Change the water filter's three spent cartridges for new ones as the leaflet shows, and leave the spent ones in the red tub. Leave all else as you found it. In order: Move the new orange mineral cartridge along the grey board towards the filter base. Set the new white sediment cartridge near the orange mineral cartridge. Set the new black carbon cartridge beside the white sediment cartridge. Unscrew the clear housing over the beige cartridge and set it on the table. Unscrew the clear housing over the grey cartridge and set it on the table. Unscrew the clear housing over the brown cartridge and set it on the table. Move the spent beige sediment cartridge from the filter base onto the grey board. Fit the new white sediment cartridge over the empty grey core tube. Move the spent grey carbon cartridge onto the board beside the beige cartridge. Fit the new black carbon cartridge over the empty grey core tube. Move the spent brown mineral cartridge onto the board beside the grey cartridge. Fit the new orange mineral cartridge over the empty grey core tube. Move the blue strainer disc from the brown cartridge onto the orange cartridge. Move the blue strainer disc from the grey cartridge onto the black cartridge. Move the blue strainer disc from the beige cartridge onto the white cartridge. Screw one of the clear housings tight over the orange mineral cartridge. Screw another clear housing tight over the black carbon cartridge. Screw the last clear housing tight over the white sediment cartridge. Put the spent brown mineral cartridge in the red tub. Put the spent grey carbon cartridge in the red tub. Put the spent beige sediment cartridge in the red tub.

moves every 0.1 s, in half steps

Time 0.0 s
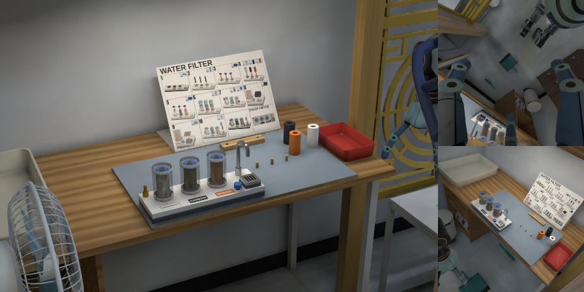C527 R617684598499600500428499431142t500418647i571541647m429541647e640620515

hold
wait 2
R500502500e502490500
Re502482502
Re502478502
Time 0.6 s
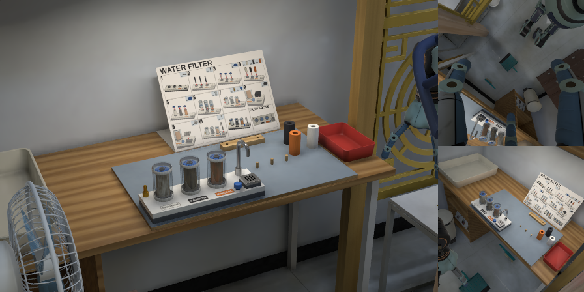C527 R617684598499600500428499431142t500418647i571541647m429541647e641618515

Re502476502
Re502472502
Re502470504
Re502466504
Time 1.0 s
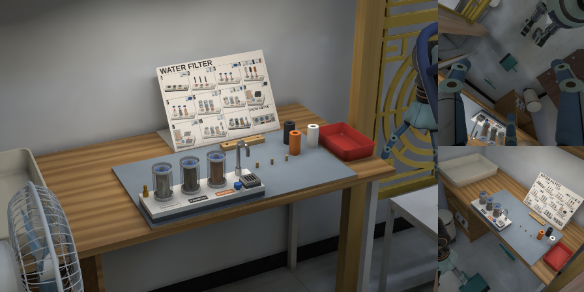C527 R617684598499600500428499431142t500418647i571541647m429541647e641612516

R500502500e501464506
Re499462506
Re499460508
Re499460508
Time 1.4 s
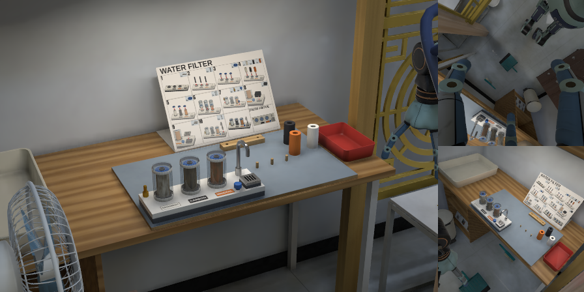C527 R617684598499600499428499431142t500418647i571541647m429541647e641604517

Re499460510
Re499460510
Re497460512
Re497458514
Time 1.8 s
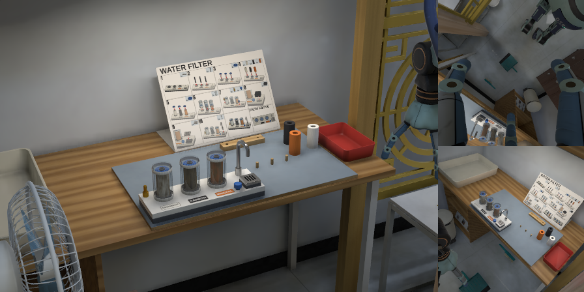C527 R617684598499600500428499431142t500418647i571541647m429541647e640595520

Re496456516
Re496454518
Re496454520
Re496460518
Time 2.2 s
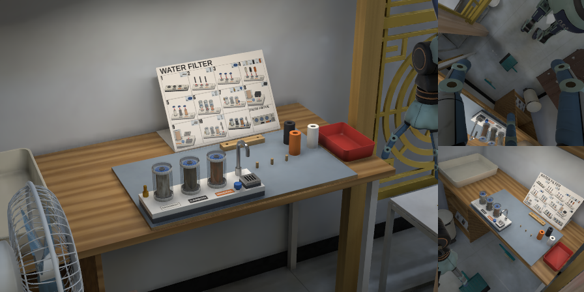C527 R617684598499600500428499431142t500418647i571541647m429541647e640585524

Re497468514
R500500498e499476512
R500496498e499480508
Re499486506
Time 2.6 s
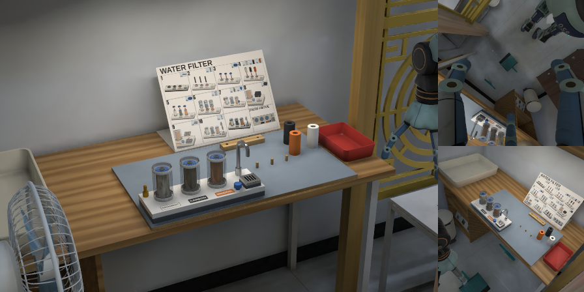C527 R617684598499600500428499431142t500418647i571541647m429541647e639579526

R500498502
hold
hold
hold
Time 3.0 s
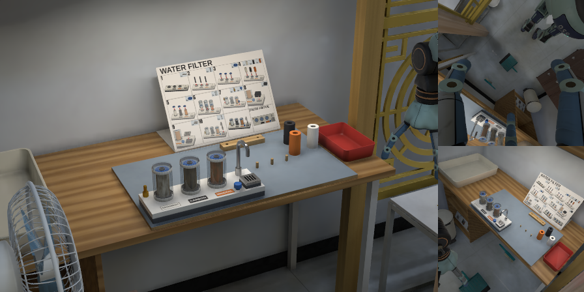C527 R617684598500600500428499431142t500418647i571541647m429541647e639579527

hold
hold
R475506506500502500500t500502500i498499500m502499500
R449512509500508500500t500512500i490494500m510494500
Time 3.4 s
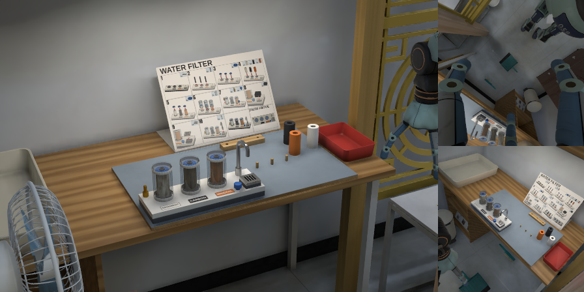C527 R615685599500600500427499432142t500419647i570541647m430540647e639579528

R424518515500512500500i490494500m510494500
R412522517500512502500t500510499i491495499m509495499
R406522517500512502500t500507499i491495499m509495499
R406522517502514502500t500506500i490495500m510495500
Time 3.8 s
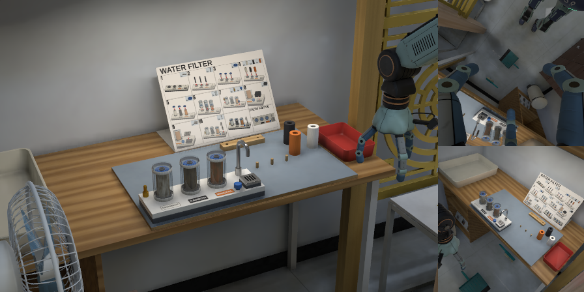C527 R597689602500600499421500439117t500433646i558533647m442533647e632581537

R406524519502516502500t500505500i489494500m511494500
R406524519500514502500t500506500i489494500m511494500
R404524519500514502500t500507500i490494500m510494500
R406522517502514502500t500508500i490494500m510494500
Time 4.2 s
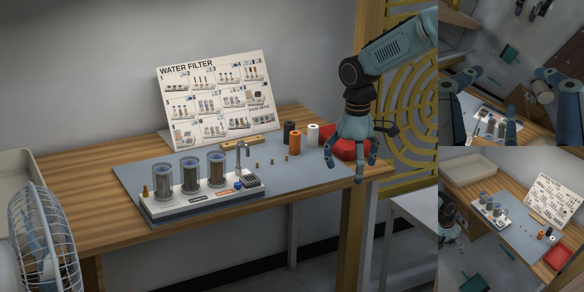C527 R576695606500600499415500448093t500440646i545526646m455526647e621587547

R406522517502514502500t500509500i490494500m510494500
R408524517500514502500t500509500i490494500m510494500
R406524519500514502500t500509500i490494500m510494500
R406524519502514500500t500511500i496497500m504497500
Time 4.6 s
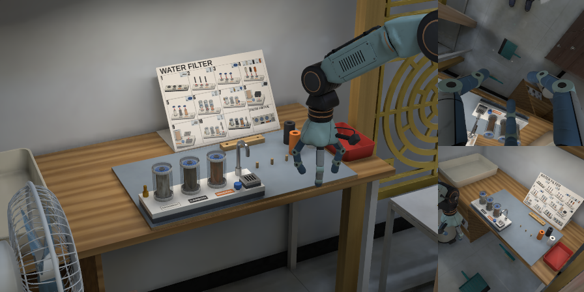C527 R556700609500600499410500457068t500451646i533519647m467519647e608595555

R406524519502514500500t500512500i496497500m504498500
R406524517500514502500t500512500i498499500m502499500
R410522517500514502500t500508498i487493496m513493496
R416522516502514502500t500504500i499500500m501499500
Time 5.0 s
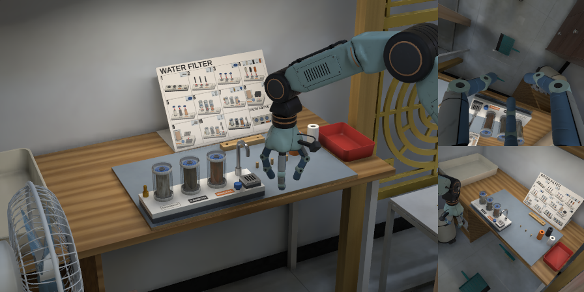C527 R535705613501600499405500467050t500465646i528516646m472516646e595607561

R432518513502510502500t500509497i489494496m511493496
R453512509500506502500t500500501i505503502m495503502
R475506506500504502500
hold
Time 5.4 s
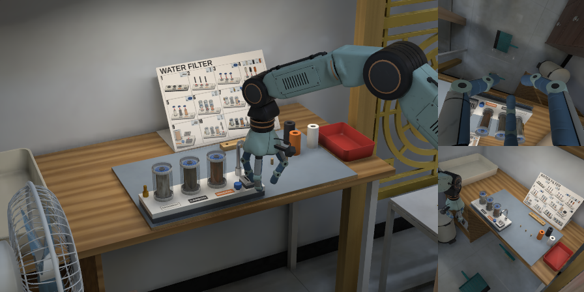C527 R524708615500600499404500473045t500468646i526515646m474515646e588616564

hold
hold
hold
B504497496
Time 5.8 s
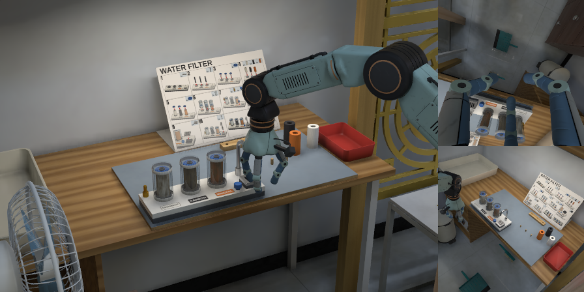C527 R524708615500600500404500473051t500467646i529517647m471517647e588616564

B510492490
B518486483
B525480477
B531475471
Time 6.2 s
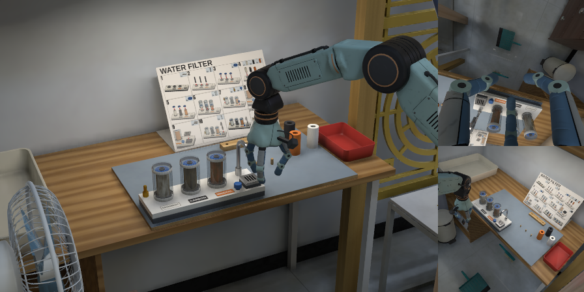C527 R527708626499600500403500477051t500467646i529517647m471517647e589616576

B536470466
B540467462
B542465460
B543463457
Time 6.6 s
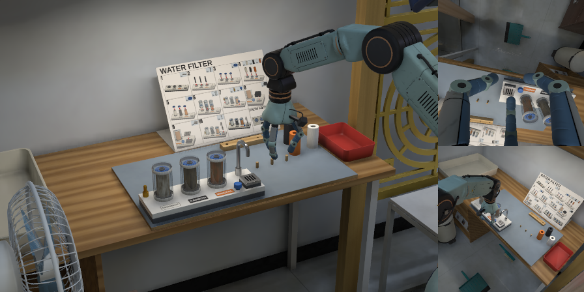C527 R540708664499600500401499489051t500467646i529517647m471517647e595616604

B543463457
R502498498 B543464458
B541466460
B538469464
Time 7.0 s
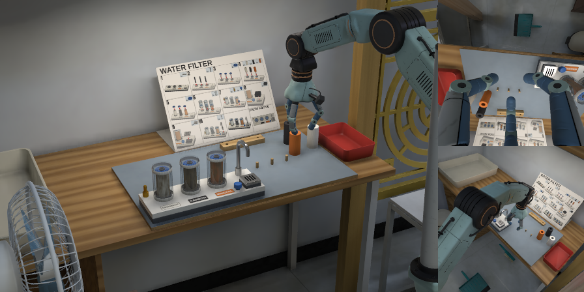C527 R559708701499600500400499502051t500467646i529517647m471517647e606616634

B534472468
B527477473
B521482478
B515488485
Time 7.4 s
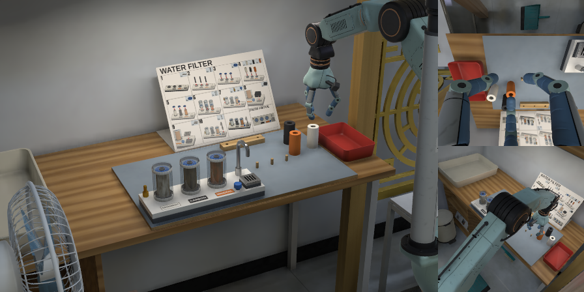C527 R573708723499600500400499510051t500466646i529517647m471517647e615616653

B509494493
hold
hold
hold
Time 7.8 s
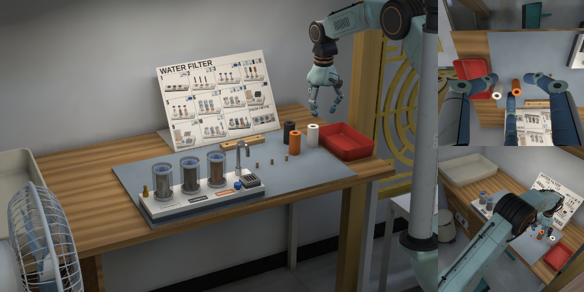C527 R577708728499600500401499512051t500466646i529517647m471517647e617616656

hold
hold
hold
hold
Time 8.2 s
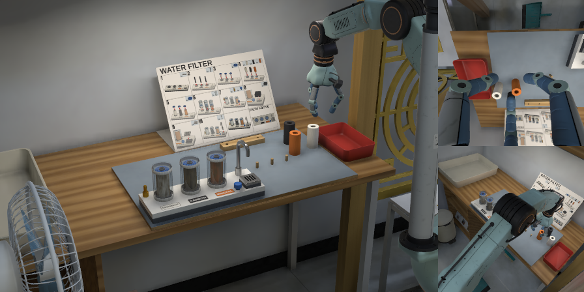C527 R577708728499600500401499512051t500466646i529517647m471517647e617616656

hold
R490512515502500500500
R479524534506500503500
R467536549508498505500
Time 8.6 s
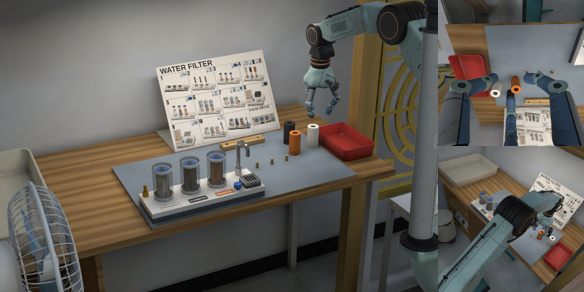C527 R574711733498600502401498511051t500466646i529517647m471517647e615620659

R462540555508498505500
R460546558510498505500
R460546560510498505500
R462544559510498505500
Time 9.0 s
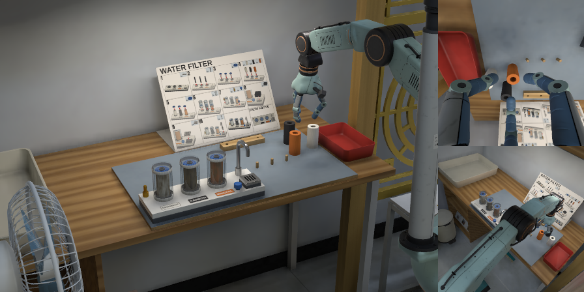C527 R565721745495600508401494509051t500466646i529517647m471517647e610637666

R465546553510498505500
R476544536508500503500
R490540515
R497522506
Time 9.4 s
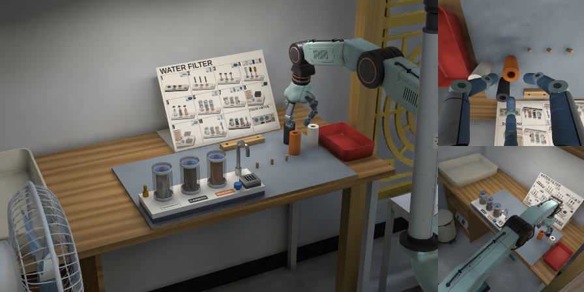C527 R560729752494599512401492509051t500466646i529517647m471517647e607653670

R500508502
hold
hold
R500516500
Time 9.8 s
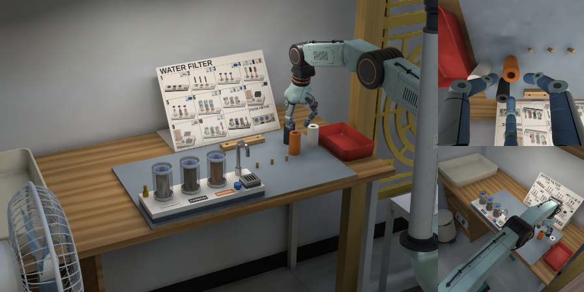C527 R560730752493599512401492509051t500466646i529517647m471517647e607654670

R500532498
R500540498
R500538498
R500536500
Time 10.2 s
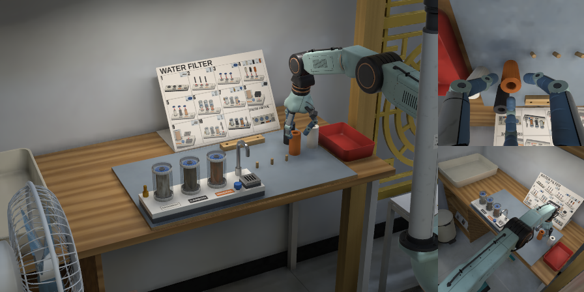C527 R560739752493599512401492509051t500466646i529517647m471517647e607657671

R500532500
R500520500
hold
hold
Rt500505500i495497500m505497500
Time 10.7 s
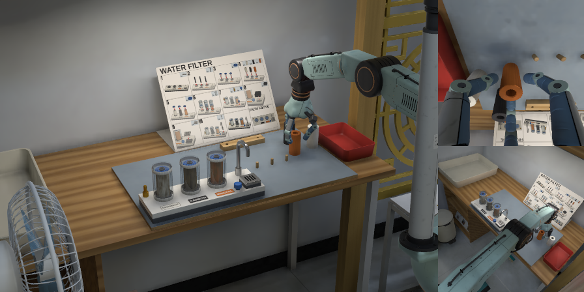C527 R560742752493599512401492509051t500467646i529517647m471517647e607660671

hold
Rt500505500i495497500m505497500
Rt500505500i495497500m505497500
Rt500505500i495497500m505497500
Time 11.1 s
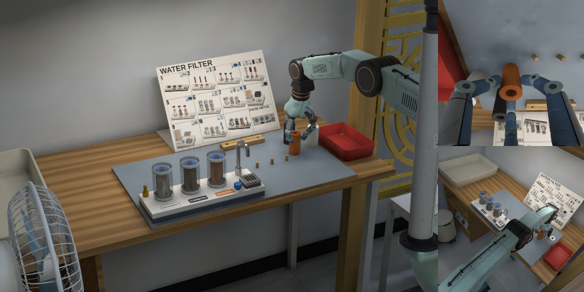C527 R560742752493599512401492509037t500474646i523513647m477513647e607660671

Rt500505500i495497500m505497500
Rt500501500i498499499m502499499
Rt500506498i491495496m509495496
Rt500512495i484491492m516491492
Rt500515493i480488489m520488489
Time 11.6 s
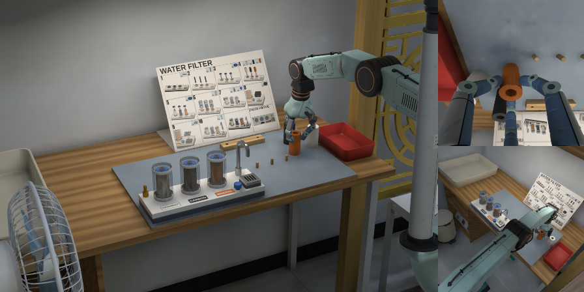C527 R560742752493599512401492509033t500475647i521512647m479512647e607660671

Ri481489490m519489490
hold
hold
R500472498
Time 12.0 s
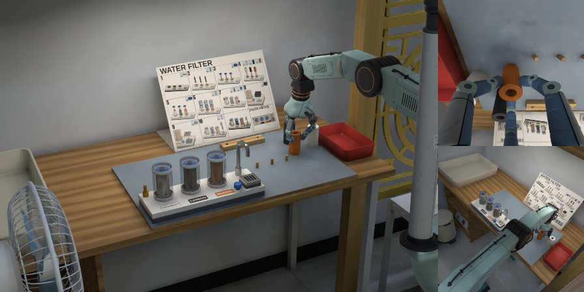C527 R560742751493599512401492509032t500476646i520512646m480512646e607660671

R497446490
R482448460
R467472426
R459486409
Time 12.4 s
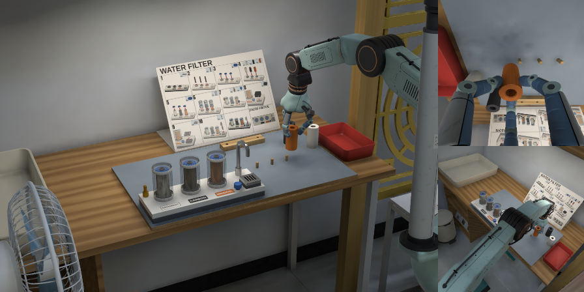C527 R557733743493599512401492509032t500476646i520512646m480512646e605644666

R461494408
R461498408
R462502414
R470514435
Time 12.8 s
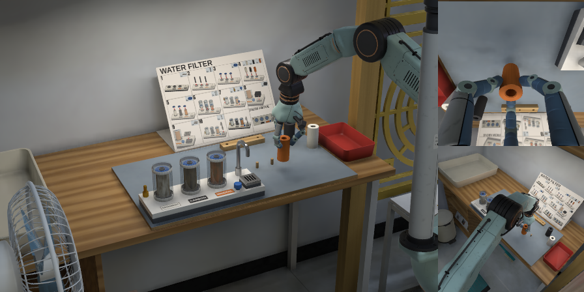C527 R547733721493599513401492509032t500476646i520512646m480512646e601630656

R484522462
R494518481
R498506496
hold
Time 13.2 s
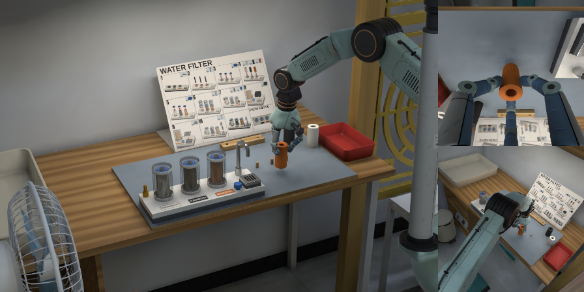C527 R546736718493599512401492509032t500476646i520512646m480512646e599629654

hold
R500516502496498498500
R500532502494498497500
R498532502494500497500
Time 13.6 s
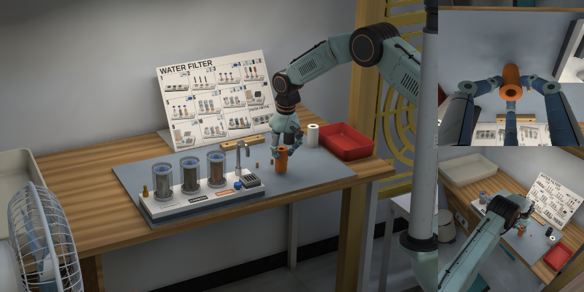C527 R546741718495599509401494509032t500476646i520512646m480512646e598633656

R498520502t500511496i486491493m514492494
R500508500t500504499i495497498m505497498
Rt500499500i501501500m499500500
Rt500497500i502502500m497502500
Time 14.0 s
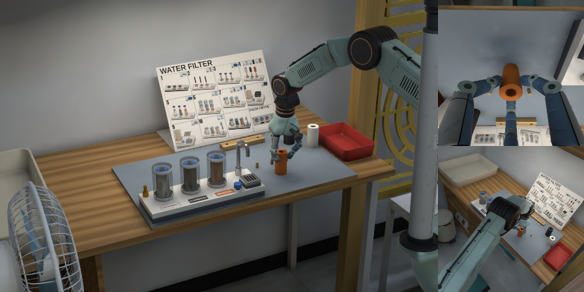C527 R546742718495600509401495509035t500474647i522513647m478513646e598635657

R500502500t500495500i504502500m496502500
Rt500492500i508504500m492504500
Rt500494500i506503500m494504500
Rt500497500m496502500
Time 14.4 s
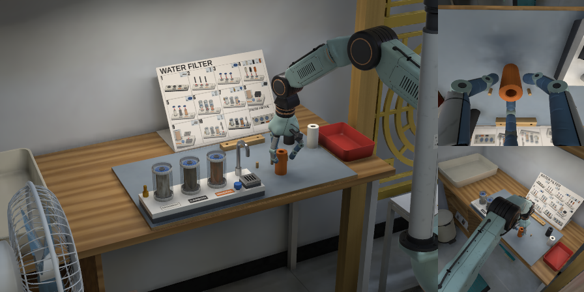C527 R546743718495600509401495509050t500467647i528516647m472516646e598635657

hold
hold
R500472500m499501500
R502444504
R514432520502500500500
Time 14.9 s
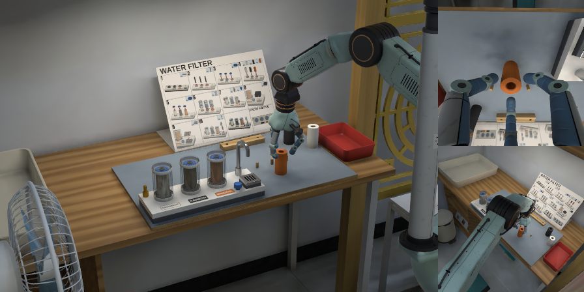C527 R546739718495600509401494509051t500467647i529517647m471517646e599632656

R528438539504500500500
R542464560504500500500
R553490578504500502500
R558500584504500502500
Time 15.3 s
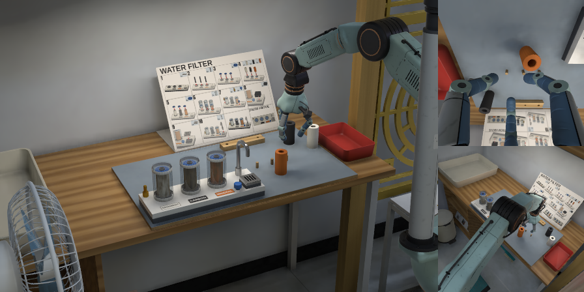C527 R555728731494599512401493509052t500466647i529517647m470517646e605631660

R556500582506500501500
R556500584508500501500
R556500582506500503500
R556502582506500503500
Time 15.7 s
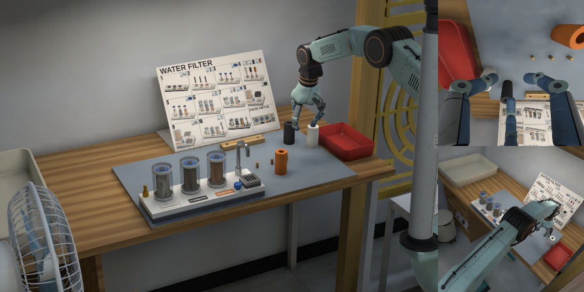C527 R567728749493599515401491508052t500466647i529517647m470517646e611639668

R555502578506500501500
R544506563506500501500
R530510543
R516508524
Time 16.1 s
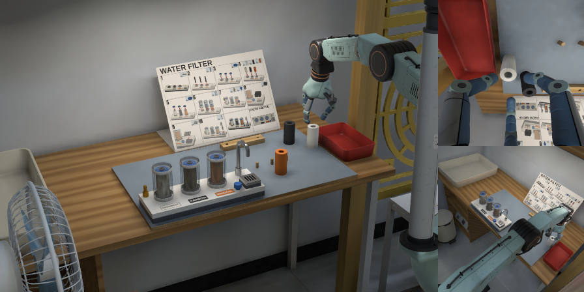C527 R576729763492598518401490508052t500466647i529517647m470517646e616652674

hold
hold
hold
hold
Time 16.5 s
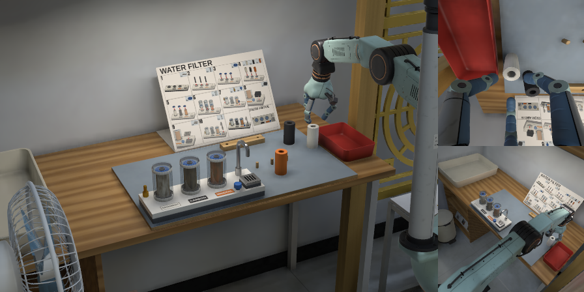C527 R577730764492598519401490508052t500466647i529517647m470517646e616653674

hold
R500518498
R500536496502502500500
R500542498
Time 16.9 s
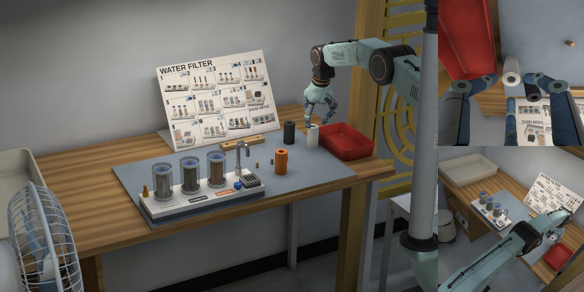C527 R577734764492598519401490508052t500466647i529517647m470517646e616653674

R500538500
R500538500
R500534498
R500518500
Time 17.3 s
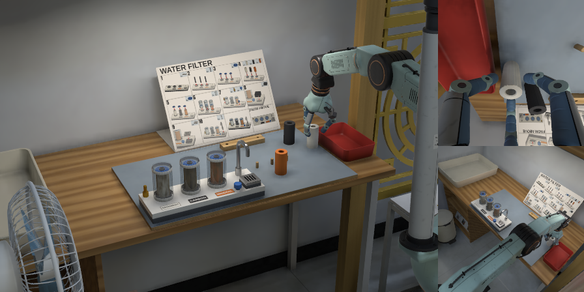C527 R577742764492598520401490509052t500466647i529517647m470517646e616657675

R500506500
hold
Rt500505500i496497500m504498500
hold
Rt500505500i496498500m504498500
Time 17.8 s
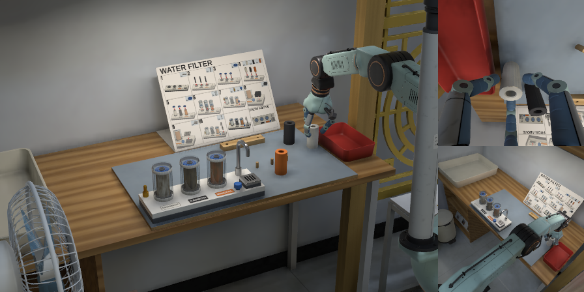C527 R577742764492598520401490509047t500469647i527516647m472517646e616658675

Rt500505500i495498500m504497500
Rt500505500i495498500m504497500
Rt500505500i496497500m504497500
Rt500505500i496497500m504498500
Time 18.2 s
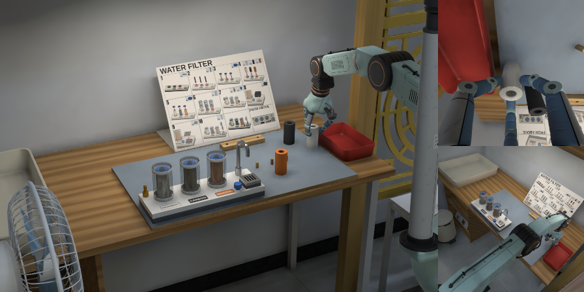C527 R577742764492598520401490509036t500475647i522513647m476514647e616658675

Rt500503498i495497498m505497498
Rt500509496i488493494m512493495
Rt500514494i481489490m518489491
Rt500515494i481489490m518490491
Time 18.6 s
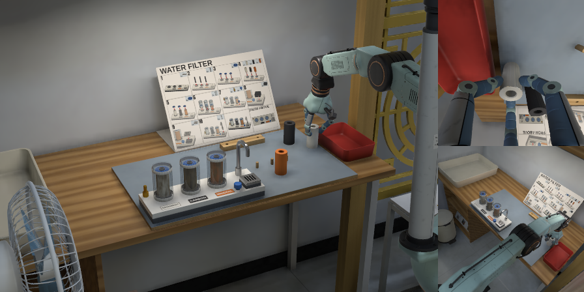C527 R577742764492598520401490509032t500476646i521512646m478512646e616658675

hold
hold
R498470496
R497444486
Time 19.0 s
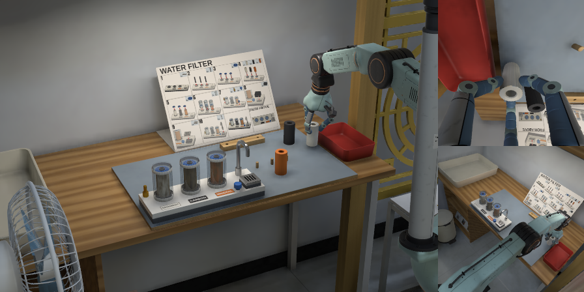C527 R577738763492598520401490509032t500477646i521512646m478512646e616656675

R491450453
R482474418
R480488401
R478496393
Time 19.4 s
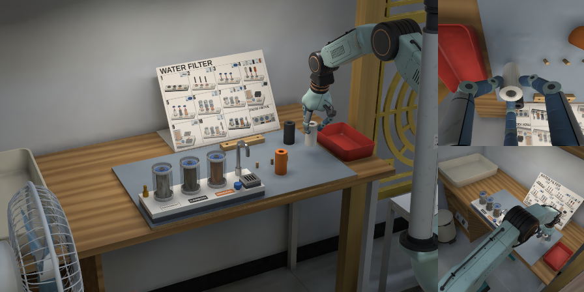C527 R573733745492598520401490509032t500477646i521512646m479512646e614633666

R478500393
R478500395
R476502395
R470502399498498500500
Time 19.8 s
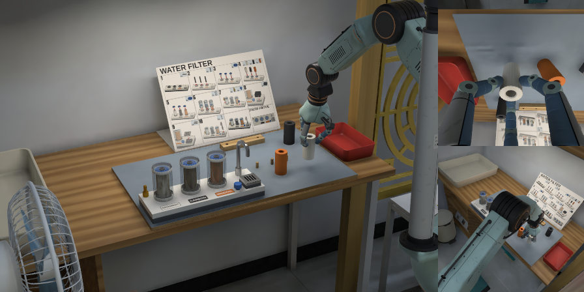C527 R568733722492598520401490509032t500477646i521512646m479512646e612618655

R457500405
R442500414
R431500423
R426502432
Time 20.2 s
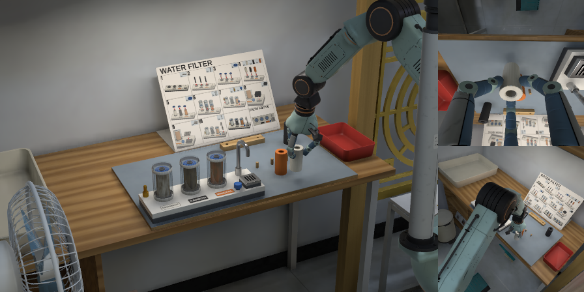C527 R555733703492598520401490508032t500477646i521512646m479512646e605613646

R445514450498500502500
R465524470t500515493i482488490
R485518488
R496506496
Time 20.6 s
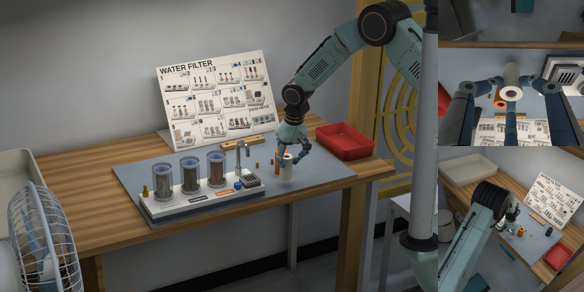C527 R549737697491598519401490508032t500477646i521512646m479513646e600615644

hold
hold
R500516502496500496500
R500530504493500493500
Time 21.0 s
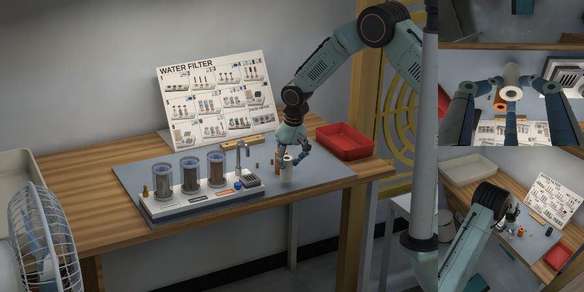C527 R549739697493598517401492508032t500477646i521512646m479513646e599616644

R500530504
R500520502t500511495i486491493m512492494
R502510500500500500500t500504498i495497498m504497498
Rt500499500i501501500m499501500
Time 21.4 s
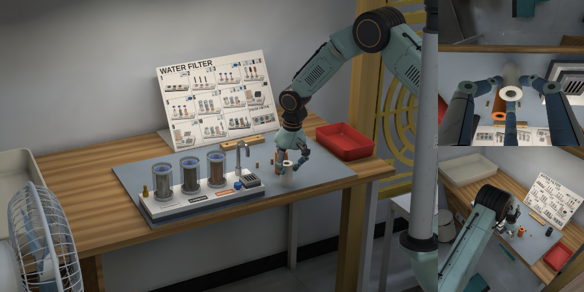C527 R549742698494599516401493508034t500476646i521512646m478513646e598620646

R500500500t500497500i503502500m498502500
Rt500495500i504502500m496503500
Rt500491500i508504500m492504500
Rt500493500i506503500m495503500
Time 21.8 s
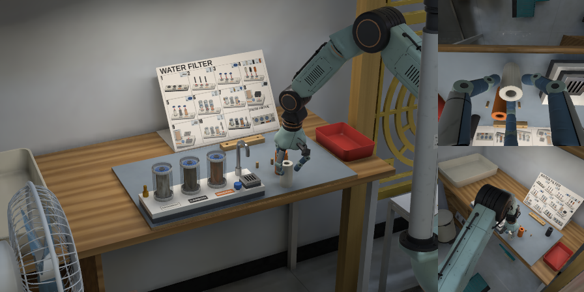C527 R549743698494599516401493508047t500468646i527516647m472516646e598620646

hold
hold
hold
R500474500t500498500i502501500m498501500
R500446504
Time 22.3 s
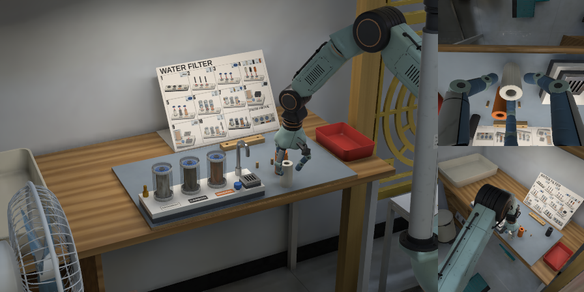C527 R549741698494599516401493508052t500466646i530517647m471517646e598619646

R502432520502498500500
R508438543504496500500
R509462569508494503500
R511488588510492503500
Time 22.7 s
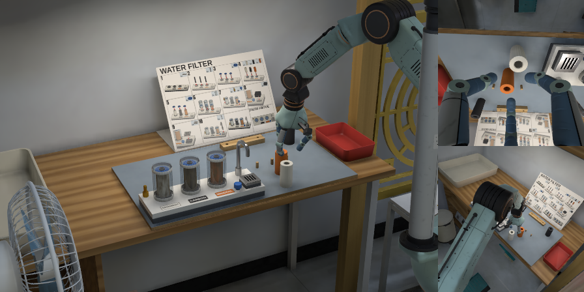C527 R550728707493598519401491505056t500464646i531518647m469518646e603615646

R513500596512490503500
R512500598512490503500
R514500598512490503500
R515502596512490503500
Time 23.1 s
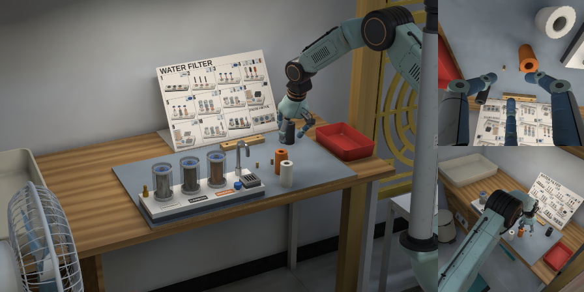C527 R552728728489596526401489497056t500464646i531518647m469518646e605622654

R513502596514492503500
R513502596514492503500
R513500596512490503500
R513500594512490503500
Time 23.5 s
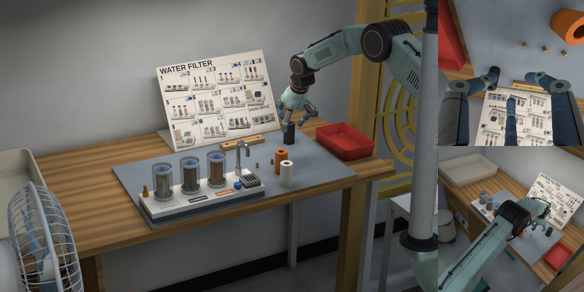C527 R555728750484593533401487489056t500464646i531518647m469518646e607634663

R513502594514492503500
R513502590514492503500
R511506571510492503500
R507510551508494503500
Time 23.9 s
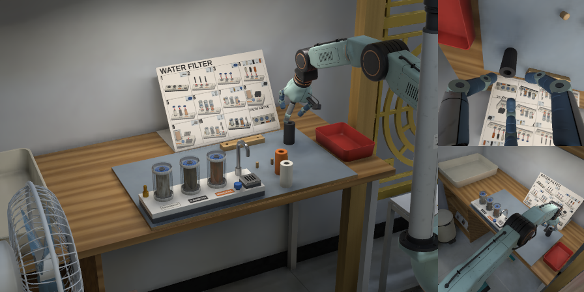C527 R557729769480590539403487481056t500464646i531518647m469518646e610650671

R501508526
hold
hold
hold
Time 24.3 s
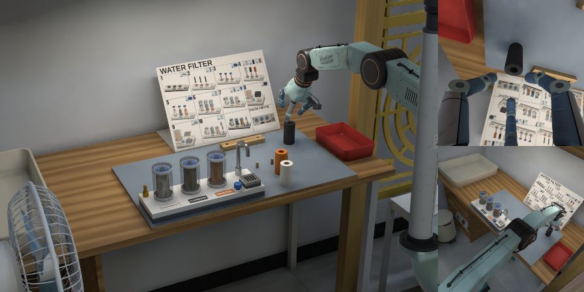C527 R557729772479589540403486480056t500464646i531518647m469518646e610655672

R500520498
R502540496
R502550496
R500546498
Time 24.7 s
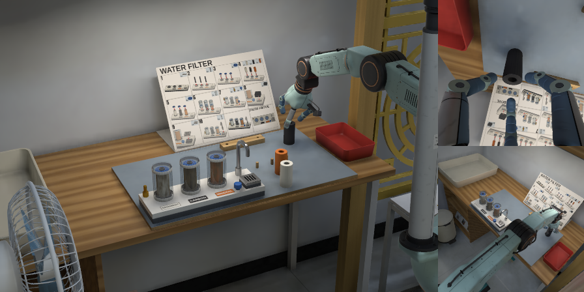C527 R558736772479589541403486480056t500464646i531518647m469518646e610657672

R500544498
R500536500
R500524500
hold
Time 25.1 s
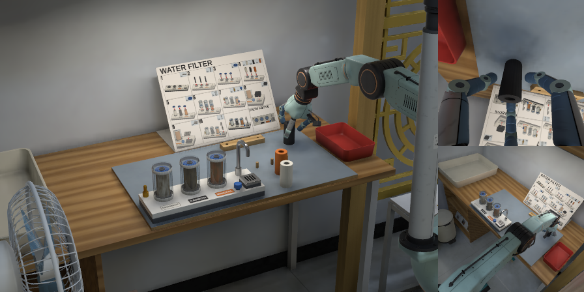C527 R558744771479589540403486480056t500464646i531518647m469518646e610663673

hold
Rt500504500i496498500m503498500
hold
Rt500504500i496498500
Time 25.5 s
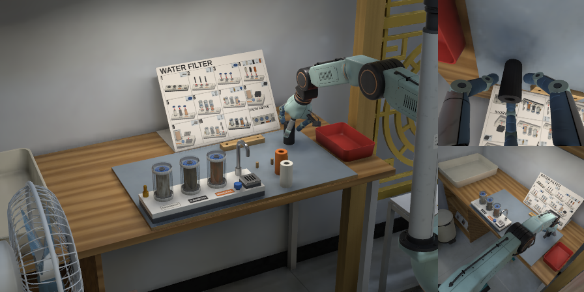C527 R558744771479589541403486480049t500468646i528516647m471517646e610663673

Rt500504500i496497500m503498500
Rt500504500i496497500m503498500
Rt500504501i496498500m503498501
Rt500504501i496498500m503498501
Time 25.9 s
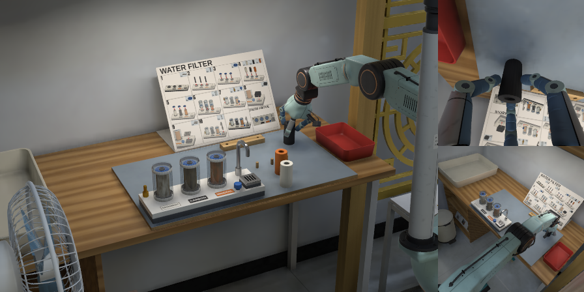C527 R558744772479589541403486480041t500472647i524514647m474515647e610663673

Rt500504500i496498500m504498500
Rt500506500i495498500m502499500
Rt500503499i497498499m504498499
Rt500509496i490494495m512493495
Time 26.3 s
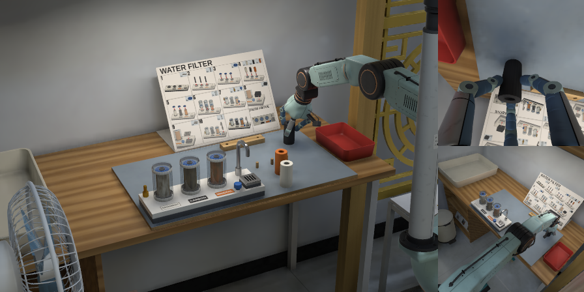C527 R558744772479589541403486480038t500475647i522513647m475515647e610663673

Rt500514494i483489491m519489491
Rt500515493i481488490m521488490
Ri481489490m519489491
hold
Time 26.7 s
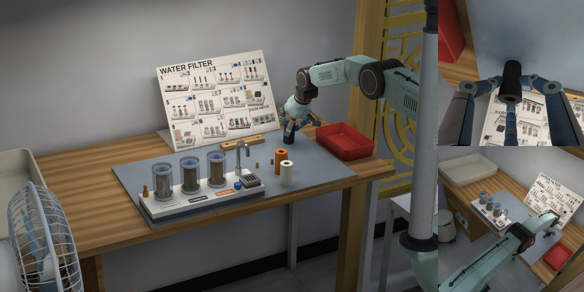C527 R558744771479589541403486480034t500476646i522512646m477513646e610663673

hold
R500474500
R501448494
R506446464
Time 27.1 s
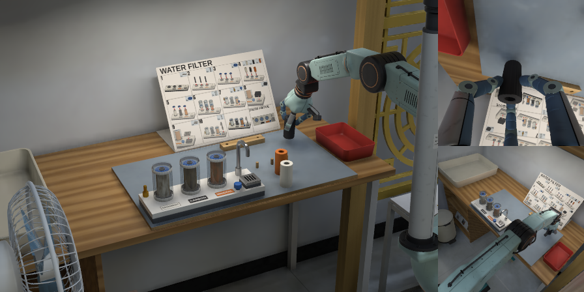C527 R558737770479589541403486480034t500476646i521512646m477513646e610657672

R511464431
R515478411
R516492403
R514502401
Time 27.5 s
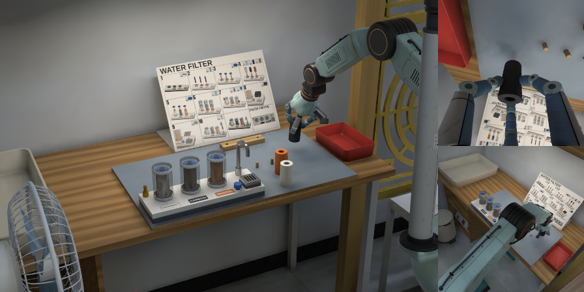C527 R561733751479588541403486480034t500476646i521512646m477513646e611632664

R514504401
R514502401
R512500399
R508502400
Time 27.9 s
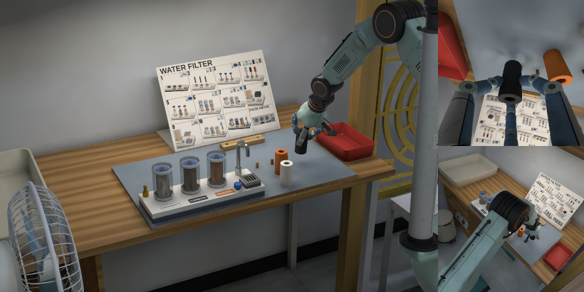C527 R564734729479589541403486480034t500476646i521512646m477513646e612617655

R504502402
R503502412498500500500
R502502418
R503510432
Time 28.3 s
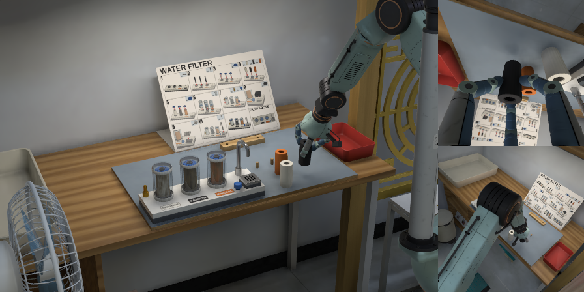C527 R565734710479589541403486480034t500476646i521512646m477513646e611609646

R503524452
R503524472
R503514488
hold
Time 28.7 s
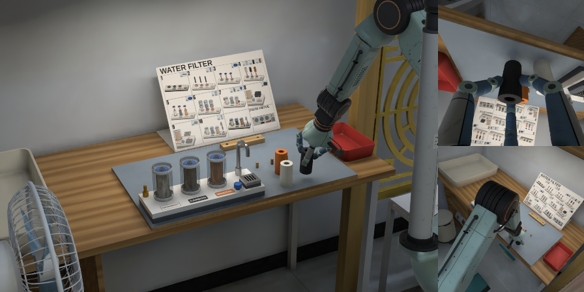C527 R566737705479589541403486480034t500476646i521512646m477513646e610609645

hold
hold
R500512502494500497500
R500522502491500493500
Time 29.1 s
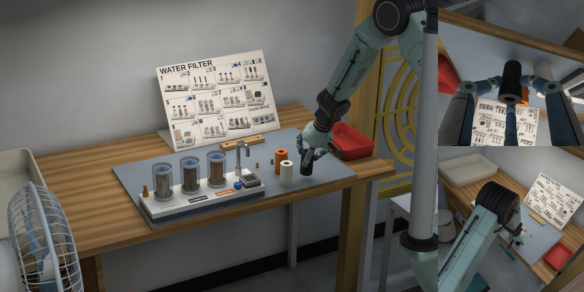C527 R566739705480590539403487481034t500476646i521512646m477513646e609609646

R498526502489500493500
R498524500
R500522500496500498500t500512495i484491492m514492494
R500514500t500504498i494496497m506497498
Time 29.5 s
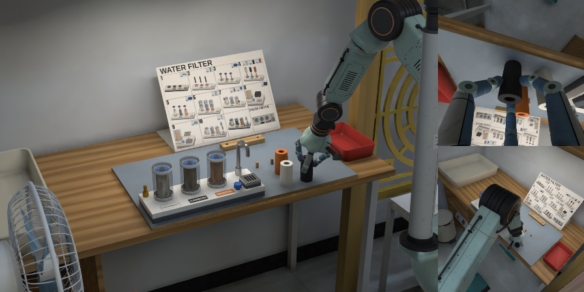C527 R566744705483593534402489481034t500476646i521512646m477513646e607614648

Rt500499500i501500500m499500500
Rt500497500i503502500m498501500
Rt500496500i504503500m496502500
Rt500489500i509505500m491505500
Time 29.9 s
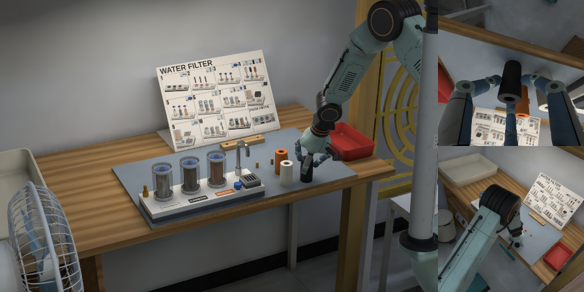C527 R565745705483593534402489481042t500472646i525514646m474515646e607614648

Rt500491500i507504500m493504500
Rm497502500
hold
hold
R500470500
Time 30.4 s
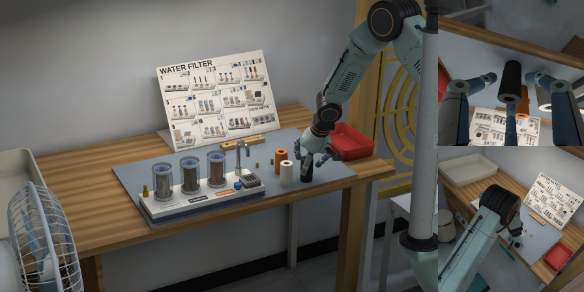C527 R565745705483593534402489481056t500464646i531518646m469518646e607614648

R502442502498500500500t500495500i504503500m496503500
R502432502490504495500
R500438502483510492500
R496436502475512491500i502501500
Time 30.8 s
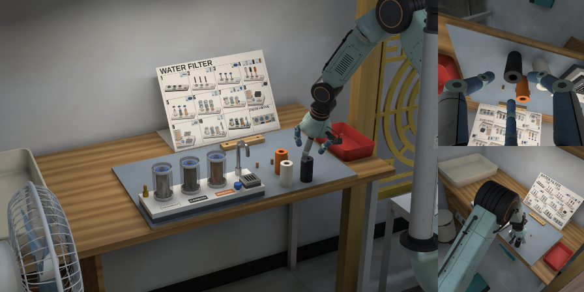C527 R566731705487595528401491485064t500459646i534520646m466520646e611607644

R498438502469514489500
R494440499467516489500
R488448495469516489500
R481456488477520492500
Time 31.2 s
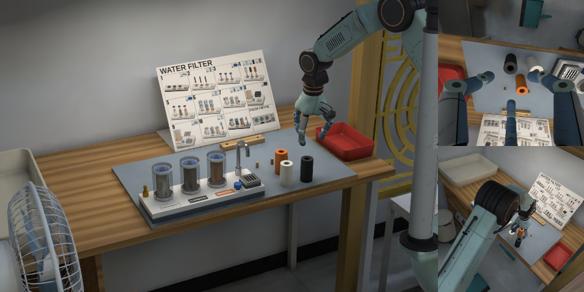C527 R564718704497600506400497498065t500459646i535520646m465521646e611607645

R478470482486526495500
R472478477494532497500
R467484473498536500500
R463490468500536500500
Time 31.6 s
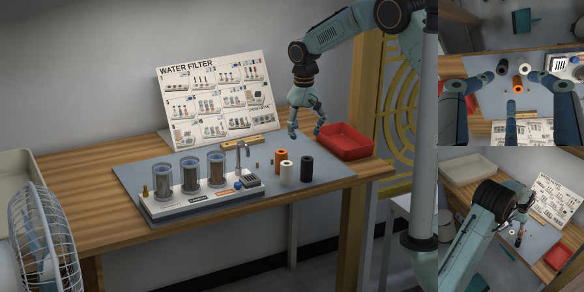C527 R558713699500600500402500522066t500459646i535520646m465521646e609607643

R461494468500536500500
R459494466500536500500
R459496466500536500500
R459496466500536502500
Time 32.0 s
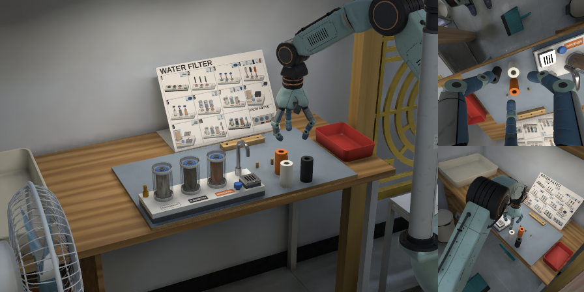C527 R550711691500600500412500548066t500459646i535520646m465521646e605607639

R457496464500536502500
R459494466500534500500
R461494466500534500500
R467496473500530500500
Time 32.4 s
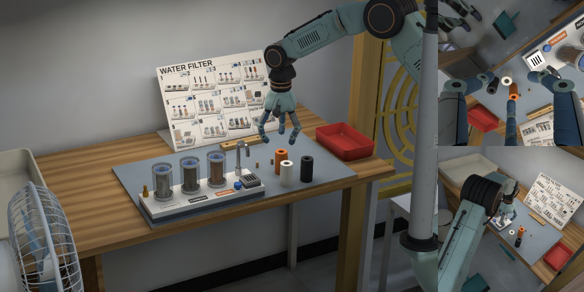C527 R541710683500600500428500569066t500459646i535520646m465521646e601608636

R474496479500522502500
R485498488500512502500
hold
hold
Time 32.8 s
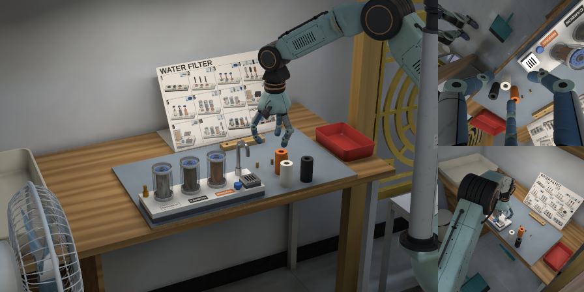C527 R537710680500600500436500577066t500459646i535520646m465521646e599608634

hold
R502500502
R503500506 B499501501
R505500511500502500500 B497502502
R507500513 B496503503
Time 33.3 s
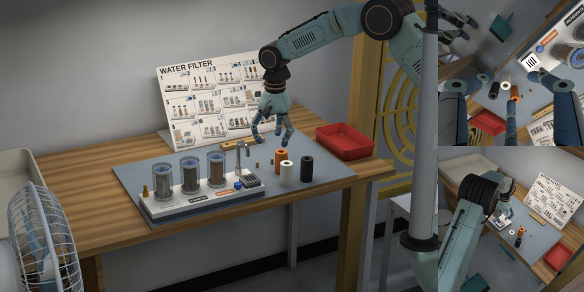C527 R537710681500600500436500577066t500459646i535520646m465521646e599608634

R511500515500502500500 B495504504
R512500521 B495505506
R513500527500502500500 B494506506
R515500530 B493507507
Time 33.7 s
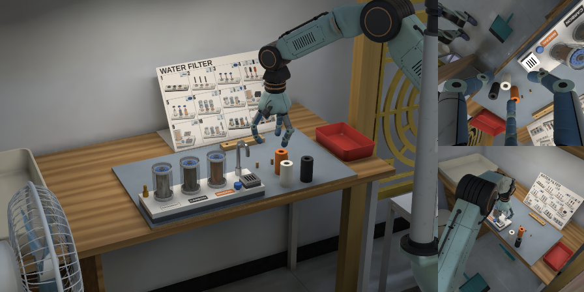C527 R537710681500600500436500577066t500459646i535520646m465521646e598609633

R519500532500504500500 B491507508
R521500534 B491508508
R522500538500504500500 B490508509
R520500542500504498500 B489509510
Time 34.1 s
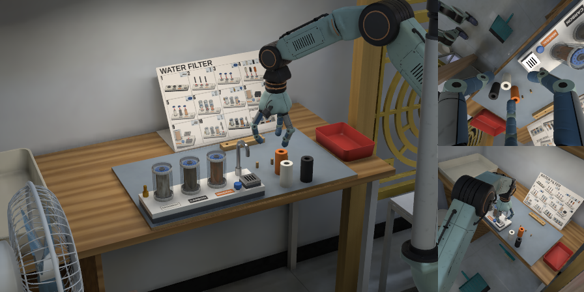C527 R537710681500600500436500577066t500459646i535520646m465521646e597611630

R524500543500504498500 B489509510
R526500545500504500500 B489510510
R525500547500504500500 B488510511
R525500549502506500500 B488511511
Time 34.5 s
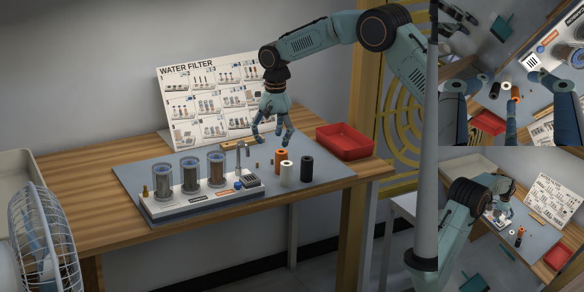C527 R537710681500600499436501577066t500459646i535520646m465521646e596613627

R527500547502506500500 B487511511
R527500547500504500500 B487511512
R527500549500504500500 B487511512
R525500549500504500500 B488510511
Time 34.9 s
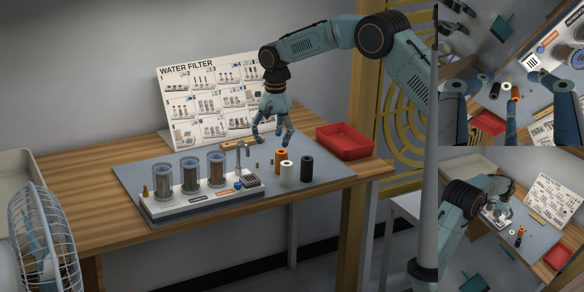C527 R537710680500600500436500577066t500459646i535520646m465521646e594616623

R525502549500504500500 B488510511
R526500545502504500500 B489510511
R526498543502506500500 B489510511
R524500543 B489509510
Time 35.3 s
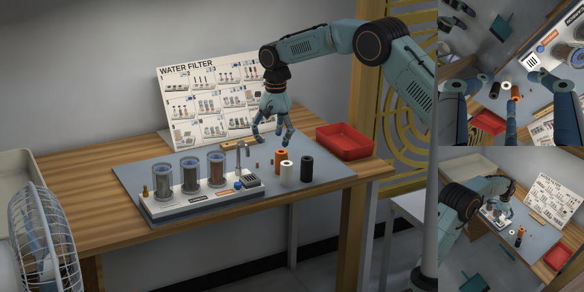C527 R537710681500600500436500577066t500459646i535520646m465521646e593620620

R520502540500504500500 B489509509
R522500540500504500500 B490509509
R519500534 B491508508
R517500532500502500500 B492507507
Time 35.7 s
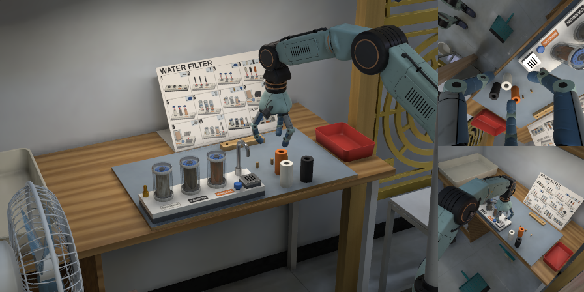C527 R537710681500600500436500577066t500459646i535520646m465521646e592624617

R515502530500504500500 B493506507
R514502525 B494505506
R512500521 B495504505
R508500517500502500500 B495504504
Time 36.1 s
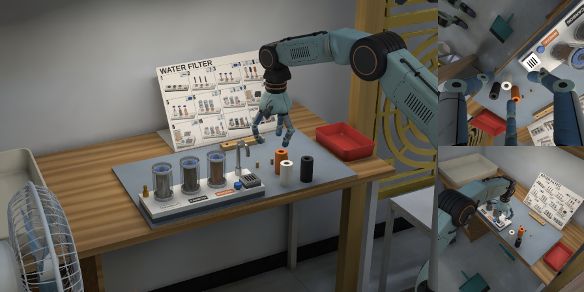C527 R537710681500600500436500577066t500459646i535520646m465521646e591627616

R507500511 B496503503
R505500507
B499501501
R501502506
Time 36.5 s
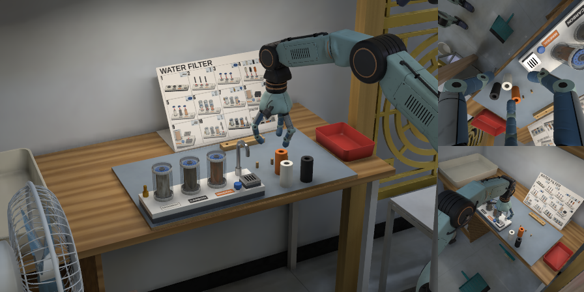C527 R537710680500600500436500577066t500459646i535520646m465521646e591628615

B501501501
R506500503 B501501502
R510500505500502500500 B501502503
R514500505 B501503504
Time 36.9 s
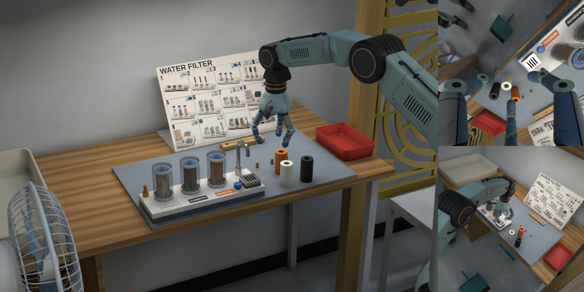C527 R537710681500600500436500577066t500459646i535520646m465521646e591628615

R516500506500502500500 B502503505
R517500508 B502504506
R525500511500502500500 B503505507
R527500511500504500500 B503505508
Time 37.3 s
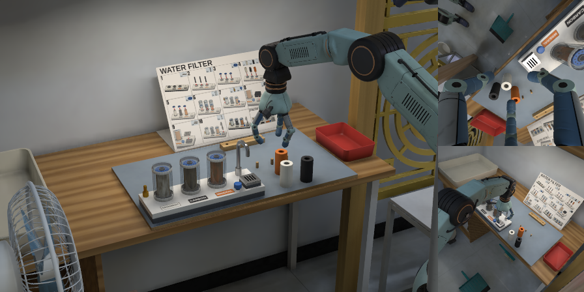C527 R537710680500600500436500577066t500459646i535520646m465521646e590626615

R529500513500504500500 B503505509
R533500515500504500500 B503506510
R535498516500504500500 B504507510
R537500516500504498500 B505508511
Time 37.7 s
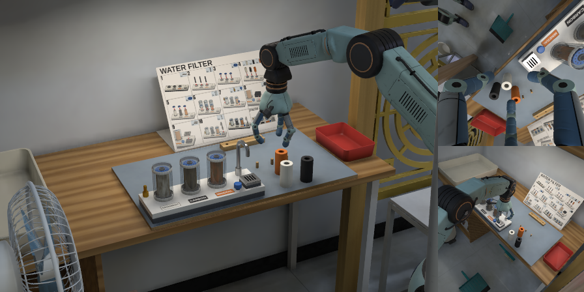C527 R538710681499600500436500577066t500459646i535520646m465521646e589624615

R540502518500506498500 B505508512
R544500520500506500500 B505509513
R548498521500506500500 B505509514
R548500521500506500500 B505509515
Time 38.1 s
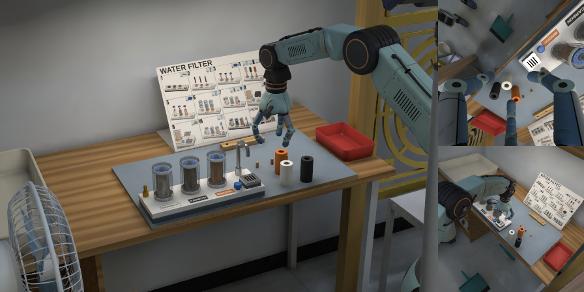C527 R537710681500600500436500577066t500459646i535520646m465521646e586622614

R550500521500506500500 B505510516
R554500523500506500500 B506511516
R556500524500506500500 B506511517
R558500526500508498500 B506512518
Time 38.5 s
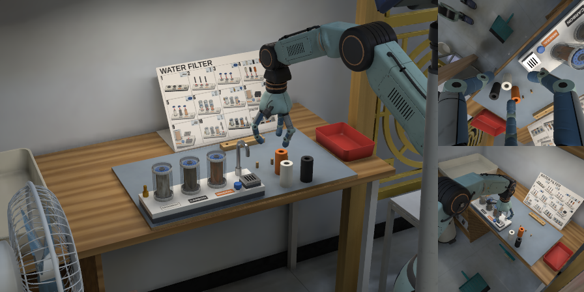C527 R537710681500600500436500577066t500459646i535520646m465521646e584619613

R562500526500508498500 B507512518
R562500524500506500500 B507512518
R563500528500508500500 B507513519
R565500529500508500500 B507513520
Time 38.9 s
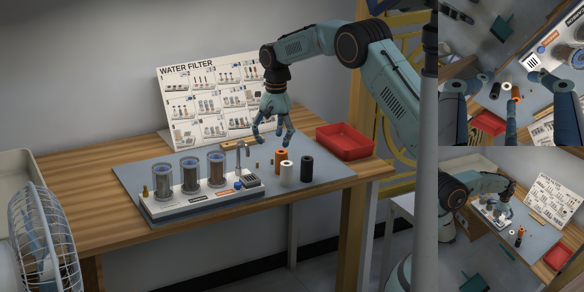C527 R537710681500600500436500577066t500459646i535520646m465521646e580617612

R567500529500508500500 B507513520
R571500529500508500500 B508514521
R573500531500508498500 B508514522
R571498531500508498500 B508514522
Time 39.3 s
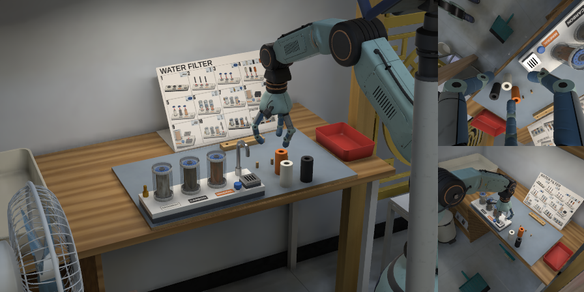C527 R537710681500600500436500577066t500459646i535520646m465521646e577616611

R573500531500510500500 B508515522
R573500529500510500500 B508515522
R573500529500508500500 B508514522
R577498534500508500500 B508515523
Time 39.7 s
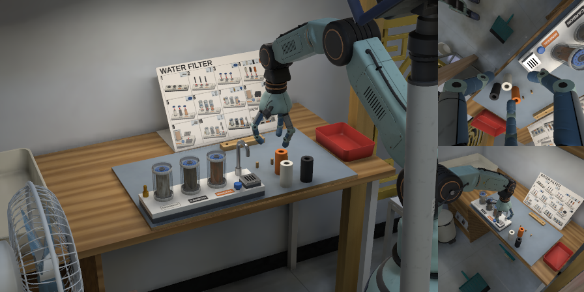C527 R537710680500600500436500577066t500459646i535520646m465521646e573615609

R575500534500510498500 B508515522
R575500532502510498500 B508515522
R577500532502510500500 B508515523
R577500532500508500500 B508515523
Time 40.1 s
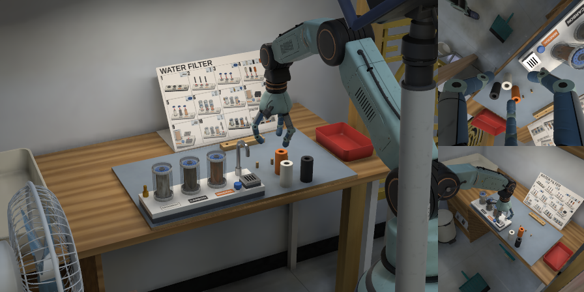C527 R537710681499600500436499577066t500459646i535520646m465521646e569614607

R577500532500508498500 B508515523
R575500532500510498500 B508515523
R575500532500510500500 B508515523
R577500534500508500500 B509515523
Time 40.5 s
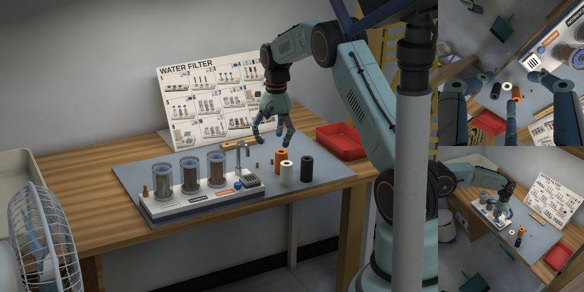C527 R537710680500600500436500577066t500459646i535520646m465521646e566615605

R575500534500508500500 B509515522
R573500531500510500500 B508515522
R573500529500510498500 B507514522
R571500529500508498500 B507514522
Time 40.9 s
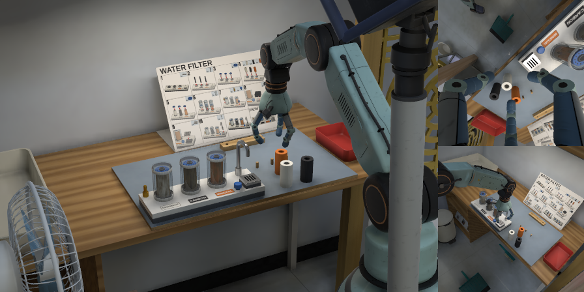C527 R537710680500600500436500577066t500459646i535520646m465521646e562616604

R573500531500508500500 B508514522
R569500531500508500500 B508514521
R567500529500508500500 B508514520
R566500527500508500500 B507513520
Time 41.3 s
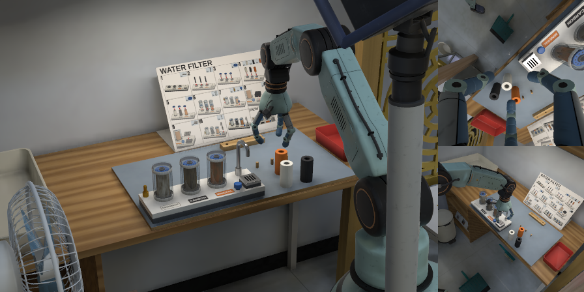C527 R537710680500600500436500577066t500459646i535520646m465521646e559618602

R566500527500508500500 B507513520
R565500529500508498500 B507513519
R560500526500508498500 B507512518
R560500526502508500500 B507511518
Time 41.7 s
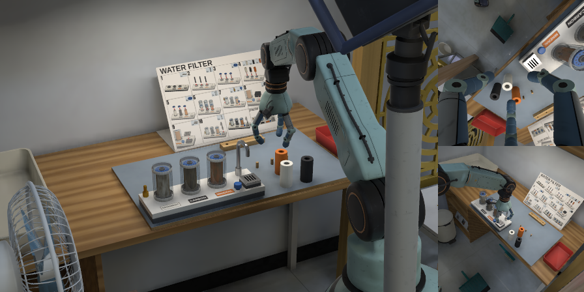C527 R537710680500600500436500577066t500459646i535520646m465521646e556620600

R558502526502508500500 B506511518
R554500523500506500500 B506511516
R554500521500506500500 B506511516
R548500521500506500500 B505510515
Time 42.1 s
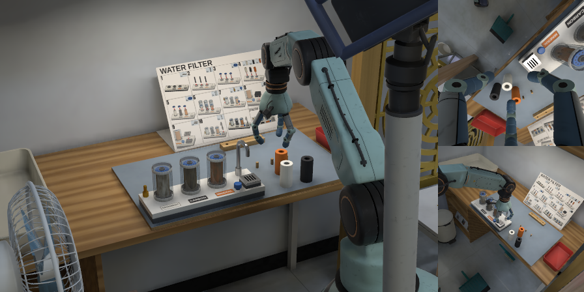C527 R537710680500600500436500577066t500459646i535520646m465521646e554623599

R546500523500506498500 B505509514
R546500521500506498500 B505508513
R542500518500504500500 B505508513
R537500516500504500500 B504508512
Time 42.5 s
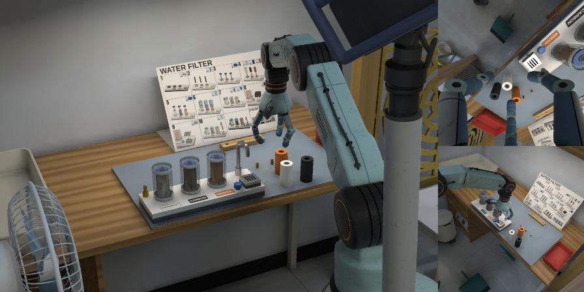C527 R537710681500600500436500577066t500459646i535520646m465521646e552626598

R537502516500504500500 B504508511
R535500516500504500500 B504507510
R529500513500504500500 B503506509
R527500513500504500500 B503505508
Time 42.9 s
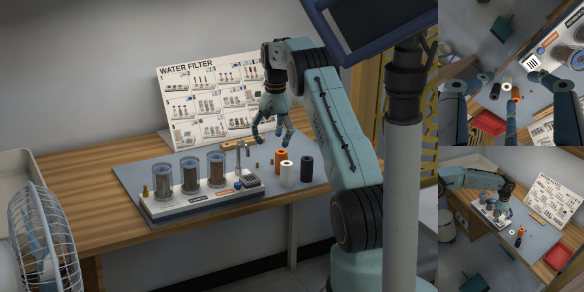C527 R537710680500600500436500577066t500459646i535520646m465521646e551628597

R525500511 B503505507
R521500510500502500500 B502504506
R517500508 B502503506
R516500506502502500500 B502503505
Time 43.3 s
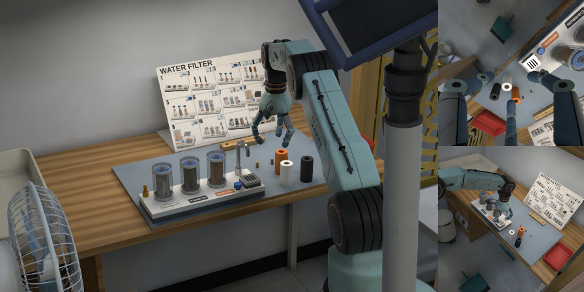C527 R537710680500600500436500577066t500459646i535520646m465521646e550630597

R512502505 B501502503
R506500503 B501502502
R506500503
R506500503500502500500 B500500501
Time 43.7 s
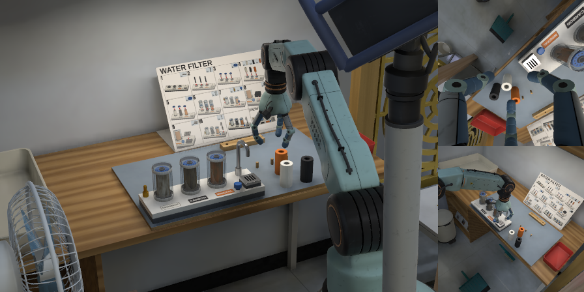C527 R537710680500600500436500577066t500459646i535520646m465521646e550630596

R512500501 B502499502
R522500498498502500500 B505499505
R530500497 B508499507
R539500494500504498500 B510498509
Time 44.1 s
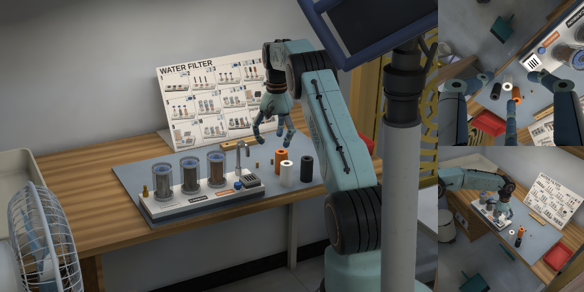C527 R537710680500600500436500577066t500459646i535520646m465521646e549629597

R549500493500506500500 B512498511
R553500495500506500500 B513498512
R553500495500504500500 B514497512
R549500493500504500500 B513497511
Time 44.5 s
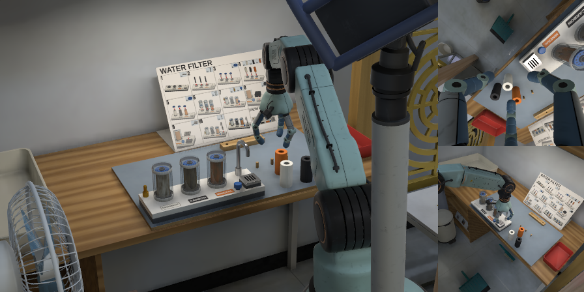C527 R537710680500600500436500577066t500459646i535520646m465521646e547626597

R543500494500504500500 B511498510
R537500496 B509499508
R524500496500502498500 B506499506
R512500497
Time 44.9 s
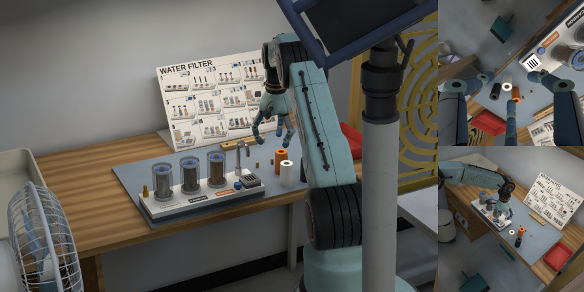C527 R537710680500600500436500577066t500459646i535520646m465521646e544624597

R506500501 B501500501
R508498499 B501500501
R508498499 B502499502
R510500499500502500500 B503499503
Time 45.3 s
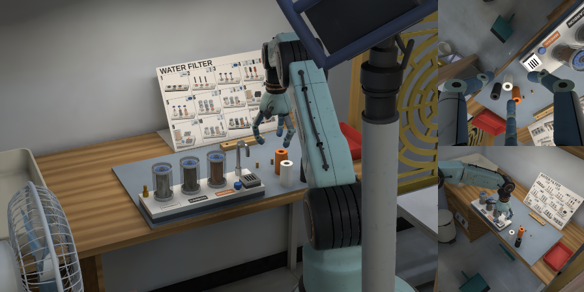C527 R537709680500600500436500577066t500459646i535520646m465521646e544623597

R516502500 B504499503
R520500498500502500500 B505499504
R522500496 B506499505
R524500496500502500500 B507499506
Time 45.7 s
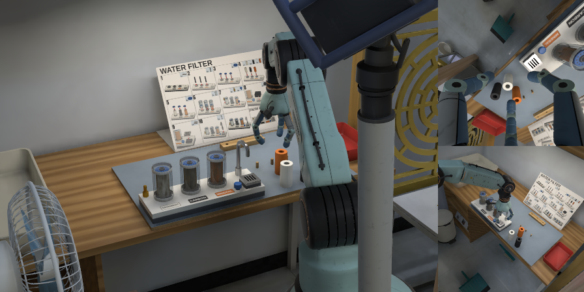C527 R537710680500600500436500577066t500459646i535520646m465521646e543622597

R528500497500504500500 B508499507
R532500497 B508498508
R535500495500502500500 B509498508
R539500496500504500500 B509498508
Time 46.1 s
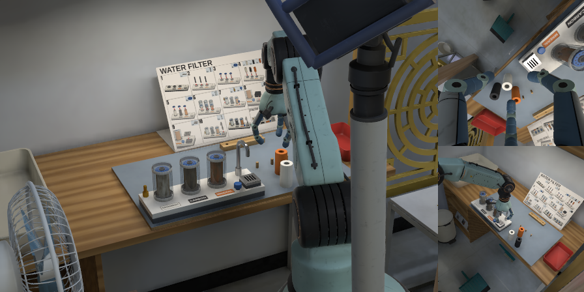C527 R537710680500600500436500577066t500459646i535520646m465521646e541621598

R537500496500504500500 B509498508
R539500496500504500500 B510498509
R543500496500504500500 B511498509
R541500494500504500500 B511498509
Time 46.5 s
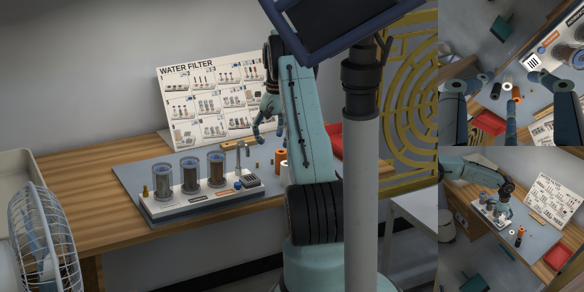C527 R537710681500600500436500577066t500459646i535520646m465521646e539619598

R541500494 B510498510
R541500494498504500500 B510499510
R541500496 B510499509
R539500494500504500500 B510498509
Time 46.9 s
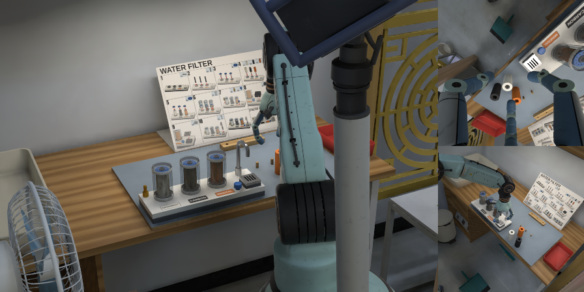C527 R537710680500600500436500577066t500459646i535520646m465521646e536619599

R537500496 B509498508
R536500498500504498500 B509498508
R535500495 B509498508
R531500495500502500500 B508498507
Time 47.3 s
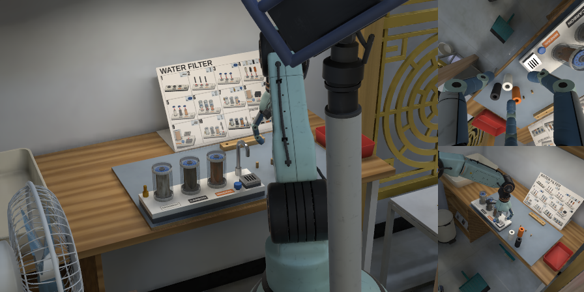C527 R537710680500600500436500577066t500459646i535520646m465521646e534617599

R526500497500502500500 B507499506
R526500499500504500500 B506499506
R522498496 B505499505
R518500498 B505499504
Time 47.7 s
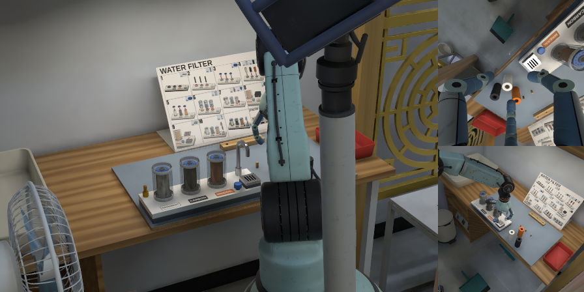C527 R537710680500600500436500577066t500459646i535520646m465521646e532617599

R514500499 B504499503
R510500499 B503499502
R508500499500502500500 B502500502
hold
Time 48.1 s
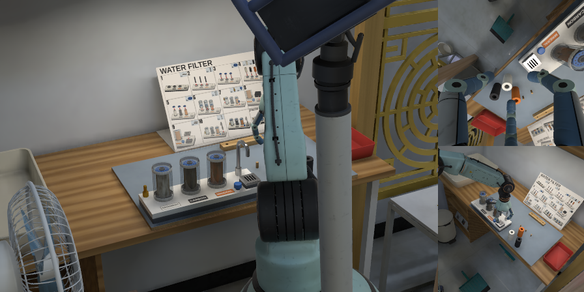C527 R537710681500600500436500577066t500459646i535520646m465521646e532617599

R502500498
R504500498
R508500499 B502499502
R510500499 B503499503
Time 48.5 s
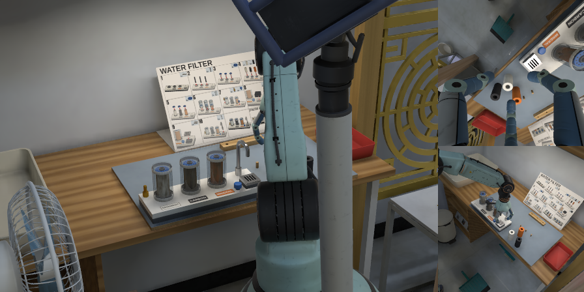C527 R537710680500600500436500577066t500459646i535520646m465521646e532617599

R510500499 B504499503
R514500499500502500500 B504499503
R518500498 B504499504
R520500498500502500500 B505500504
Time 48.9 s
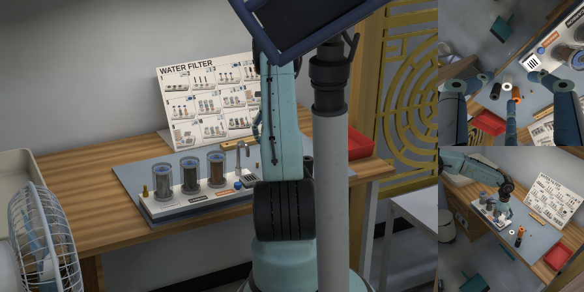C527 R537710680500600500436500577066t500459646i535520646m465521646e531617600

R520500498500502500500 B505499504
R519500496500502500500 B505499505
R518500498 B505499505
R518500498500502500500 B504499504
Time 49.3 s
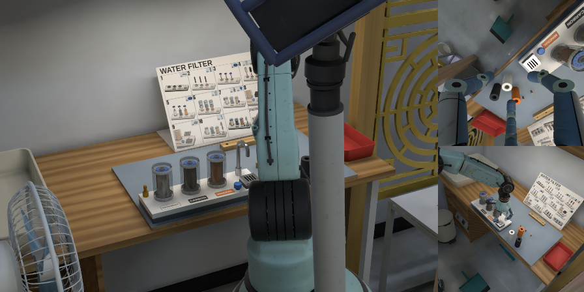C527 R537710680500600500436500577066t500459646i535520646m465521646e529616600

R516500498 B504499503
R500500500 B500500500
hold
hold
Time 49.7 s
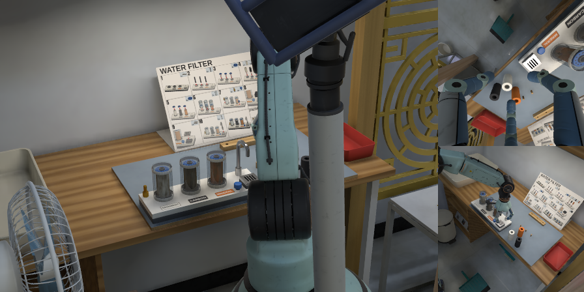C527 R537710680500600500436500577066t500459646i535520646m465521646e529616600

hold
hold
hold
hold
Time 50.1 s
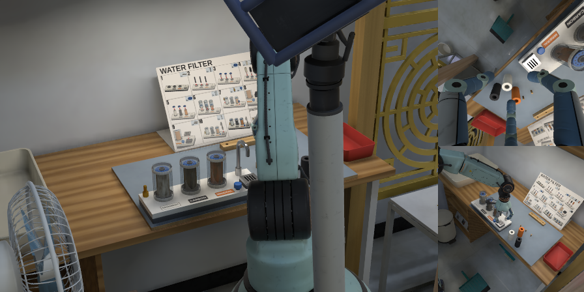C527 R537710680500600500436500577066t500459646i535520646m465521646e529616600

hold
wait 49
R498500500
R494500501 B499501499
R492500501 B498501498
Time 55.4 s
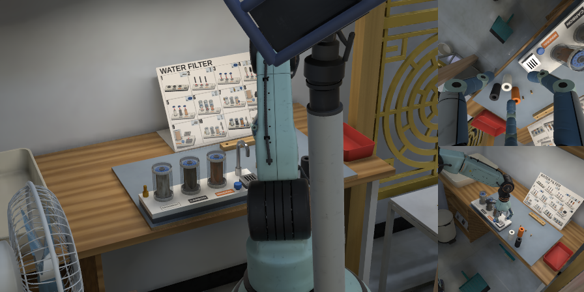C527 R536710680500600500436500577066t500459646i535520646m465521646e529616600

B500499500
hold
R496502502
R474502497
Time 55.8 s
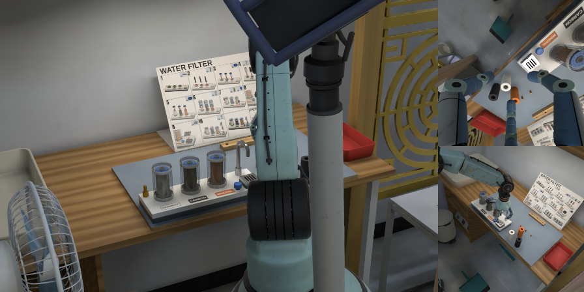C527 R535710681500600500436500577066t500459646i535520646m465521646e529616600

R450500493
R423500490
R405502488
R395504487
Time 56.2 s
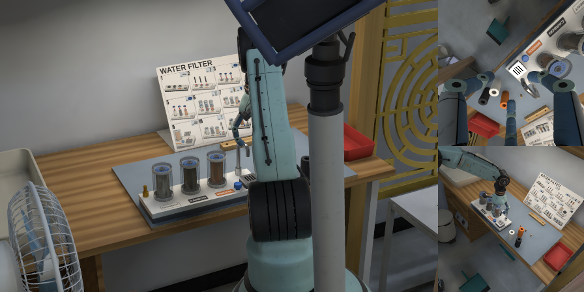C527 R520710678500600500436500577066t500459646i535520646m465521646e521614598

R397502486
R397502486
R395502487500498500500
R393502487
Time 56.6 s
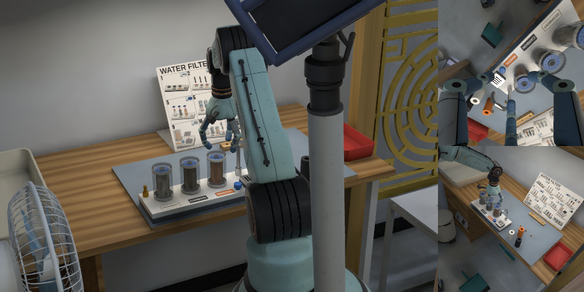C527 R497711675500600500436500577066t500459646i535520646m465521646e510614596

R395504487
R395504487
R397502488
R397502488
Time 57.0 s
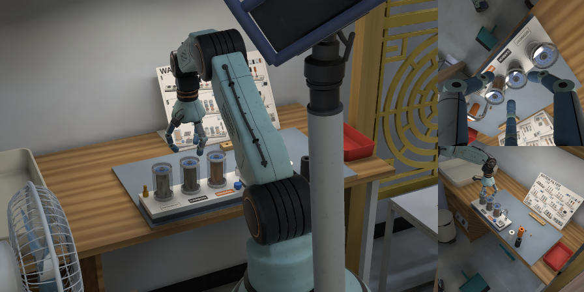C527 R473711672501600500436500577066t500459646i535520646m465521646e498618595

R401504488
R419512490
R446522493
R470516497
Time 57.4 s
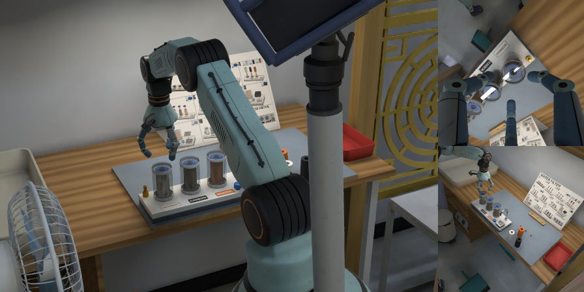C527 R456714670501600500436501577066t500459646i535520646m465521646e490623595

R490506499
hold
hold
R502522498
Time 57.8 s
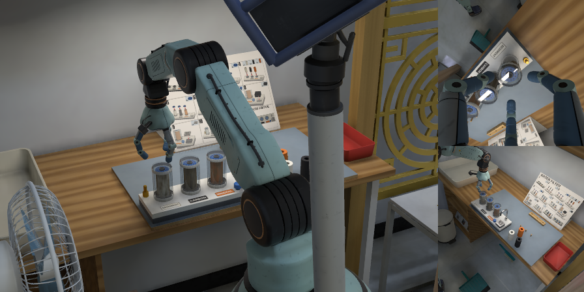C527 R454715669500600500436500577066t500459646i535520646m465521646e489624595

R505542494
R502546496
R502540498
R502524500
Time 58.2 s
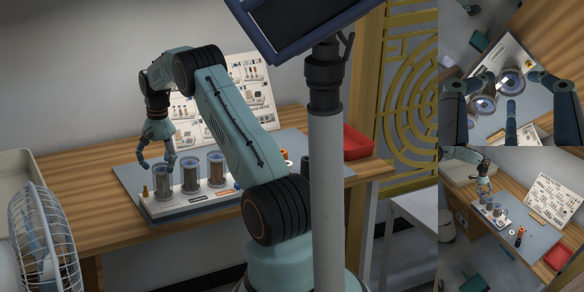C527 R455724669500600500436500577066t500459646i535520646m465521646e488627597

R500506500
hold
R500500500t500504500i496498500m503497500
hold
Rt500505500i496498500m504498500
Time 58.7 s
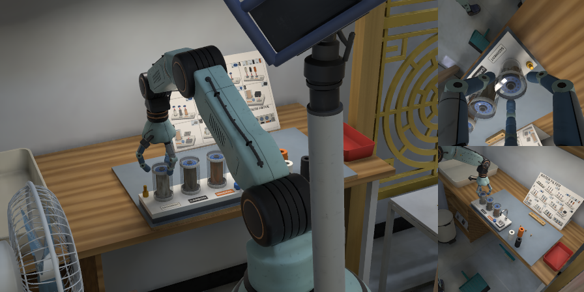C527 R455725669500600500436500577060t500462646i533519646m467519646e488627597

Rt500505500i496498500m504498500
Rt500504500i496498500
Rt500499500i496498500m499500500
Rt500501500i499499500m501499500
Rt500516495i482489493m519489493
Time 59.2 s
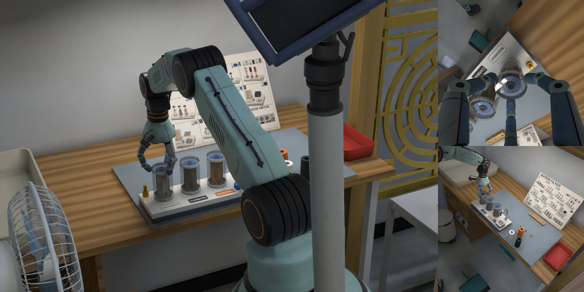C527 R455725669500600500436500577056t500464647i530517647m468518646e488627597

Rt500530488i466480481m536480482
Rt500538480i457475468m544475469
Rm543475470
Rt500536481
Ri458475469
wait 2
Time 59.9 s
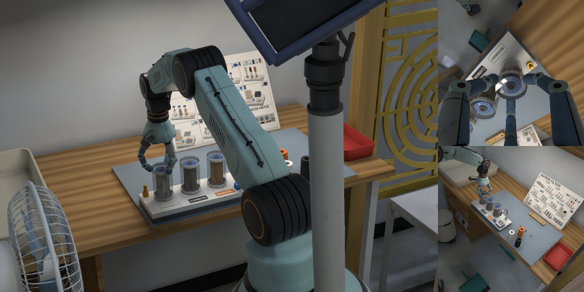C527 R455725669500600500436500577050t500467646i528516646m471517646e488627597

R498500500500488500500t500533484i461477474m540478474
R498500500500470500500t500531486i463478477m538479477
R500500500500452500500t500529487i465478479m538481479
R500500502500436500500i468477480m538484480
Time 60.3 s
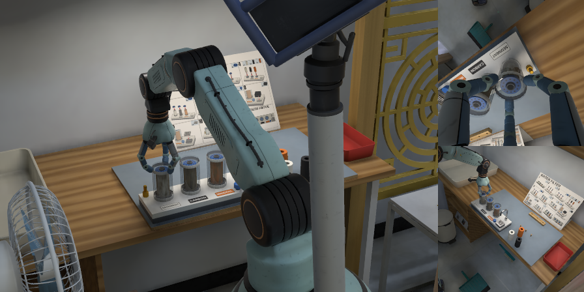C527 R455725668500600500418500557050t500467646i526518646m468514646e488627597

R500500502500418500500t500528488i470477481m538485481
R500500502500406500500t500527488i470478481m537485481
R500500502498402500500t500527489i469479482m536485482
R498500500498402500500
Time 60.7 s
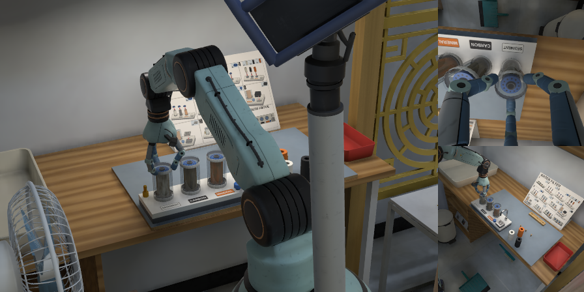C527 R455725669500600500400500492050t500467646i528516646m471517646e489627597

R498500500500400500500i468481482m534484482
R498500500500400500500m533484483
R498500500500400498500t500526489i468481482
R498500500500402498500
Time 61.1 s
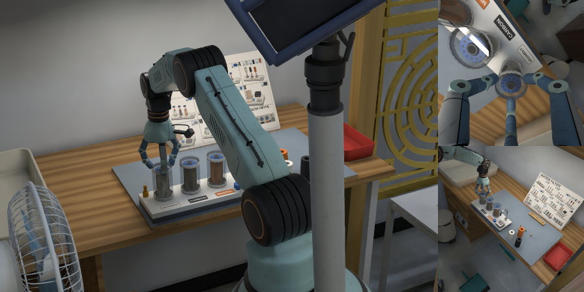C527 R455725669500600500433500426050t500467646i528516646m471517646e489627597

R498500498500404500500
R498500498500402500500
R498500498500402498500
R498500498500410498500t500520493i475486489m526487489
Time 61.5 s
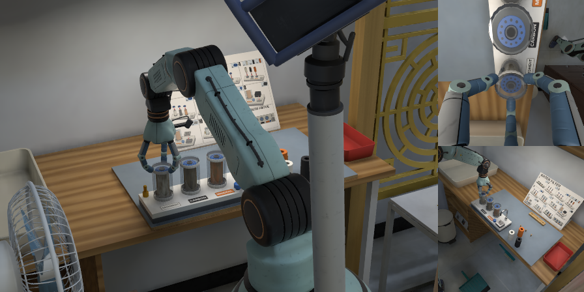C527 R455725669500600500490500400050t500467646i528516646m471517646e489627597

R498500498498442500500t500507498i491495497m509495497
Rt500499500i501500500m499500500
R498500498500496500500t500497500i502501500m497502500
Rt500496500i503502500m496503500
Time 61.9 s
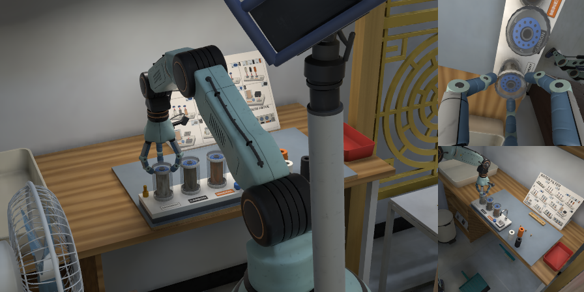C527 R455724669500600500516500401056t500463646i532517646m469518646e489627597

Rt500495500i505504500m495503500
Rt500495500i505504500
Rt500498500i503502500
R500500500500508500500
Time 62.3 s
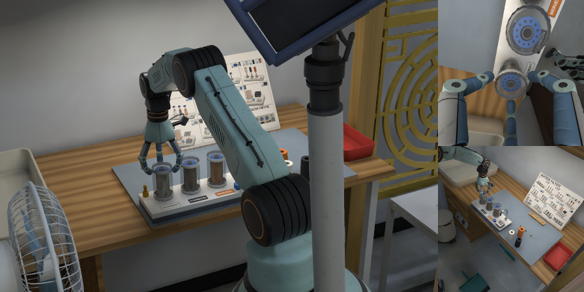C527 R455724669500600500516500401066t500459646i536520646m465520646e488627597

R500500500500546500500
R500500500500584500500
R500500500500602500500
R500500500500606500500
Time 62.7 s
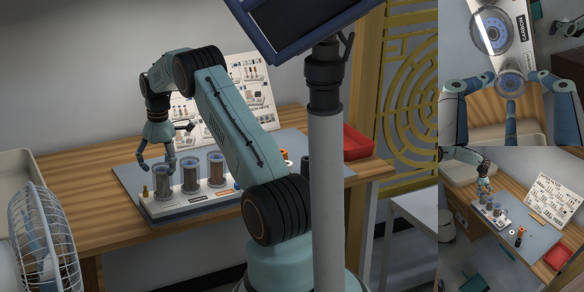C527 R455724669500600500455500411066t500459646i536520646m465520646e488627597

R500500500500606500500
R500500502502608500500
R500500502502606500500
R500500500500606500500
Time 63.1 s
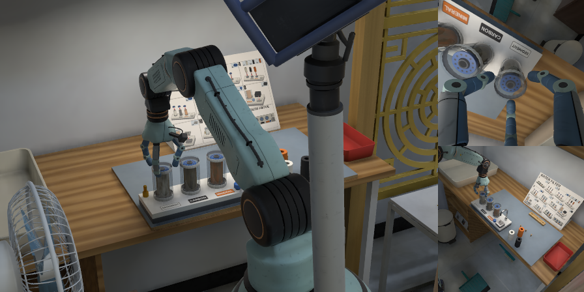C527 R455724669500600500404500472066t500459646i536520646m465520646e488627597

R500500498500608500500
R500500500500606500500
R500500500500606502500
R502500500500608502500
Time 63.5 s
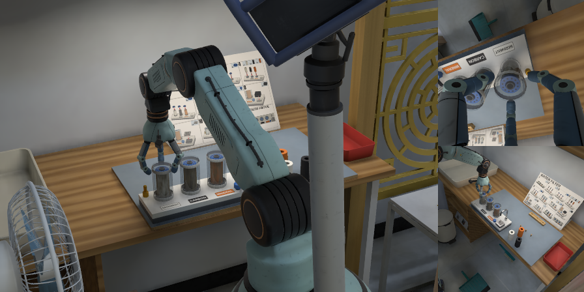C527 R455724669500600500414500551066t500459646i536520646m465520646e488627597

R502498500500606500500
R500500500500608500500
R498500500500606500500
R500500500500606500500
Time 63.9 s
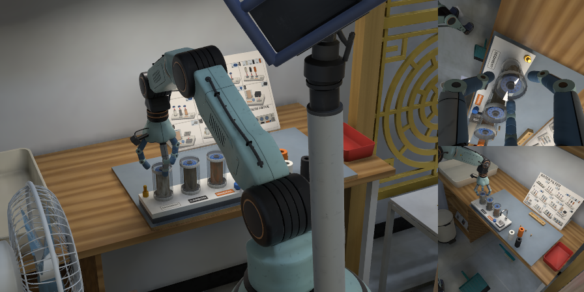C527 R455724669500600500477500597066t500459646i536520646m465520646e488627597

R500500500502608500500
R500500500502608500500
R500500500500604500500
R500500500500604502500
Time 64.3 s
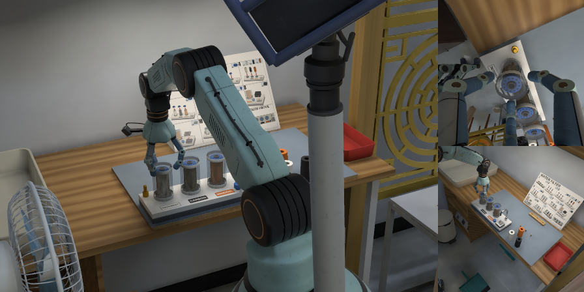C527 R455724669500600500556500583066t500459646i536520646m465520646e488627597

R500500500502608502500
R500498500500606500500
R500500500500608500500
R500500500500606500500
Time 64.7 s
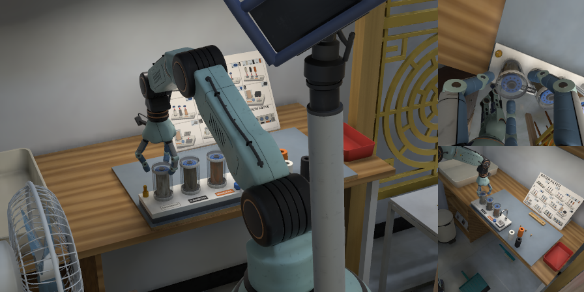C527 R455724669500600500599500516066t500459646i536520646m465520646e489627597

R500500500500606500500
R500500500502598500500
R500500500502562500500
R500500500500522500500
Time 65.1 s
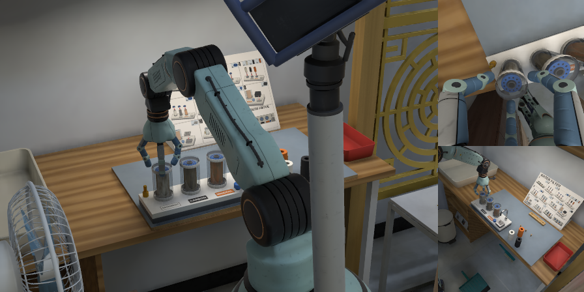C527 R455724669500600500592500460066t500459646i536520646m465520646e489627597

R500500500
Rt500504500i496498500m503498500
hold
Rt500504500i496498500m503498500
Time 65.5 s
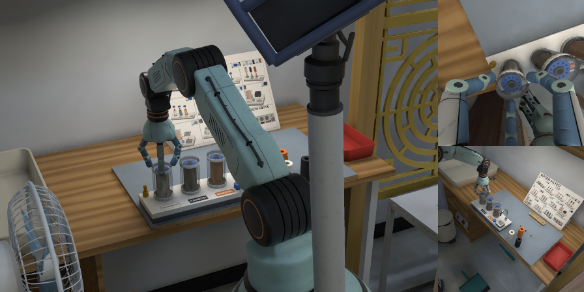C527 R455724669500600500591500460060t500463646i533519646m467519646e488627597

Rt500504500i496498500m503498500
Rt500504500i496498500m503498500
Rt500504501i500500501m503498501
Rt500499501i501500500m503498501
Rt500504499i492495498m506497499
Rt500515495i478487492m518490493
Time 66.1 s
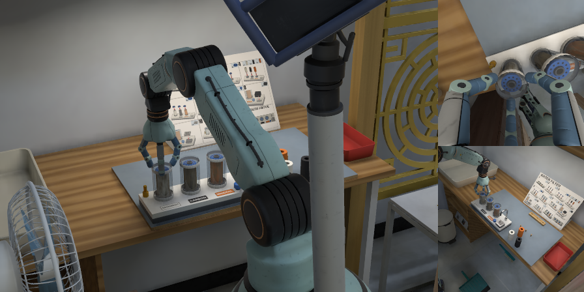C527 R455724669500600500591500460052t500466646i530517647m471517646e489627597

Rt500525490i468482484m529484485
Rt500527488i466481481m532482482
Ri467481482m531483483
hold
Rt500525489i467480482
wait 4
R500498498
hold
hold
R500498498500454500500
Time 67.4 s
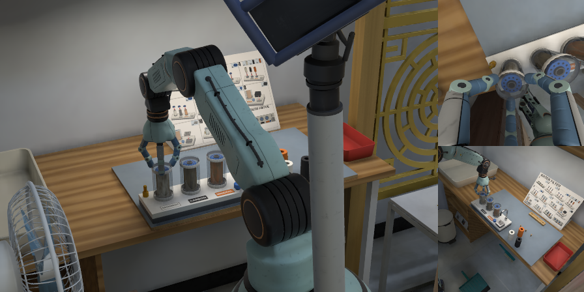C527 R455724669500600500592500460050t500468646i529517646m471516646e488627597

R500498498500408500500t500525490i468480483m531484484
R500498500498396500500
R500498500498394500500
R498498500500392500500
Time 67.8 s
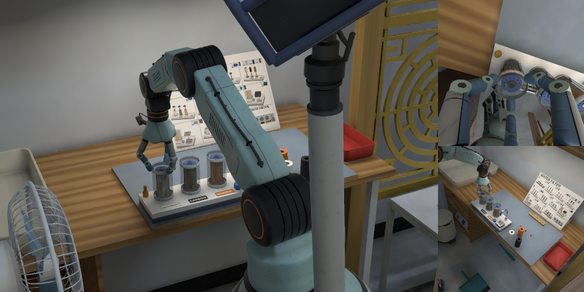C527 R455724669500600500595500532050t500468646i529518646m471516646e488627597

R498498500500392500500
R498498500500392500500
R498498500500394500500
R498498500498394500500
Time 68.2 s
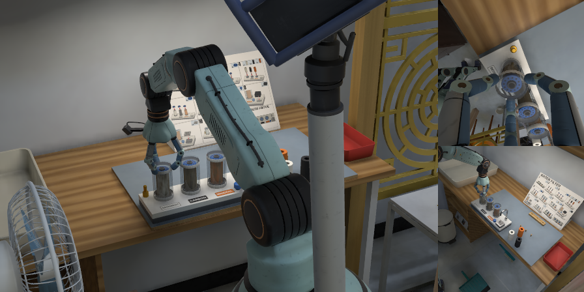C527 R455724669500600500542500591050t500468646i529518646m471516646e489626596

R498498500498392498500
R496498500500390500500
R496498500500392500500
R496498500500394500500t500524490i470479483m532485484
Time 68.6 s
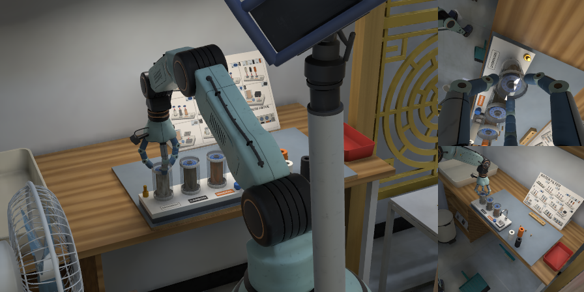C527 R455724669500600500463500593050t500468646i529518646m471516646e489626597

R496498500500394498500
R496498498500394498500
R496498498500392500500
R496498498498392500500
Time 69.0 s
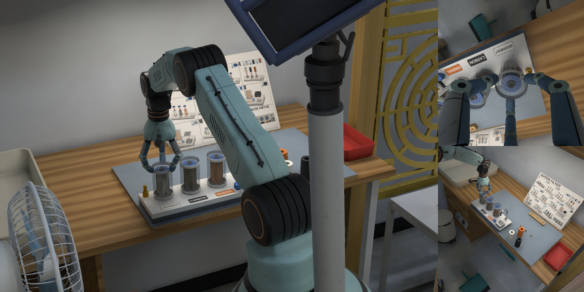C527 R455724669499600500407499536050t500468646i529517646m471516646e489626597

R496498498500394498500
R496498498500394498500
R496498496500394500500m532486484
R496498496500394500500
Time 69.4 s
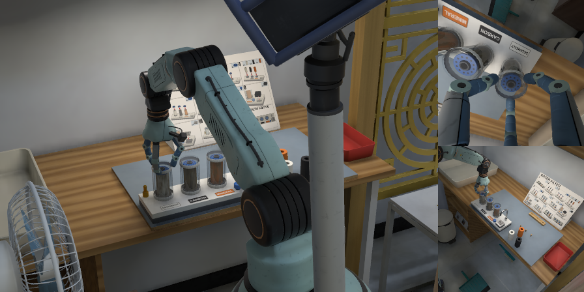C527 R455724669500600500410500457050t500467646i529517646m471516646e489627597

R498498496500394500500
R498498496500392498500
R498498496500392498500
R498498496500392500500
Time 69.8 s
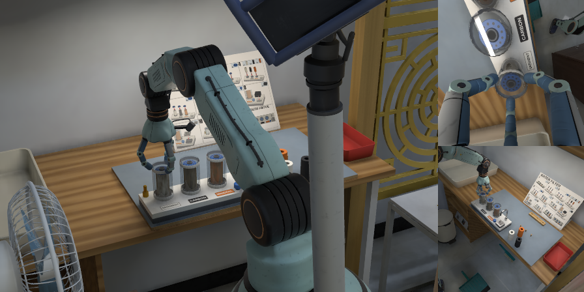C527 R455724669500600500469500405050t500467646i530516646m471516646e488627597

R498498498500400500500t500519493i476485489m524490490
R500498498500440500500t500507498i491495497m508496497
R500498498500480500500t500499500i500501500m499500500
Rt500497500i502502500m497501500
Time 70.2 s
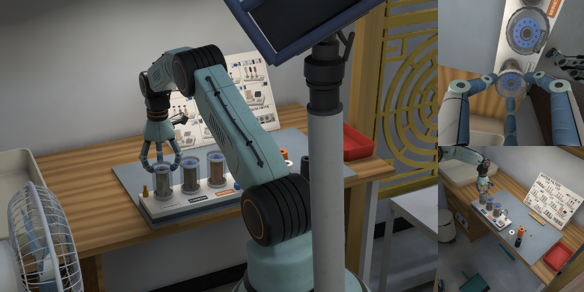C527 R455724669500600500516500401053t500465646i531517646m471516646e489626597

Rt500496500i503502500m496503500
Rt500494500i504503500m494504500
Rm496503500
Rt500498500
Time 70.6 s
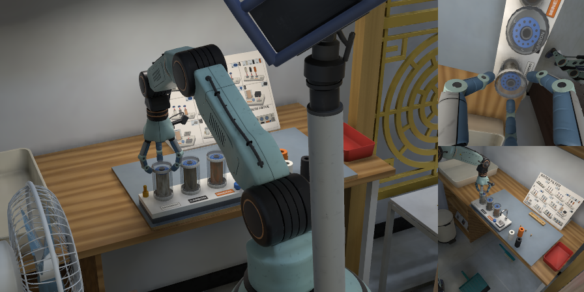C527 R455723669500600500516500401064t500459646i535519646m465519646e488626596

R500500500500508500500
R500500500500546500500
R500500500500586500500
R500502500500604500500
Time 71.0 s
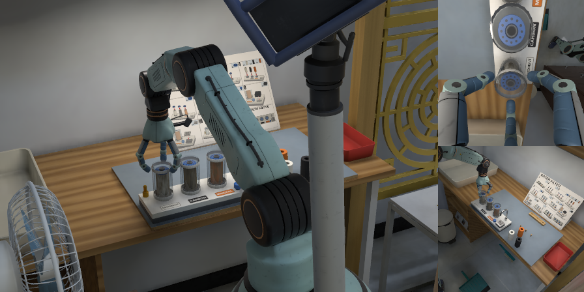C527 R455723669500600500492500400065t500459646i536520646m465520646e488626596

R500502500500606500500
R500500500500608500500
R500500500500608500500
R500500500502608500500
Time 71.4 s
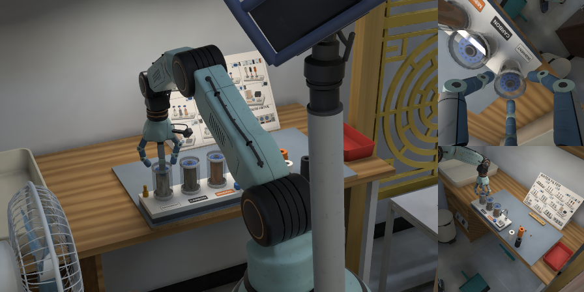C527 R455724668500600500416500445065t500459646i536520646m465520646e488627597

R500500500502610500500
R500500500500608502500
R500502500500606502500
R500502500500610500500
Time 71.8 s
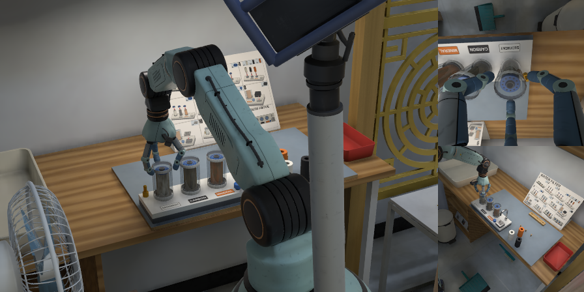C527 R455724669500600500403500524065t500459646i536520646m465520646e489626597

R500500500500610500500
R500500500500606500500
R500500500500608500500
R500500500502608500500
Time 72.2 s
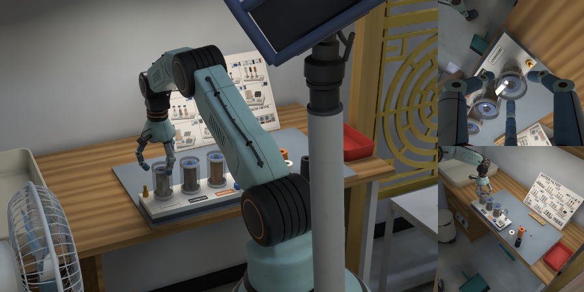C527 R455724668500600500452500588065t500459646i536520646m465520646e488627597

R500500500502608500500
R500500500500608502500
R500502500500606502500
R500502500500608500500
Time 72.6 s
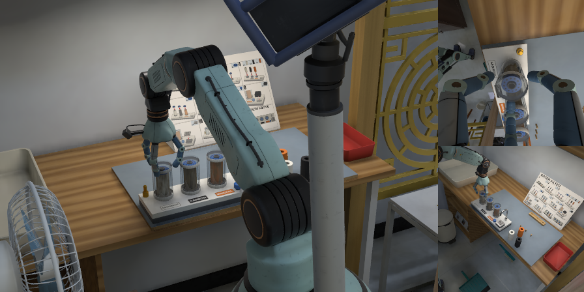C527 R455724669500600500532500595065t500459646i536520646m465520646e489627597

R500500500500608500500
R500500500502606500500
R500500500502606500500
R500500500500608500500
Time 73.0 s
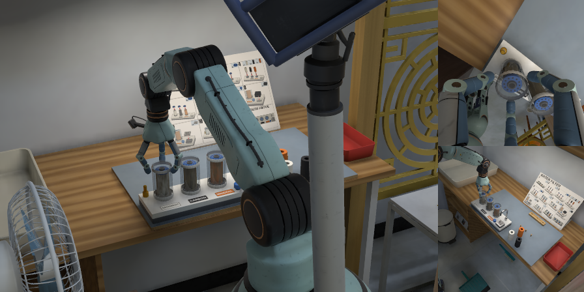C527 R455724668500600500586500551065t500459646i536520646m465520646e488627597

R500500500500610500500
R500502500500608500500
R500500500502608500500
R500500500502608500500
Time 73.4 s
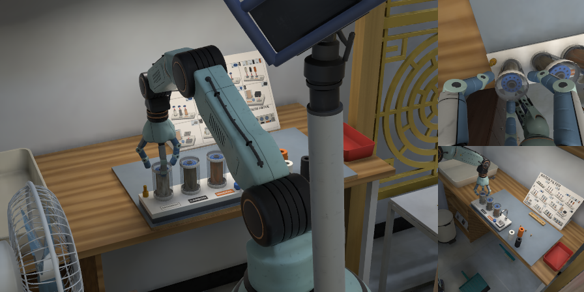C527 R455724668500600500596500471065t500459646i536520646m465520646e488627597

R498500500500600500500
R500502500500562500500
hold
hold
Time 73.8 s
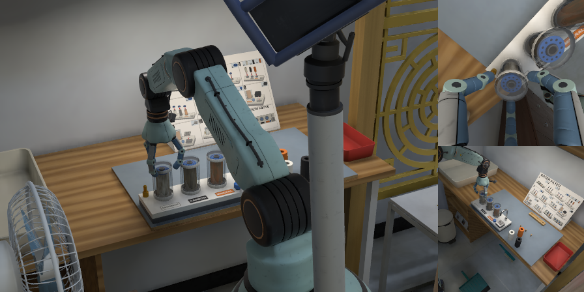C527 R455725669500600500563500423065t500459646i536520646m465520646e488627597

Rt500504500i496498500m504498500
hold
Rt500504500i496498500
Rt500504500i496498500m503498500
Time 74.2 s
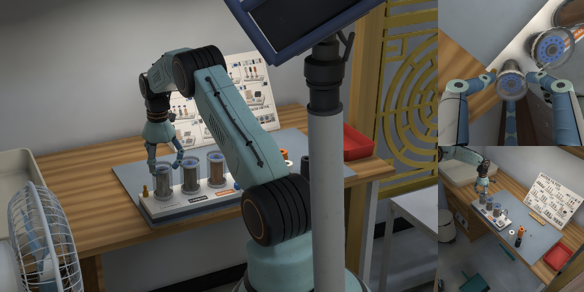C527 R455725669500600500564500423057t500463646i532518646m468518646e488627597

Rt500504500i496498500m503498500
Rt500504500i500501500m503498501
Rt500499500m503498501
Rt500505499i492495498m506497499
R500500500t500515495i479487492m518490492
Rt500525490i469482485m529484485
Rt500527489i468481483m530483483
hold
Rt500525490i469481484m529482484
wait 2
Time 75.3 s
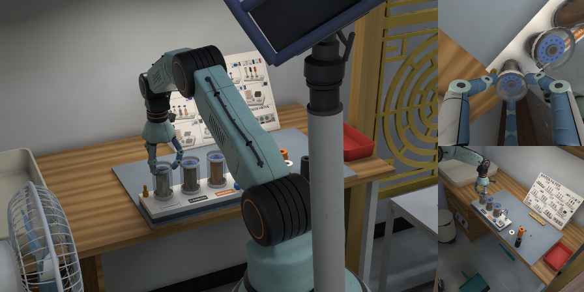C527 R455725669500600500564500423050t500467646i529518646m472516646e488627597

R500498500500454500500
R500498500500408500500
R498498500500394500500
R498496500498392500500
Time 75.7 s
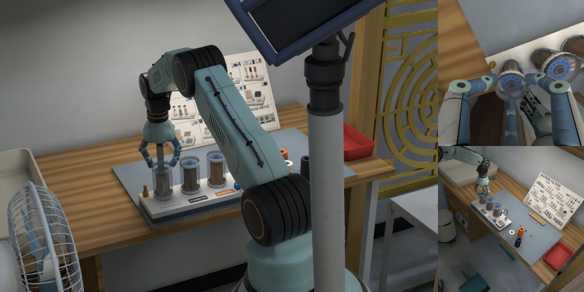C527 R455725669500600500594500467050t500467646i529518646m472516646e488627597

R498496500498390500500
R498496500500390500500
R498496500500390500500
R498496500500390500500i471479484
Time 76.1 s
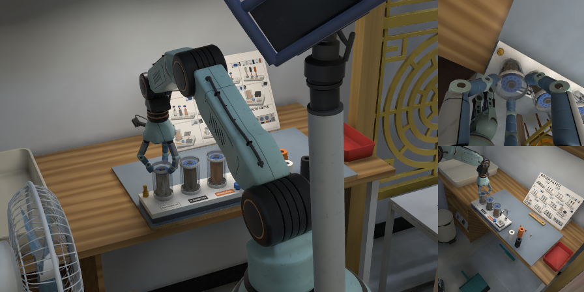C527 R455724669500600500588500548050t500467646i529519646m472516646e488627597

R498496500498392500500
R496496500498390500500
R496496500500390500500
R496496498500392500500
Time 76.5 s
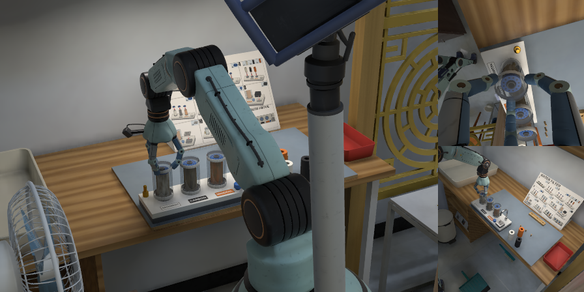C527 R455724669500600500524500597050t500467646i528518646m472516646e489627597

R496496498500390500500
R496494498498390500500
R496494498498390498500
R496494498500392500500i472478484m531482482
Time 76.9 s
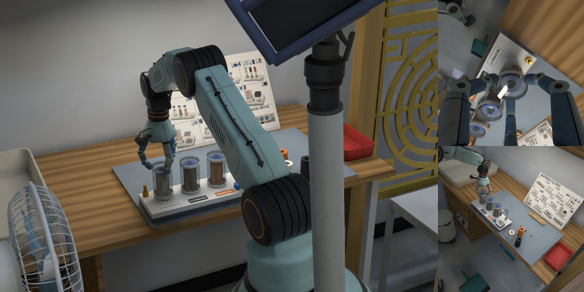C527 R455724669500600500445500583050t500467646i528518646m471516646e489627597

R496494496500392500500
R496494496500390500500
R496494496500388500500
R498494496500390498500
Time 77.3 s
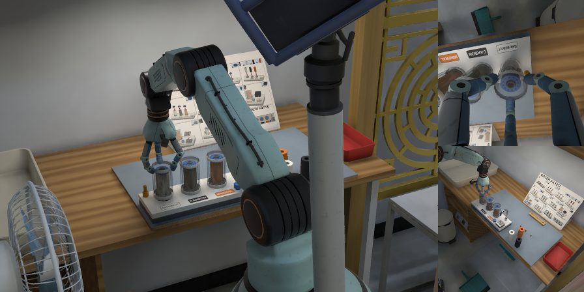C527 R455724669499600500401499516050t500466646i528518646m471515646e489627597

R498494496500390498500
R498494496500392500500
R498492496500392500500
R500492498500398500500
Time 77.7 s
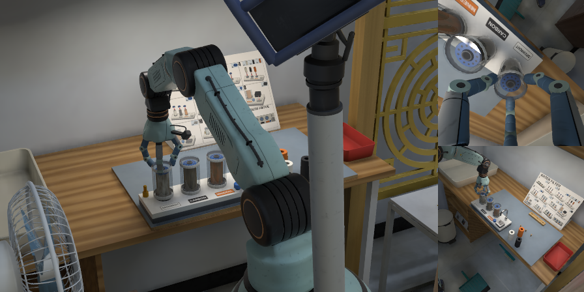C527 R455724669500600500422500438050t500466646i529517646m471515646e489627597

R500492498500436500500i473479485m530483483
R500498498500478500500
hold
hold
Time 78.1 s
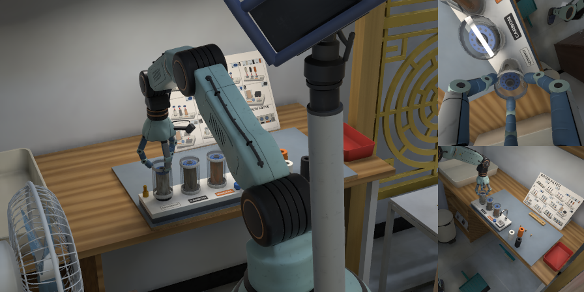C527 R455723668500600500443500418050t500466646i530516646m473515645e489626596

hold
hold
R500472500
R500440500
R500414500i471480485m528481484
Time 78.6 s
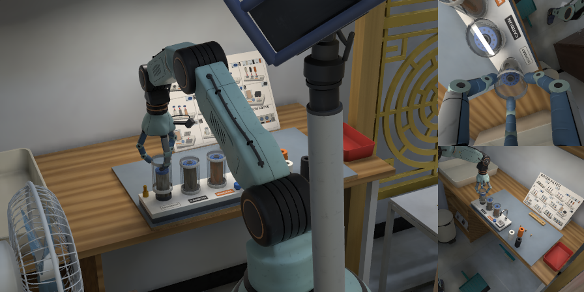C527 R455717669500600500443500418050t500466646i530516646m473515645e489623595

R498402500500502500500
R490414497500508498500
R479436494500514500500
R465464492500524500500
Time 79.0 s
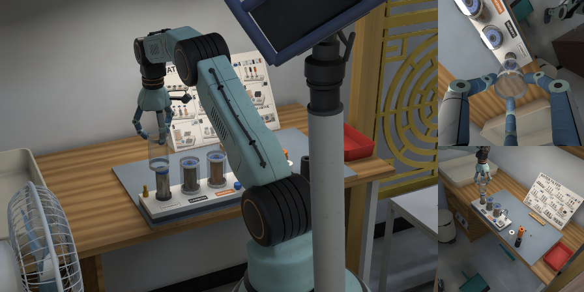C527 R452698668500600501438500422050t500466646i530516646m472515645e490618591

R461490490498532500500
R455504489498536500500
R453506487500536500500
R453508487500536500500
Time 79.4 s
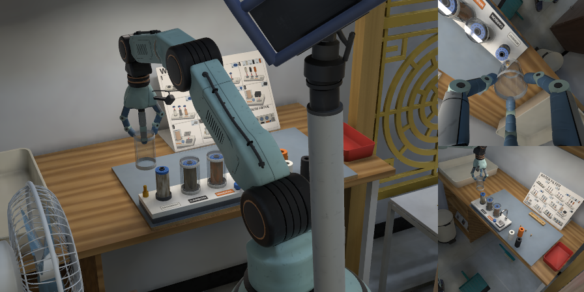C527 R444698666500600500422500438050t500466646i530516646m472515645e485621591

R453508487500536502500
R453506487500536502500
R453506487500536500500
R453508487500538500500
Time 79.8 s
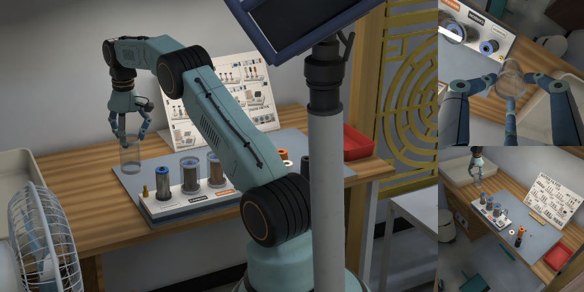C527 R433699662500600500406500465050t500466646i530516646m472515645e480626591

R453508487502538502500
R459510488500536500500m527480484
R461514490500536500500
R467520493500536502500
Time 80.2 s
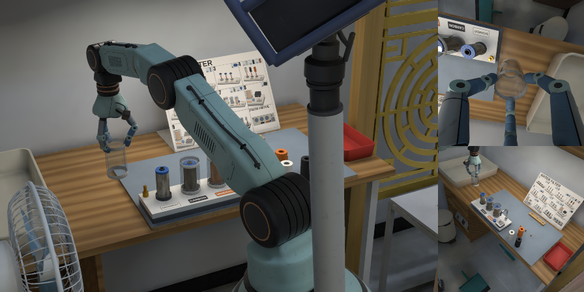C527 R423702660500600500400500493050t500466646i529516646m472515645e475631591

R469528493500534502500
R471556491500520500500
R473584493
R482600496
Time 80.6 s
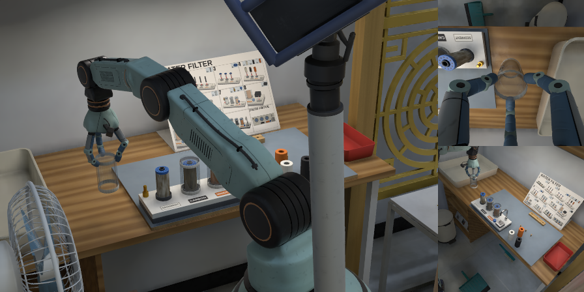C527 R417714658500600500400500509050t500466646i529516646m472515645e471639591

R496598500
R502588500
R502572498
R500548500
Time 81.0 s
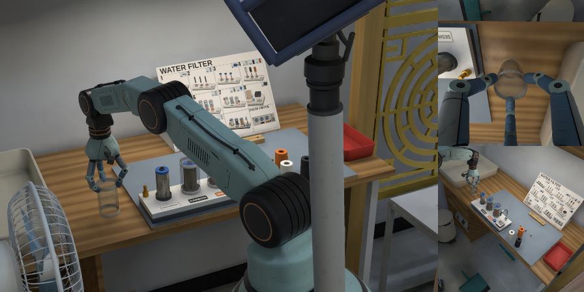C527 R416733658500600500400500509050t500466646i529516646m472515645e469647593

R500532500t500520493i478484490m521485489
R500514500t500507499i492494498m508495498
Rt500499500i501500500m499500500
Rt500497500i503502500m498502500
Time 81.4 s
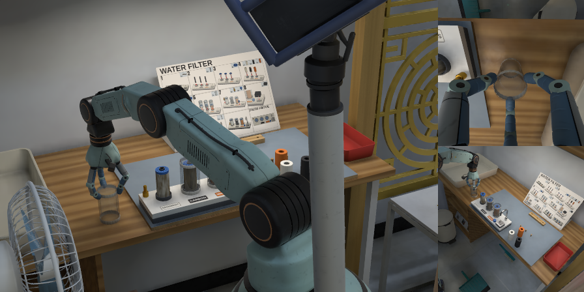C527 R416737658500600500400500509052t500464646i530517646m471515646e468649594

Rt500496500i504502500m496502500
Rt500495500i505503500m494504500
Rt500497500m494504501
R500500500i502502500m497503501
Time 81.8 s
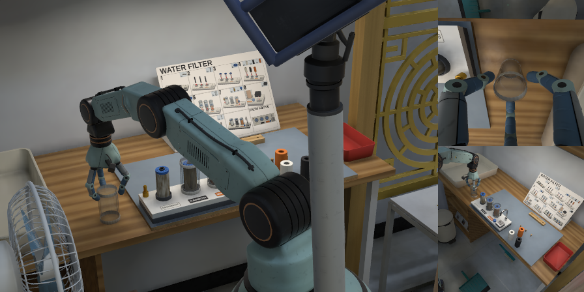C527 R416737658500600500400500509064t500459646i535520646m465519646e468649594

hold
hold
R500472500
R500442500
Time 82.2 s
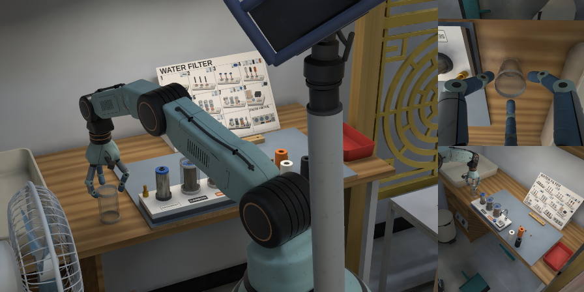C527 R416733658500600500400500509066t500459646i535520646m464520647e469648593

R500420500
R504412500500502500500
R521420508500510500500
R545440515500518500500
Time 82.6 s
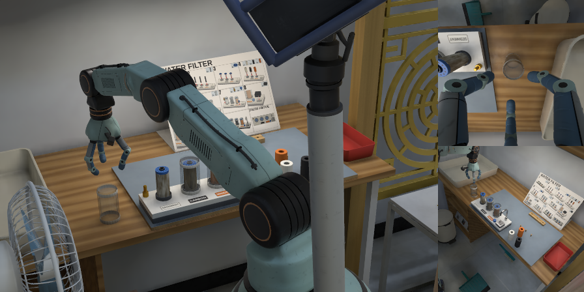C527 R419716659500600500401500514066t500459646i535520646m464520647e471639592

R568468523500524500500
R584488528500530500500
R590498529498534500500
R592500529500536498500
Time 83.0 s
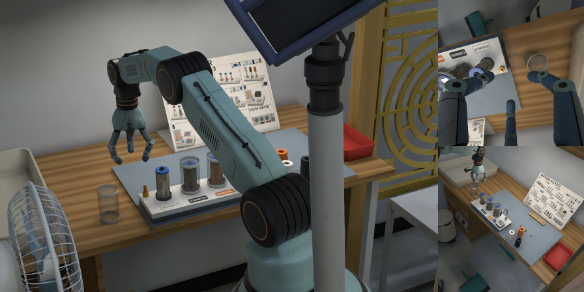C527 R438713665499600500407499537066t500459646i535520646m464520647e480629593

R590500529500536498500
R588500529500534500500
R591500531500534500500
R592500529500534500500
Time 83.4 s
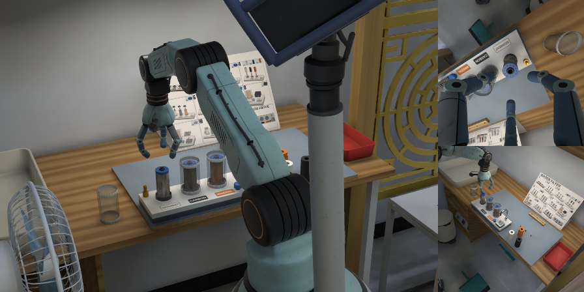C527 R457713672499600500420500560066t500459646i535520646m464520647e490624596

R586500529500534498500
R582500526500532498500
R562506520500524500500
R541508514500516500500
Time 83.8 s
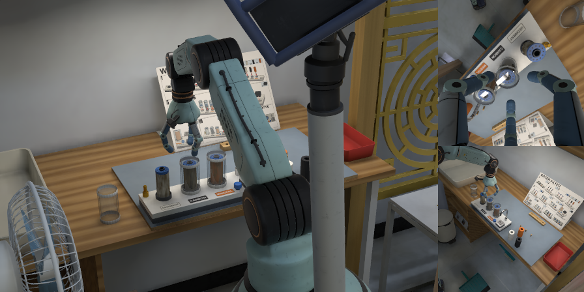C527 R472714677499600500433500575066t500459646i535520646m464520647e498623599

R520506506
hold
hold
hold
hold
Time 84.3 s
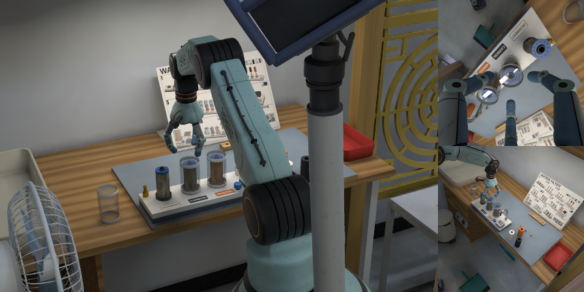C527 R474714678500600500436500577066t500459646i535520646m464520647e499623599

R500522500
R500542500
R500550502
R500544502
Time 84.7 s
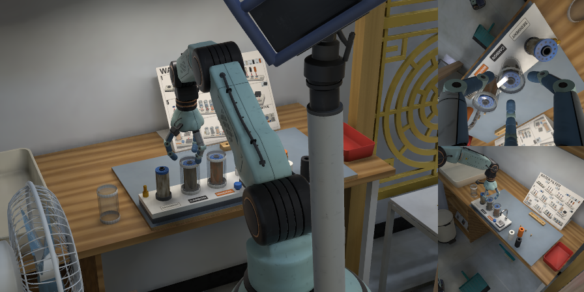C527 R475722678500600500436500577066t500459646i535520646m464520647e498627601

R500524500
hold
hold
Rt500505500i496498500m505498500
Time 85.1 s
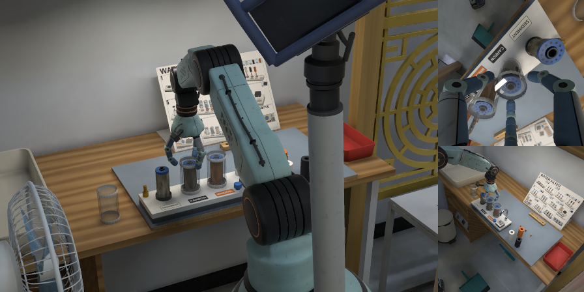C527 R474725678500600500436500577066t500459646i535520646m464520647e498628602

hold
Rt500505500i496498500m505498500
Rt500505500i496498500m504497500
Rt500505500i496498500m500499500
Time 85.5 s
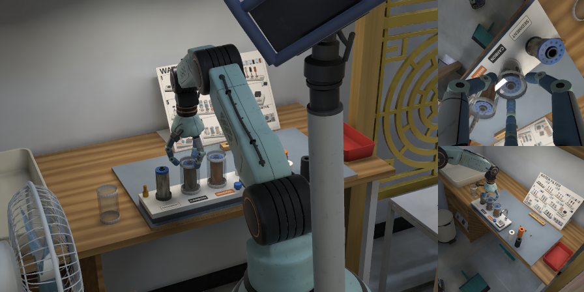C527 R475725678500600500436500577056t500464647i531518646m469518647e498628602

Rt500499500i496498500
Rt500501499i499499500m502498499
Rt500516495i483489493m521488492
Rt500531487i467480481m537479480
Rt500539480i457475469m545474468
hold
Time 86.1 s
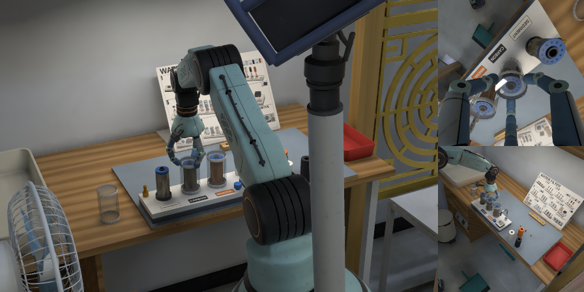C527 R475725678500600500436500576050t500468646i528517646m471517646e498628602

Rm543475469
Rt500536481
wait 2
R498500500500488500500t500533484i461477474m541476473
R498502500500472500500t500531486i463478477m538478476
R498502500500452500500t500530487i465478479m538480478
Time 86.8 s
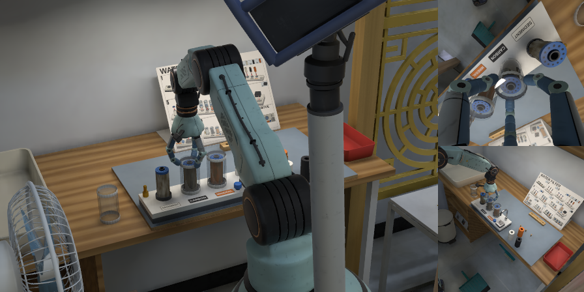C527 R474725678500600500429500570050t500467646i526518645m469515646e498628602

R500500502500434500500t500529487i469478480m539483479
R500500502500414500500t500528488i471477482m539484480
R500500502500398500500m538485480
R498500502500392498500i470479482m537484481
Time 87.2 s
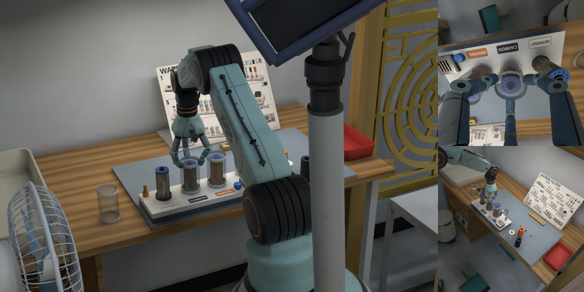C527 R475725678500600500403500526050t500467646i527517646m470516646e498628602

R498500502500390498500
R498500500498388500500t500527489m534482482
R498500500498388500500
R498500500500390500500i469481482
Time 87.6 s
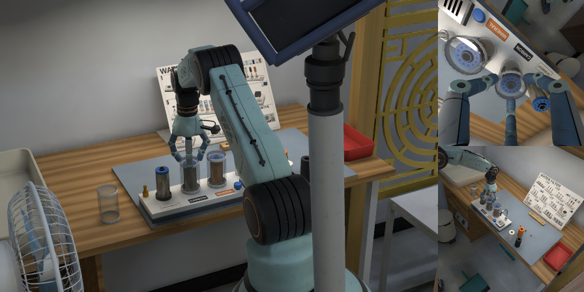C527 R475725678500600500422500438050t500467646i528516646m471517646e498628602

R498500500500388500500
R498500500500390498500
R498500498500398498500t500521493i475485489m526486489
R498500498500436500500t500507498i491495497m509495497
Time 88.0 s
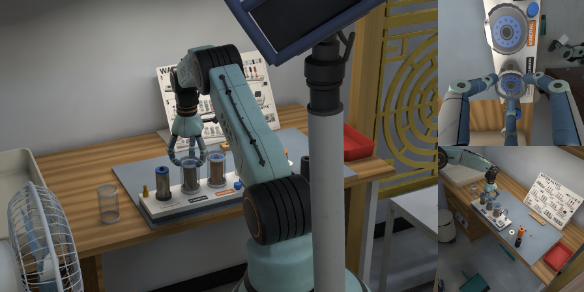C527 R475725678500600500493500400050t500467646i529516646m471517646e498628602

Rt500499500i500501500m499500500
Rt500497500i502502500m497501500
Rt500496500i503502500m496502500
Rt500495500i505504500m495503500
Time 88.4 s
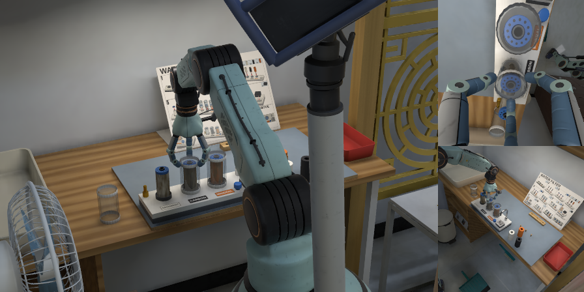C527 R474725678500600500502500400057t500463646i532518646m468518646e498628602

Rt500495500
Rt500498500i503502500
R500500500500506500500
R500500500500546500500
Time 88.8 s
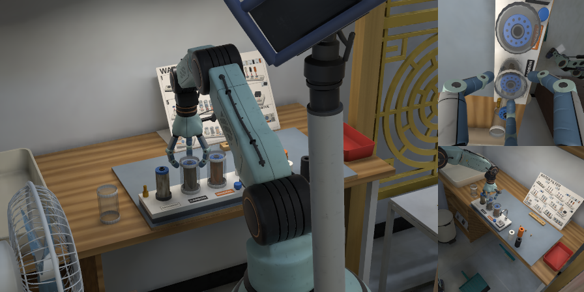C527 R474725678500600500500500400066t500459646i536520646m465520646e498628602

R500500500500588500500
R500500500500604500500
R500500500500608500500
R500500500500608500500
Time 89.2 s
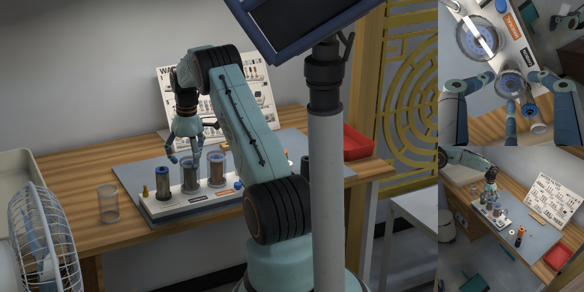C527 R474725678500600500441500419066t500459646i536520646m465520646e498628602

R500500500502610500500
R500500500502608500500
R500500500500610500500
R500500502500608502500
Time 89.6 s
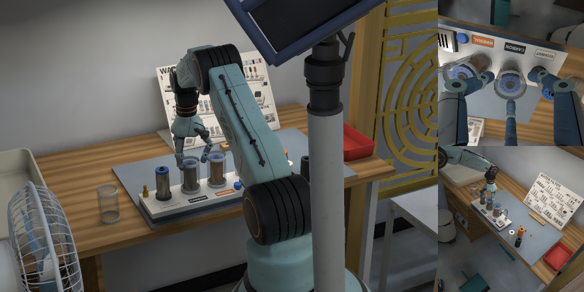C527 R474725678500600500400500500066t500459646i536520646m465520646e498628602

R500500502500610502500
R500498500500612500500
R500500498500610500500
R500500500502608500500
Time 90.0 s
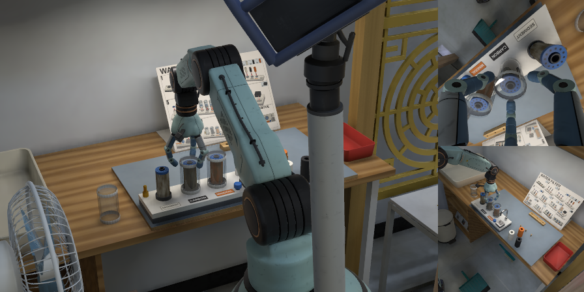C527 R474725678500600500426500567066t500459646i536520646m465520646e498628602

R500500500502608500500
R500500500500608500500
R500500500500608502500
R500500500500608502500
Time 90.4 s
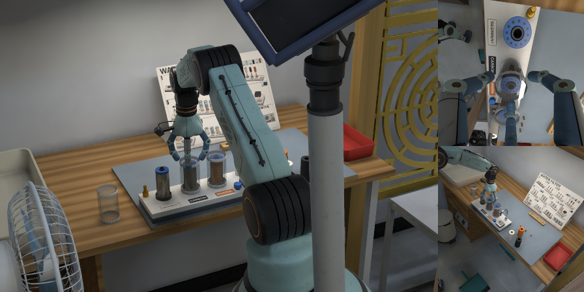C527 R474725678500600500510500600066t500459646i536520646m465520646e498628602

R500500500500608500500
R500500500500608500500
R500500500502608500500
R500498500502608500500
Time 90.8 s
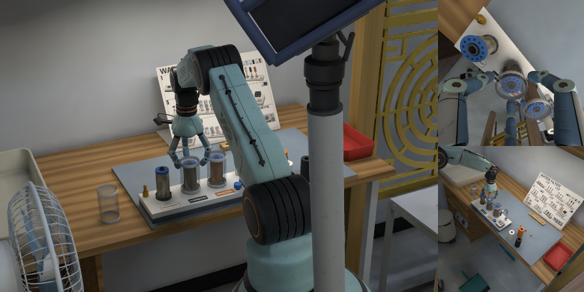C527 R474725678500600500580500560066t500459646i536520646m465520646e498628602

R500500500500608500500
R500500500500610500500
R500500500500610500500
R500500500502608500500
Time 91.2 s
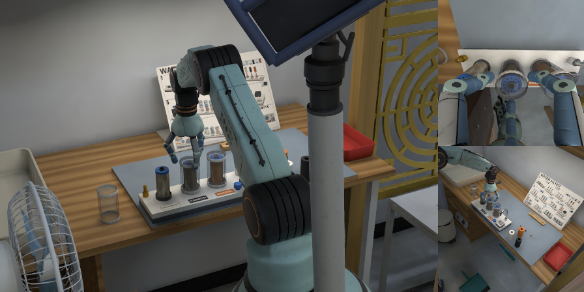C527 R474724678500600500598500481066t500459646i536520646m465520646e498628602

R500500500502600500500
R500500500500562500500
R500500500500524500500
hold
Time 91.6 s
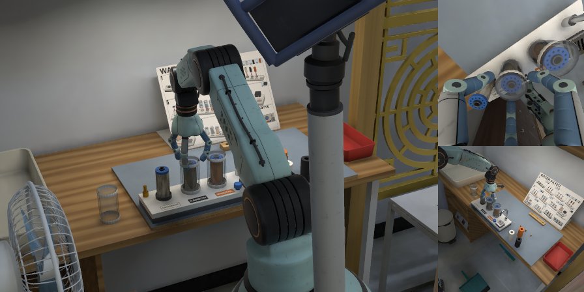C527 R474725678500600500578500437066t500459646i536520646m465520646e498628602

Rt500504500i496498500m504498500
hold
Rt500504500
Rt500504500i496498500m504498500
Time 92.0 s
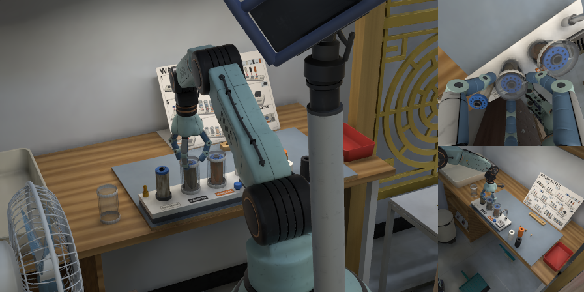C527 R474724678500600500578500437058t500463646i532519646m468518646e498628602

Rt500504500i496498500m504498500
Rt500504500i496498500
Rt500501500i499499500m501500500
Rt500510497i487492496m513492496
Rt500521493i474485489m525485489
Rt500527489i466481482m533481482
hold
Rt500526489m531482483
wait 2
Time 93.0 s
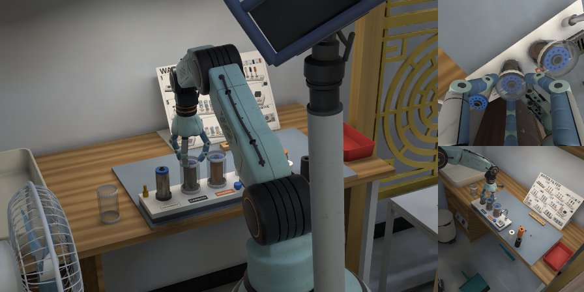C527 R474725678500600500578500437050t500467646i530517646m472516646e498628602

R500498500500454500500
R500498500500408500500
R500498500498390500500t500525490i469480483m531484483
R500498500498390500500
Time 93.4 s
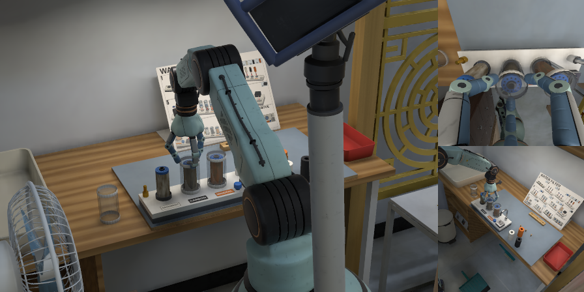C527 R474724678500600500600500498050t500468646i529518646m471516646e498628602

R500498500500392500500
R500498500500390500500
R500498500500392500500
R498498502500390500500
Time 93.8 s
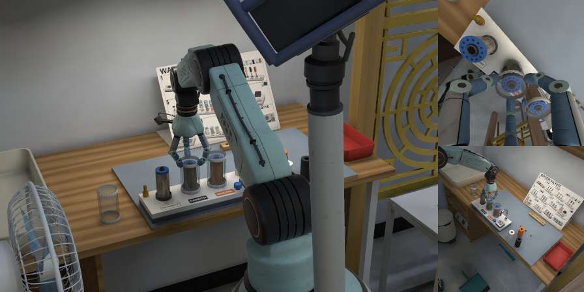C527 R475724678500600500569500572050t500467646i529518646m471516646e498627602

R498498502498392500500
R498498502498390500500
R498498500500390500500
R498498500500390500500
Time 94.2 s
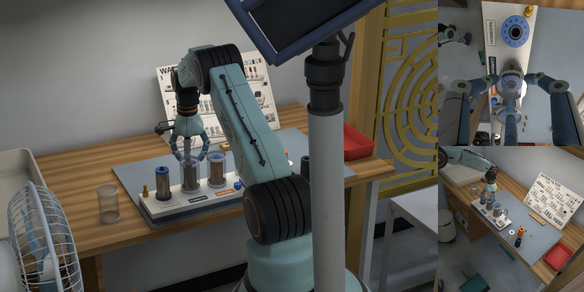C527 R475724678500600500493500600050t500467646i529518646m471516646e498628602

R498498500500390498500t500524490i470480484m532485484
R496498500500390498500
R496498500500390500500
R496498500498390500500
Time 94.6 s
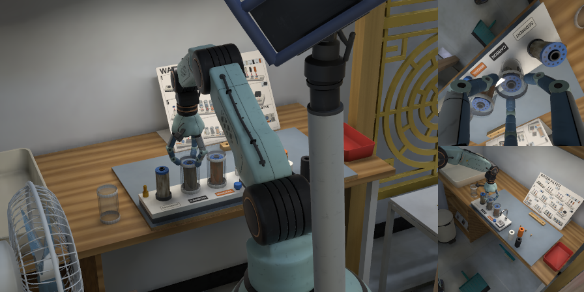C527 R475724678500600500422500562050t500467646i529517646m471516646e498627602

R496498500500390498500
R496498498500390500500
R498498498500390500500
R498498498500392498500
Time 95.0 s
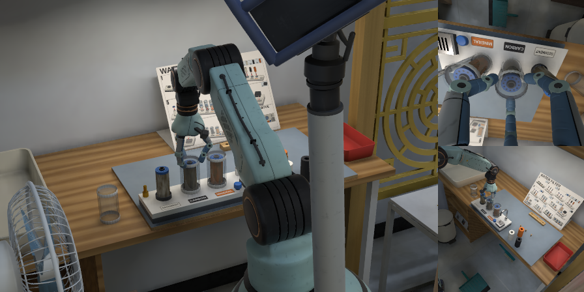C527 R475724678500600500400500495050t500467646i529517646m471516646e498627602

R496498498500390498500
R498498498498390500500
R498498498498388500500
R498498498500390500500
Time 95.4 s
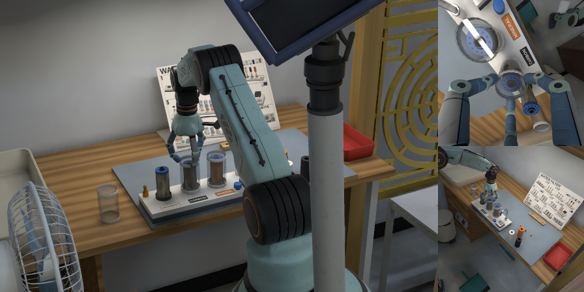C527 R475724678500600500438500422050t500467646i529517646m472516646e498628602

R498498498500392500500
R498498498500398500500t500519493i476485489m525489489
R500498498500436500500t500507498i491495497m509496497
Rt500499500i501500500m499500500
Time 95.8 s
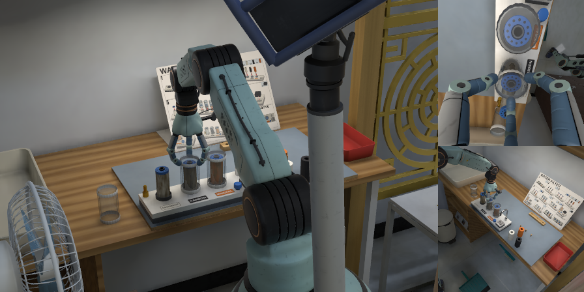C527 R474724678500600500502500400052t500466646i530517646m471516646e498628602

R500500498t500497500i502501500m497501500
Rt500496500i504502500m496502500
Rt500494500i505503500m494504500
R500500500i503503500
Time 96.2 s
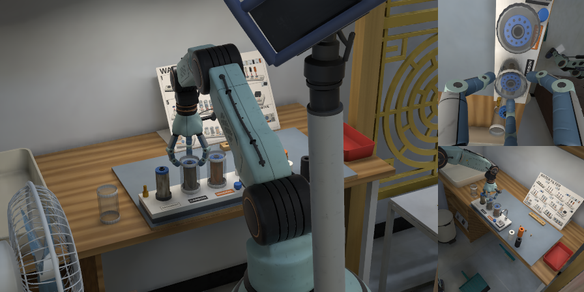C527 R474724678500600500502500400063t500460646i535519646m466519646e498627602

Rt500498500m497502500
R500500500500506500500
R500500500500544500500
R500500500500584500500
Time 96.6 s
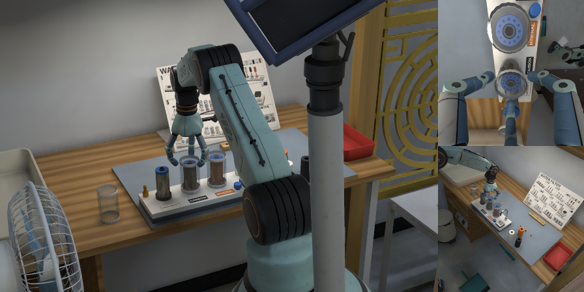C527 R474724678500600500488500401066t500459646i535521646m464520646e498627602

R500502500500602500500
R500502500500606500500
R500500500500608500500
R500500500500606500500
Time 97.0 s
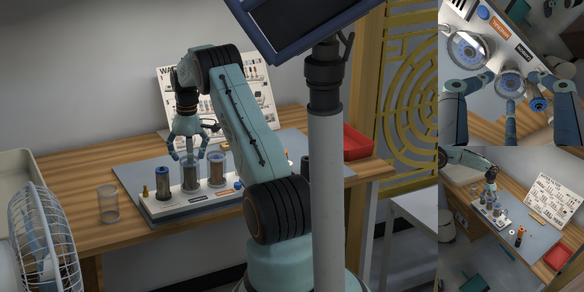C527 R474724678500600500415500448066t500459646i535521646m464520646e498628602

R500500500500604500500
R500502500500606500500
R500500500502606500500
R500500500502606500500
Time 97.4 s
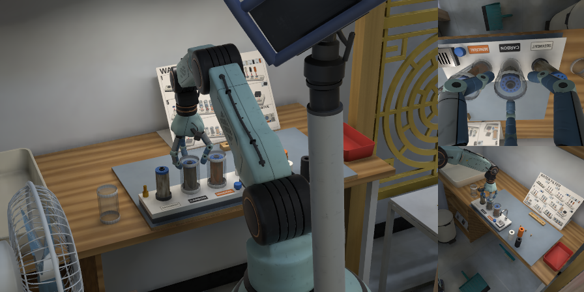C527 R474724678500600500403500525066t500459646i535521646m464520646e498627602

R500500500500606500500
R500502500500606500500
R500502500500606500500
R500500500500604502500
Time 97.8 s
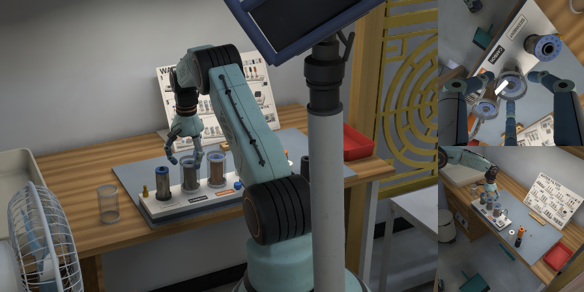C527 R474724678500600500450500587066t500459646i535521646m464520646e498628602

R500500500502604502500
R500500500500608500500
R500500500500606500500
R500502500500606500500
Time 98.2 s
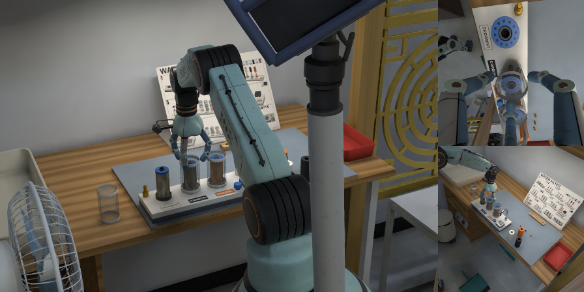C527 R474724678500600500528500596066t500459646i535521646m464520646e498628602

R500500500502604500500
R500500500502606500500
R500500500500606500500
R500502500500606502500
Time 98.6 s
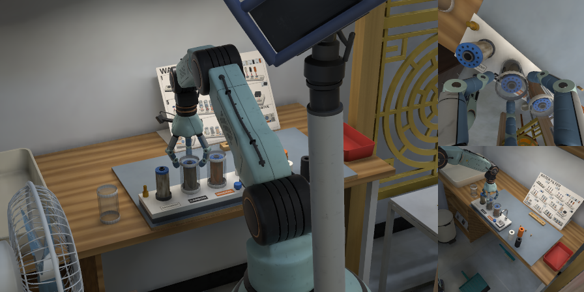C527 R474725678500600500589500545066t500459646i535521646m464520646e498628602

R500502500502606500500
R500500500500604500500
R500500500500604500500
R500500500502606500500
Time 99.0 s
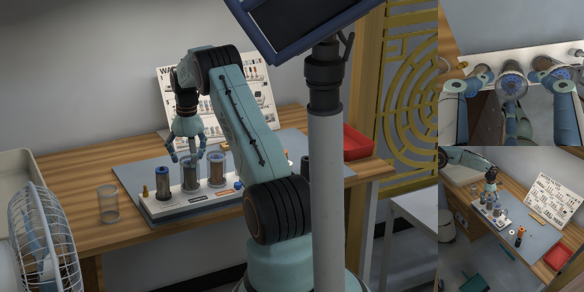C527 R475725678500600500595500468066t500459646i535521646m464520646e498628602

R500500500502608500500
R500500500500598500500
R500500500500560500500
hold
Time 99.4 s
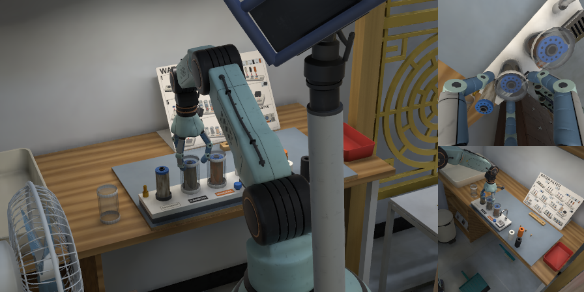C527 R474725678500600500561500421066t500459646i535521646m464520646e498628602

hold
Rt500504500i496497500m504498500
hold
Rt500504500m504498500
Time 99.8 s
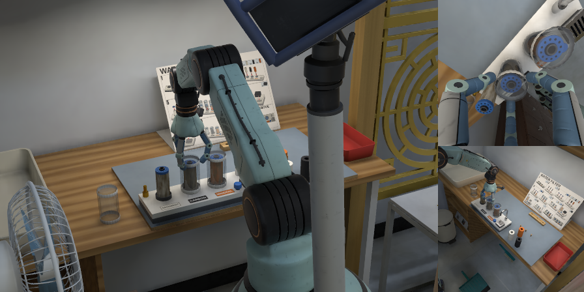C527 R474725678500600500562500421059t500462646i532519646m467518646e498628602

Rt500504500i496498500m504498500
Rt500504500i496498500m504498500
Rt500504500i501500500m504498500
Rt500501500i499499500m501500500
Rt500510497i486492496m512493496
R500502500t500520493i473485489m524486489
Rt500526489i467481482m531482483
Ri468481483
hold
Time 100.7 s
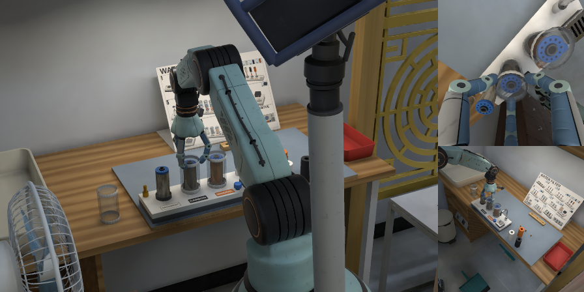C527 R475725678500600500562500421050t500467646i529517646m472516646e498628602

Rm530482484
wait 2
R500498500500454500500
R500498500500408500500
R500498500500392500500
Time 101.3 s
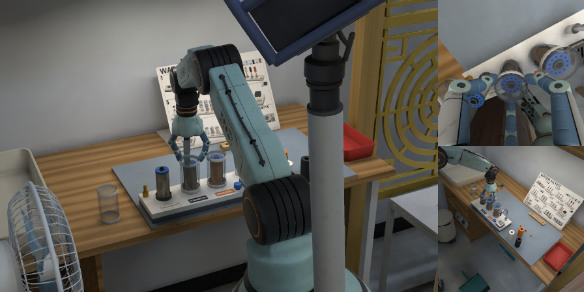C527 R475725678500600500589500455050t500467646i529518646m472516646e498628602

R498498500498390500500
R498498500498390500500
R498498500500390500500
R498498500500390500500
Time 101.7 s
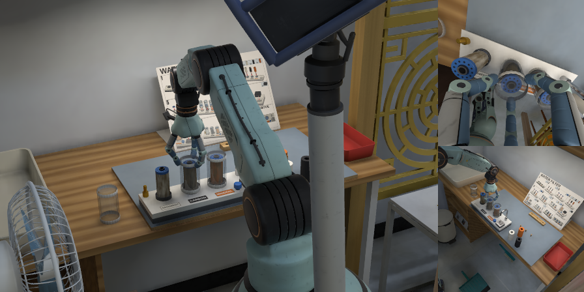C527 R475725678500600500596500526050t500467646i529518646m471516646e498628602

R498498500500390500500i470479483
R498496500498390500500
R498496500498388500500
R498496500500390500500
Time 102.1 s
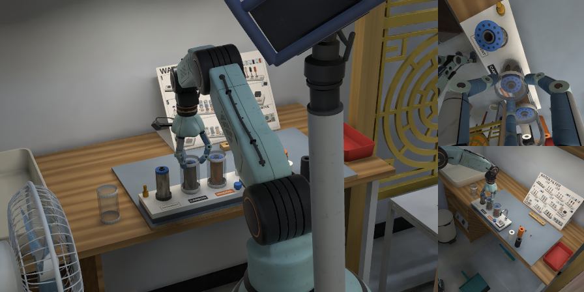C527 R475725678500600500535500594050t500467646i528518646m471516646e498628602

R498496500500390500500
R498496500500392500500
R498496500500392500500
R498496500500390498500
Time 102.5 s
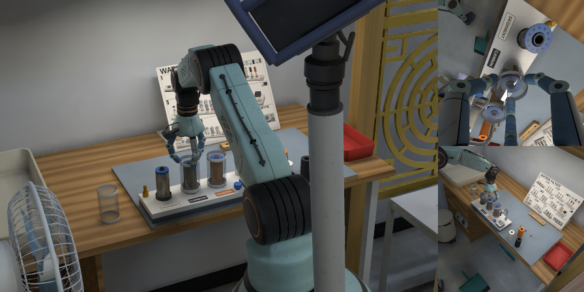C527 R475724678500600500455500589050t500467646i528518646m471516646e498627602

R498496500500390498500
R498496498498390500500
R498494498498390500500i471479484m531484484
R498494498500392498500
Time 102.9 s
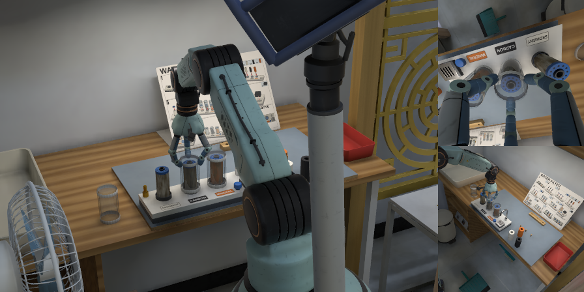C527 R475724678500600500403500526050t500467646i529518646m471516646e498628602

R498494498500392498500
R498494498500392500500
R498494498500390500500
R498494498500388500500
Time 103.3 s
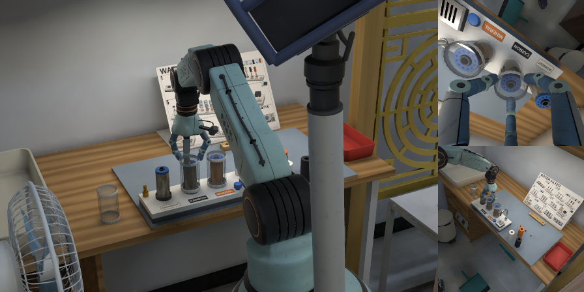C527 R474724678500600500416500446050t500467646i529517646m472516646e498628602

R498494498500398498500
R500494498500438498500
R500498500500478500500
hold
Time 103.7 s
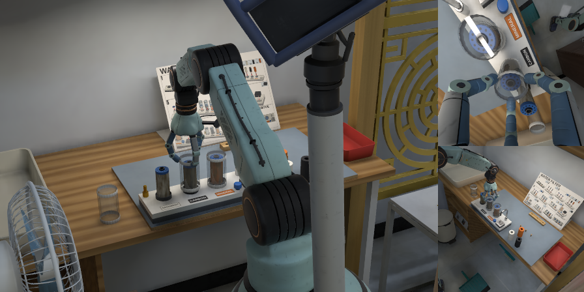C527 R474723678500600500443500418050t500467646i529517646m472517646e498627601

hold
R500472498
R500442498
R500418500
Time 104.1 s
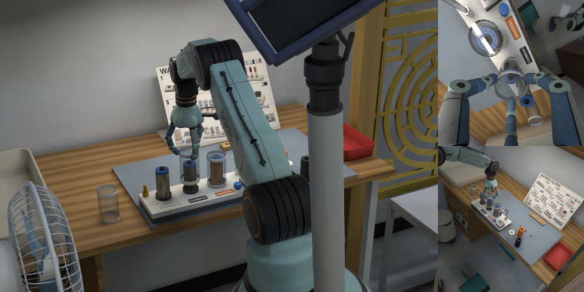C527 R474715678500600500442500418050t500467646i529517646m472517646e499624600

R498408500
R489410493500504500500
R478424484500512500500m529482484
R457454472498522500500
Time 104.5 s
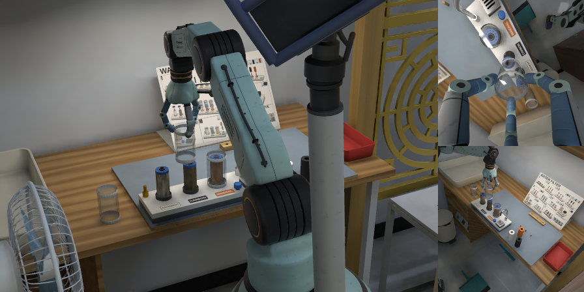C527 R471697675500600501437500422050t500467646i529517646m472516646e499617595

R438484462498530500500
R430498455500534500500
R430498455500536500500
R428500453500536500500
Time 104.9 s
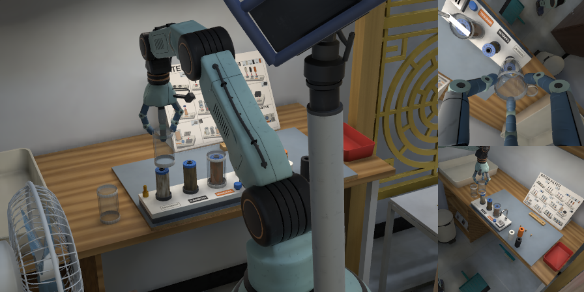C527 R456696665500600500419500441050t500467646i529517646m472516646e493614590

R428500453500534500500
R428500453500534502500
R428500455500536502500
R428500455500536500500
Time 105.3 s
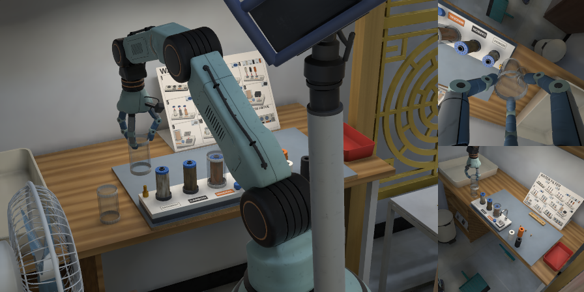C527 R440697655500600500406500465050t500467646i529517646m472516646e486613584

R430500455500534500500
R428500453500536502500
R428500453500536502500
R434506457500536502500
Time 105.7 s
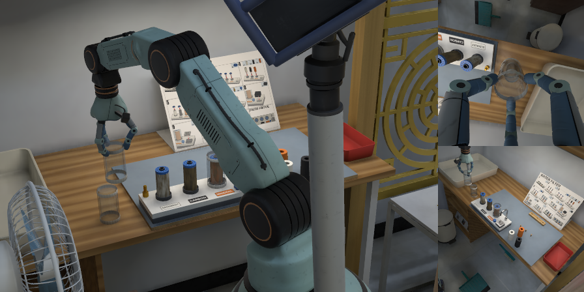C527 R424697644500600501400500491050t500467646i529517646m472516646e478614579

R441516462500534502500
R451540467498526500500
R462562474498516500500
R477582486
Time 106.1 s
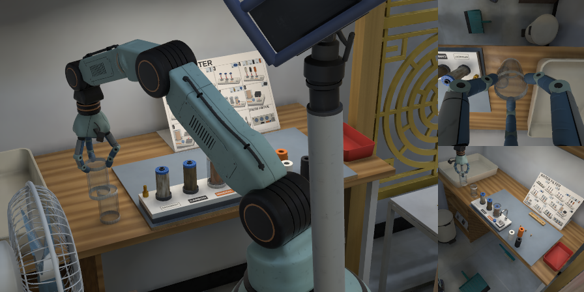C527 R415707638500600500400500509050t500467646i529517646m472516646e472618578

R491594493
R498598500
R502596500
R502580500
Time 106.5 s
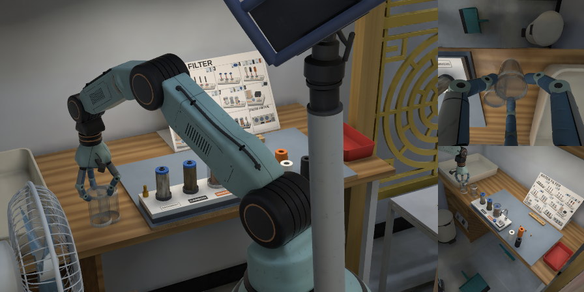C527 R414729637500600499400500509050t500467646i529517646m472516646e468626581

R500564500
R500546500
R500530500t500519493i477484489m523485489
R500514500t500507499i492494498m508495498
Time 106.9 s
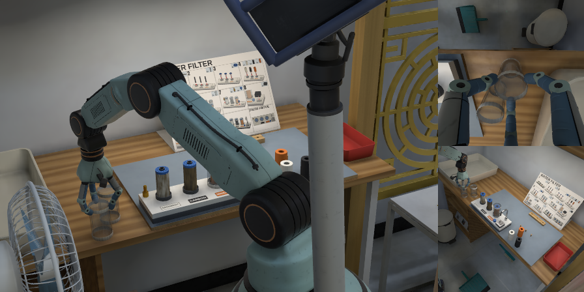C527 R414737637500600500400500509051t500466646i529517646m472516646e466632583

Rt500499500i501500500m499501500
Rt500497500i503502500m498502500
Rt500496500i504503500m496503500
Rt500495500i504503500m494503500
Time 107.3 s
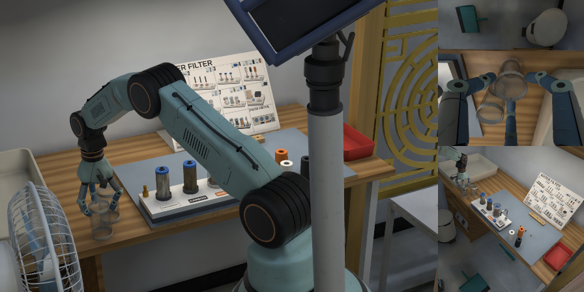C527 R414738637500600500400500509057t500463646i532518646m469518646e466632583

hold
hold
Rm499501501
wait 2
R500472500
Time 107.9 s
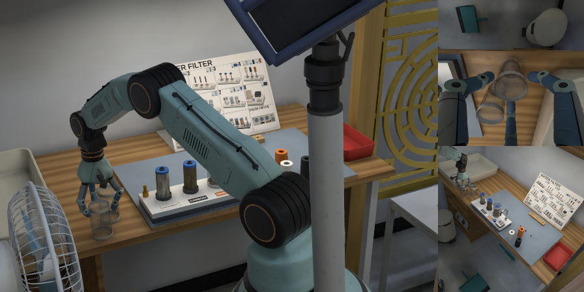C527 R414738637500600500400500509066t500459646i535520646m464520647e466632583

R500440500
R502414500
R506408503500502500500
R528420519500510500500
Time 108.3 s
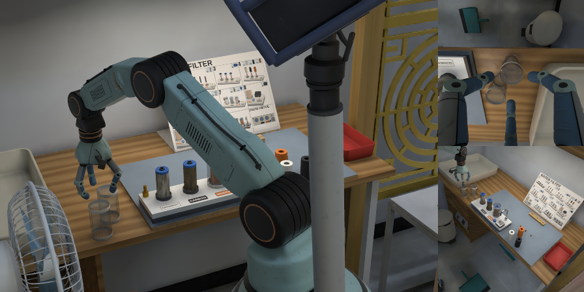C527 R415721637500600500400500509066t500459646i535520646m464520647e469624580

R557444534500516500500
R576472546500520500500
R585490553500524500500t500500501
R587500553500526498500
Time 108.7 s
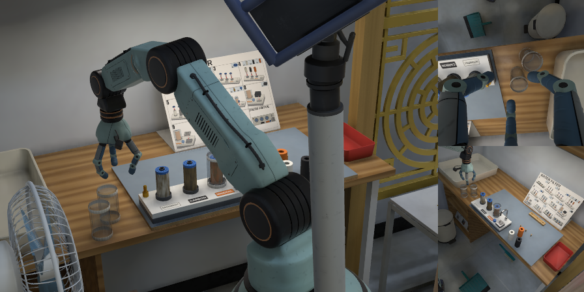C527 R430714647499600500403499524066t500459646i535520646m464520647e478618583

R587500553500524498500
R589500553500524500500
R587500553500524500500
R587500553500526498500
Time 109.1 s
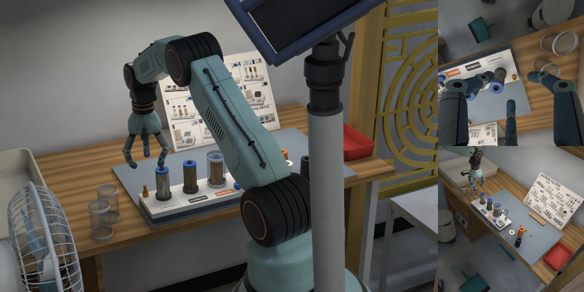C527 R449713659499600500409500542066t500459647i535520646m464521647e487617589

R589500555500526498500
R591500555500524500500
R589502553500524500500
R587502551500524498500
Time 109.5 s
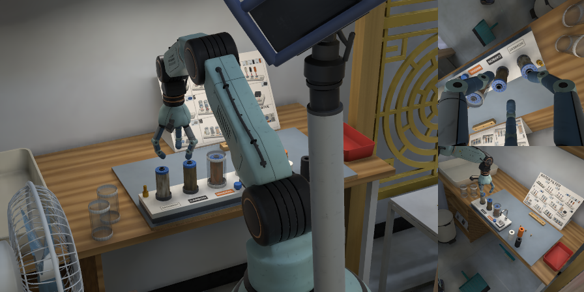C527 R469714671500600499419500559066t500459647i535520646m464520647e496619596

R587500553502524498500
R587500553502526500500
R581500550500524500500
R566506541500518500500
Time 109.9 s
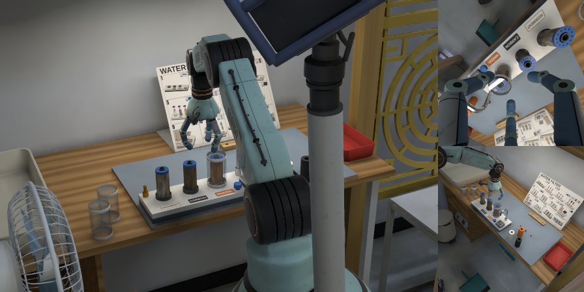C527 R488713683500600500431500573066t500459647i535520646m465520647e506625602

R547510529500512500500
R525506513500508498500
hold
hold
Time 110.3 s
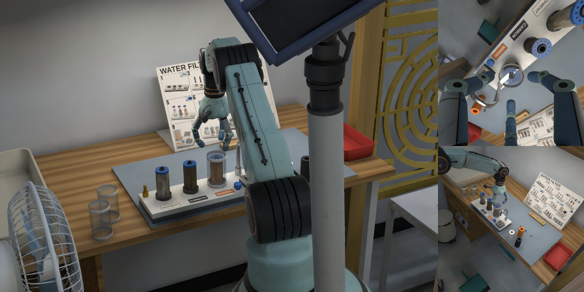C527 R494715687500600499436500577066t500459647i535520646m464520647e509628605

hold
R500500502
hold
R500510500
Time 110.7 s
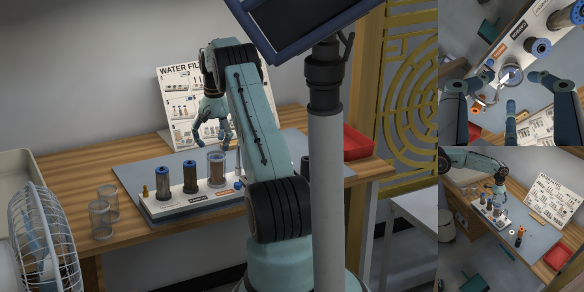C527 R494715687500600500436500577066t500459647i535520646m464520647e509628605

R498530500
R498544500
R500544500
R500532502
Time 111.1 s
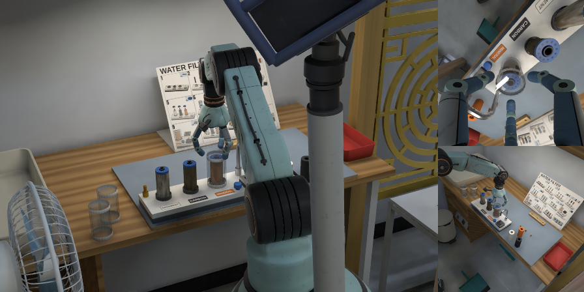C527 R494723687500600500436501577066t500459647i535520646m464521647e508631607

R500514500
hold
hold
Rt500506500i497498501m505497500
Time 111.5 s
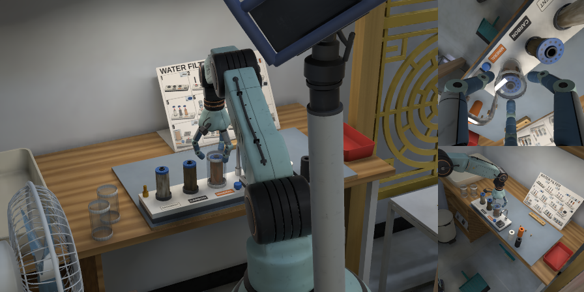C527 R494724687500600500436500577065t500459647i535520646m465520647e508632607

hold
Rt500506500i496498501m505497500
Ri496497500m505497500
Rt500501500i495497500m501500500
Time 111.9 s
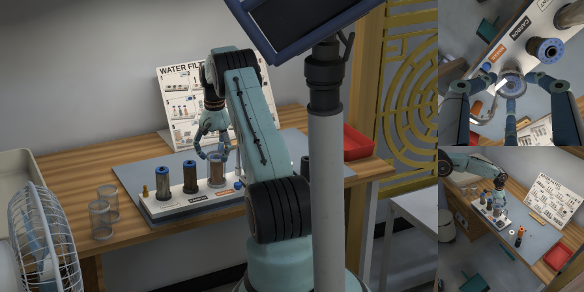C527 R494724687500600500436500577056t500464647i531518647m469518647e508632607

Ri495497499
Rt500503499i499499499m502499499
Rt500517494i482490493m521488492
Rt500531487i466480481m537479480
Rt500540479i456475468m545474467
Rm544474468
Rt500538480
hold
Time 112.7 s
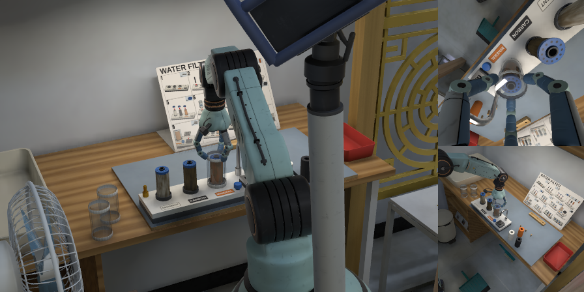C527 R494725687500600500436500577050t500467646i528516646m471517646e508632607

R498498500502500500500
hold
hold
hold
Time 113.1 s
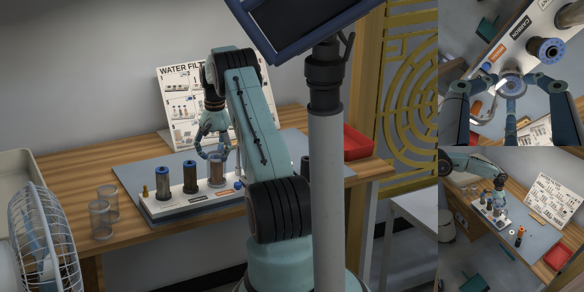C527 R494725687500600500436500577050t500467646i528516646m471517646e508632607

R498500502500486500500t500535483i460476473m541476473
R498500502500470500500t500533484i462478475m539477475
R500500500500452500500t500531486i464478478m539480477
R500500502500436500500i467477479m539483478
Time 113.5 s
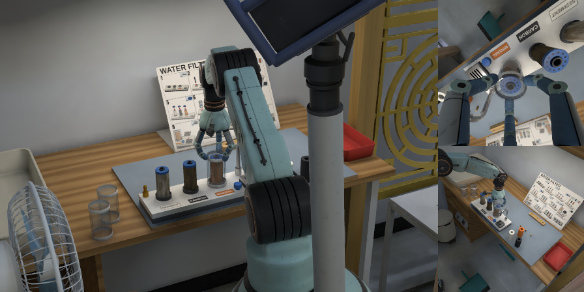C527 R494725687500600500418500557050t500467646i526518646m469514646e508632607

R500500502500418500500t500529487i469477480m539484479
R500500502500402500500i469477481m538484480
R498500502500394500500t500529488i469478481
R498500502498394500500
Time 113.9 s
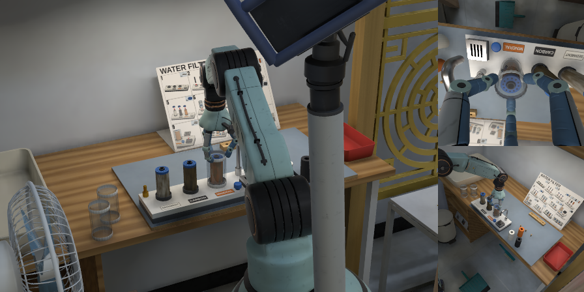C527 R494725687500600500401500488050t500467646i529516646m471517646e508631607

R498500500498394498500t500528488i467480481m535482481
R498500500500396500500m534481481
R498500500500396500500
R498500500500396500500
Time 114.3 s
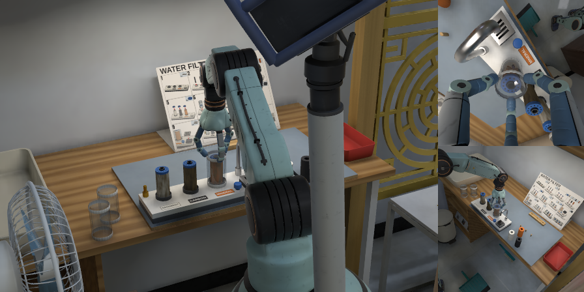C527 R494725687500600500439500421050t500467646i529516646m471517646e508632607

R498500500500396500500
R498500500500402498500t500521492i474485488m526485488
R498500500500438498500t500507498i491494497m510495497
R498500500500480500500t500499500i501500500m499500500
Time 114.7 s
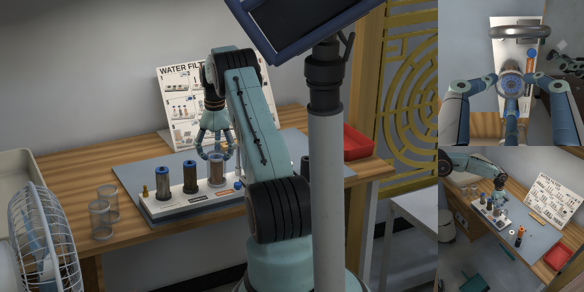C527 R494724687500600500490500400052t500466646i530516646m471518646e508632607

Rt500497500i502501500m497501500
Rt500495500i503502500m496502500
Rt500494500i505504500m494503500
Rt500496500i505504500
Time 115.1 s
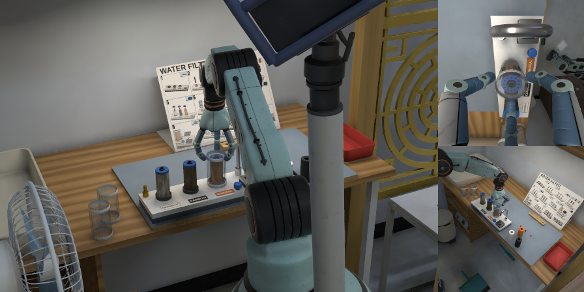C527 R494724687500600500491500400063t500460646i534519647m466520646e508632607

Ri502502500m497501500
R500500500500508500500
R500500500500544500500
R500500500500582500500
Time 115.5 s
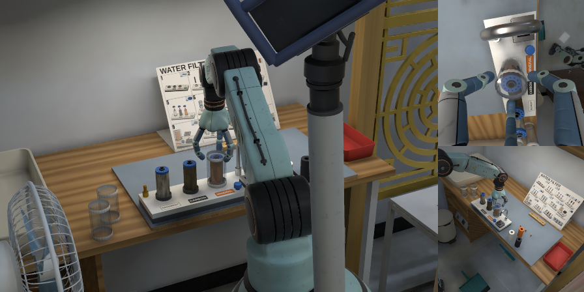C527 R494724687500600500468500405066t500459646i536521647m465520646e508632607

R500500500500600500500
R500500500500602500500
R500500500500604500500
R500500500500602500500
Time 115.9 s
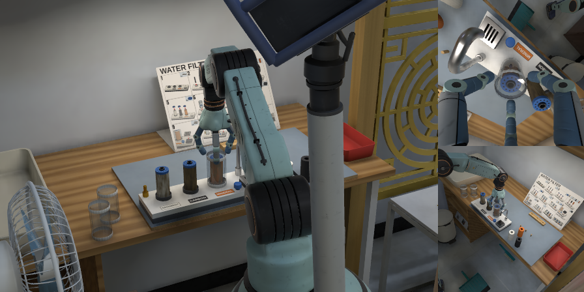C527 R494724687500600500410500456066t500459646i536521647m465520646e508632607

R500500500502604502500
R500500500502602502500
R500498500500602500500
R500500500500604500500
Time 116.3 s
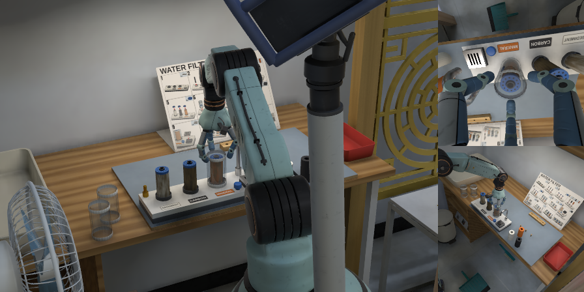C527 R494724687500600500405500531066t500459646i536521647m465520646e508632607

R500500500500604500500
R500500500500604500500
R500500500500604502500
R500500500500604502500
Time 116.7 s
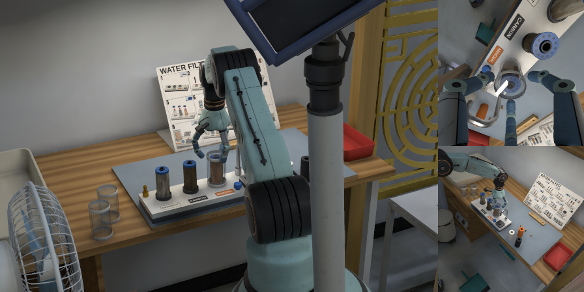C527 R494724687500600500456500590066t500459646i536521647m465520646e508632607

R502500500500604500500
R500500500500602500500
R500500500502604500500
R500500500502604500500
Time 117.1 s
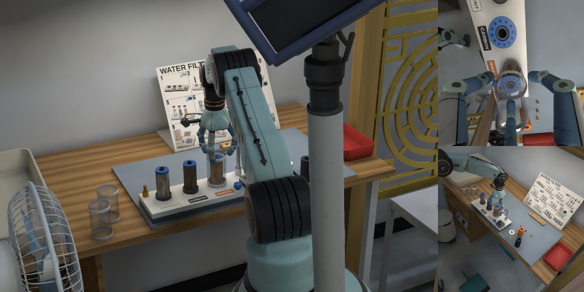C527 R494724687500600500533500594066t500459646i536521647m465520646e508632607

R500500500500604500500
R500500500500602500500
R500500500502604500500
R500500500502606502500
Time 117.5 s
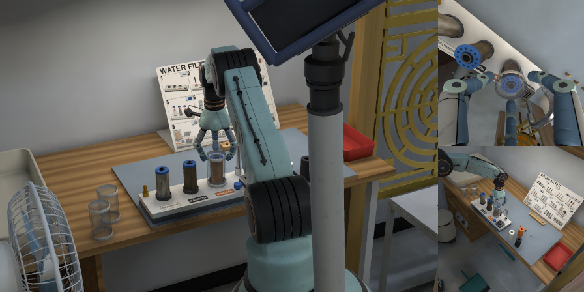C527 R494724687500600500590500544066t500459646i536521647m465520646e508632607

R500500500500604502500
R500500500500604500500
R500500500500602500500
R500500500500604500500
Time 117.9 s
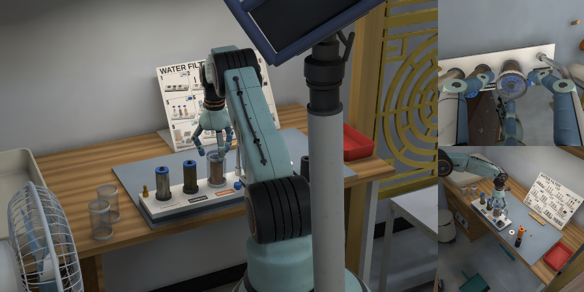C527 R494724687500600500594500467066t500459646i536521647m465520646e508632607

R500500500500604500500
R500500500502596500500
R500500500502560500500
R500500500500522500500
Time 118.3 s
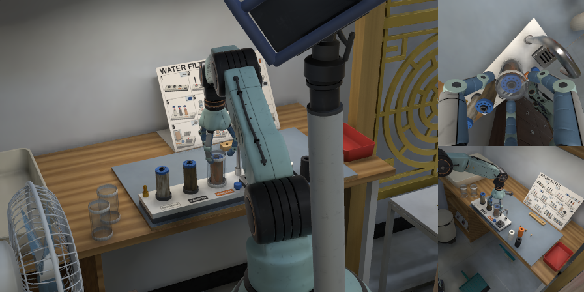C527 R494724687500600501562501422066t500459646i536521647m465520646e508631607

hold
R500500500t500504500i496498500m504498500
hold
Rt500504500i496498500m504498500
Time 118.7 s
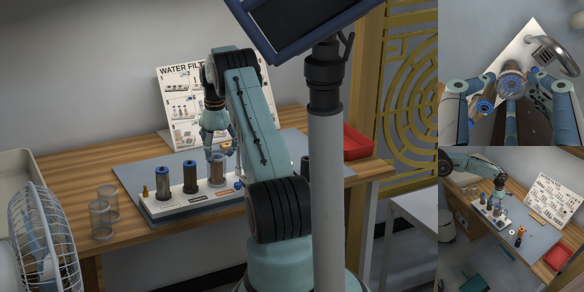C527 R494724687500600500562500421059t500462646i533519647m467519646e508632607

Rt500504500i496497500m504498500
Rt500504500i496497500m504498500
Rt500504500i500499500m504498500
Rt500504499i494497498m505497498
Rt500514496i481489493m518489493
Rt500524491i469482485m529483485
Rt500526489i466481482m533481482
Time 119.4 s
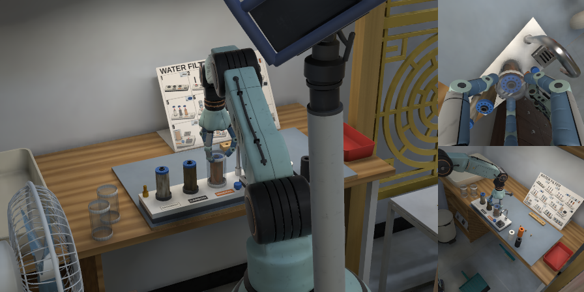C527 R494724687500600500562500422050t500467646i529517646m471517646e508632607

hold
hold
R500498498500456500500m532482483
R500498498500412500500i468482483
R500498500500396500500
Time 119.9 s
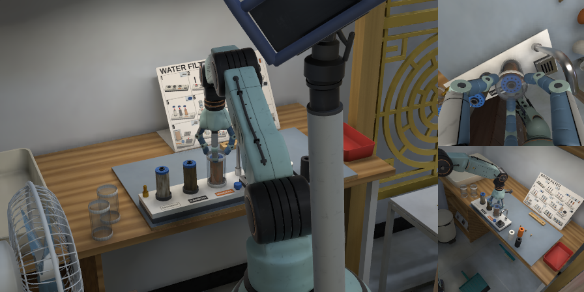C527 R494724687500600500589500455050t500468646i529517646m471517646e508631607

R500498500500398500500
R500498500500398500500
R500498500500396498500
R500498500500398498500
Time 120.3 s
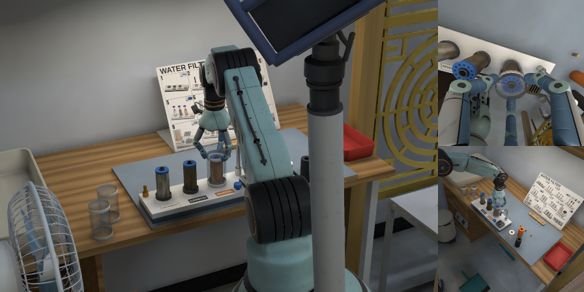C527 R494724687500600501598500520050t500468646i529517646m471517646e508631607

R500498500498396500500
R500498500498394500500
R500498500500398500500
R500498500500396500500
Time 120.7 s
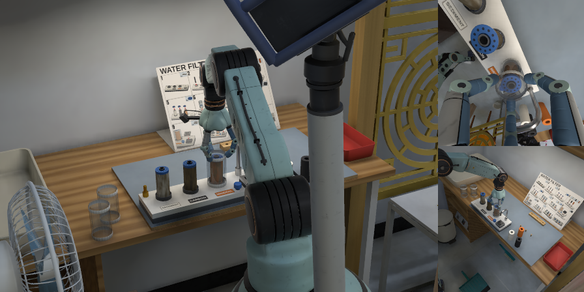C527 R494724687500600500545500589050t500468646i529517646m471517646e508631607

R500498502500398500500
R500498502500398498500
R500498502500396498500
R498498502500396500500
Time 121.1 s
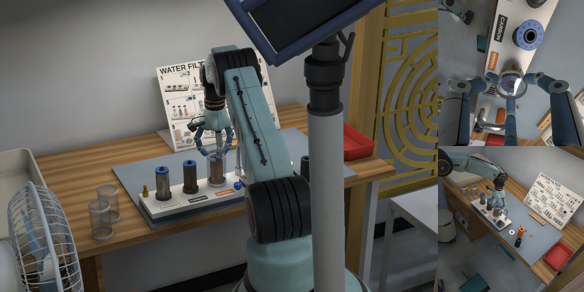C527 R494724687500600500469500595050t500467646i529517646m471516646e508631607

R498498502500398500500
R498498500500396498500
R498498500500396498500
R498498502500394500500
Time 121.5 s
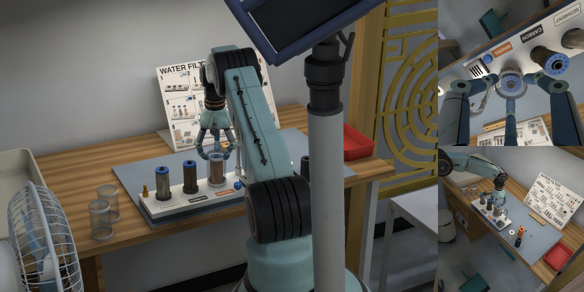C527 R494724687500600500411500545050t500467646i529517646m471516646e508631607

R498498502500396500500t500524490i469483484m532484483
R498498500500396498500
R498498500500398498500
R498498500500398500500
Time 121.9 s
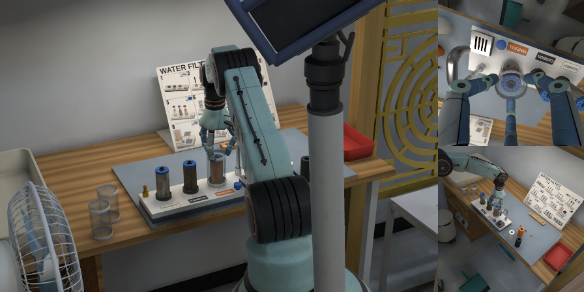C527 R494724687500600500405500469050t500467646i529517646m471516646e508631607

R498498500500396500500
R498498500500394500500
R496498500500396500500
R498498500500398500500
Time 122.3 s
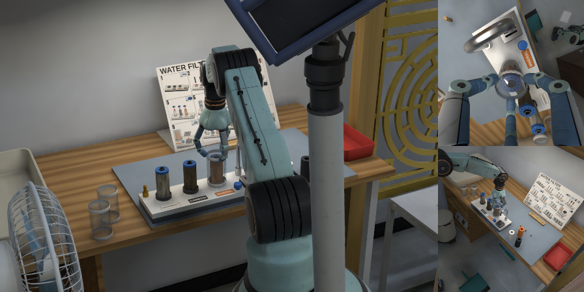C527 R494724687500600500455500411050t500467646i529517646m471516646e509632607

R498498500500404500500t500519493i476486489m525487489
R498498500500440500500t500506498i491495497m509495497
R498498498500478500500t500499500i501500500m499500500
Rt500497500i502502500m497501500
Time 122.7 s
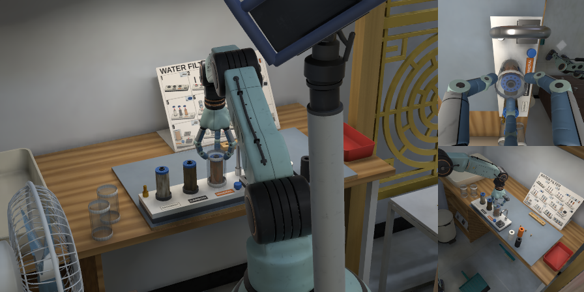C527 R494724687500600500491500400054t500465646i531517646m470517646e508632607

Rt500496500i503503500m496503500
R498500500t500495500i504503500m495504500
Rt500495500
Rt500497500
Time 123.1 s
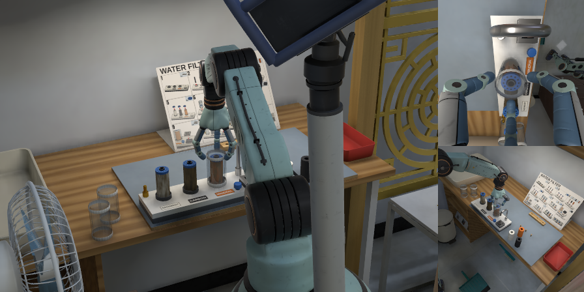C527 R494724687500600500491500400065t500459646i535520646m465520646e508632607

R502500500500508500500
R500500500502544500500t500500501
R500500500502582500500
R500500500500600500500
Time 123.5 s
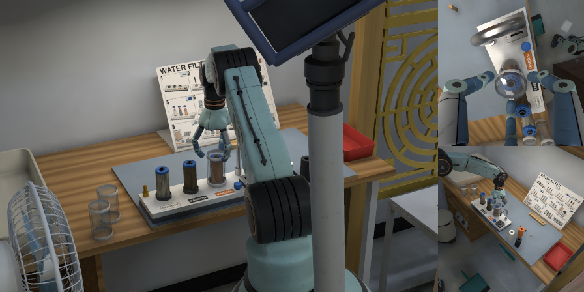C527 R494724687500600501451500413066t500459647i535520646m464521646e508631607

R500500500500604500500
R500502500500604500500
R500502500500602500500
R500500500500604502500
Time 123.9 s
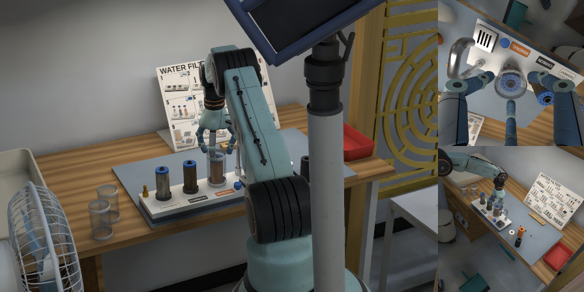C527 R494724687500600500407500464066t500459647i535520646m464521646e508631607

R500500500500604502500
R500500500500602500500
R500502500500602500500
R500502500500602500500
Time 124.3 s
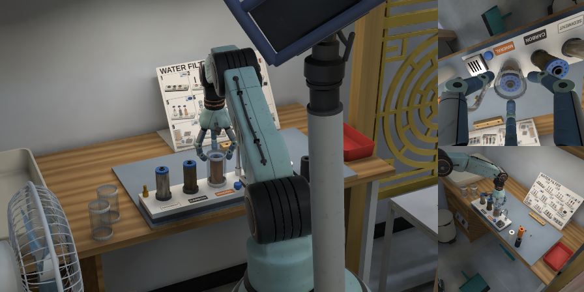C527 R494724687500600500414500550066t500459647i535520646m464521646e508631607

R500500500500602500500
R500500500500604500500
R500500500502604500500
R500502500502604500500
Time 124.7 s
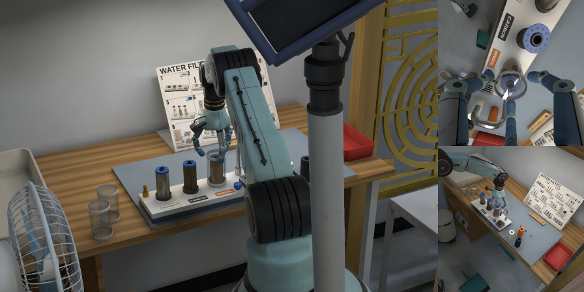C527 R494724687500600500475500597066t500459647i535520646m464521646e508632607

R500500500500604502500
R500500500500604502500
R500502500500604500500
R500502500500604500500
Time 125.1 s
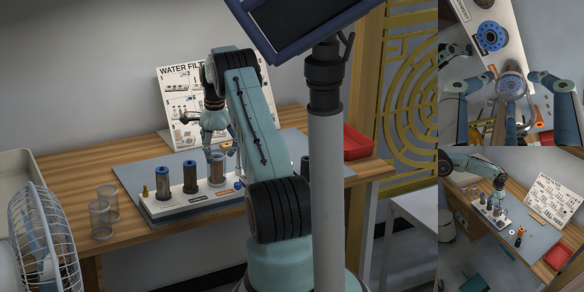C527 R494724687500600500551500586066t500459647i535520646m464521646e508632607

R500500500502604500500
R500500500502604500500
R500500500500602500500
R500500500500602500500
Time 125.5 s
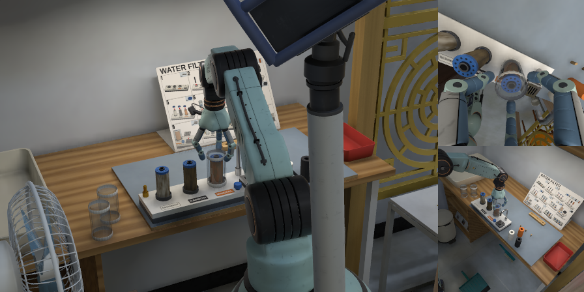C527 R494724687500600500597500524066t500459647i535520646m464521646e508632607

R500502500502602500500
R500500500502602500500
R500500500500602502500
R500500500500604502500
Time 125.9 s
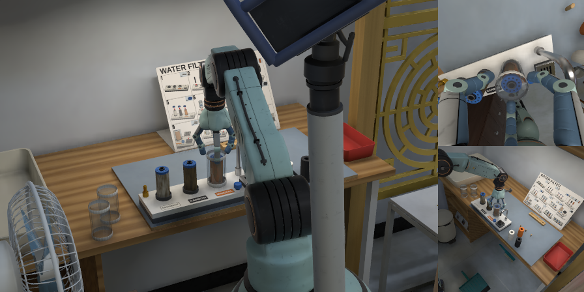C527 R494724687500600500586500449066t500459647i535520646m464521646e508632607

R500502500500598500500
R500500500500560500500
R500500500500522500500
R500500500
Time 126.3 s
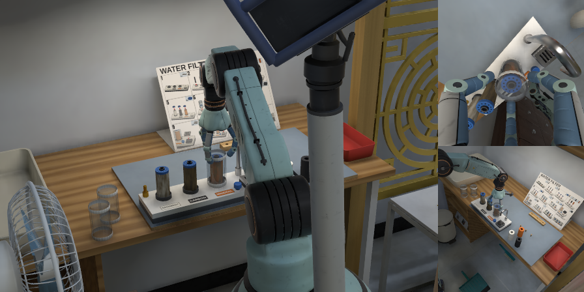C527 R494725687500600500561500421066t500459647i535520646m464521646e508632607

Rt500506500i496498501m504498501
hold
Rt500506499i496497500m504498500
Rt500506500i495497500m504497500
Rt500505500i498499500m505497500
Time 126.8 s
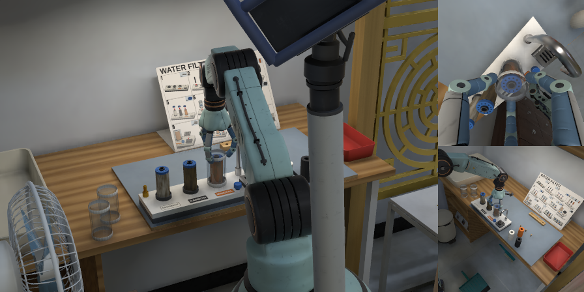C527 R494725687500600500561500421055t500466647i531518647m469518647e508632607

Rt500499500i500499500
Rt500506498i492495498m506496498
Rt500516494i479488492m518489492
Rt500526489i468482484m529483485
Rt500528488i467481482m531482483
Rt500527489
Rt500526489i468480483
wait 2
R500498500500454500500
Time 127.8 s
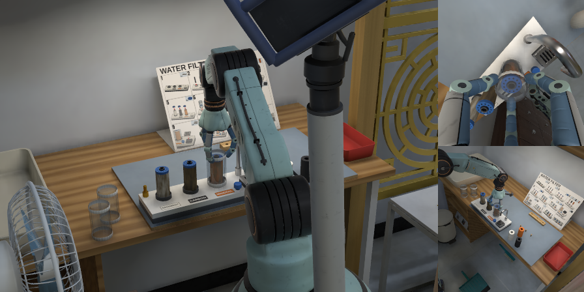C527 R494725687500600500562500421050t500468646i529518646m472517646e508632607

R500498500500406500500
R500498500500390500500
R500498500500390500500
R500496500500390500500
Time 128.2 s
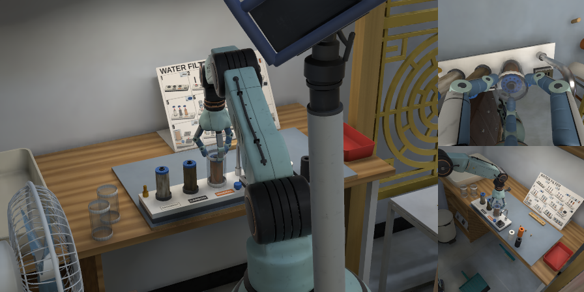C527 R494725687500600500597500475050t500468646i529518646m471517646e508632607

R500496500500388500500
R500496500500392500500
R500496500500390498500i470479483
R500496502500390498500
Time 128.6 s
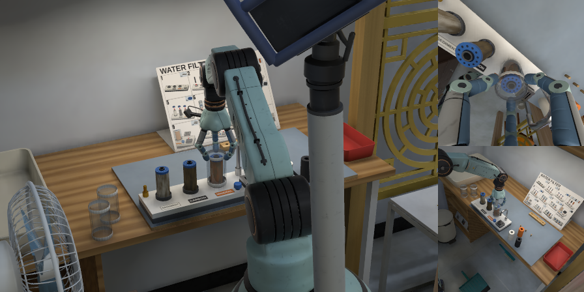C527 R494725687500600500577500564050t500468646i529518646m471517646e508631607

R498496502500390500500
R498496502500390500500
R498496500500392500500
R498496500500392498500
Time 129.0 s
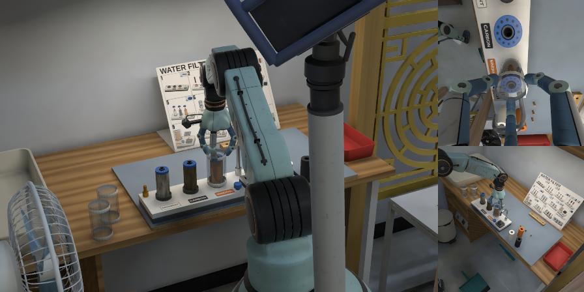C527 R494724687499600500505500600050t500468646i529518646m471517646e508631607

R498494502500390498500
R498494502500388500500
R498494500500390500500
R498494500500390498500
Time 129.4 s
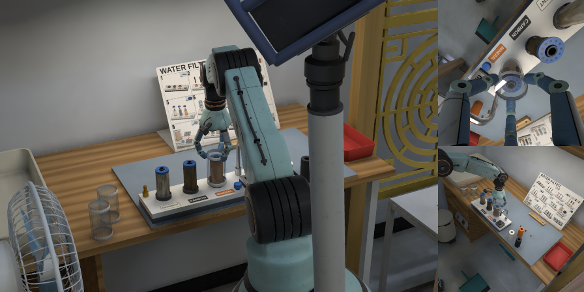C527 R494724687500600500429500570050t500468646i529518646m471517646e509631607

R498494500500392498500i470478483
R498494500500390500500
R498494500500390500500
R498494500500392500500
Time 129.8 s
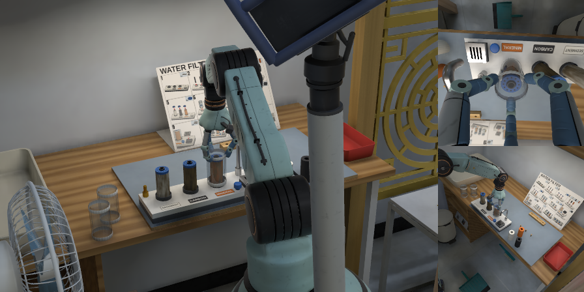C527 R494724687500600500400500495050t500467646i529517646m471517646e508632607

R498494500500392500500
R498492498500390498500
R498492498500398498500
R498494498500436500500
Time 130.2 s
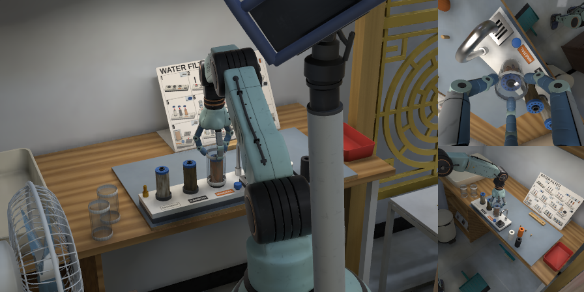C527 R494723687500600500435500424050t500468646i530517646m472517646e508631607

R500500500500478500500
hold
hold
hold
hold
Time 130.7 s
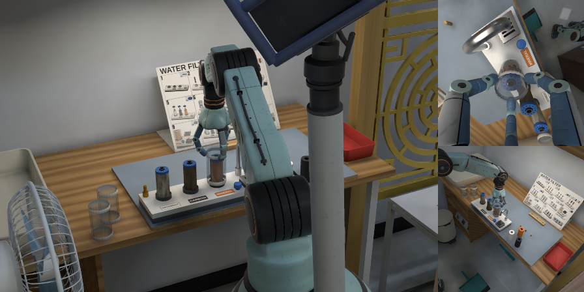C527 R494723687500600500443500418050t500467646i530517646m472517646e508631607

R500472500
R500442500
R500418498
R500408498
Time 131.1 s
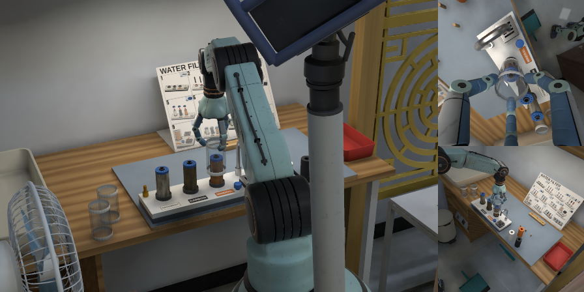C527 R494712687500600500443500418050t500468646i530517646m472517646e509627604

R491410493500506500500m529481484
R476426483500512500500
R455456471500520500500
R438482460500530500500
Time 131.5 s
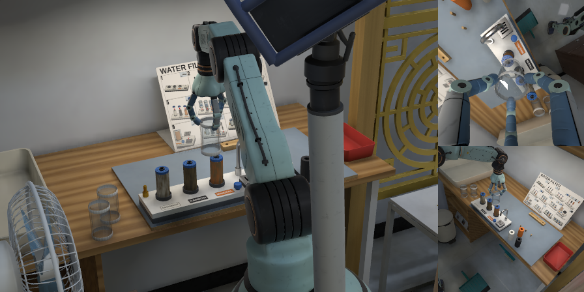C527 R488697683500600501435501424050t500467646i530517646m472517646e507619599

R430498455500536502500
R428500455500536502500
R426500452498536500500
R426500452498534500500
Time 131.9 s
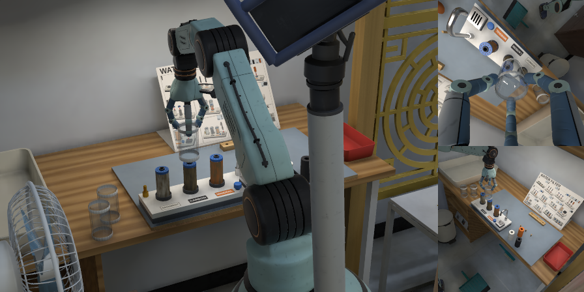C527 R473696673500600500417500444050t500467646i529517646m472517646e499614593

R428500453500534502500
R430498453500536502500
R430498455500534500500
R430500455500534500500
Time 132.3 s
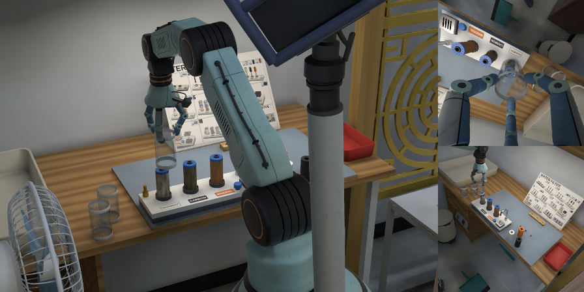C527 R457696662500600501405500468050t500467646i529517646m472517646e493611586

R428500453500536502500
R428500453500536502500
R432506457500536500500
R441518462500534500500
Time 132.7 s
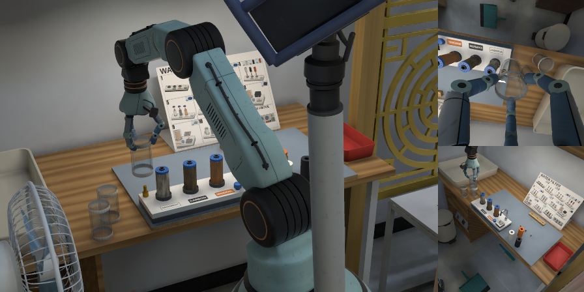C527 R444696653500600501400500492050t500467646i529517646m472517646e486610581

R451540469500526502500
R460562474498516502500
R475582485
R490596495500502500500
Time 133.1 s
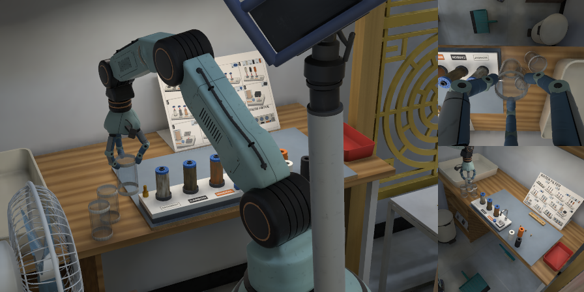C527 R434707646500600500400500509050t500467646i530517646m472517646e480614581

R498600498
R500596500
R500582500
R500566500
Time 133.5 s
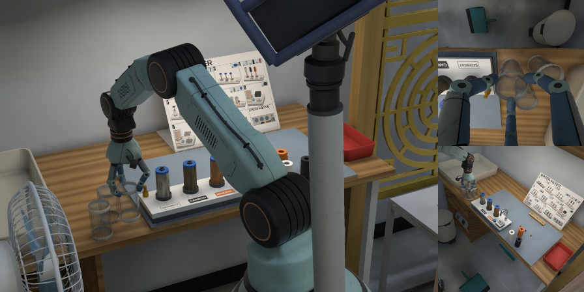C527 R433731646500600500400500509050t500467646i529517646m472517646e476623586

R502544500m529480484
R502530500t500520493i476483489m522484490
R500514500t500507498i492494497m508494497
Rt500499500i501500500m499501500
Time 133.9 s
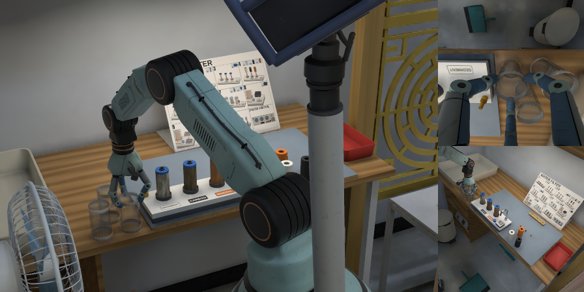C527 R433737646500600500400500509051t500467646i529517646m471516646e475627588

Rt500497500i503502500m498502500
Rt500496500i504502500m496503500
Rt500494500i505503500m495503500
hold
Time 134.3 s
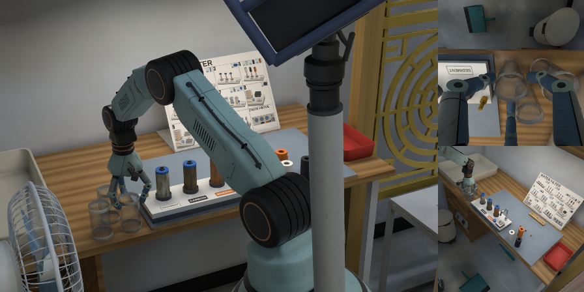C527 R433738646500600500400500509063t500461646i534520646m466520646e475627588

Ri502501500
hold
hold
R500470500t500504500i496498500m504498500
R502436502
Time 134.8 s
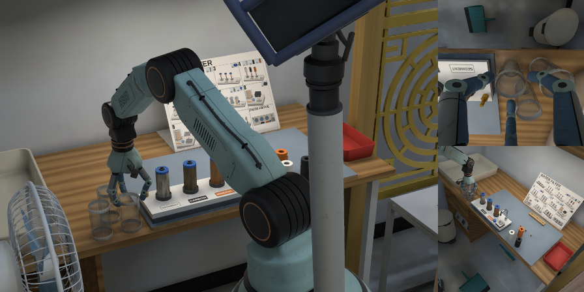C527 R433733646500600500400500509062t500461646i534519646m466520646e475625587

R507412507t500504500i496498500
R517410516t500504500i496498500m504498500
R540440540t500504500i496498500
R562476562t500500501i499500500m500500501
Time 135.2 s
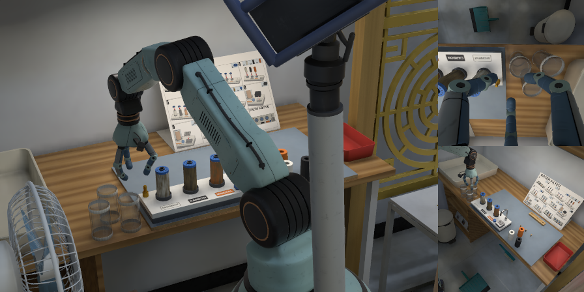C527 R439718653500600500400500509053t500466646i529517646m470517646e481618586

R573496574t500507499i491495498m508495498
R573502574t500502500i499499500m502499500
R558506560t500509498i490494497m510494497
R542510542t500499500i503501501m498501501
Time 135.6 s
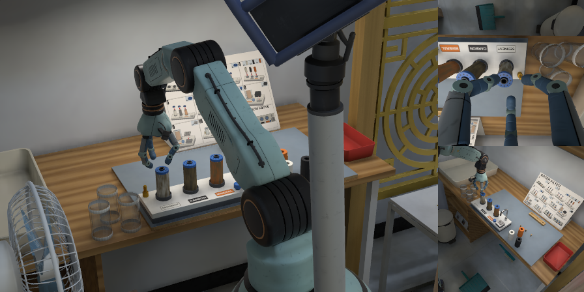C527 R453718667500600500400500509039t500471646i523514645m476514645e488623594

R522508522
Rt500496501
hold
hold
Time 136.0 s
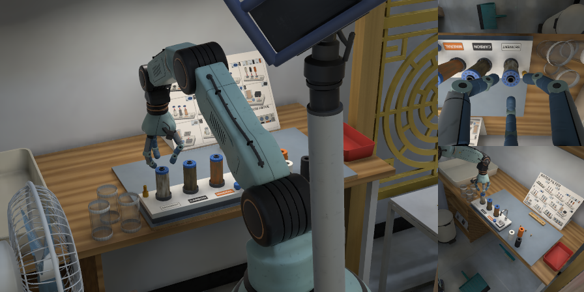C527 R455719669500600500400500509048t500468646i528516647m472516646e489625596

hold
hold
R498500500
hold
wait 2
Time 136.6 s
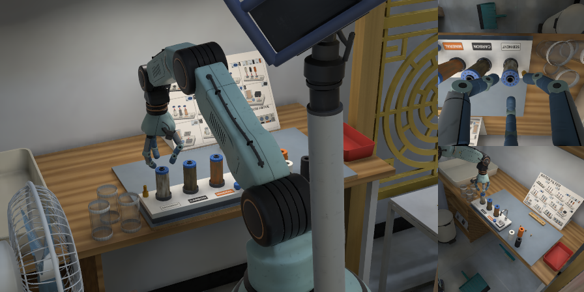C527 R455719669500600500400500509048t500468646i528516647m472516646e489625596

R500516502
R502532500
R502540500
R502540500
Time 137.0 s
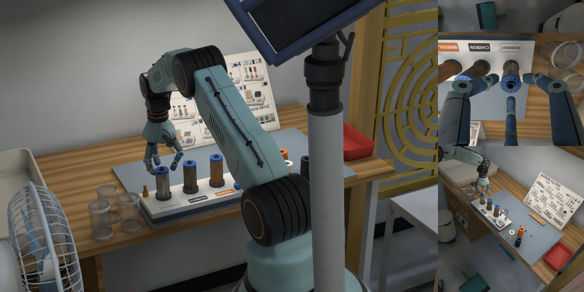C527 R455726669500600500400500509048t500468646i528516647m472516646e488627597

R500538500
R500530498
R502518500
R502506500
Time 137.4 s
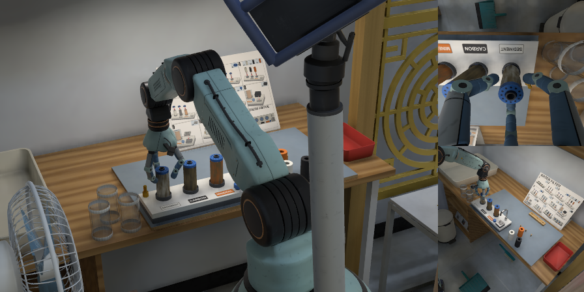C527 R455731669500600500400500509048t500468646i528516647m472516646e488630598

hold
Rt500505500i496498500m504498500
hold
Rt500505500i496498500m504498500
Rt500505500i496498500m504497500
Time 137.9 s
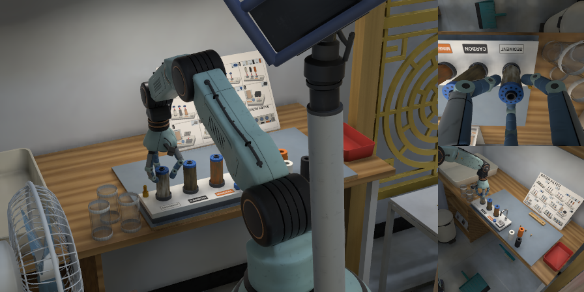C527 R455731669500600500400500509040t500473646i525514647m476514646e488630598

Rt500505500i496498500m504497500
Rt500505500i496498500m504498500
Rt500501500i499499500m501499500
Rt500506497i492495496m508495496
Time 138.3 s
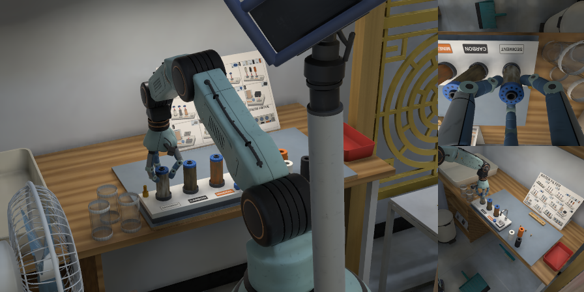C527 R455731669500600500400500509035t500476647i523513647m478513647e488630598

Rt500512494i484491492m515491492
Rt500515493i481489490m519489490
hold
hold
R500472500i482489491
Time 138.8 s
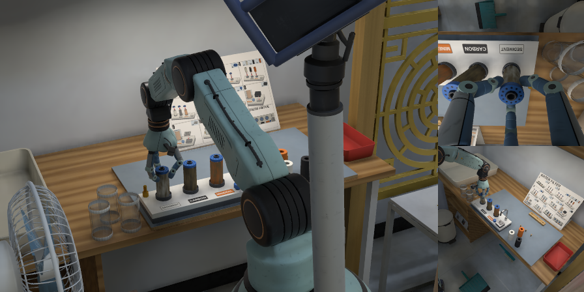C527 R455731669500600500400500509032t500477646i521513646m479512646e488630598

R500442500
R500416500
R500404500
R504398500
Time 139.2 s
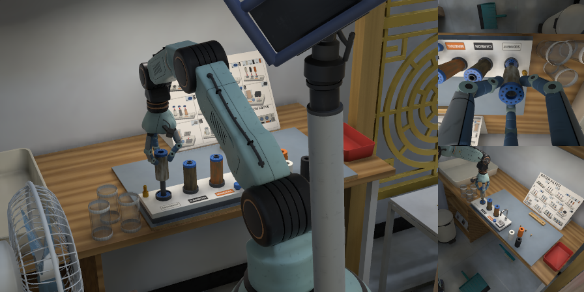C527 R455715669500600501400500509032t500477646i521513646m479512646e490623595

R512402505
R536422518500496500500
R563444528500492500500
R583470536500488500500
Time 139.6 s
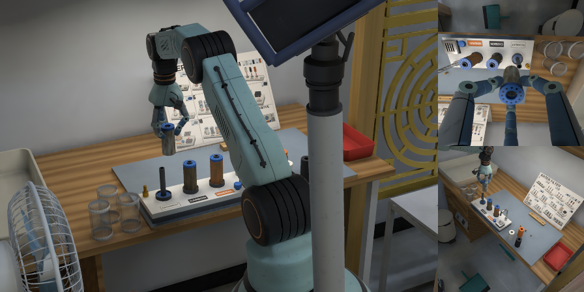C527 R463697672500600501400500506032t500477646i521513646m479512646e495617593

R590492541502488498500
R592500543502488498500
R590500541502488500500
R592502541502488500500
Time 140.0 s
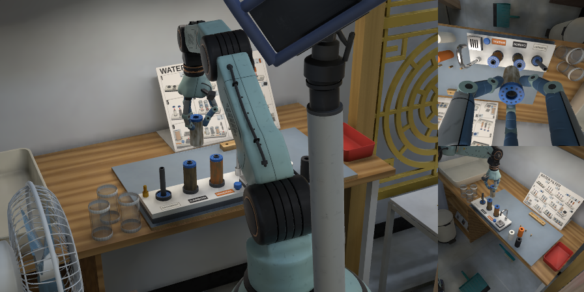C527 R483696682500600502400500496032t500477646i521513646m479512646e505618598

R592500541502488498500i483488491m517490492
R592500541502488498500
R594500542502488498500
R592502541502488498500
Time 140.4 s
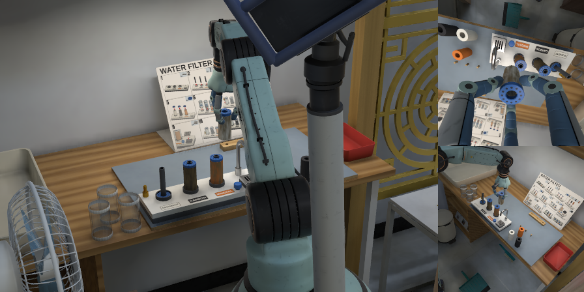C527 R504696691500600503401500487032t500477646i522512646m480512646e514624604

R592504541502488498500
R585524539502488498500
R575548534502490500500
R561566528502492500500
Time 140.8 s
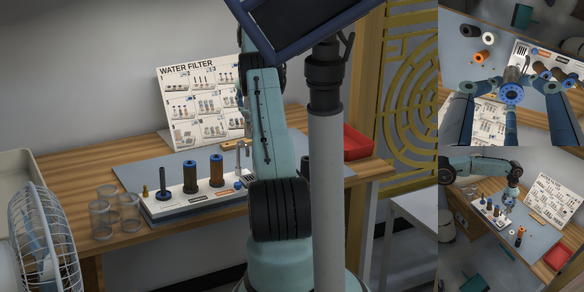C527 R520700699500600504402501479032t500477646i522512646m480512646e524635611

R548574523502492498500
R531568515
R517552508
R506528503
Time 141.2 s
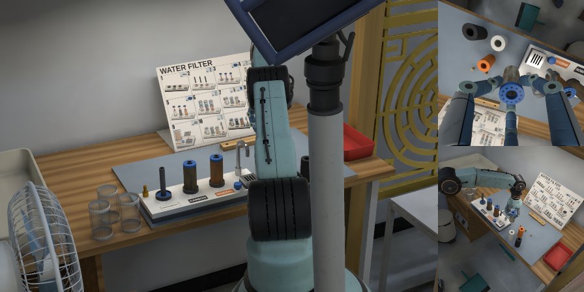C527 R530716704500600505403501475032t500477646i522512646m480512646e528645614

R500510500
hold
hold
R500524500
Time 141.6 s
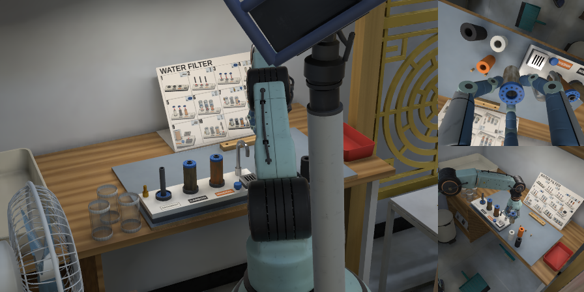C527 R530717704500600505403502475032t500477646i522512646m480512646e528645614

R500552500
R500572500
R500580500
R500572500
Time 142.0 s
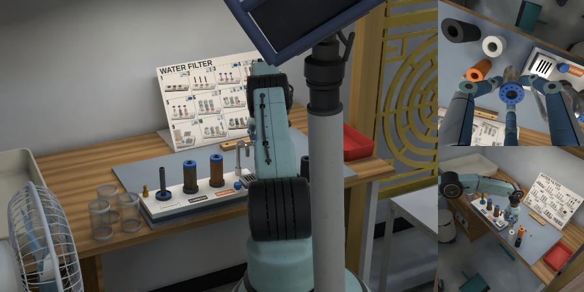C527 R530732704500600505403501475032t500477646i522512646m480512646e528651616

R500558500
R500542500
R500526500t500511496i486491494m513493495
R500514500t500504498i495497498m504497498
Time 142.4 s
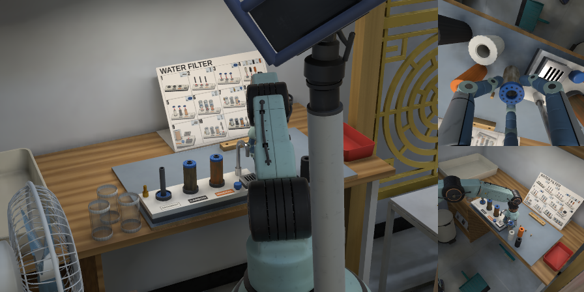C527 R530742704500600505403502475032t500477646i522512646m480512646e528656617

Rt500499500i501500500m499500500
Rt500497500i503502500m497501500
Rt500495500i504502500m496503500
Rt500493500i506504500m494504500
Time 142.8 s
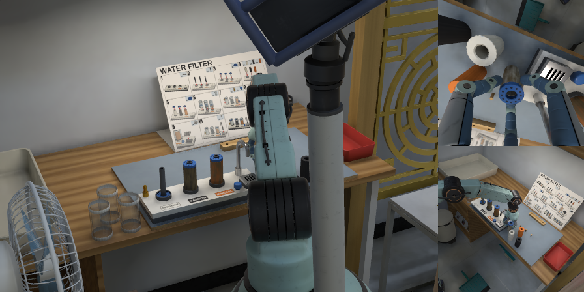C527 R530742704500600505403502475038t500473646i524514646m477513646e528656617

Ri504503500
hold
R500500500
hold
hold
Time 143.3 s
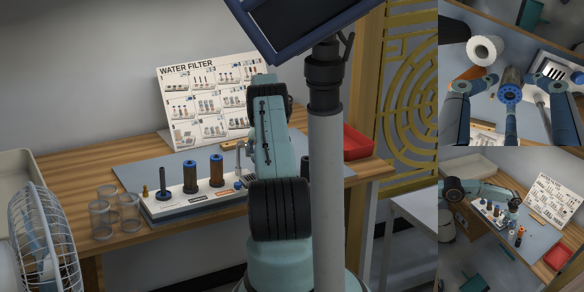C527 R530742704500600505403502475049t500468646i528516646m472516646e528656617

R500474500
R502446500
R513436495500506500500
R525442492498512502500
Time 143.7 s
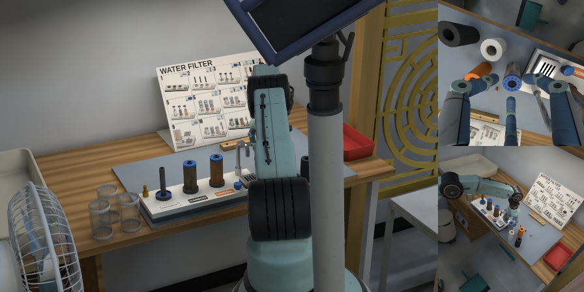C527 R531733703500600506403502477049t500468646i528516646m472516646e528650615

R539462490496522502500
R550486487494530501500
R550498485494532501500
R548502487496530502500
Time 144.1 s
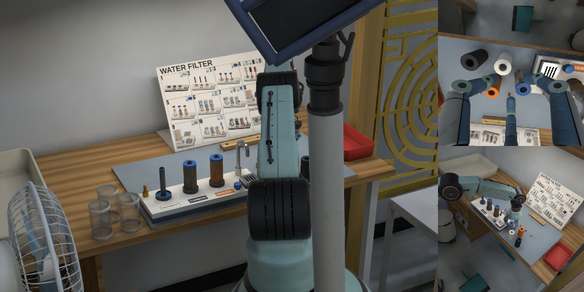C527 R542728700500600502400500500049t500468646i528516646m472516646e534648615

R539506490496522500500
R527510491498514500500
R513508495498506500500
hold
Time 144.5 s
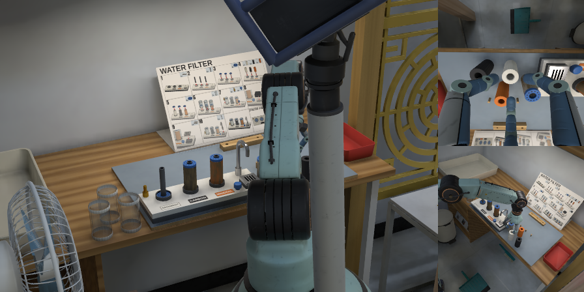C527 R547729699500600500400500509049t500468646i528516646m472516646e537649615

R500500500500500500500
hold
hold
R500516500
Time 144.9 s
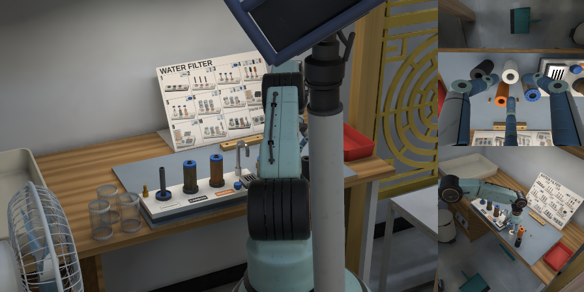C527 R547729699500600500400500509049t500468646i528516646m472516646e537649615

R500534500
R502540500
R502538500
R502536498
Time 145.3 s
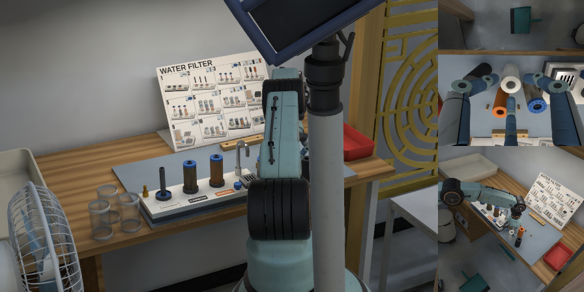C527 R548738699500600500400500509049t500468646i528516646m472516646e537653616

R500532500
R500518500
R500506500
hold
Rt500504500i497498500m503498500
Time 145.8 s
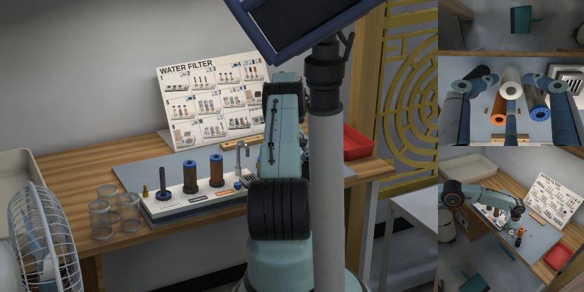C527 R548741699500600500400500509049t500468646i528516646m472516646e537655616

hold
Rt500504500i497498500m503498500
Rt500504500i497498500m503498500
Rt500504500i497498500m503498500
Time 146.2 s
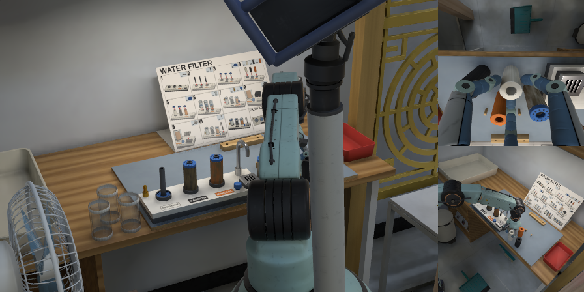C527 R548741699500600500400500509039t500473646i524514646m476514646e537655616

Rt500504500i497498500m503498500
Rt500504500i496498500m504498500
Rt500499500m499500500
Rt500501500i499500500m501500500
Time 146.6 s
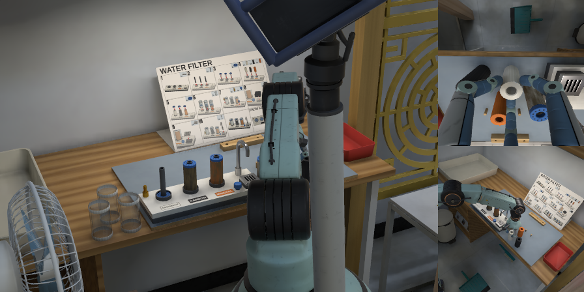C527 R548741699500600500400500509036t500475647i522513647m476513647e537655616

Rt500506498i493496497m508495497
Rt500512496i488493494m515492494
Rt500509496i490493495m512493495
Rt500510496i488493495m513493495
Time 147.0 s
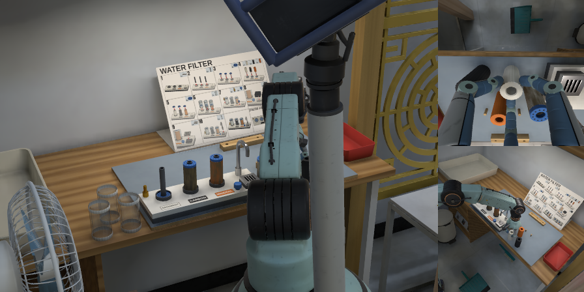C527 R548741699500600500400500509033t500477646i521512646m478513646e537655616

hold
Rm512493494
hold
hold
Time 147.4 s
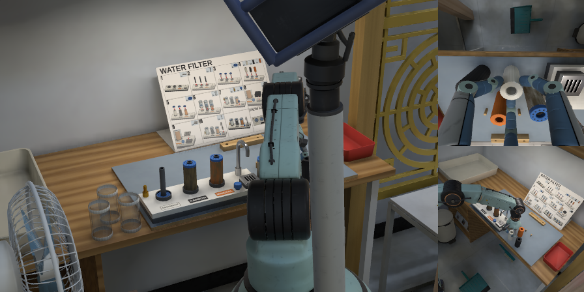C527 R548741699500600500400500509032t500477646i521512646m478512646e537655616

R500472500
R500442500
R500416500
R498406500
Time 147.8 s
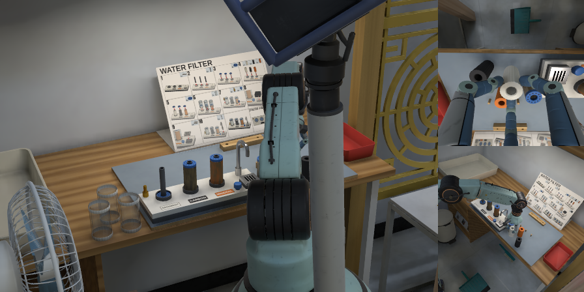C527 R548727699500600500400500509032t500477646i521512646m478512646e537649615

R488400497
R475406491
R453414485
R438424480
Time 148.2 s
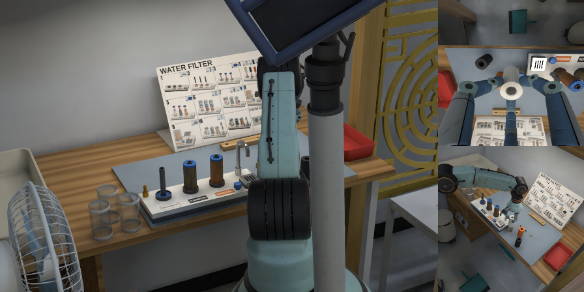C527 R542710697500600500400500509032t500477646i521512646m478512646e534637611

R426436477
R420448476t500510496i487492494m513492495
R412462473
R408476471
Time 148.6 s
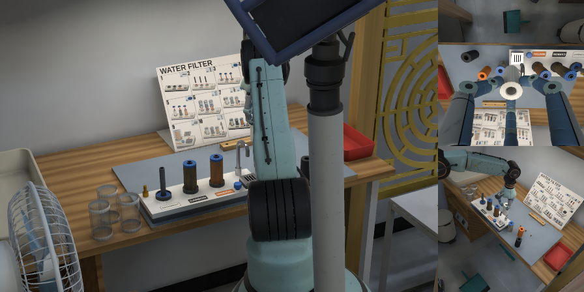C527 R524698691500600500400500509032t500477646i521512646m478512646e524624605

R404486470500500500500m513492494
R402494470t500511495m514492493
R402500470
R404500470
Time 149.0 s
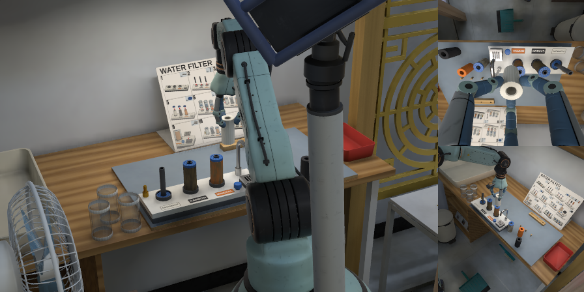C527 R500696683500600500400500509032t500477646i521512646m479512646e514617600

R404500470
R404500470
R402500470
R402498470
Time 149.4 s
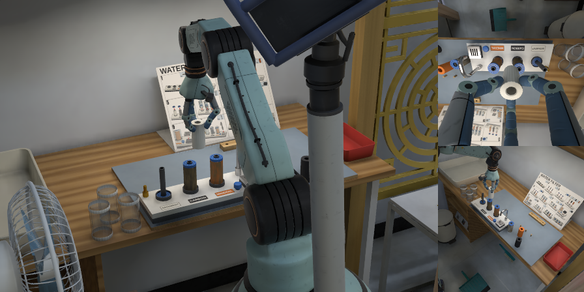C527 R479696676500600500400500509032t500477646i521512646m479512646e504615595

R402500470
R404502470
R410516473
R426530477
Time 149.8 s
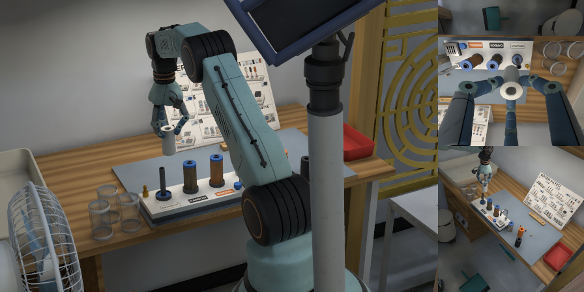C527 R459698670500600500400500509032t500477646i521512646m479512646e494617593

R455542485t500512495i485491493m514491493
R484546494
R500530500
hold
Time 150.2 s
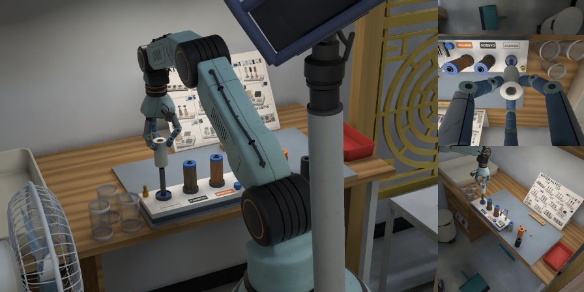C527 R455706669500600500400500509032t500477646i521512646m479512646e490620593

hold
hold
R500510500
R500522502
R500528502498500498500
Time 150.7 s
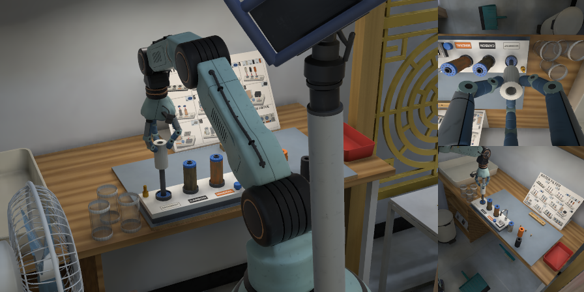C527 R455708669500600500400500509032t500477646i521512646m479512646e490621594

R500532500
R500548500500500500500
R500566500
R500572500
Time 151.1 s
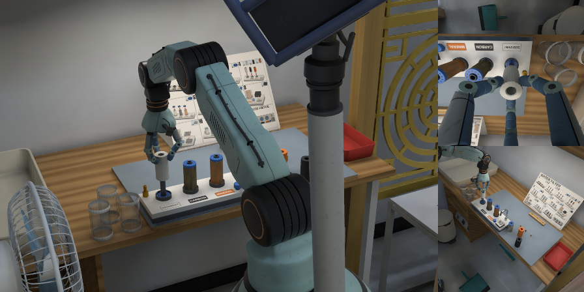C527 R455719669501600499400501509032t500477646i521512646m479512646e489625596

R500568500
R500550500
R500534500i485490492m515490493
R500516500
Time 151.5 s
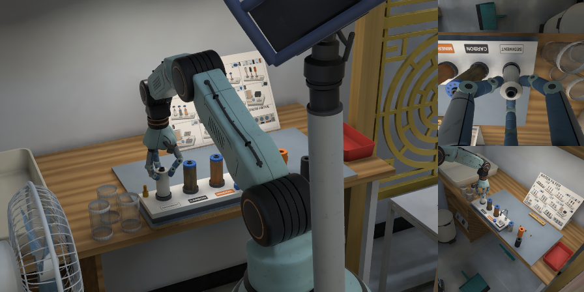C527 R455730669501600499400501509032t500477646i521512646m479512646e488630598

hold
Rt500513494i484490492m516490492
Rt500514494i483490492m517490492
Rt500511496i487492494m513492494
Rt500504499i496497499m505497499
Rt500499500i501500500m499500500
Rt500497500i503502500m497502500
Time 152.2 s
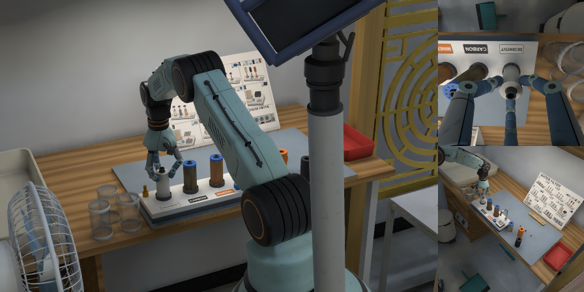C527 R455731669501600499400501509034t500476646i522512646m478512646e488631599

Rt500495500i504502500m496502500
Rt500493500i506504500m494504500
Ri504503500m496503500
hold
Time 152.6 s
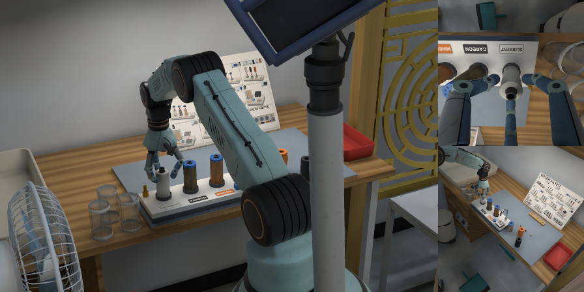C527 R455731669501600499400501509047t500469646i527515646m472516646e488631599

R500496500
R500474500
R504450502
R523440510
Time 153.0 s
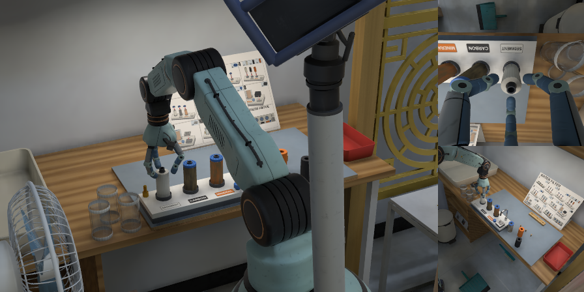C527 R455727669501600499400501509049t500468646i528516646m472516646e488628597

R544442519
R563466528
R575490534500500500500
R565506529
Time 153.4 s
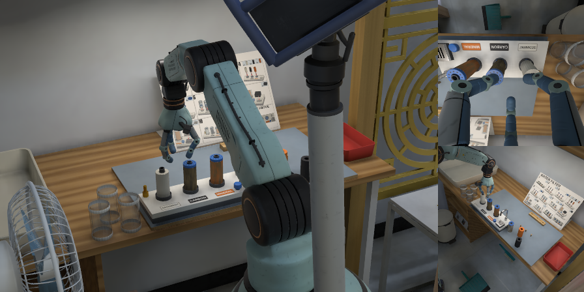C527 R469718675500600500400500509049t500468646i528516646m472516646e496625599

R544512520i500500501
R521508510
R506502503502500500500
hold
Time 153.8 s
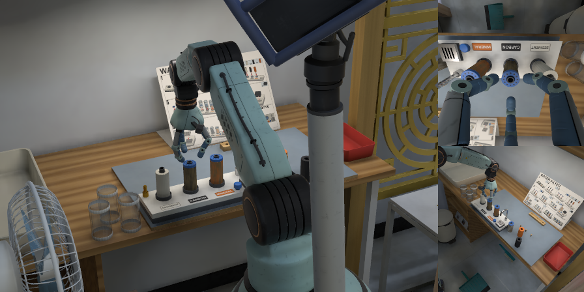C527 R474719678500600500400500509049t500468646i528516647m472516646e499625601

hold
R500516500
R500532500
R500538500
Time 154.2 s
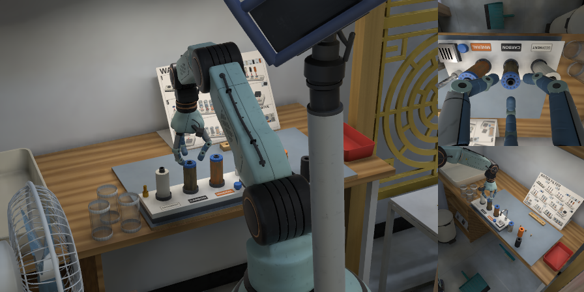C527 R475723678500600500400500509049t500468646i528516647m472516646e498627601

R500538500
R502538500
R502530500
R500518500
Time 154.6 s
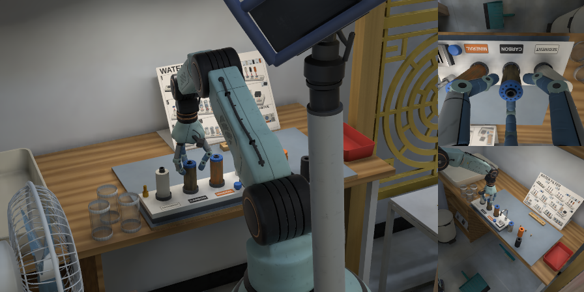C527 R475730678500600500400500509049t500468646i528516647m472516646e498630603

hold
hold
Rt500504501i495497500m503498501
hold
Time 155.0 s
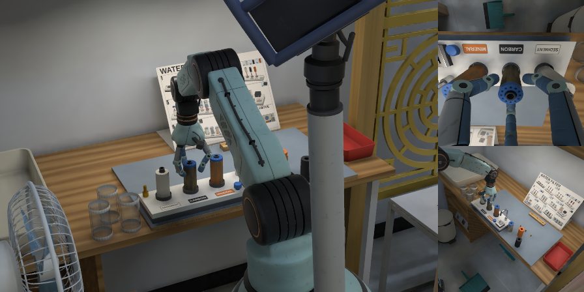C527 R475731678500600500400500509047t500468646i527516647m472516646e498631603

Rt500505500i495497500m504498500
Rt500506500i495497500m505497500
Rt500506500i495497500m505497500
Rt500506500i495497500m505497500
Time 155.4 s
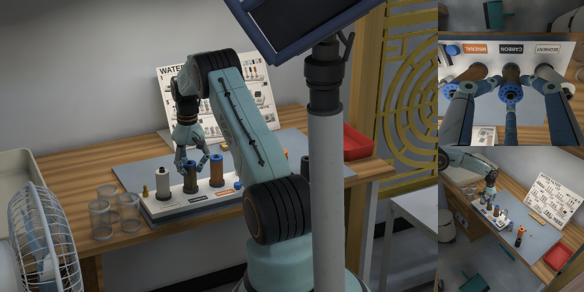C527 R475731678500600500400500509034t500475648i521513648m477513647e498631603

Rt500502499i498499499m502499499
Rt500507497i491494496m509495496
Rt500513494i484490491m516491492
Rt500517493i479487489m520489490
Ri480488489
Rt500516493
Rm518489491
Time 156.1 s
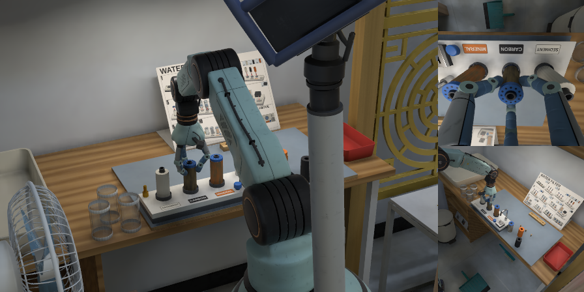C527 R475731678500600500400500509032t500476647i520512647m479512646e498631603

hold
hold
R500472500
R500440500
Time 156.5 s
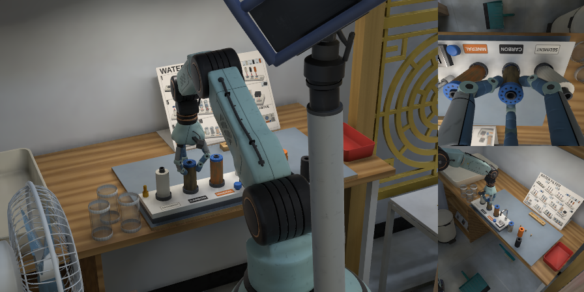C527 R475729678500600500400500509032t500477647i520512647m479512646e498630603

R502414500
R502404498
R504398500498500500500
R512404503498498500500
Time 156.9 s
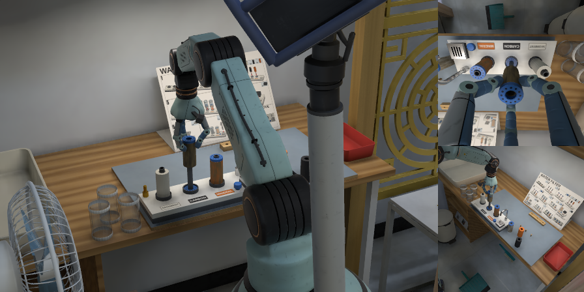C527 R475709678500600500400500509032t500477647i520512647m479512646e500621598

R531422507500490500500
R551446511500478500500
R567474515498470500500i481487489m519490491
R581490518498466500500
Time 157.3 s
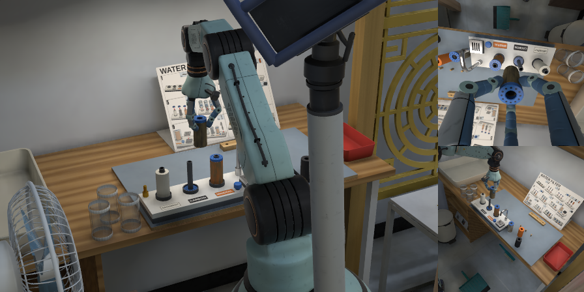C527 R485696680500600500400500494032t500477647i520512647m479512646e505617597

R587500519500464500500
R589500517500464498500
R587500517500464498500
R589500519500464500500
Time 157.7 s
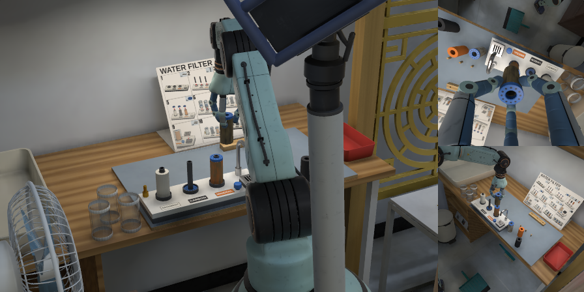C527 R505696684500600500406500467031t500476647i520512647m479512646e514618600

R587500519500464500500
R589504519500464498500
R581522516500468498500
R573544515500470500500
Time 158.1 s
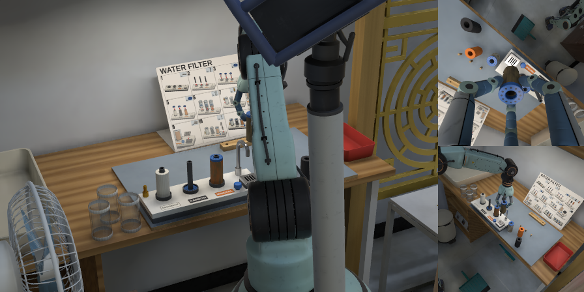C527 R523698688500600500418500443031t500477647i520512647m479512646e524621603

R563564512500472500500
R553574511500476500500
R533568507500486500500
R518554504500494498500
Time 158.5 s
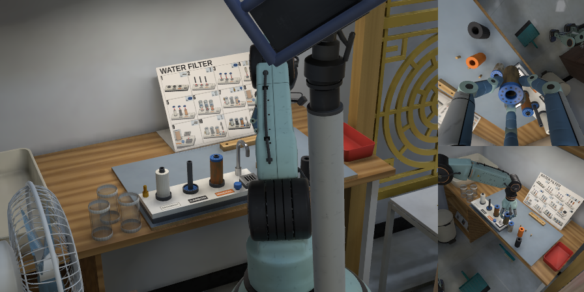C527 R535713691499600499429499430031t500476647i520512647m479512646e529629608

R506528501
hold
hold
hold
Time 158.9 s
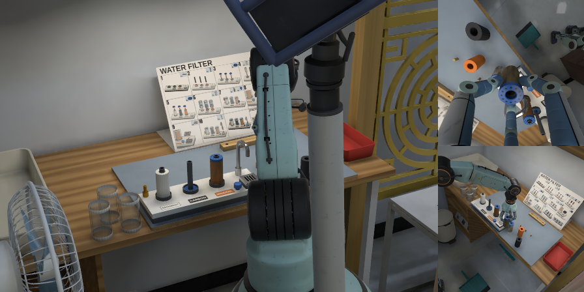C527 R536716691500600500429500430031t500477647i520512647m479512646e530630608

R500526500
R500554500
R498574500502500500500
R498580500
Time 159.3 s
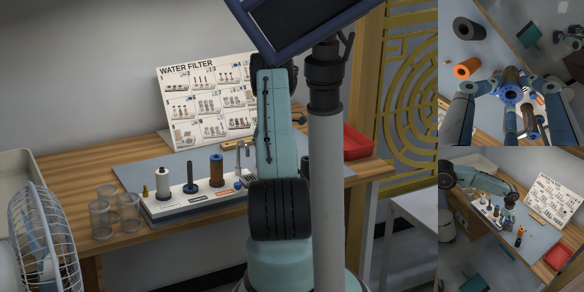C527 R536727691500600500429500430031t500477647i520512647m479512646e530634610

R500574500
R500558500
R500540500
R500526500t500512495i485489493m513492494
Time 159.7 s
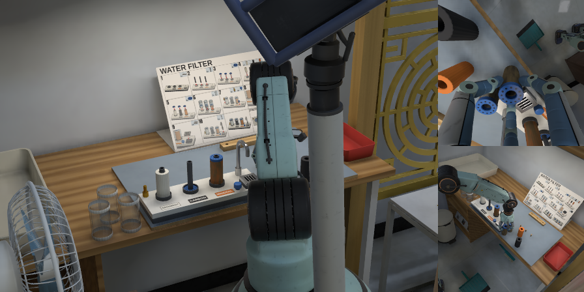C527 R536741691500600500429500430032t500476647i520512647m479512646e530641613

R500514500t500504498i495496498m505497498
Rt500499500i501501500m499501500
Rt500497500i502502500m497502500
Rt500496500i504503500m496503500
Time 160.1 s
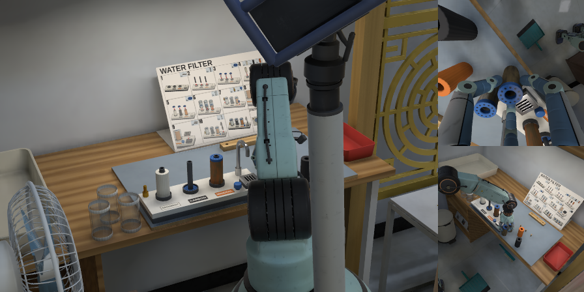C527 R536742691500600500429501430037t500474647i522513647m477514646e530642613

Rt500492500i507504500m493504500
Rt500494500m495502500
Rt500497500i503502500m497501500
Ri501500500
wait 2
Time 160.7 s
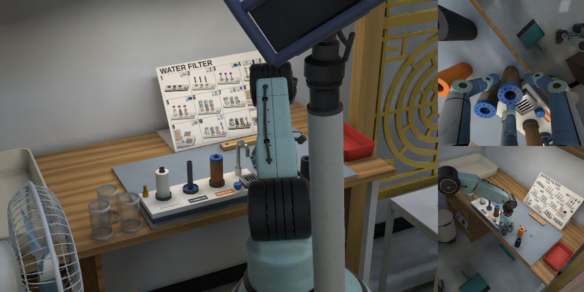C527 R536742691500600500429501430049t500467647i528517647m472516646e530642613

R500474500t500499500i501500500m499501500
R502448500
R510438505500506502500
R519444510502514502500
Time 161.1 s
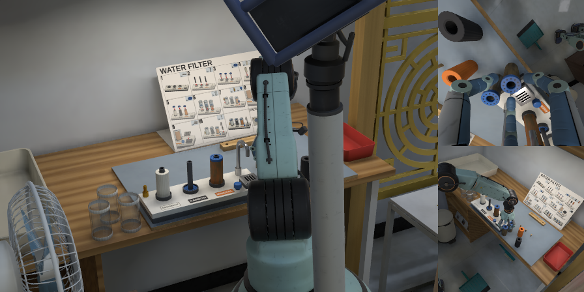C527 R536733691500600501428500431051t500467647i529516647m471517646e530637611

R529464515504524500500
R533486515504530500500
R534498518506534501500
R536500518506534503500
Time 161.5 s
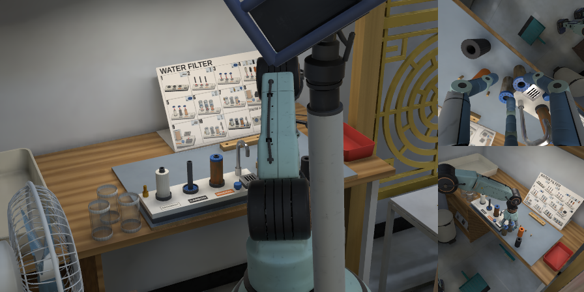C527 R543728695500600504415502448051t500466647i529517647m471517646e534637611

R538500518506534503500
R538502518506534501500
R536500518506534501500
R538500520506534501500
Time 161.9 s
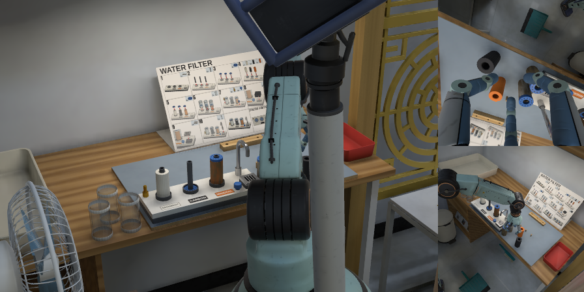C527 R552728699500600508404502472051t500466647i529517647m471517646e538641612

R538500520506532501500
R536500518506532501500
R535502516506534501500
R529502515506530501500
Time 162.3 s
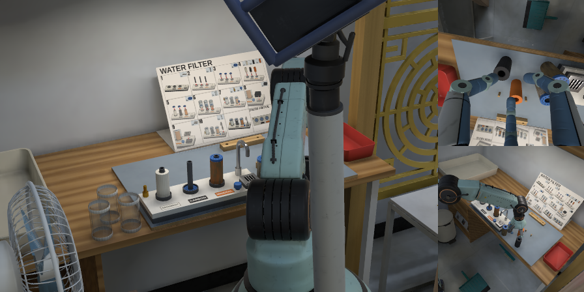C527 R560728703502599512400502497051t500466647i529517647m471517646e542646613

R525506513504522500500
R521510510502514500500
R512508505502508500500
hold
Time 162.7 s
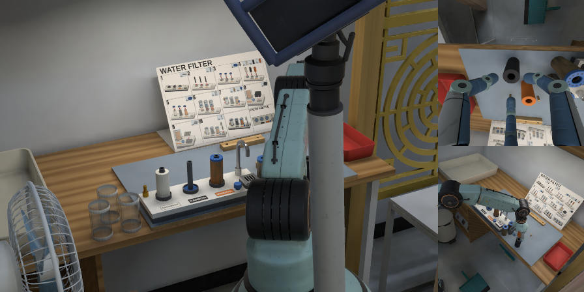C527 R564730706503599514400502509051t500466647i529517647m471517646e545650614

R500498500
hold
R500502500
R500518502
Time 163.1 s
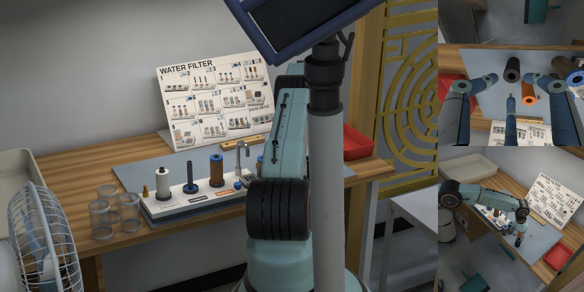C527 R564730706503599514400502509051t500466647i529517647m471517646e545650614

R500532502
R502540502
R502542502
R502540500
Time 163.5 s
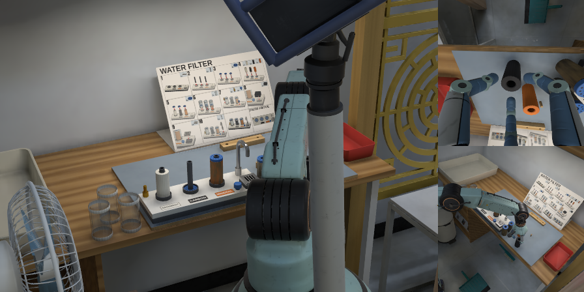C527 R564738706503599514400502509051t500466647i529517647m471517646e545655615

R502534500
R500520500
hold
hold
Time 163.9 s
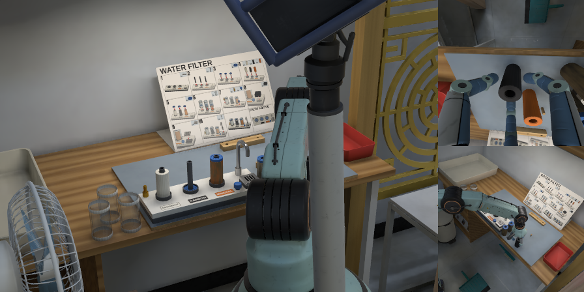C527 R564743706503599514400502509051t500466647i529517647m471517646e545658615

Rt500506500i495497500m504498500
hold
Rt500506500i495497500m504497500
Rt500506500i495497500m504497500
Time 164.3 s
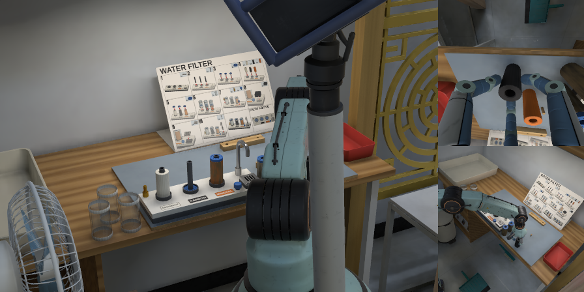C527 R564743706503599514400502509040t500473647i524514647m475515646e545658615

Rt500506500i495497500m504497500
Rt500506500i495497500m504498500
Rt500502499i498499499m501500500
Rt500507497i491495496m508496497
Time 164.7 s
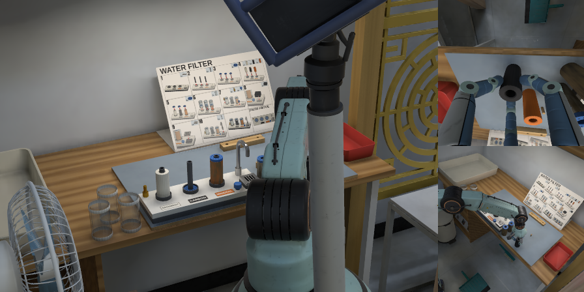C527 R564742706503599514400502509035t500476647i522513648m477514647e545658615

Rt500512494i484490492m515491493
Rt500516493i479487489m520488490
hold
Rm518490491
Ri481488489
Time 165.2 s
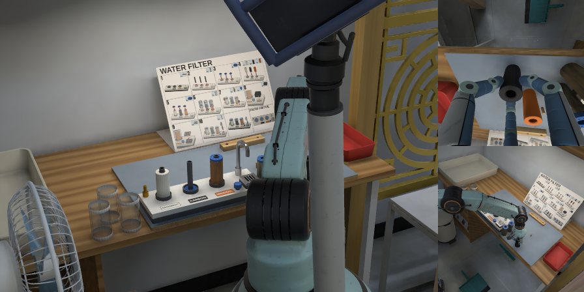C527 R564743706503599514400502509032t500477646i521512647m478512646e545658615

hold
hold
R500470500
R500438500
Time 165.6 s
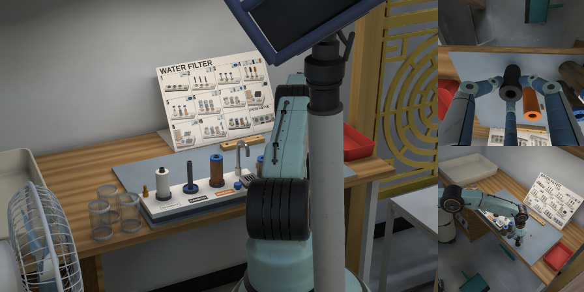C527 R564738706503599514400502509032t500477646i521512647m478512646e545656615

R500414498
R498400498
R480402494
R459410488
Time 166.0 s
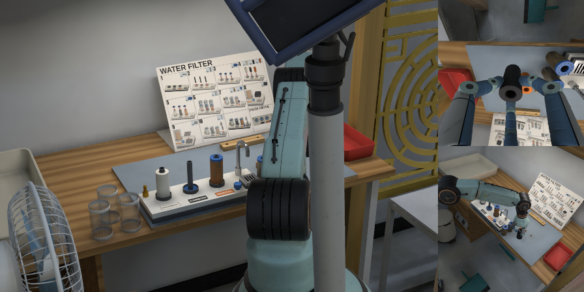C527 R561718705503599514400502509032t500477646i521512647m478512646e544645613

R436426482
R416442476
R410452473
R408452473
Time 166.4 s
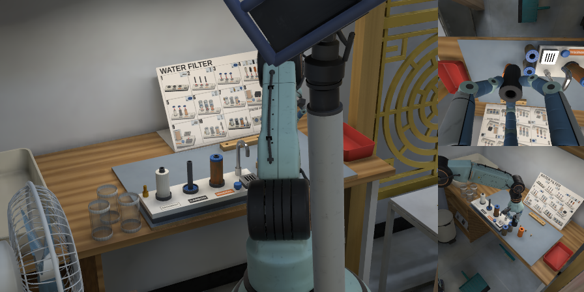C527 R543705700503599514400502509032t500477646i521512647m478512646e534628607

R408458471
R406464471i481487490m519491491
R402472470
R402480470
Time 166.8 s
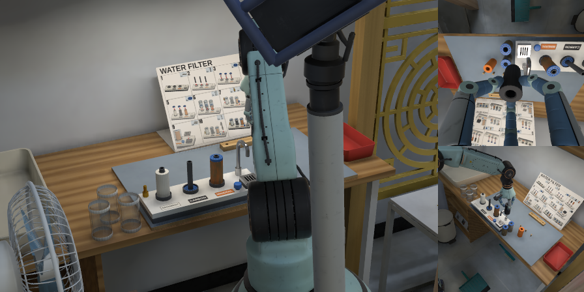C527 R523698693503599514400502510032t500477646i521512647m478513646e523617600

R400490470
R399496470
R400498470
R399498470
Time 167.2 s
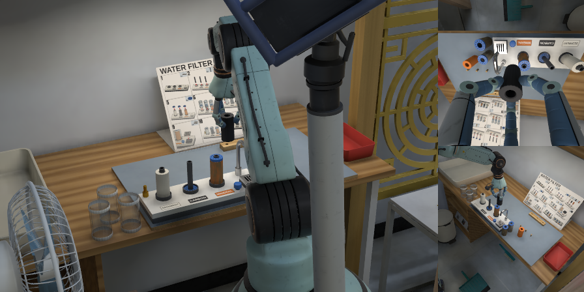C527 R500697686503599514400502510032t500477646i521512647m478513646e512612595

R400500470
R400502470
R406512471
R418528474
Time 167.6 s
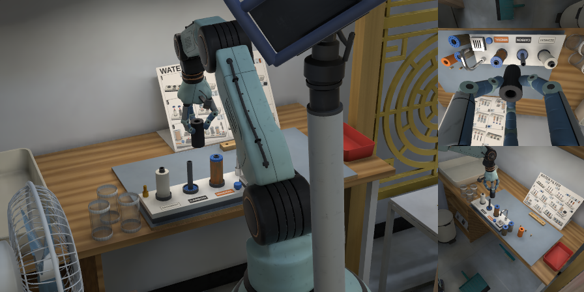C527 R479699679503599514400502510032t500477646i521512647m478513646e502611591

R451542485
R482546496
R498532500500498502500
hold
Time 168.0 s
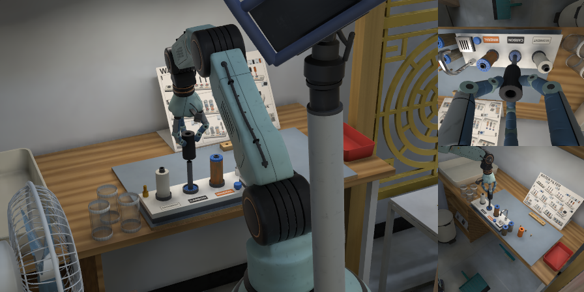C527 R475707677503599514400502509032t500477646i521512647m478513646e499614592

hold
hold
R502510500496500500500
R502522500494500499500
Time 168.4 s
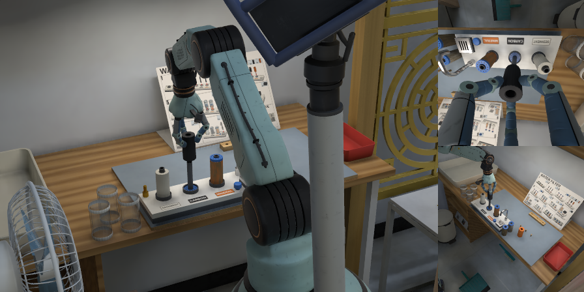C527 R475708677503599512400502509032t500477646i521512647m478513646e499614593

R500528500
R500532500
R500548500
R500566500
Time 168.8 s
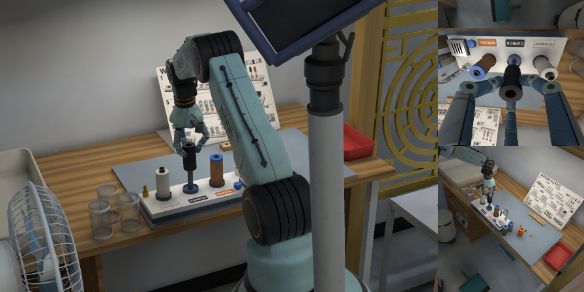C527 R475717677503599511400502509032t500477646i521512647m478513646e498618595

R500572500
R500570500
R500556500
R500536500
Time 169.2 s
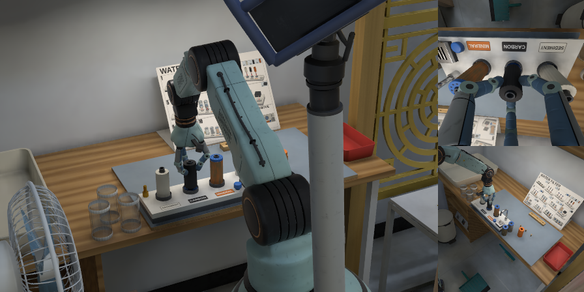C527 R475731678503599511400502509032t500477646i521512647m478513646e497625599

R500516498
hold
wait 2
Rt500511496i485490493m514492494
Rt500504499i495497498m505497498
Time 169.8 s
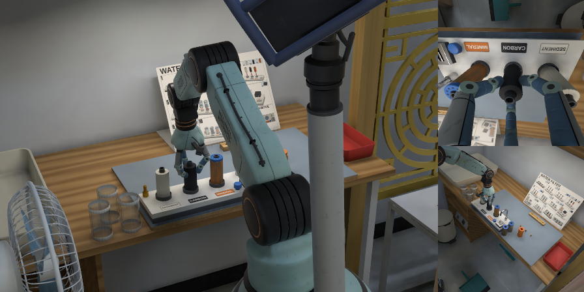C527 R475732677503599511400502509032t500477646i521512647m478513646e496625600

Rt500499500i501500500m499501500
Rt500497500i503502500m497502500
Rt500495500i504502500m496502500
Rt500490499i507505499m492505500
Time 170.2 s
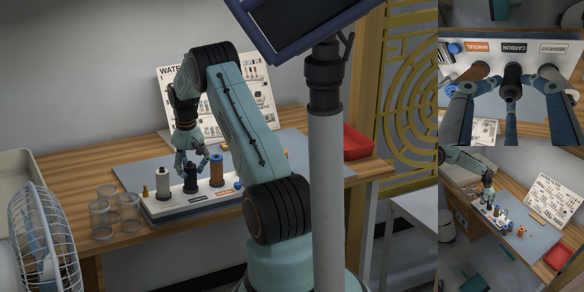C527 R475732677503599511400502509039t500474647i524514647m476514646e496625600

Rt500493499i506504499m495503500
Rt500496500i503502500
R500496500t500500501m501499500
R500474500i499499500
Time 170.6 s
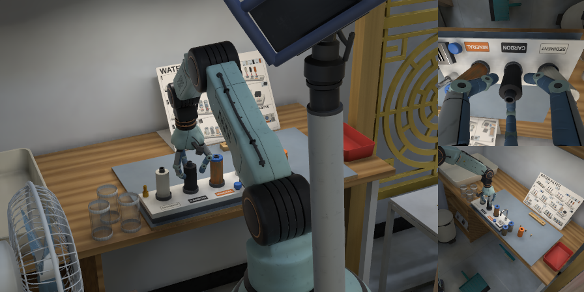C527 R475732677503599511400502509051t500467647i529517647m471517646e496625600

R504448502t500501500
R519434510496500502500
R540436520492502503500
R565462533490502503500
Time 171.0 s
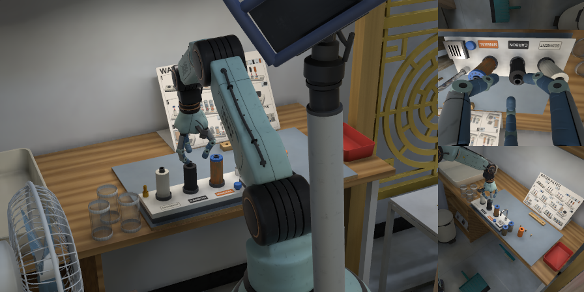C527 R479719679502600508400501509049t500468647i528516647m472516646e500621598

R576490540488500503500
R567508533488500503500
R548512523492500501500
R525508513
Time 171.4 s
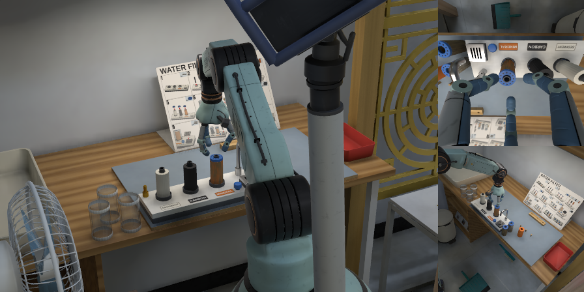C527 R493719686500600500400500509049t500468647i528516646m472516646e508629605

hold
R500500500500500500500
hold
R500504500
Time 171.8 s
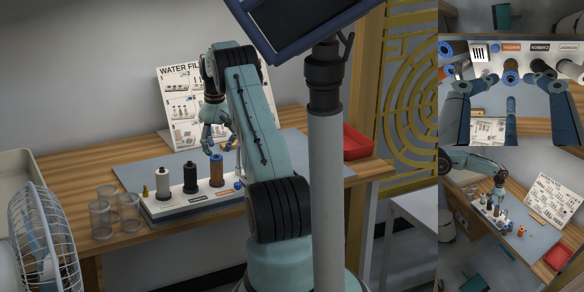C527 R494719687500600500400500509049t500468647i528516646m472516646e509629606

R500516500
R500530500
R500538500
R500540498
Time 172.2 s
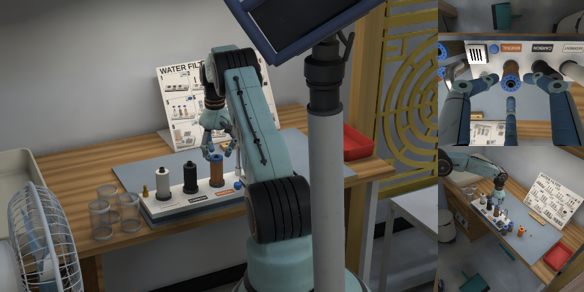C527 R494725687500600500400500509049t500468647i528516646m472516646e508632607

R500536498
R500530500
R500518500
hold
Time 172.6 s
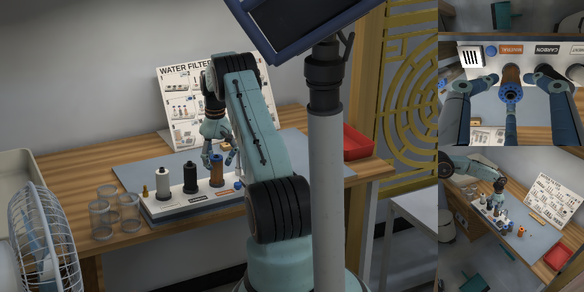C527 R494731687500600500400500509049t500468647i528516646m472516646e508635608

hold
Rt500505500i496498500m503498500
hold
Rt500505500i496498500m504498500
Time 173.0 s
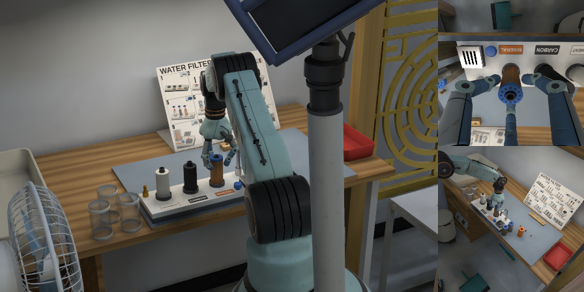C527 R494731687500600500400500509043t500471647i526515647m474515646e508634608

Rt500505500i496498500m504498500
Rt500505500i496498500
Rt500505500i496498500m503498500
Rt500500499i496498500m499500500
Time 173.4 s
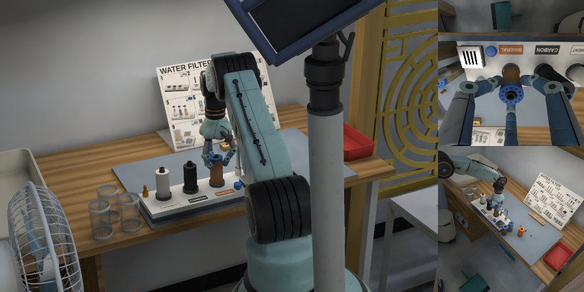C527 R494731687500600500400500509035t500476647i522513647m477514647e508634608

Rt500504499i496498499m504498499
Rt500510496i490494495m511493495
Rt500513496i487492494m515492494
Rt500511495
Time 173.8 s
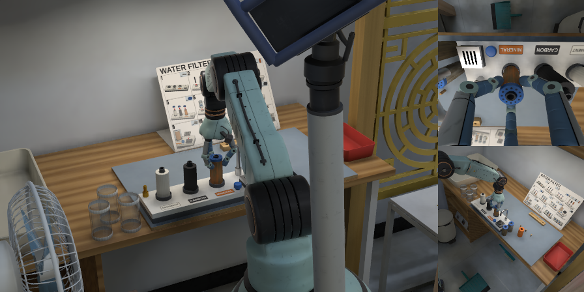C527 R494731687500600500400500509033t500477647i521512646m478513646e508635608

Ri488492494m513492494
hold
Rt500510496
hold
R500494500
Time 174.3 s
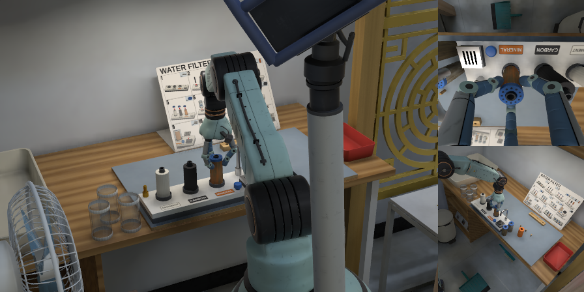C527 R494731687500600500400500509032t500477646i521512646m478513646e508635608

R500470500
R500440500
R500414500
R502400500t500512495i486491493m515492493
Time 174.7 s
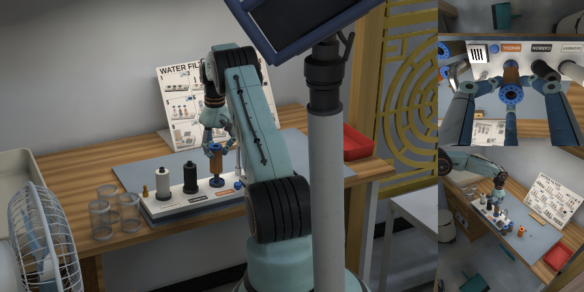C527 R494719687500600500400500509032t500477646i521512646m478513646e509629606

R508396501t500514494i484490491m517491492
R518398504t500515493i482489490m518489491
R547426509500492500500t500515494
R579450516500484500500i483489491
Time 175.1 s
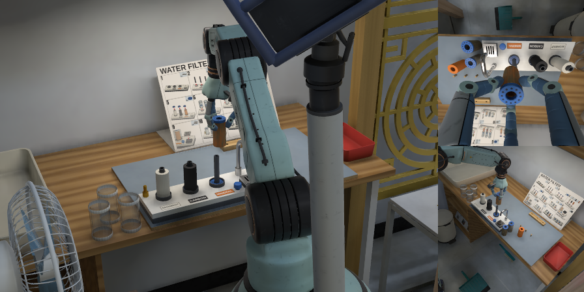C527 R497700687500600500400500508032t500477646i520512646m478513646e512623603

R599476518498480500500
R605496518498480500500
R602512520500482500500
R601522520500482498500
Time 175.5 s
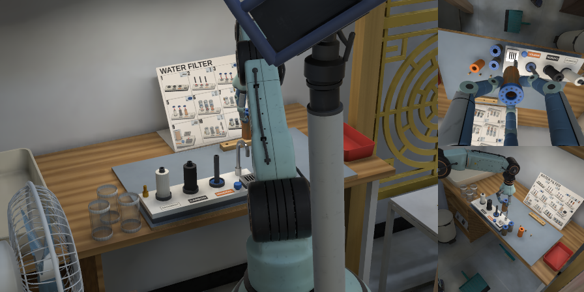C527 R521697692499600500400499492032t500477646i520512646m478512646e523626606

R597536518500482498500
R593546517500482500500
R585552517500484500500
R577556514500486498500
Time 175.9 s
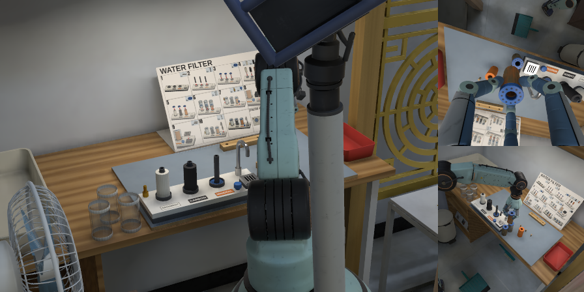C527 R542706696499600499402499479032t500477646i520512646m478512646e534635611

R549556509502490498500
R522550504502496500500m519490491
R506530501
hold
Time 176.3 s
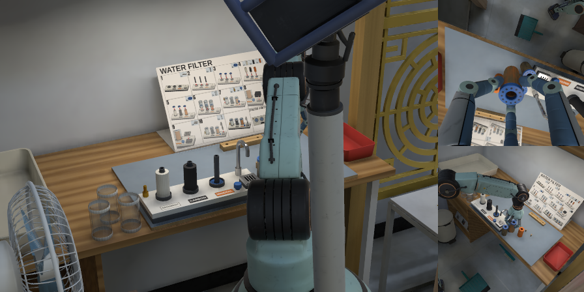C527 R549717697500600500403500474032t500477646i520512646m478513646e537641612

hold
hold
hold
R498524500
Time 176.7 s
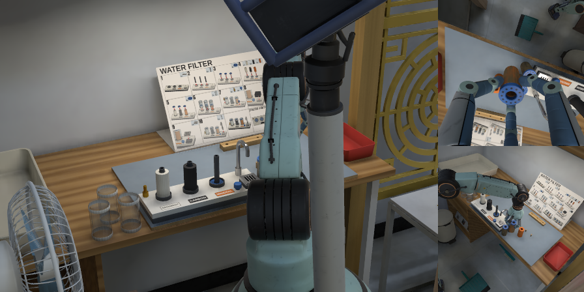C527 R549717698500600500403500474032t500477646i520512646m478513646e537641612

R498552500
R500574500
R500580500
R500574500
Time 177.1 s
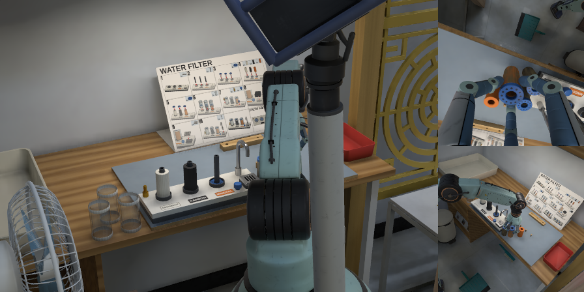C527 R549733697500600500403500474032t500477646i520512646m478513646e537647614

R500560500
R500542500
R500528500t500511496i487491494m514493494
R498514500t500504498i495497498m505497498
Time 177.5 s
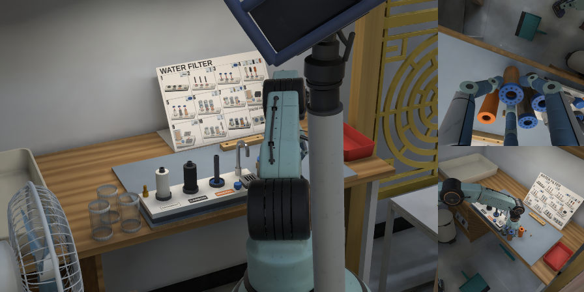C527 R549742697500600500403500474032t500477646i521512646m478513646e538653615

Rt500499500i501501500m499500500
Rt500497500i502502500m497501500
Rt500495500i504502500m496502500
Rt500491500i506503500m493504500
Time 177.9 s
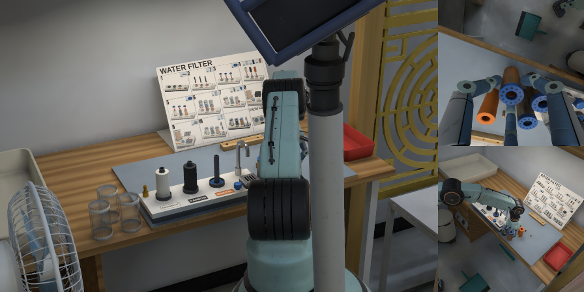C527 R548742697500600500403500474040t500473647i524514646m475514646e537653616

Rt500493500m496503500
Rt500497500m498501500
hold
hold
R502474500t500498500i502501500m499501500
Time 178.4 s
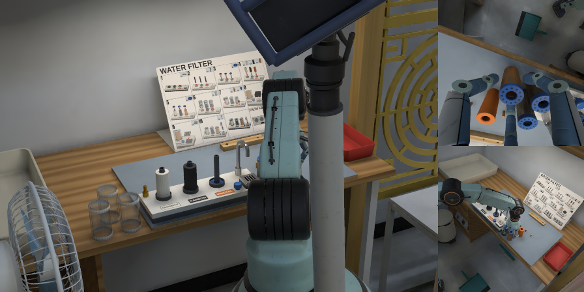C527 R548742697500600500403500474049t500468647i528516646m471516646e537653616

R500448502
R499438512504504498500
R495444528512508499500
R493464548520512500500
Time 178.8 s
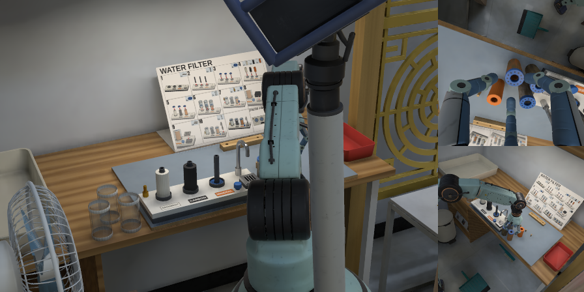C527 R548730701500600505403501477052t500466647i530517646m471517646e537647614

R492486560524514500500
R490500563528516501500
R490502559528514499500
R493506546520512500500
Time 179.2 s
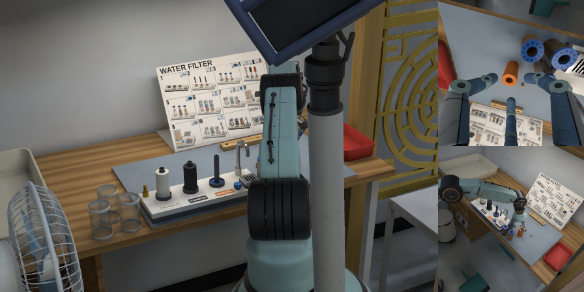C527 R546728714502597524401505489053t500466647i530517646m470517646e536650615

R497510530512508499500
R498508516
R499504506502500500500
R500500500
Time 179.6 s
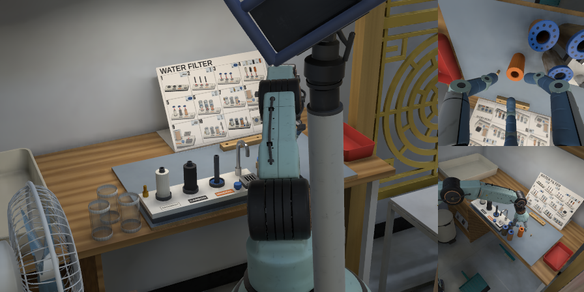C527 R545730719503596529400505493053t500466647i530517646m470517646e535653616

hold
hold
R500506500502510502500
R500512500501520506500
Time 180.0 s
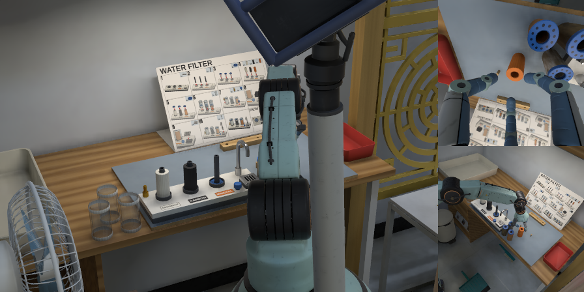C527 R545730718503596529400504496053t500466647i530517646m470517646e535652616

R500516500501528508500
R500520500501534510500
R498520500501534512500
R498520500501534512500
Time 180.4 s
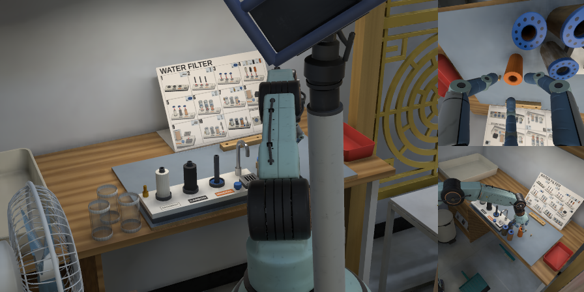C527 R545734718503596529402497519053t500466647i530517646m470517646e535655616

R500520500503536510500
R500520500503536510500
R500520500501536510500
R500522500501536510500
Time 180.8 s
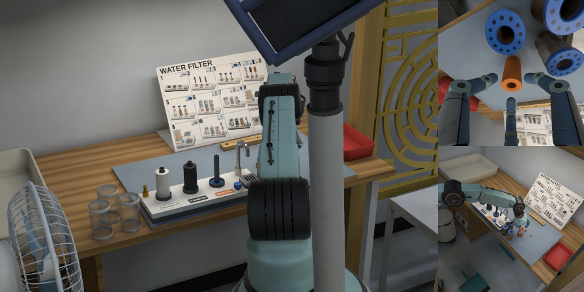C527 R545738718503596529410490542053t500466647i530517646m470517646e535657617

R500520500501534510500
R500518500501532510500
R500516500501526508500
R500510500501520506500
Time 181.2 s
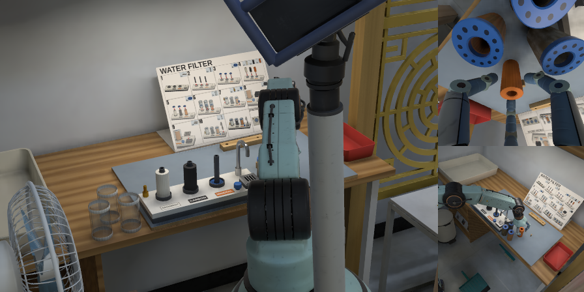C527 R545743718503596529426483565053t500466647i530517646m470517646e535660617

R500506500502510504500
hold
R500500500500500500500
Rt500505500i496498500m503498500
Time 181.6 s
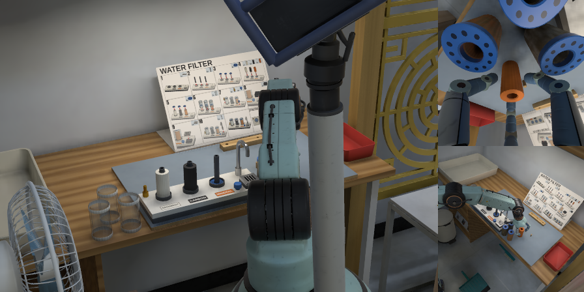C527 R545743718503596529429481568053t500466647i530517646m470517646e535660617

hold
Rt500505500i496498500m503498500
Rt500505500i496498500m503498500
Rt500505500i496498500m503498500
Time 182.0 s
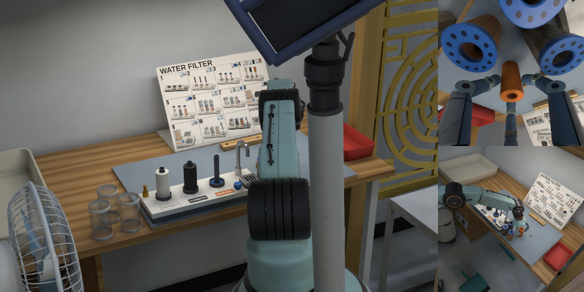C527 R545743718503596529429481568041t500473647i525515646m474515646e535660617

Rt500505500i496498500m503498500
Rt500505500i496498500m503498500
Rt500499500i499499500m503498500
Rt500503499i497497499
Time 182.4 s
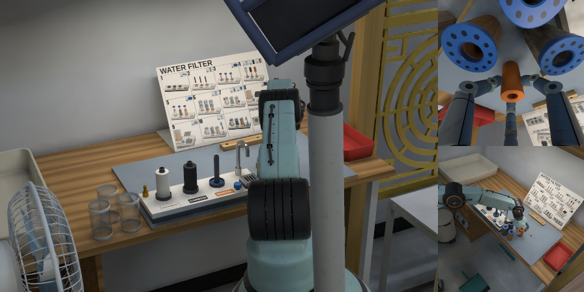C527 R545743718503596529429481568037t500475647i523514647m476514646e535660617

Rt500509496i490493495m510494496
Rt500515494i483490492m516491493
Rt500516493i481489490m518490491
hold
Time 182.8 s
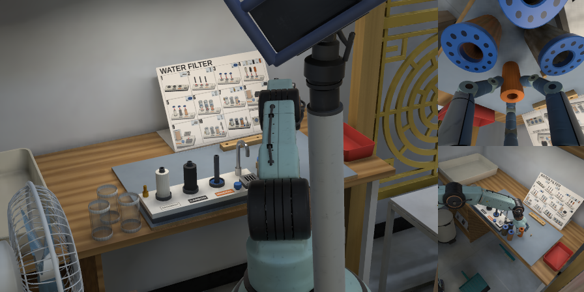C527 R545744718503596529429481568033t500477646i521513646m478512646e535660617

hold
R500472500m516491492
R500442500
R500418500
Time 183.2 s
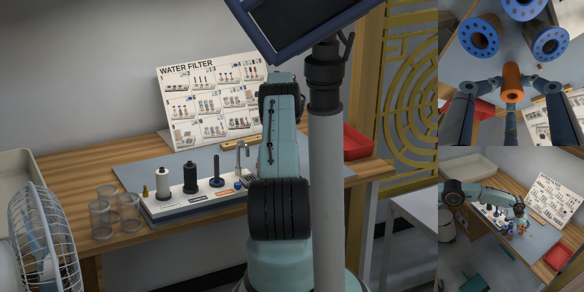C527 R545735718503596530429481568032t500477646i521513646m478512645e535656616

R498410498
R491404493500498500500
R479408486500492500500
R460418474498484500500
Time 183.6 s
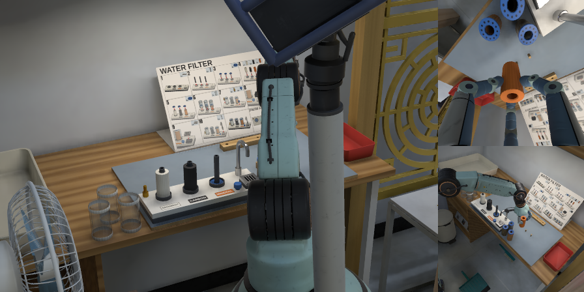C527 R542715716501595530426481565032t500477646i521513646m478512645e534642613

R443430464498478500500
R434440461500474500500i483488491
R430446457500472500500
R426456454498472500500
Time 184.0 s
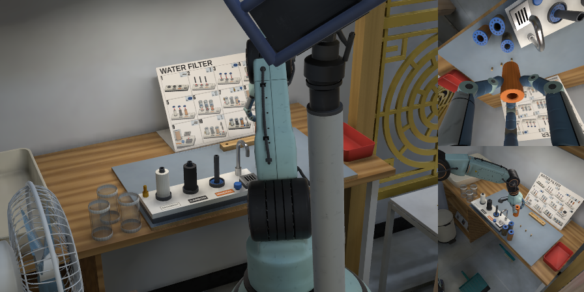C527 R529703708497595530416481551032t500477646i521513646m479512645e527624605

R424466452498470500500
R420478452498468500500
R419486450498466500500
R419492450500466502500
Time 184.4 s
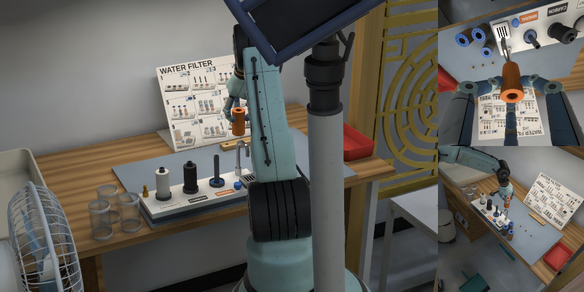C527 R509698696489596528405482527032t500477646i522513646m479512645e520613597

R420500452500468502500
R428516457498470500500
R441532464498476500500
R464542478500486502500
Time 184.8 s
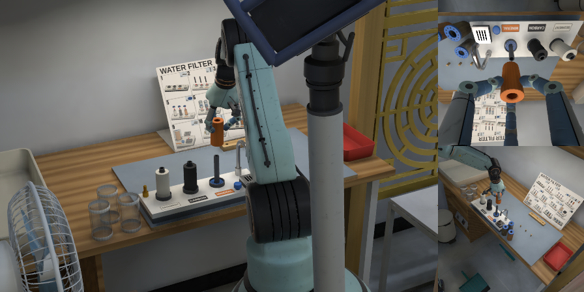C527 R495702687484596525402481507032t500477646i522513646m479512645e514608592

R489542493
R498530500
hold
hold
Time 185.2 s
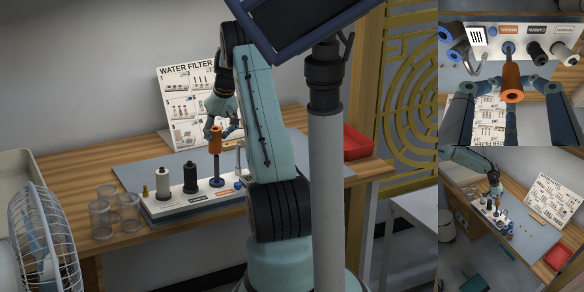C527 R494707686483595525402481507032t500477646i522513646m479512645e513610593

hold
hold
R502508500494500495500
R504516502491500493500
R502518502494500495500
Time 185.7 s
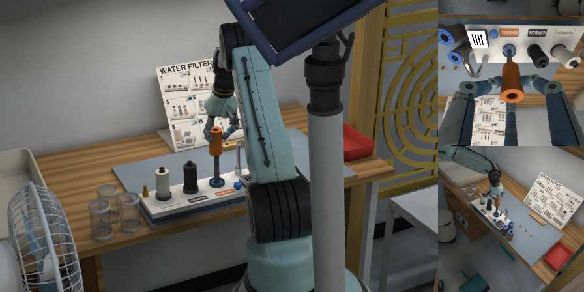C527 R495709686486597521402484507032t500477646i522513646m479512645e513612595

R502520500
R500528498
R500538500
R500554502
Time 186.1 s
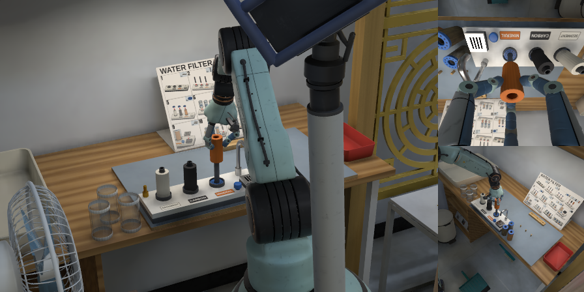C527 R495716686486597520401485507032t500477646i522513646m479512645e512615597

R500566502
R500566500
R500554500i483487491m515492493
R500542498
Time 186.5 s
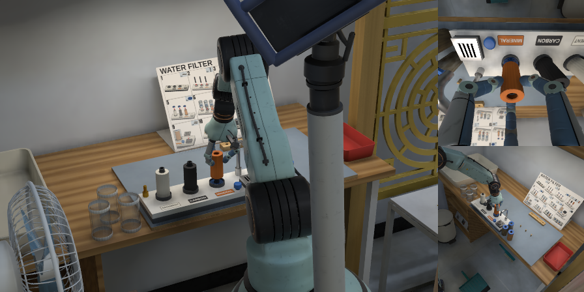C527 R495729687486597520401485507032t500477646i522512646m479512645e512621602

R500526498
R500512500
hold
R500500500
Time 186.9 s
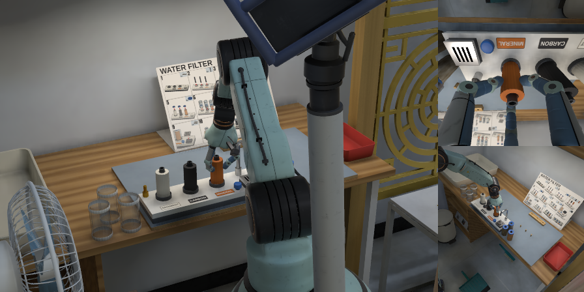C527 R495733687486597521401485507032t500477646i522512646m479513645e511623603

hold
Rt500511495i486491493m511493495
Rt500504499i495497499m504498499
Rt500499500i501500500m499501500
Rt500497500i503501500m498502500
Rt500495500i504502500m496502500
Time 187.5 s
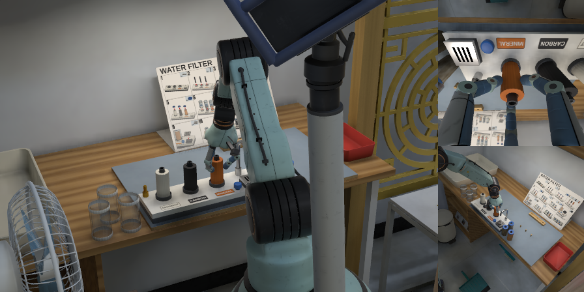C527 R495733687486597521401485507037t500475647i524513646m477514646e511623603

Rt500490500i508505500m492505501
Rt500492500i506504500m494503501
hold
R500496500t500501500i499500500m501499500
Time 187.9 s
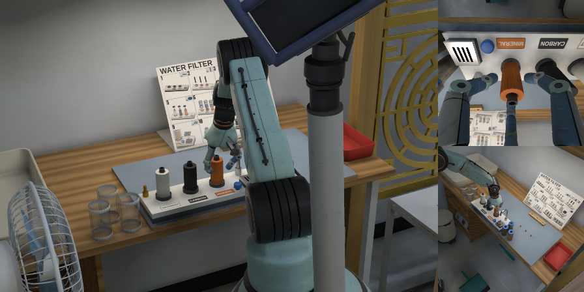C527 R495733687486597521401485507053t500466647i530517646m471517646e511623603

R500474500i498499500m501499500
R500448500
R500424500
R506414501
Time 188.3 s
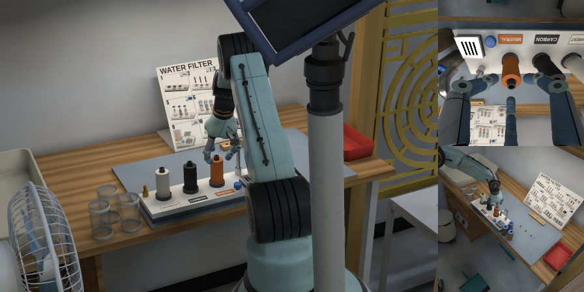C527 R495723687486597521401484507049t500467647i528516646m472516646e512618600

R531426507496494496500
R561448512493488493500
R583474518491486493500
R591494519491484491500
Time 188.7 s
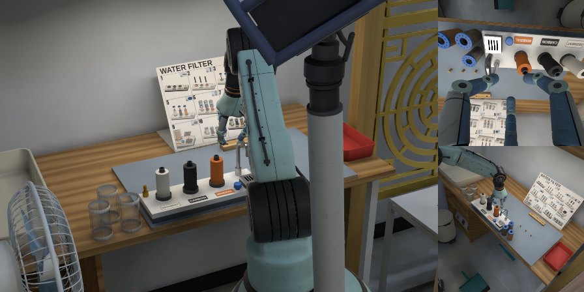C527 R504711688488598517401488502049t500468647i528516646m472516646e518616599

R593502519491482491500
R595502519491482491500
R595508519491484491500
R593514519491484491500
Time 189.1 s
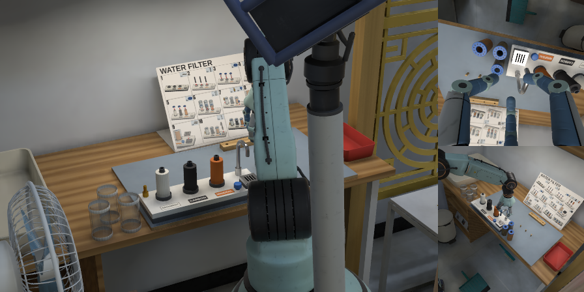C527 R528711693494600508401495488049t500468647i528516646m472516646e527625605

R591520519491482491500
R587528517491484491500
R569548513493488493500
R543566508496492496500
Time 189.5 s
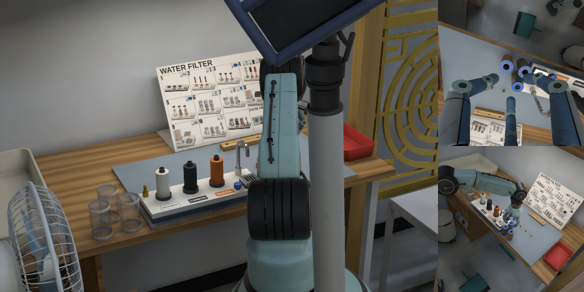C527 R546718697499600500403499476049t500468647i528516646m472516646e536640612

R520566504
R504550502
R498528500
hold
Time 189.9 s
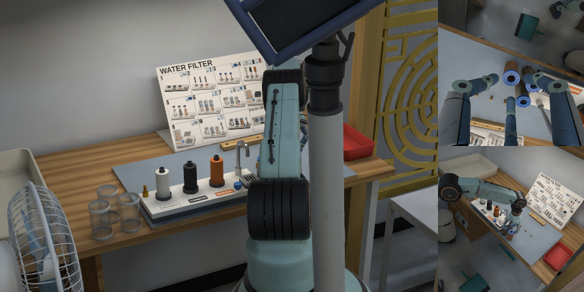C527 R548729697500600500403500475049t500468647i528516646m472516646e537646614

R500500500
hold
R500504500
R500518500
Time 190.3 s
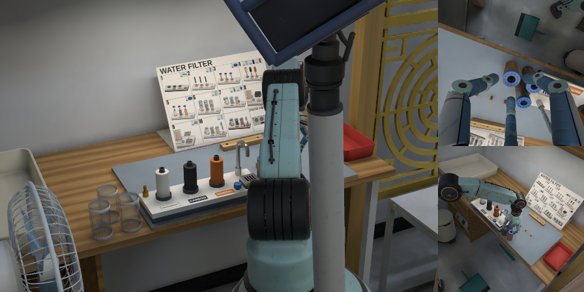C527 R548730697500600500403500475049t500468647i528516646m472516646e537646614

R500532500
R500536500
R498532502
R498522500
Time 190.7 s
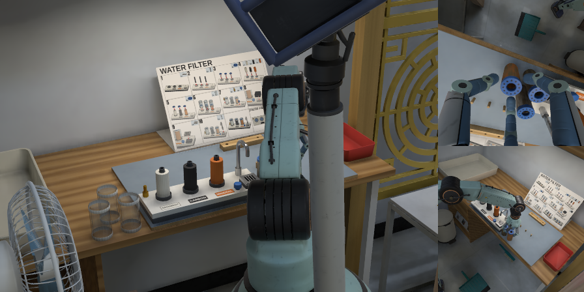C527 R548737697500600500403500475049t500468647i528516646m472516646e537650615

hold
hold
Rt500505500i496498500m504498500
hold
Rt500505500i496498500m504498500
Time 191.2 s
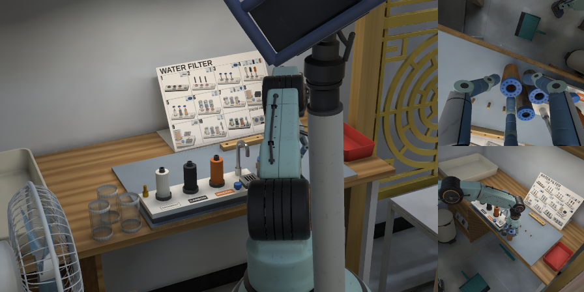C527 R548738697500600500403500475043t500471647i526515646m474515646e537650615

Rt500505500i496498500m504498500
Rt500505500i496498500m504498500
Rt500505500i496498500m504498500
Rt500501499i499499499m502499499
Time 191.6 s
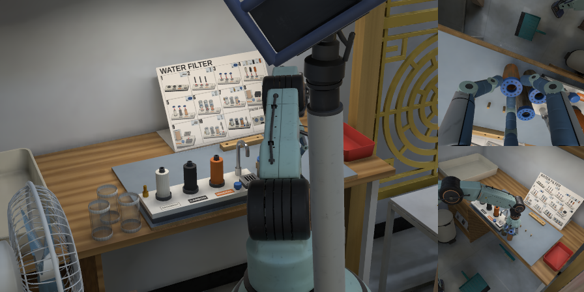C527 R548737697500600500403500475036t500476647i523514647m477514647e537650615

Rt500505498i494496497m506496497
Rt500508496i489493495m511493495
Rt500510496i488493495m512493495
hold
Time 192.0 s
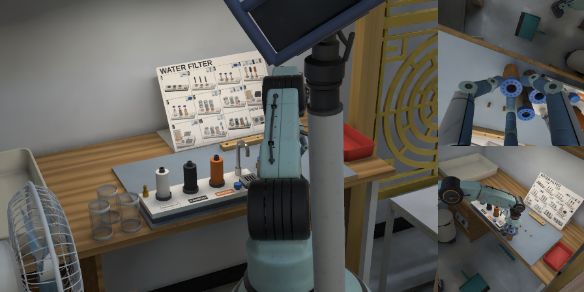C527 R548737697500600500403500475033t500476646i522513646m478513646e537650615

hold
R500472500
R500444500
R500422500
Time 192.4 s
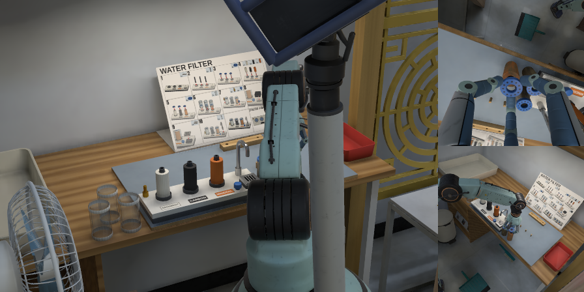C527 R548729697500600500403500475033t500476646i522513646m478513646e537647614

R498408500
R484410496500502500500
R467424493500506500500
R437452488500512500500
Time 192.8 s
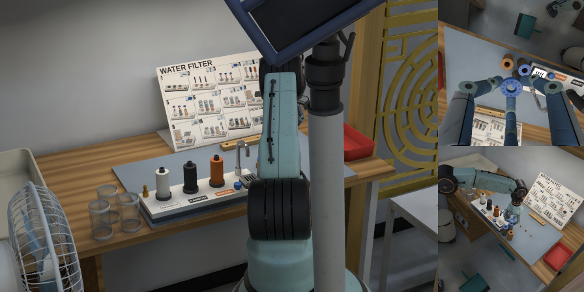C527 R543711696500600501402500478033t500476646i522513646m478513646e535637611

R413486483498516500500
R403498482498518500500
R403500482500518500500
R401500482500518500500
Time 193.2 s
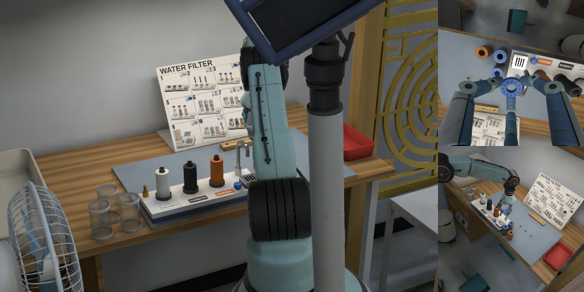C527 R524711693500600500401500490033t500476646i522513646m478513646e524629608

R405500482500518500500
R403500482500518500500
R405504482500516502500
R415522483500514502500
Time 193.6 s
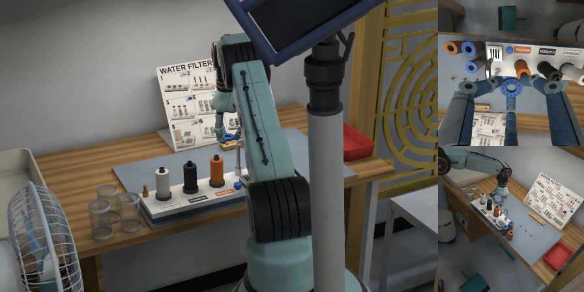C527 R501711688500600500400500504033t500476646i522513646m478513646e513627605

R435540487500512500500
R463550492500508500500
R490546499
R500528500
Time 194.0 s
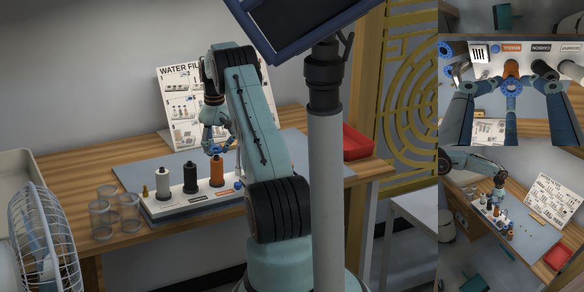C527 R494721687501600500400501509033t500476646i522513646m478513646e508630606

R502510500
hold
R500500500
hold
R500508500
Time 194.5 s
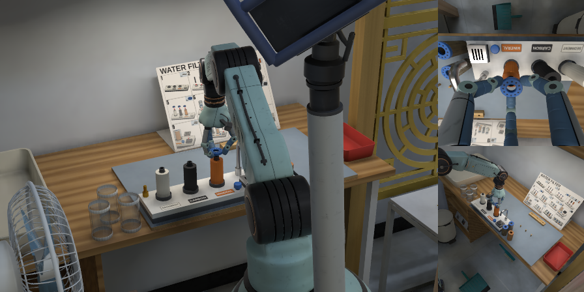C527 R494722687500600500400500509033t500476646i522513646m478513646e508630606

R500516500
R500518502
R500516502
R500516500
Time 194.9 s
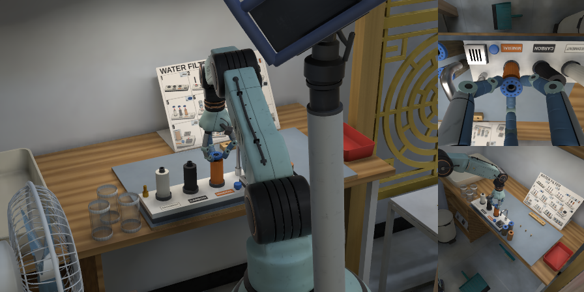C527 R494726687500600500400500509033t500476646i522513646m478513646e508632607

R500514498
R500508500
R500502500
hold
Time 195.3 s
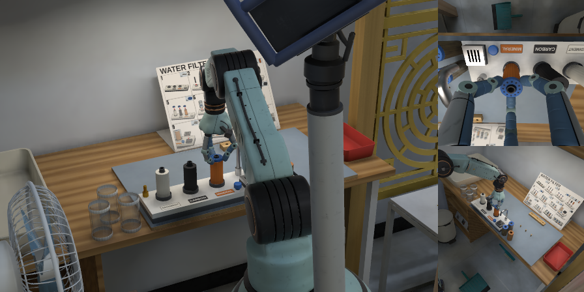C527 R494727687501600500400501509033t500476646i522513646m478513646e508633607

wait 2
Rt500506498i492495497m508496497
Rt500502499i498498499m502499499
Rt500499500i501501500m499501500
Rt500497500i503502500m497502500
Rt500494500i504503500m496502500
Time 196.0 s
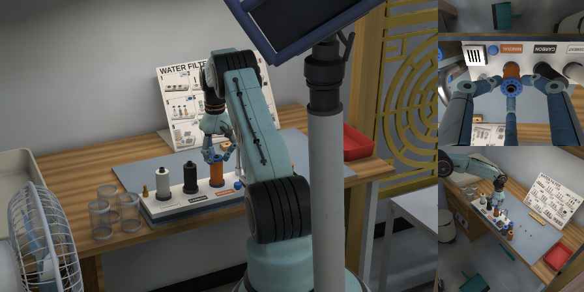C527 R494727687500600500400500509039t500474646i524514646m476514646e508633607

Rt500493500i505503500m495503500
Ri503501500m496502500
hold
R500494500
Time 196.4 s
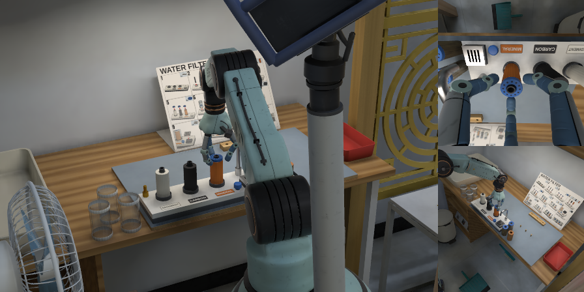C527 R494727687501600500400500509049t500468646i528516646m472516646e508633607

R500470500
R502444500
R512430501500504500500
R522434502500512500500
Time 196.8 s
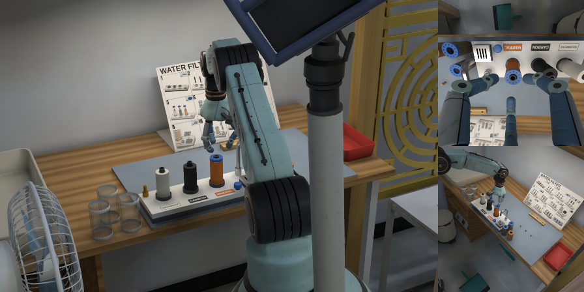C527 R496715687500600501401500511049t500468646i528516646m472516646e509628605

R532456503500522502500
R540480504500532502500
R544496504500536500500
R548500507500534500500
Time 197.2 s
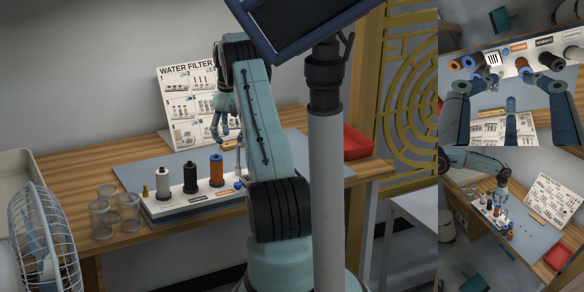C527 R505711688500600501406500535049t500468646i528516646m472516646e514625604

R548500505500534500500
R550500505500536500500
R548500505500536500500
R550500505500536500500
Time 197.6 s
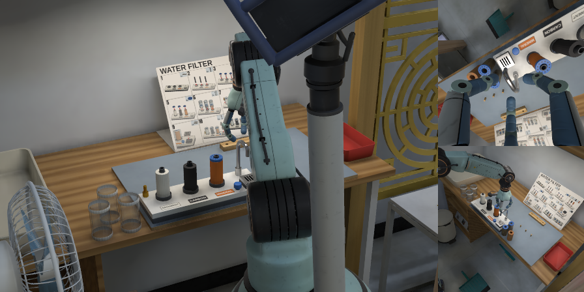C527 R515711689500600500419499559049t500468646i528516646m472516646e519625605

R550500505500534500500
R550502505500534500500
R546504505500536498500
R546508505500536498500
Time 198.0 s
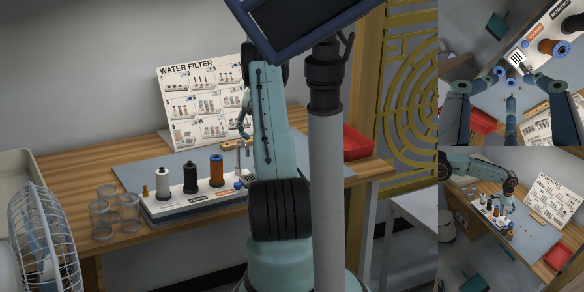C527 R526711690500600500438500579049t500468646i528516646m472516646e524626606

R548518505500534500500
R546532505500532500500
R536552504500526500500
R524566502500516500500
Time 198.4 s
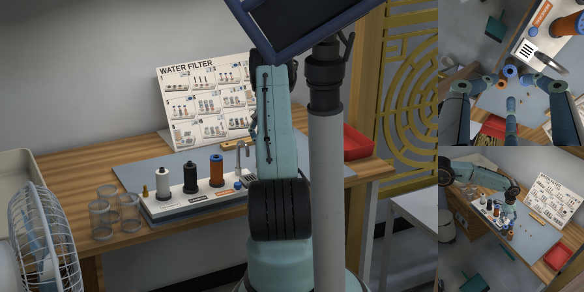C527 R535720691500600500457500590049t500468646i528516646m472516646e529630609

R510566503500506500500
R502552502
R500526500
hold
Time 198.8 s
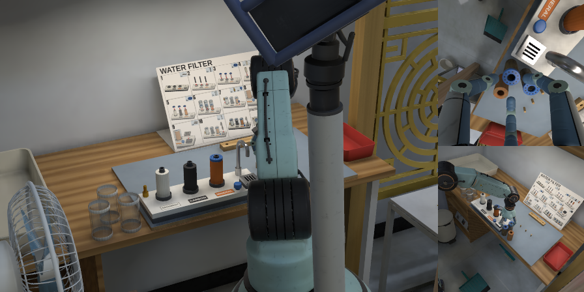C527 R536729692500600500458500591049t500468646i528516646m472516646e530636611

R500500498
hold
R498504500500502500500
R496516500500510500500t500503499i496498499m504497499
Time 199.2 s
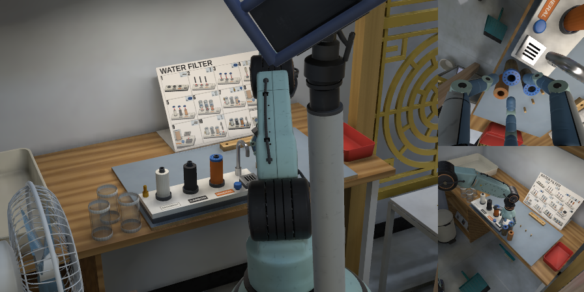C527 R536730692500600500459500591049t500468646i528516646m472516646e530636611

R496530498500516500500t500499500i501500500m499500500
R496538498500512500500t500503499i496498499m504498499
R498536500t500499501i501500501m499501501
R500524500t500503499i495498499m505498499
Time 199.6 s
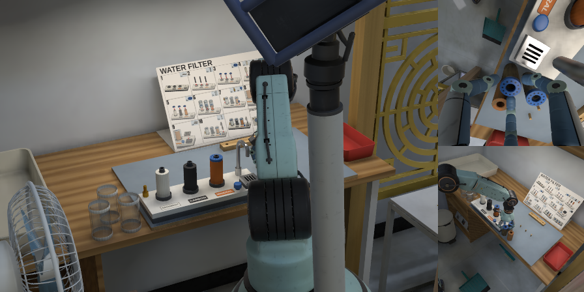C527 R535738691500600500466500594045t500469646i526515646m474515646e530639612

Rt500507498i491495497m509495497
Rt500500501i501501501m499500501
Rt500501502i499499502m501499502
Rt500499501i500500501m500500501
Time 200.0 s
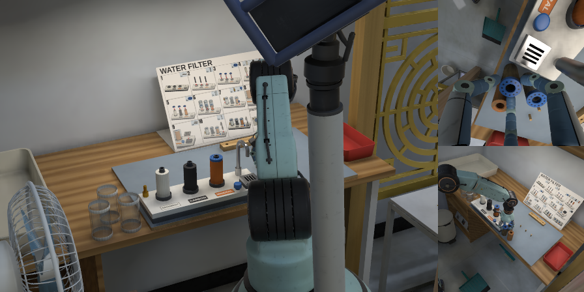C527 R535738691500600500466500594039t500471647i523513647m476514647e530640612

Rt500506498i492495497m508495497
Rt500511496i487492494m513492494
Rt500500501i501500500m499500500
Rt500503499i497498499m503498499
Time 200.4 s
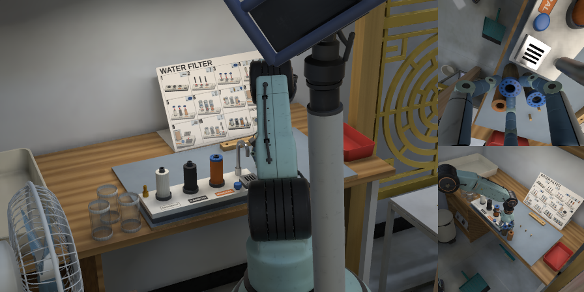C527 R535738691500600500466500594036t500472647i521512646m478512646e530640612

Rt500507497i492496497m508496497
Rt500510496i489494496m511494496
hold
hold
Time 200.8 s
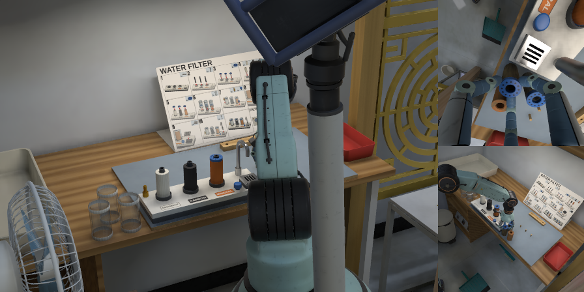C527 R535738691500600500466500594033t500474646i520512646m479512646e530640612

R500472500
R500442500
R500418500m510493496
R498408500
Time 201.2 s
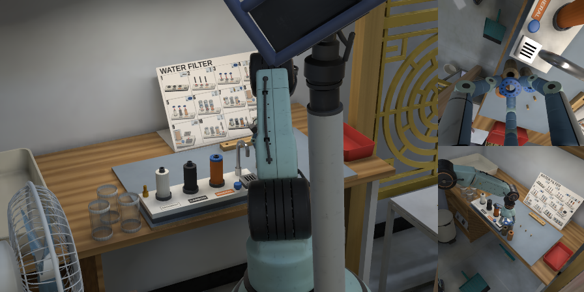C527 R535727691500600500466500594033t500474646i520512646m479512646e529634610

R488410497500496500500
R477426494500490500500
R459456492498480500500
R445484488498470500500
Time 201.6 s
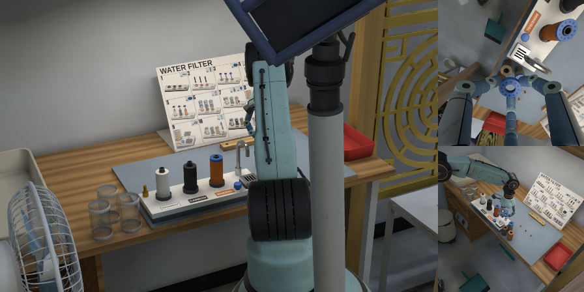C527 R530711690500600500458500591033t500474646i520512646m479512646e527626606

R439496488500464500500
R437500488500464500500
R435500485500466500500
R433502485500464500500
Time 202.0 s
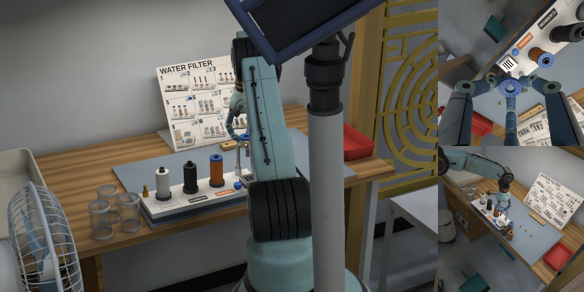C527 R514711686500600500433500574033t500474646i520512646m479512646e519623604

R433502487498464500500
R435504487498466500500
R435506485500466502500
R435508485500464502500
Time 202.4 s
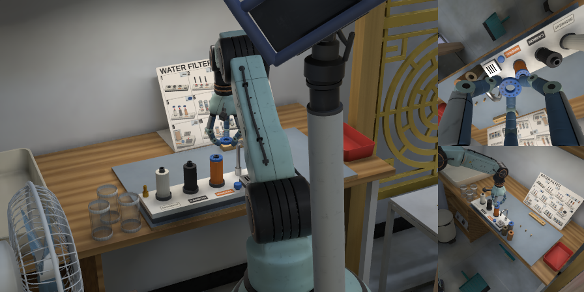C527 R500712683500600500415500553033t500474646i520512646m479512646e512622602

R435510487500466500500
R435512487500466500500
R435512485500466500500
R435512485500464500500
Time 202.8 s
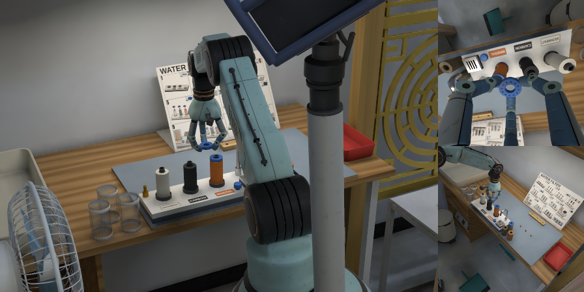C527 R487714680500600500405500532033t500474646i520512646m479512646e505622601

R441514488500466500500
R447520489500468502500
R463530492500480502500
R480536496500492500500
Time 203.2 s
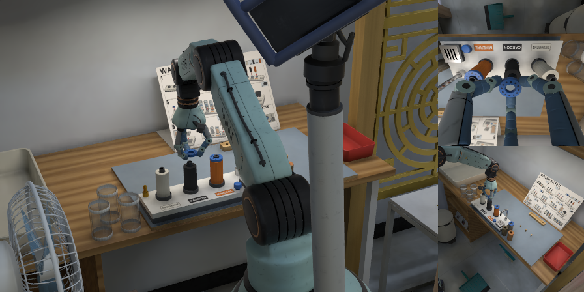C527 R475720678500600500400500510033t500474646i520512646m479512646e499625600

R494524497
R498508500
hold
hold
R500508500
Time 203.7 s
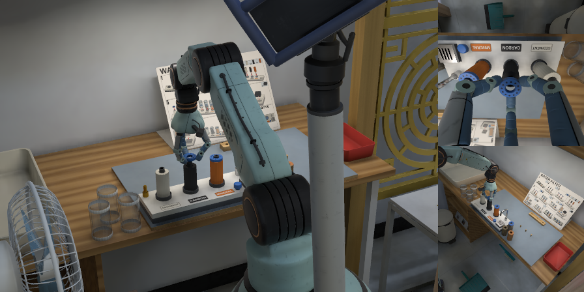C527 R475722678500600500400500509033t500474646i520512646m479512646e498626601

R498516500
R498518500
R500518500
R500518500
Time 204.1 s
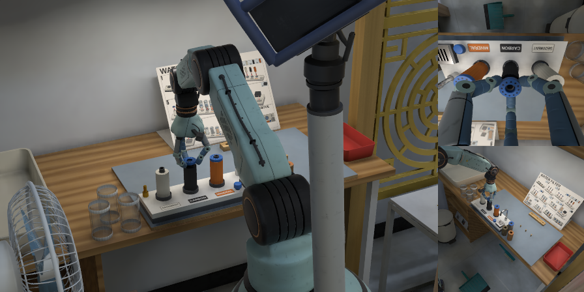C527 R474726678500600500400500509033t500474646i520512646m479512646e498628602

R500514500
R500508500
hold
hold
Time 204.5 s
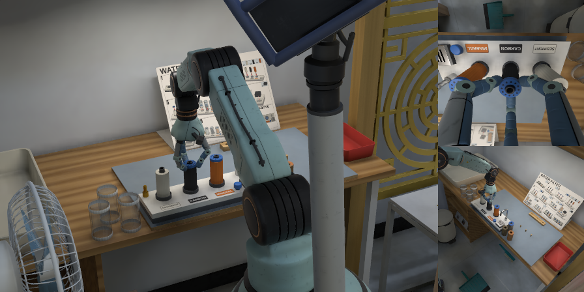C527 R474728678500600500400500509033t500474646i520512646m479512646e498629602

Rt500506499i492496497m508495497
Rt500502499i497498499m503498499
Rt500499500i501501500m499501500
Rt500497500i503502500m497502500
Rt500496500i504502500m496502500
hold
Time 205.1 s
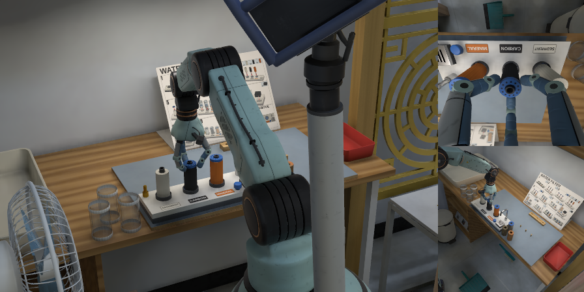C527 R474728678500600500400500509041t500470646i523514646m476514646e498629602

Ri504502500m497502500
Ri503502500m497502500
R500496500t500499500i503502500
R500474500i502501501
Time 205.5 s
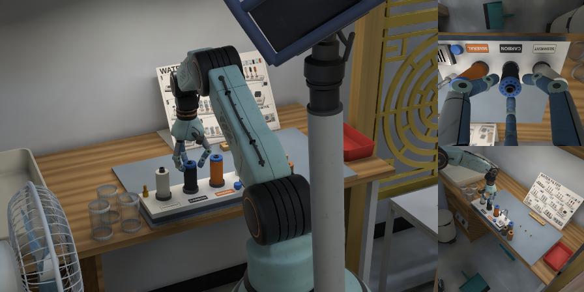C527 R474727678500600500400500509047t500468646i527515646m473516646e498629602

R504450502
R523438510500498500500
R546442521500496500500
R567462531500494500500m500500501
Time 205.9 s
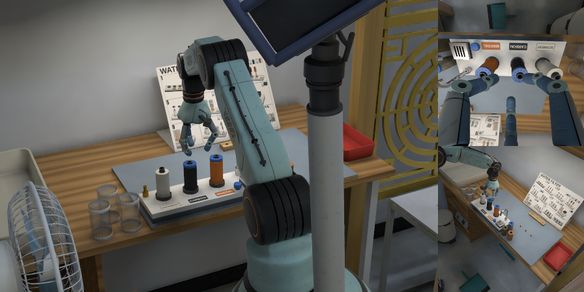C527 R481714681500600501400500507048t500468646i528516647m472516646e501624601

R583484538500492498500
R588494541502492498500
R588494541502492500500
R589494539502492500500
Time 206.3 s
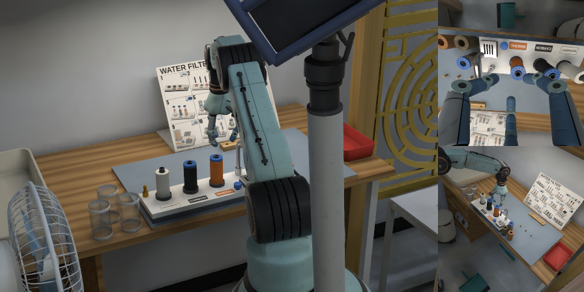C527 R500712690500600501400500501049t500468646i528516647m472516647e511628605

R591494539502492498500
R590494541502492498500
R584496541502494500500
R585510539502494500500
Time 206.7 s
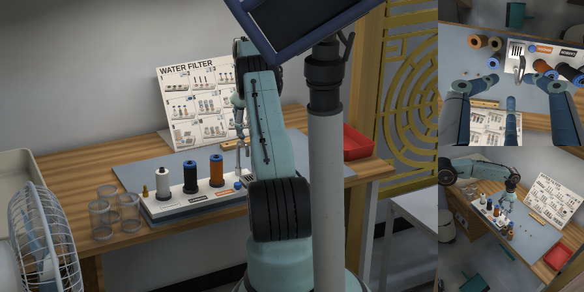C527 R517711698500600502400500496048t500468646i528516647m472516647e521636611

R579528536502492498500
R558554526
R531574515
R511568507
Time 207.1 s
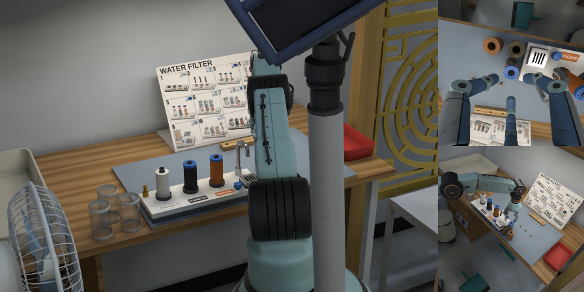C527 R530724704500600503400500492048t500468646i528516647m472516647e528650615

R502550502
R500528500
R500510500500498500500
R500500500
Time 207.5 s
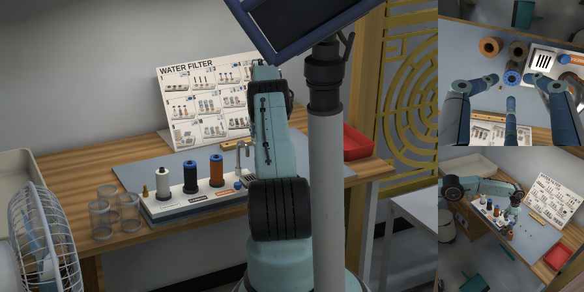C527 R530729704500600503400501491048t500468646i528516647m472516647e528654616

hold
R500502500
R498516500
R498532500
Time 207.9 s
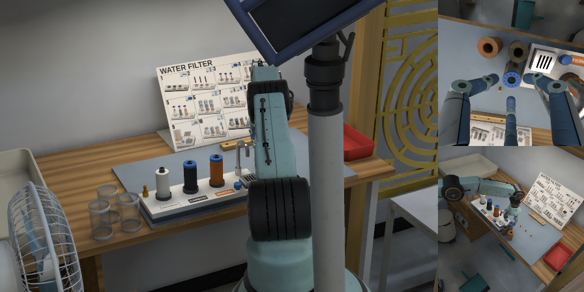C527 R530732704500600503400501491048t500468646i528516647m472516647e528654616

R498538500
R498534500
R500520500
hold
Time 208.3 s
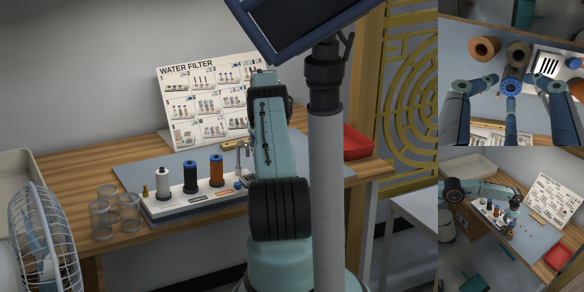C527 R530737704500600503400501491048t500468646i528516647m472516647e528658617

hold
Rt500504501i495497500m505497500
hold
Rt500504501i495497500m505497500
Rt500506500i495497500m505497500
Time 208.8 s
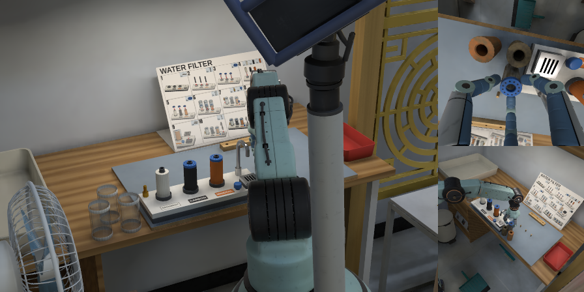C527 R530737704500600503400501491039t500472647i524514647m476514647e528657617

Rt500506500i495497500m505497500
Rt500502499i499499499m502499499
Rt500505498i494497497m506496497
Rt500509496i489494495m511493495
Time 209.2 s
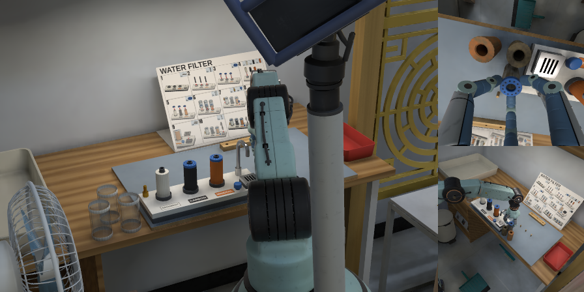C527 R530737704500600503400501491035t500474647i522513647m478513647e528657617

Rt500511496i486492494m514492494
hold
Ri488493495
hold
hold
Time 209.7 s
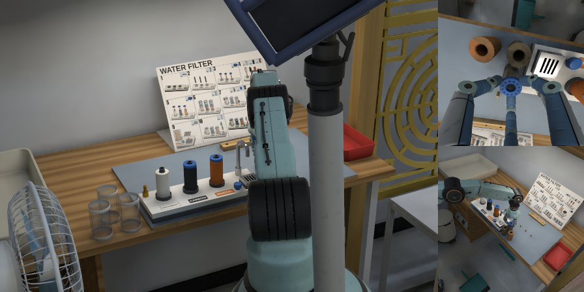C527 R530737704500600503400501491033t500475647i521512646m479512647e528657617

R500474500
R500444500
R500418500
R496408498
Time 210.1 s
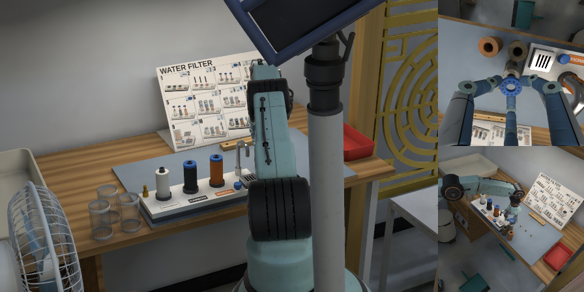C527 R530727704500600504400501491033t500475647i521512646m479512647e528652616

R485410492500502500500
R467422485
R440454474498504500500
R417482464498506502500
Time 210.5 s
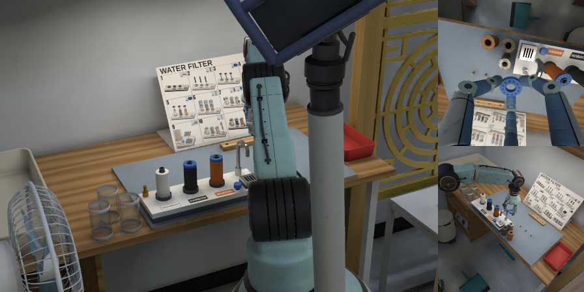C527 R523711701500600503400501493033t500475647i521512646m479512647e524639612

R408498459498506502500
R410500457498506500500
R410504459498506500500
R408506459500506500500
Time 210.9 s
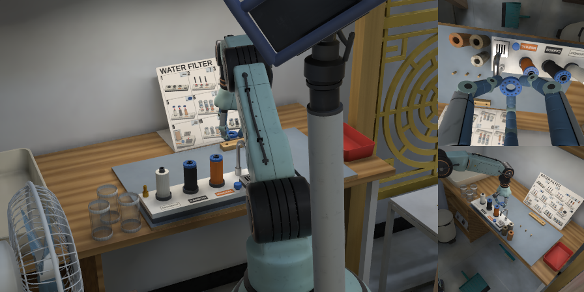C527 R503711691500600502400500498033t500475647i521512646m479512647e513628606

R408508459500506500500
R410508459498506502500
R410510459498506502500
R411510461498506502500
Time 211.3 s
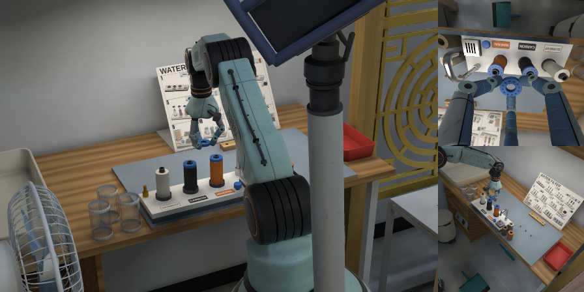C527 R483713682500600502400500503033t500475647i521512646m479512647e503623601

R412510459498506502500
R412510459498506500500m512491494
R410514459498506500500
R417518464
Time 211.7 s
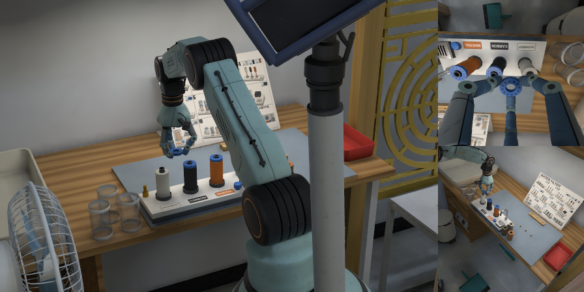C527 R463715672501600500400501508033t500475647i521512646m479512647e493623597

R446528477500504502500
R473536487
R490526495
hold
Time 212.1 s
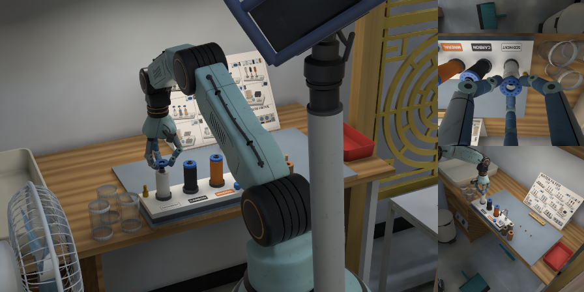C527 R455721669500600500400500509033t500475647i521512646m479512647e489625596

hold
hold
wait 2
R502500500
hold
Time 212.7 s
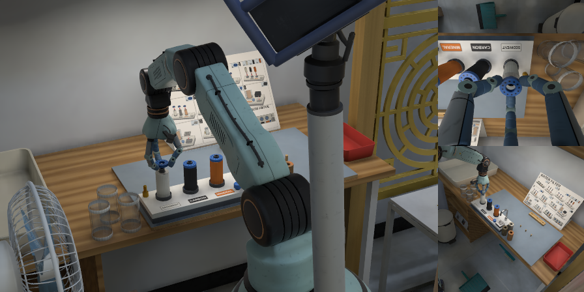C527 R455722669500600500400500509033t500475647i521512646m479512647e489625596

hold
hold
R500508502m513493494
R498516502
R498518502
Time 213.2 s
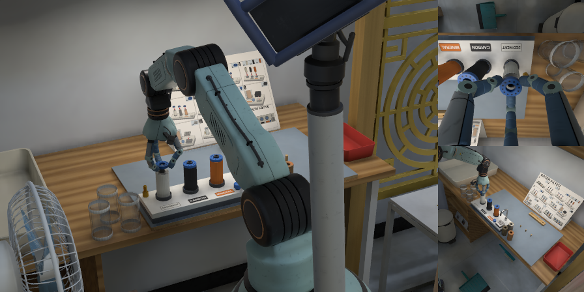C527 R455723669500600500400500509033t500475647i521512646m479512647e489626597

R500516500
R500516500
R500514500
R500510500
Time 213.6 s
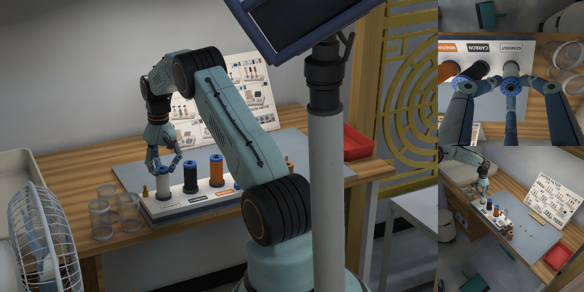C527 R455727669500600500400500509033t500475647i521512646m479512647e488628597

hold
hold
Rt500508497i491495496m509494496
R500500500t500503499i497498499m503498499
Rt500499500i501501500m499500500
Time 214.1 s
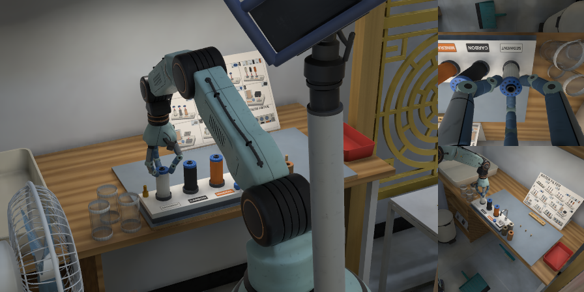C527 R455727669500600500400500509034t500474647i521512646m479513647e488628597

Rt500497500i503502500m497501500
Rt500495500i504502500m496502500
Rt500493500i506503500m493504500
Rt500496500m495503500
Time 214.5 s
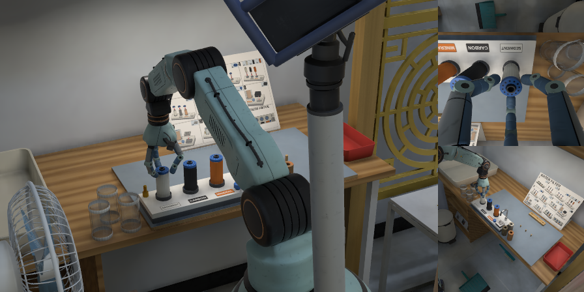C527 R455727669500600500400500509044t500469647i526515647m475515647e488628597

Ri503502500
R500496500t500496500i505503500m496503500
R500472500t500492500i507505500m493504500
R494448495
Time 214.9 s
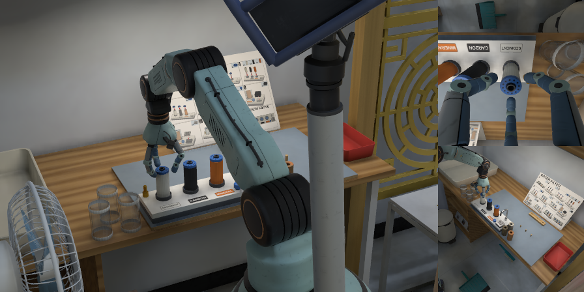C527 R455725669500600500400500509056t500464647i531518647m469518647e489627597

R473448471
R447466446i502501500
R432482433
R427496428
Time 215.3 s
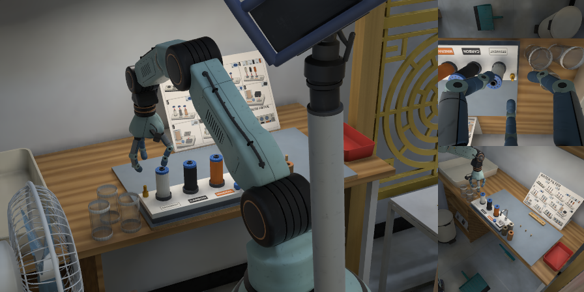C527 R445716659500600501400500509065t500459647i535521647m465520647e485619589

R430514433
R443530442498500500500
R463542464
R487546487
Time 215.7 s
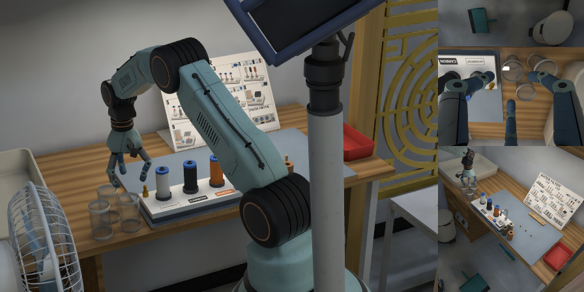C527 R433722647500600500400500509065t500459647i535521647m465520647e478619584

R498532498
hold
hold
hold
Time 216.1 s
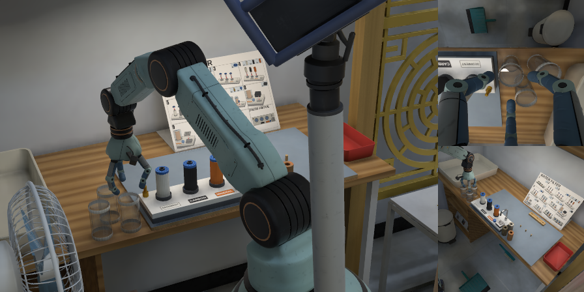C527 R433726646500600500400500509065t500459647i535521647m465520647e477621585

R500524500
R500546500
R500554500
R500544500
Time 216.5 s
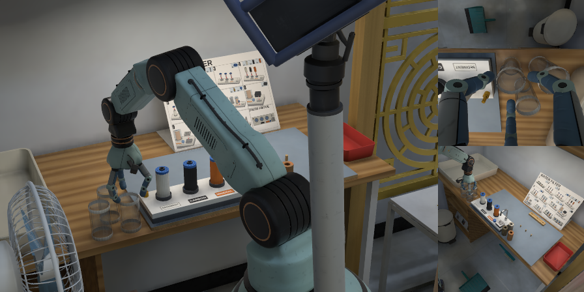C527 R433734646500600500400500509065t500459647i535521647m465520647e476625587

R502526498
hold
R500500500
Rt500506500i496497500m505497500
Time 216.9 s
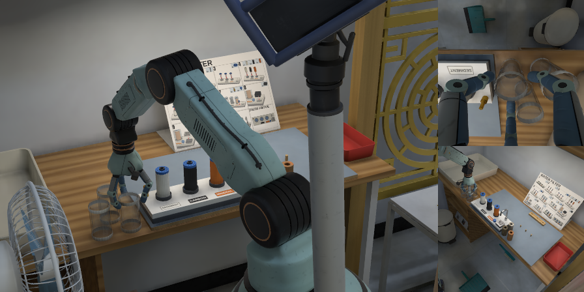C527 R433737646500600500400500509065t500459647i535521647m465520647e475626588

hold
Rt500506500i495497500
Rt500506500i495497500m505497500
Rt500501500i495497500m501500500
Rt500506498i494496498m507496498
Rt500516494i481489492m519488492
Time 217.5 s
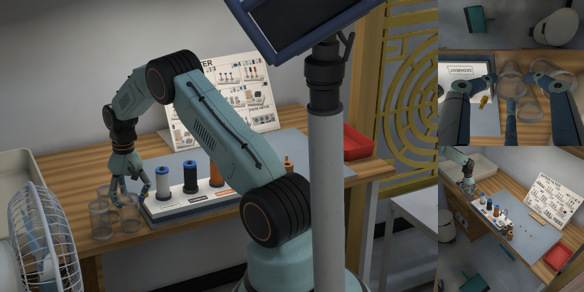C527 R433737646500600500400500509054t500466647i530517647m469518647e475626588

Rt500526490i471483485m530482485
Rt500527488i468482483m533481482
Rm532481483
hold
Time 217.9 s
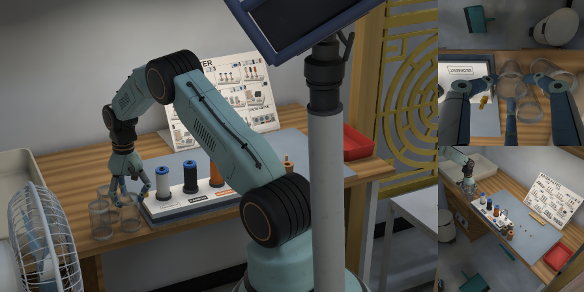C527 R433737646500600500400500509050t500468646i529517646m471518646e475627588

Rt500526489i469481483
hold
R500496500500498500500
R500470500500490500500
R500438500500484500500
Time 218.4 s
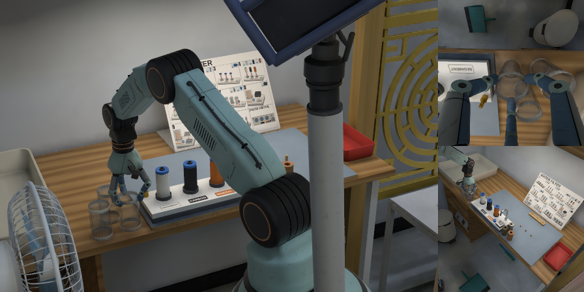C527 R433735646500600500400500506050t500468646i529518646m471518646e476625587

R500412500500476500500
R502400500500472500500
R502394502500472500500
R506394505500470498500
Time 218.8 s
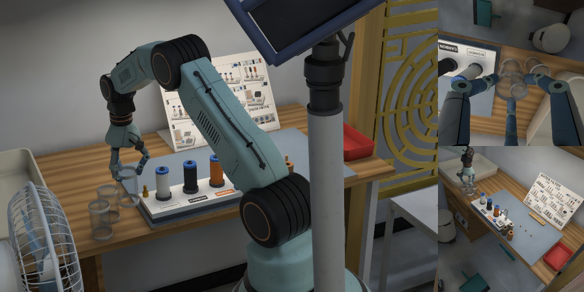C527 R433714646500600500401500487050t500468646i529518646m471518646e480615582

R524406517500468498500
R547426531498466500500
R570456547498468500500
R585486555500474500500
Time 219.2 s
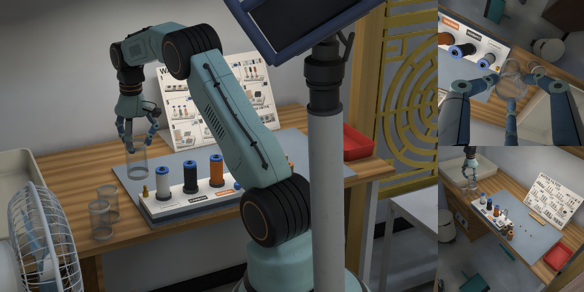C527 R443697653500600500407500462050t500468646i529518646m471518646e486610582

R591500559500476500500
R591502559500476498500
R591502559500476498500
R591502557500476500500
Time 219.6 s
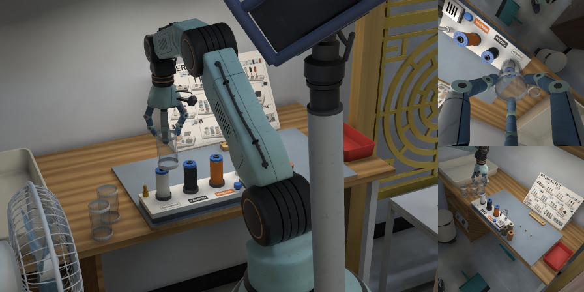C527 R460697664500600500415500448050t500468646i529518646m471518646e495612589

R591502557500476500500i470480484m531480483
R591502559500476498500
R591502559500476498500
R585504555502476500500
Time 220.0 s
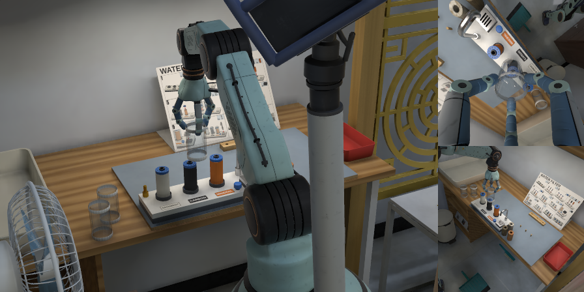C527 R483698679500600499428500431050t500468646i529517646m471518646e504618597

R572502545502480500500
R551500531500486498500
R526500517
hold
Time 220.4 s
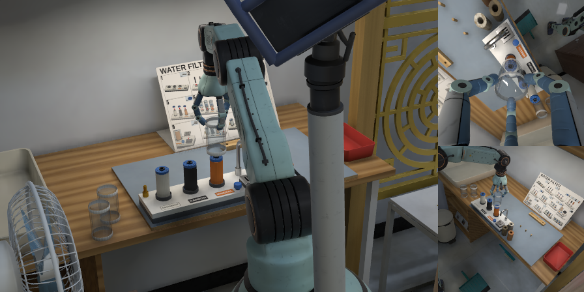C527 R494698686500600500436500423050t500468646i529517646m471518646e510623602

hold
hold
hold
hold
R498500500
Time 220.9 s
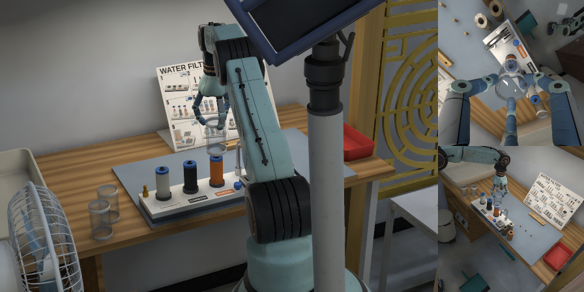C527 R494698687500600500436500424050t500468646i529517646m471518646e509623602

hold
hold
hold
R500520502
R502542502
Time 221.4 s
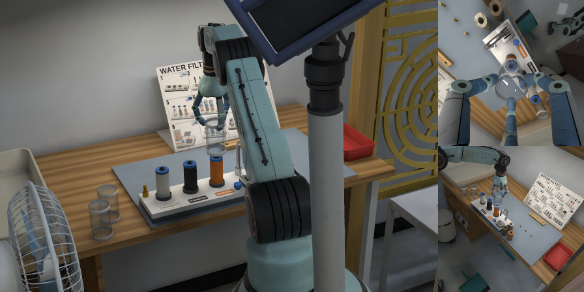C527 R494700687500600500435500424050t500468646i529517646m471518646e509624603

R502560502500500502500
R500568500
R500572500
R500566500
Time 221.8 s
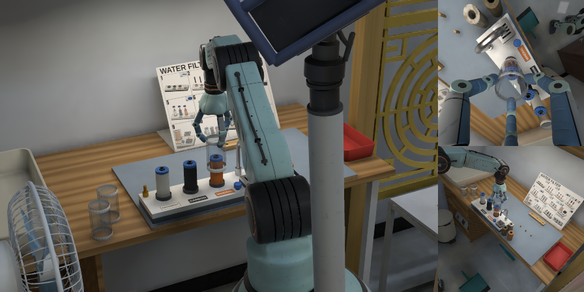C527 R494714687500600500435499424050t500468646i529517646m471518646e509628605

R500550500t500525490i470480483m531479483
R500536500
R500524500
R500520500
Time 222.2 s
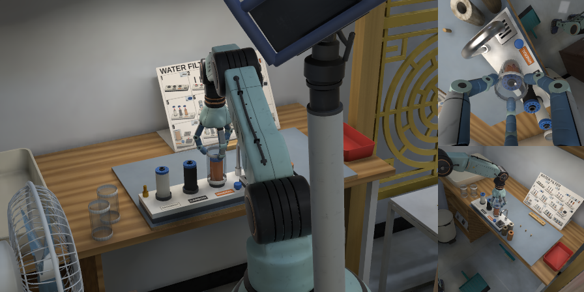C527 R494723687500600500435500424050t500468646i529517646m471517646e509631607

hold
hold
R500502500
hold
R500500500500504500500
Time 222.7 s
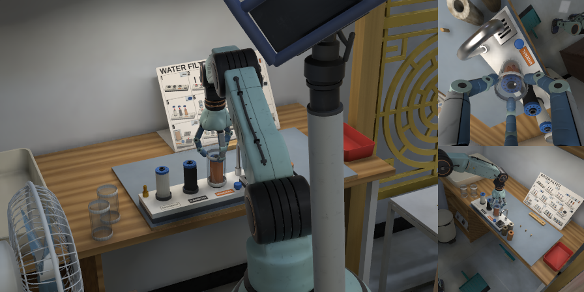C527 R494724687500600500435500424050t500468646i529517646m471517646e509632607

R500502500500522500500t500526489i469479483m532479482
R500502500500548500500
R500502500500576500500
R500502500500596500500
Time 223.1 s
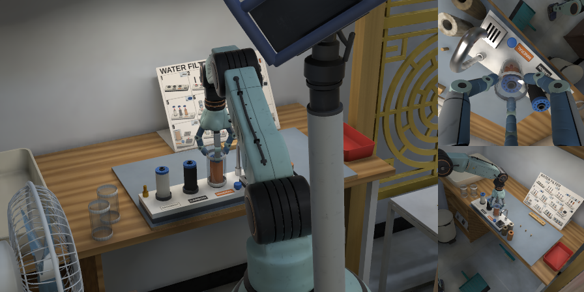C527 R494724687500600500413500450050t500468646i529517646m471517646e509632607

R500502500500606500500
R500502502500610500500
R500502502500610500500
R500502500500608500500
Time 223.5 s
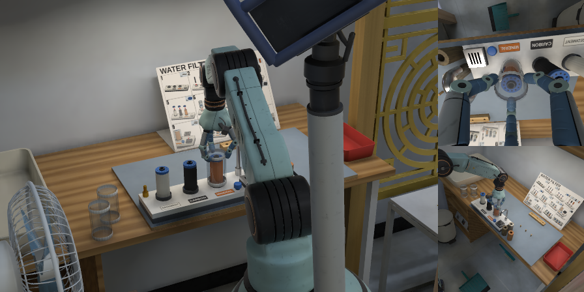C527 R494725687500600500405500530050t500467646i529516646m472517646e508632607

R500502500500606500500
R500502502502610500500t500527489i468481482m531478482
R500502502502610500500
R500502500502610502500
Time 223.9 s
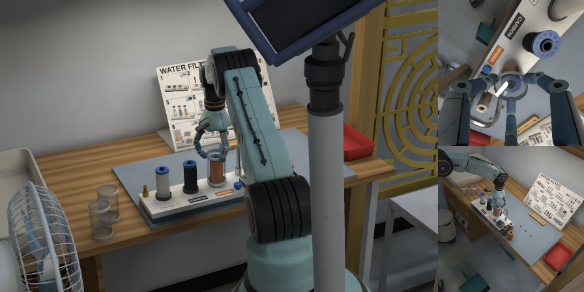C527 R494725687500600500456500590050t500467646i529516646m471517646e508632607

R500502500502608502500
R500502502500608500500
R500502502500608500500
R500502500502608500500
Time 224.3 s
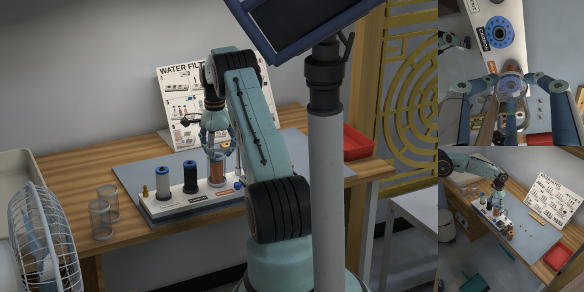C527 R494725687500600500527500596050t500467646i529516646m471517646e508632607

R500502500502608500500
R500502502502608500500
R500502502502610500500
R500502500502608500500
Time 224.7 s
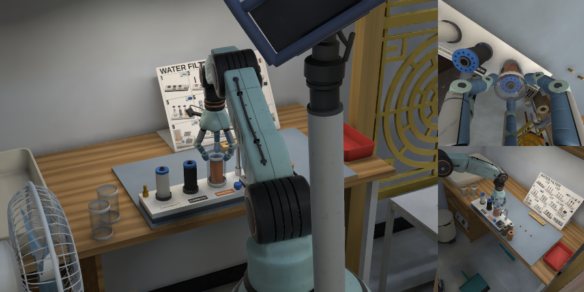C527 R494725687500600500594500535050t500467646i529516646m471517646e508632607

R500502500502606500500
R500502500500610500500
R500502500500610500500
R498502500502610500500
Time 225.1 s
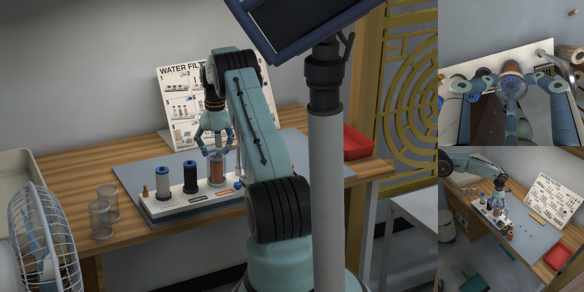C527 R494725687500600500589500455050t500467646i529516646m471517646e508632607

R498502500502608500500
R498502500500602500500t500521492i475485488m524483488
R500502500500564500500t500507498i491494497m509494497
Rt500499500i501500500m499500500
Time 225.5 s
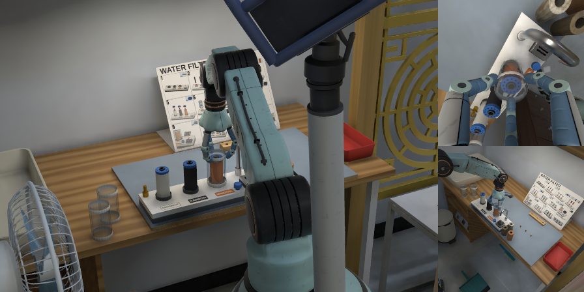C527 R494725687499600500542500409051t500467646i529517646m471517646e509632607

Rt500497500i502501500m497501500
Rt500496500i504503500m496502500
Rt500494500i505503500m495503500
Ri504503500
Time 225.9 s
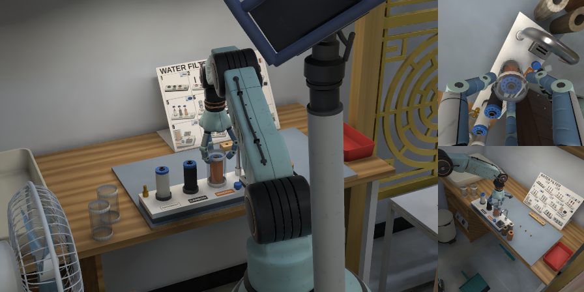C527 R494725687500600500541500409059t500463646i533518646m468519646e508632607

hold
R500498500500494500500m499500500
R500498502500456500500
R500500502500414498500
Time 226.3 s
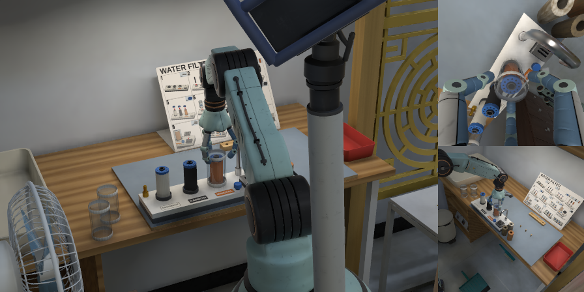C527 R494725687499600500554501416066t500459646i536521646m465520646e508632607

R500500500500396498500
R500498498498392500500
R500498500498392500500
R500500500500390500500
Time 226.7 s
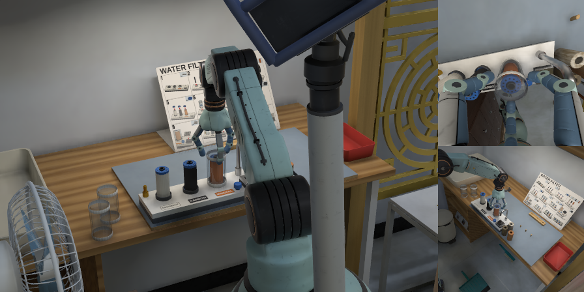C527 R494725687500600500598500481066t500459646i536521646m465520646e508632607

R500500500500392500500
R500498500500394500500
R500498500500394500500
R500498500500392500500
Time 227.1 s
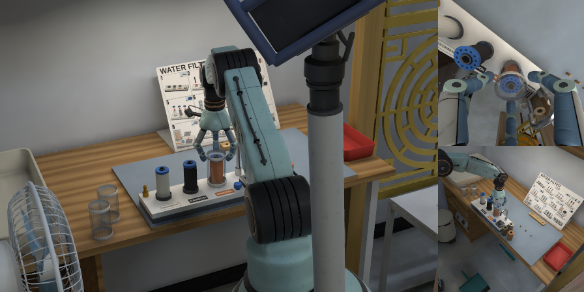C527 R494725687500600500580500559066t500459646i536521646m465520646e508632607

R500500500498392500500
R500500500498392498500
R500500500500392498500
R500498500500392500500
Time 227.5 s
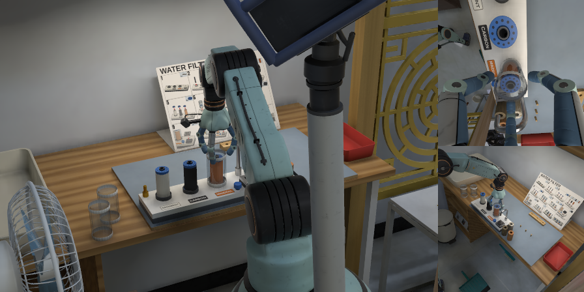C527 R494724687500600500511500599066t500459646i536521646m465520646e508632607

R500498500500392500500
R500500500500394500500
R500500500498392500500
R500498500498392498500
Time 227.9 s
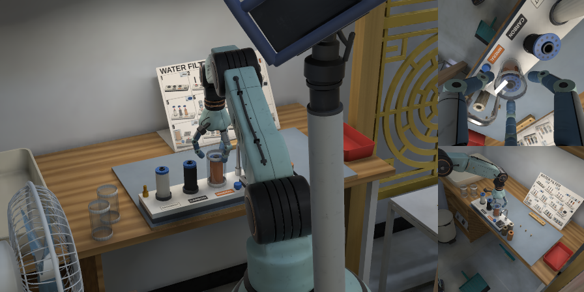C527 R494724687500600500434500575066t500459646i536521646m465520646e508632607

R500498500500390500500
R500498500500392500500
R500500500500394500500
R500500500500392500500
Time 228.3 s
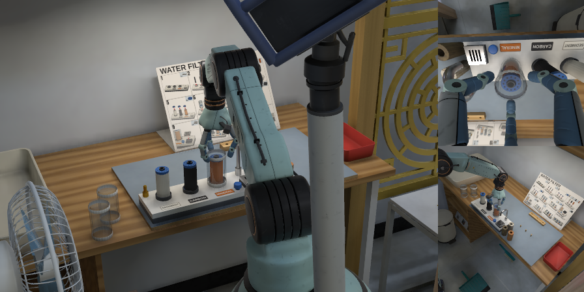C527 R494724687500600500400500503066t500459646i536521646m465520646e508632607

R500500500500392498500
R500498500500390498500
R500498500500390500500
R500498500500400500500
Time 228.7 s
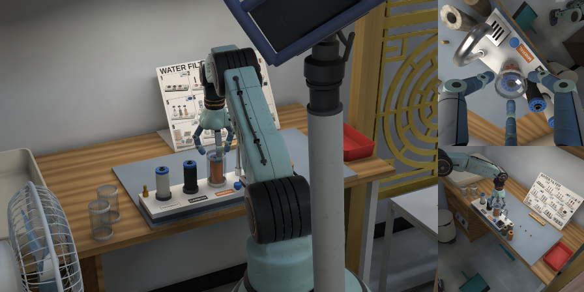C527 R494724687500600500430500428066t500459646i536521646m465520646e508631607

R500500500500438500500
R500500500500480500500
hold
Rt500505500i496498500m504498500
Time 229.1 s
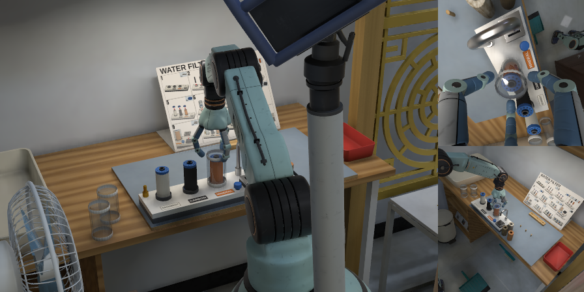C527 R494724687500600500453500412066t500459646i536521646m465520646e508631607

hold
hold
Rt500505500i496498500m504498500
Ri496498500m504498500
Rt500505500i497498500m504498500
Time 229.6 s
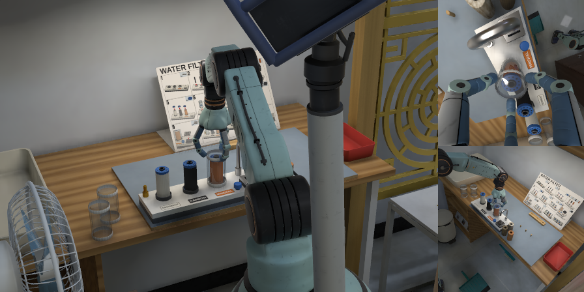C527 R494723687500600500453500412054t500466647i531518646m470518647e508631607

Rt500505499i495496499m506496499
Rt500515495i482489493m518489493
Rt500525490i470482485m530482485
Rt500527488i468481482m532481482
Ri468481483
Rm531481483
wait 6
R500498498500546500500t500534483i460476474m539476473
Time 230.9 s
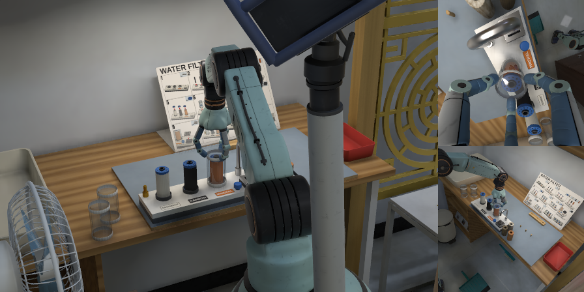C527 R494724687500600500449500414050t500467646i529517646m472517646e508631607

R500498498500592500500t500535481i459475471m541475470
R500498500500606500500t500536481i458475471
R500498500500608500500m541474470
R500498498500608500500
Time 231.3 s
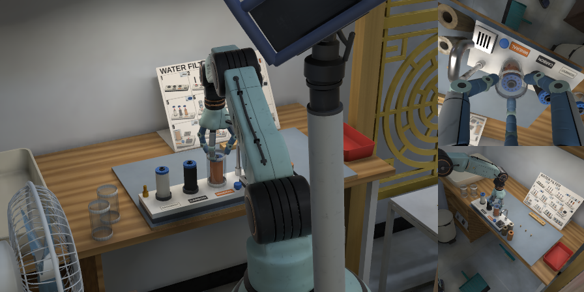C527 R494724687500600500405500468050t500468646i529517646m472517646e508632607

R500498498500608500500
R498498500500610500500
R498498500502610500500
R500498500502608500500
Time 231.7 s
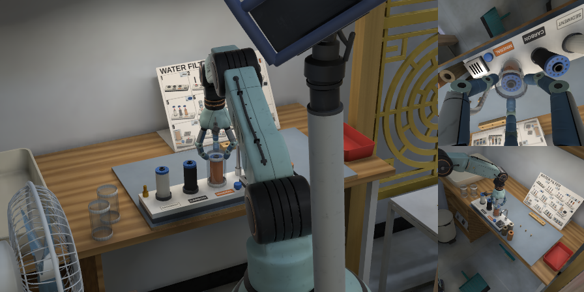C527 R494724687500600500418500557050t500468646i528517646m472517646e508632607

R500498500500608502500
R498498500500608502500
R498500500502608500500
R498500500502608500500
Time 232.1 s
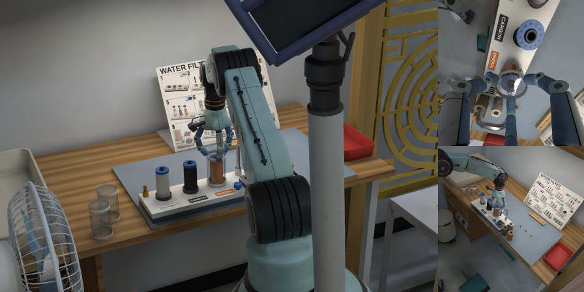C527 R494724687500600500486500599050t500468646i528518646m471517646e508632607

R500498500500606500500
R500500500500608500500
R500500500502608500500
R500498500502608500500i460474471
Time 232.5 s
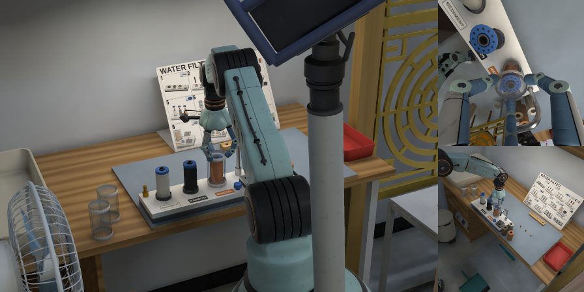C527 R494724687500600500563500578050t500468646i528518646m471517646e508632607

R500500500500610500500
R500500500500610500500
R500500500502610500500
R500500500502608500500
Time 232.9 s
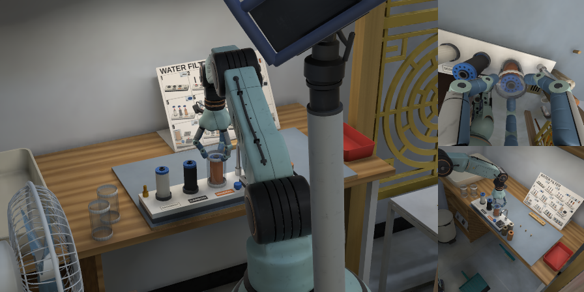C527 R494724687500600500600500506050t500468646i528517646m472517646e508632607

R500500500500608500500
R500500500500608500500
R500500500500610500500
R500500500500608500500
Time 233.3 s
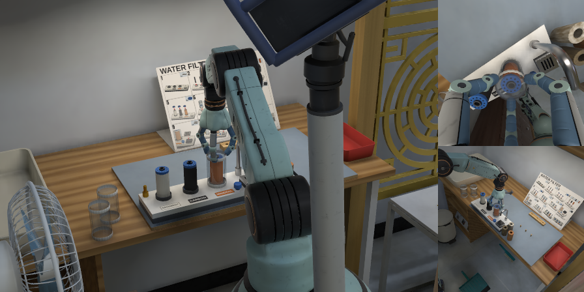C527 R494724687499600500572500431050t500468646i528517646m472517646e509632607

R500500500500600500500t500528488i467479481m533479481
R500500500500564498500t500510497i488492496m513492496
R500500500500522498500t500499500i501500500m499500500
Rt500497500i502502500m498501500
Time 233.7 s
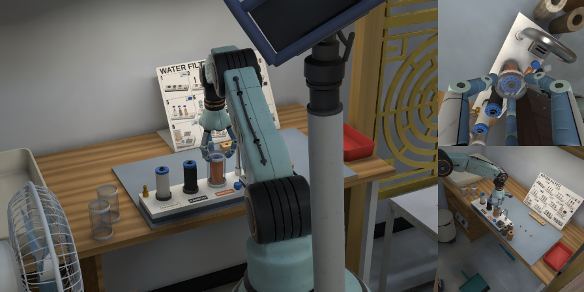C527 R494724687500600500541500409054t500466646i530518646m470518646e508632607

Rt500496500i503502500m496502500
Rt500494500i505503500m495503500
R500500500m495502500
Ri503501500
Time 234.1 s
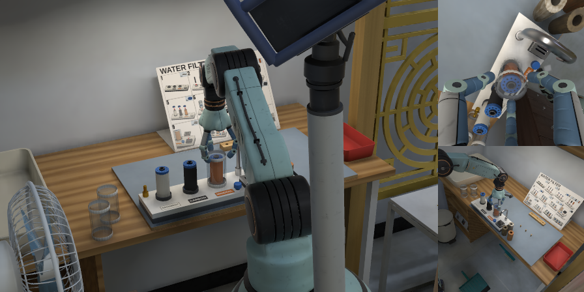C527 R494724687500600500541500409065t500460646i535521646m465520646e508632607

R500500500500492500500m499500500
R500500500500454500500
R500500500500414500500
R500500500500398500500
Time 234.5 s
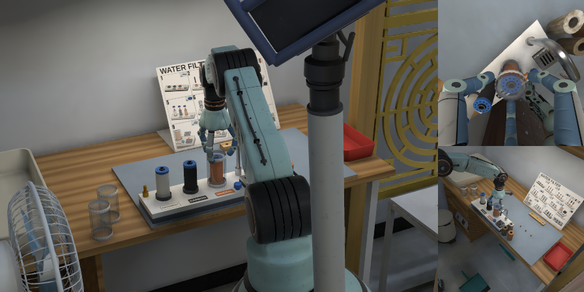C527 R494724687500600500576500435066t500459646i535521646m465520646e508632607

R500500500500392500500
R500500500498390500500
R500500500498390500500
R500500500500394500500
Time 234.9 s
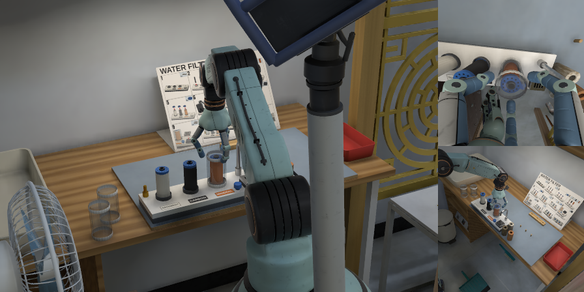C527 R494724687500600500599500512066t500459646i535521646m465520646e508632607

R500498500500392500500
R500500500500392500500
R500500500500392500500
R500500500500394500500
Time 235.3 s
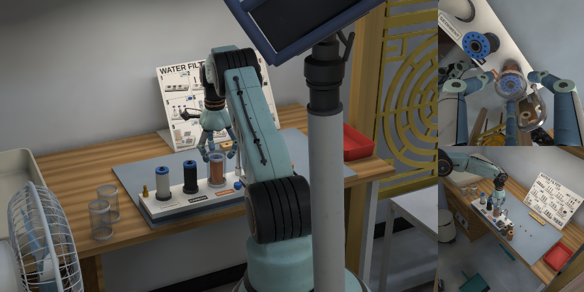C527 R494724687500600500560500580066t500459646i535521646m465520646e508632607

R500500500500390500500
R500500500498392498500
R500500500498392498500
R500500500500392500500
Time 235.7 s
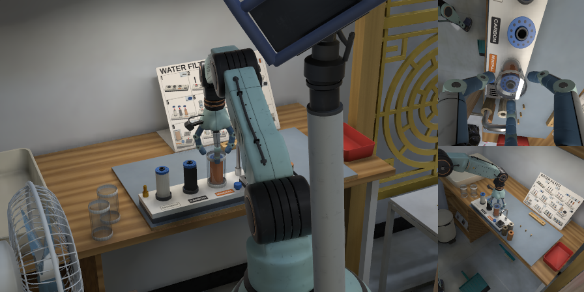C527 R494724687500600500482500598066t500459646i535521646m465520646e508632607

R500500500500392500500
R500500500500392500500
R500500500498392500500
R500500500498394500500
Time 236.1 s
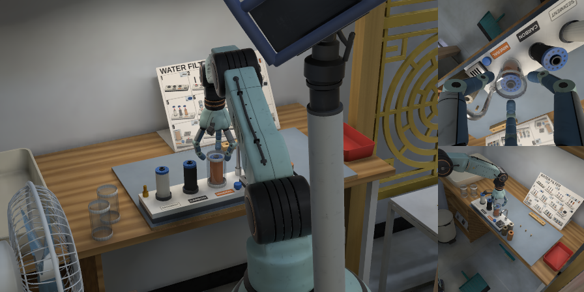C527 R494724687500600500416500554066t500459646i535521646m465520646e508632607

R500500500500392500500
R500500500500390500500
R500500500500392498500
R500500500500394498500
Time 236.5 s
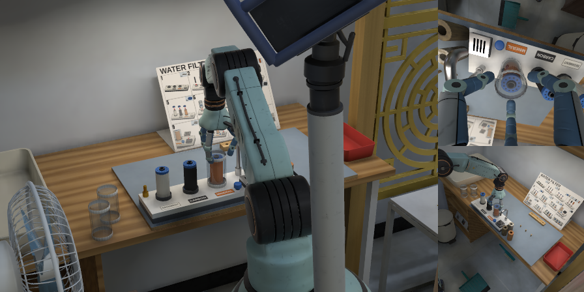C527 R494724687500600500403500474066t500459646i535521646m465520646e508632607

R500498500500392500500
R500500500500392500500
R500500500500392500500
R500500500500390500500
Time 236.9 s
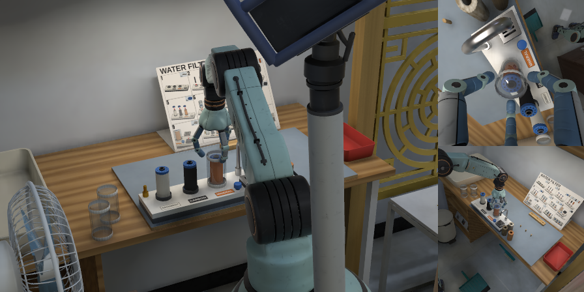C527 R494724687500600500454500411066t500459646i535521646m465520646e508632607

R500500500500400500500
R500500500500438500500
hold
hold
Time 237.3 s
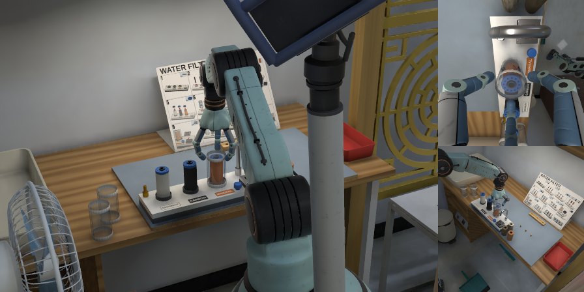C527 R494724687500600500490500401066t500459646i535521646m465520646e508632607

Rt500504501i497498501m504498501
hold
Rt500504500i496498500m504498500
Rt500505500i496497500m505497500
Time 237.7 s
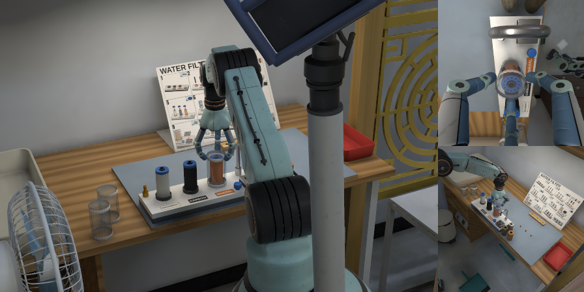C527 R494724687500600500489500401056t500464647i532518647m469518647e508632607

Rt500505500i495497500m505497500
Rt500505500m501499500
Rt500507498i491495497m509494497
Rt500522491i473484487m528484486
Rt500534483i459476473m541476473
Rt500537480i456475468m544475468
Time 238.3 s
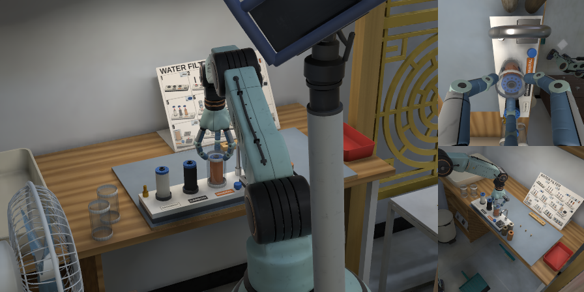C527 R494724687500600500489500401051t500467646i529517646m471517646e508632607

Ri457475469
Rm543476469
Rt500535481
hold
R500498498
R500498498500506500500
R500498498500542500500
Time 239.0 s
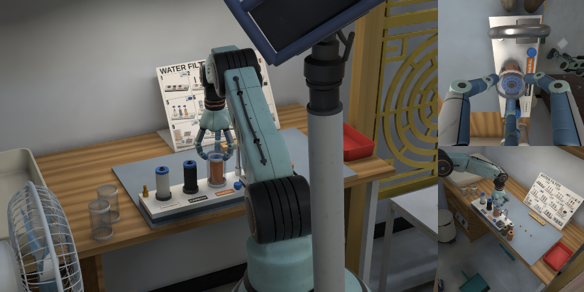C527 R494724687500600500483500401050t500468646i529517646m472517646e508632607

R500500498500584500500
R500500498500602500500
R500500498500604500500
R500500498500604500500
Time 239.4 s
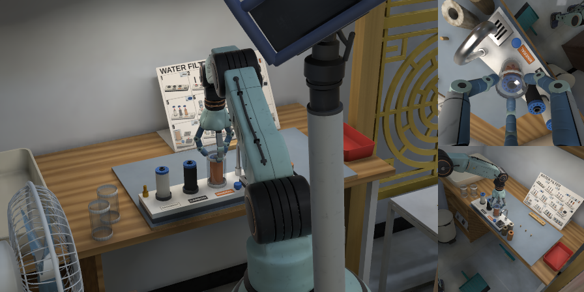C527 R494724687500600500421500439050t500468646i529517646m472517646e508632607

R498500498500606500500
R498500498500608500500
R498500498502606500500
R498502498502604500500
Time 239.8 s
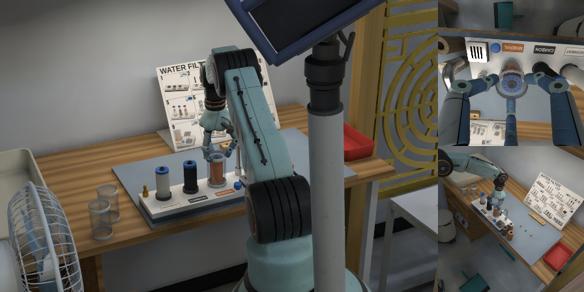C527 R494725687500600500401500514050t500468646i529517646m472517646e508632607

R498502498500604500500
R498502500500588500500
R496502500500572500500
R496502498500554500500
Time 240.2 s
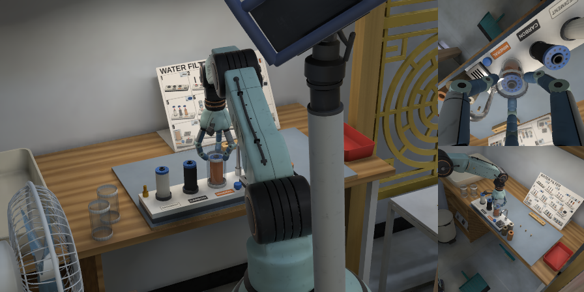C527 R495725687500600500426500567050t500468646i532514646m475519645e508632607

R496502498500538500500
R494502497500524500500i452481469m536471471
Ri449483469m533468472
Ri447485469m531467473
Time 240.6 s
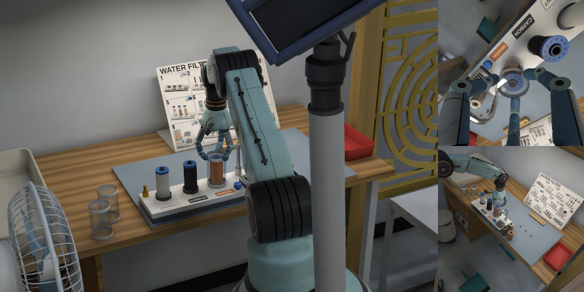C527 R495725688500600500434501575050t500468645i536512646m479522645e509633607

hold
Rt500527488i456485477m528474480
Rt500510497i484495496m510490496
Rt500499500i501500500m499500500
Rt500497500i502501500m498501500
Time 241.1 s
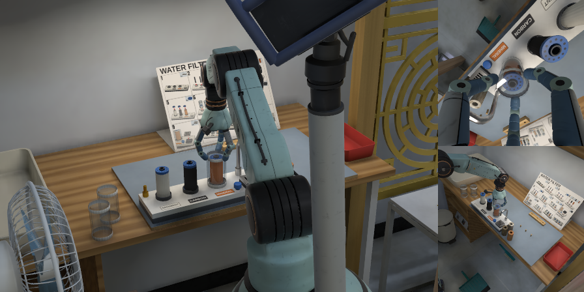C527 R495725687500600500434500575053t500467646i536512646m478523646e509633607

Rt500496500i504503500m497502500
Rt500494500i503507501m491501500
Rt500494501i499506501m490500501
Rt500497501i497505501m490497501
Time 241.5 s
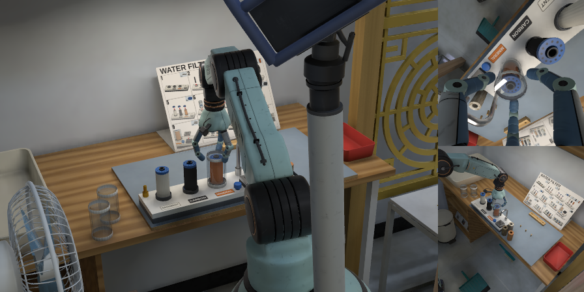C527 R494725687500600500436500577065t500460646i538517646m469524646e508632607

R500494500m496497500
R496470498i499502500m499498500
R485448490502498500500i499501500
R455458471500488500500
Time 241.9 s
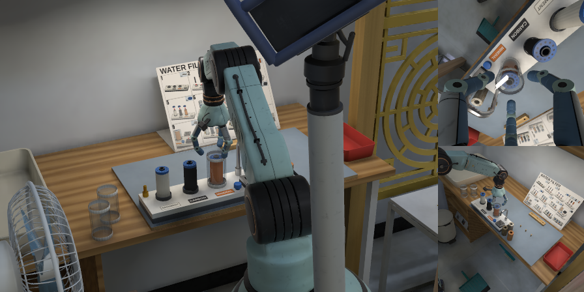C527 R493719686500600501435500576066t500459647i536520647m464521646e508628605

R424480454500478500500m500499500
R411494447500474500500
R409498445500474500500
R409498445498474500500
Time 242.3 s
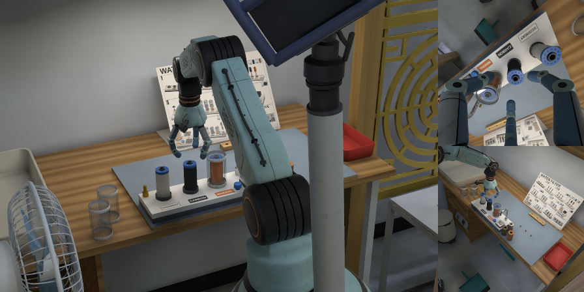C527 R475716675500600501423500563066t500459647i536520647m464521646e499621598

R409500445498474500500
R409500447500474502500
R407500444500474502500
R411500445500476500500
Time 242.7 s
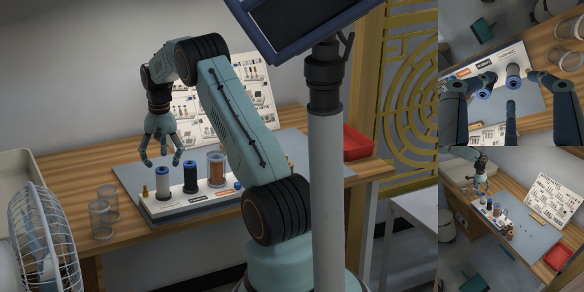C527 R454716662500600501412500547066t500459647i536520647m464520646e489618591

R409500445498474500500
R407500444498474500500
R409500445500476502500
R411500447500476502500
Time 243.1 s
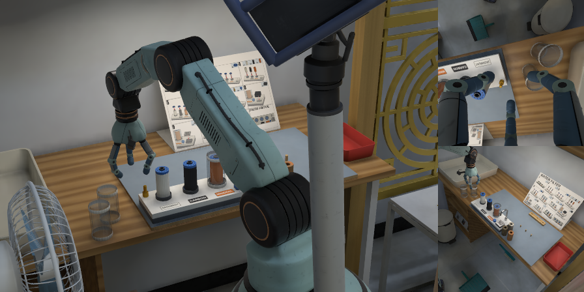C527 R434716650500600500404500529066t500459647i536520647m464520646e479618585

R411502447500474500500
R415514447500476500500
R426528454500480502500
R452542473500486502500
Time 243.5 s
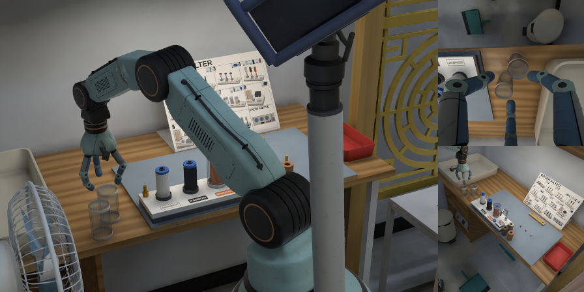C527 R416719638500600501401500511066t500459647i536520647m464520646e470622580

R483548492
R500532500
R502512500
hold
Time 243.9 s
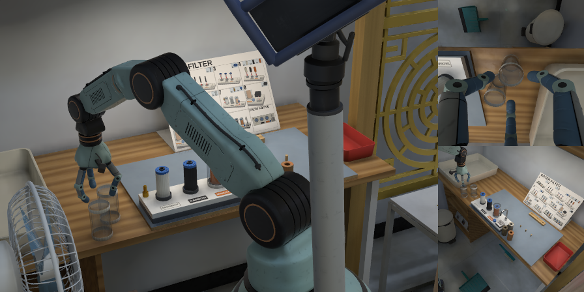C527 R414726637500600501400500509066t500459647i536520647m464520646e468626580

hold
R500520500
R502544500
R500552500498500500500
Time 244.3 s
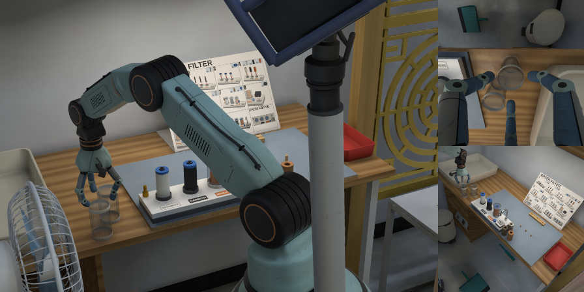C527 R414729637500600500400500509066t500459647i536520647m464520646e467628581

R500544500
R500526500
hold
R500500500
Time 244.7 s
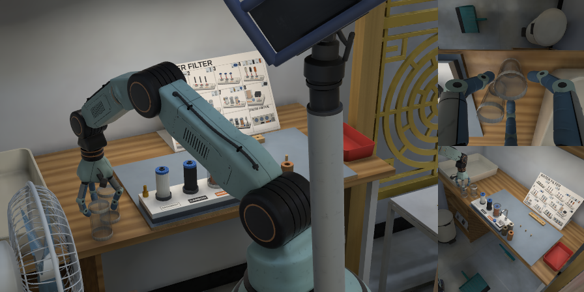C527 R414737637500600500400500509066t500459647i536520647m464520646e466632583

Rt500505500i495498500m504498500
hold
Rt500505500i495497500m504498500
Rt500505500i495497500m504498500
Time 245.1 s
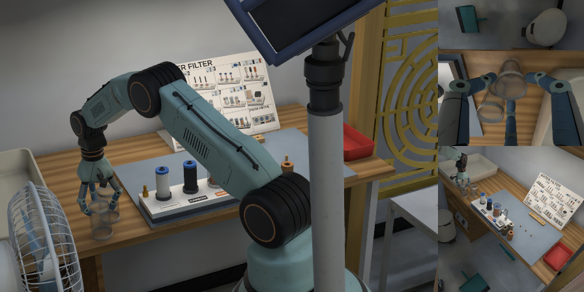C527 R414737637500600500400500509056t500464647i531518647m468518647e466632583

Rt500505500i495497500m504498500
Rt500500499i500499500m504498500
Rt500506498i493495497m506496498
Rt500516495i480488492m519489493
Rt500526490i469482484m529483486
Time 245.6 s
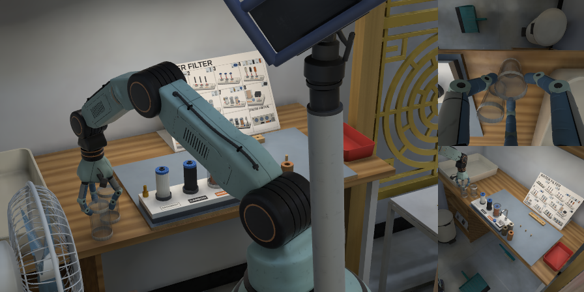C527 R414737637500600500400500509052t500466646i529517646m470517646e466632583

Rt500528488i467481482m531482483
Rm531482484
Rt500526489i469480483
hold
hold
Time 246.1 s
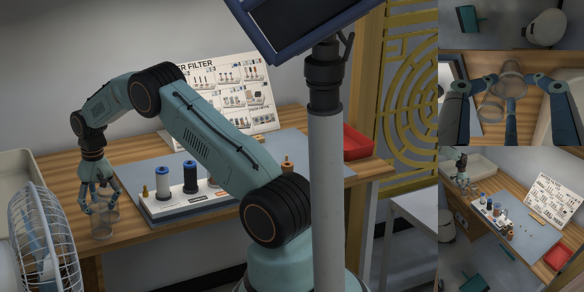C527 R414737637500600500400500509050t500467646i528518646m471517646e466632583

R500474500500494500500
R500444500500486500500
R500420500500478500500
R502408500500476498500
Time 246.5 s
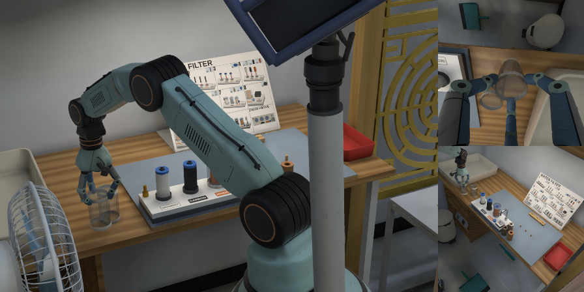C527 R414726637500600500400500499050t500467646i528518646m471517646e468626581

R500402500500474498500
R502404500500474500500
R511406507500472500500
R526416517500470500500
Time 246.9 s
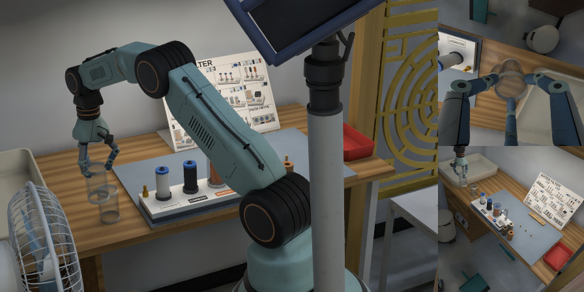C527 R415705638500600500402500479050t500467646i528518646m471517646e472618577

R549440533500470500500
R568468545498472498500
R579486554498474498500
R581498554500478500500
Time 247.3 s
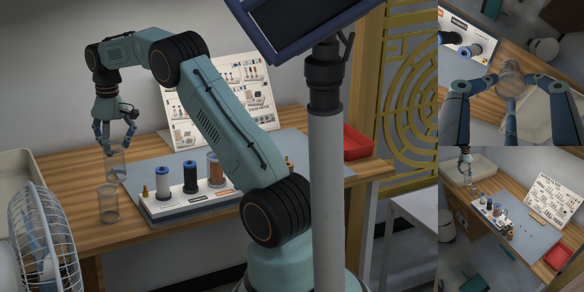C527 R429696647500600500409500458050t500467646i528518646m471517646e480613580

R583502555500478500500i469479483
R583502553500478500500
R583504553500478498500
R583502553500478498500
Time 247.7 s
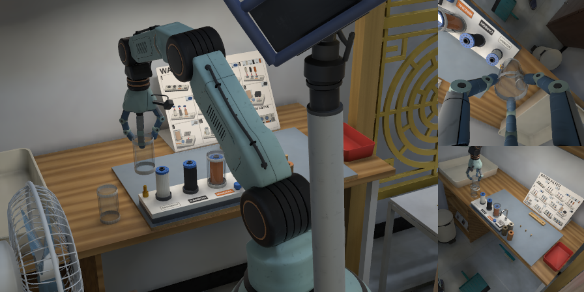C527 R447697659500600500418500443050t500467646i528517646m471517646e488613586

R581502552500478500500
R583502555500478500500
R581502554502478498500
R575502550502480498500
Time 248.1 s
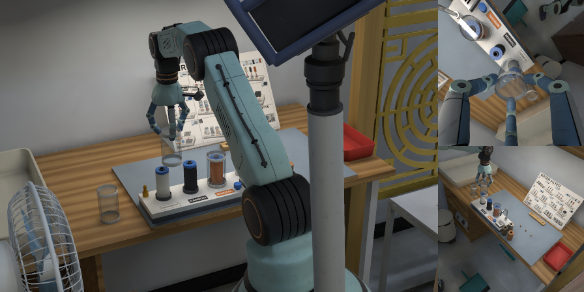C527 R465697671500600500429500430050t500467646i528517646m471517646e496616592

R562502538500484500500
R544500526500488500500
R525500515
R506500505m530481484
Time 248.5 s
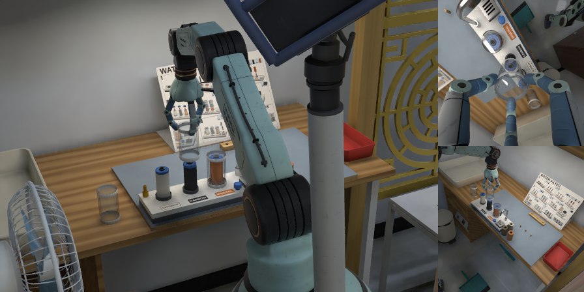C527 R475698677500600500435499424050t500467646i528517646m471517646e500618597

hold
hold
R498520502
R498542502
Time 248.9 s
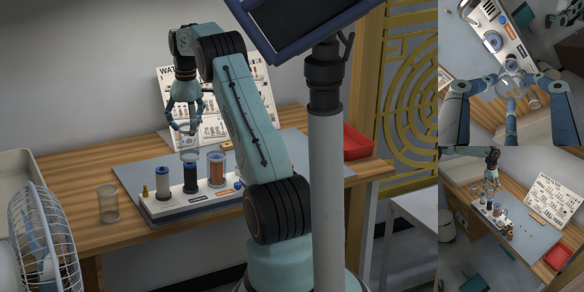C527 R475699678500600500435500424050t500467646i528517646m471517646e500619597

R500560502
R500570500i470478482m530481483
R500572500
R500564500
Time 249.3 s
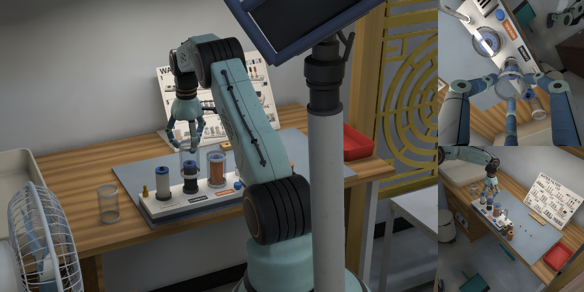C527 R475714678500600500435500424050t500467646i529517646m472517646e499624600

R500548500
R500534500
R500526500
R498520500
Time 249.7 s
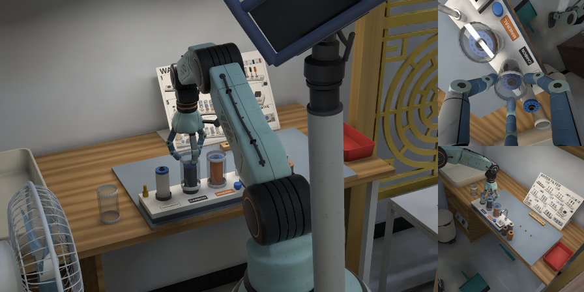C527 R475723678500600500435500424050t500467646i529516646m472517646e498627602

R498512498
R500504498m529480484
hold
hold
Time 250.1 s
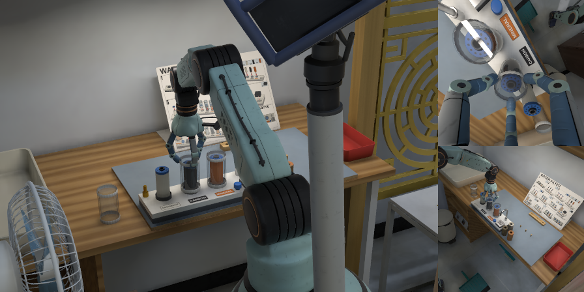C527 R475724678500600500435500424050t500467646i529516646m472517646e498628602

R502498500500522500500t500527489i468479482
R502498500500550500500
R500500500502576500500
R500500500502594500500m530479483
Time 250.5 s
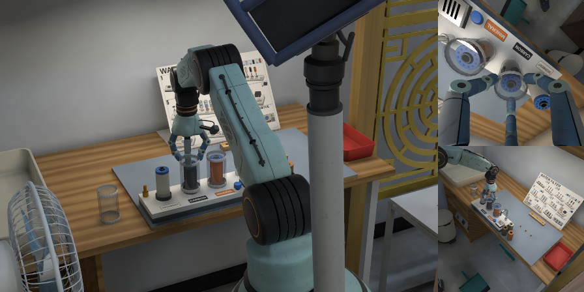C527 R475724678500600500409500458050t500467646i529516646m472517646e498628602

R500498500500602500500
R500500500500608500500
R502500500502606500500
R500498500502606500500
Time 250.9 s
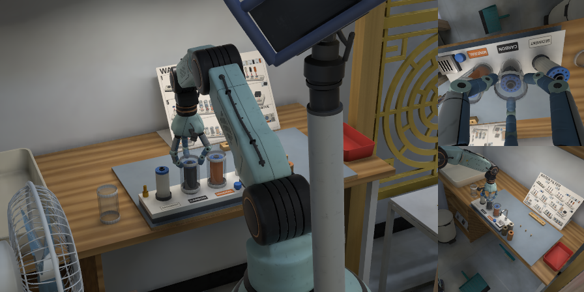C527 R475724678500600500407500537050t500467646i529516646m472517646e498628602

R500500500500606500500
R500500500500604502500
R500500500502606500500
R500500500502606500500
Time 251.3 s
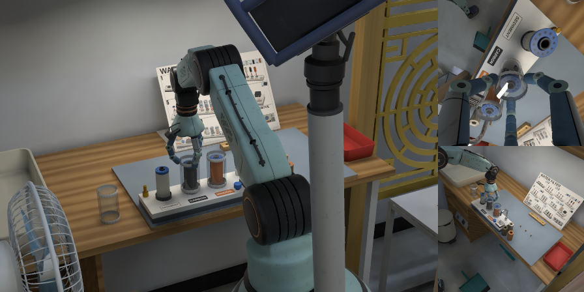C527 R475725678500600500461500592050t500467646i529516646m471517646e498628602

R500500500502606500500
R500500500502606500500
R500500500502606500500
R500500500502604500500
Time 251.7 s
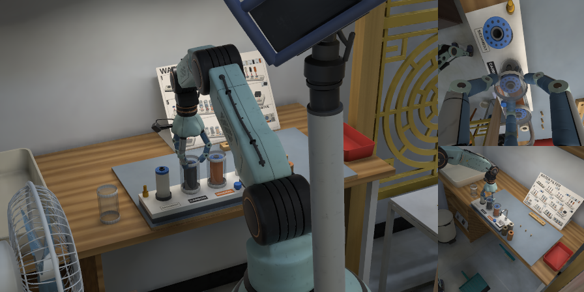C527 R475725678500600500539500592050t500467646i529516646m472517646e498628602

R500500500500604500500
R498500500500608500500
R498498500502606500500
R500498500502606500500
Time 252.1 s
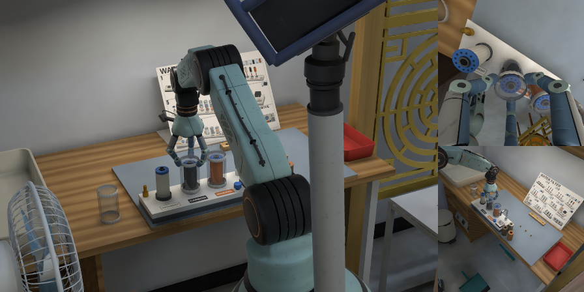C527 R475725678500600500594500535050t500467646i529517646m471517646e498628602

R500500500502604500500
R498500500502606500500
R498500500502606500500
R498500502500606500500
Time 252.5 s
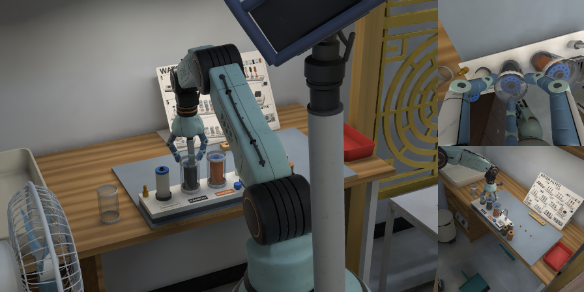C527 R475725678500600500590500457050t500467646i529517646m472517646e498628602

R498500502500604500500
R500500502500600500500t500521493i475483488m523483489
R500500500500564500500t500507498i491494497m508494497
Rt500499500i501500500m499500500
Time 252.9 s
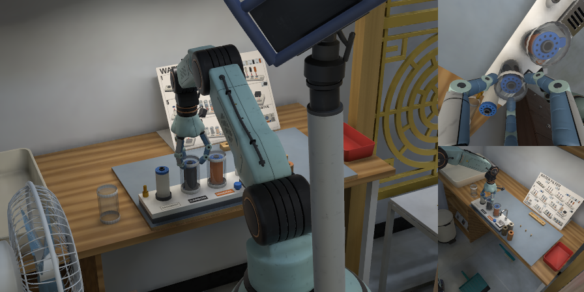C527 R475725678500600500552500415052t500466646i529517646m471517646e498628602

R498500502t500497500i503501500m498501500
Rt500495500i504502500m496502500
R500500500t500494500i505503500m495502500
Ri505503500m495502500
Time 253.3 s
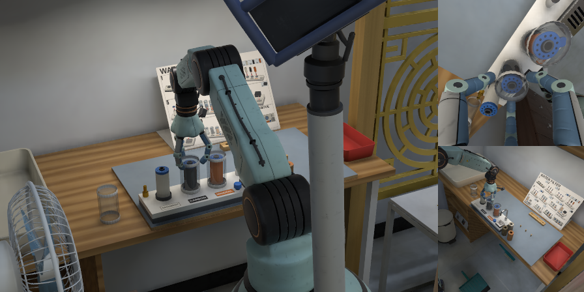C527 R474725678500600500552500415063t500460646i534520647m466520646e498628602

Rt500498500i502501500
R500500500500494500500m499501500
R500500500500454500500
R500500500500412500500
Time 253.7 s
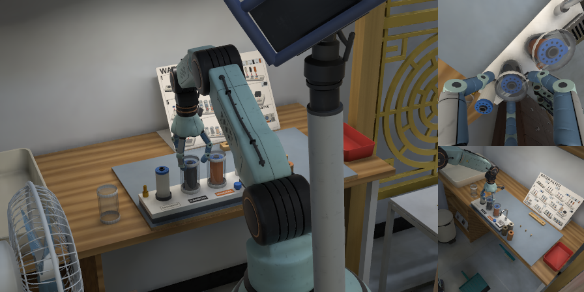C527 R474725678500600500564500424066t500459646i536520647m465521646e498628602

R500498500500396500500
R500498500500394500500
R500500500500390500500m500500501
R500500500498392498500
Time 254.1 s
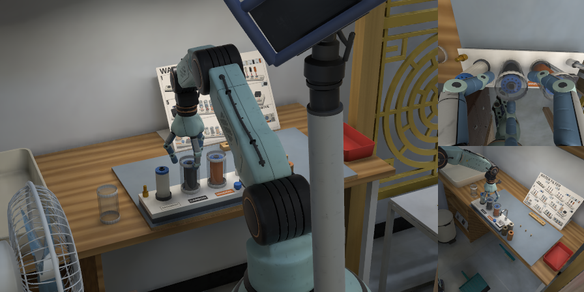C527 R475725678500600500600500504066t500459646i536520647m464521646e498628602

R500500500498392498500
R500500500500390500500
R500498500500392500500
R500498500498392500500
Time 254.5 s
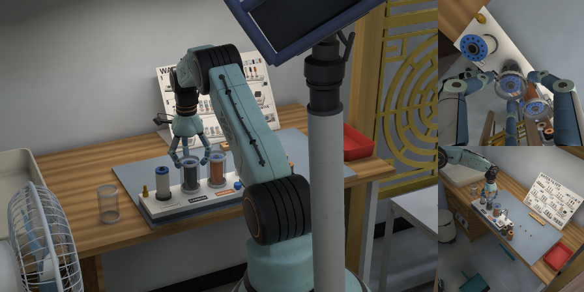C527 R474724678500600500565499576066t500459646i536520647m465521647e498628602

R500500500498390500500
R500500500498390500500
R500498500500392500500
R500498500500394500500
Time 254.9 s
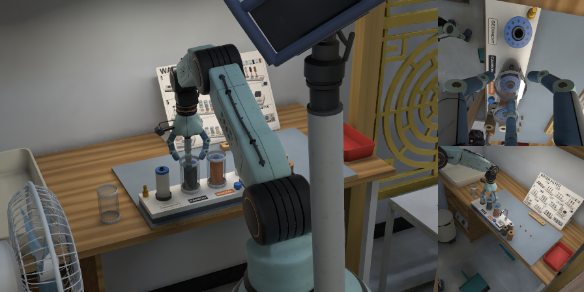C527 R474724678500600500487500599066t500459646i536520647m465521647e498628602

R500500500500394500500
R500500500498392500500
R500500500498392498500
R500500500500392498500
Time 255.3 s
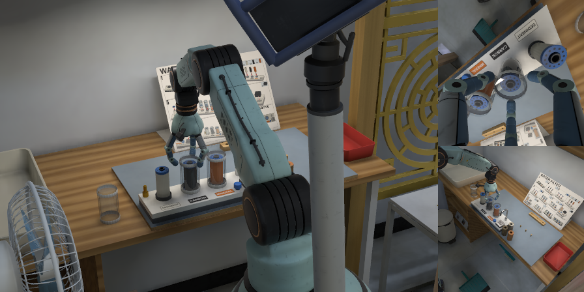C527 R474724678500600500418500558066t500459646i536520647m465521647e498628602

R500498500500394500500
R500498500498392500500
R500500500498390500500
R500500500500390500500
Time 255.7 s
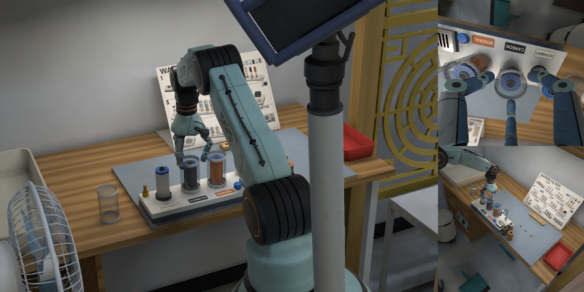C527 R474724678500600500402500479066t500459646i536520647m465521647e498628602

R500498500500392500500
R500498500500392500500
R500500500500390500500
R500500500500398500500
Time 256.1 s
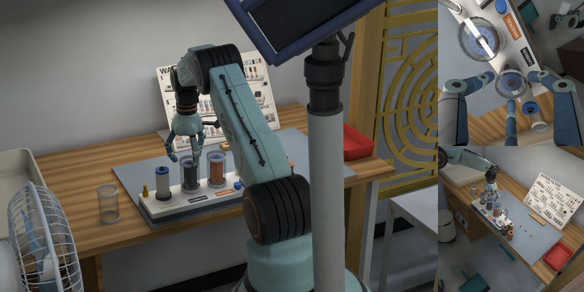C527 R474724678500600500448500415066t500459646i536520647m465521647e498628602

R500500500500436498500
R500500500500478498500
hold
Rt500504500i496498500m505497500
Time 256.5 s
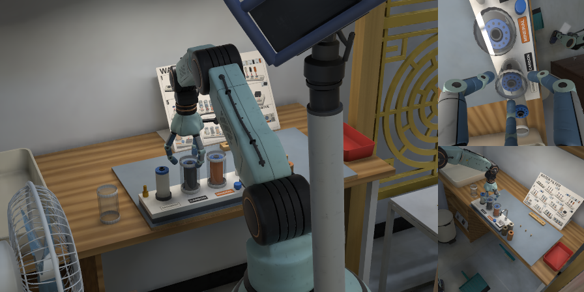C527 R474724678501600500465500406066t500459646i535520647m465521647e498628602

hold
Rt500504500i496498500m505497500
Rt500504500i496497500m505497500
Rt500504500i496497500m505497500
Rt500504500i499500500m500499499
Rt500504499i493496498m507495497
Rt500515495i480489492m521488491
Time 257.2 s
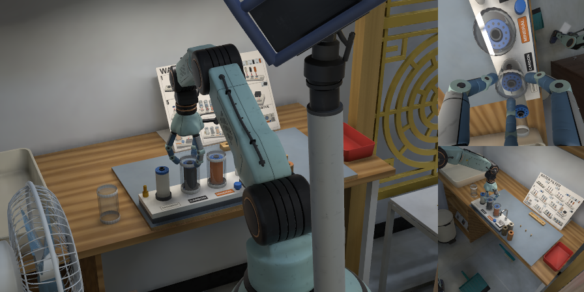C527 R474724678501600500465500406052t500466646i530517646m471517646e498628602

Rt500524490i469482484m532481483
Rt500526489i466481482m534480481
Ri467481482
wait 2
R500498500500546502500t500533484i459476473m541476472
R500498500500592502500t500535482i457475470m543475469
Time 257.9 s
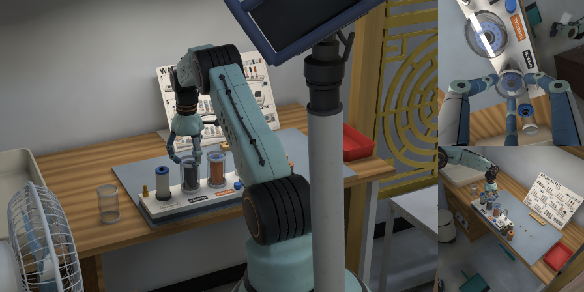C527 R474724678500600500444500417050t500467646i529517646m472517646e498628602

R500498500500606500500m543474469
R500498500500608500500
R500498498502610500500
R500498498502610500500
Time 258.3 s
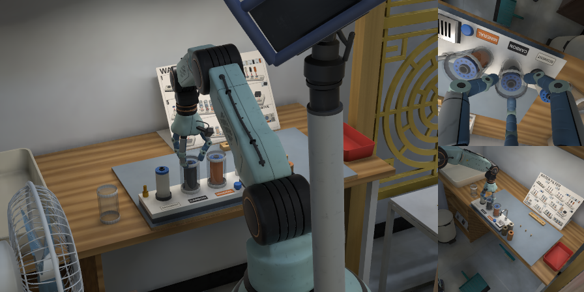C527 R475724678500600500401500485050t500467646i529517646m473517646e498628602

R500498498500608500500
R500498500500610500500
R498498500502610500500
R498498498502610500500
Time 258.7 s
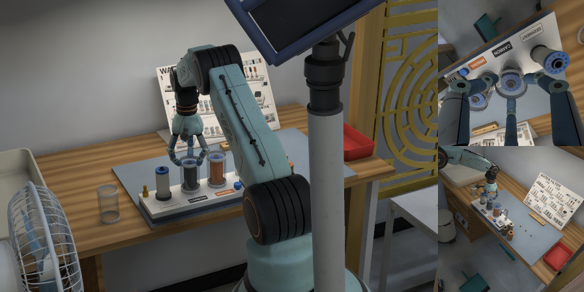C527 R475724678500600500422500563050t500467646i529517646m472517646e498628602

R498498500502608500500
R498498500502608500500
R498498500502608502500
R498498500502608502500
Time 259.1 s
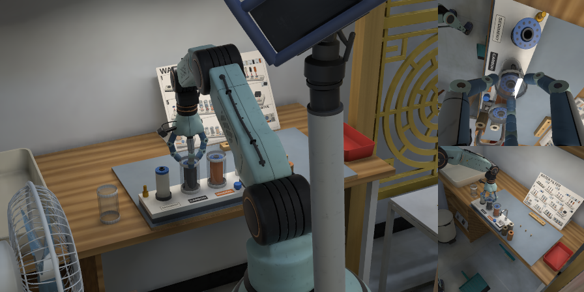C527 R475724678500600500493500600050t500467646i529517646m472517646e498628602

R498498500500610500500
R498500500500608500500
R498500500502610500500
R498498502502608500500
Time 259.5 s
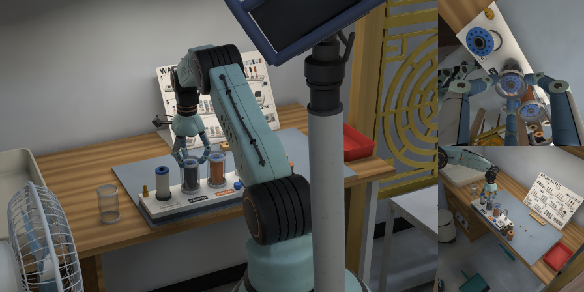C527 R475724678500600500569500572050t500468645i529517646m472517646e498628602

R498498502502608500500
R498500502502608500500
R498500502500608500500
R500500502500608500500
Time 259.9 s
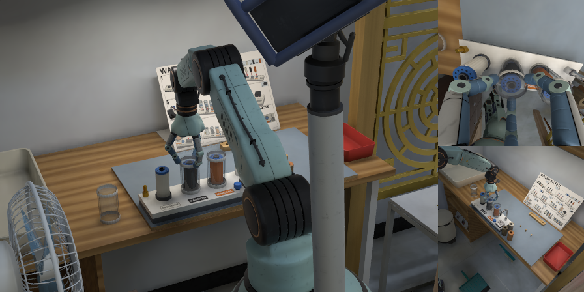C527 R475724678500600500600500498050t500468645i529517646m472517646e498628602

R500500502502610500500
R500500502502608500500
R500500502500608500500
R500500502500600500500t500527488i466479480m535478479
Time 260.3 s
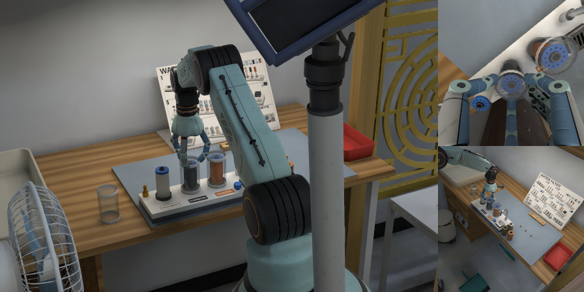C527 R474724678500600500566500425050t500468645i529517646m472517646e498628602

R500500500500560500500t500510497i487492496m513492496
R500500500500520500500t500499500i501500500m499500500
Rt500497500i502502500m498501500
Rt500496500i503503500m496502500
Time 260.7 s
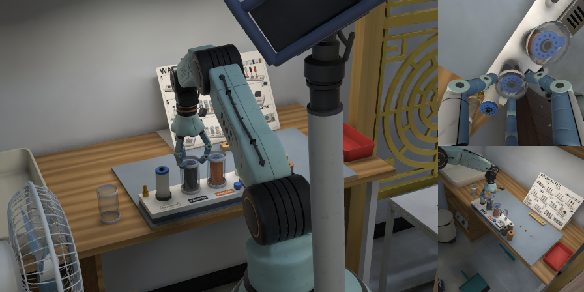C527 R474724678500600500552500415056t500465646i531519646m470519647e498628602

Rt500494500i505503500m494503500
R500500500t500495501m494503500
Ri503501500m496501500
R500500500500492500500i501500500m499500500
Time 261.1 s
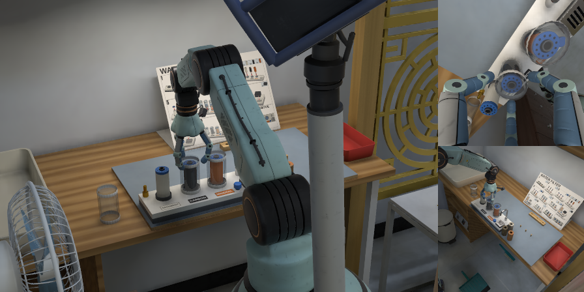C527 R474724678500600500553500415066t500459646i535521646m464521647e498628602

R500500500500454498500
R500500500500414498500
R500500500500396500500
R500500500500394500500
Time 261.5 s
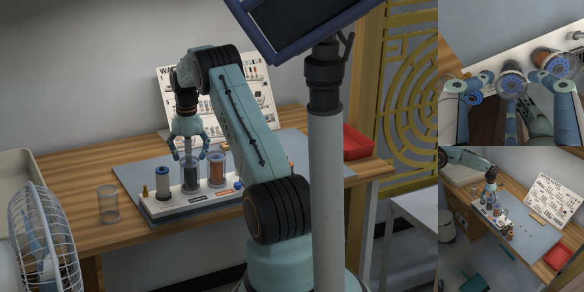C527 R474724678500600500593500463066t500459647i536521646m464521647e498628602

R500500500498392500500
R500500500498394500500
R500500500500390500500
R500498500500390500500
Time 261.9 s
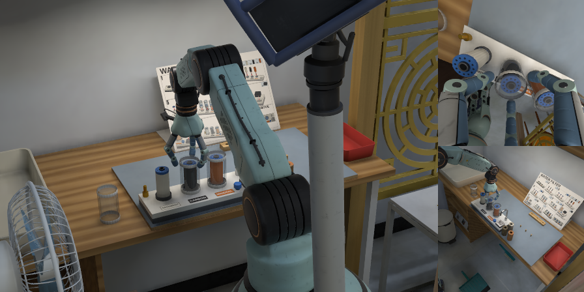C527 R474724678500600500590500544066t500459647i536521646m464521647e498628602

R500500500498394500500
R500500500498394500500
R500500500500390500500
R500500500500390500500
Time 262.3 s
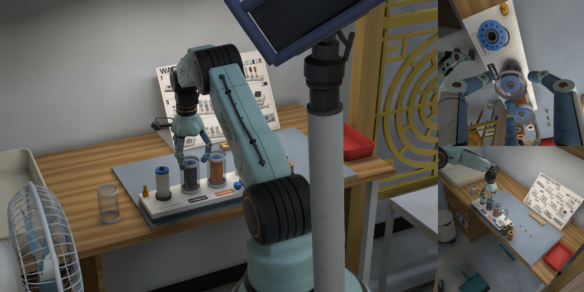C527 R474724678500600500529500596066t500459647i536521646m464521647e498628602

R500500500500392500500
R500500500500392500500
R500500500498392498500
R500500500498392498500
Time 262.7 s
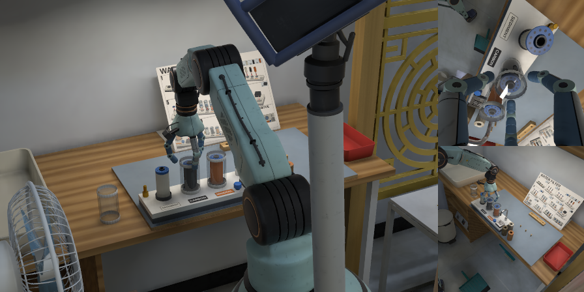C527 R474724678500600500450500587066t500459647i536521646m464521647e498628602

R500500500500392500500
R500500500500392500500
R500500500498392500500
R500500500498394500500
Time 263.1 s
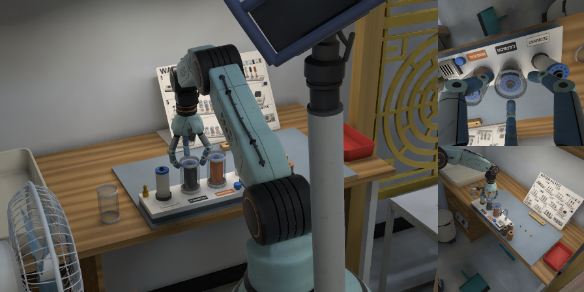C527 R474724678500600500406500533066t500459647i536521646m464521647e498628602

R500500500500390500500
R500498500500392500500
R500500500500392498500
R500500500500392498500
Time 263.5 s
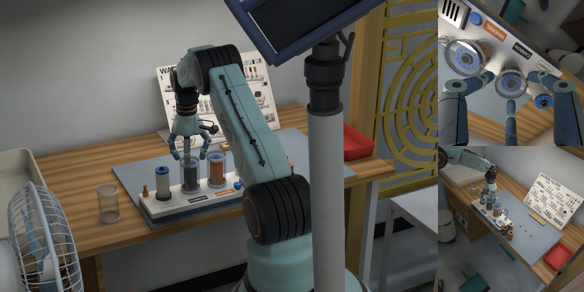C527 R475724678500600500417500444066t500459647i536521646m464521647e498628602

R500500500500392500500
R500500500498392500500
R500500500498392500500
R500500500500400500500
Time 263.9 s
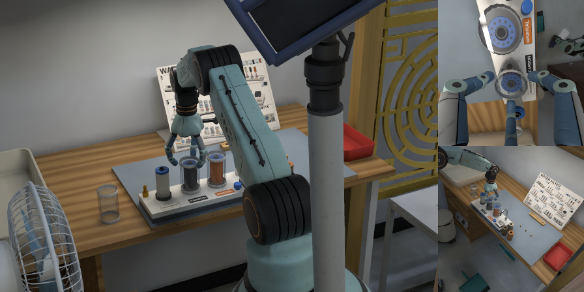C527 R474724678500600500484500401066t500459647i536521646m464521647e498628602

R500500500500436500500
hold
R500500500
Rt500505500i496498500m504497500
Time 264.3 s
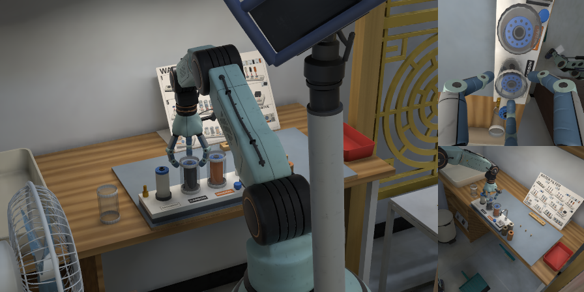C527 R474724678500600500503500400066t500459647i536521646m464521647e498628602

hold
Rt500505500i496498500m504497500
Rt500505500i496498500m504498500
Rt500505500i496498500m504498500
Rt500501500i496497500m505498500
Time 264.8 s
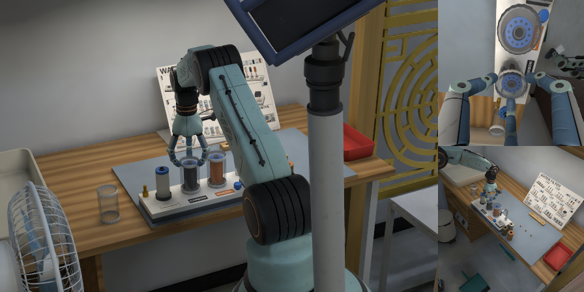C527 R474724678500600500502500400054t500465647i530518647m470517647e498628602

Rt500508498i491494498m510495497
Rt500523491i473484488m527484487
Rt500535483i460477474m541477473
Rt500538480i457475469m543475469
hold
Rt500536481
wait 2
R500498500502538500500
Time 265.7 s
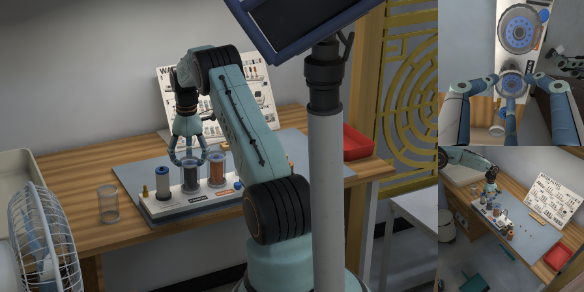C527 R474724678500600500502500400050t500468646i529517646m472516646e498628602

R500500500502578500500
R500500500500590500500
R500500500500592500500
R500500498502594500500
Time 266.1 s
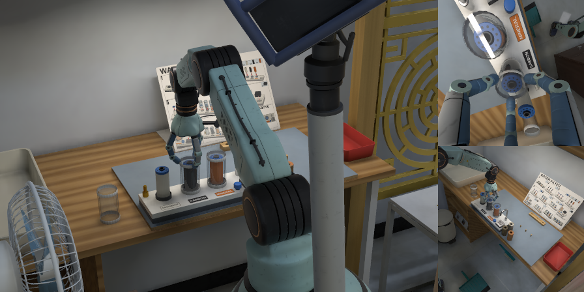C527 R475724678500600500443500418050t500468646i529517646m472516646e498628602

R500500498502594500500
R500500500500592500500
R500500500500592500500
R498500498502592500500
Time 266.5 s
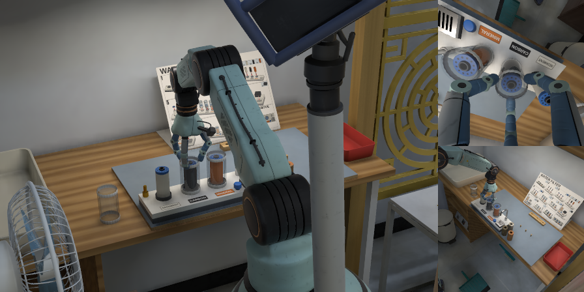C527 R475725678500600500403500475050t500468646i529517646m471516646e498628602

R498500500502592500500
R498502500500592500500
R498502500500590500500
R498502500502578500500
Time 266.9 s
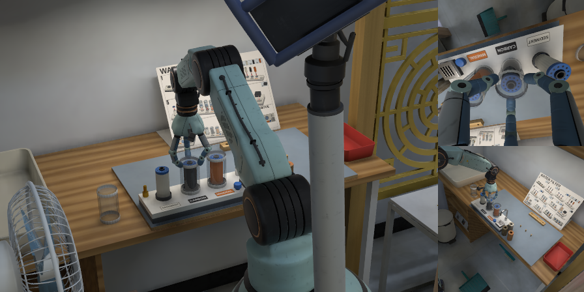C527 R475725678500600500406500535050t500468646i529517646m472516646e498628602

R498502500502570500500
R498502500500554500500
R496502498500536500500
R494502497500522500500i452481470m535471472
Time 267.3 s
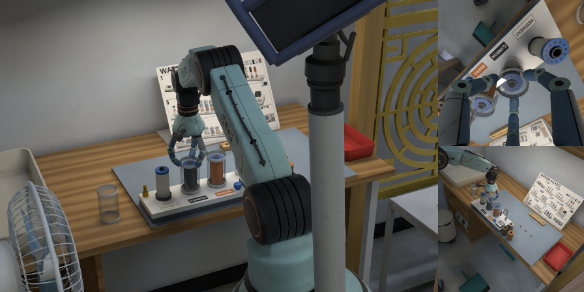C527 R476725679500600500433500574050t500468646i535512645m479521645e498628602

Ri450484470m532469473
hold
Ri448486469m530467473
Rt500528488i456485478m528474480
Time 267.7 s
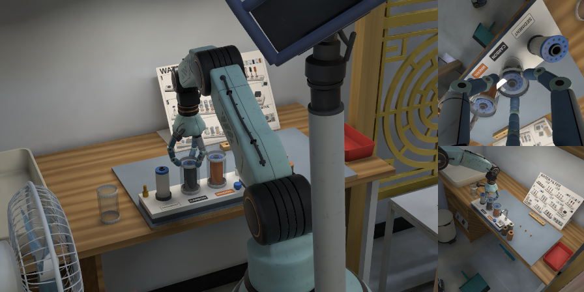C527 R476725679500600499434501575050t500468646i536511645m479521645e499629602

Rt500510497i484495497m509491496
Rt500499500i501500500m499501500
Rt500497500i502501500m497501500
R492502495t500496500i504503500m496502500
Rt500494500i503507501m491501500
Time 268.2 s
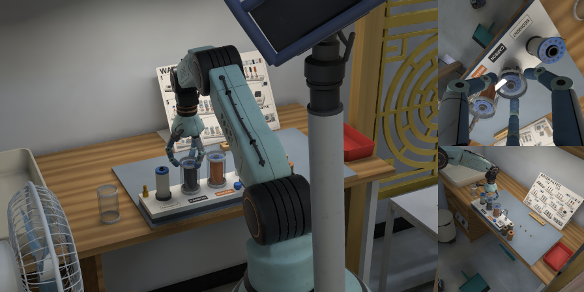C527 R475725678500600500436500576058t500463646i538512646m474523646e498628602

Rt500494500i499506501m490501500
Rt500497500i497505500m490498500
R500494500i497503500m496498500
R496472498i498502500
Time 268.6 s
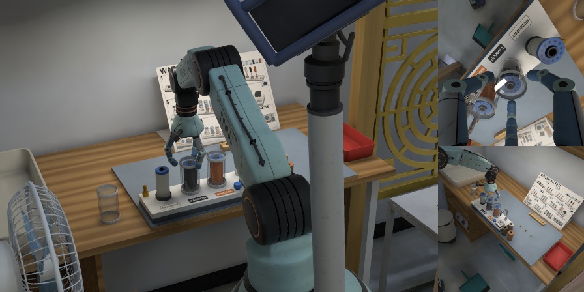C527 R474725678500600500436500577067t500459646i537519646m464522646e498628602

R486452495500498500500m501499500
R459460486500486500500
R432478479500472500500
R414492473500464500500
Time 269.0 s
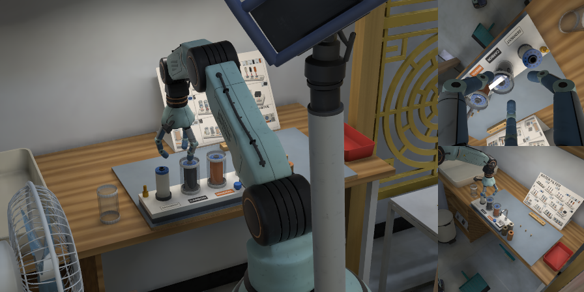C527 R466717675500600500428500569066t500459646i536520646m465521646e494625599

R409500469500464500500
R407502469500464500500
R407500469500464500500
R409500469500464500500
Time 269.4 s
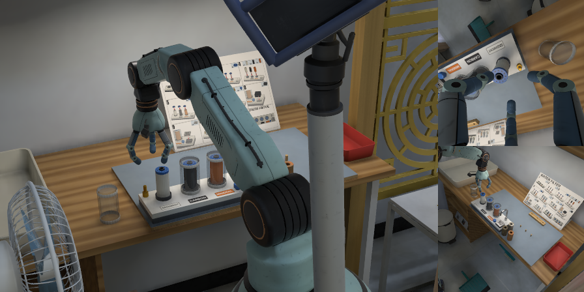C527 R446716668501600500412500547066t500459646i536520646m465521646e485628595

R407500469500464502500
R408502471500466502500
R408502471500466500500
R420516474498470500500
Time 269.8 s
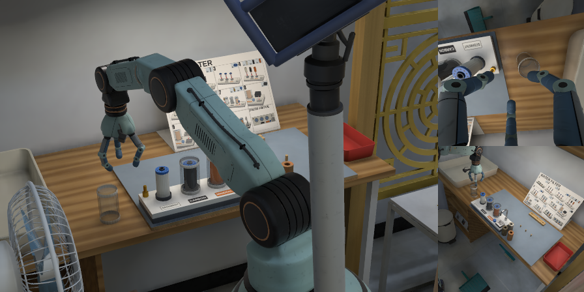C527 R425717661501600500402500521066t500459646i536520646m465521646e475635592

R434530477500474500500
R461542486500484502500
R486546495
R500528502
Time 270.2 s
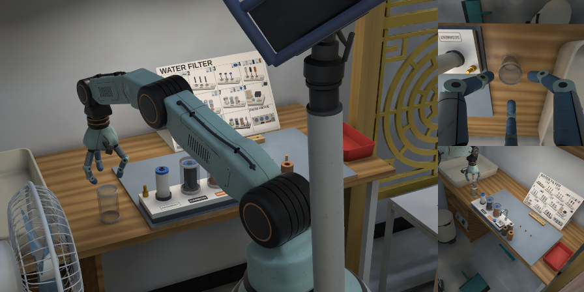C527 R416725658500600500400500509066t500459646i536520646m465521646e469643592

R500510502
R500500500
hold
R500502500
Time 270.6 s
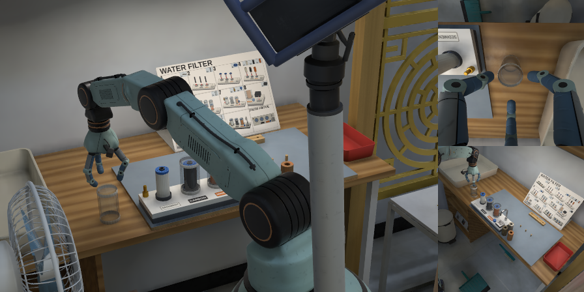C527 R416726658500600500400500509066t500459646i536520646m465521646e469643592

R500522500
R500542500
R500550500
R502544500
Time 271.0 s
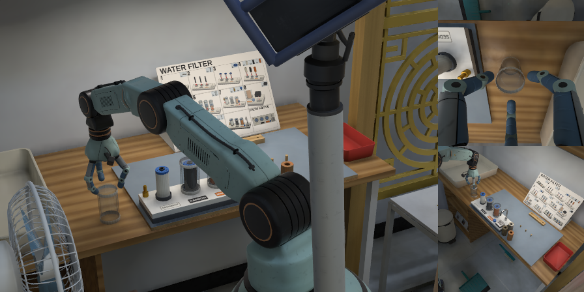C527 R416734658500600500400500509066t500459646i536520646m465521646e469647593

R502526500
R500510500
hold
Rt500504500i496498500m503497500
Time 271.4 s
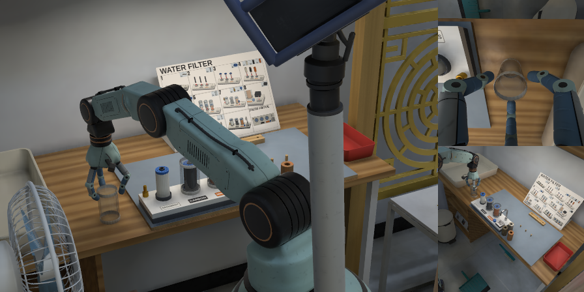C527 R416737658500600500400500509066t500459646i536520646m465521646e469649593

hold
Rt500504500i496498500m503498500
Rt500504500i496498500m504498500
Rt500504500i496498500
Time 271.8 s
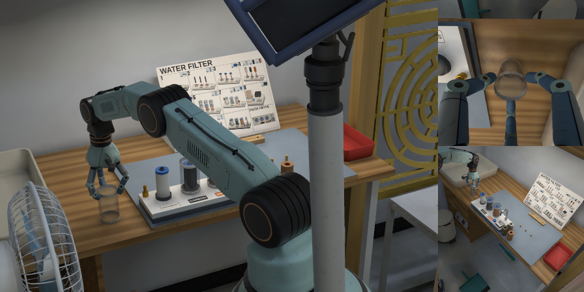C527 R416737658500600500400500509057t500463646i531518646m468518646e469649593

Rt500504500i496498500m503498500
Ri495497498m504497499
Rt500513496i483490493m517490494
Rt500523491i472484486m528484487
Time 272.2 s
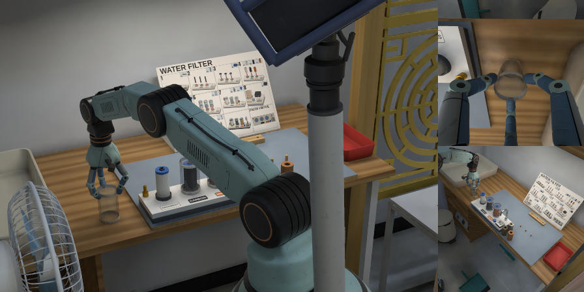C527 R416737658500600500400500509052t500466646i528516646m470517646e469649593

Rt500526489i469482484m531482484
hold
hold
R500474500500492500500
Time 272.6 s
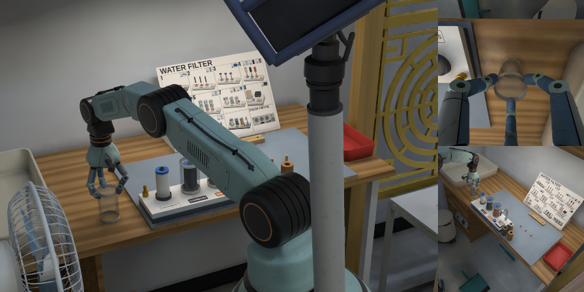C527 R416737658500600500400500508050t500467646i528517645m471517646e469649593

R500444500500486500500
R500422500500480500500
R500410500500476498500
R500404500500474498500
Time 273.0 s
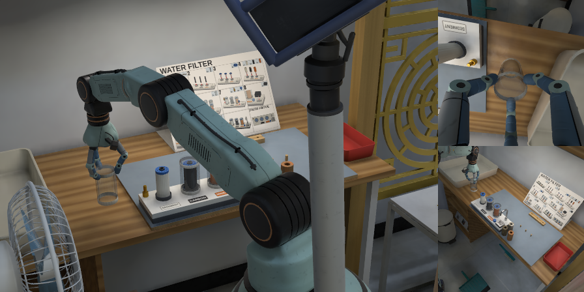C527 R416719658500600500400500492050t500467646i528517645m471517646e470642592

R502404500500474500500
R514408503500472500500
R525416509500468500500i471481484
R539442512498468500500
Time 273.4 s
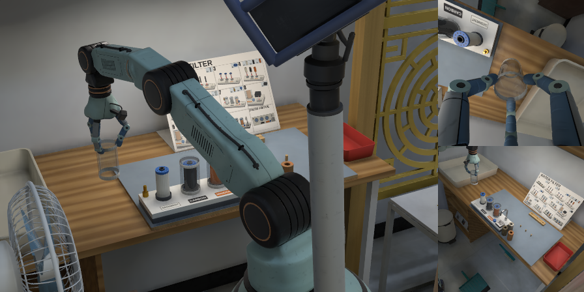C527 R420700659500600500405500469050t500467646i528517645m471517646e473634590

R551468513498466500500
R565486517500466498500
R576496520500466498500
R578502520500468500500
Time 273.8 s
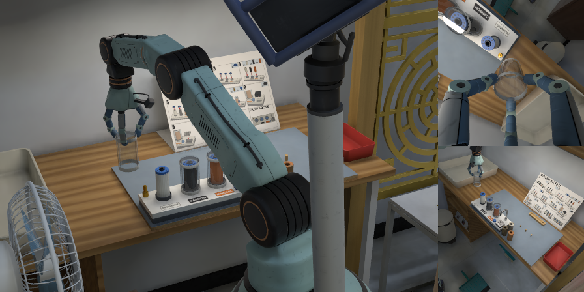C527 R435697663500600500416500446050t500467646i528516645m471517646e480625590

R580502522500468500500
R578502520500468498500
R572502519500468498500
R557502516500474500500
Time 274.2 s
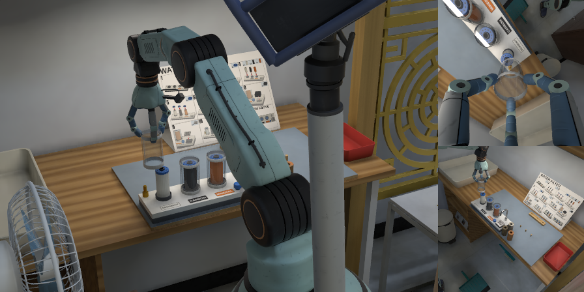C527 R451698667500600500431500428050t500467646i528516645m471517646e488619591

R543500512500482500500
R524502504
R506500501500498498500
hold
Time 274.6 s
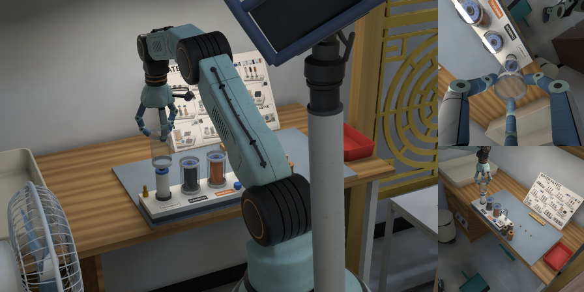C527 R455698669500600500435500424050t500467646i528516645m471517646e491617592

Ri472481485
hold
R500500500
R500510500
R500530500
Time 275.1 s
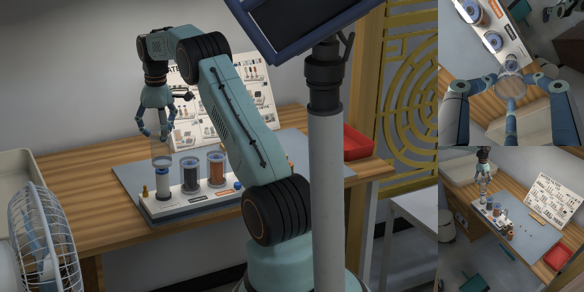C527 R455699669500600500435501424050t500467646i528516645m471517646e491618592

R500550500
R500566500500498502500
R500570500
R500568500500500500500
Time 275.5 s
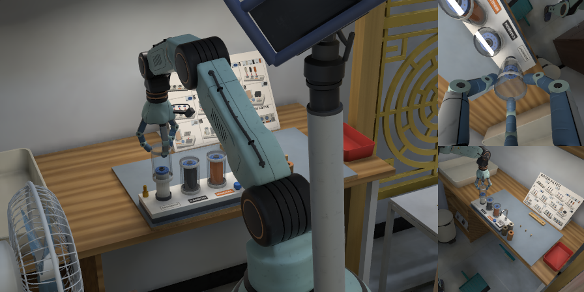C527 R455712669500600500436500423050t500467646i528516645m471517646e490622594

R500560498
R500544500
R500528500
R500522500
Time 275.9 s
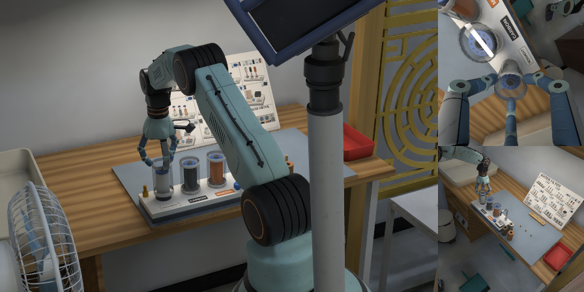C527 R455722668500600500436500423050t500467646i528516645m471517646e489626596

R500516500
hold
hold
R502502498500524500500t500525490i471481485m530481484
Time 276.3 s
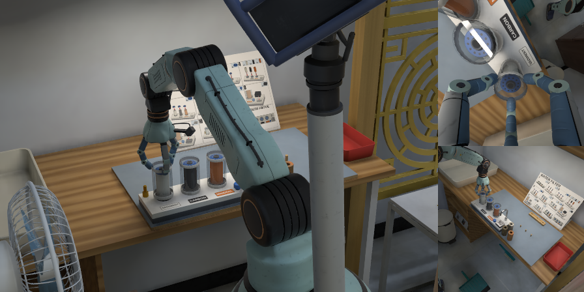C527 R455724669500600500436500423050t500467646i528516646m471517645e489626597

R502502498500550500500
R502502498500574500500
R502502500500594500500
R502502500498604500500
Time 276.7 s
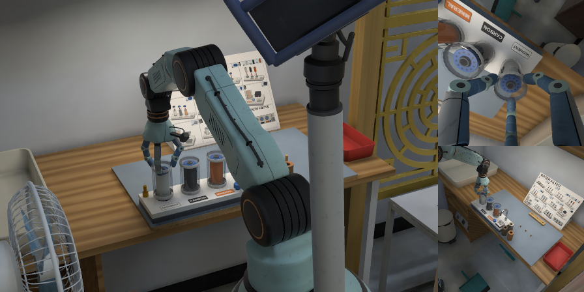C527 R455724669500600501410500457050t500467646i528516646m471517645e489626597

R502502498500604500500i470481484m530480483
R502502498500604500500
R502502498500604502500
R502502498500604502500
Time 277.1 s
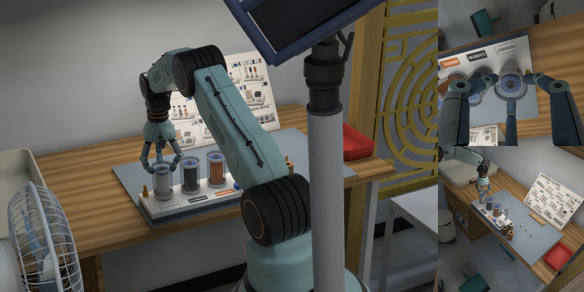C527 R455724669500600500410500543050t500467646i528516646m471517645e489627597

R502502498500602500500
R502502498500606500500
R502502498500606500500
R502502498500602502500
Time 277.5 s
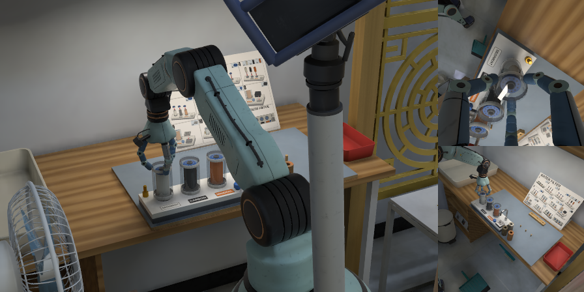C527 R455725669500600500466500594050t500467646i529516646m472518645e488627597

R502502498500604502500t500525490m529479484
R502502498500606500500
R500502498500604500500
R500502498500604500500
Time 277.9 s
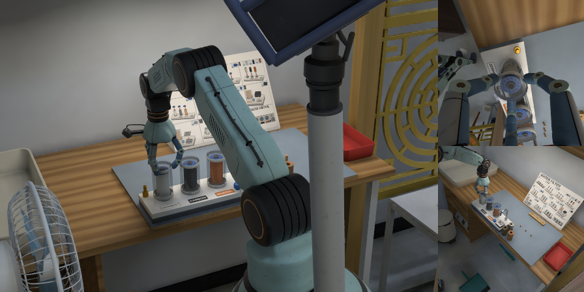C527 R455725669500600500542500591050t500467646i529516646m472518645e489627597

R500502498500604500500
R500502498500604500500
R500502498502602500500
R500502498502602500500
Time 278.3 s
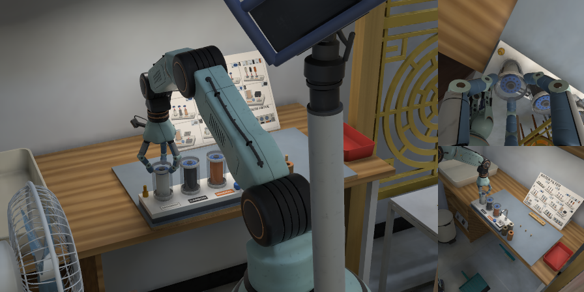C527 R455725669500600500594500535050t500467646i529516646m472517645e489627597

R500502498500604500500
R500502500500606500500m528478484
R500502500500604500500
R498502500502604500500
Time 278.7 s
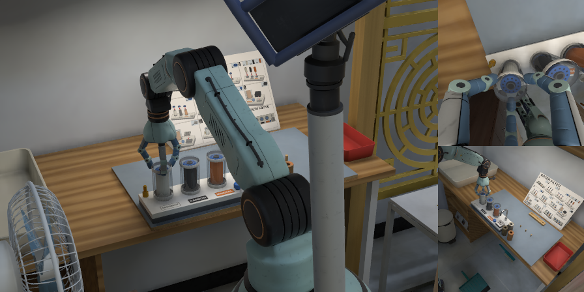C527 R455725669500600500595500468050t500467646i529516646m472517645e489627597

R498502500500596500500t500520493i476485489m523484489
R498502500500560500500t500507498i491495497m508494497
Rt500499500i501500500m499500500
Rt500497500i503501500m498501500
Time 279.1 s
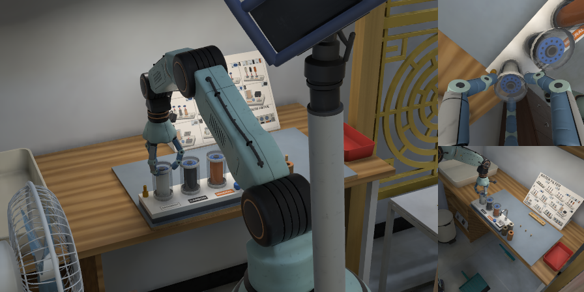C527 R455725669500600500563500422053t500465646i530517646m471518646e489627597

Rt500495500i504502500m496502500
hold
Rt500498500
Ri502502500m498501500
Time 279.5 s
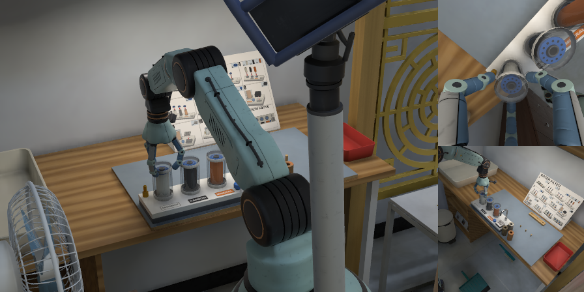C527 R455725669500600500563500422061t500461646i533518646m467520646e488627597

R502500500500492500500t500499501m498501501
R500500500500454500500
R500498500500414500500
R500498500500396500500t500499500m499500500
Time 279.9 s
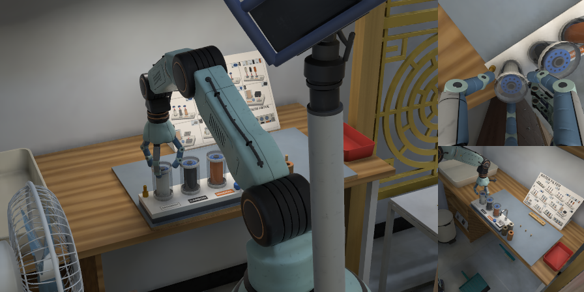C527 R455725669500600500585500447065t500460647i535520646m465521646e488627597

R500498500500392500500i501501501
R500498500500394500500
R500500500500392498500
R500500500500390498500
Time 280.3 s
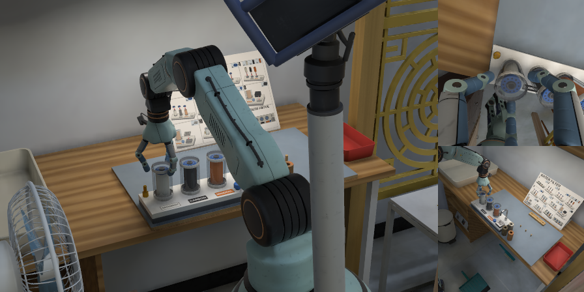C527 R455725669500600500596500527066t500459647i536521647m465521646e488627597

R500498500498392500500
R500498500498392500500
R502500500500392500500
R500500500500392500500
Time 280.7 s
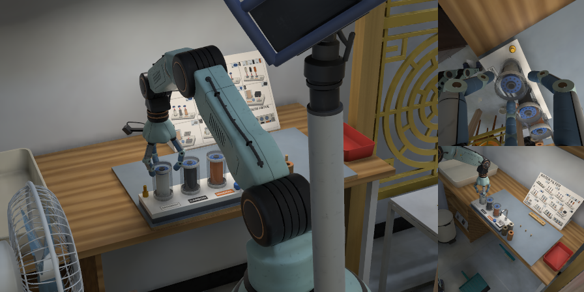C527 R455725669500600500546500589066t500459647i536521647m465521646e489627597

R500498500500390500500
R500498500500392500500
R500498500500392500500
R500500500498392498500
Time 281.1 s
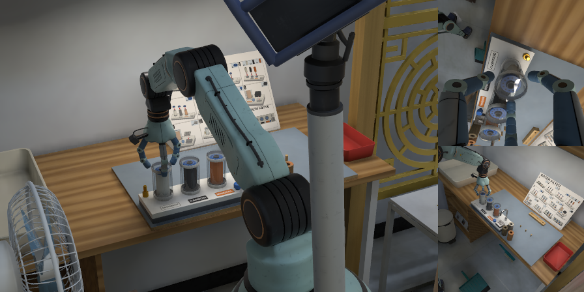C527 R455724669499600500466499594066t500459647i536521647m465521646e489626597

R500500500498390498500
R500500500500392500500
R500498500500392500500
R500498500500390500500
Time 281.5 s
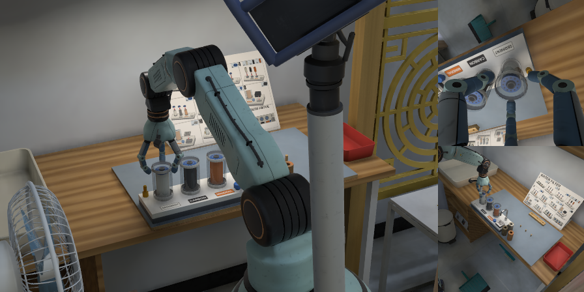C527 R455724669500600500407500538066t500459647i536521647m465521646e489627597

R500500500500392500500
R500500500500392500500
R500498500500390498500
R500498500500392498500
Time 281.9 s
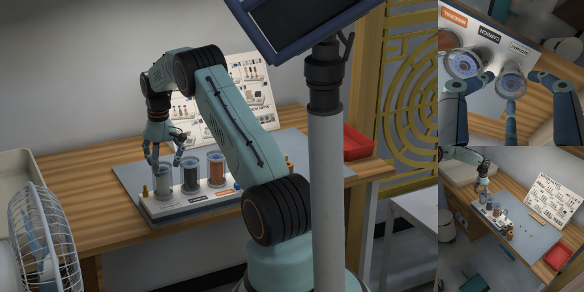C527 R455724669500600500410500457066t500459647i536521647m465521646e489627597

R500498500500392500500
R500500500500392500500
R500500500500400500500
R500500500500438500500
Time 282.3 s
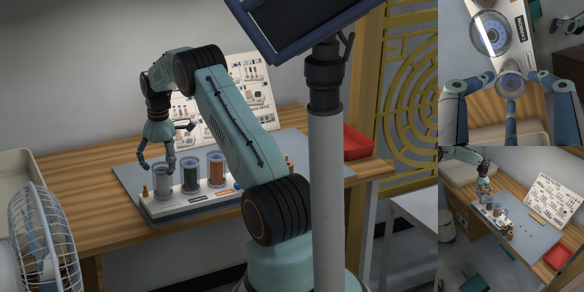C527 R455724669500600500468500405066t500459647i536521647m465521646e489626597

R500500500500478500500
hold
Rt500505500i495497500m504498500
hold
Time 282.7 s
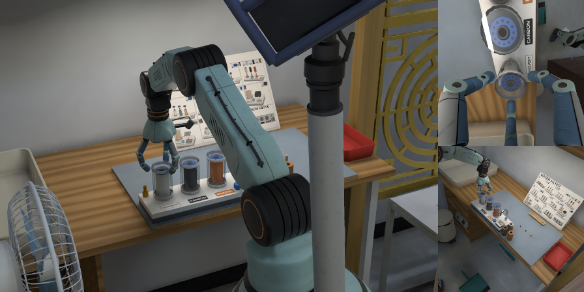C527 R455724669500600500477500403065t500460647i535520647m465520646e489626597

Rt500505500i495497500m504497500
Rt500505500i495497500m504497500
Rt500505500i495497500m504497500
Rt500499500i499499500m501500500
Rt500510497i487492495m512493496
Rt500521492i474485488m525486489
Rt500529488i466480481m533481482
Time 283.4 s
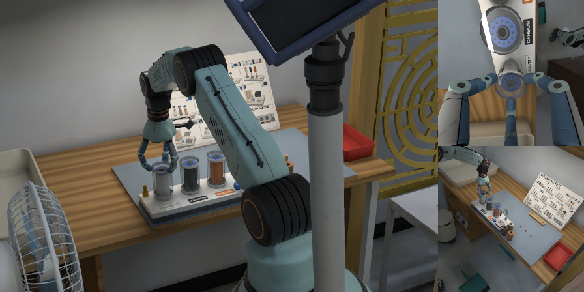C527 R455724669500600500477500403051t500466646i528517646m471517646e489626597

Ri467481481
Rt500527489m531481483
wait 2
R500498500500546500500t500534483i460476472m539476474
R500498500500592500500t500536481i458475469m541475471
R500498500500606500500t500537481
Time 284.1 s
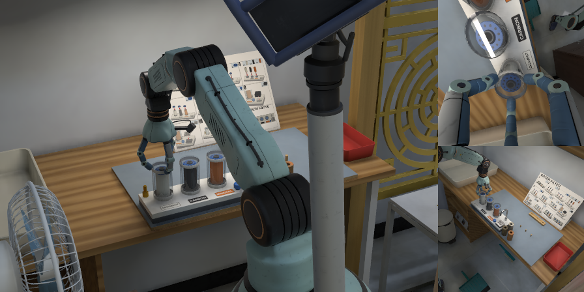C527 R455724669500600500445500416050t500467646i528517646m472517646e489626597

R500498500500606500500m542474470
R500498500500610500500
R500498500500610500500
R500498500500608500500
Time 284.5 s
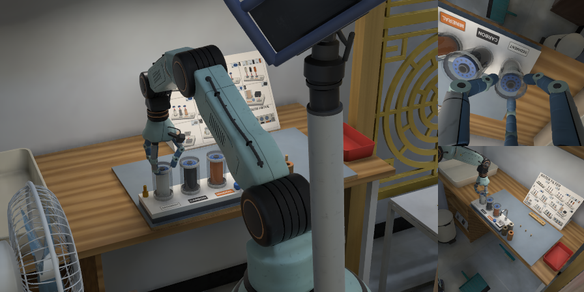C527 R455724669500600500402500482050t500467646i528517646m472517646e489627597

R500498500502610500500
R500498500502608500500
R500498500500610502500
R500498500500610502500
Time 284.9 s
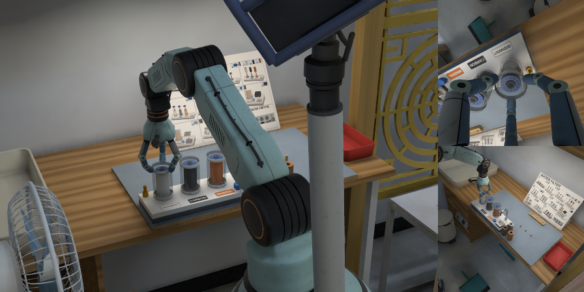C527 R455724669500600500420500560050t500467646i528517646m472517646e489627597

R500498500500610500500t500536481i458474469m541474470
R500498500500610500500
R500498500502608500500
R500498500502606500500
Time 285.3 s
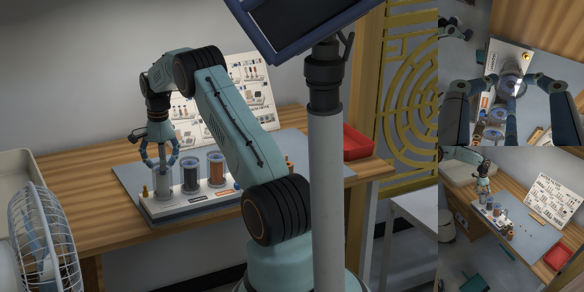C527 R455724669500600500491500600050t500467646i528517646m472517646e488627597

R500500500500610500500
R500500500500608500500
R500498498502610500500
R500498498502608500500
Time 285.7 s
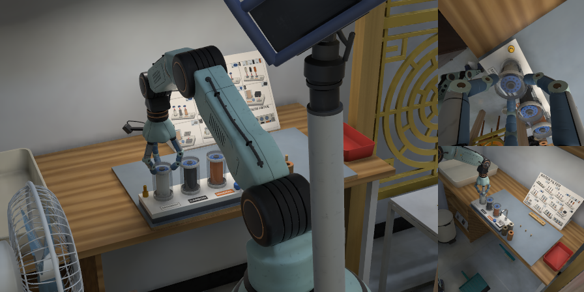C527 R455724669500600500559500581050t500467646i528517646m472517646e488627597

R500500500500610500500
R500500500500610500500
R500498498502610500500
R500500498502606500500
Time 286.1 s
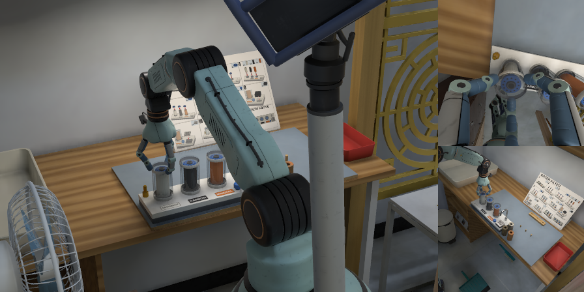C527 R455724669500600500600500500050t500467645i528517646m472517646e489627597

R500500500500608500500
R500500500500608500500
R500500500502600500500t500528488i466478480m533478481
R500500498502562500500t500510497i487492496m512492496
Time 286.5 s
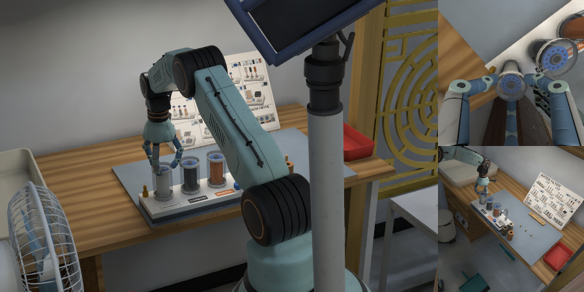C527 R455725669500600500570500428050t500467646i528517646m472517646e489627597

R500500500500522500500t500499500i501500500m499500500
R500500500t500497500i502502500m498502500
Rt500496500i503503500m496502500
Rt500494500i506504500m495502500
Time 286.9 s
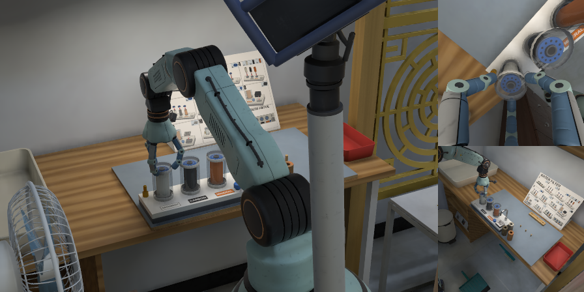C527 R455724669500600500562500422057t500463646i531519647m469519646e489627597

Ri505503500m495502501
Rt500497501i503501500m497501501
R500500500500492500500
R500500500500454500500
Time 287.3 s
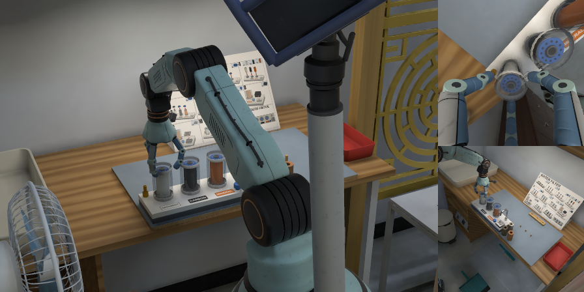C527 R455725669500600500564500424066t500459647i535521647m465521647e489627597

R500500500500414500500
R500498500500396500500
R500498500500394500500
R500500500500392500500
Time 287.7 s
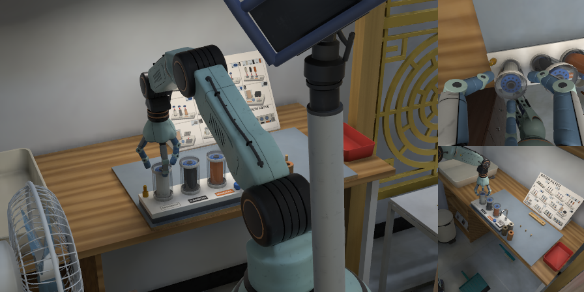C527 R455724669500600500597500476066t500459647i535521647m465521647e489627597

R500500500500392498500
R500500500500394498500
R500500500498392500500
R500500500498390500500
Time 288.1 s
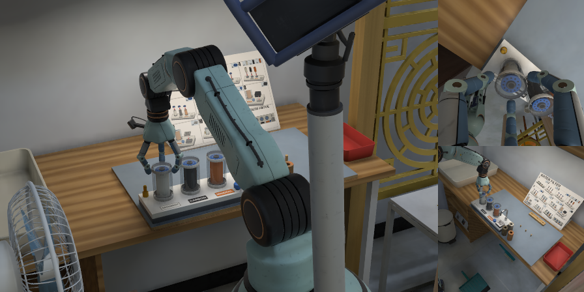C527 R455724669500600500577500563066t500459647i535521647m465521647e489627597

R500500500500394500500
R500500500500392500500
R500500500500394500500
R500500500500392500500
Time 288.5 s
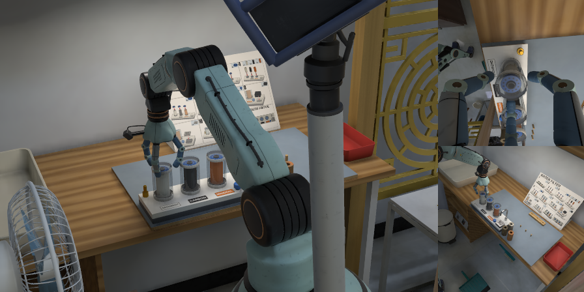C527 R455724669500600500517500598066t500459647i535521647m465521647e489627597

R500500500500390500500
R500500500498392498500
R500500500500392498500
R500500500500392500500
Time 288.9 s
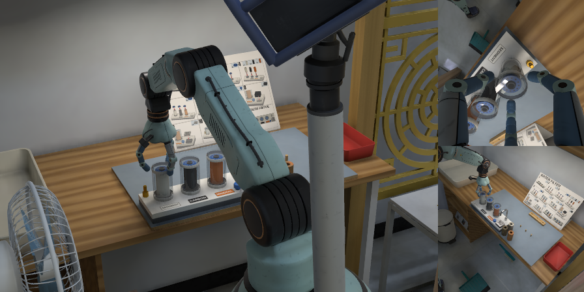C527 R455724669500600500432500573066t500459647i535521647m465521647e489627597

R500500500500392500500
R500500500500394500500
R500500500500394498500
R500500500500394498500
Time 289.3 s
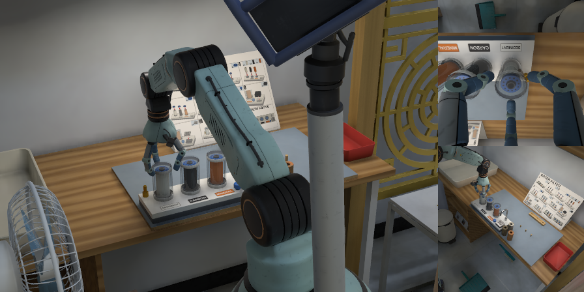C527 R455724669500600500400500500066t500459647i535521647m465521647e489627597

R500500500498390500500
R500500500498390500500
R500500500500390500500
R498500500500394500500
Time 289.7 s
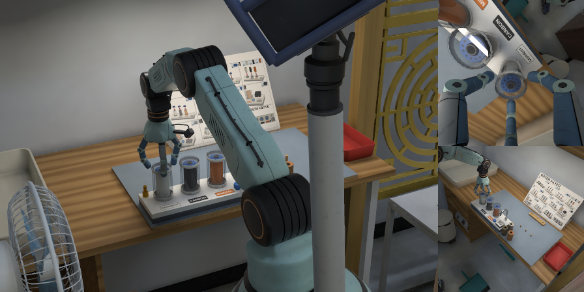C527 R455724669500600500433499426066t500459647i535521647m465521647e489627597

R500498500500392500500
R500500500500394500500
R500500500500400500500
R500500500500438500500
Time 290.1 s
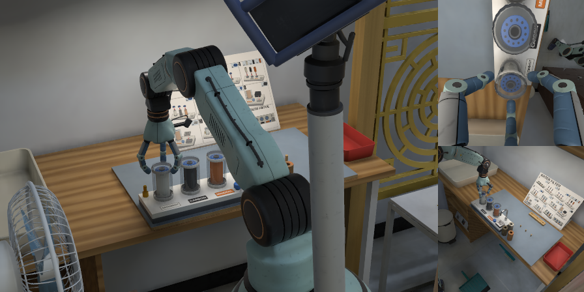C527 R455724669500600499496499400066t500459647i535521647m465521647e489627597

hold
hold
Rt500505500i496497500m505497500
hold
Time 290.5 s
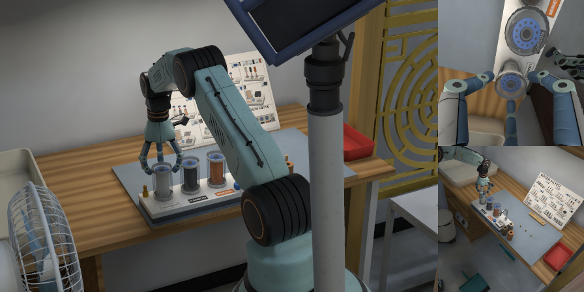C527 R455724669500600499515500401066t500459647i535521647m465521647e489627597

Rt500505500i496497500m505497500
Rt500506500i496498500m505497500
Ri496498500m505497500
Rt500500499i495498500m500499500
Rt500515495i483490494m518489493
Rt500529487i467481481m535480480
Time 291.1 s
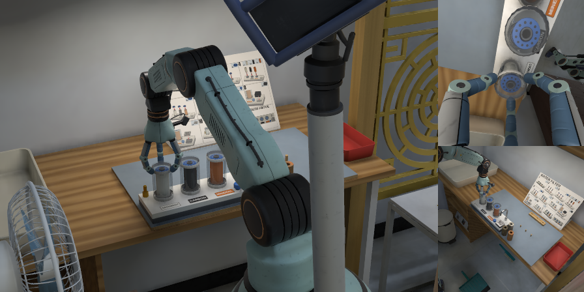C527 R455724669500600499515500401052t500466646i529517647m471517647e489627597

Rt500539480i457475468m545474467
hold
hold
R500498500502540500500
R500498500502582500500
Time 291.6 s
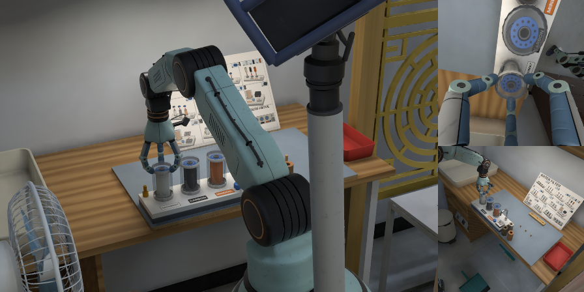C527 R455725669500600500503500400050t500467646i528517646m472517646e489627597

R500498500500596500500
R500500500500596500500
R500500500500598500500
R500500498500598500500
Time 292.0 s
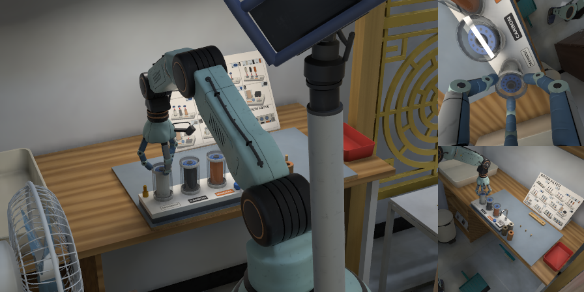C527 R455725669500600500434500424050t500467646i528517646m472517646e488627597

R500500498502596500500
R500500500502598500500
R500500500500600500500
R500500500500598500500
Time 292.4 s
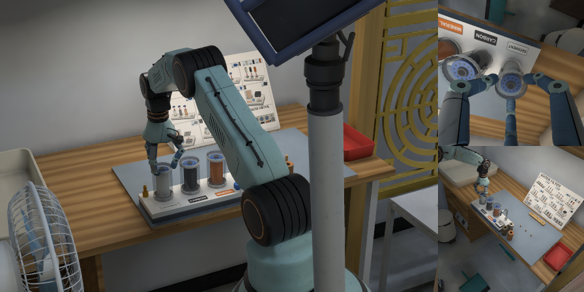C527 R455725669500600500401500488050t500467646i528517646m471516646e488627597

R500500500500598500500
R500502498500596500500
R500502498502582500500
R500500498502570500500
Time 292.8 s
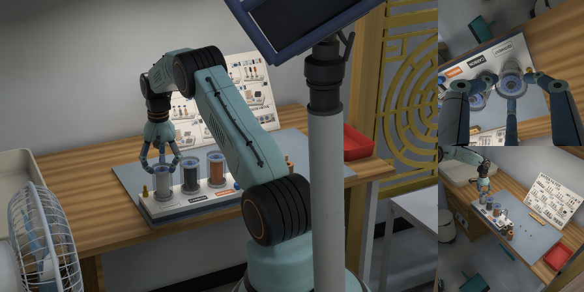C527 R455725669500600500413500549050t500467646i529516646m473518646e489627597

R498502498500552500500
R498502498500536500500m540472469
R496500496500522500500i452481469m536470471
R494500495500510500500i450483469m533467472
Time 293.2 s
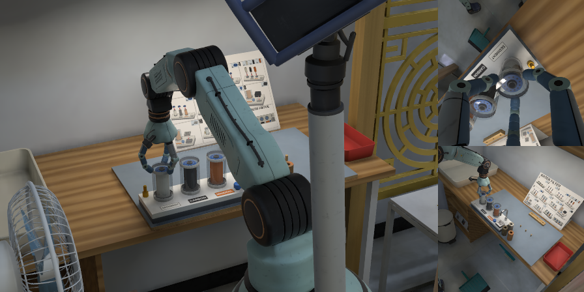C527 R456725669500600500434500575050t500467645i534511646m479522645e489627597

Ri449484469m533466471
Ri449485468m533465471
R496500496500504500500
R496500496500512500500i448486467m532464470
R496500498500520500500
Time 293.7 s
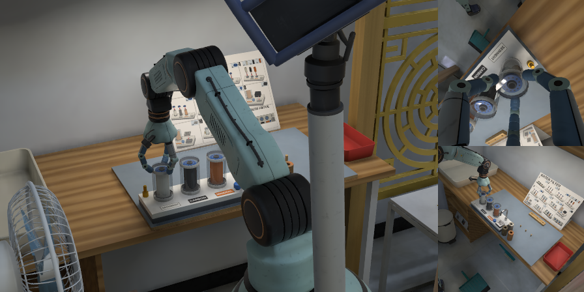C527 R456725669500600500437500578050t500468645i534511645m478522645e489627597

R496500498502516500500i448488468m532462470
R496500498i448490469m531460470
R496500498500506500500t501536482m531459469
Rt501536482i447492468
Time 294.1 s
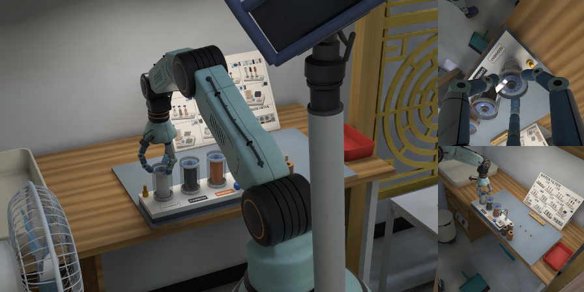C527 R456725669500600500440500580050t500468645i533509645m478523646e489627597

Rt501536482m530458468
Rt501528488i454491476m528464475
Rt500510497i483498496m511490496
R496500498500508500500t500499500i501500500m499500500
Rt500497500i502502500m497501500
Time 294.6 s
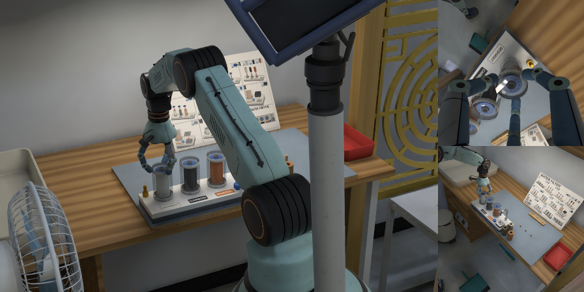C527 R455725669500600500442500581054t500466646i534509646m477525646e489627597

Rt500495500i504503500m496501500
Rt500493500i504507500m491501500
Rt500494501i501508501m489498501
Rt500498501i499507501m491496501
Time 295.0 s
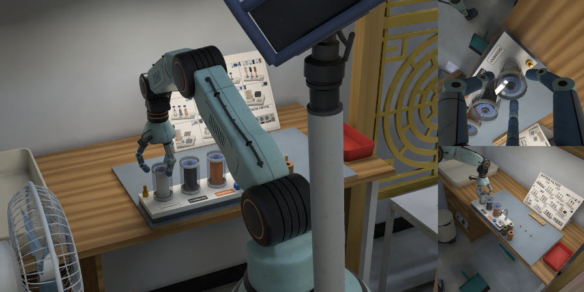C527 R455725669500600500443500582065t500459646i537515646m469525646e488627597

R502496500
R502480500i499502500m499497500
R500458500t500505500i495499500m504496500
R500442500
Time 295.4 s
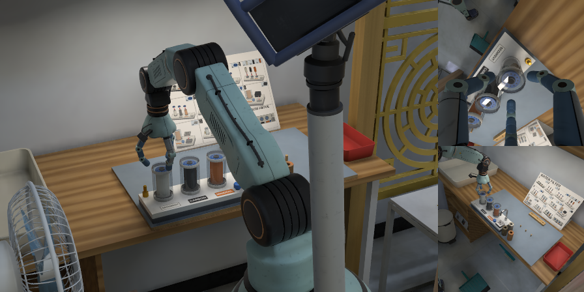C527 R455720669500600500443500582064t500460647i535519646m465521647e489625596

R500436500t500505500m505497500
R500444500t500501500m502499500
R500458500t500508498i490495498m510494497
R500478500t500501500i498499500m502499500
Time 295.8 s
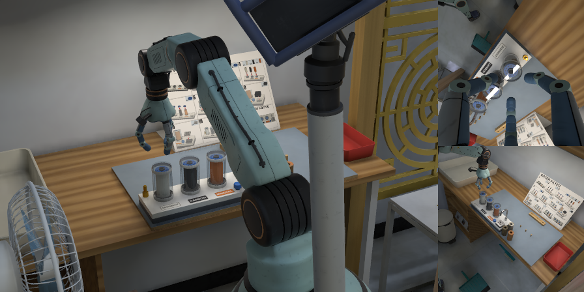C527 R455708669500600500443500582048t500468646i528516646m473516646e490621594

R500494500t500507499i492495498m509495498
Rt500498501i503501501m497501501
hold
hold
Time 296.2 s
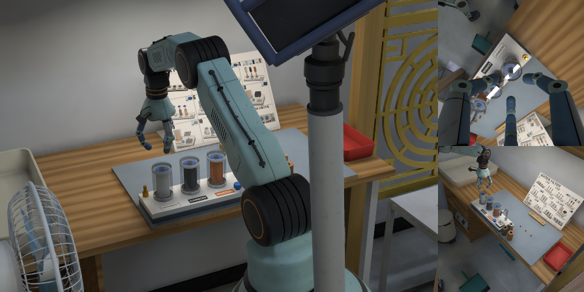C527 R455708669500600500443500582049t500467646i529516646m472516646e490620593

hold
Rt500499500m499501500
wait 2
B497501500
B485504500
R502500500 B470508500
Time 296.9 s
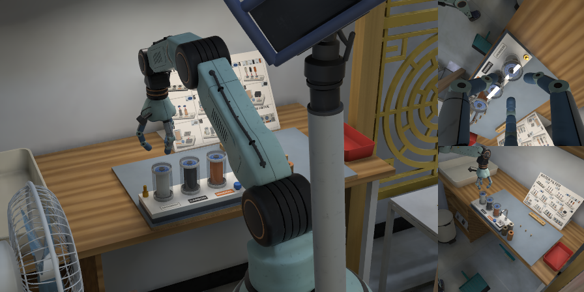C527 R457708668500600500443500582052t500466647i529516647m471517646e493620593

B457512500
B450514500
B448514500
B452513500
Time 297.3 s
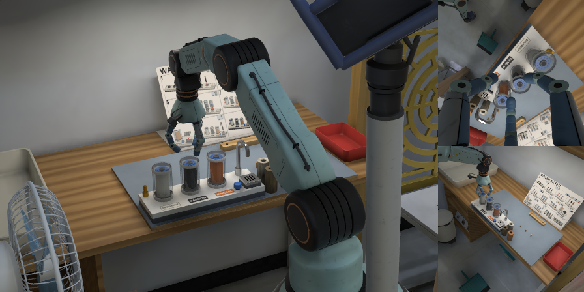C527 R479708664500600500443500582052t500466647i530516647m471517646e514621589

B461511500
B476506500
B490502500
B494497500
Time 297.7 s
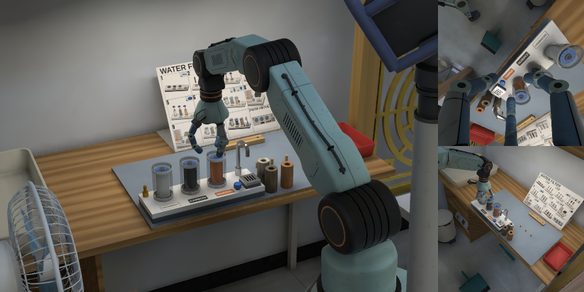C527 R492707662499600500443500582052t500466647i530516647m471517646e526621587

B486493500
B473489500
B462485500
B453481501
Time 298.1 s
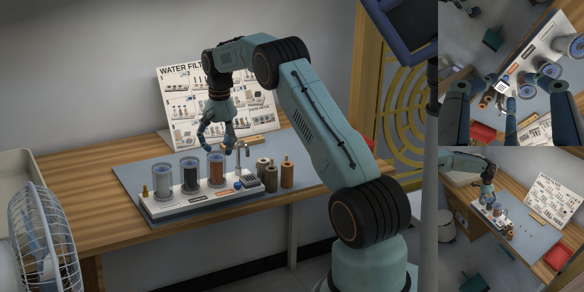C527 R498708666500600500443500582052t500466647i530516647m471517646e536621592

B447479501
B443478500
B441477500
B441476500
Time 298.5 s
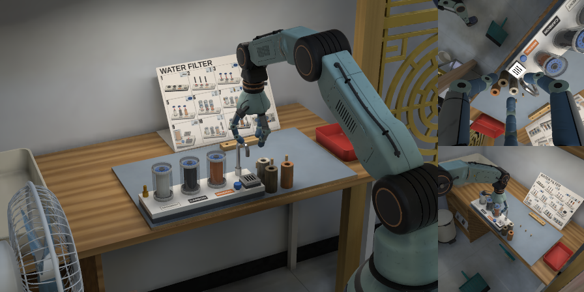C527 R525708679500600500443500582052t500466647i530516647m471517646e560621603

B442477500
B447479500
B453481500
B461484500
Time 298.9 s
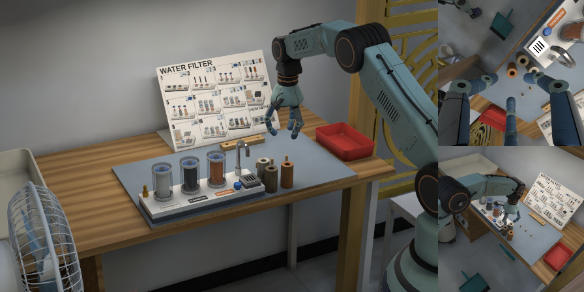C527 R548708690500600500443500582052t500466647i530516647m471517646e583621615

B469487501
B479492501
B490496500
B497497499
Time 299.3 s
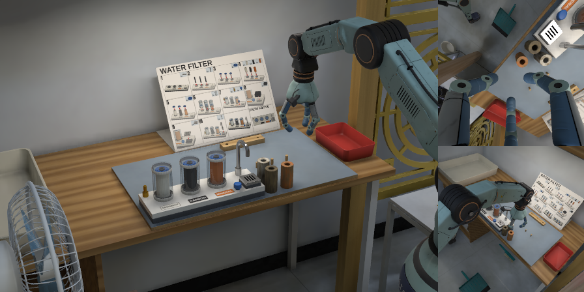C527 R558708695499600500443500582052t500466647i530516647m471517646e593621620

B495492500
B489484500
B483476500
B478471500
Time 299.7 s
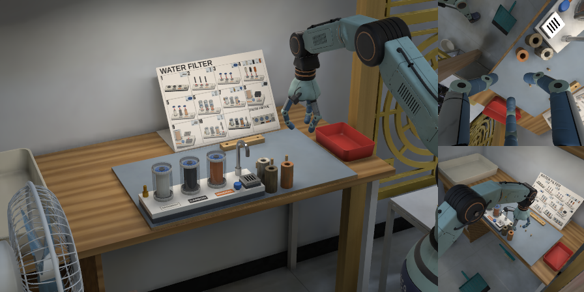C527 R561708701500600500443500582052t500466647i530516647m471517646e596621626

B476469500
B477468500
B479471500
B482476500
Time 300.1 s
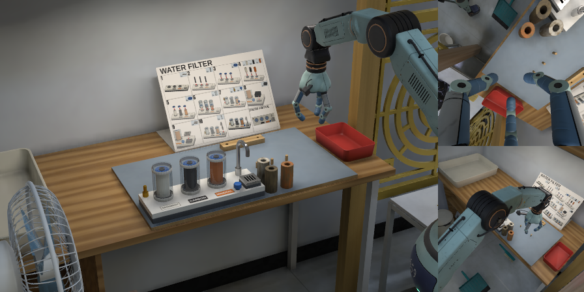C527 R570708716500600500443500582052t500466647i530516647m471517646e605621640

B486482500
B492489500
hold
hold
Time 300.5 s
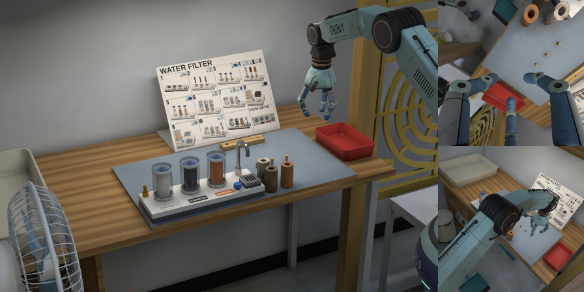C527 R574708722500600500443500582052t500466647i530516647m471517646e609621646

hold
hold
hold
hold
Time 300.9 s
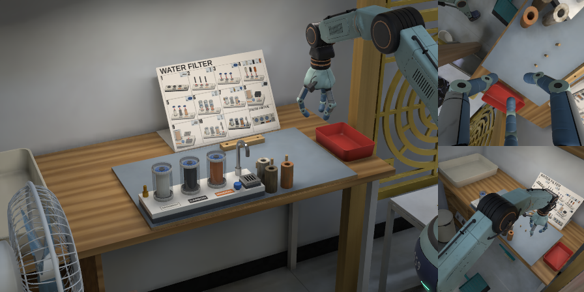C527 R574708721500600500443500582052t500466647i530516647m471517646e609621646

hold
R493504493502490500500i500501500
R485510486504480500500
R478514480506472499500
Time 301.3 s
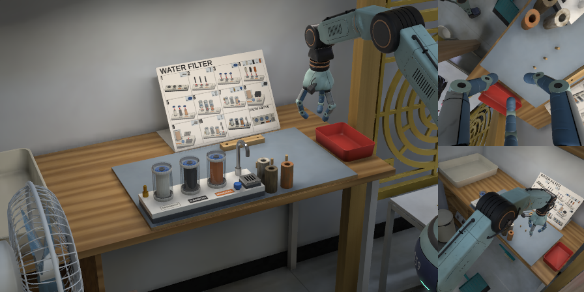C527 R572709720500600501437499577052t500466647i529517647m471517646e608620645

R474514477508468499500
R474516475510464499500
R474518475510464499500
R472516475508464501500
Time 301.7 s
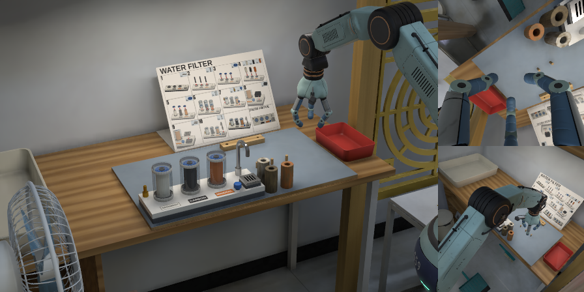C527 R567713715499600509419494558052t500466647i529517647m471517646e605616640

R472516475508464501500
R474516477508464499500
R472518475508464499500
R474518475508464501500
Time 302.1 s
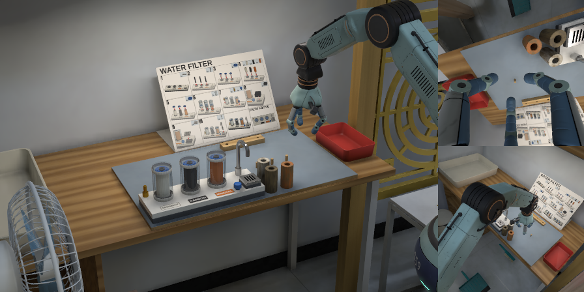C527 R561716710496599514406492533052t500466647i529517647m471517646e603613636

R474516475510464501500
R474516477510464499500
R472518475508464499500
R472518475508464501500
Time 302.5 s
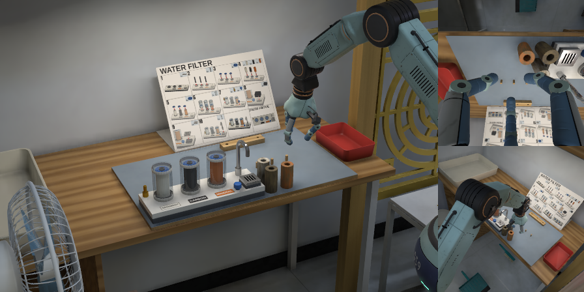C527 R555720704492598519401491505052t500466647i529517647m471517646e601611632

R474518477508464501500
R476518478508464499500
R480520482508468499500
R485530486506478501500
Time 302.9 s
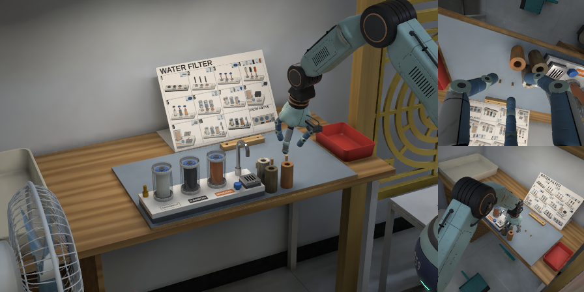C527 R549724700487596523403492478052t500466647i529517647m471517646e599611630

R489538491502490500500
R494526495500496500500
hold
hold
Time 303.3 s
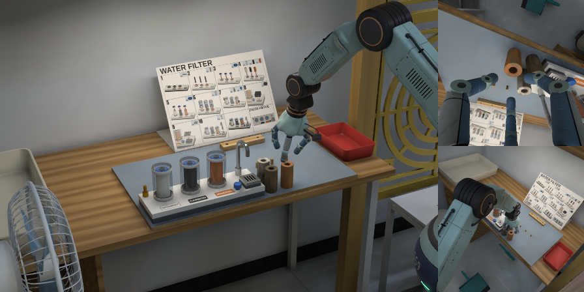C527 R548730698485596523404492473052t500466647i529517647m471517646e597613631

hold
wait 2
R502500502
hold
hold
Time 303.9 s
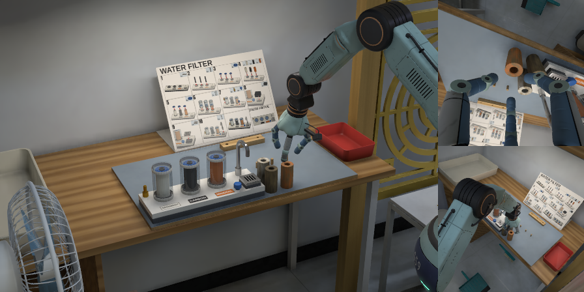C527 R548730699485596523404492473052t500466647i529517647m471517646e597613631

hold
R503516490
R508534485
R507544487
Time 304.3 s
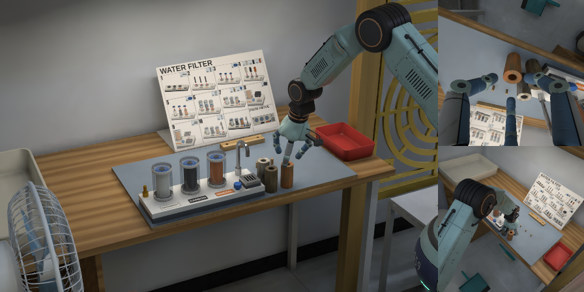C527 R549734697485596523404492473052t500466647i529517647m471517646e596614632

R503544494
R500542498
R500536500
R500522500
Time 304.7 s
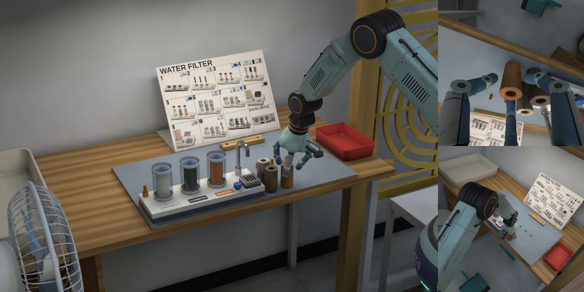C527 R549742696485596523404492474052t500466647i529517647m471517646e594619634

hold
hold
Rt500505500i496497500m504498500
hold
Rt500505500i496497500m504498500
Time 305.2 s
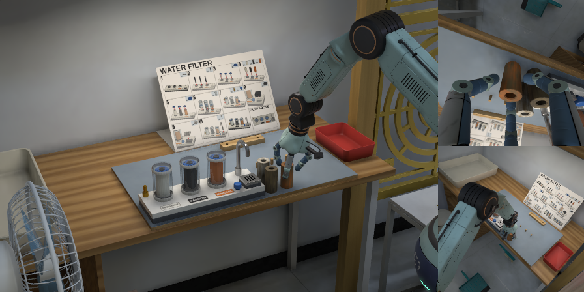C527 R549743696485596523404492473046t500470647i527516647m473516646e594619634

Rt500505500i496498500m504498500
Rt500505500i496498500m504498500
Rt500505500i496498500m504497500
Rt500505500i496498500m504497500
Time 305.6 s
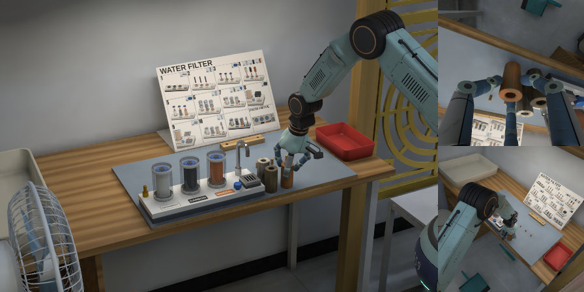C527 R549743696485596523404492473037t500475647i523513647m476514647e594619634

Rt500501499i499499499m501499499
Rt500506497i492495496m509495496
Rt500512495i485491493m516491493
Rt500515493i481489490m519489490
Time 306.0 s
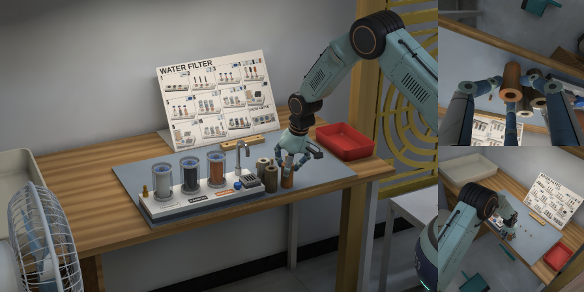C527 R549743696485596523404492473033t500476646i522512646m478513646e594619634

Rt500510496i487493494m513493494
Rm512493495
hold
hold
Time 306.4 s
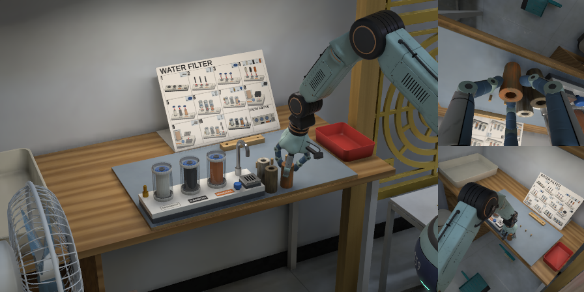C527 R549743696485596523404492473033t500477646i522512646m478513646e594619634

R500474500
R502448504
R518438522500504500500
R536446542500508500500t500510496i486492494m513492494
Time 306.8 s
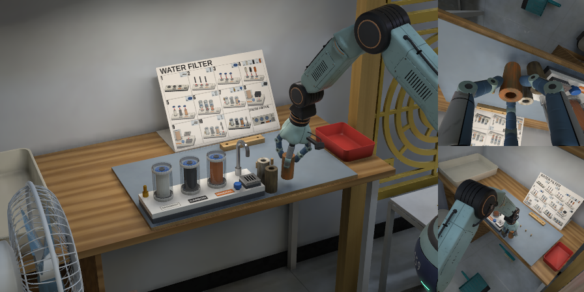C527 R551734698485596523404492475033t500477646i522513646m478513646e597615633

R550464559500510500500t500512495i485491493m515491493
R559486570500510500500t500514494i483489491m517490492
R563494575500510500500i482489491
R563494575500512500500
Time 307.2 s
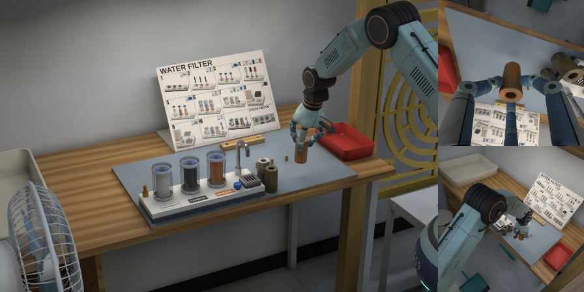C527 R563729713487596524402491482032t500477646i522512646m479513646e604615638

R565492577502512500500
R563494573502512500500
R563494573502512500500
R563496575500512498500
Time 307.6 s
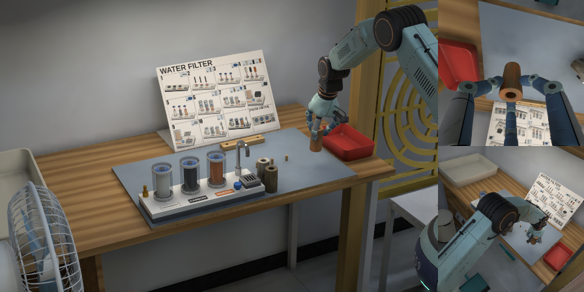C527 R577728729489596525401491491032t500477646i522512646m479513646e611620647

R563494575500512498500
R563494575500512500500
R563492575502512500500
R563494575502512500500
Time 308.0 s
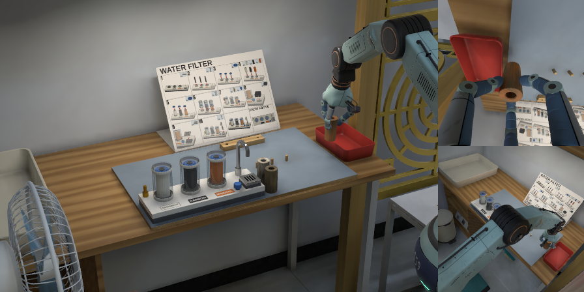C527 R591726746492596526400491500032t500477646i521512646m479513646e618629655

R561494572502510500500
R558496568500510500500
R541510550500508500500
R525522531502506500500
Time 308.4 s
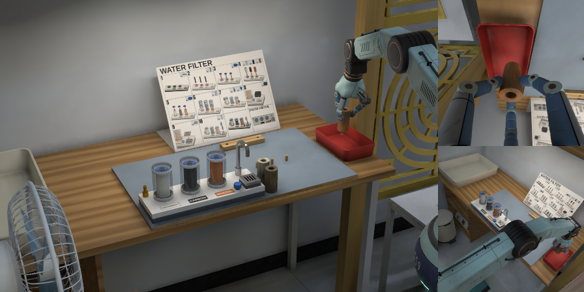C527 R603727761493596526401491507032t500477646i521512646m479513646e624642663

R511516513
hold
hold
R501522506494500497500
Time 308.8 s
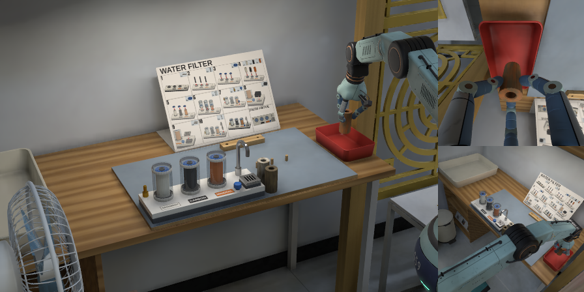C527 R604729762493596527401491508032t500477646i521512646m479513646e625644664

R505548513490500495500
R505564511
R502562504498500498500
R500546498
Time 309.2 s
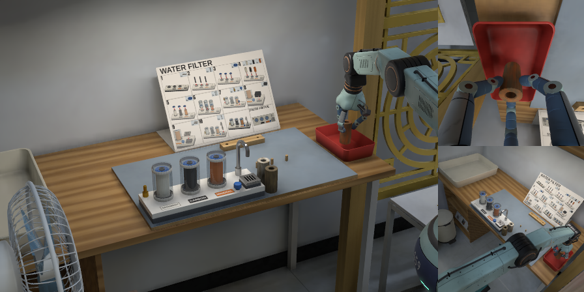C527 R605741764496597522401494509032t500477646i521512646m479513646e625660667

R500530498t500511496i486492494m513492495
R500514500t500504498i495497498m505497498
Rt500499500i501500500m499500500
Rt500497500i503502500m497502500
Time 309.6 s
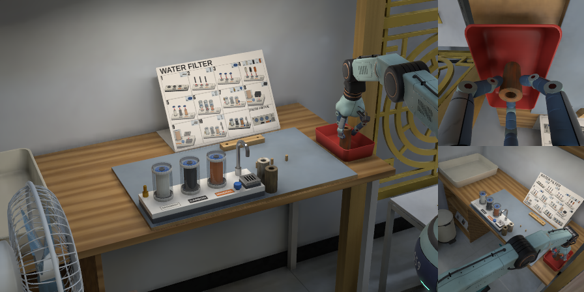C527 R605745764496597522401494509035t500475646i522513646m478513646e625663668

Rt500495500i504502500m496503500
Rt500491500i507505500m492505500
Ri506504500m494503500
Ri504502500
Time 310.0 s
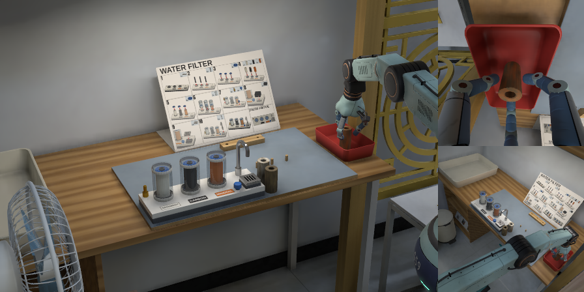C527 R605745764496597522401494509050t500467646i529517646m471517646e625663668

hold
hold
R500470500
R498440500t500504499i494497499m505497499
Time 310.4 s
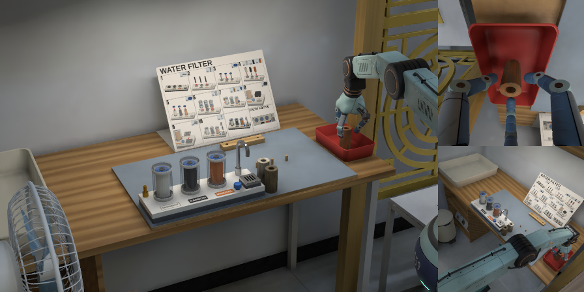C527 R605741764496597523401494509053t500466646i530517646m470517646e625661667

R491420491500496500500t500499500i500501500m500500501
R480418478498492500500t500505499i493496498m507496498
R456444453496484500500t500500501i501501501m499501501
R436480433494478497500
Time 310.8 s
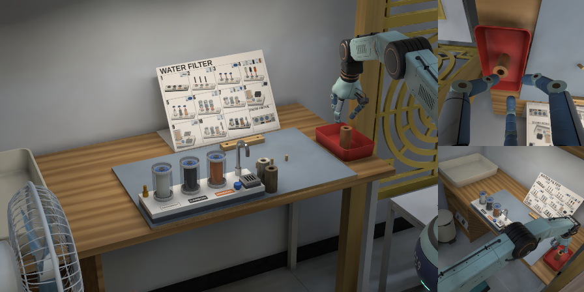C527 R600727758495598521400494502044t500469646i526515645m474515646e623645663

R429496427494474497500t500498501
R429500427494474497500
R427500424494474497500
R429500425494474497500
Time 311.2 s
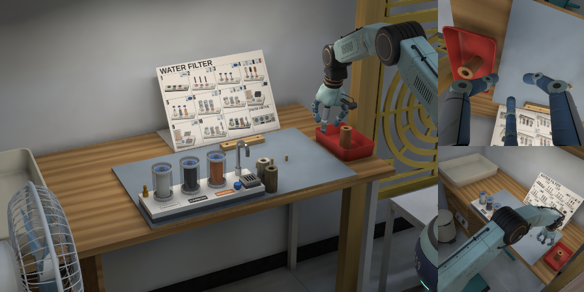C527 R582727739493598516402496480050t500467647i528516647m472517647e614632655

R429500427494474497500
R429500427494474497500
R427500424494474497500
R427500424494474497500
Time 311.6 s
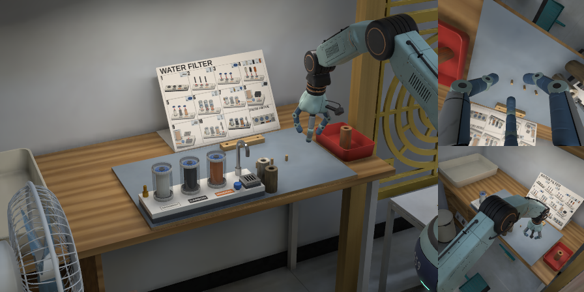C527 R566727722493599511408498461050t500467647i528516647m471517647e606625648

R427500424494474499500
R429500427494474499500
R427500424494474497500
R427500424494474497500
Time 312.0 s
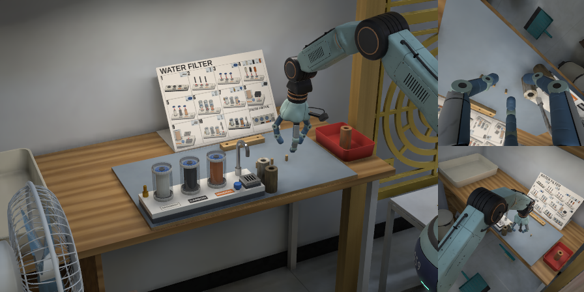C527 R550727705493600506418497443050t500467647i528516647m472517647e598622640

R427500426496474498500
R433504431496476498500
R447510446496480500500
R465516464496488500500
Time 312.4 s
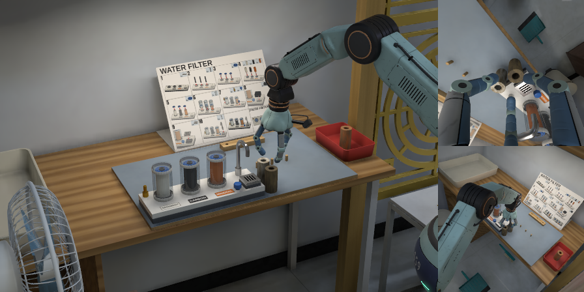C527 R537728692493600502428497431050t500467647i528516647m471517647e591622634

R484514482498494500500
hold
hold
hold
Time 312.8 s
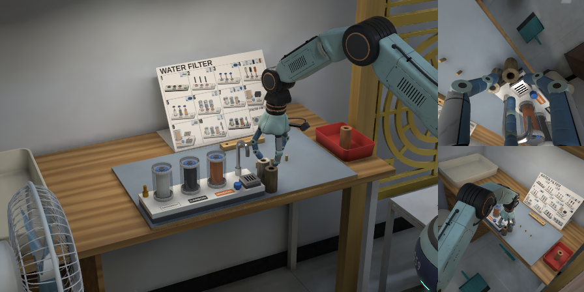C527 R536730690493600502429497429050t500467647i528516647m471517647e589623633

R504524500
R506548501
R504556502
R502548502
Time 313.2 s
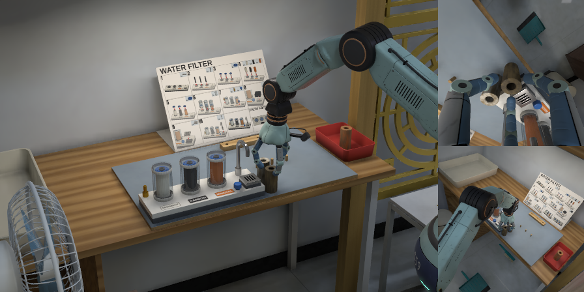C527 R537738690493600502429497430050t500467647i528516647m471517647e588627635

R500528500
hold
hold
Rt500505500i495497500m505497500
hold
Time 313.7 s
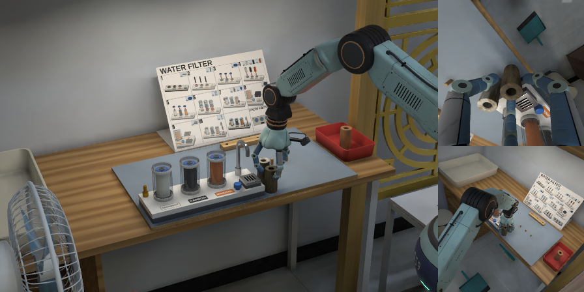C527 R537742690493600502429497430048t500468647i527516647m472516647e587629636

Rt500505500m505497500
Rt500505500i495497500m505497500
Rt500505500i495497500m505497500
Rt500505500i495497500m502498500
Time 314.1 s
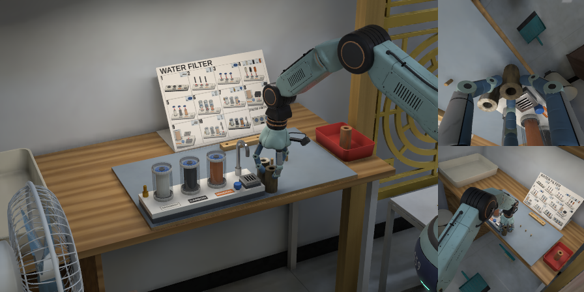C527 R537742690493600502429497430035t500475647i522513647m477513647e587629636

Rt500501500i498499499m503498499
Rt500506497i491495495m510495495
Rt500512494i484491491m518491491
Rt500516493i480489489m521489489
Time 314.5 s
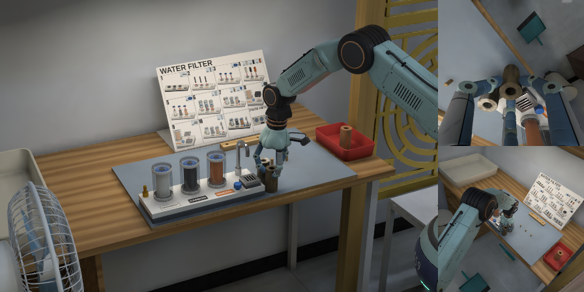C527 R537742690493600502429497430032t500476646i521512646m479512646e588629636

R500500500i481489490m520489490
hold
hold
R500470500
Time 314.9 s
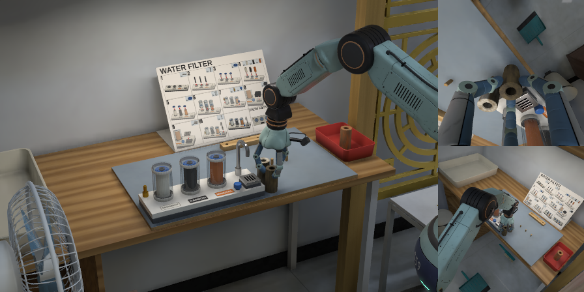C527 R537741690494600502429497430032t500476646i521512646m479512646e587629636

R504442502500502500500
R524436519500510500500
R547446535498520500500
R565466551498528500500
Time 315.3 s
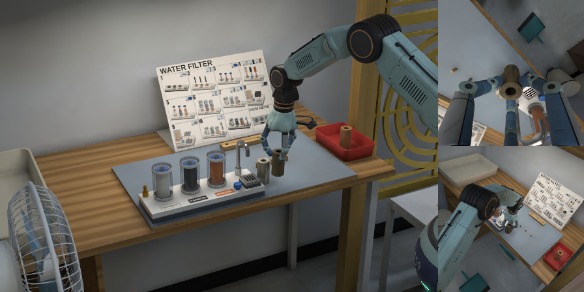C527 R542729694493600502424496435032t500476646i521512646m479512646e592622635

R578480560500534500500
R582488562500536500500
R582488562500536500500
R582488562500536500500
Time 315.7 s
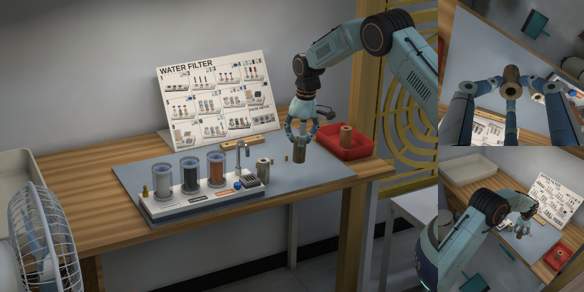C527 R562726710494600503408496461032t500476646i521512646m479512646e602620641

R582488564500536500500
R580488562500534498500
R582488562500534498500
R582488562502536500500
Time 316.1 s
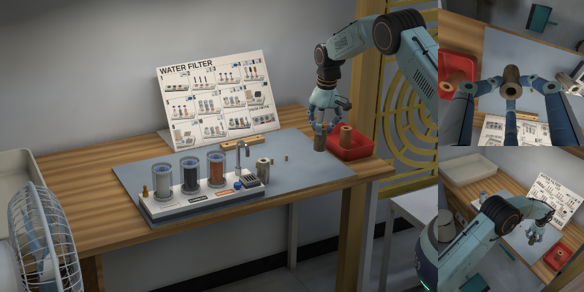C527 R579723724495600505401496487032t500476646i521512646m479512646e610622648

R584488563502536500500
R582488564500536500500
R582488564500536498500
R582490562500536498500m519490491
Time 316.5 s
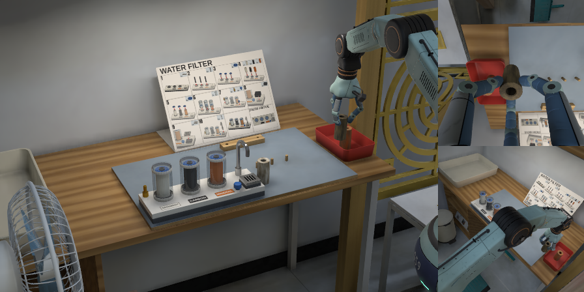C527 R598720738497600506401496514032t500476646i521512646m479512646e619627655

R582488562502536500500
R580488560502534500500
R575492558500532500500
R556506544500524500500
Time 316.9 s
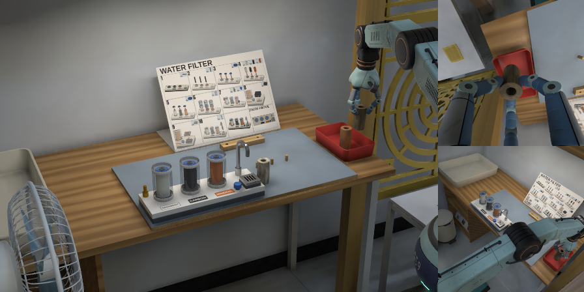C527 R615718751498600506408496539032t500476646i521512646m479512646e629638662

R534520525502514498500
R513514509502506498500
R502504502
hold
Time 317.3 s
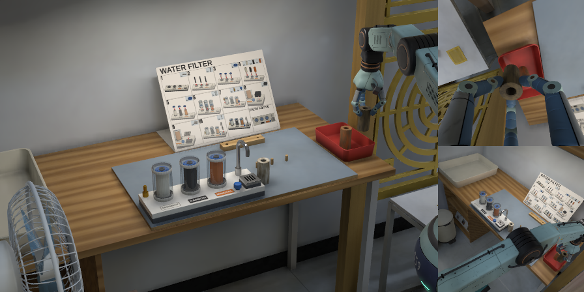C527 R617721753499600507410496543032t500476646i521512646m479512646e631643665

hold
R500524504496500498500
R499548506492500495500
R498570504
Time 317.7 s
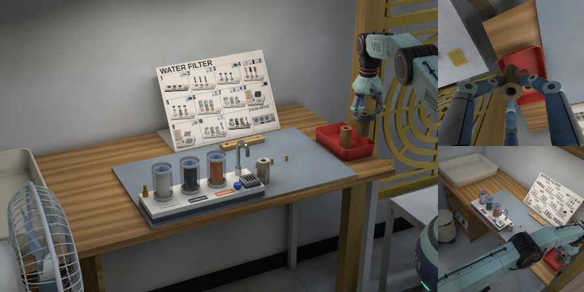C527 R617728754501600504410499543032t500476646i521512646m479512646e630651667

R498576502
R500568498
R500552500
R500538500
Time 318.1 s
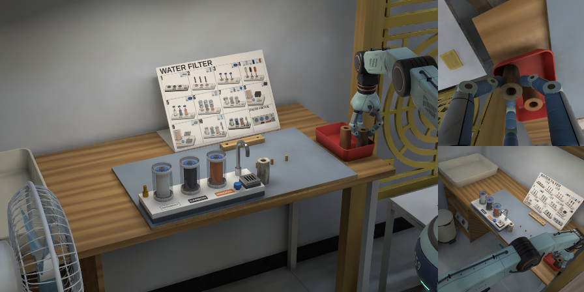C527 R617742754501600503410500543032t500476646i521512646m479512646e630659668

R500524500t500512495i486491493m514492494
R500512500t500504498i495497498m505497498
Rt500499500i501501500m499500500
Rt500497500i502502500m497502500
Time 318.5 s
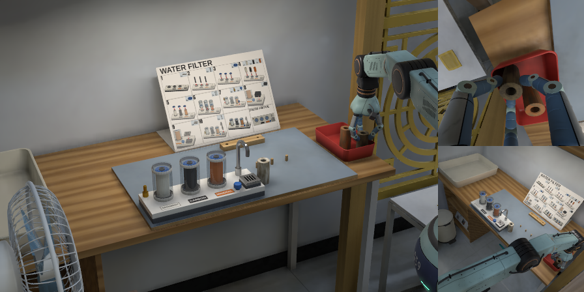C527 R617744754501600504410499543035t500475646i522513646m478512646e630661668

Rt500495500i504503500m496503500
Rt500492500i507504500m493504500
Rt500494500i506503500m495503500
Ri503502500
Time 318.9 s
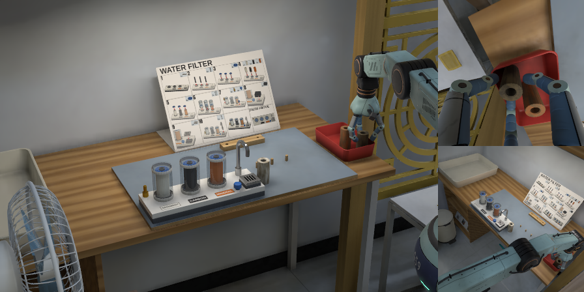C527 R617744754501600504410499543049t500467646i528516646m472516646e630661669

hold
hold
R500470500i499499500m501499500
R498440498t500504499i495497499m505497499
R487424491500498500500t500499500i500499500m500500501
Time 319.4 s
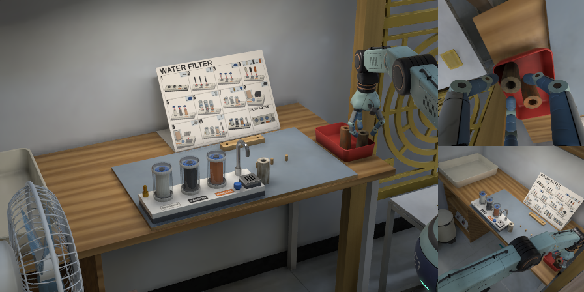C527 R617738754501600504410499543047t500468646i527516646m473516646e630657668

R470424483498496500500t500500501i501500500m499501500
R443450468498490500500t500499501
R420482454498486500500
R409496449498484500500
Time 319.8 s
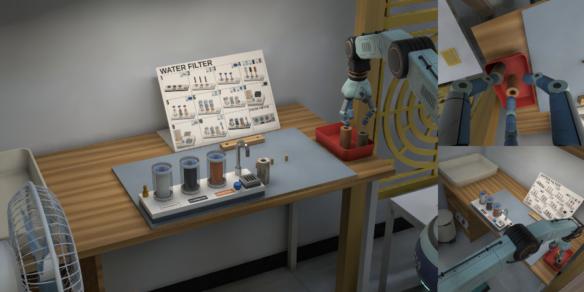C527 R605727747501600503407500536049t500467647i528516646m472516646e624643663

R411500449498484500500
R411500449498484502500
R411500449498484502500
R411500449498484500500
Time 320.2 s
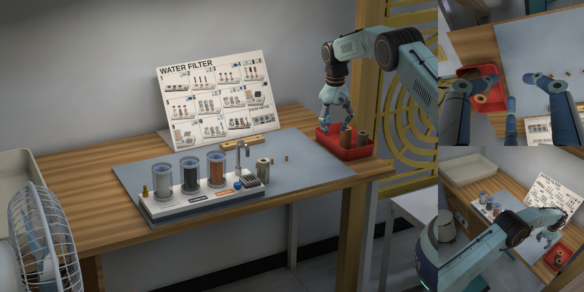C527 R586727736500600502403500525049t500468647i528516646m472516646e613636657

R411500449500484500500
R411500449498486500500
R411498449498486502500
R411500449498484502500
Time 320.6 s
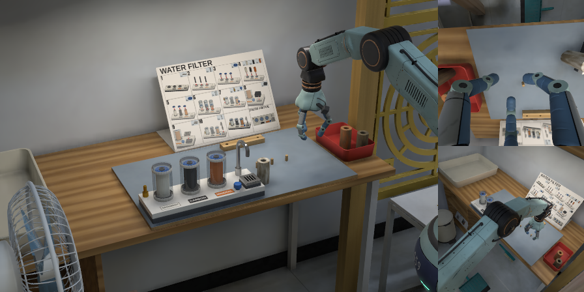C527 R566727724500600502401500514049t500468647i528516646m472516646e603634651

R411500449498484500500
R411500449498484500500
R411502447498484502500
R411500449500484502500
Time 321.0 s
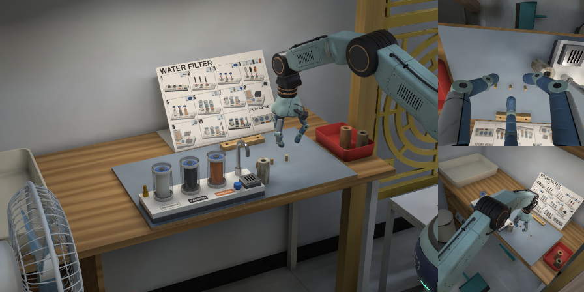C527 R546727712500600500400500501049t500468647i528516646m472516646e594635645

R416502451500486500500
R434510461498490500500
R454518475498492500500
R479512490
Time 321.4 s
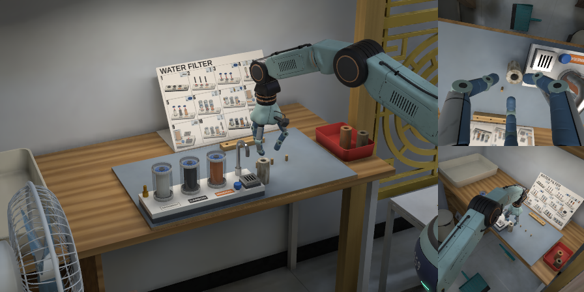C527 R532729704501600500400501492049t500468647i528516646m472516646e586641641

hold
R500500498500500502500
hold
R500500500
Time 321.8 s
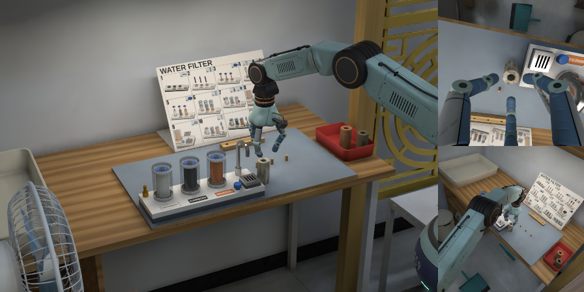C527 R531729703500600500400500492049t500468647i528516646m472516646e586641641

R500502502
R500516500
R500532500
R500538500
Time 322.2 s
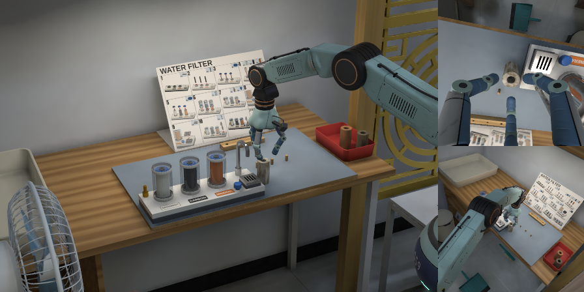C527 R531733703500600500400500492049t500468647i528516646m472516646e585642642

R500538500
R500536500
R500530500
R500518500
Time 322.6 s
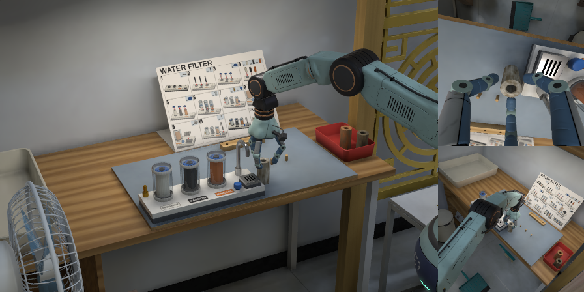C527 R531741703500600500400500492049t500468647i528516646m472516646e585647643

R500506500
hold
Rt500505500i496498501m504498501
R500500500
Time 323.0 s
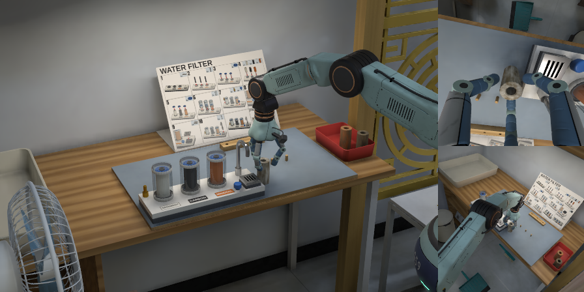C527 R531741703500600500400500492045t500470647i527515647m473516647e584647643

Rt500505500i496498500m504497500
Rt500505500i495497500m505497500
Rt500505500i495497500m505497500
Rt500505500i495497500m505497500
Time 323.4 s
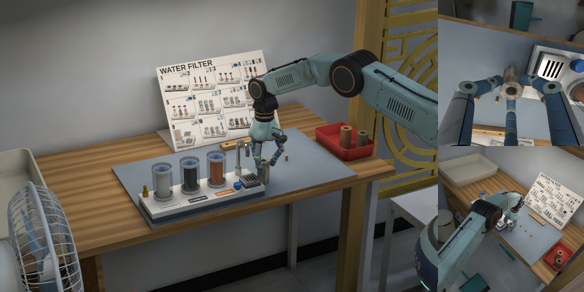C527 R531741703500600500400500492035t500475647i522512647m478513647e584647643

Rt500502499i498499499m502498499
Rt500507497i491495496m509494496
Rt500513494i484491492m516490492
Rt500516493i480489490m521488489
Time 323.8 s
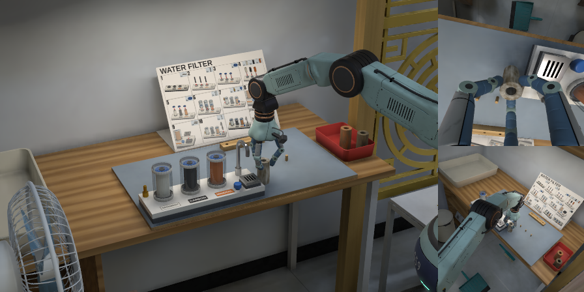C527 R531742703500600500400500492032t500476646i520512646m479513647e584647643

hold
hold
R502472502
R510448505500502500500m519488490
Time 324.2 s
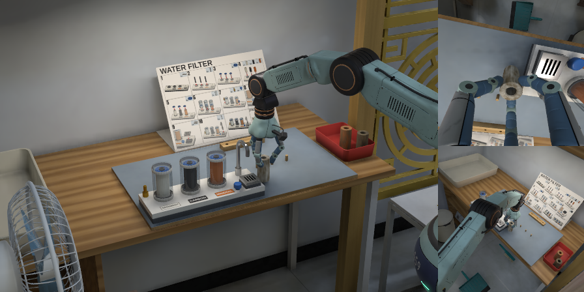C527 R531737704500600500400500492031t500477646i520511646m479513647e585646643

R530448517500512500500
R551462531500526500500
R566474541500532500500
R572482543500534500500
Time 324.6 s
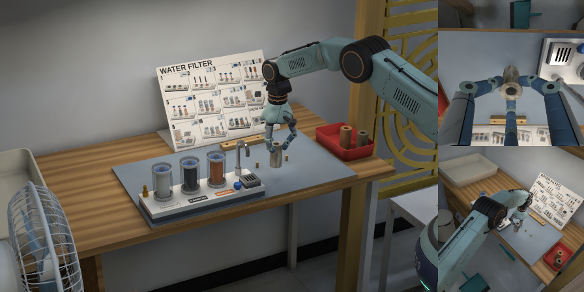C527 R543730711500600500401500511031t500477646i520511646m479513647e591638644

R572484543500536500500
R572484543500536498500
R572486543500534498500
R572486543500534500500
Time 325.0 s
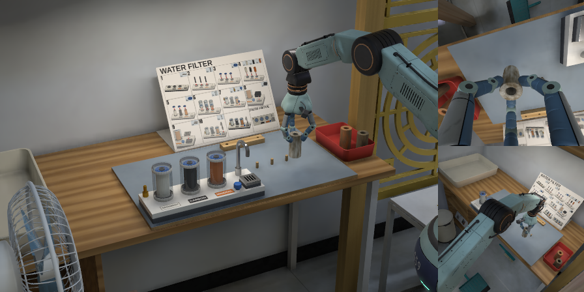C527 R559727720500600500407500538031t500477646i520511646m479513647e599635649

R574484544500534500500
R574484544500534498500
R572484543500534498500
R572484545500534500500
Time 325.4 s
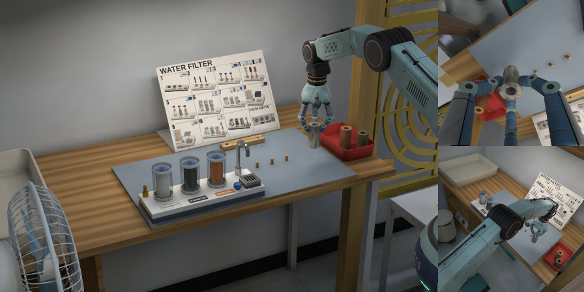C527 R575723730500600500420500561031t500477646i520511646m479513647e607635654

R574486544500536500500
R572486543502534500500
R574484544502534500500
R574484544500536500500
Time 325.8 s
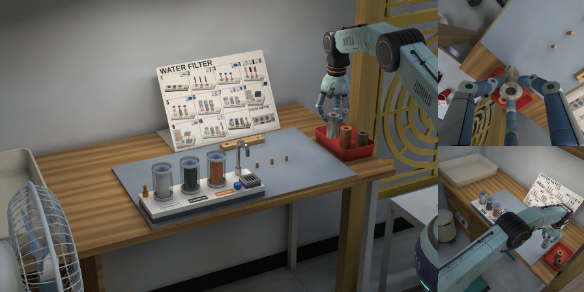C527 R591720740500600500439500580031t500477646i520511646m479513647e616638659

R572486541500534498500m519487490
R566490539500530498500
R547504529500522500500
R526518517500514500500
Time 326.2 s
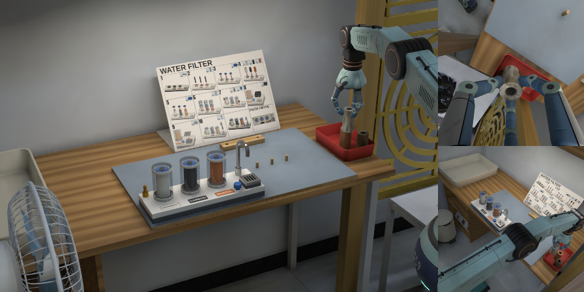C527 R603719747500600500456500590031t500477646i520511646m479512647e623645664

R511514507
hold
R500500500502500500500
hold
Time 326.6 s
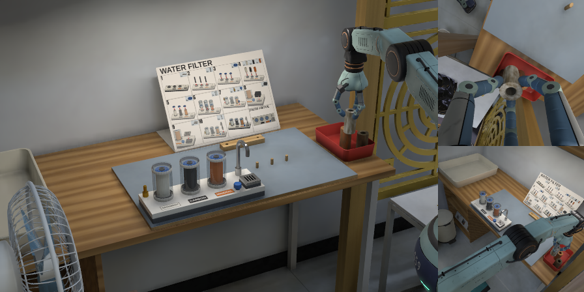C527 R604721748500600500458500591031t500477646i520511646m479512647e624647664

hold
R494528499498498500500
R492558497498496500500
R494576499
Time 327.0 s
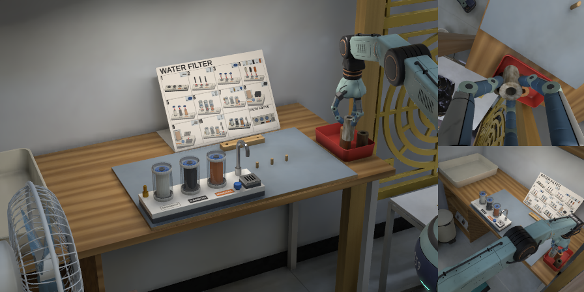C527 R603729748500600499457501590031t500477646i520511646m479512647e623650665

R498580500
R500562500500500500500
R500544498
R500532500
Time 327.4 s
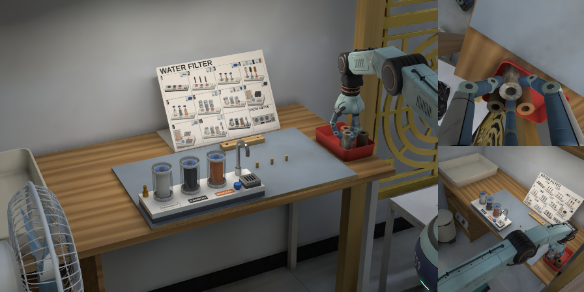C527 R603741748500600499457501590031t500477646i520511646m479512647e623657666

R500524500t500512496i487492494m515490493
R500514500t500504499i495497498m505497498
Rt500499500i501501500m499500500
Rt500497500i503502500m497502500
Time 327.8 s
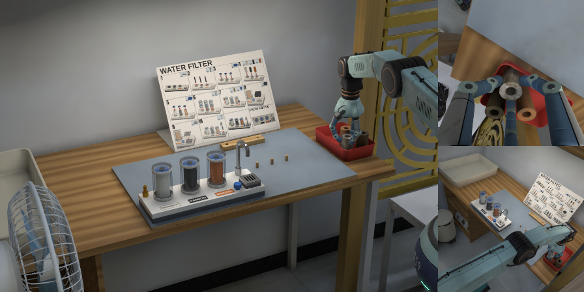C527 R603744748500600499457501590035t500475647i521512647m477513647e623659667

Rt500496500i504502500m496502500
hold
Ri502502500
Rt500499500i501501500
Ri501501500
Rt500499500m501500500
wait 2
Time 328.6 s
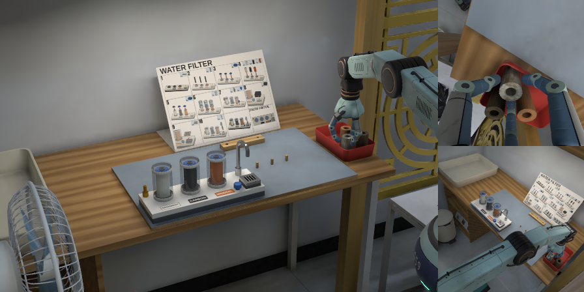C527 R603744748500600499457501590043t500471647i525515647m474515647e623659667

R500480500
R500460500t500495500i505503500m495503500
R502446500t500483500i515509500m485509500
R500442498t500482500i515509500m485509500
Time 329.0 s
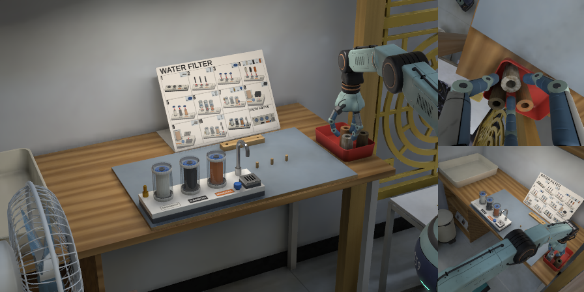C527 R603737748500600499457501590054t500464647i530518647m470518647e623655666

R497436488498496500500
R493434473498490500500
R488444459500480500500
R485458444500472500500
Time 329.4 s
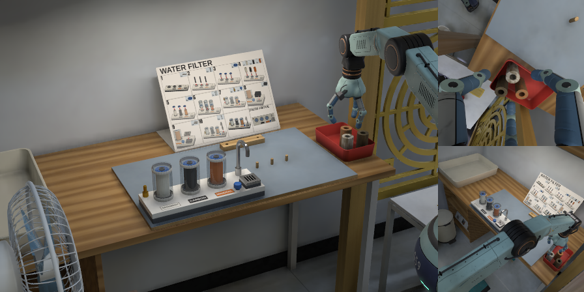C527 R602723743500600499449501586079t500452647i541524647m459524647e622639661

R484466436498468500500i501500500
R481466432498466500500
R481468430500466500500
R481468430500466500500
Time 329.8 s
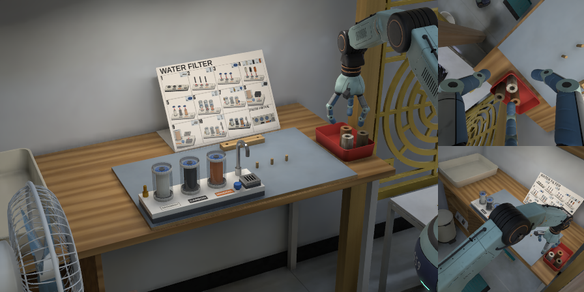C527 R598716728500600500429500571080t500452647i541524647m459524647e620620651

R483468432498468500500
R484470438498472500500
R487478450498478500500
R490484463498482500500
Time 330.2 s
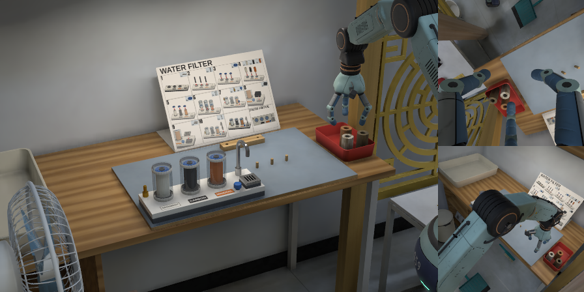C527 R595710714500600500416500554080t500452647i541524647m459524647e619609641

R496490481498490500500
hold
hold
hold
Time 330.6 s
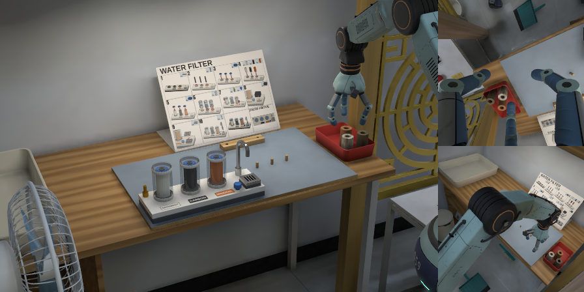C527 R594709712500600499413501550080t500452647i541524647m459524647e619607639

hold
hold
hold
hold
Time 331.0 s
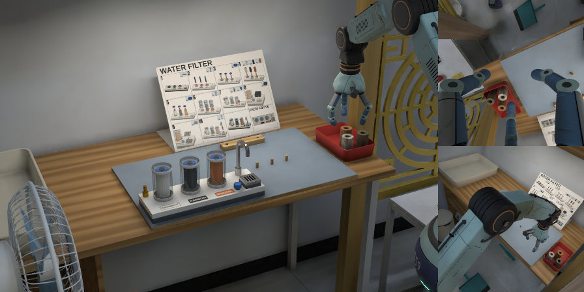C527 R594709712500600499414501550080t500452647i541524647m459524647e619607639

hold
hold
hold
hold
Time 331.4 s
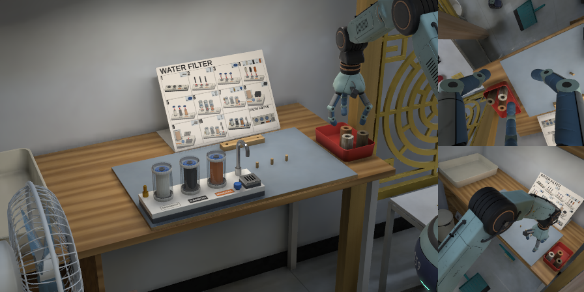C527 R594709712500600499414501550080t500452647i541524647m459524647e619607639

done
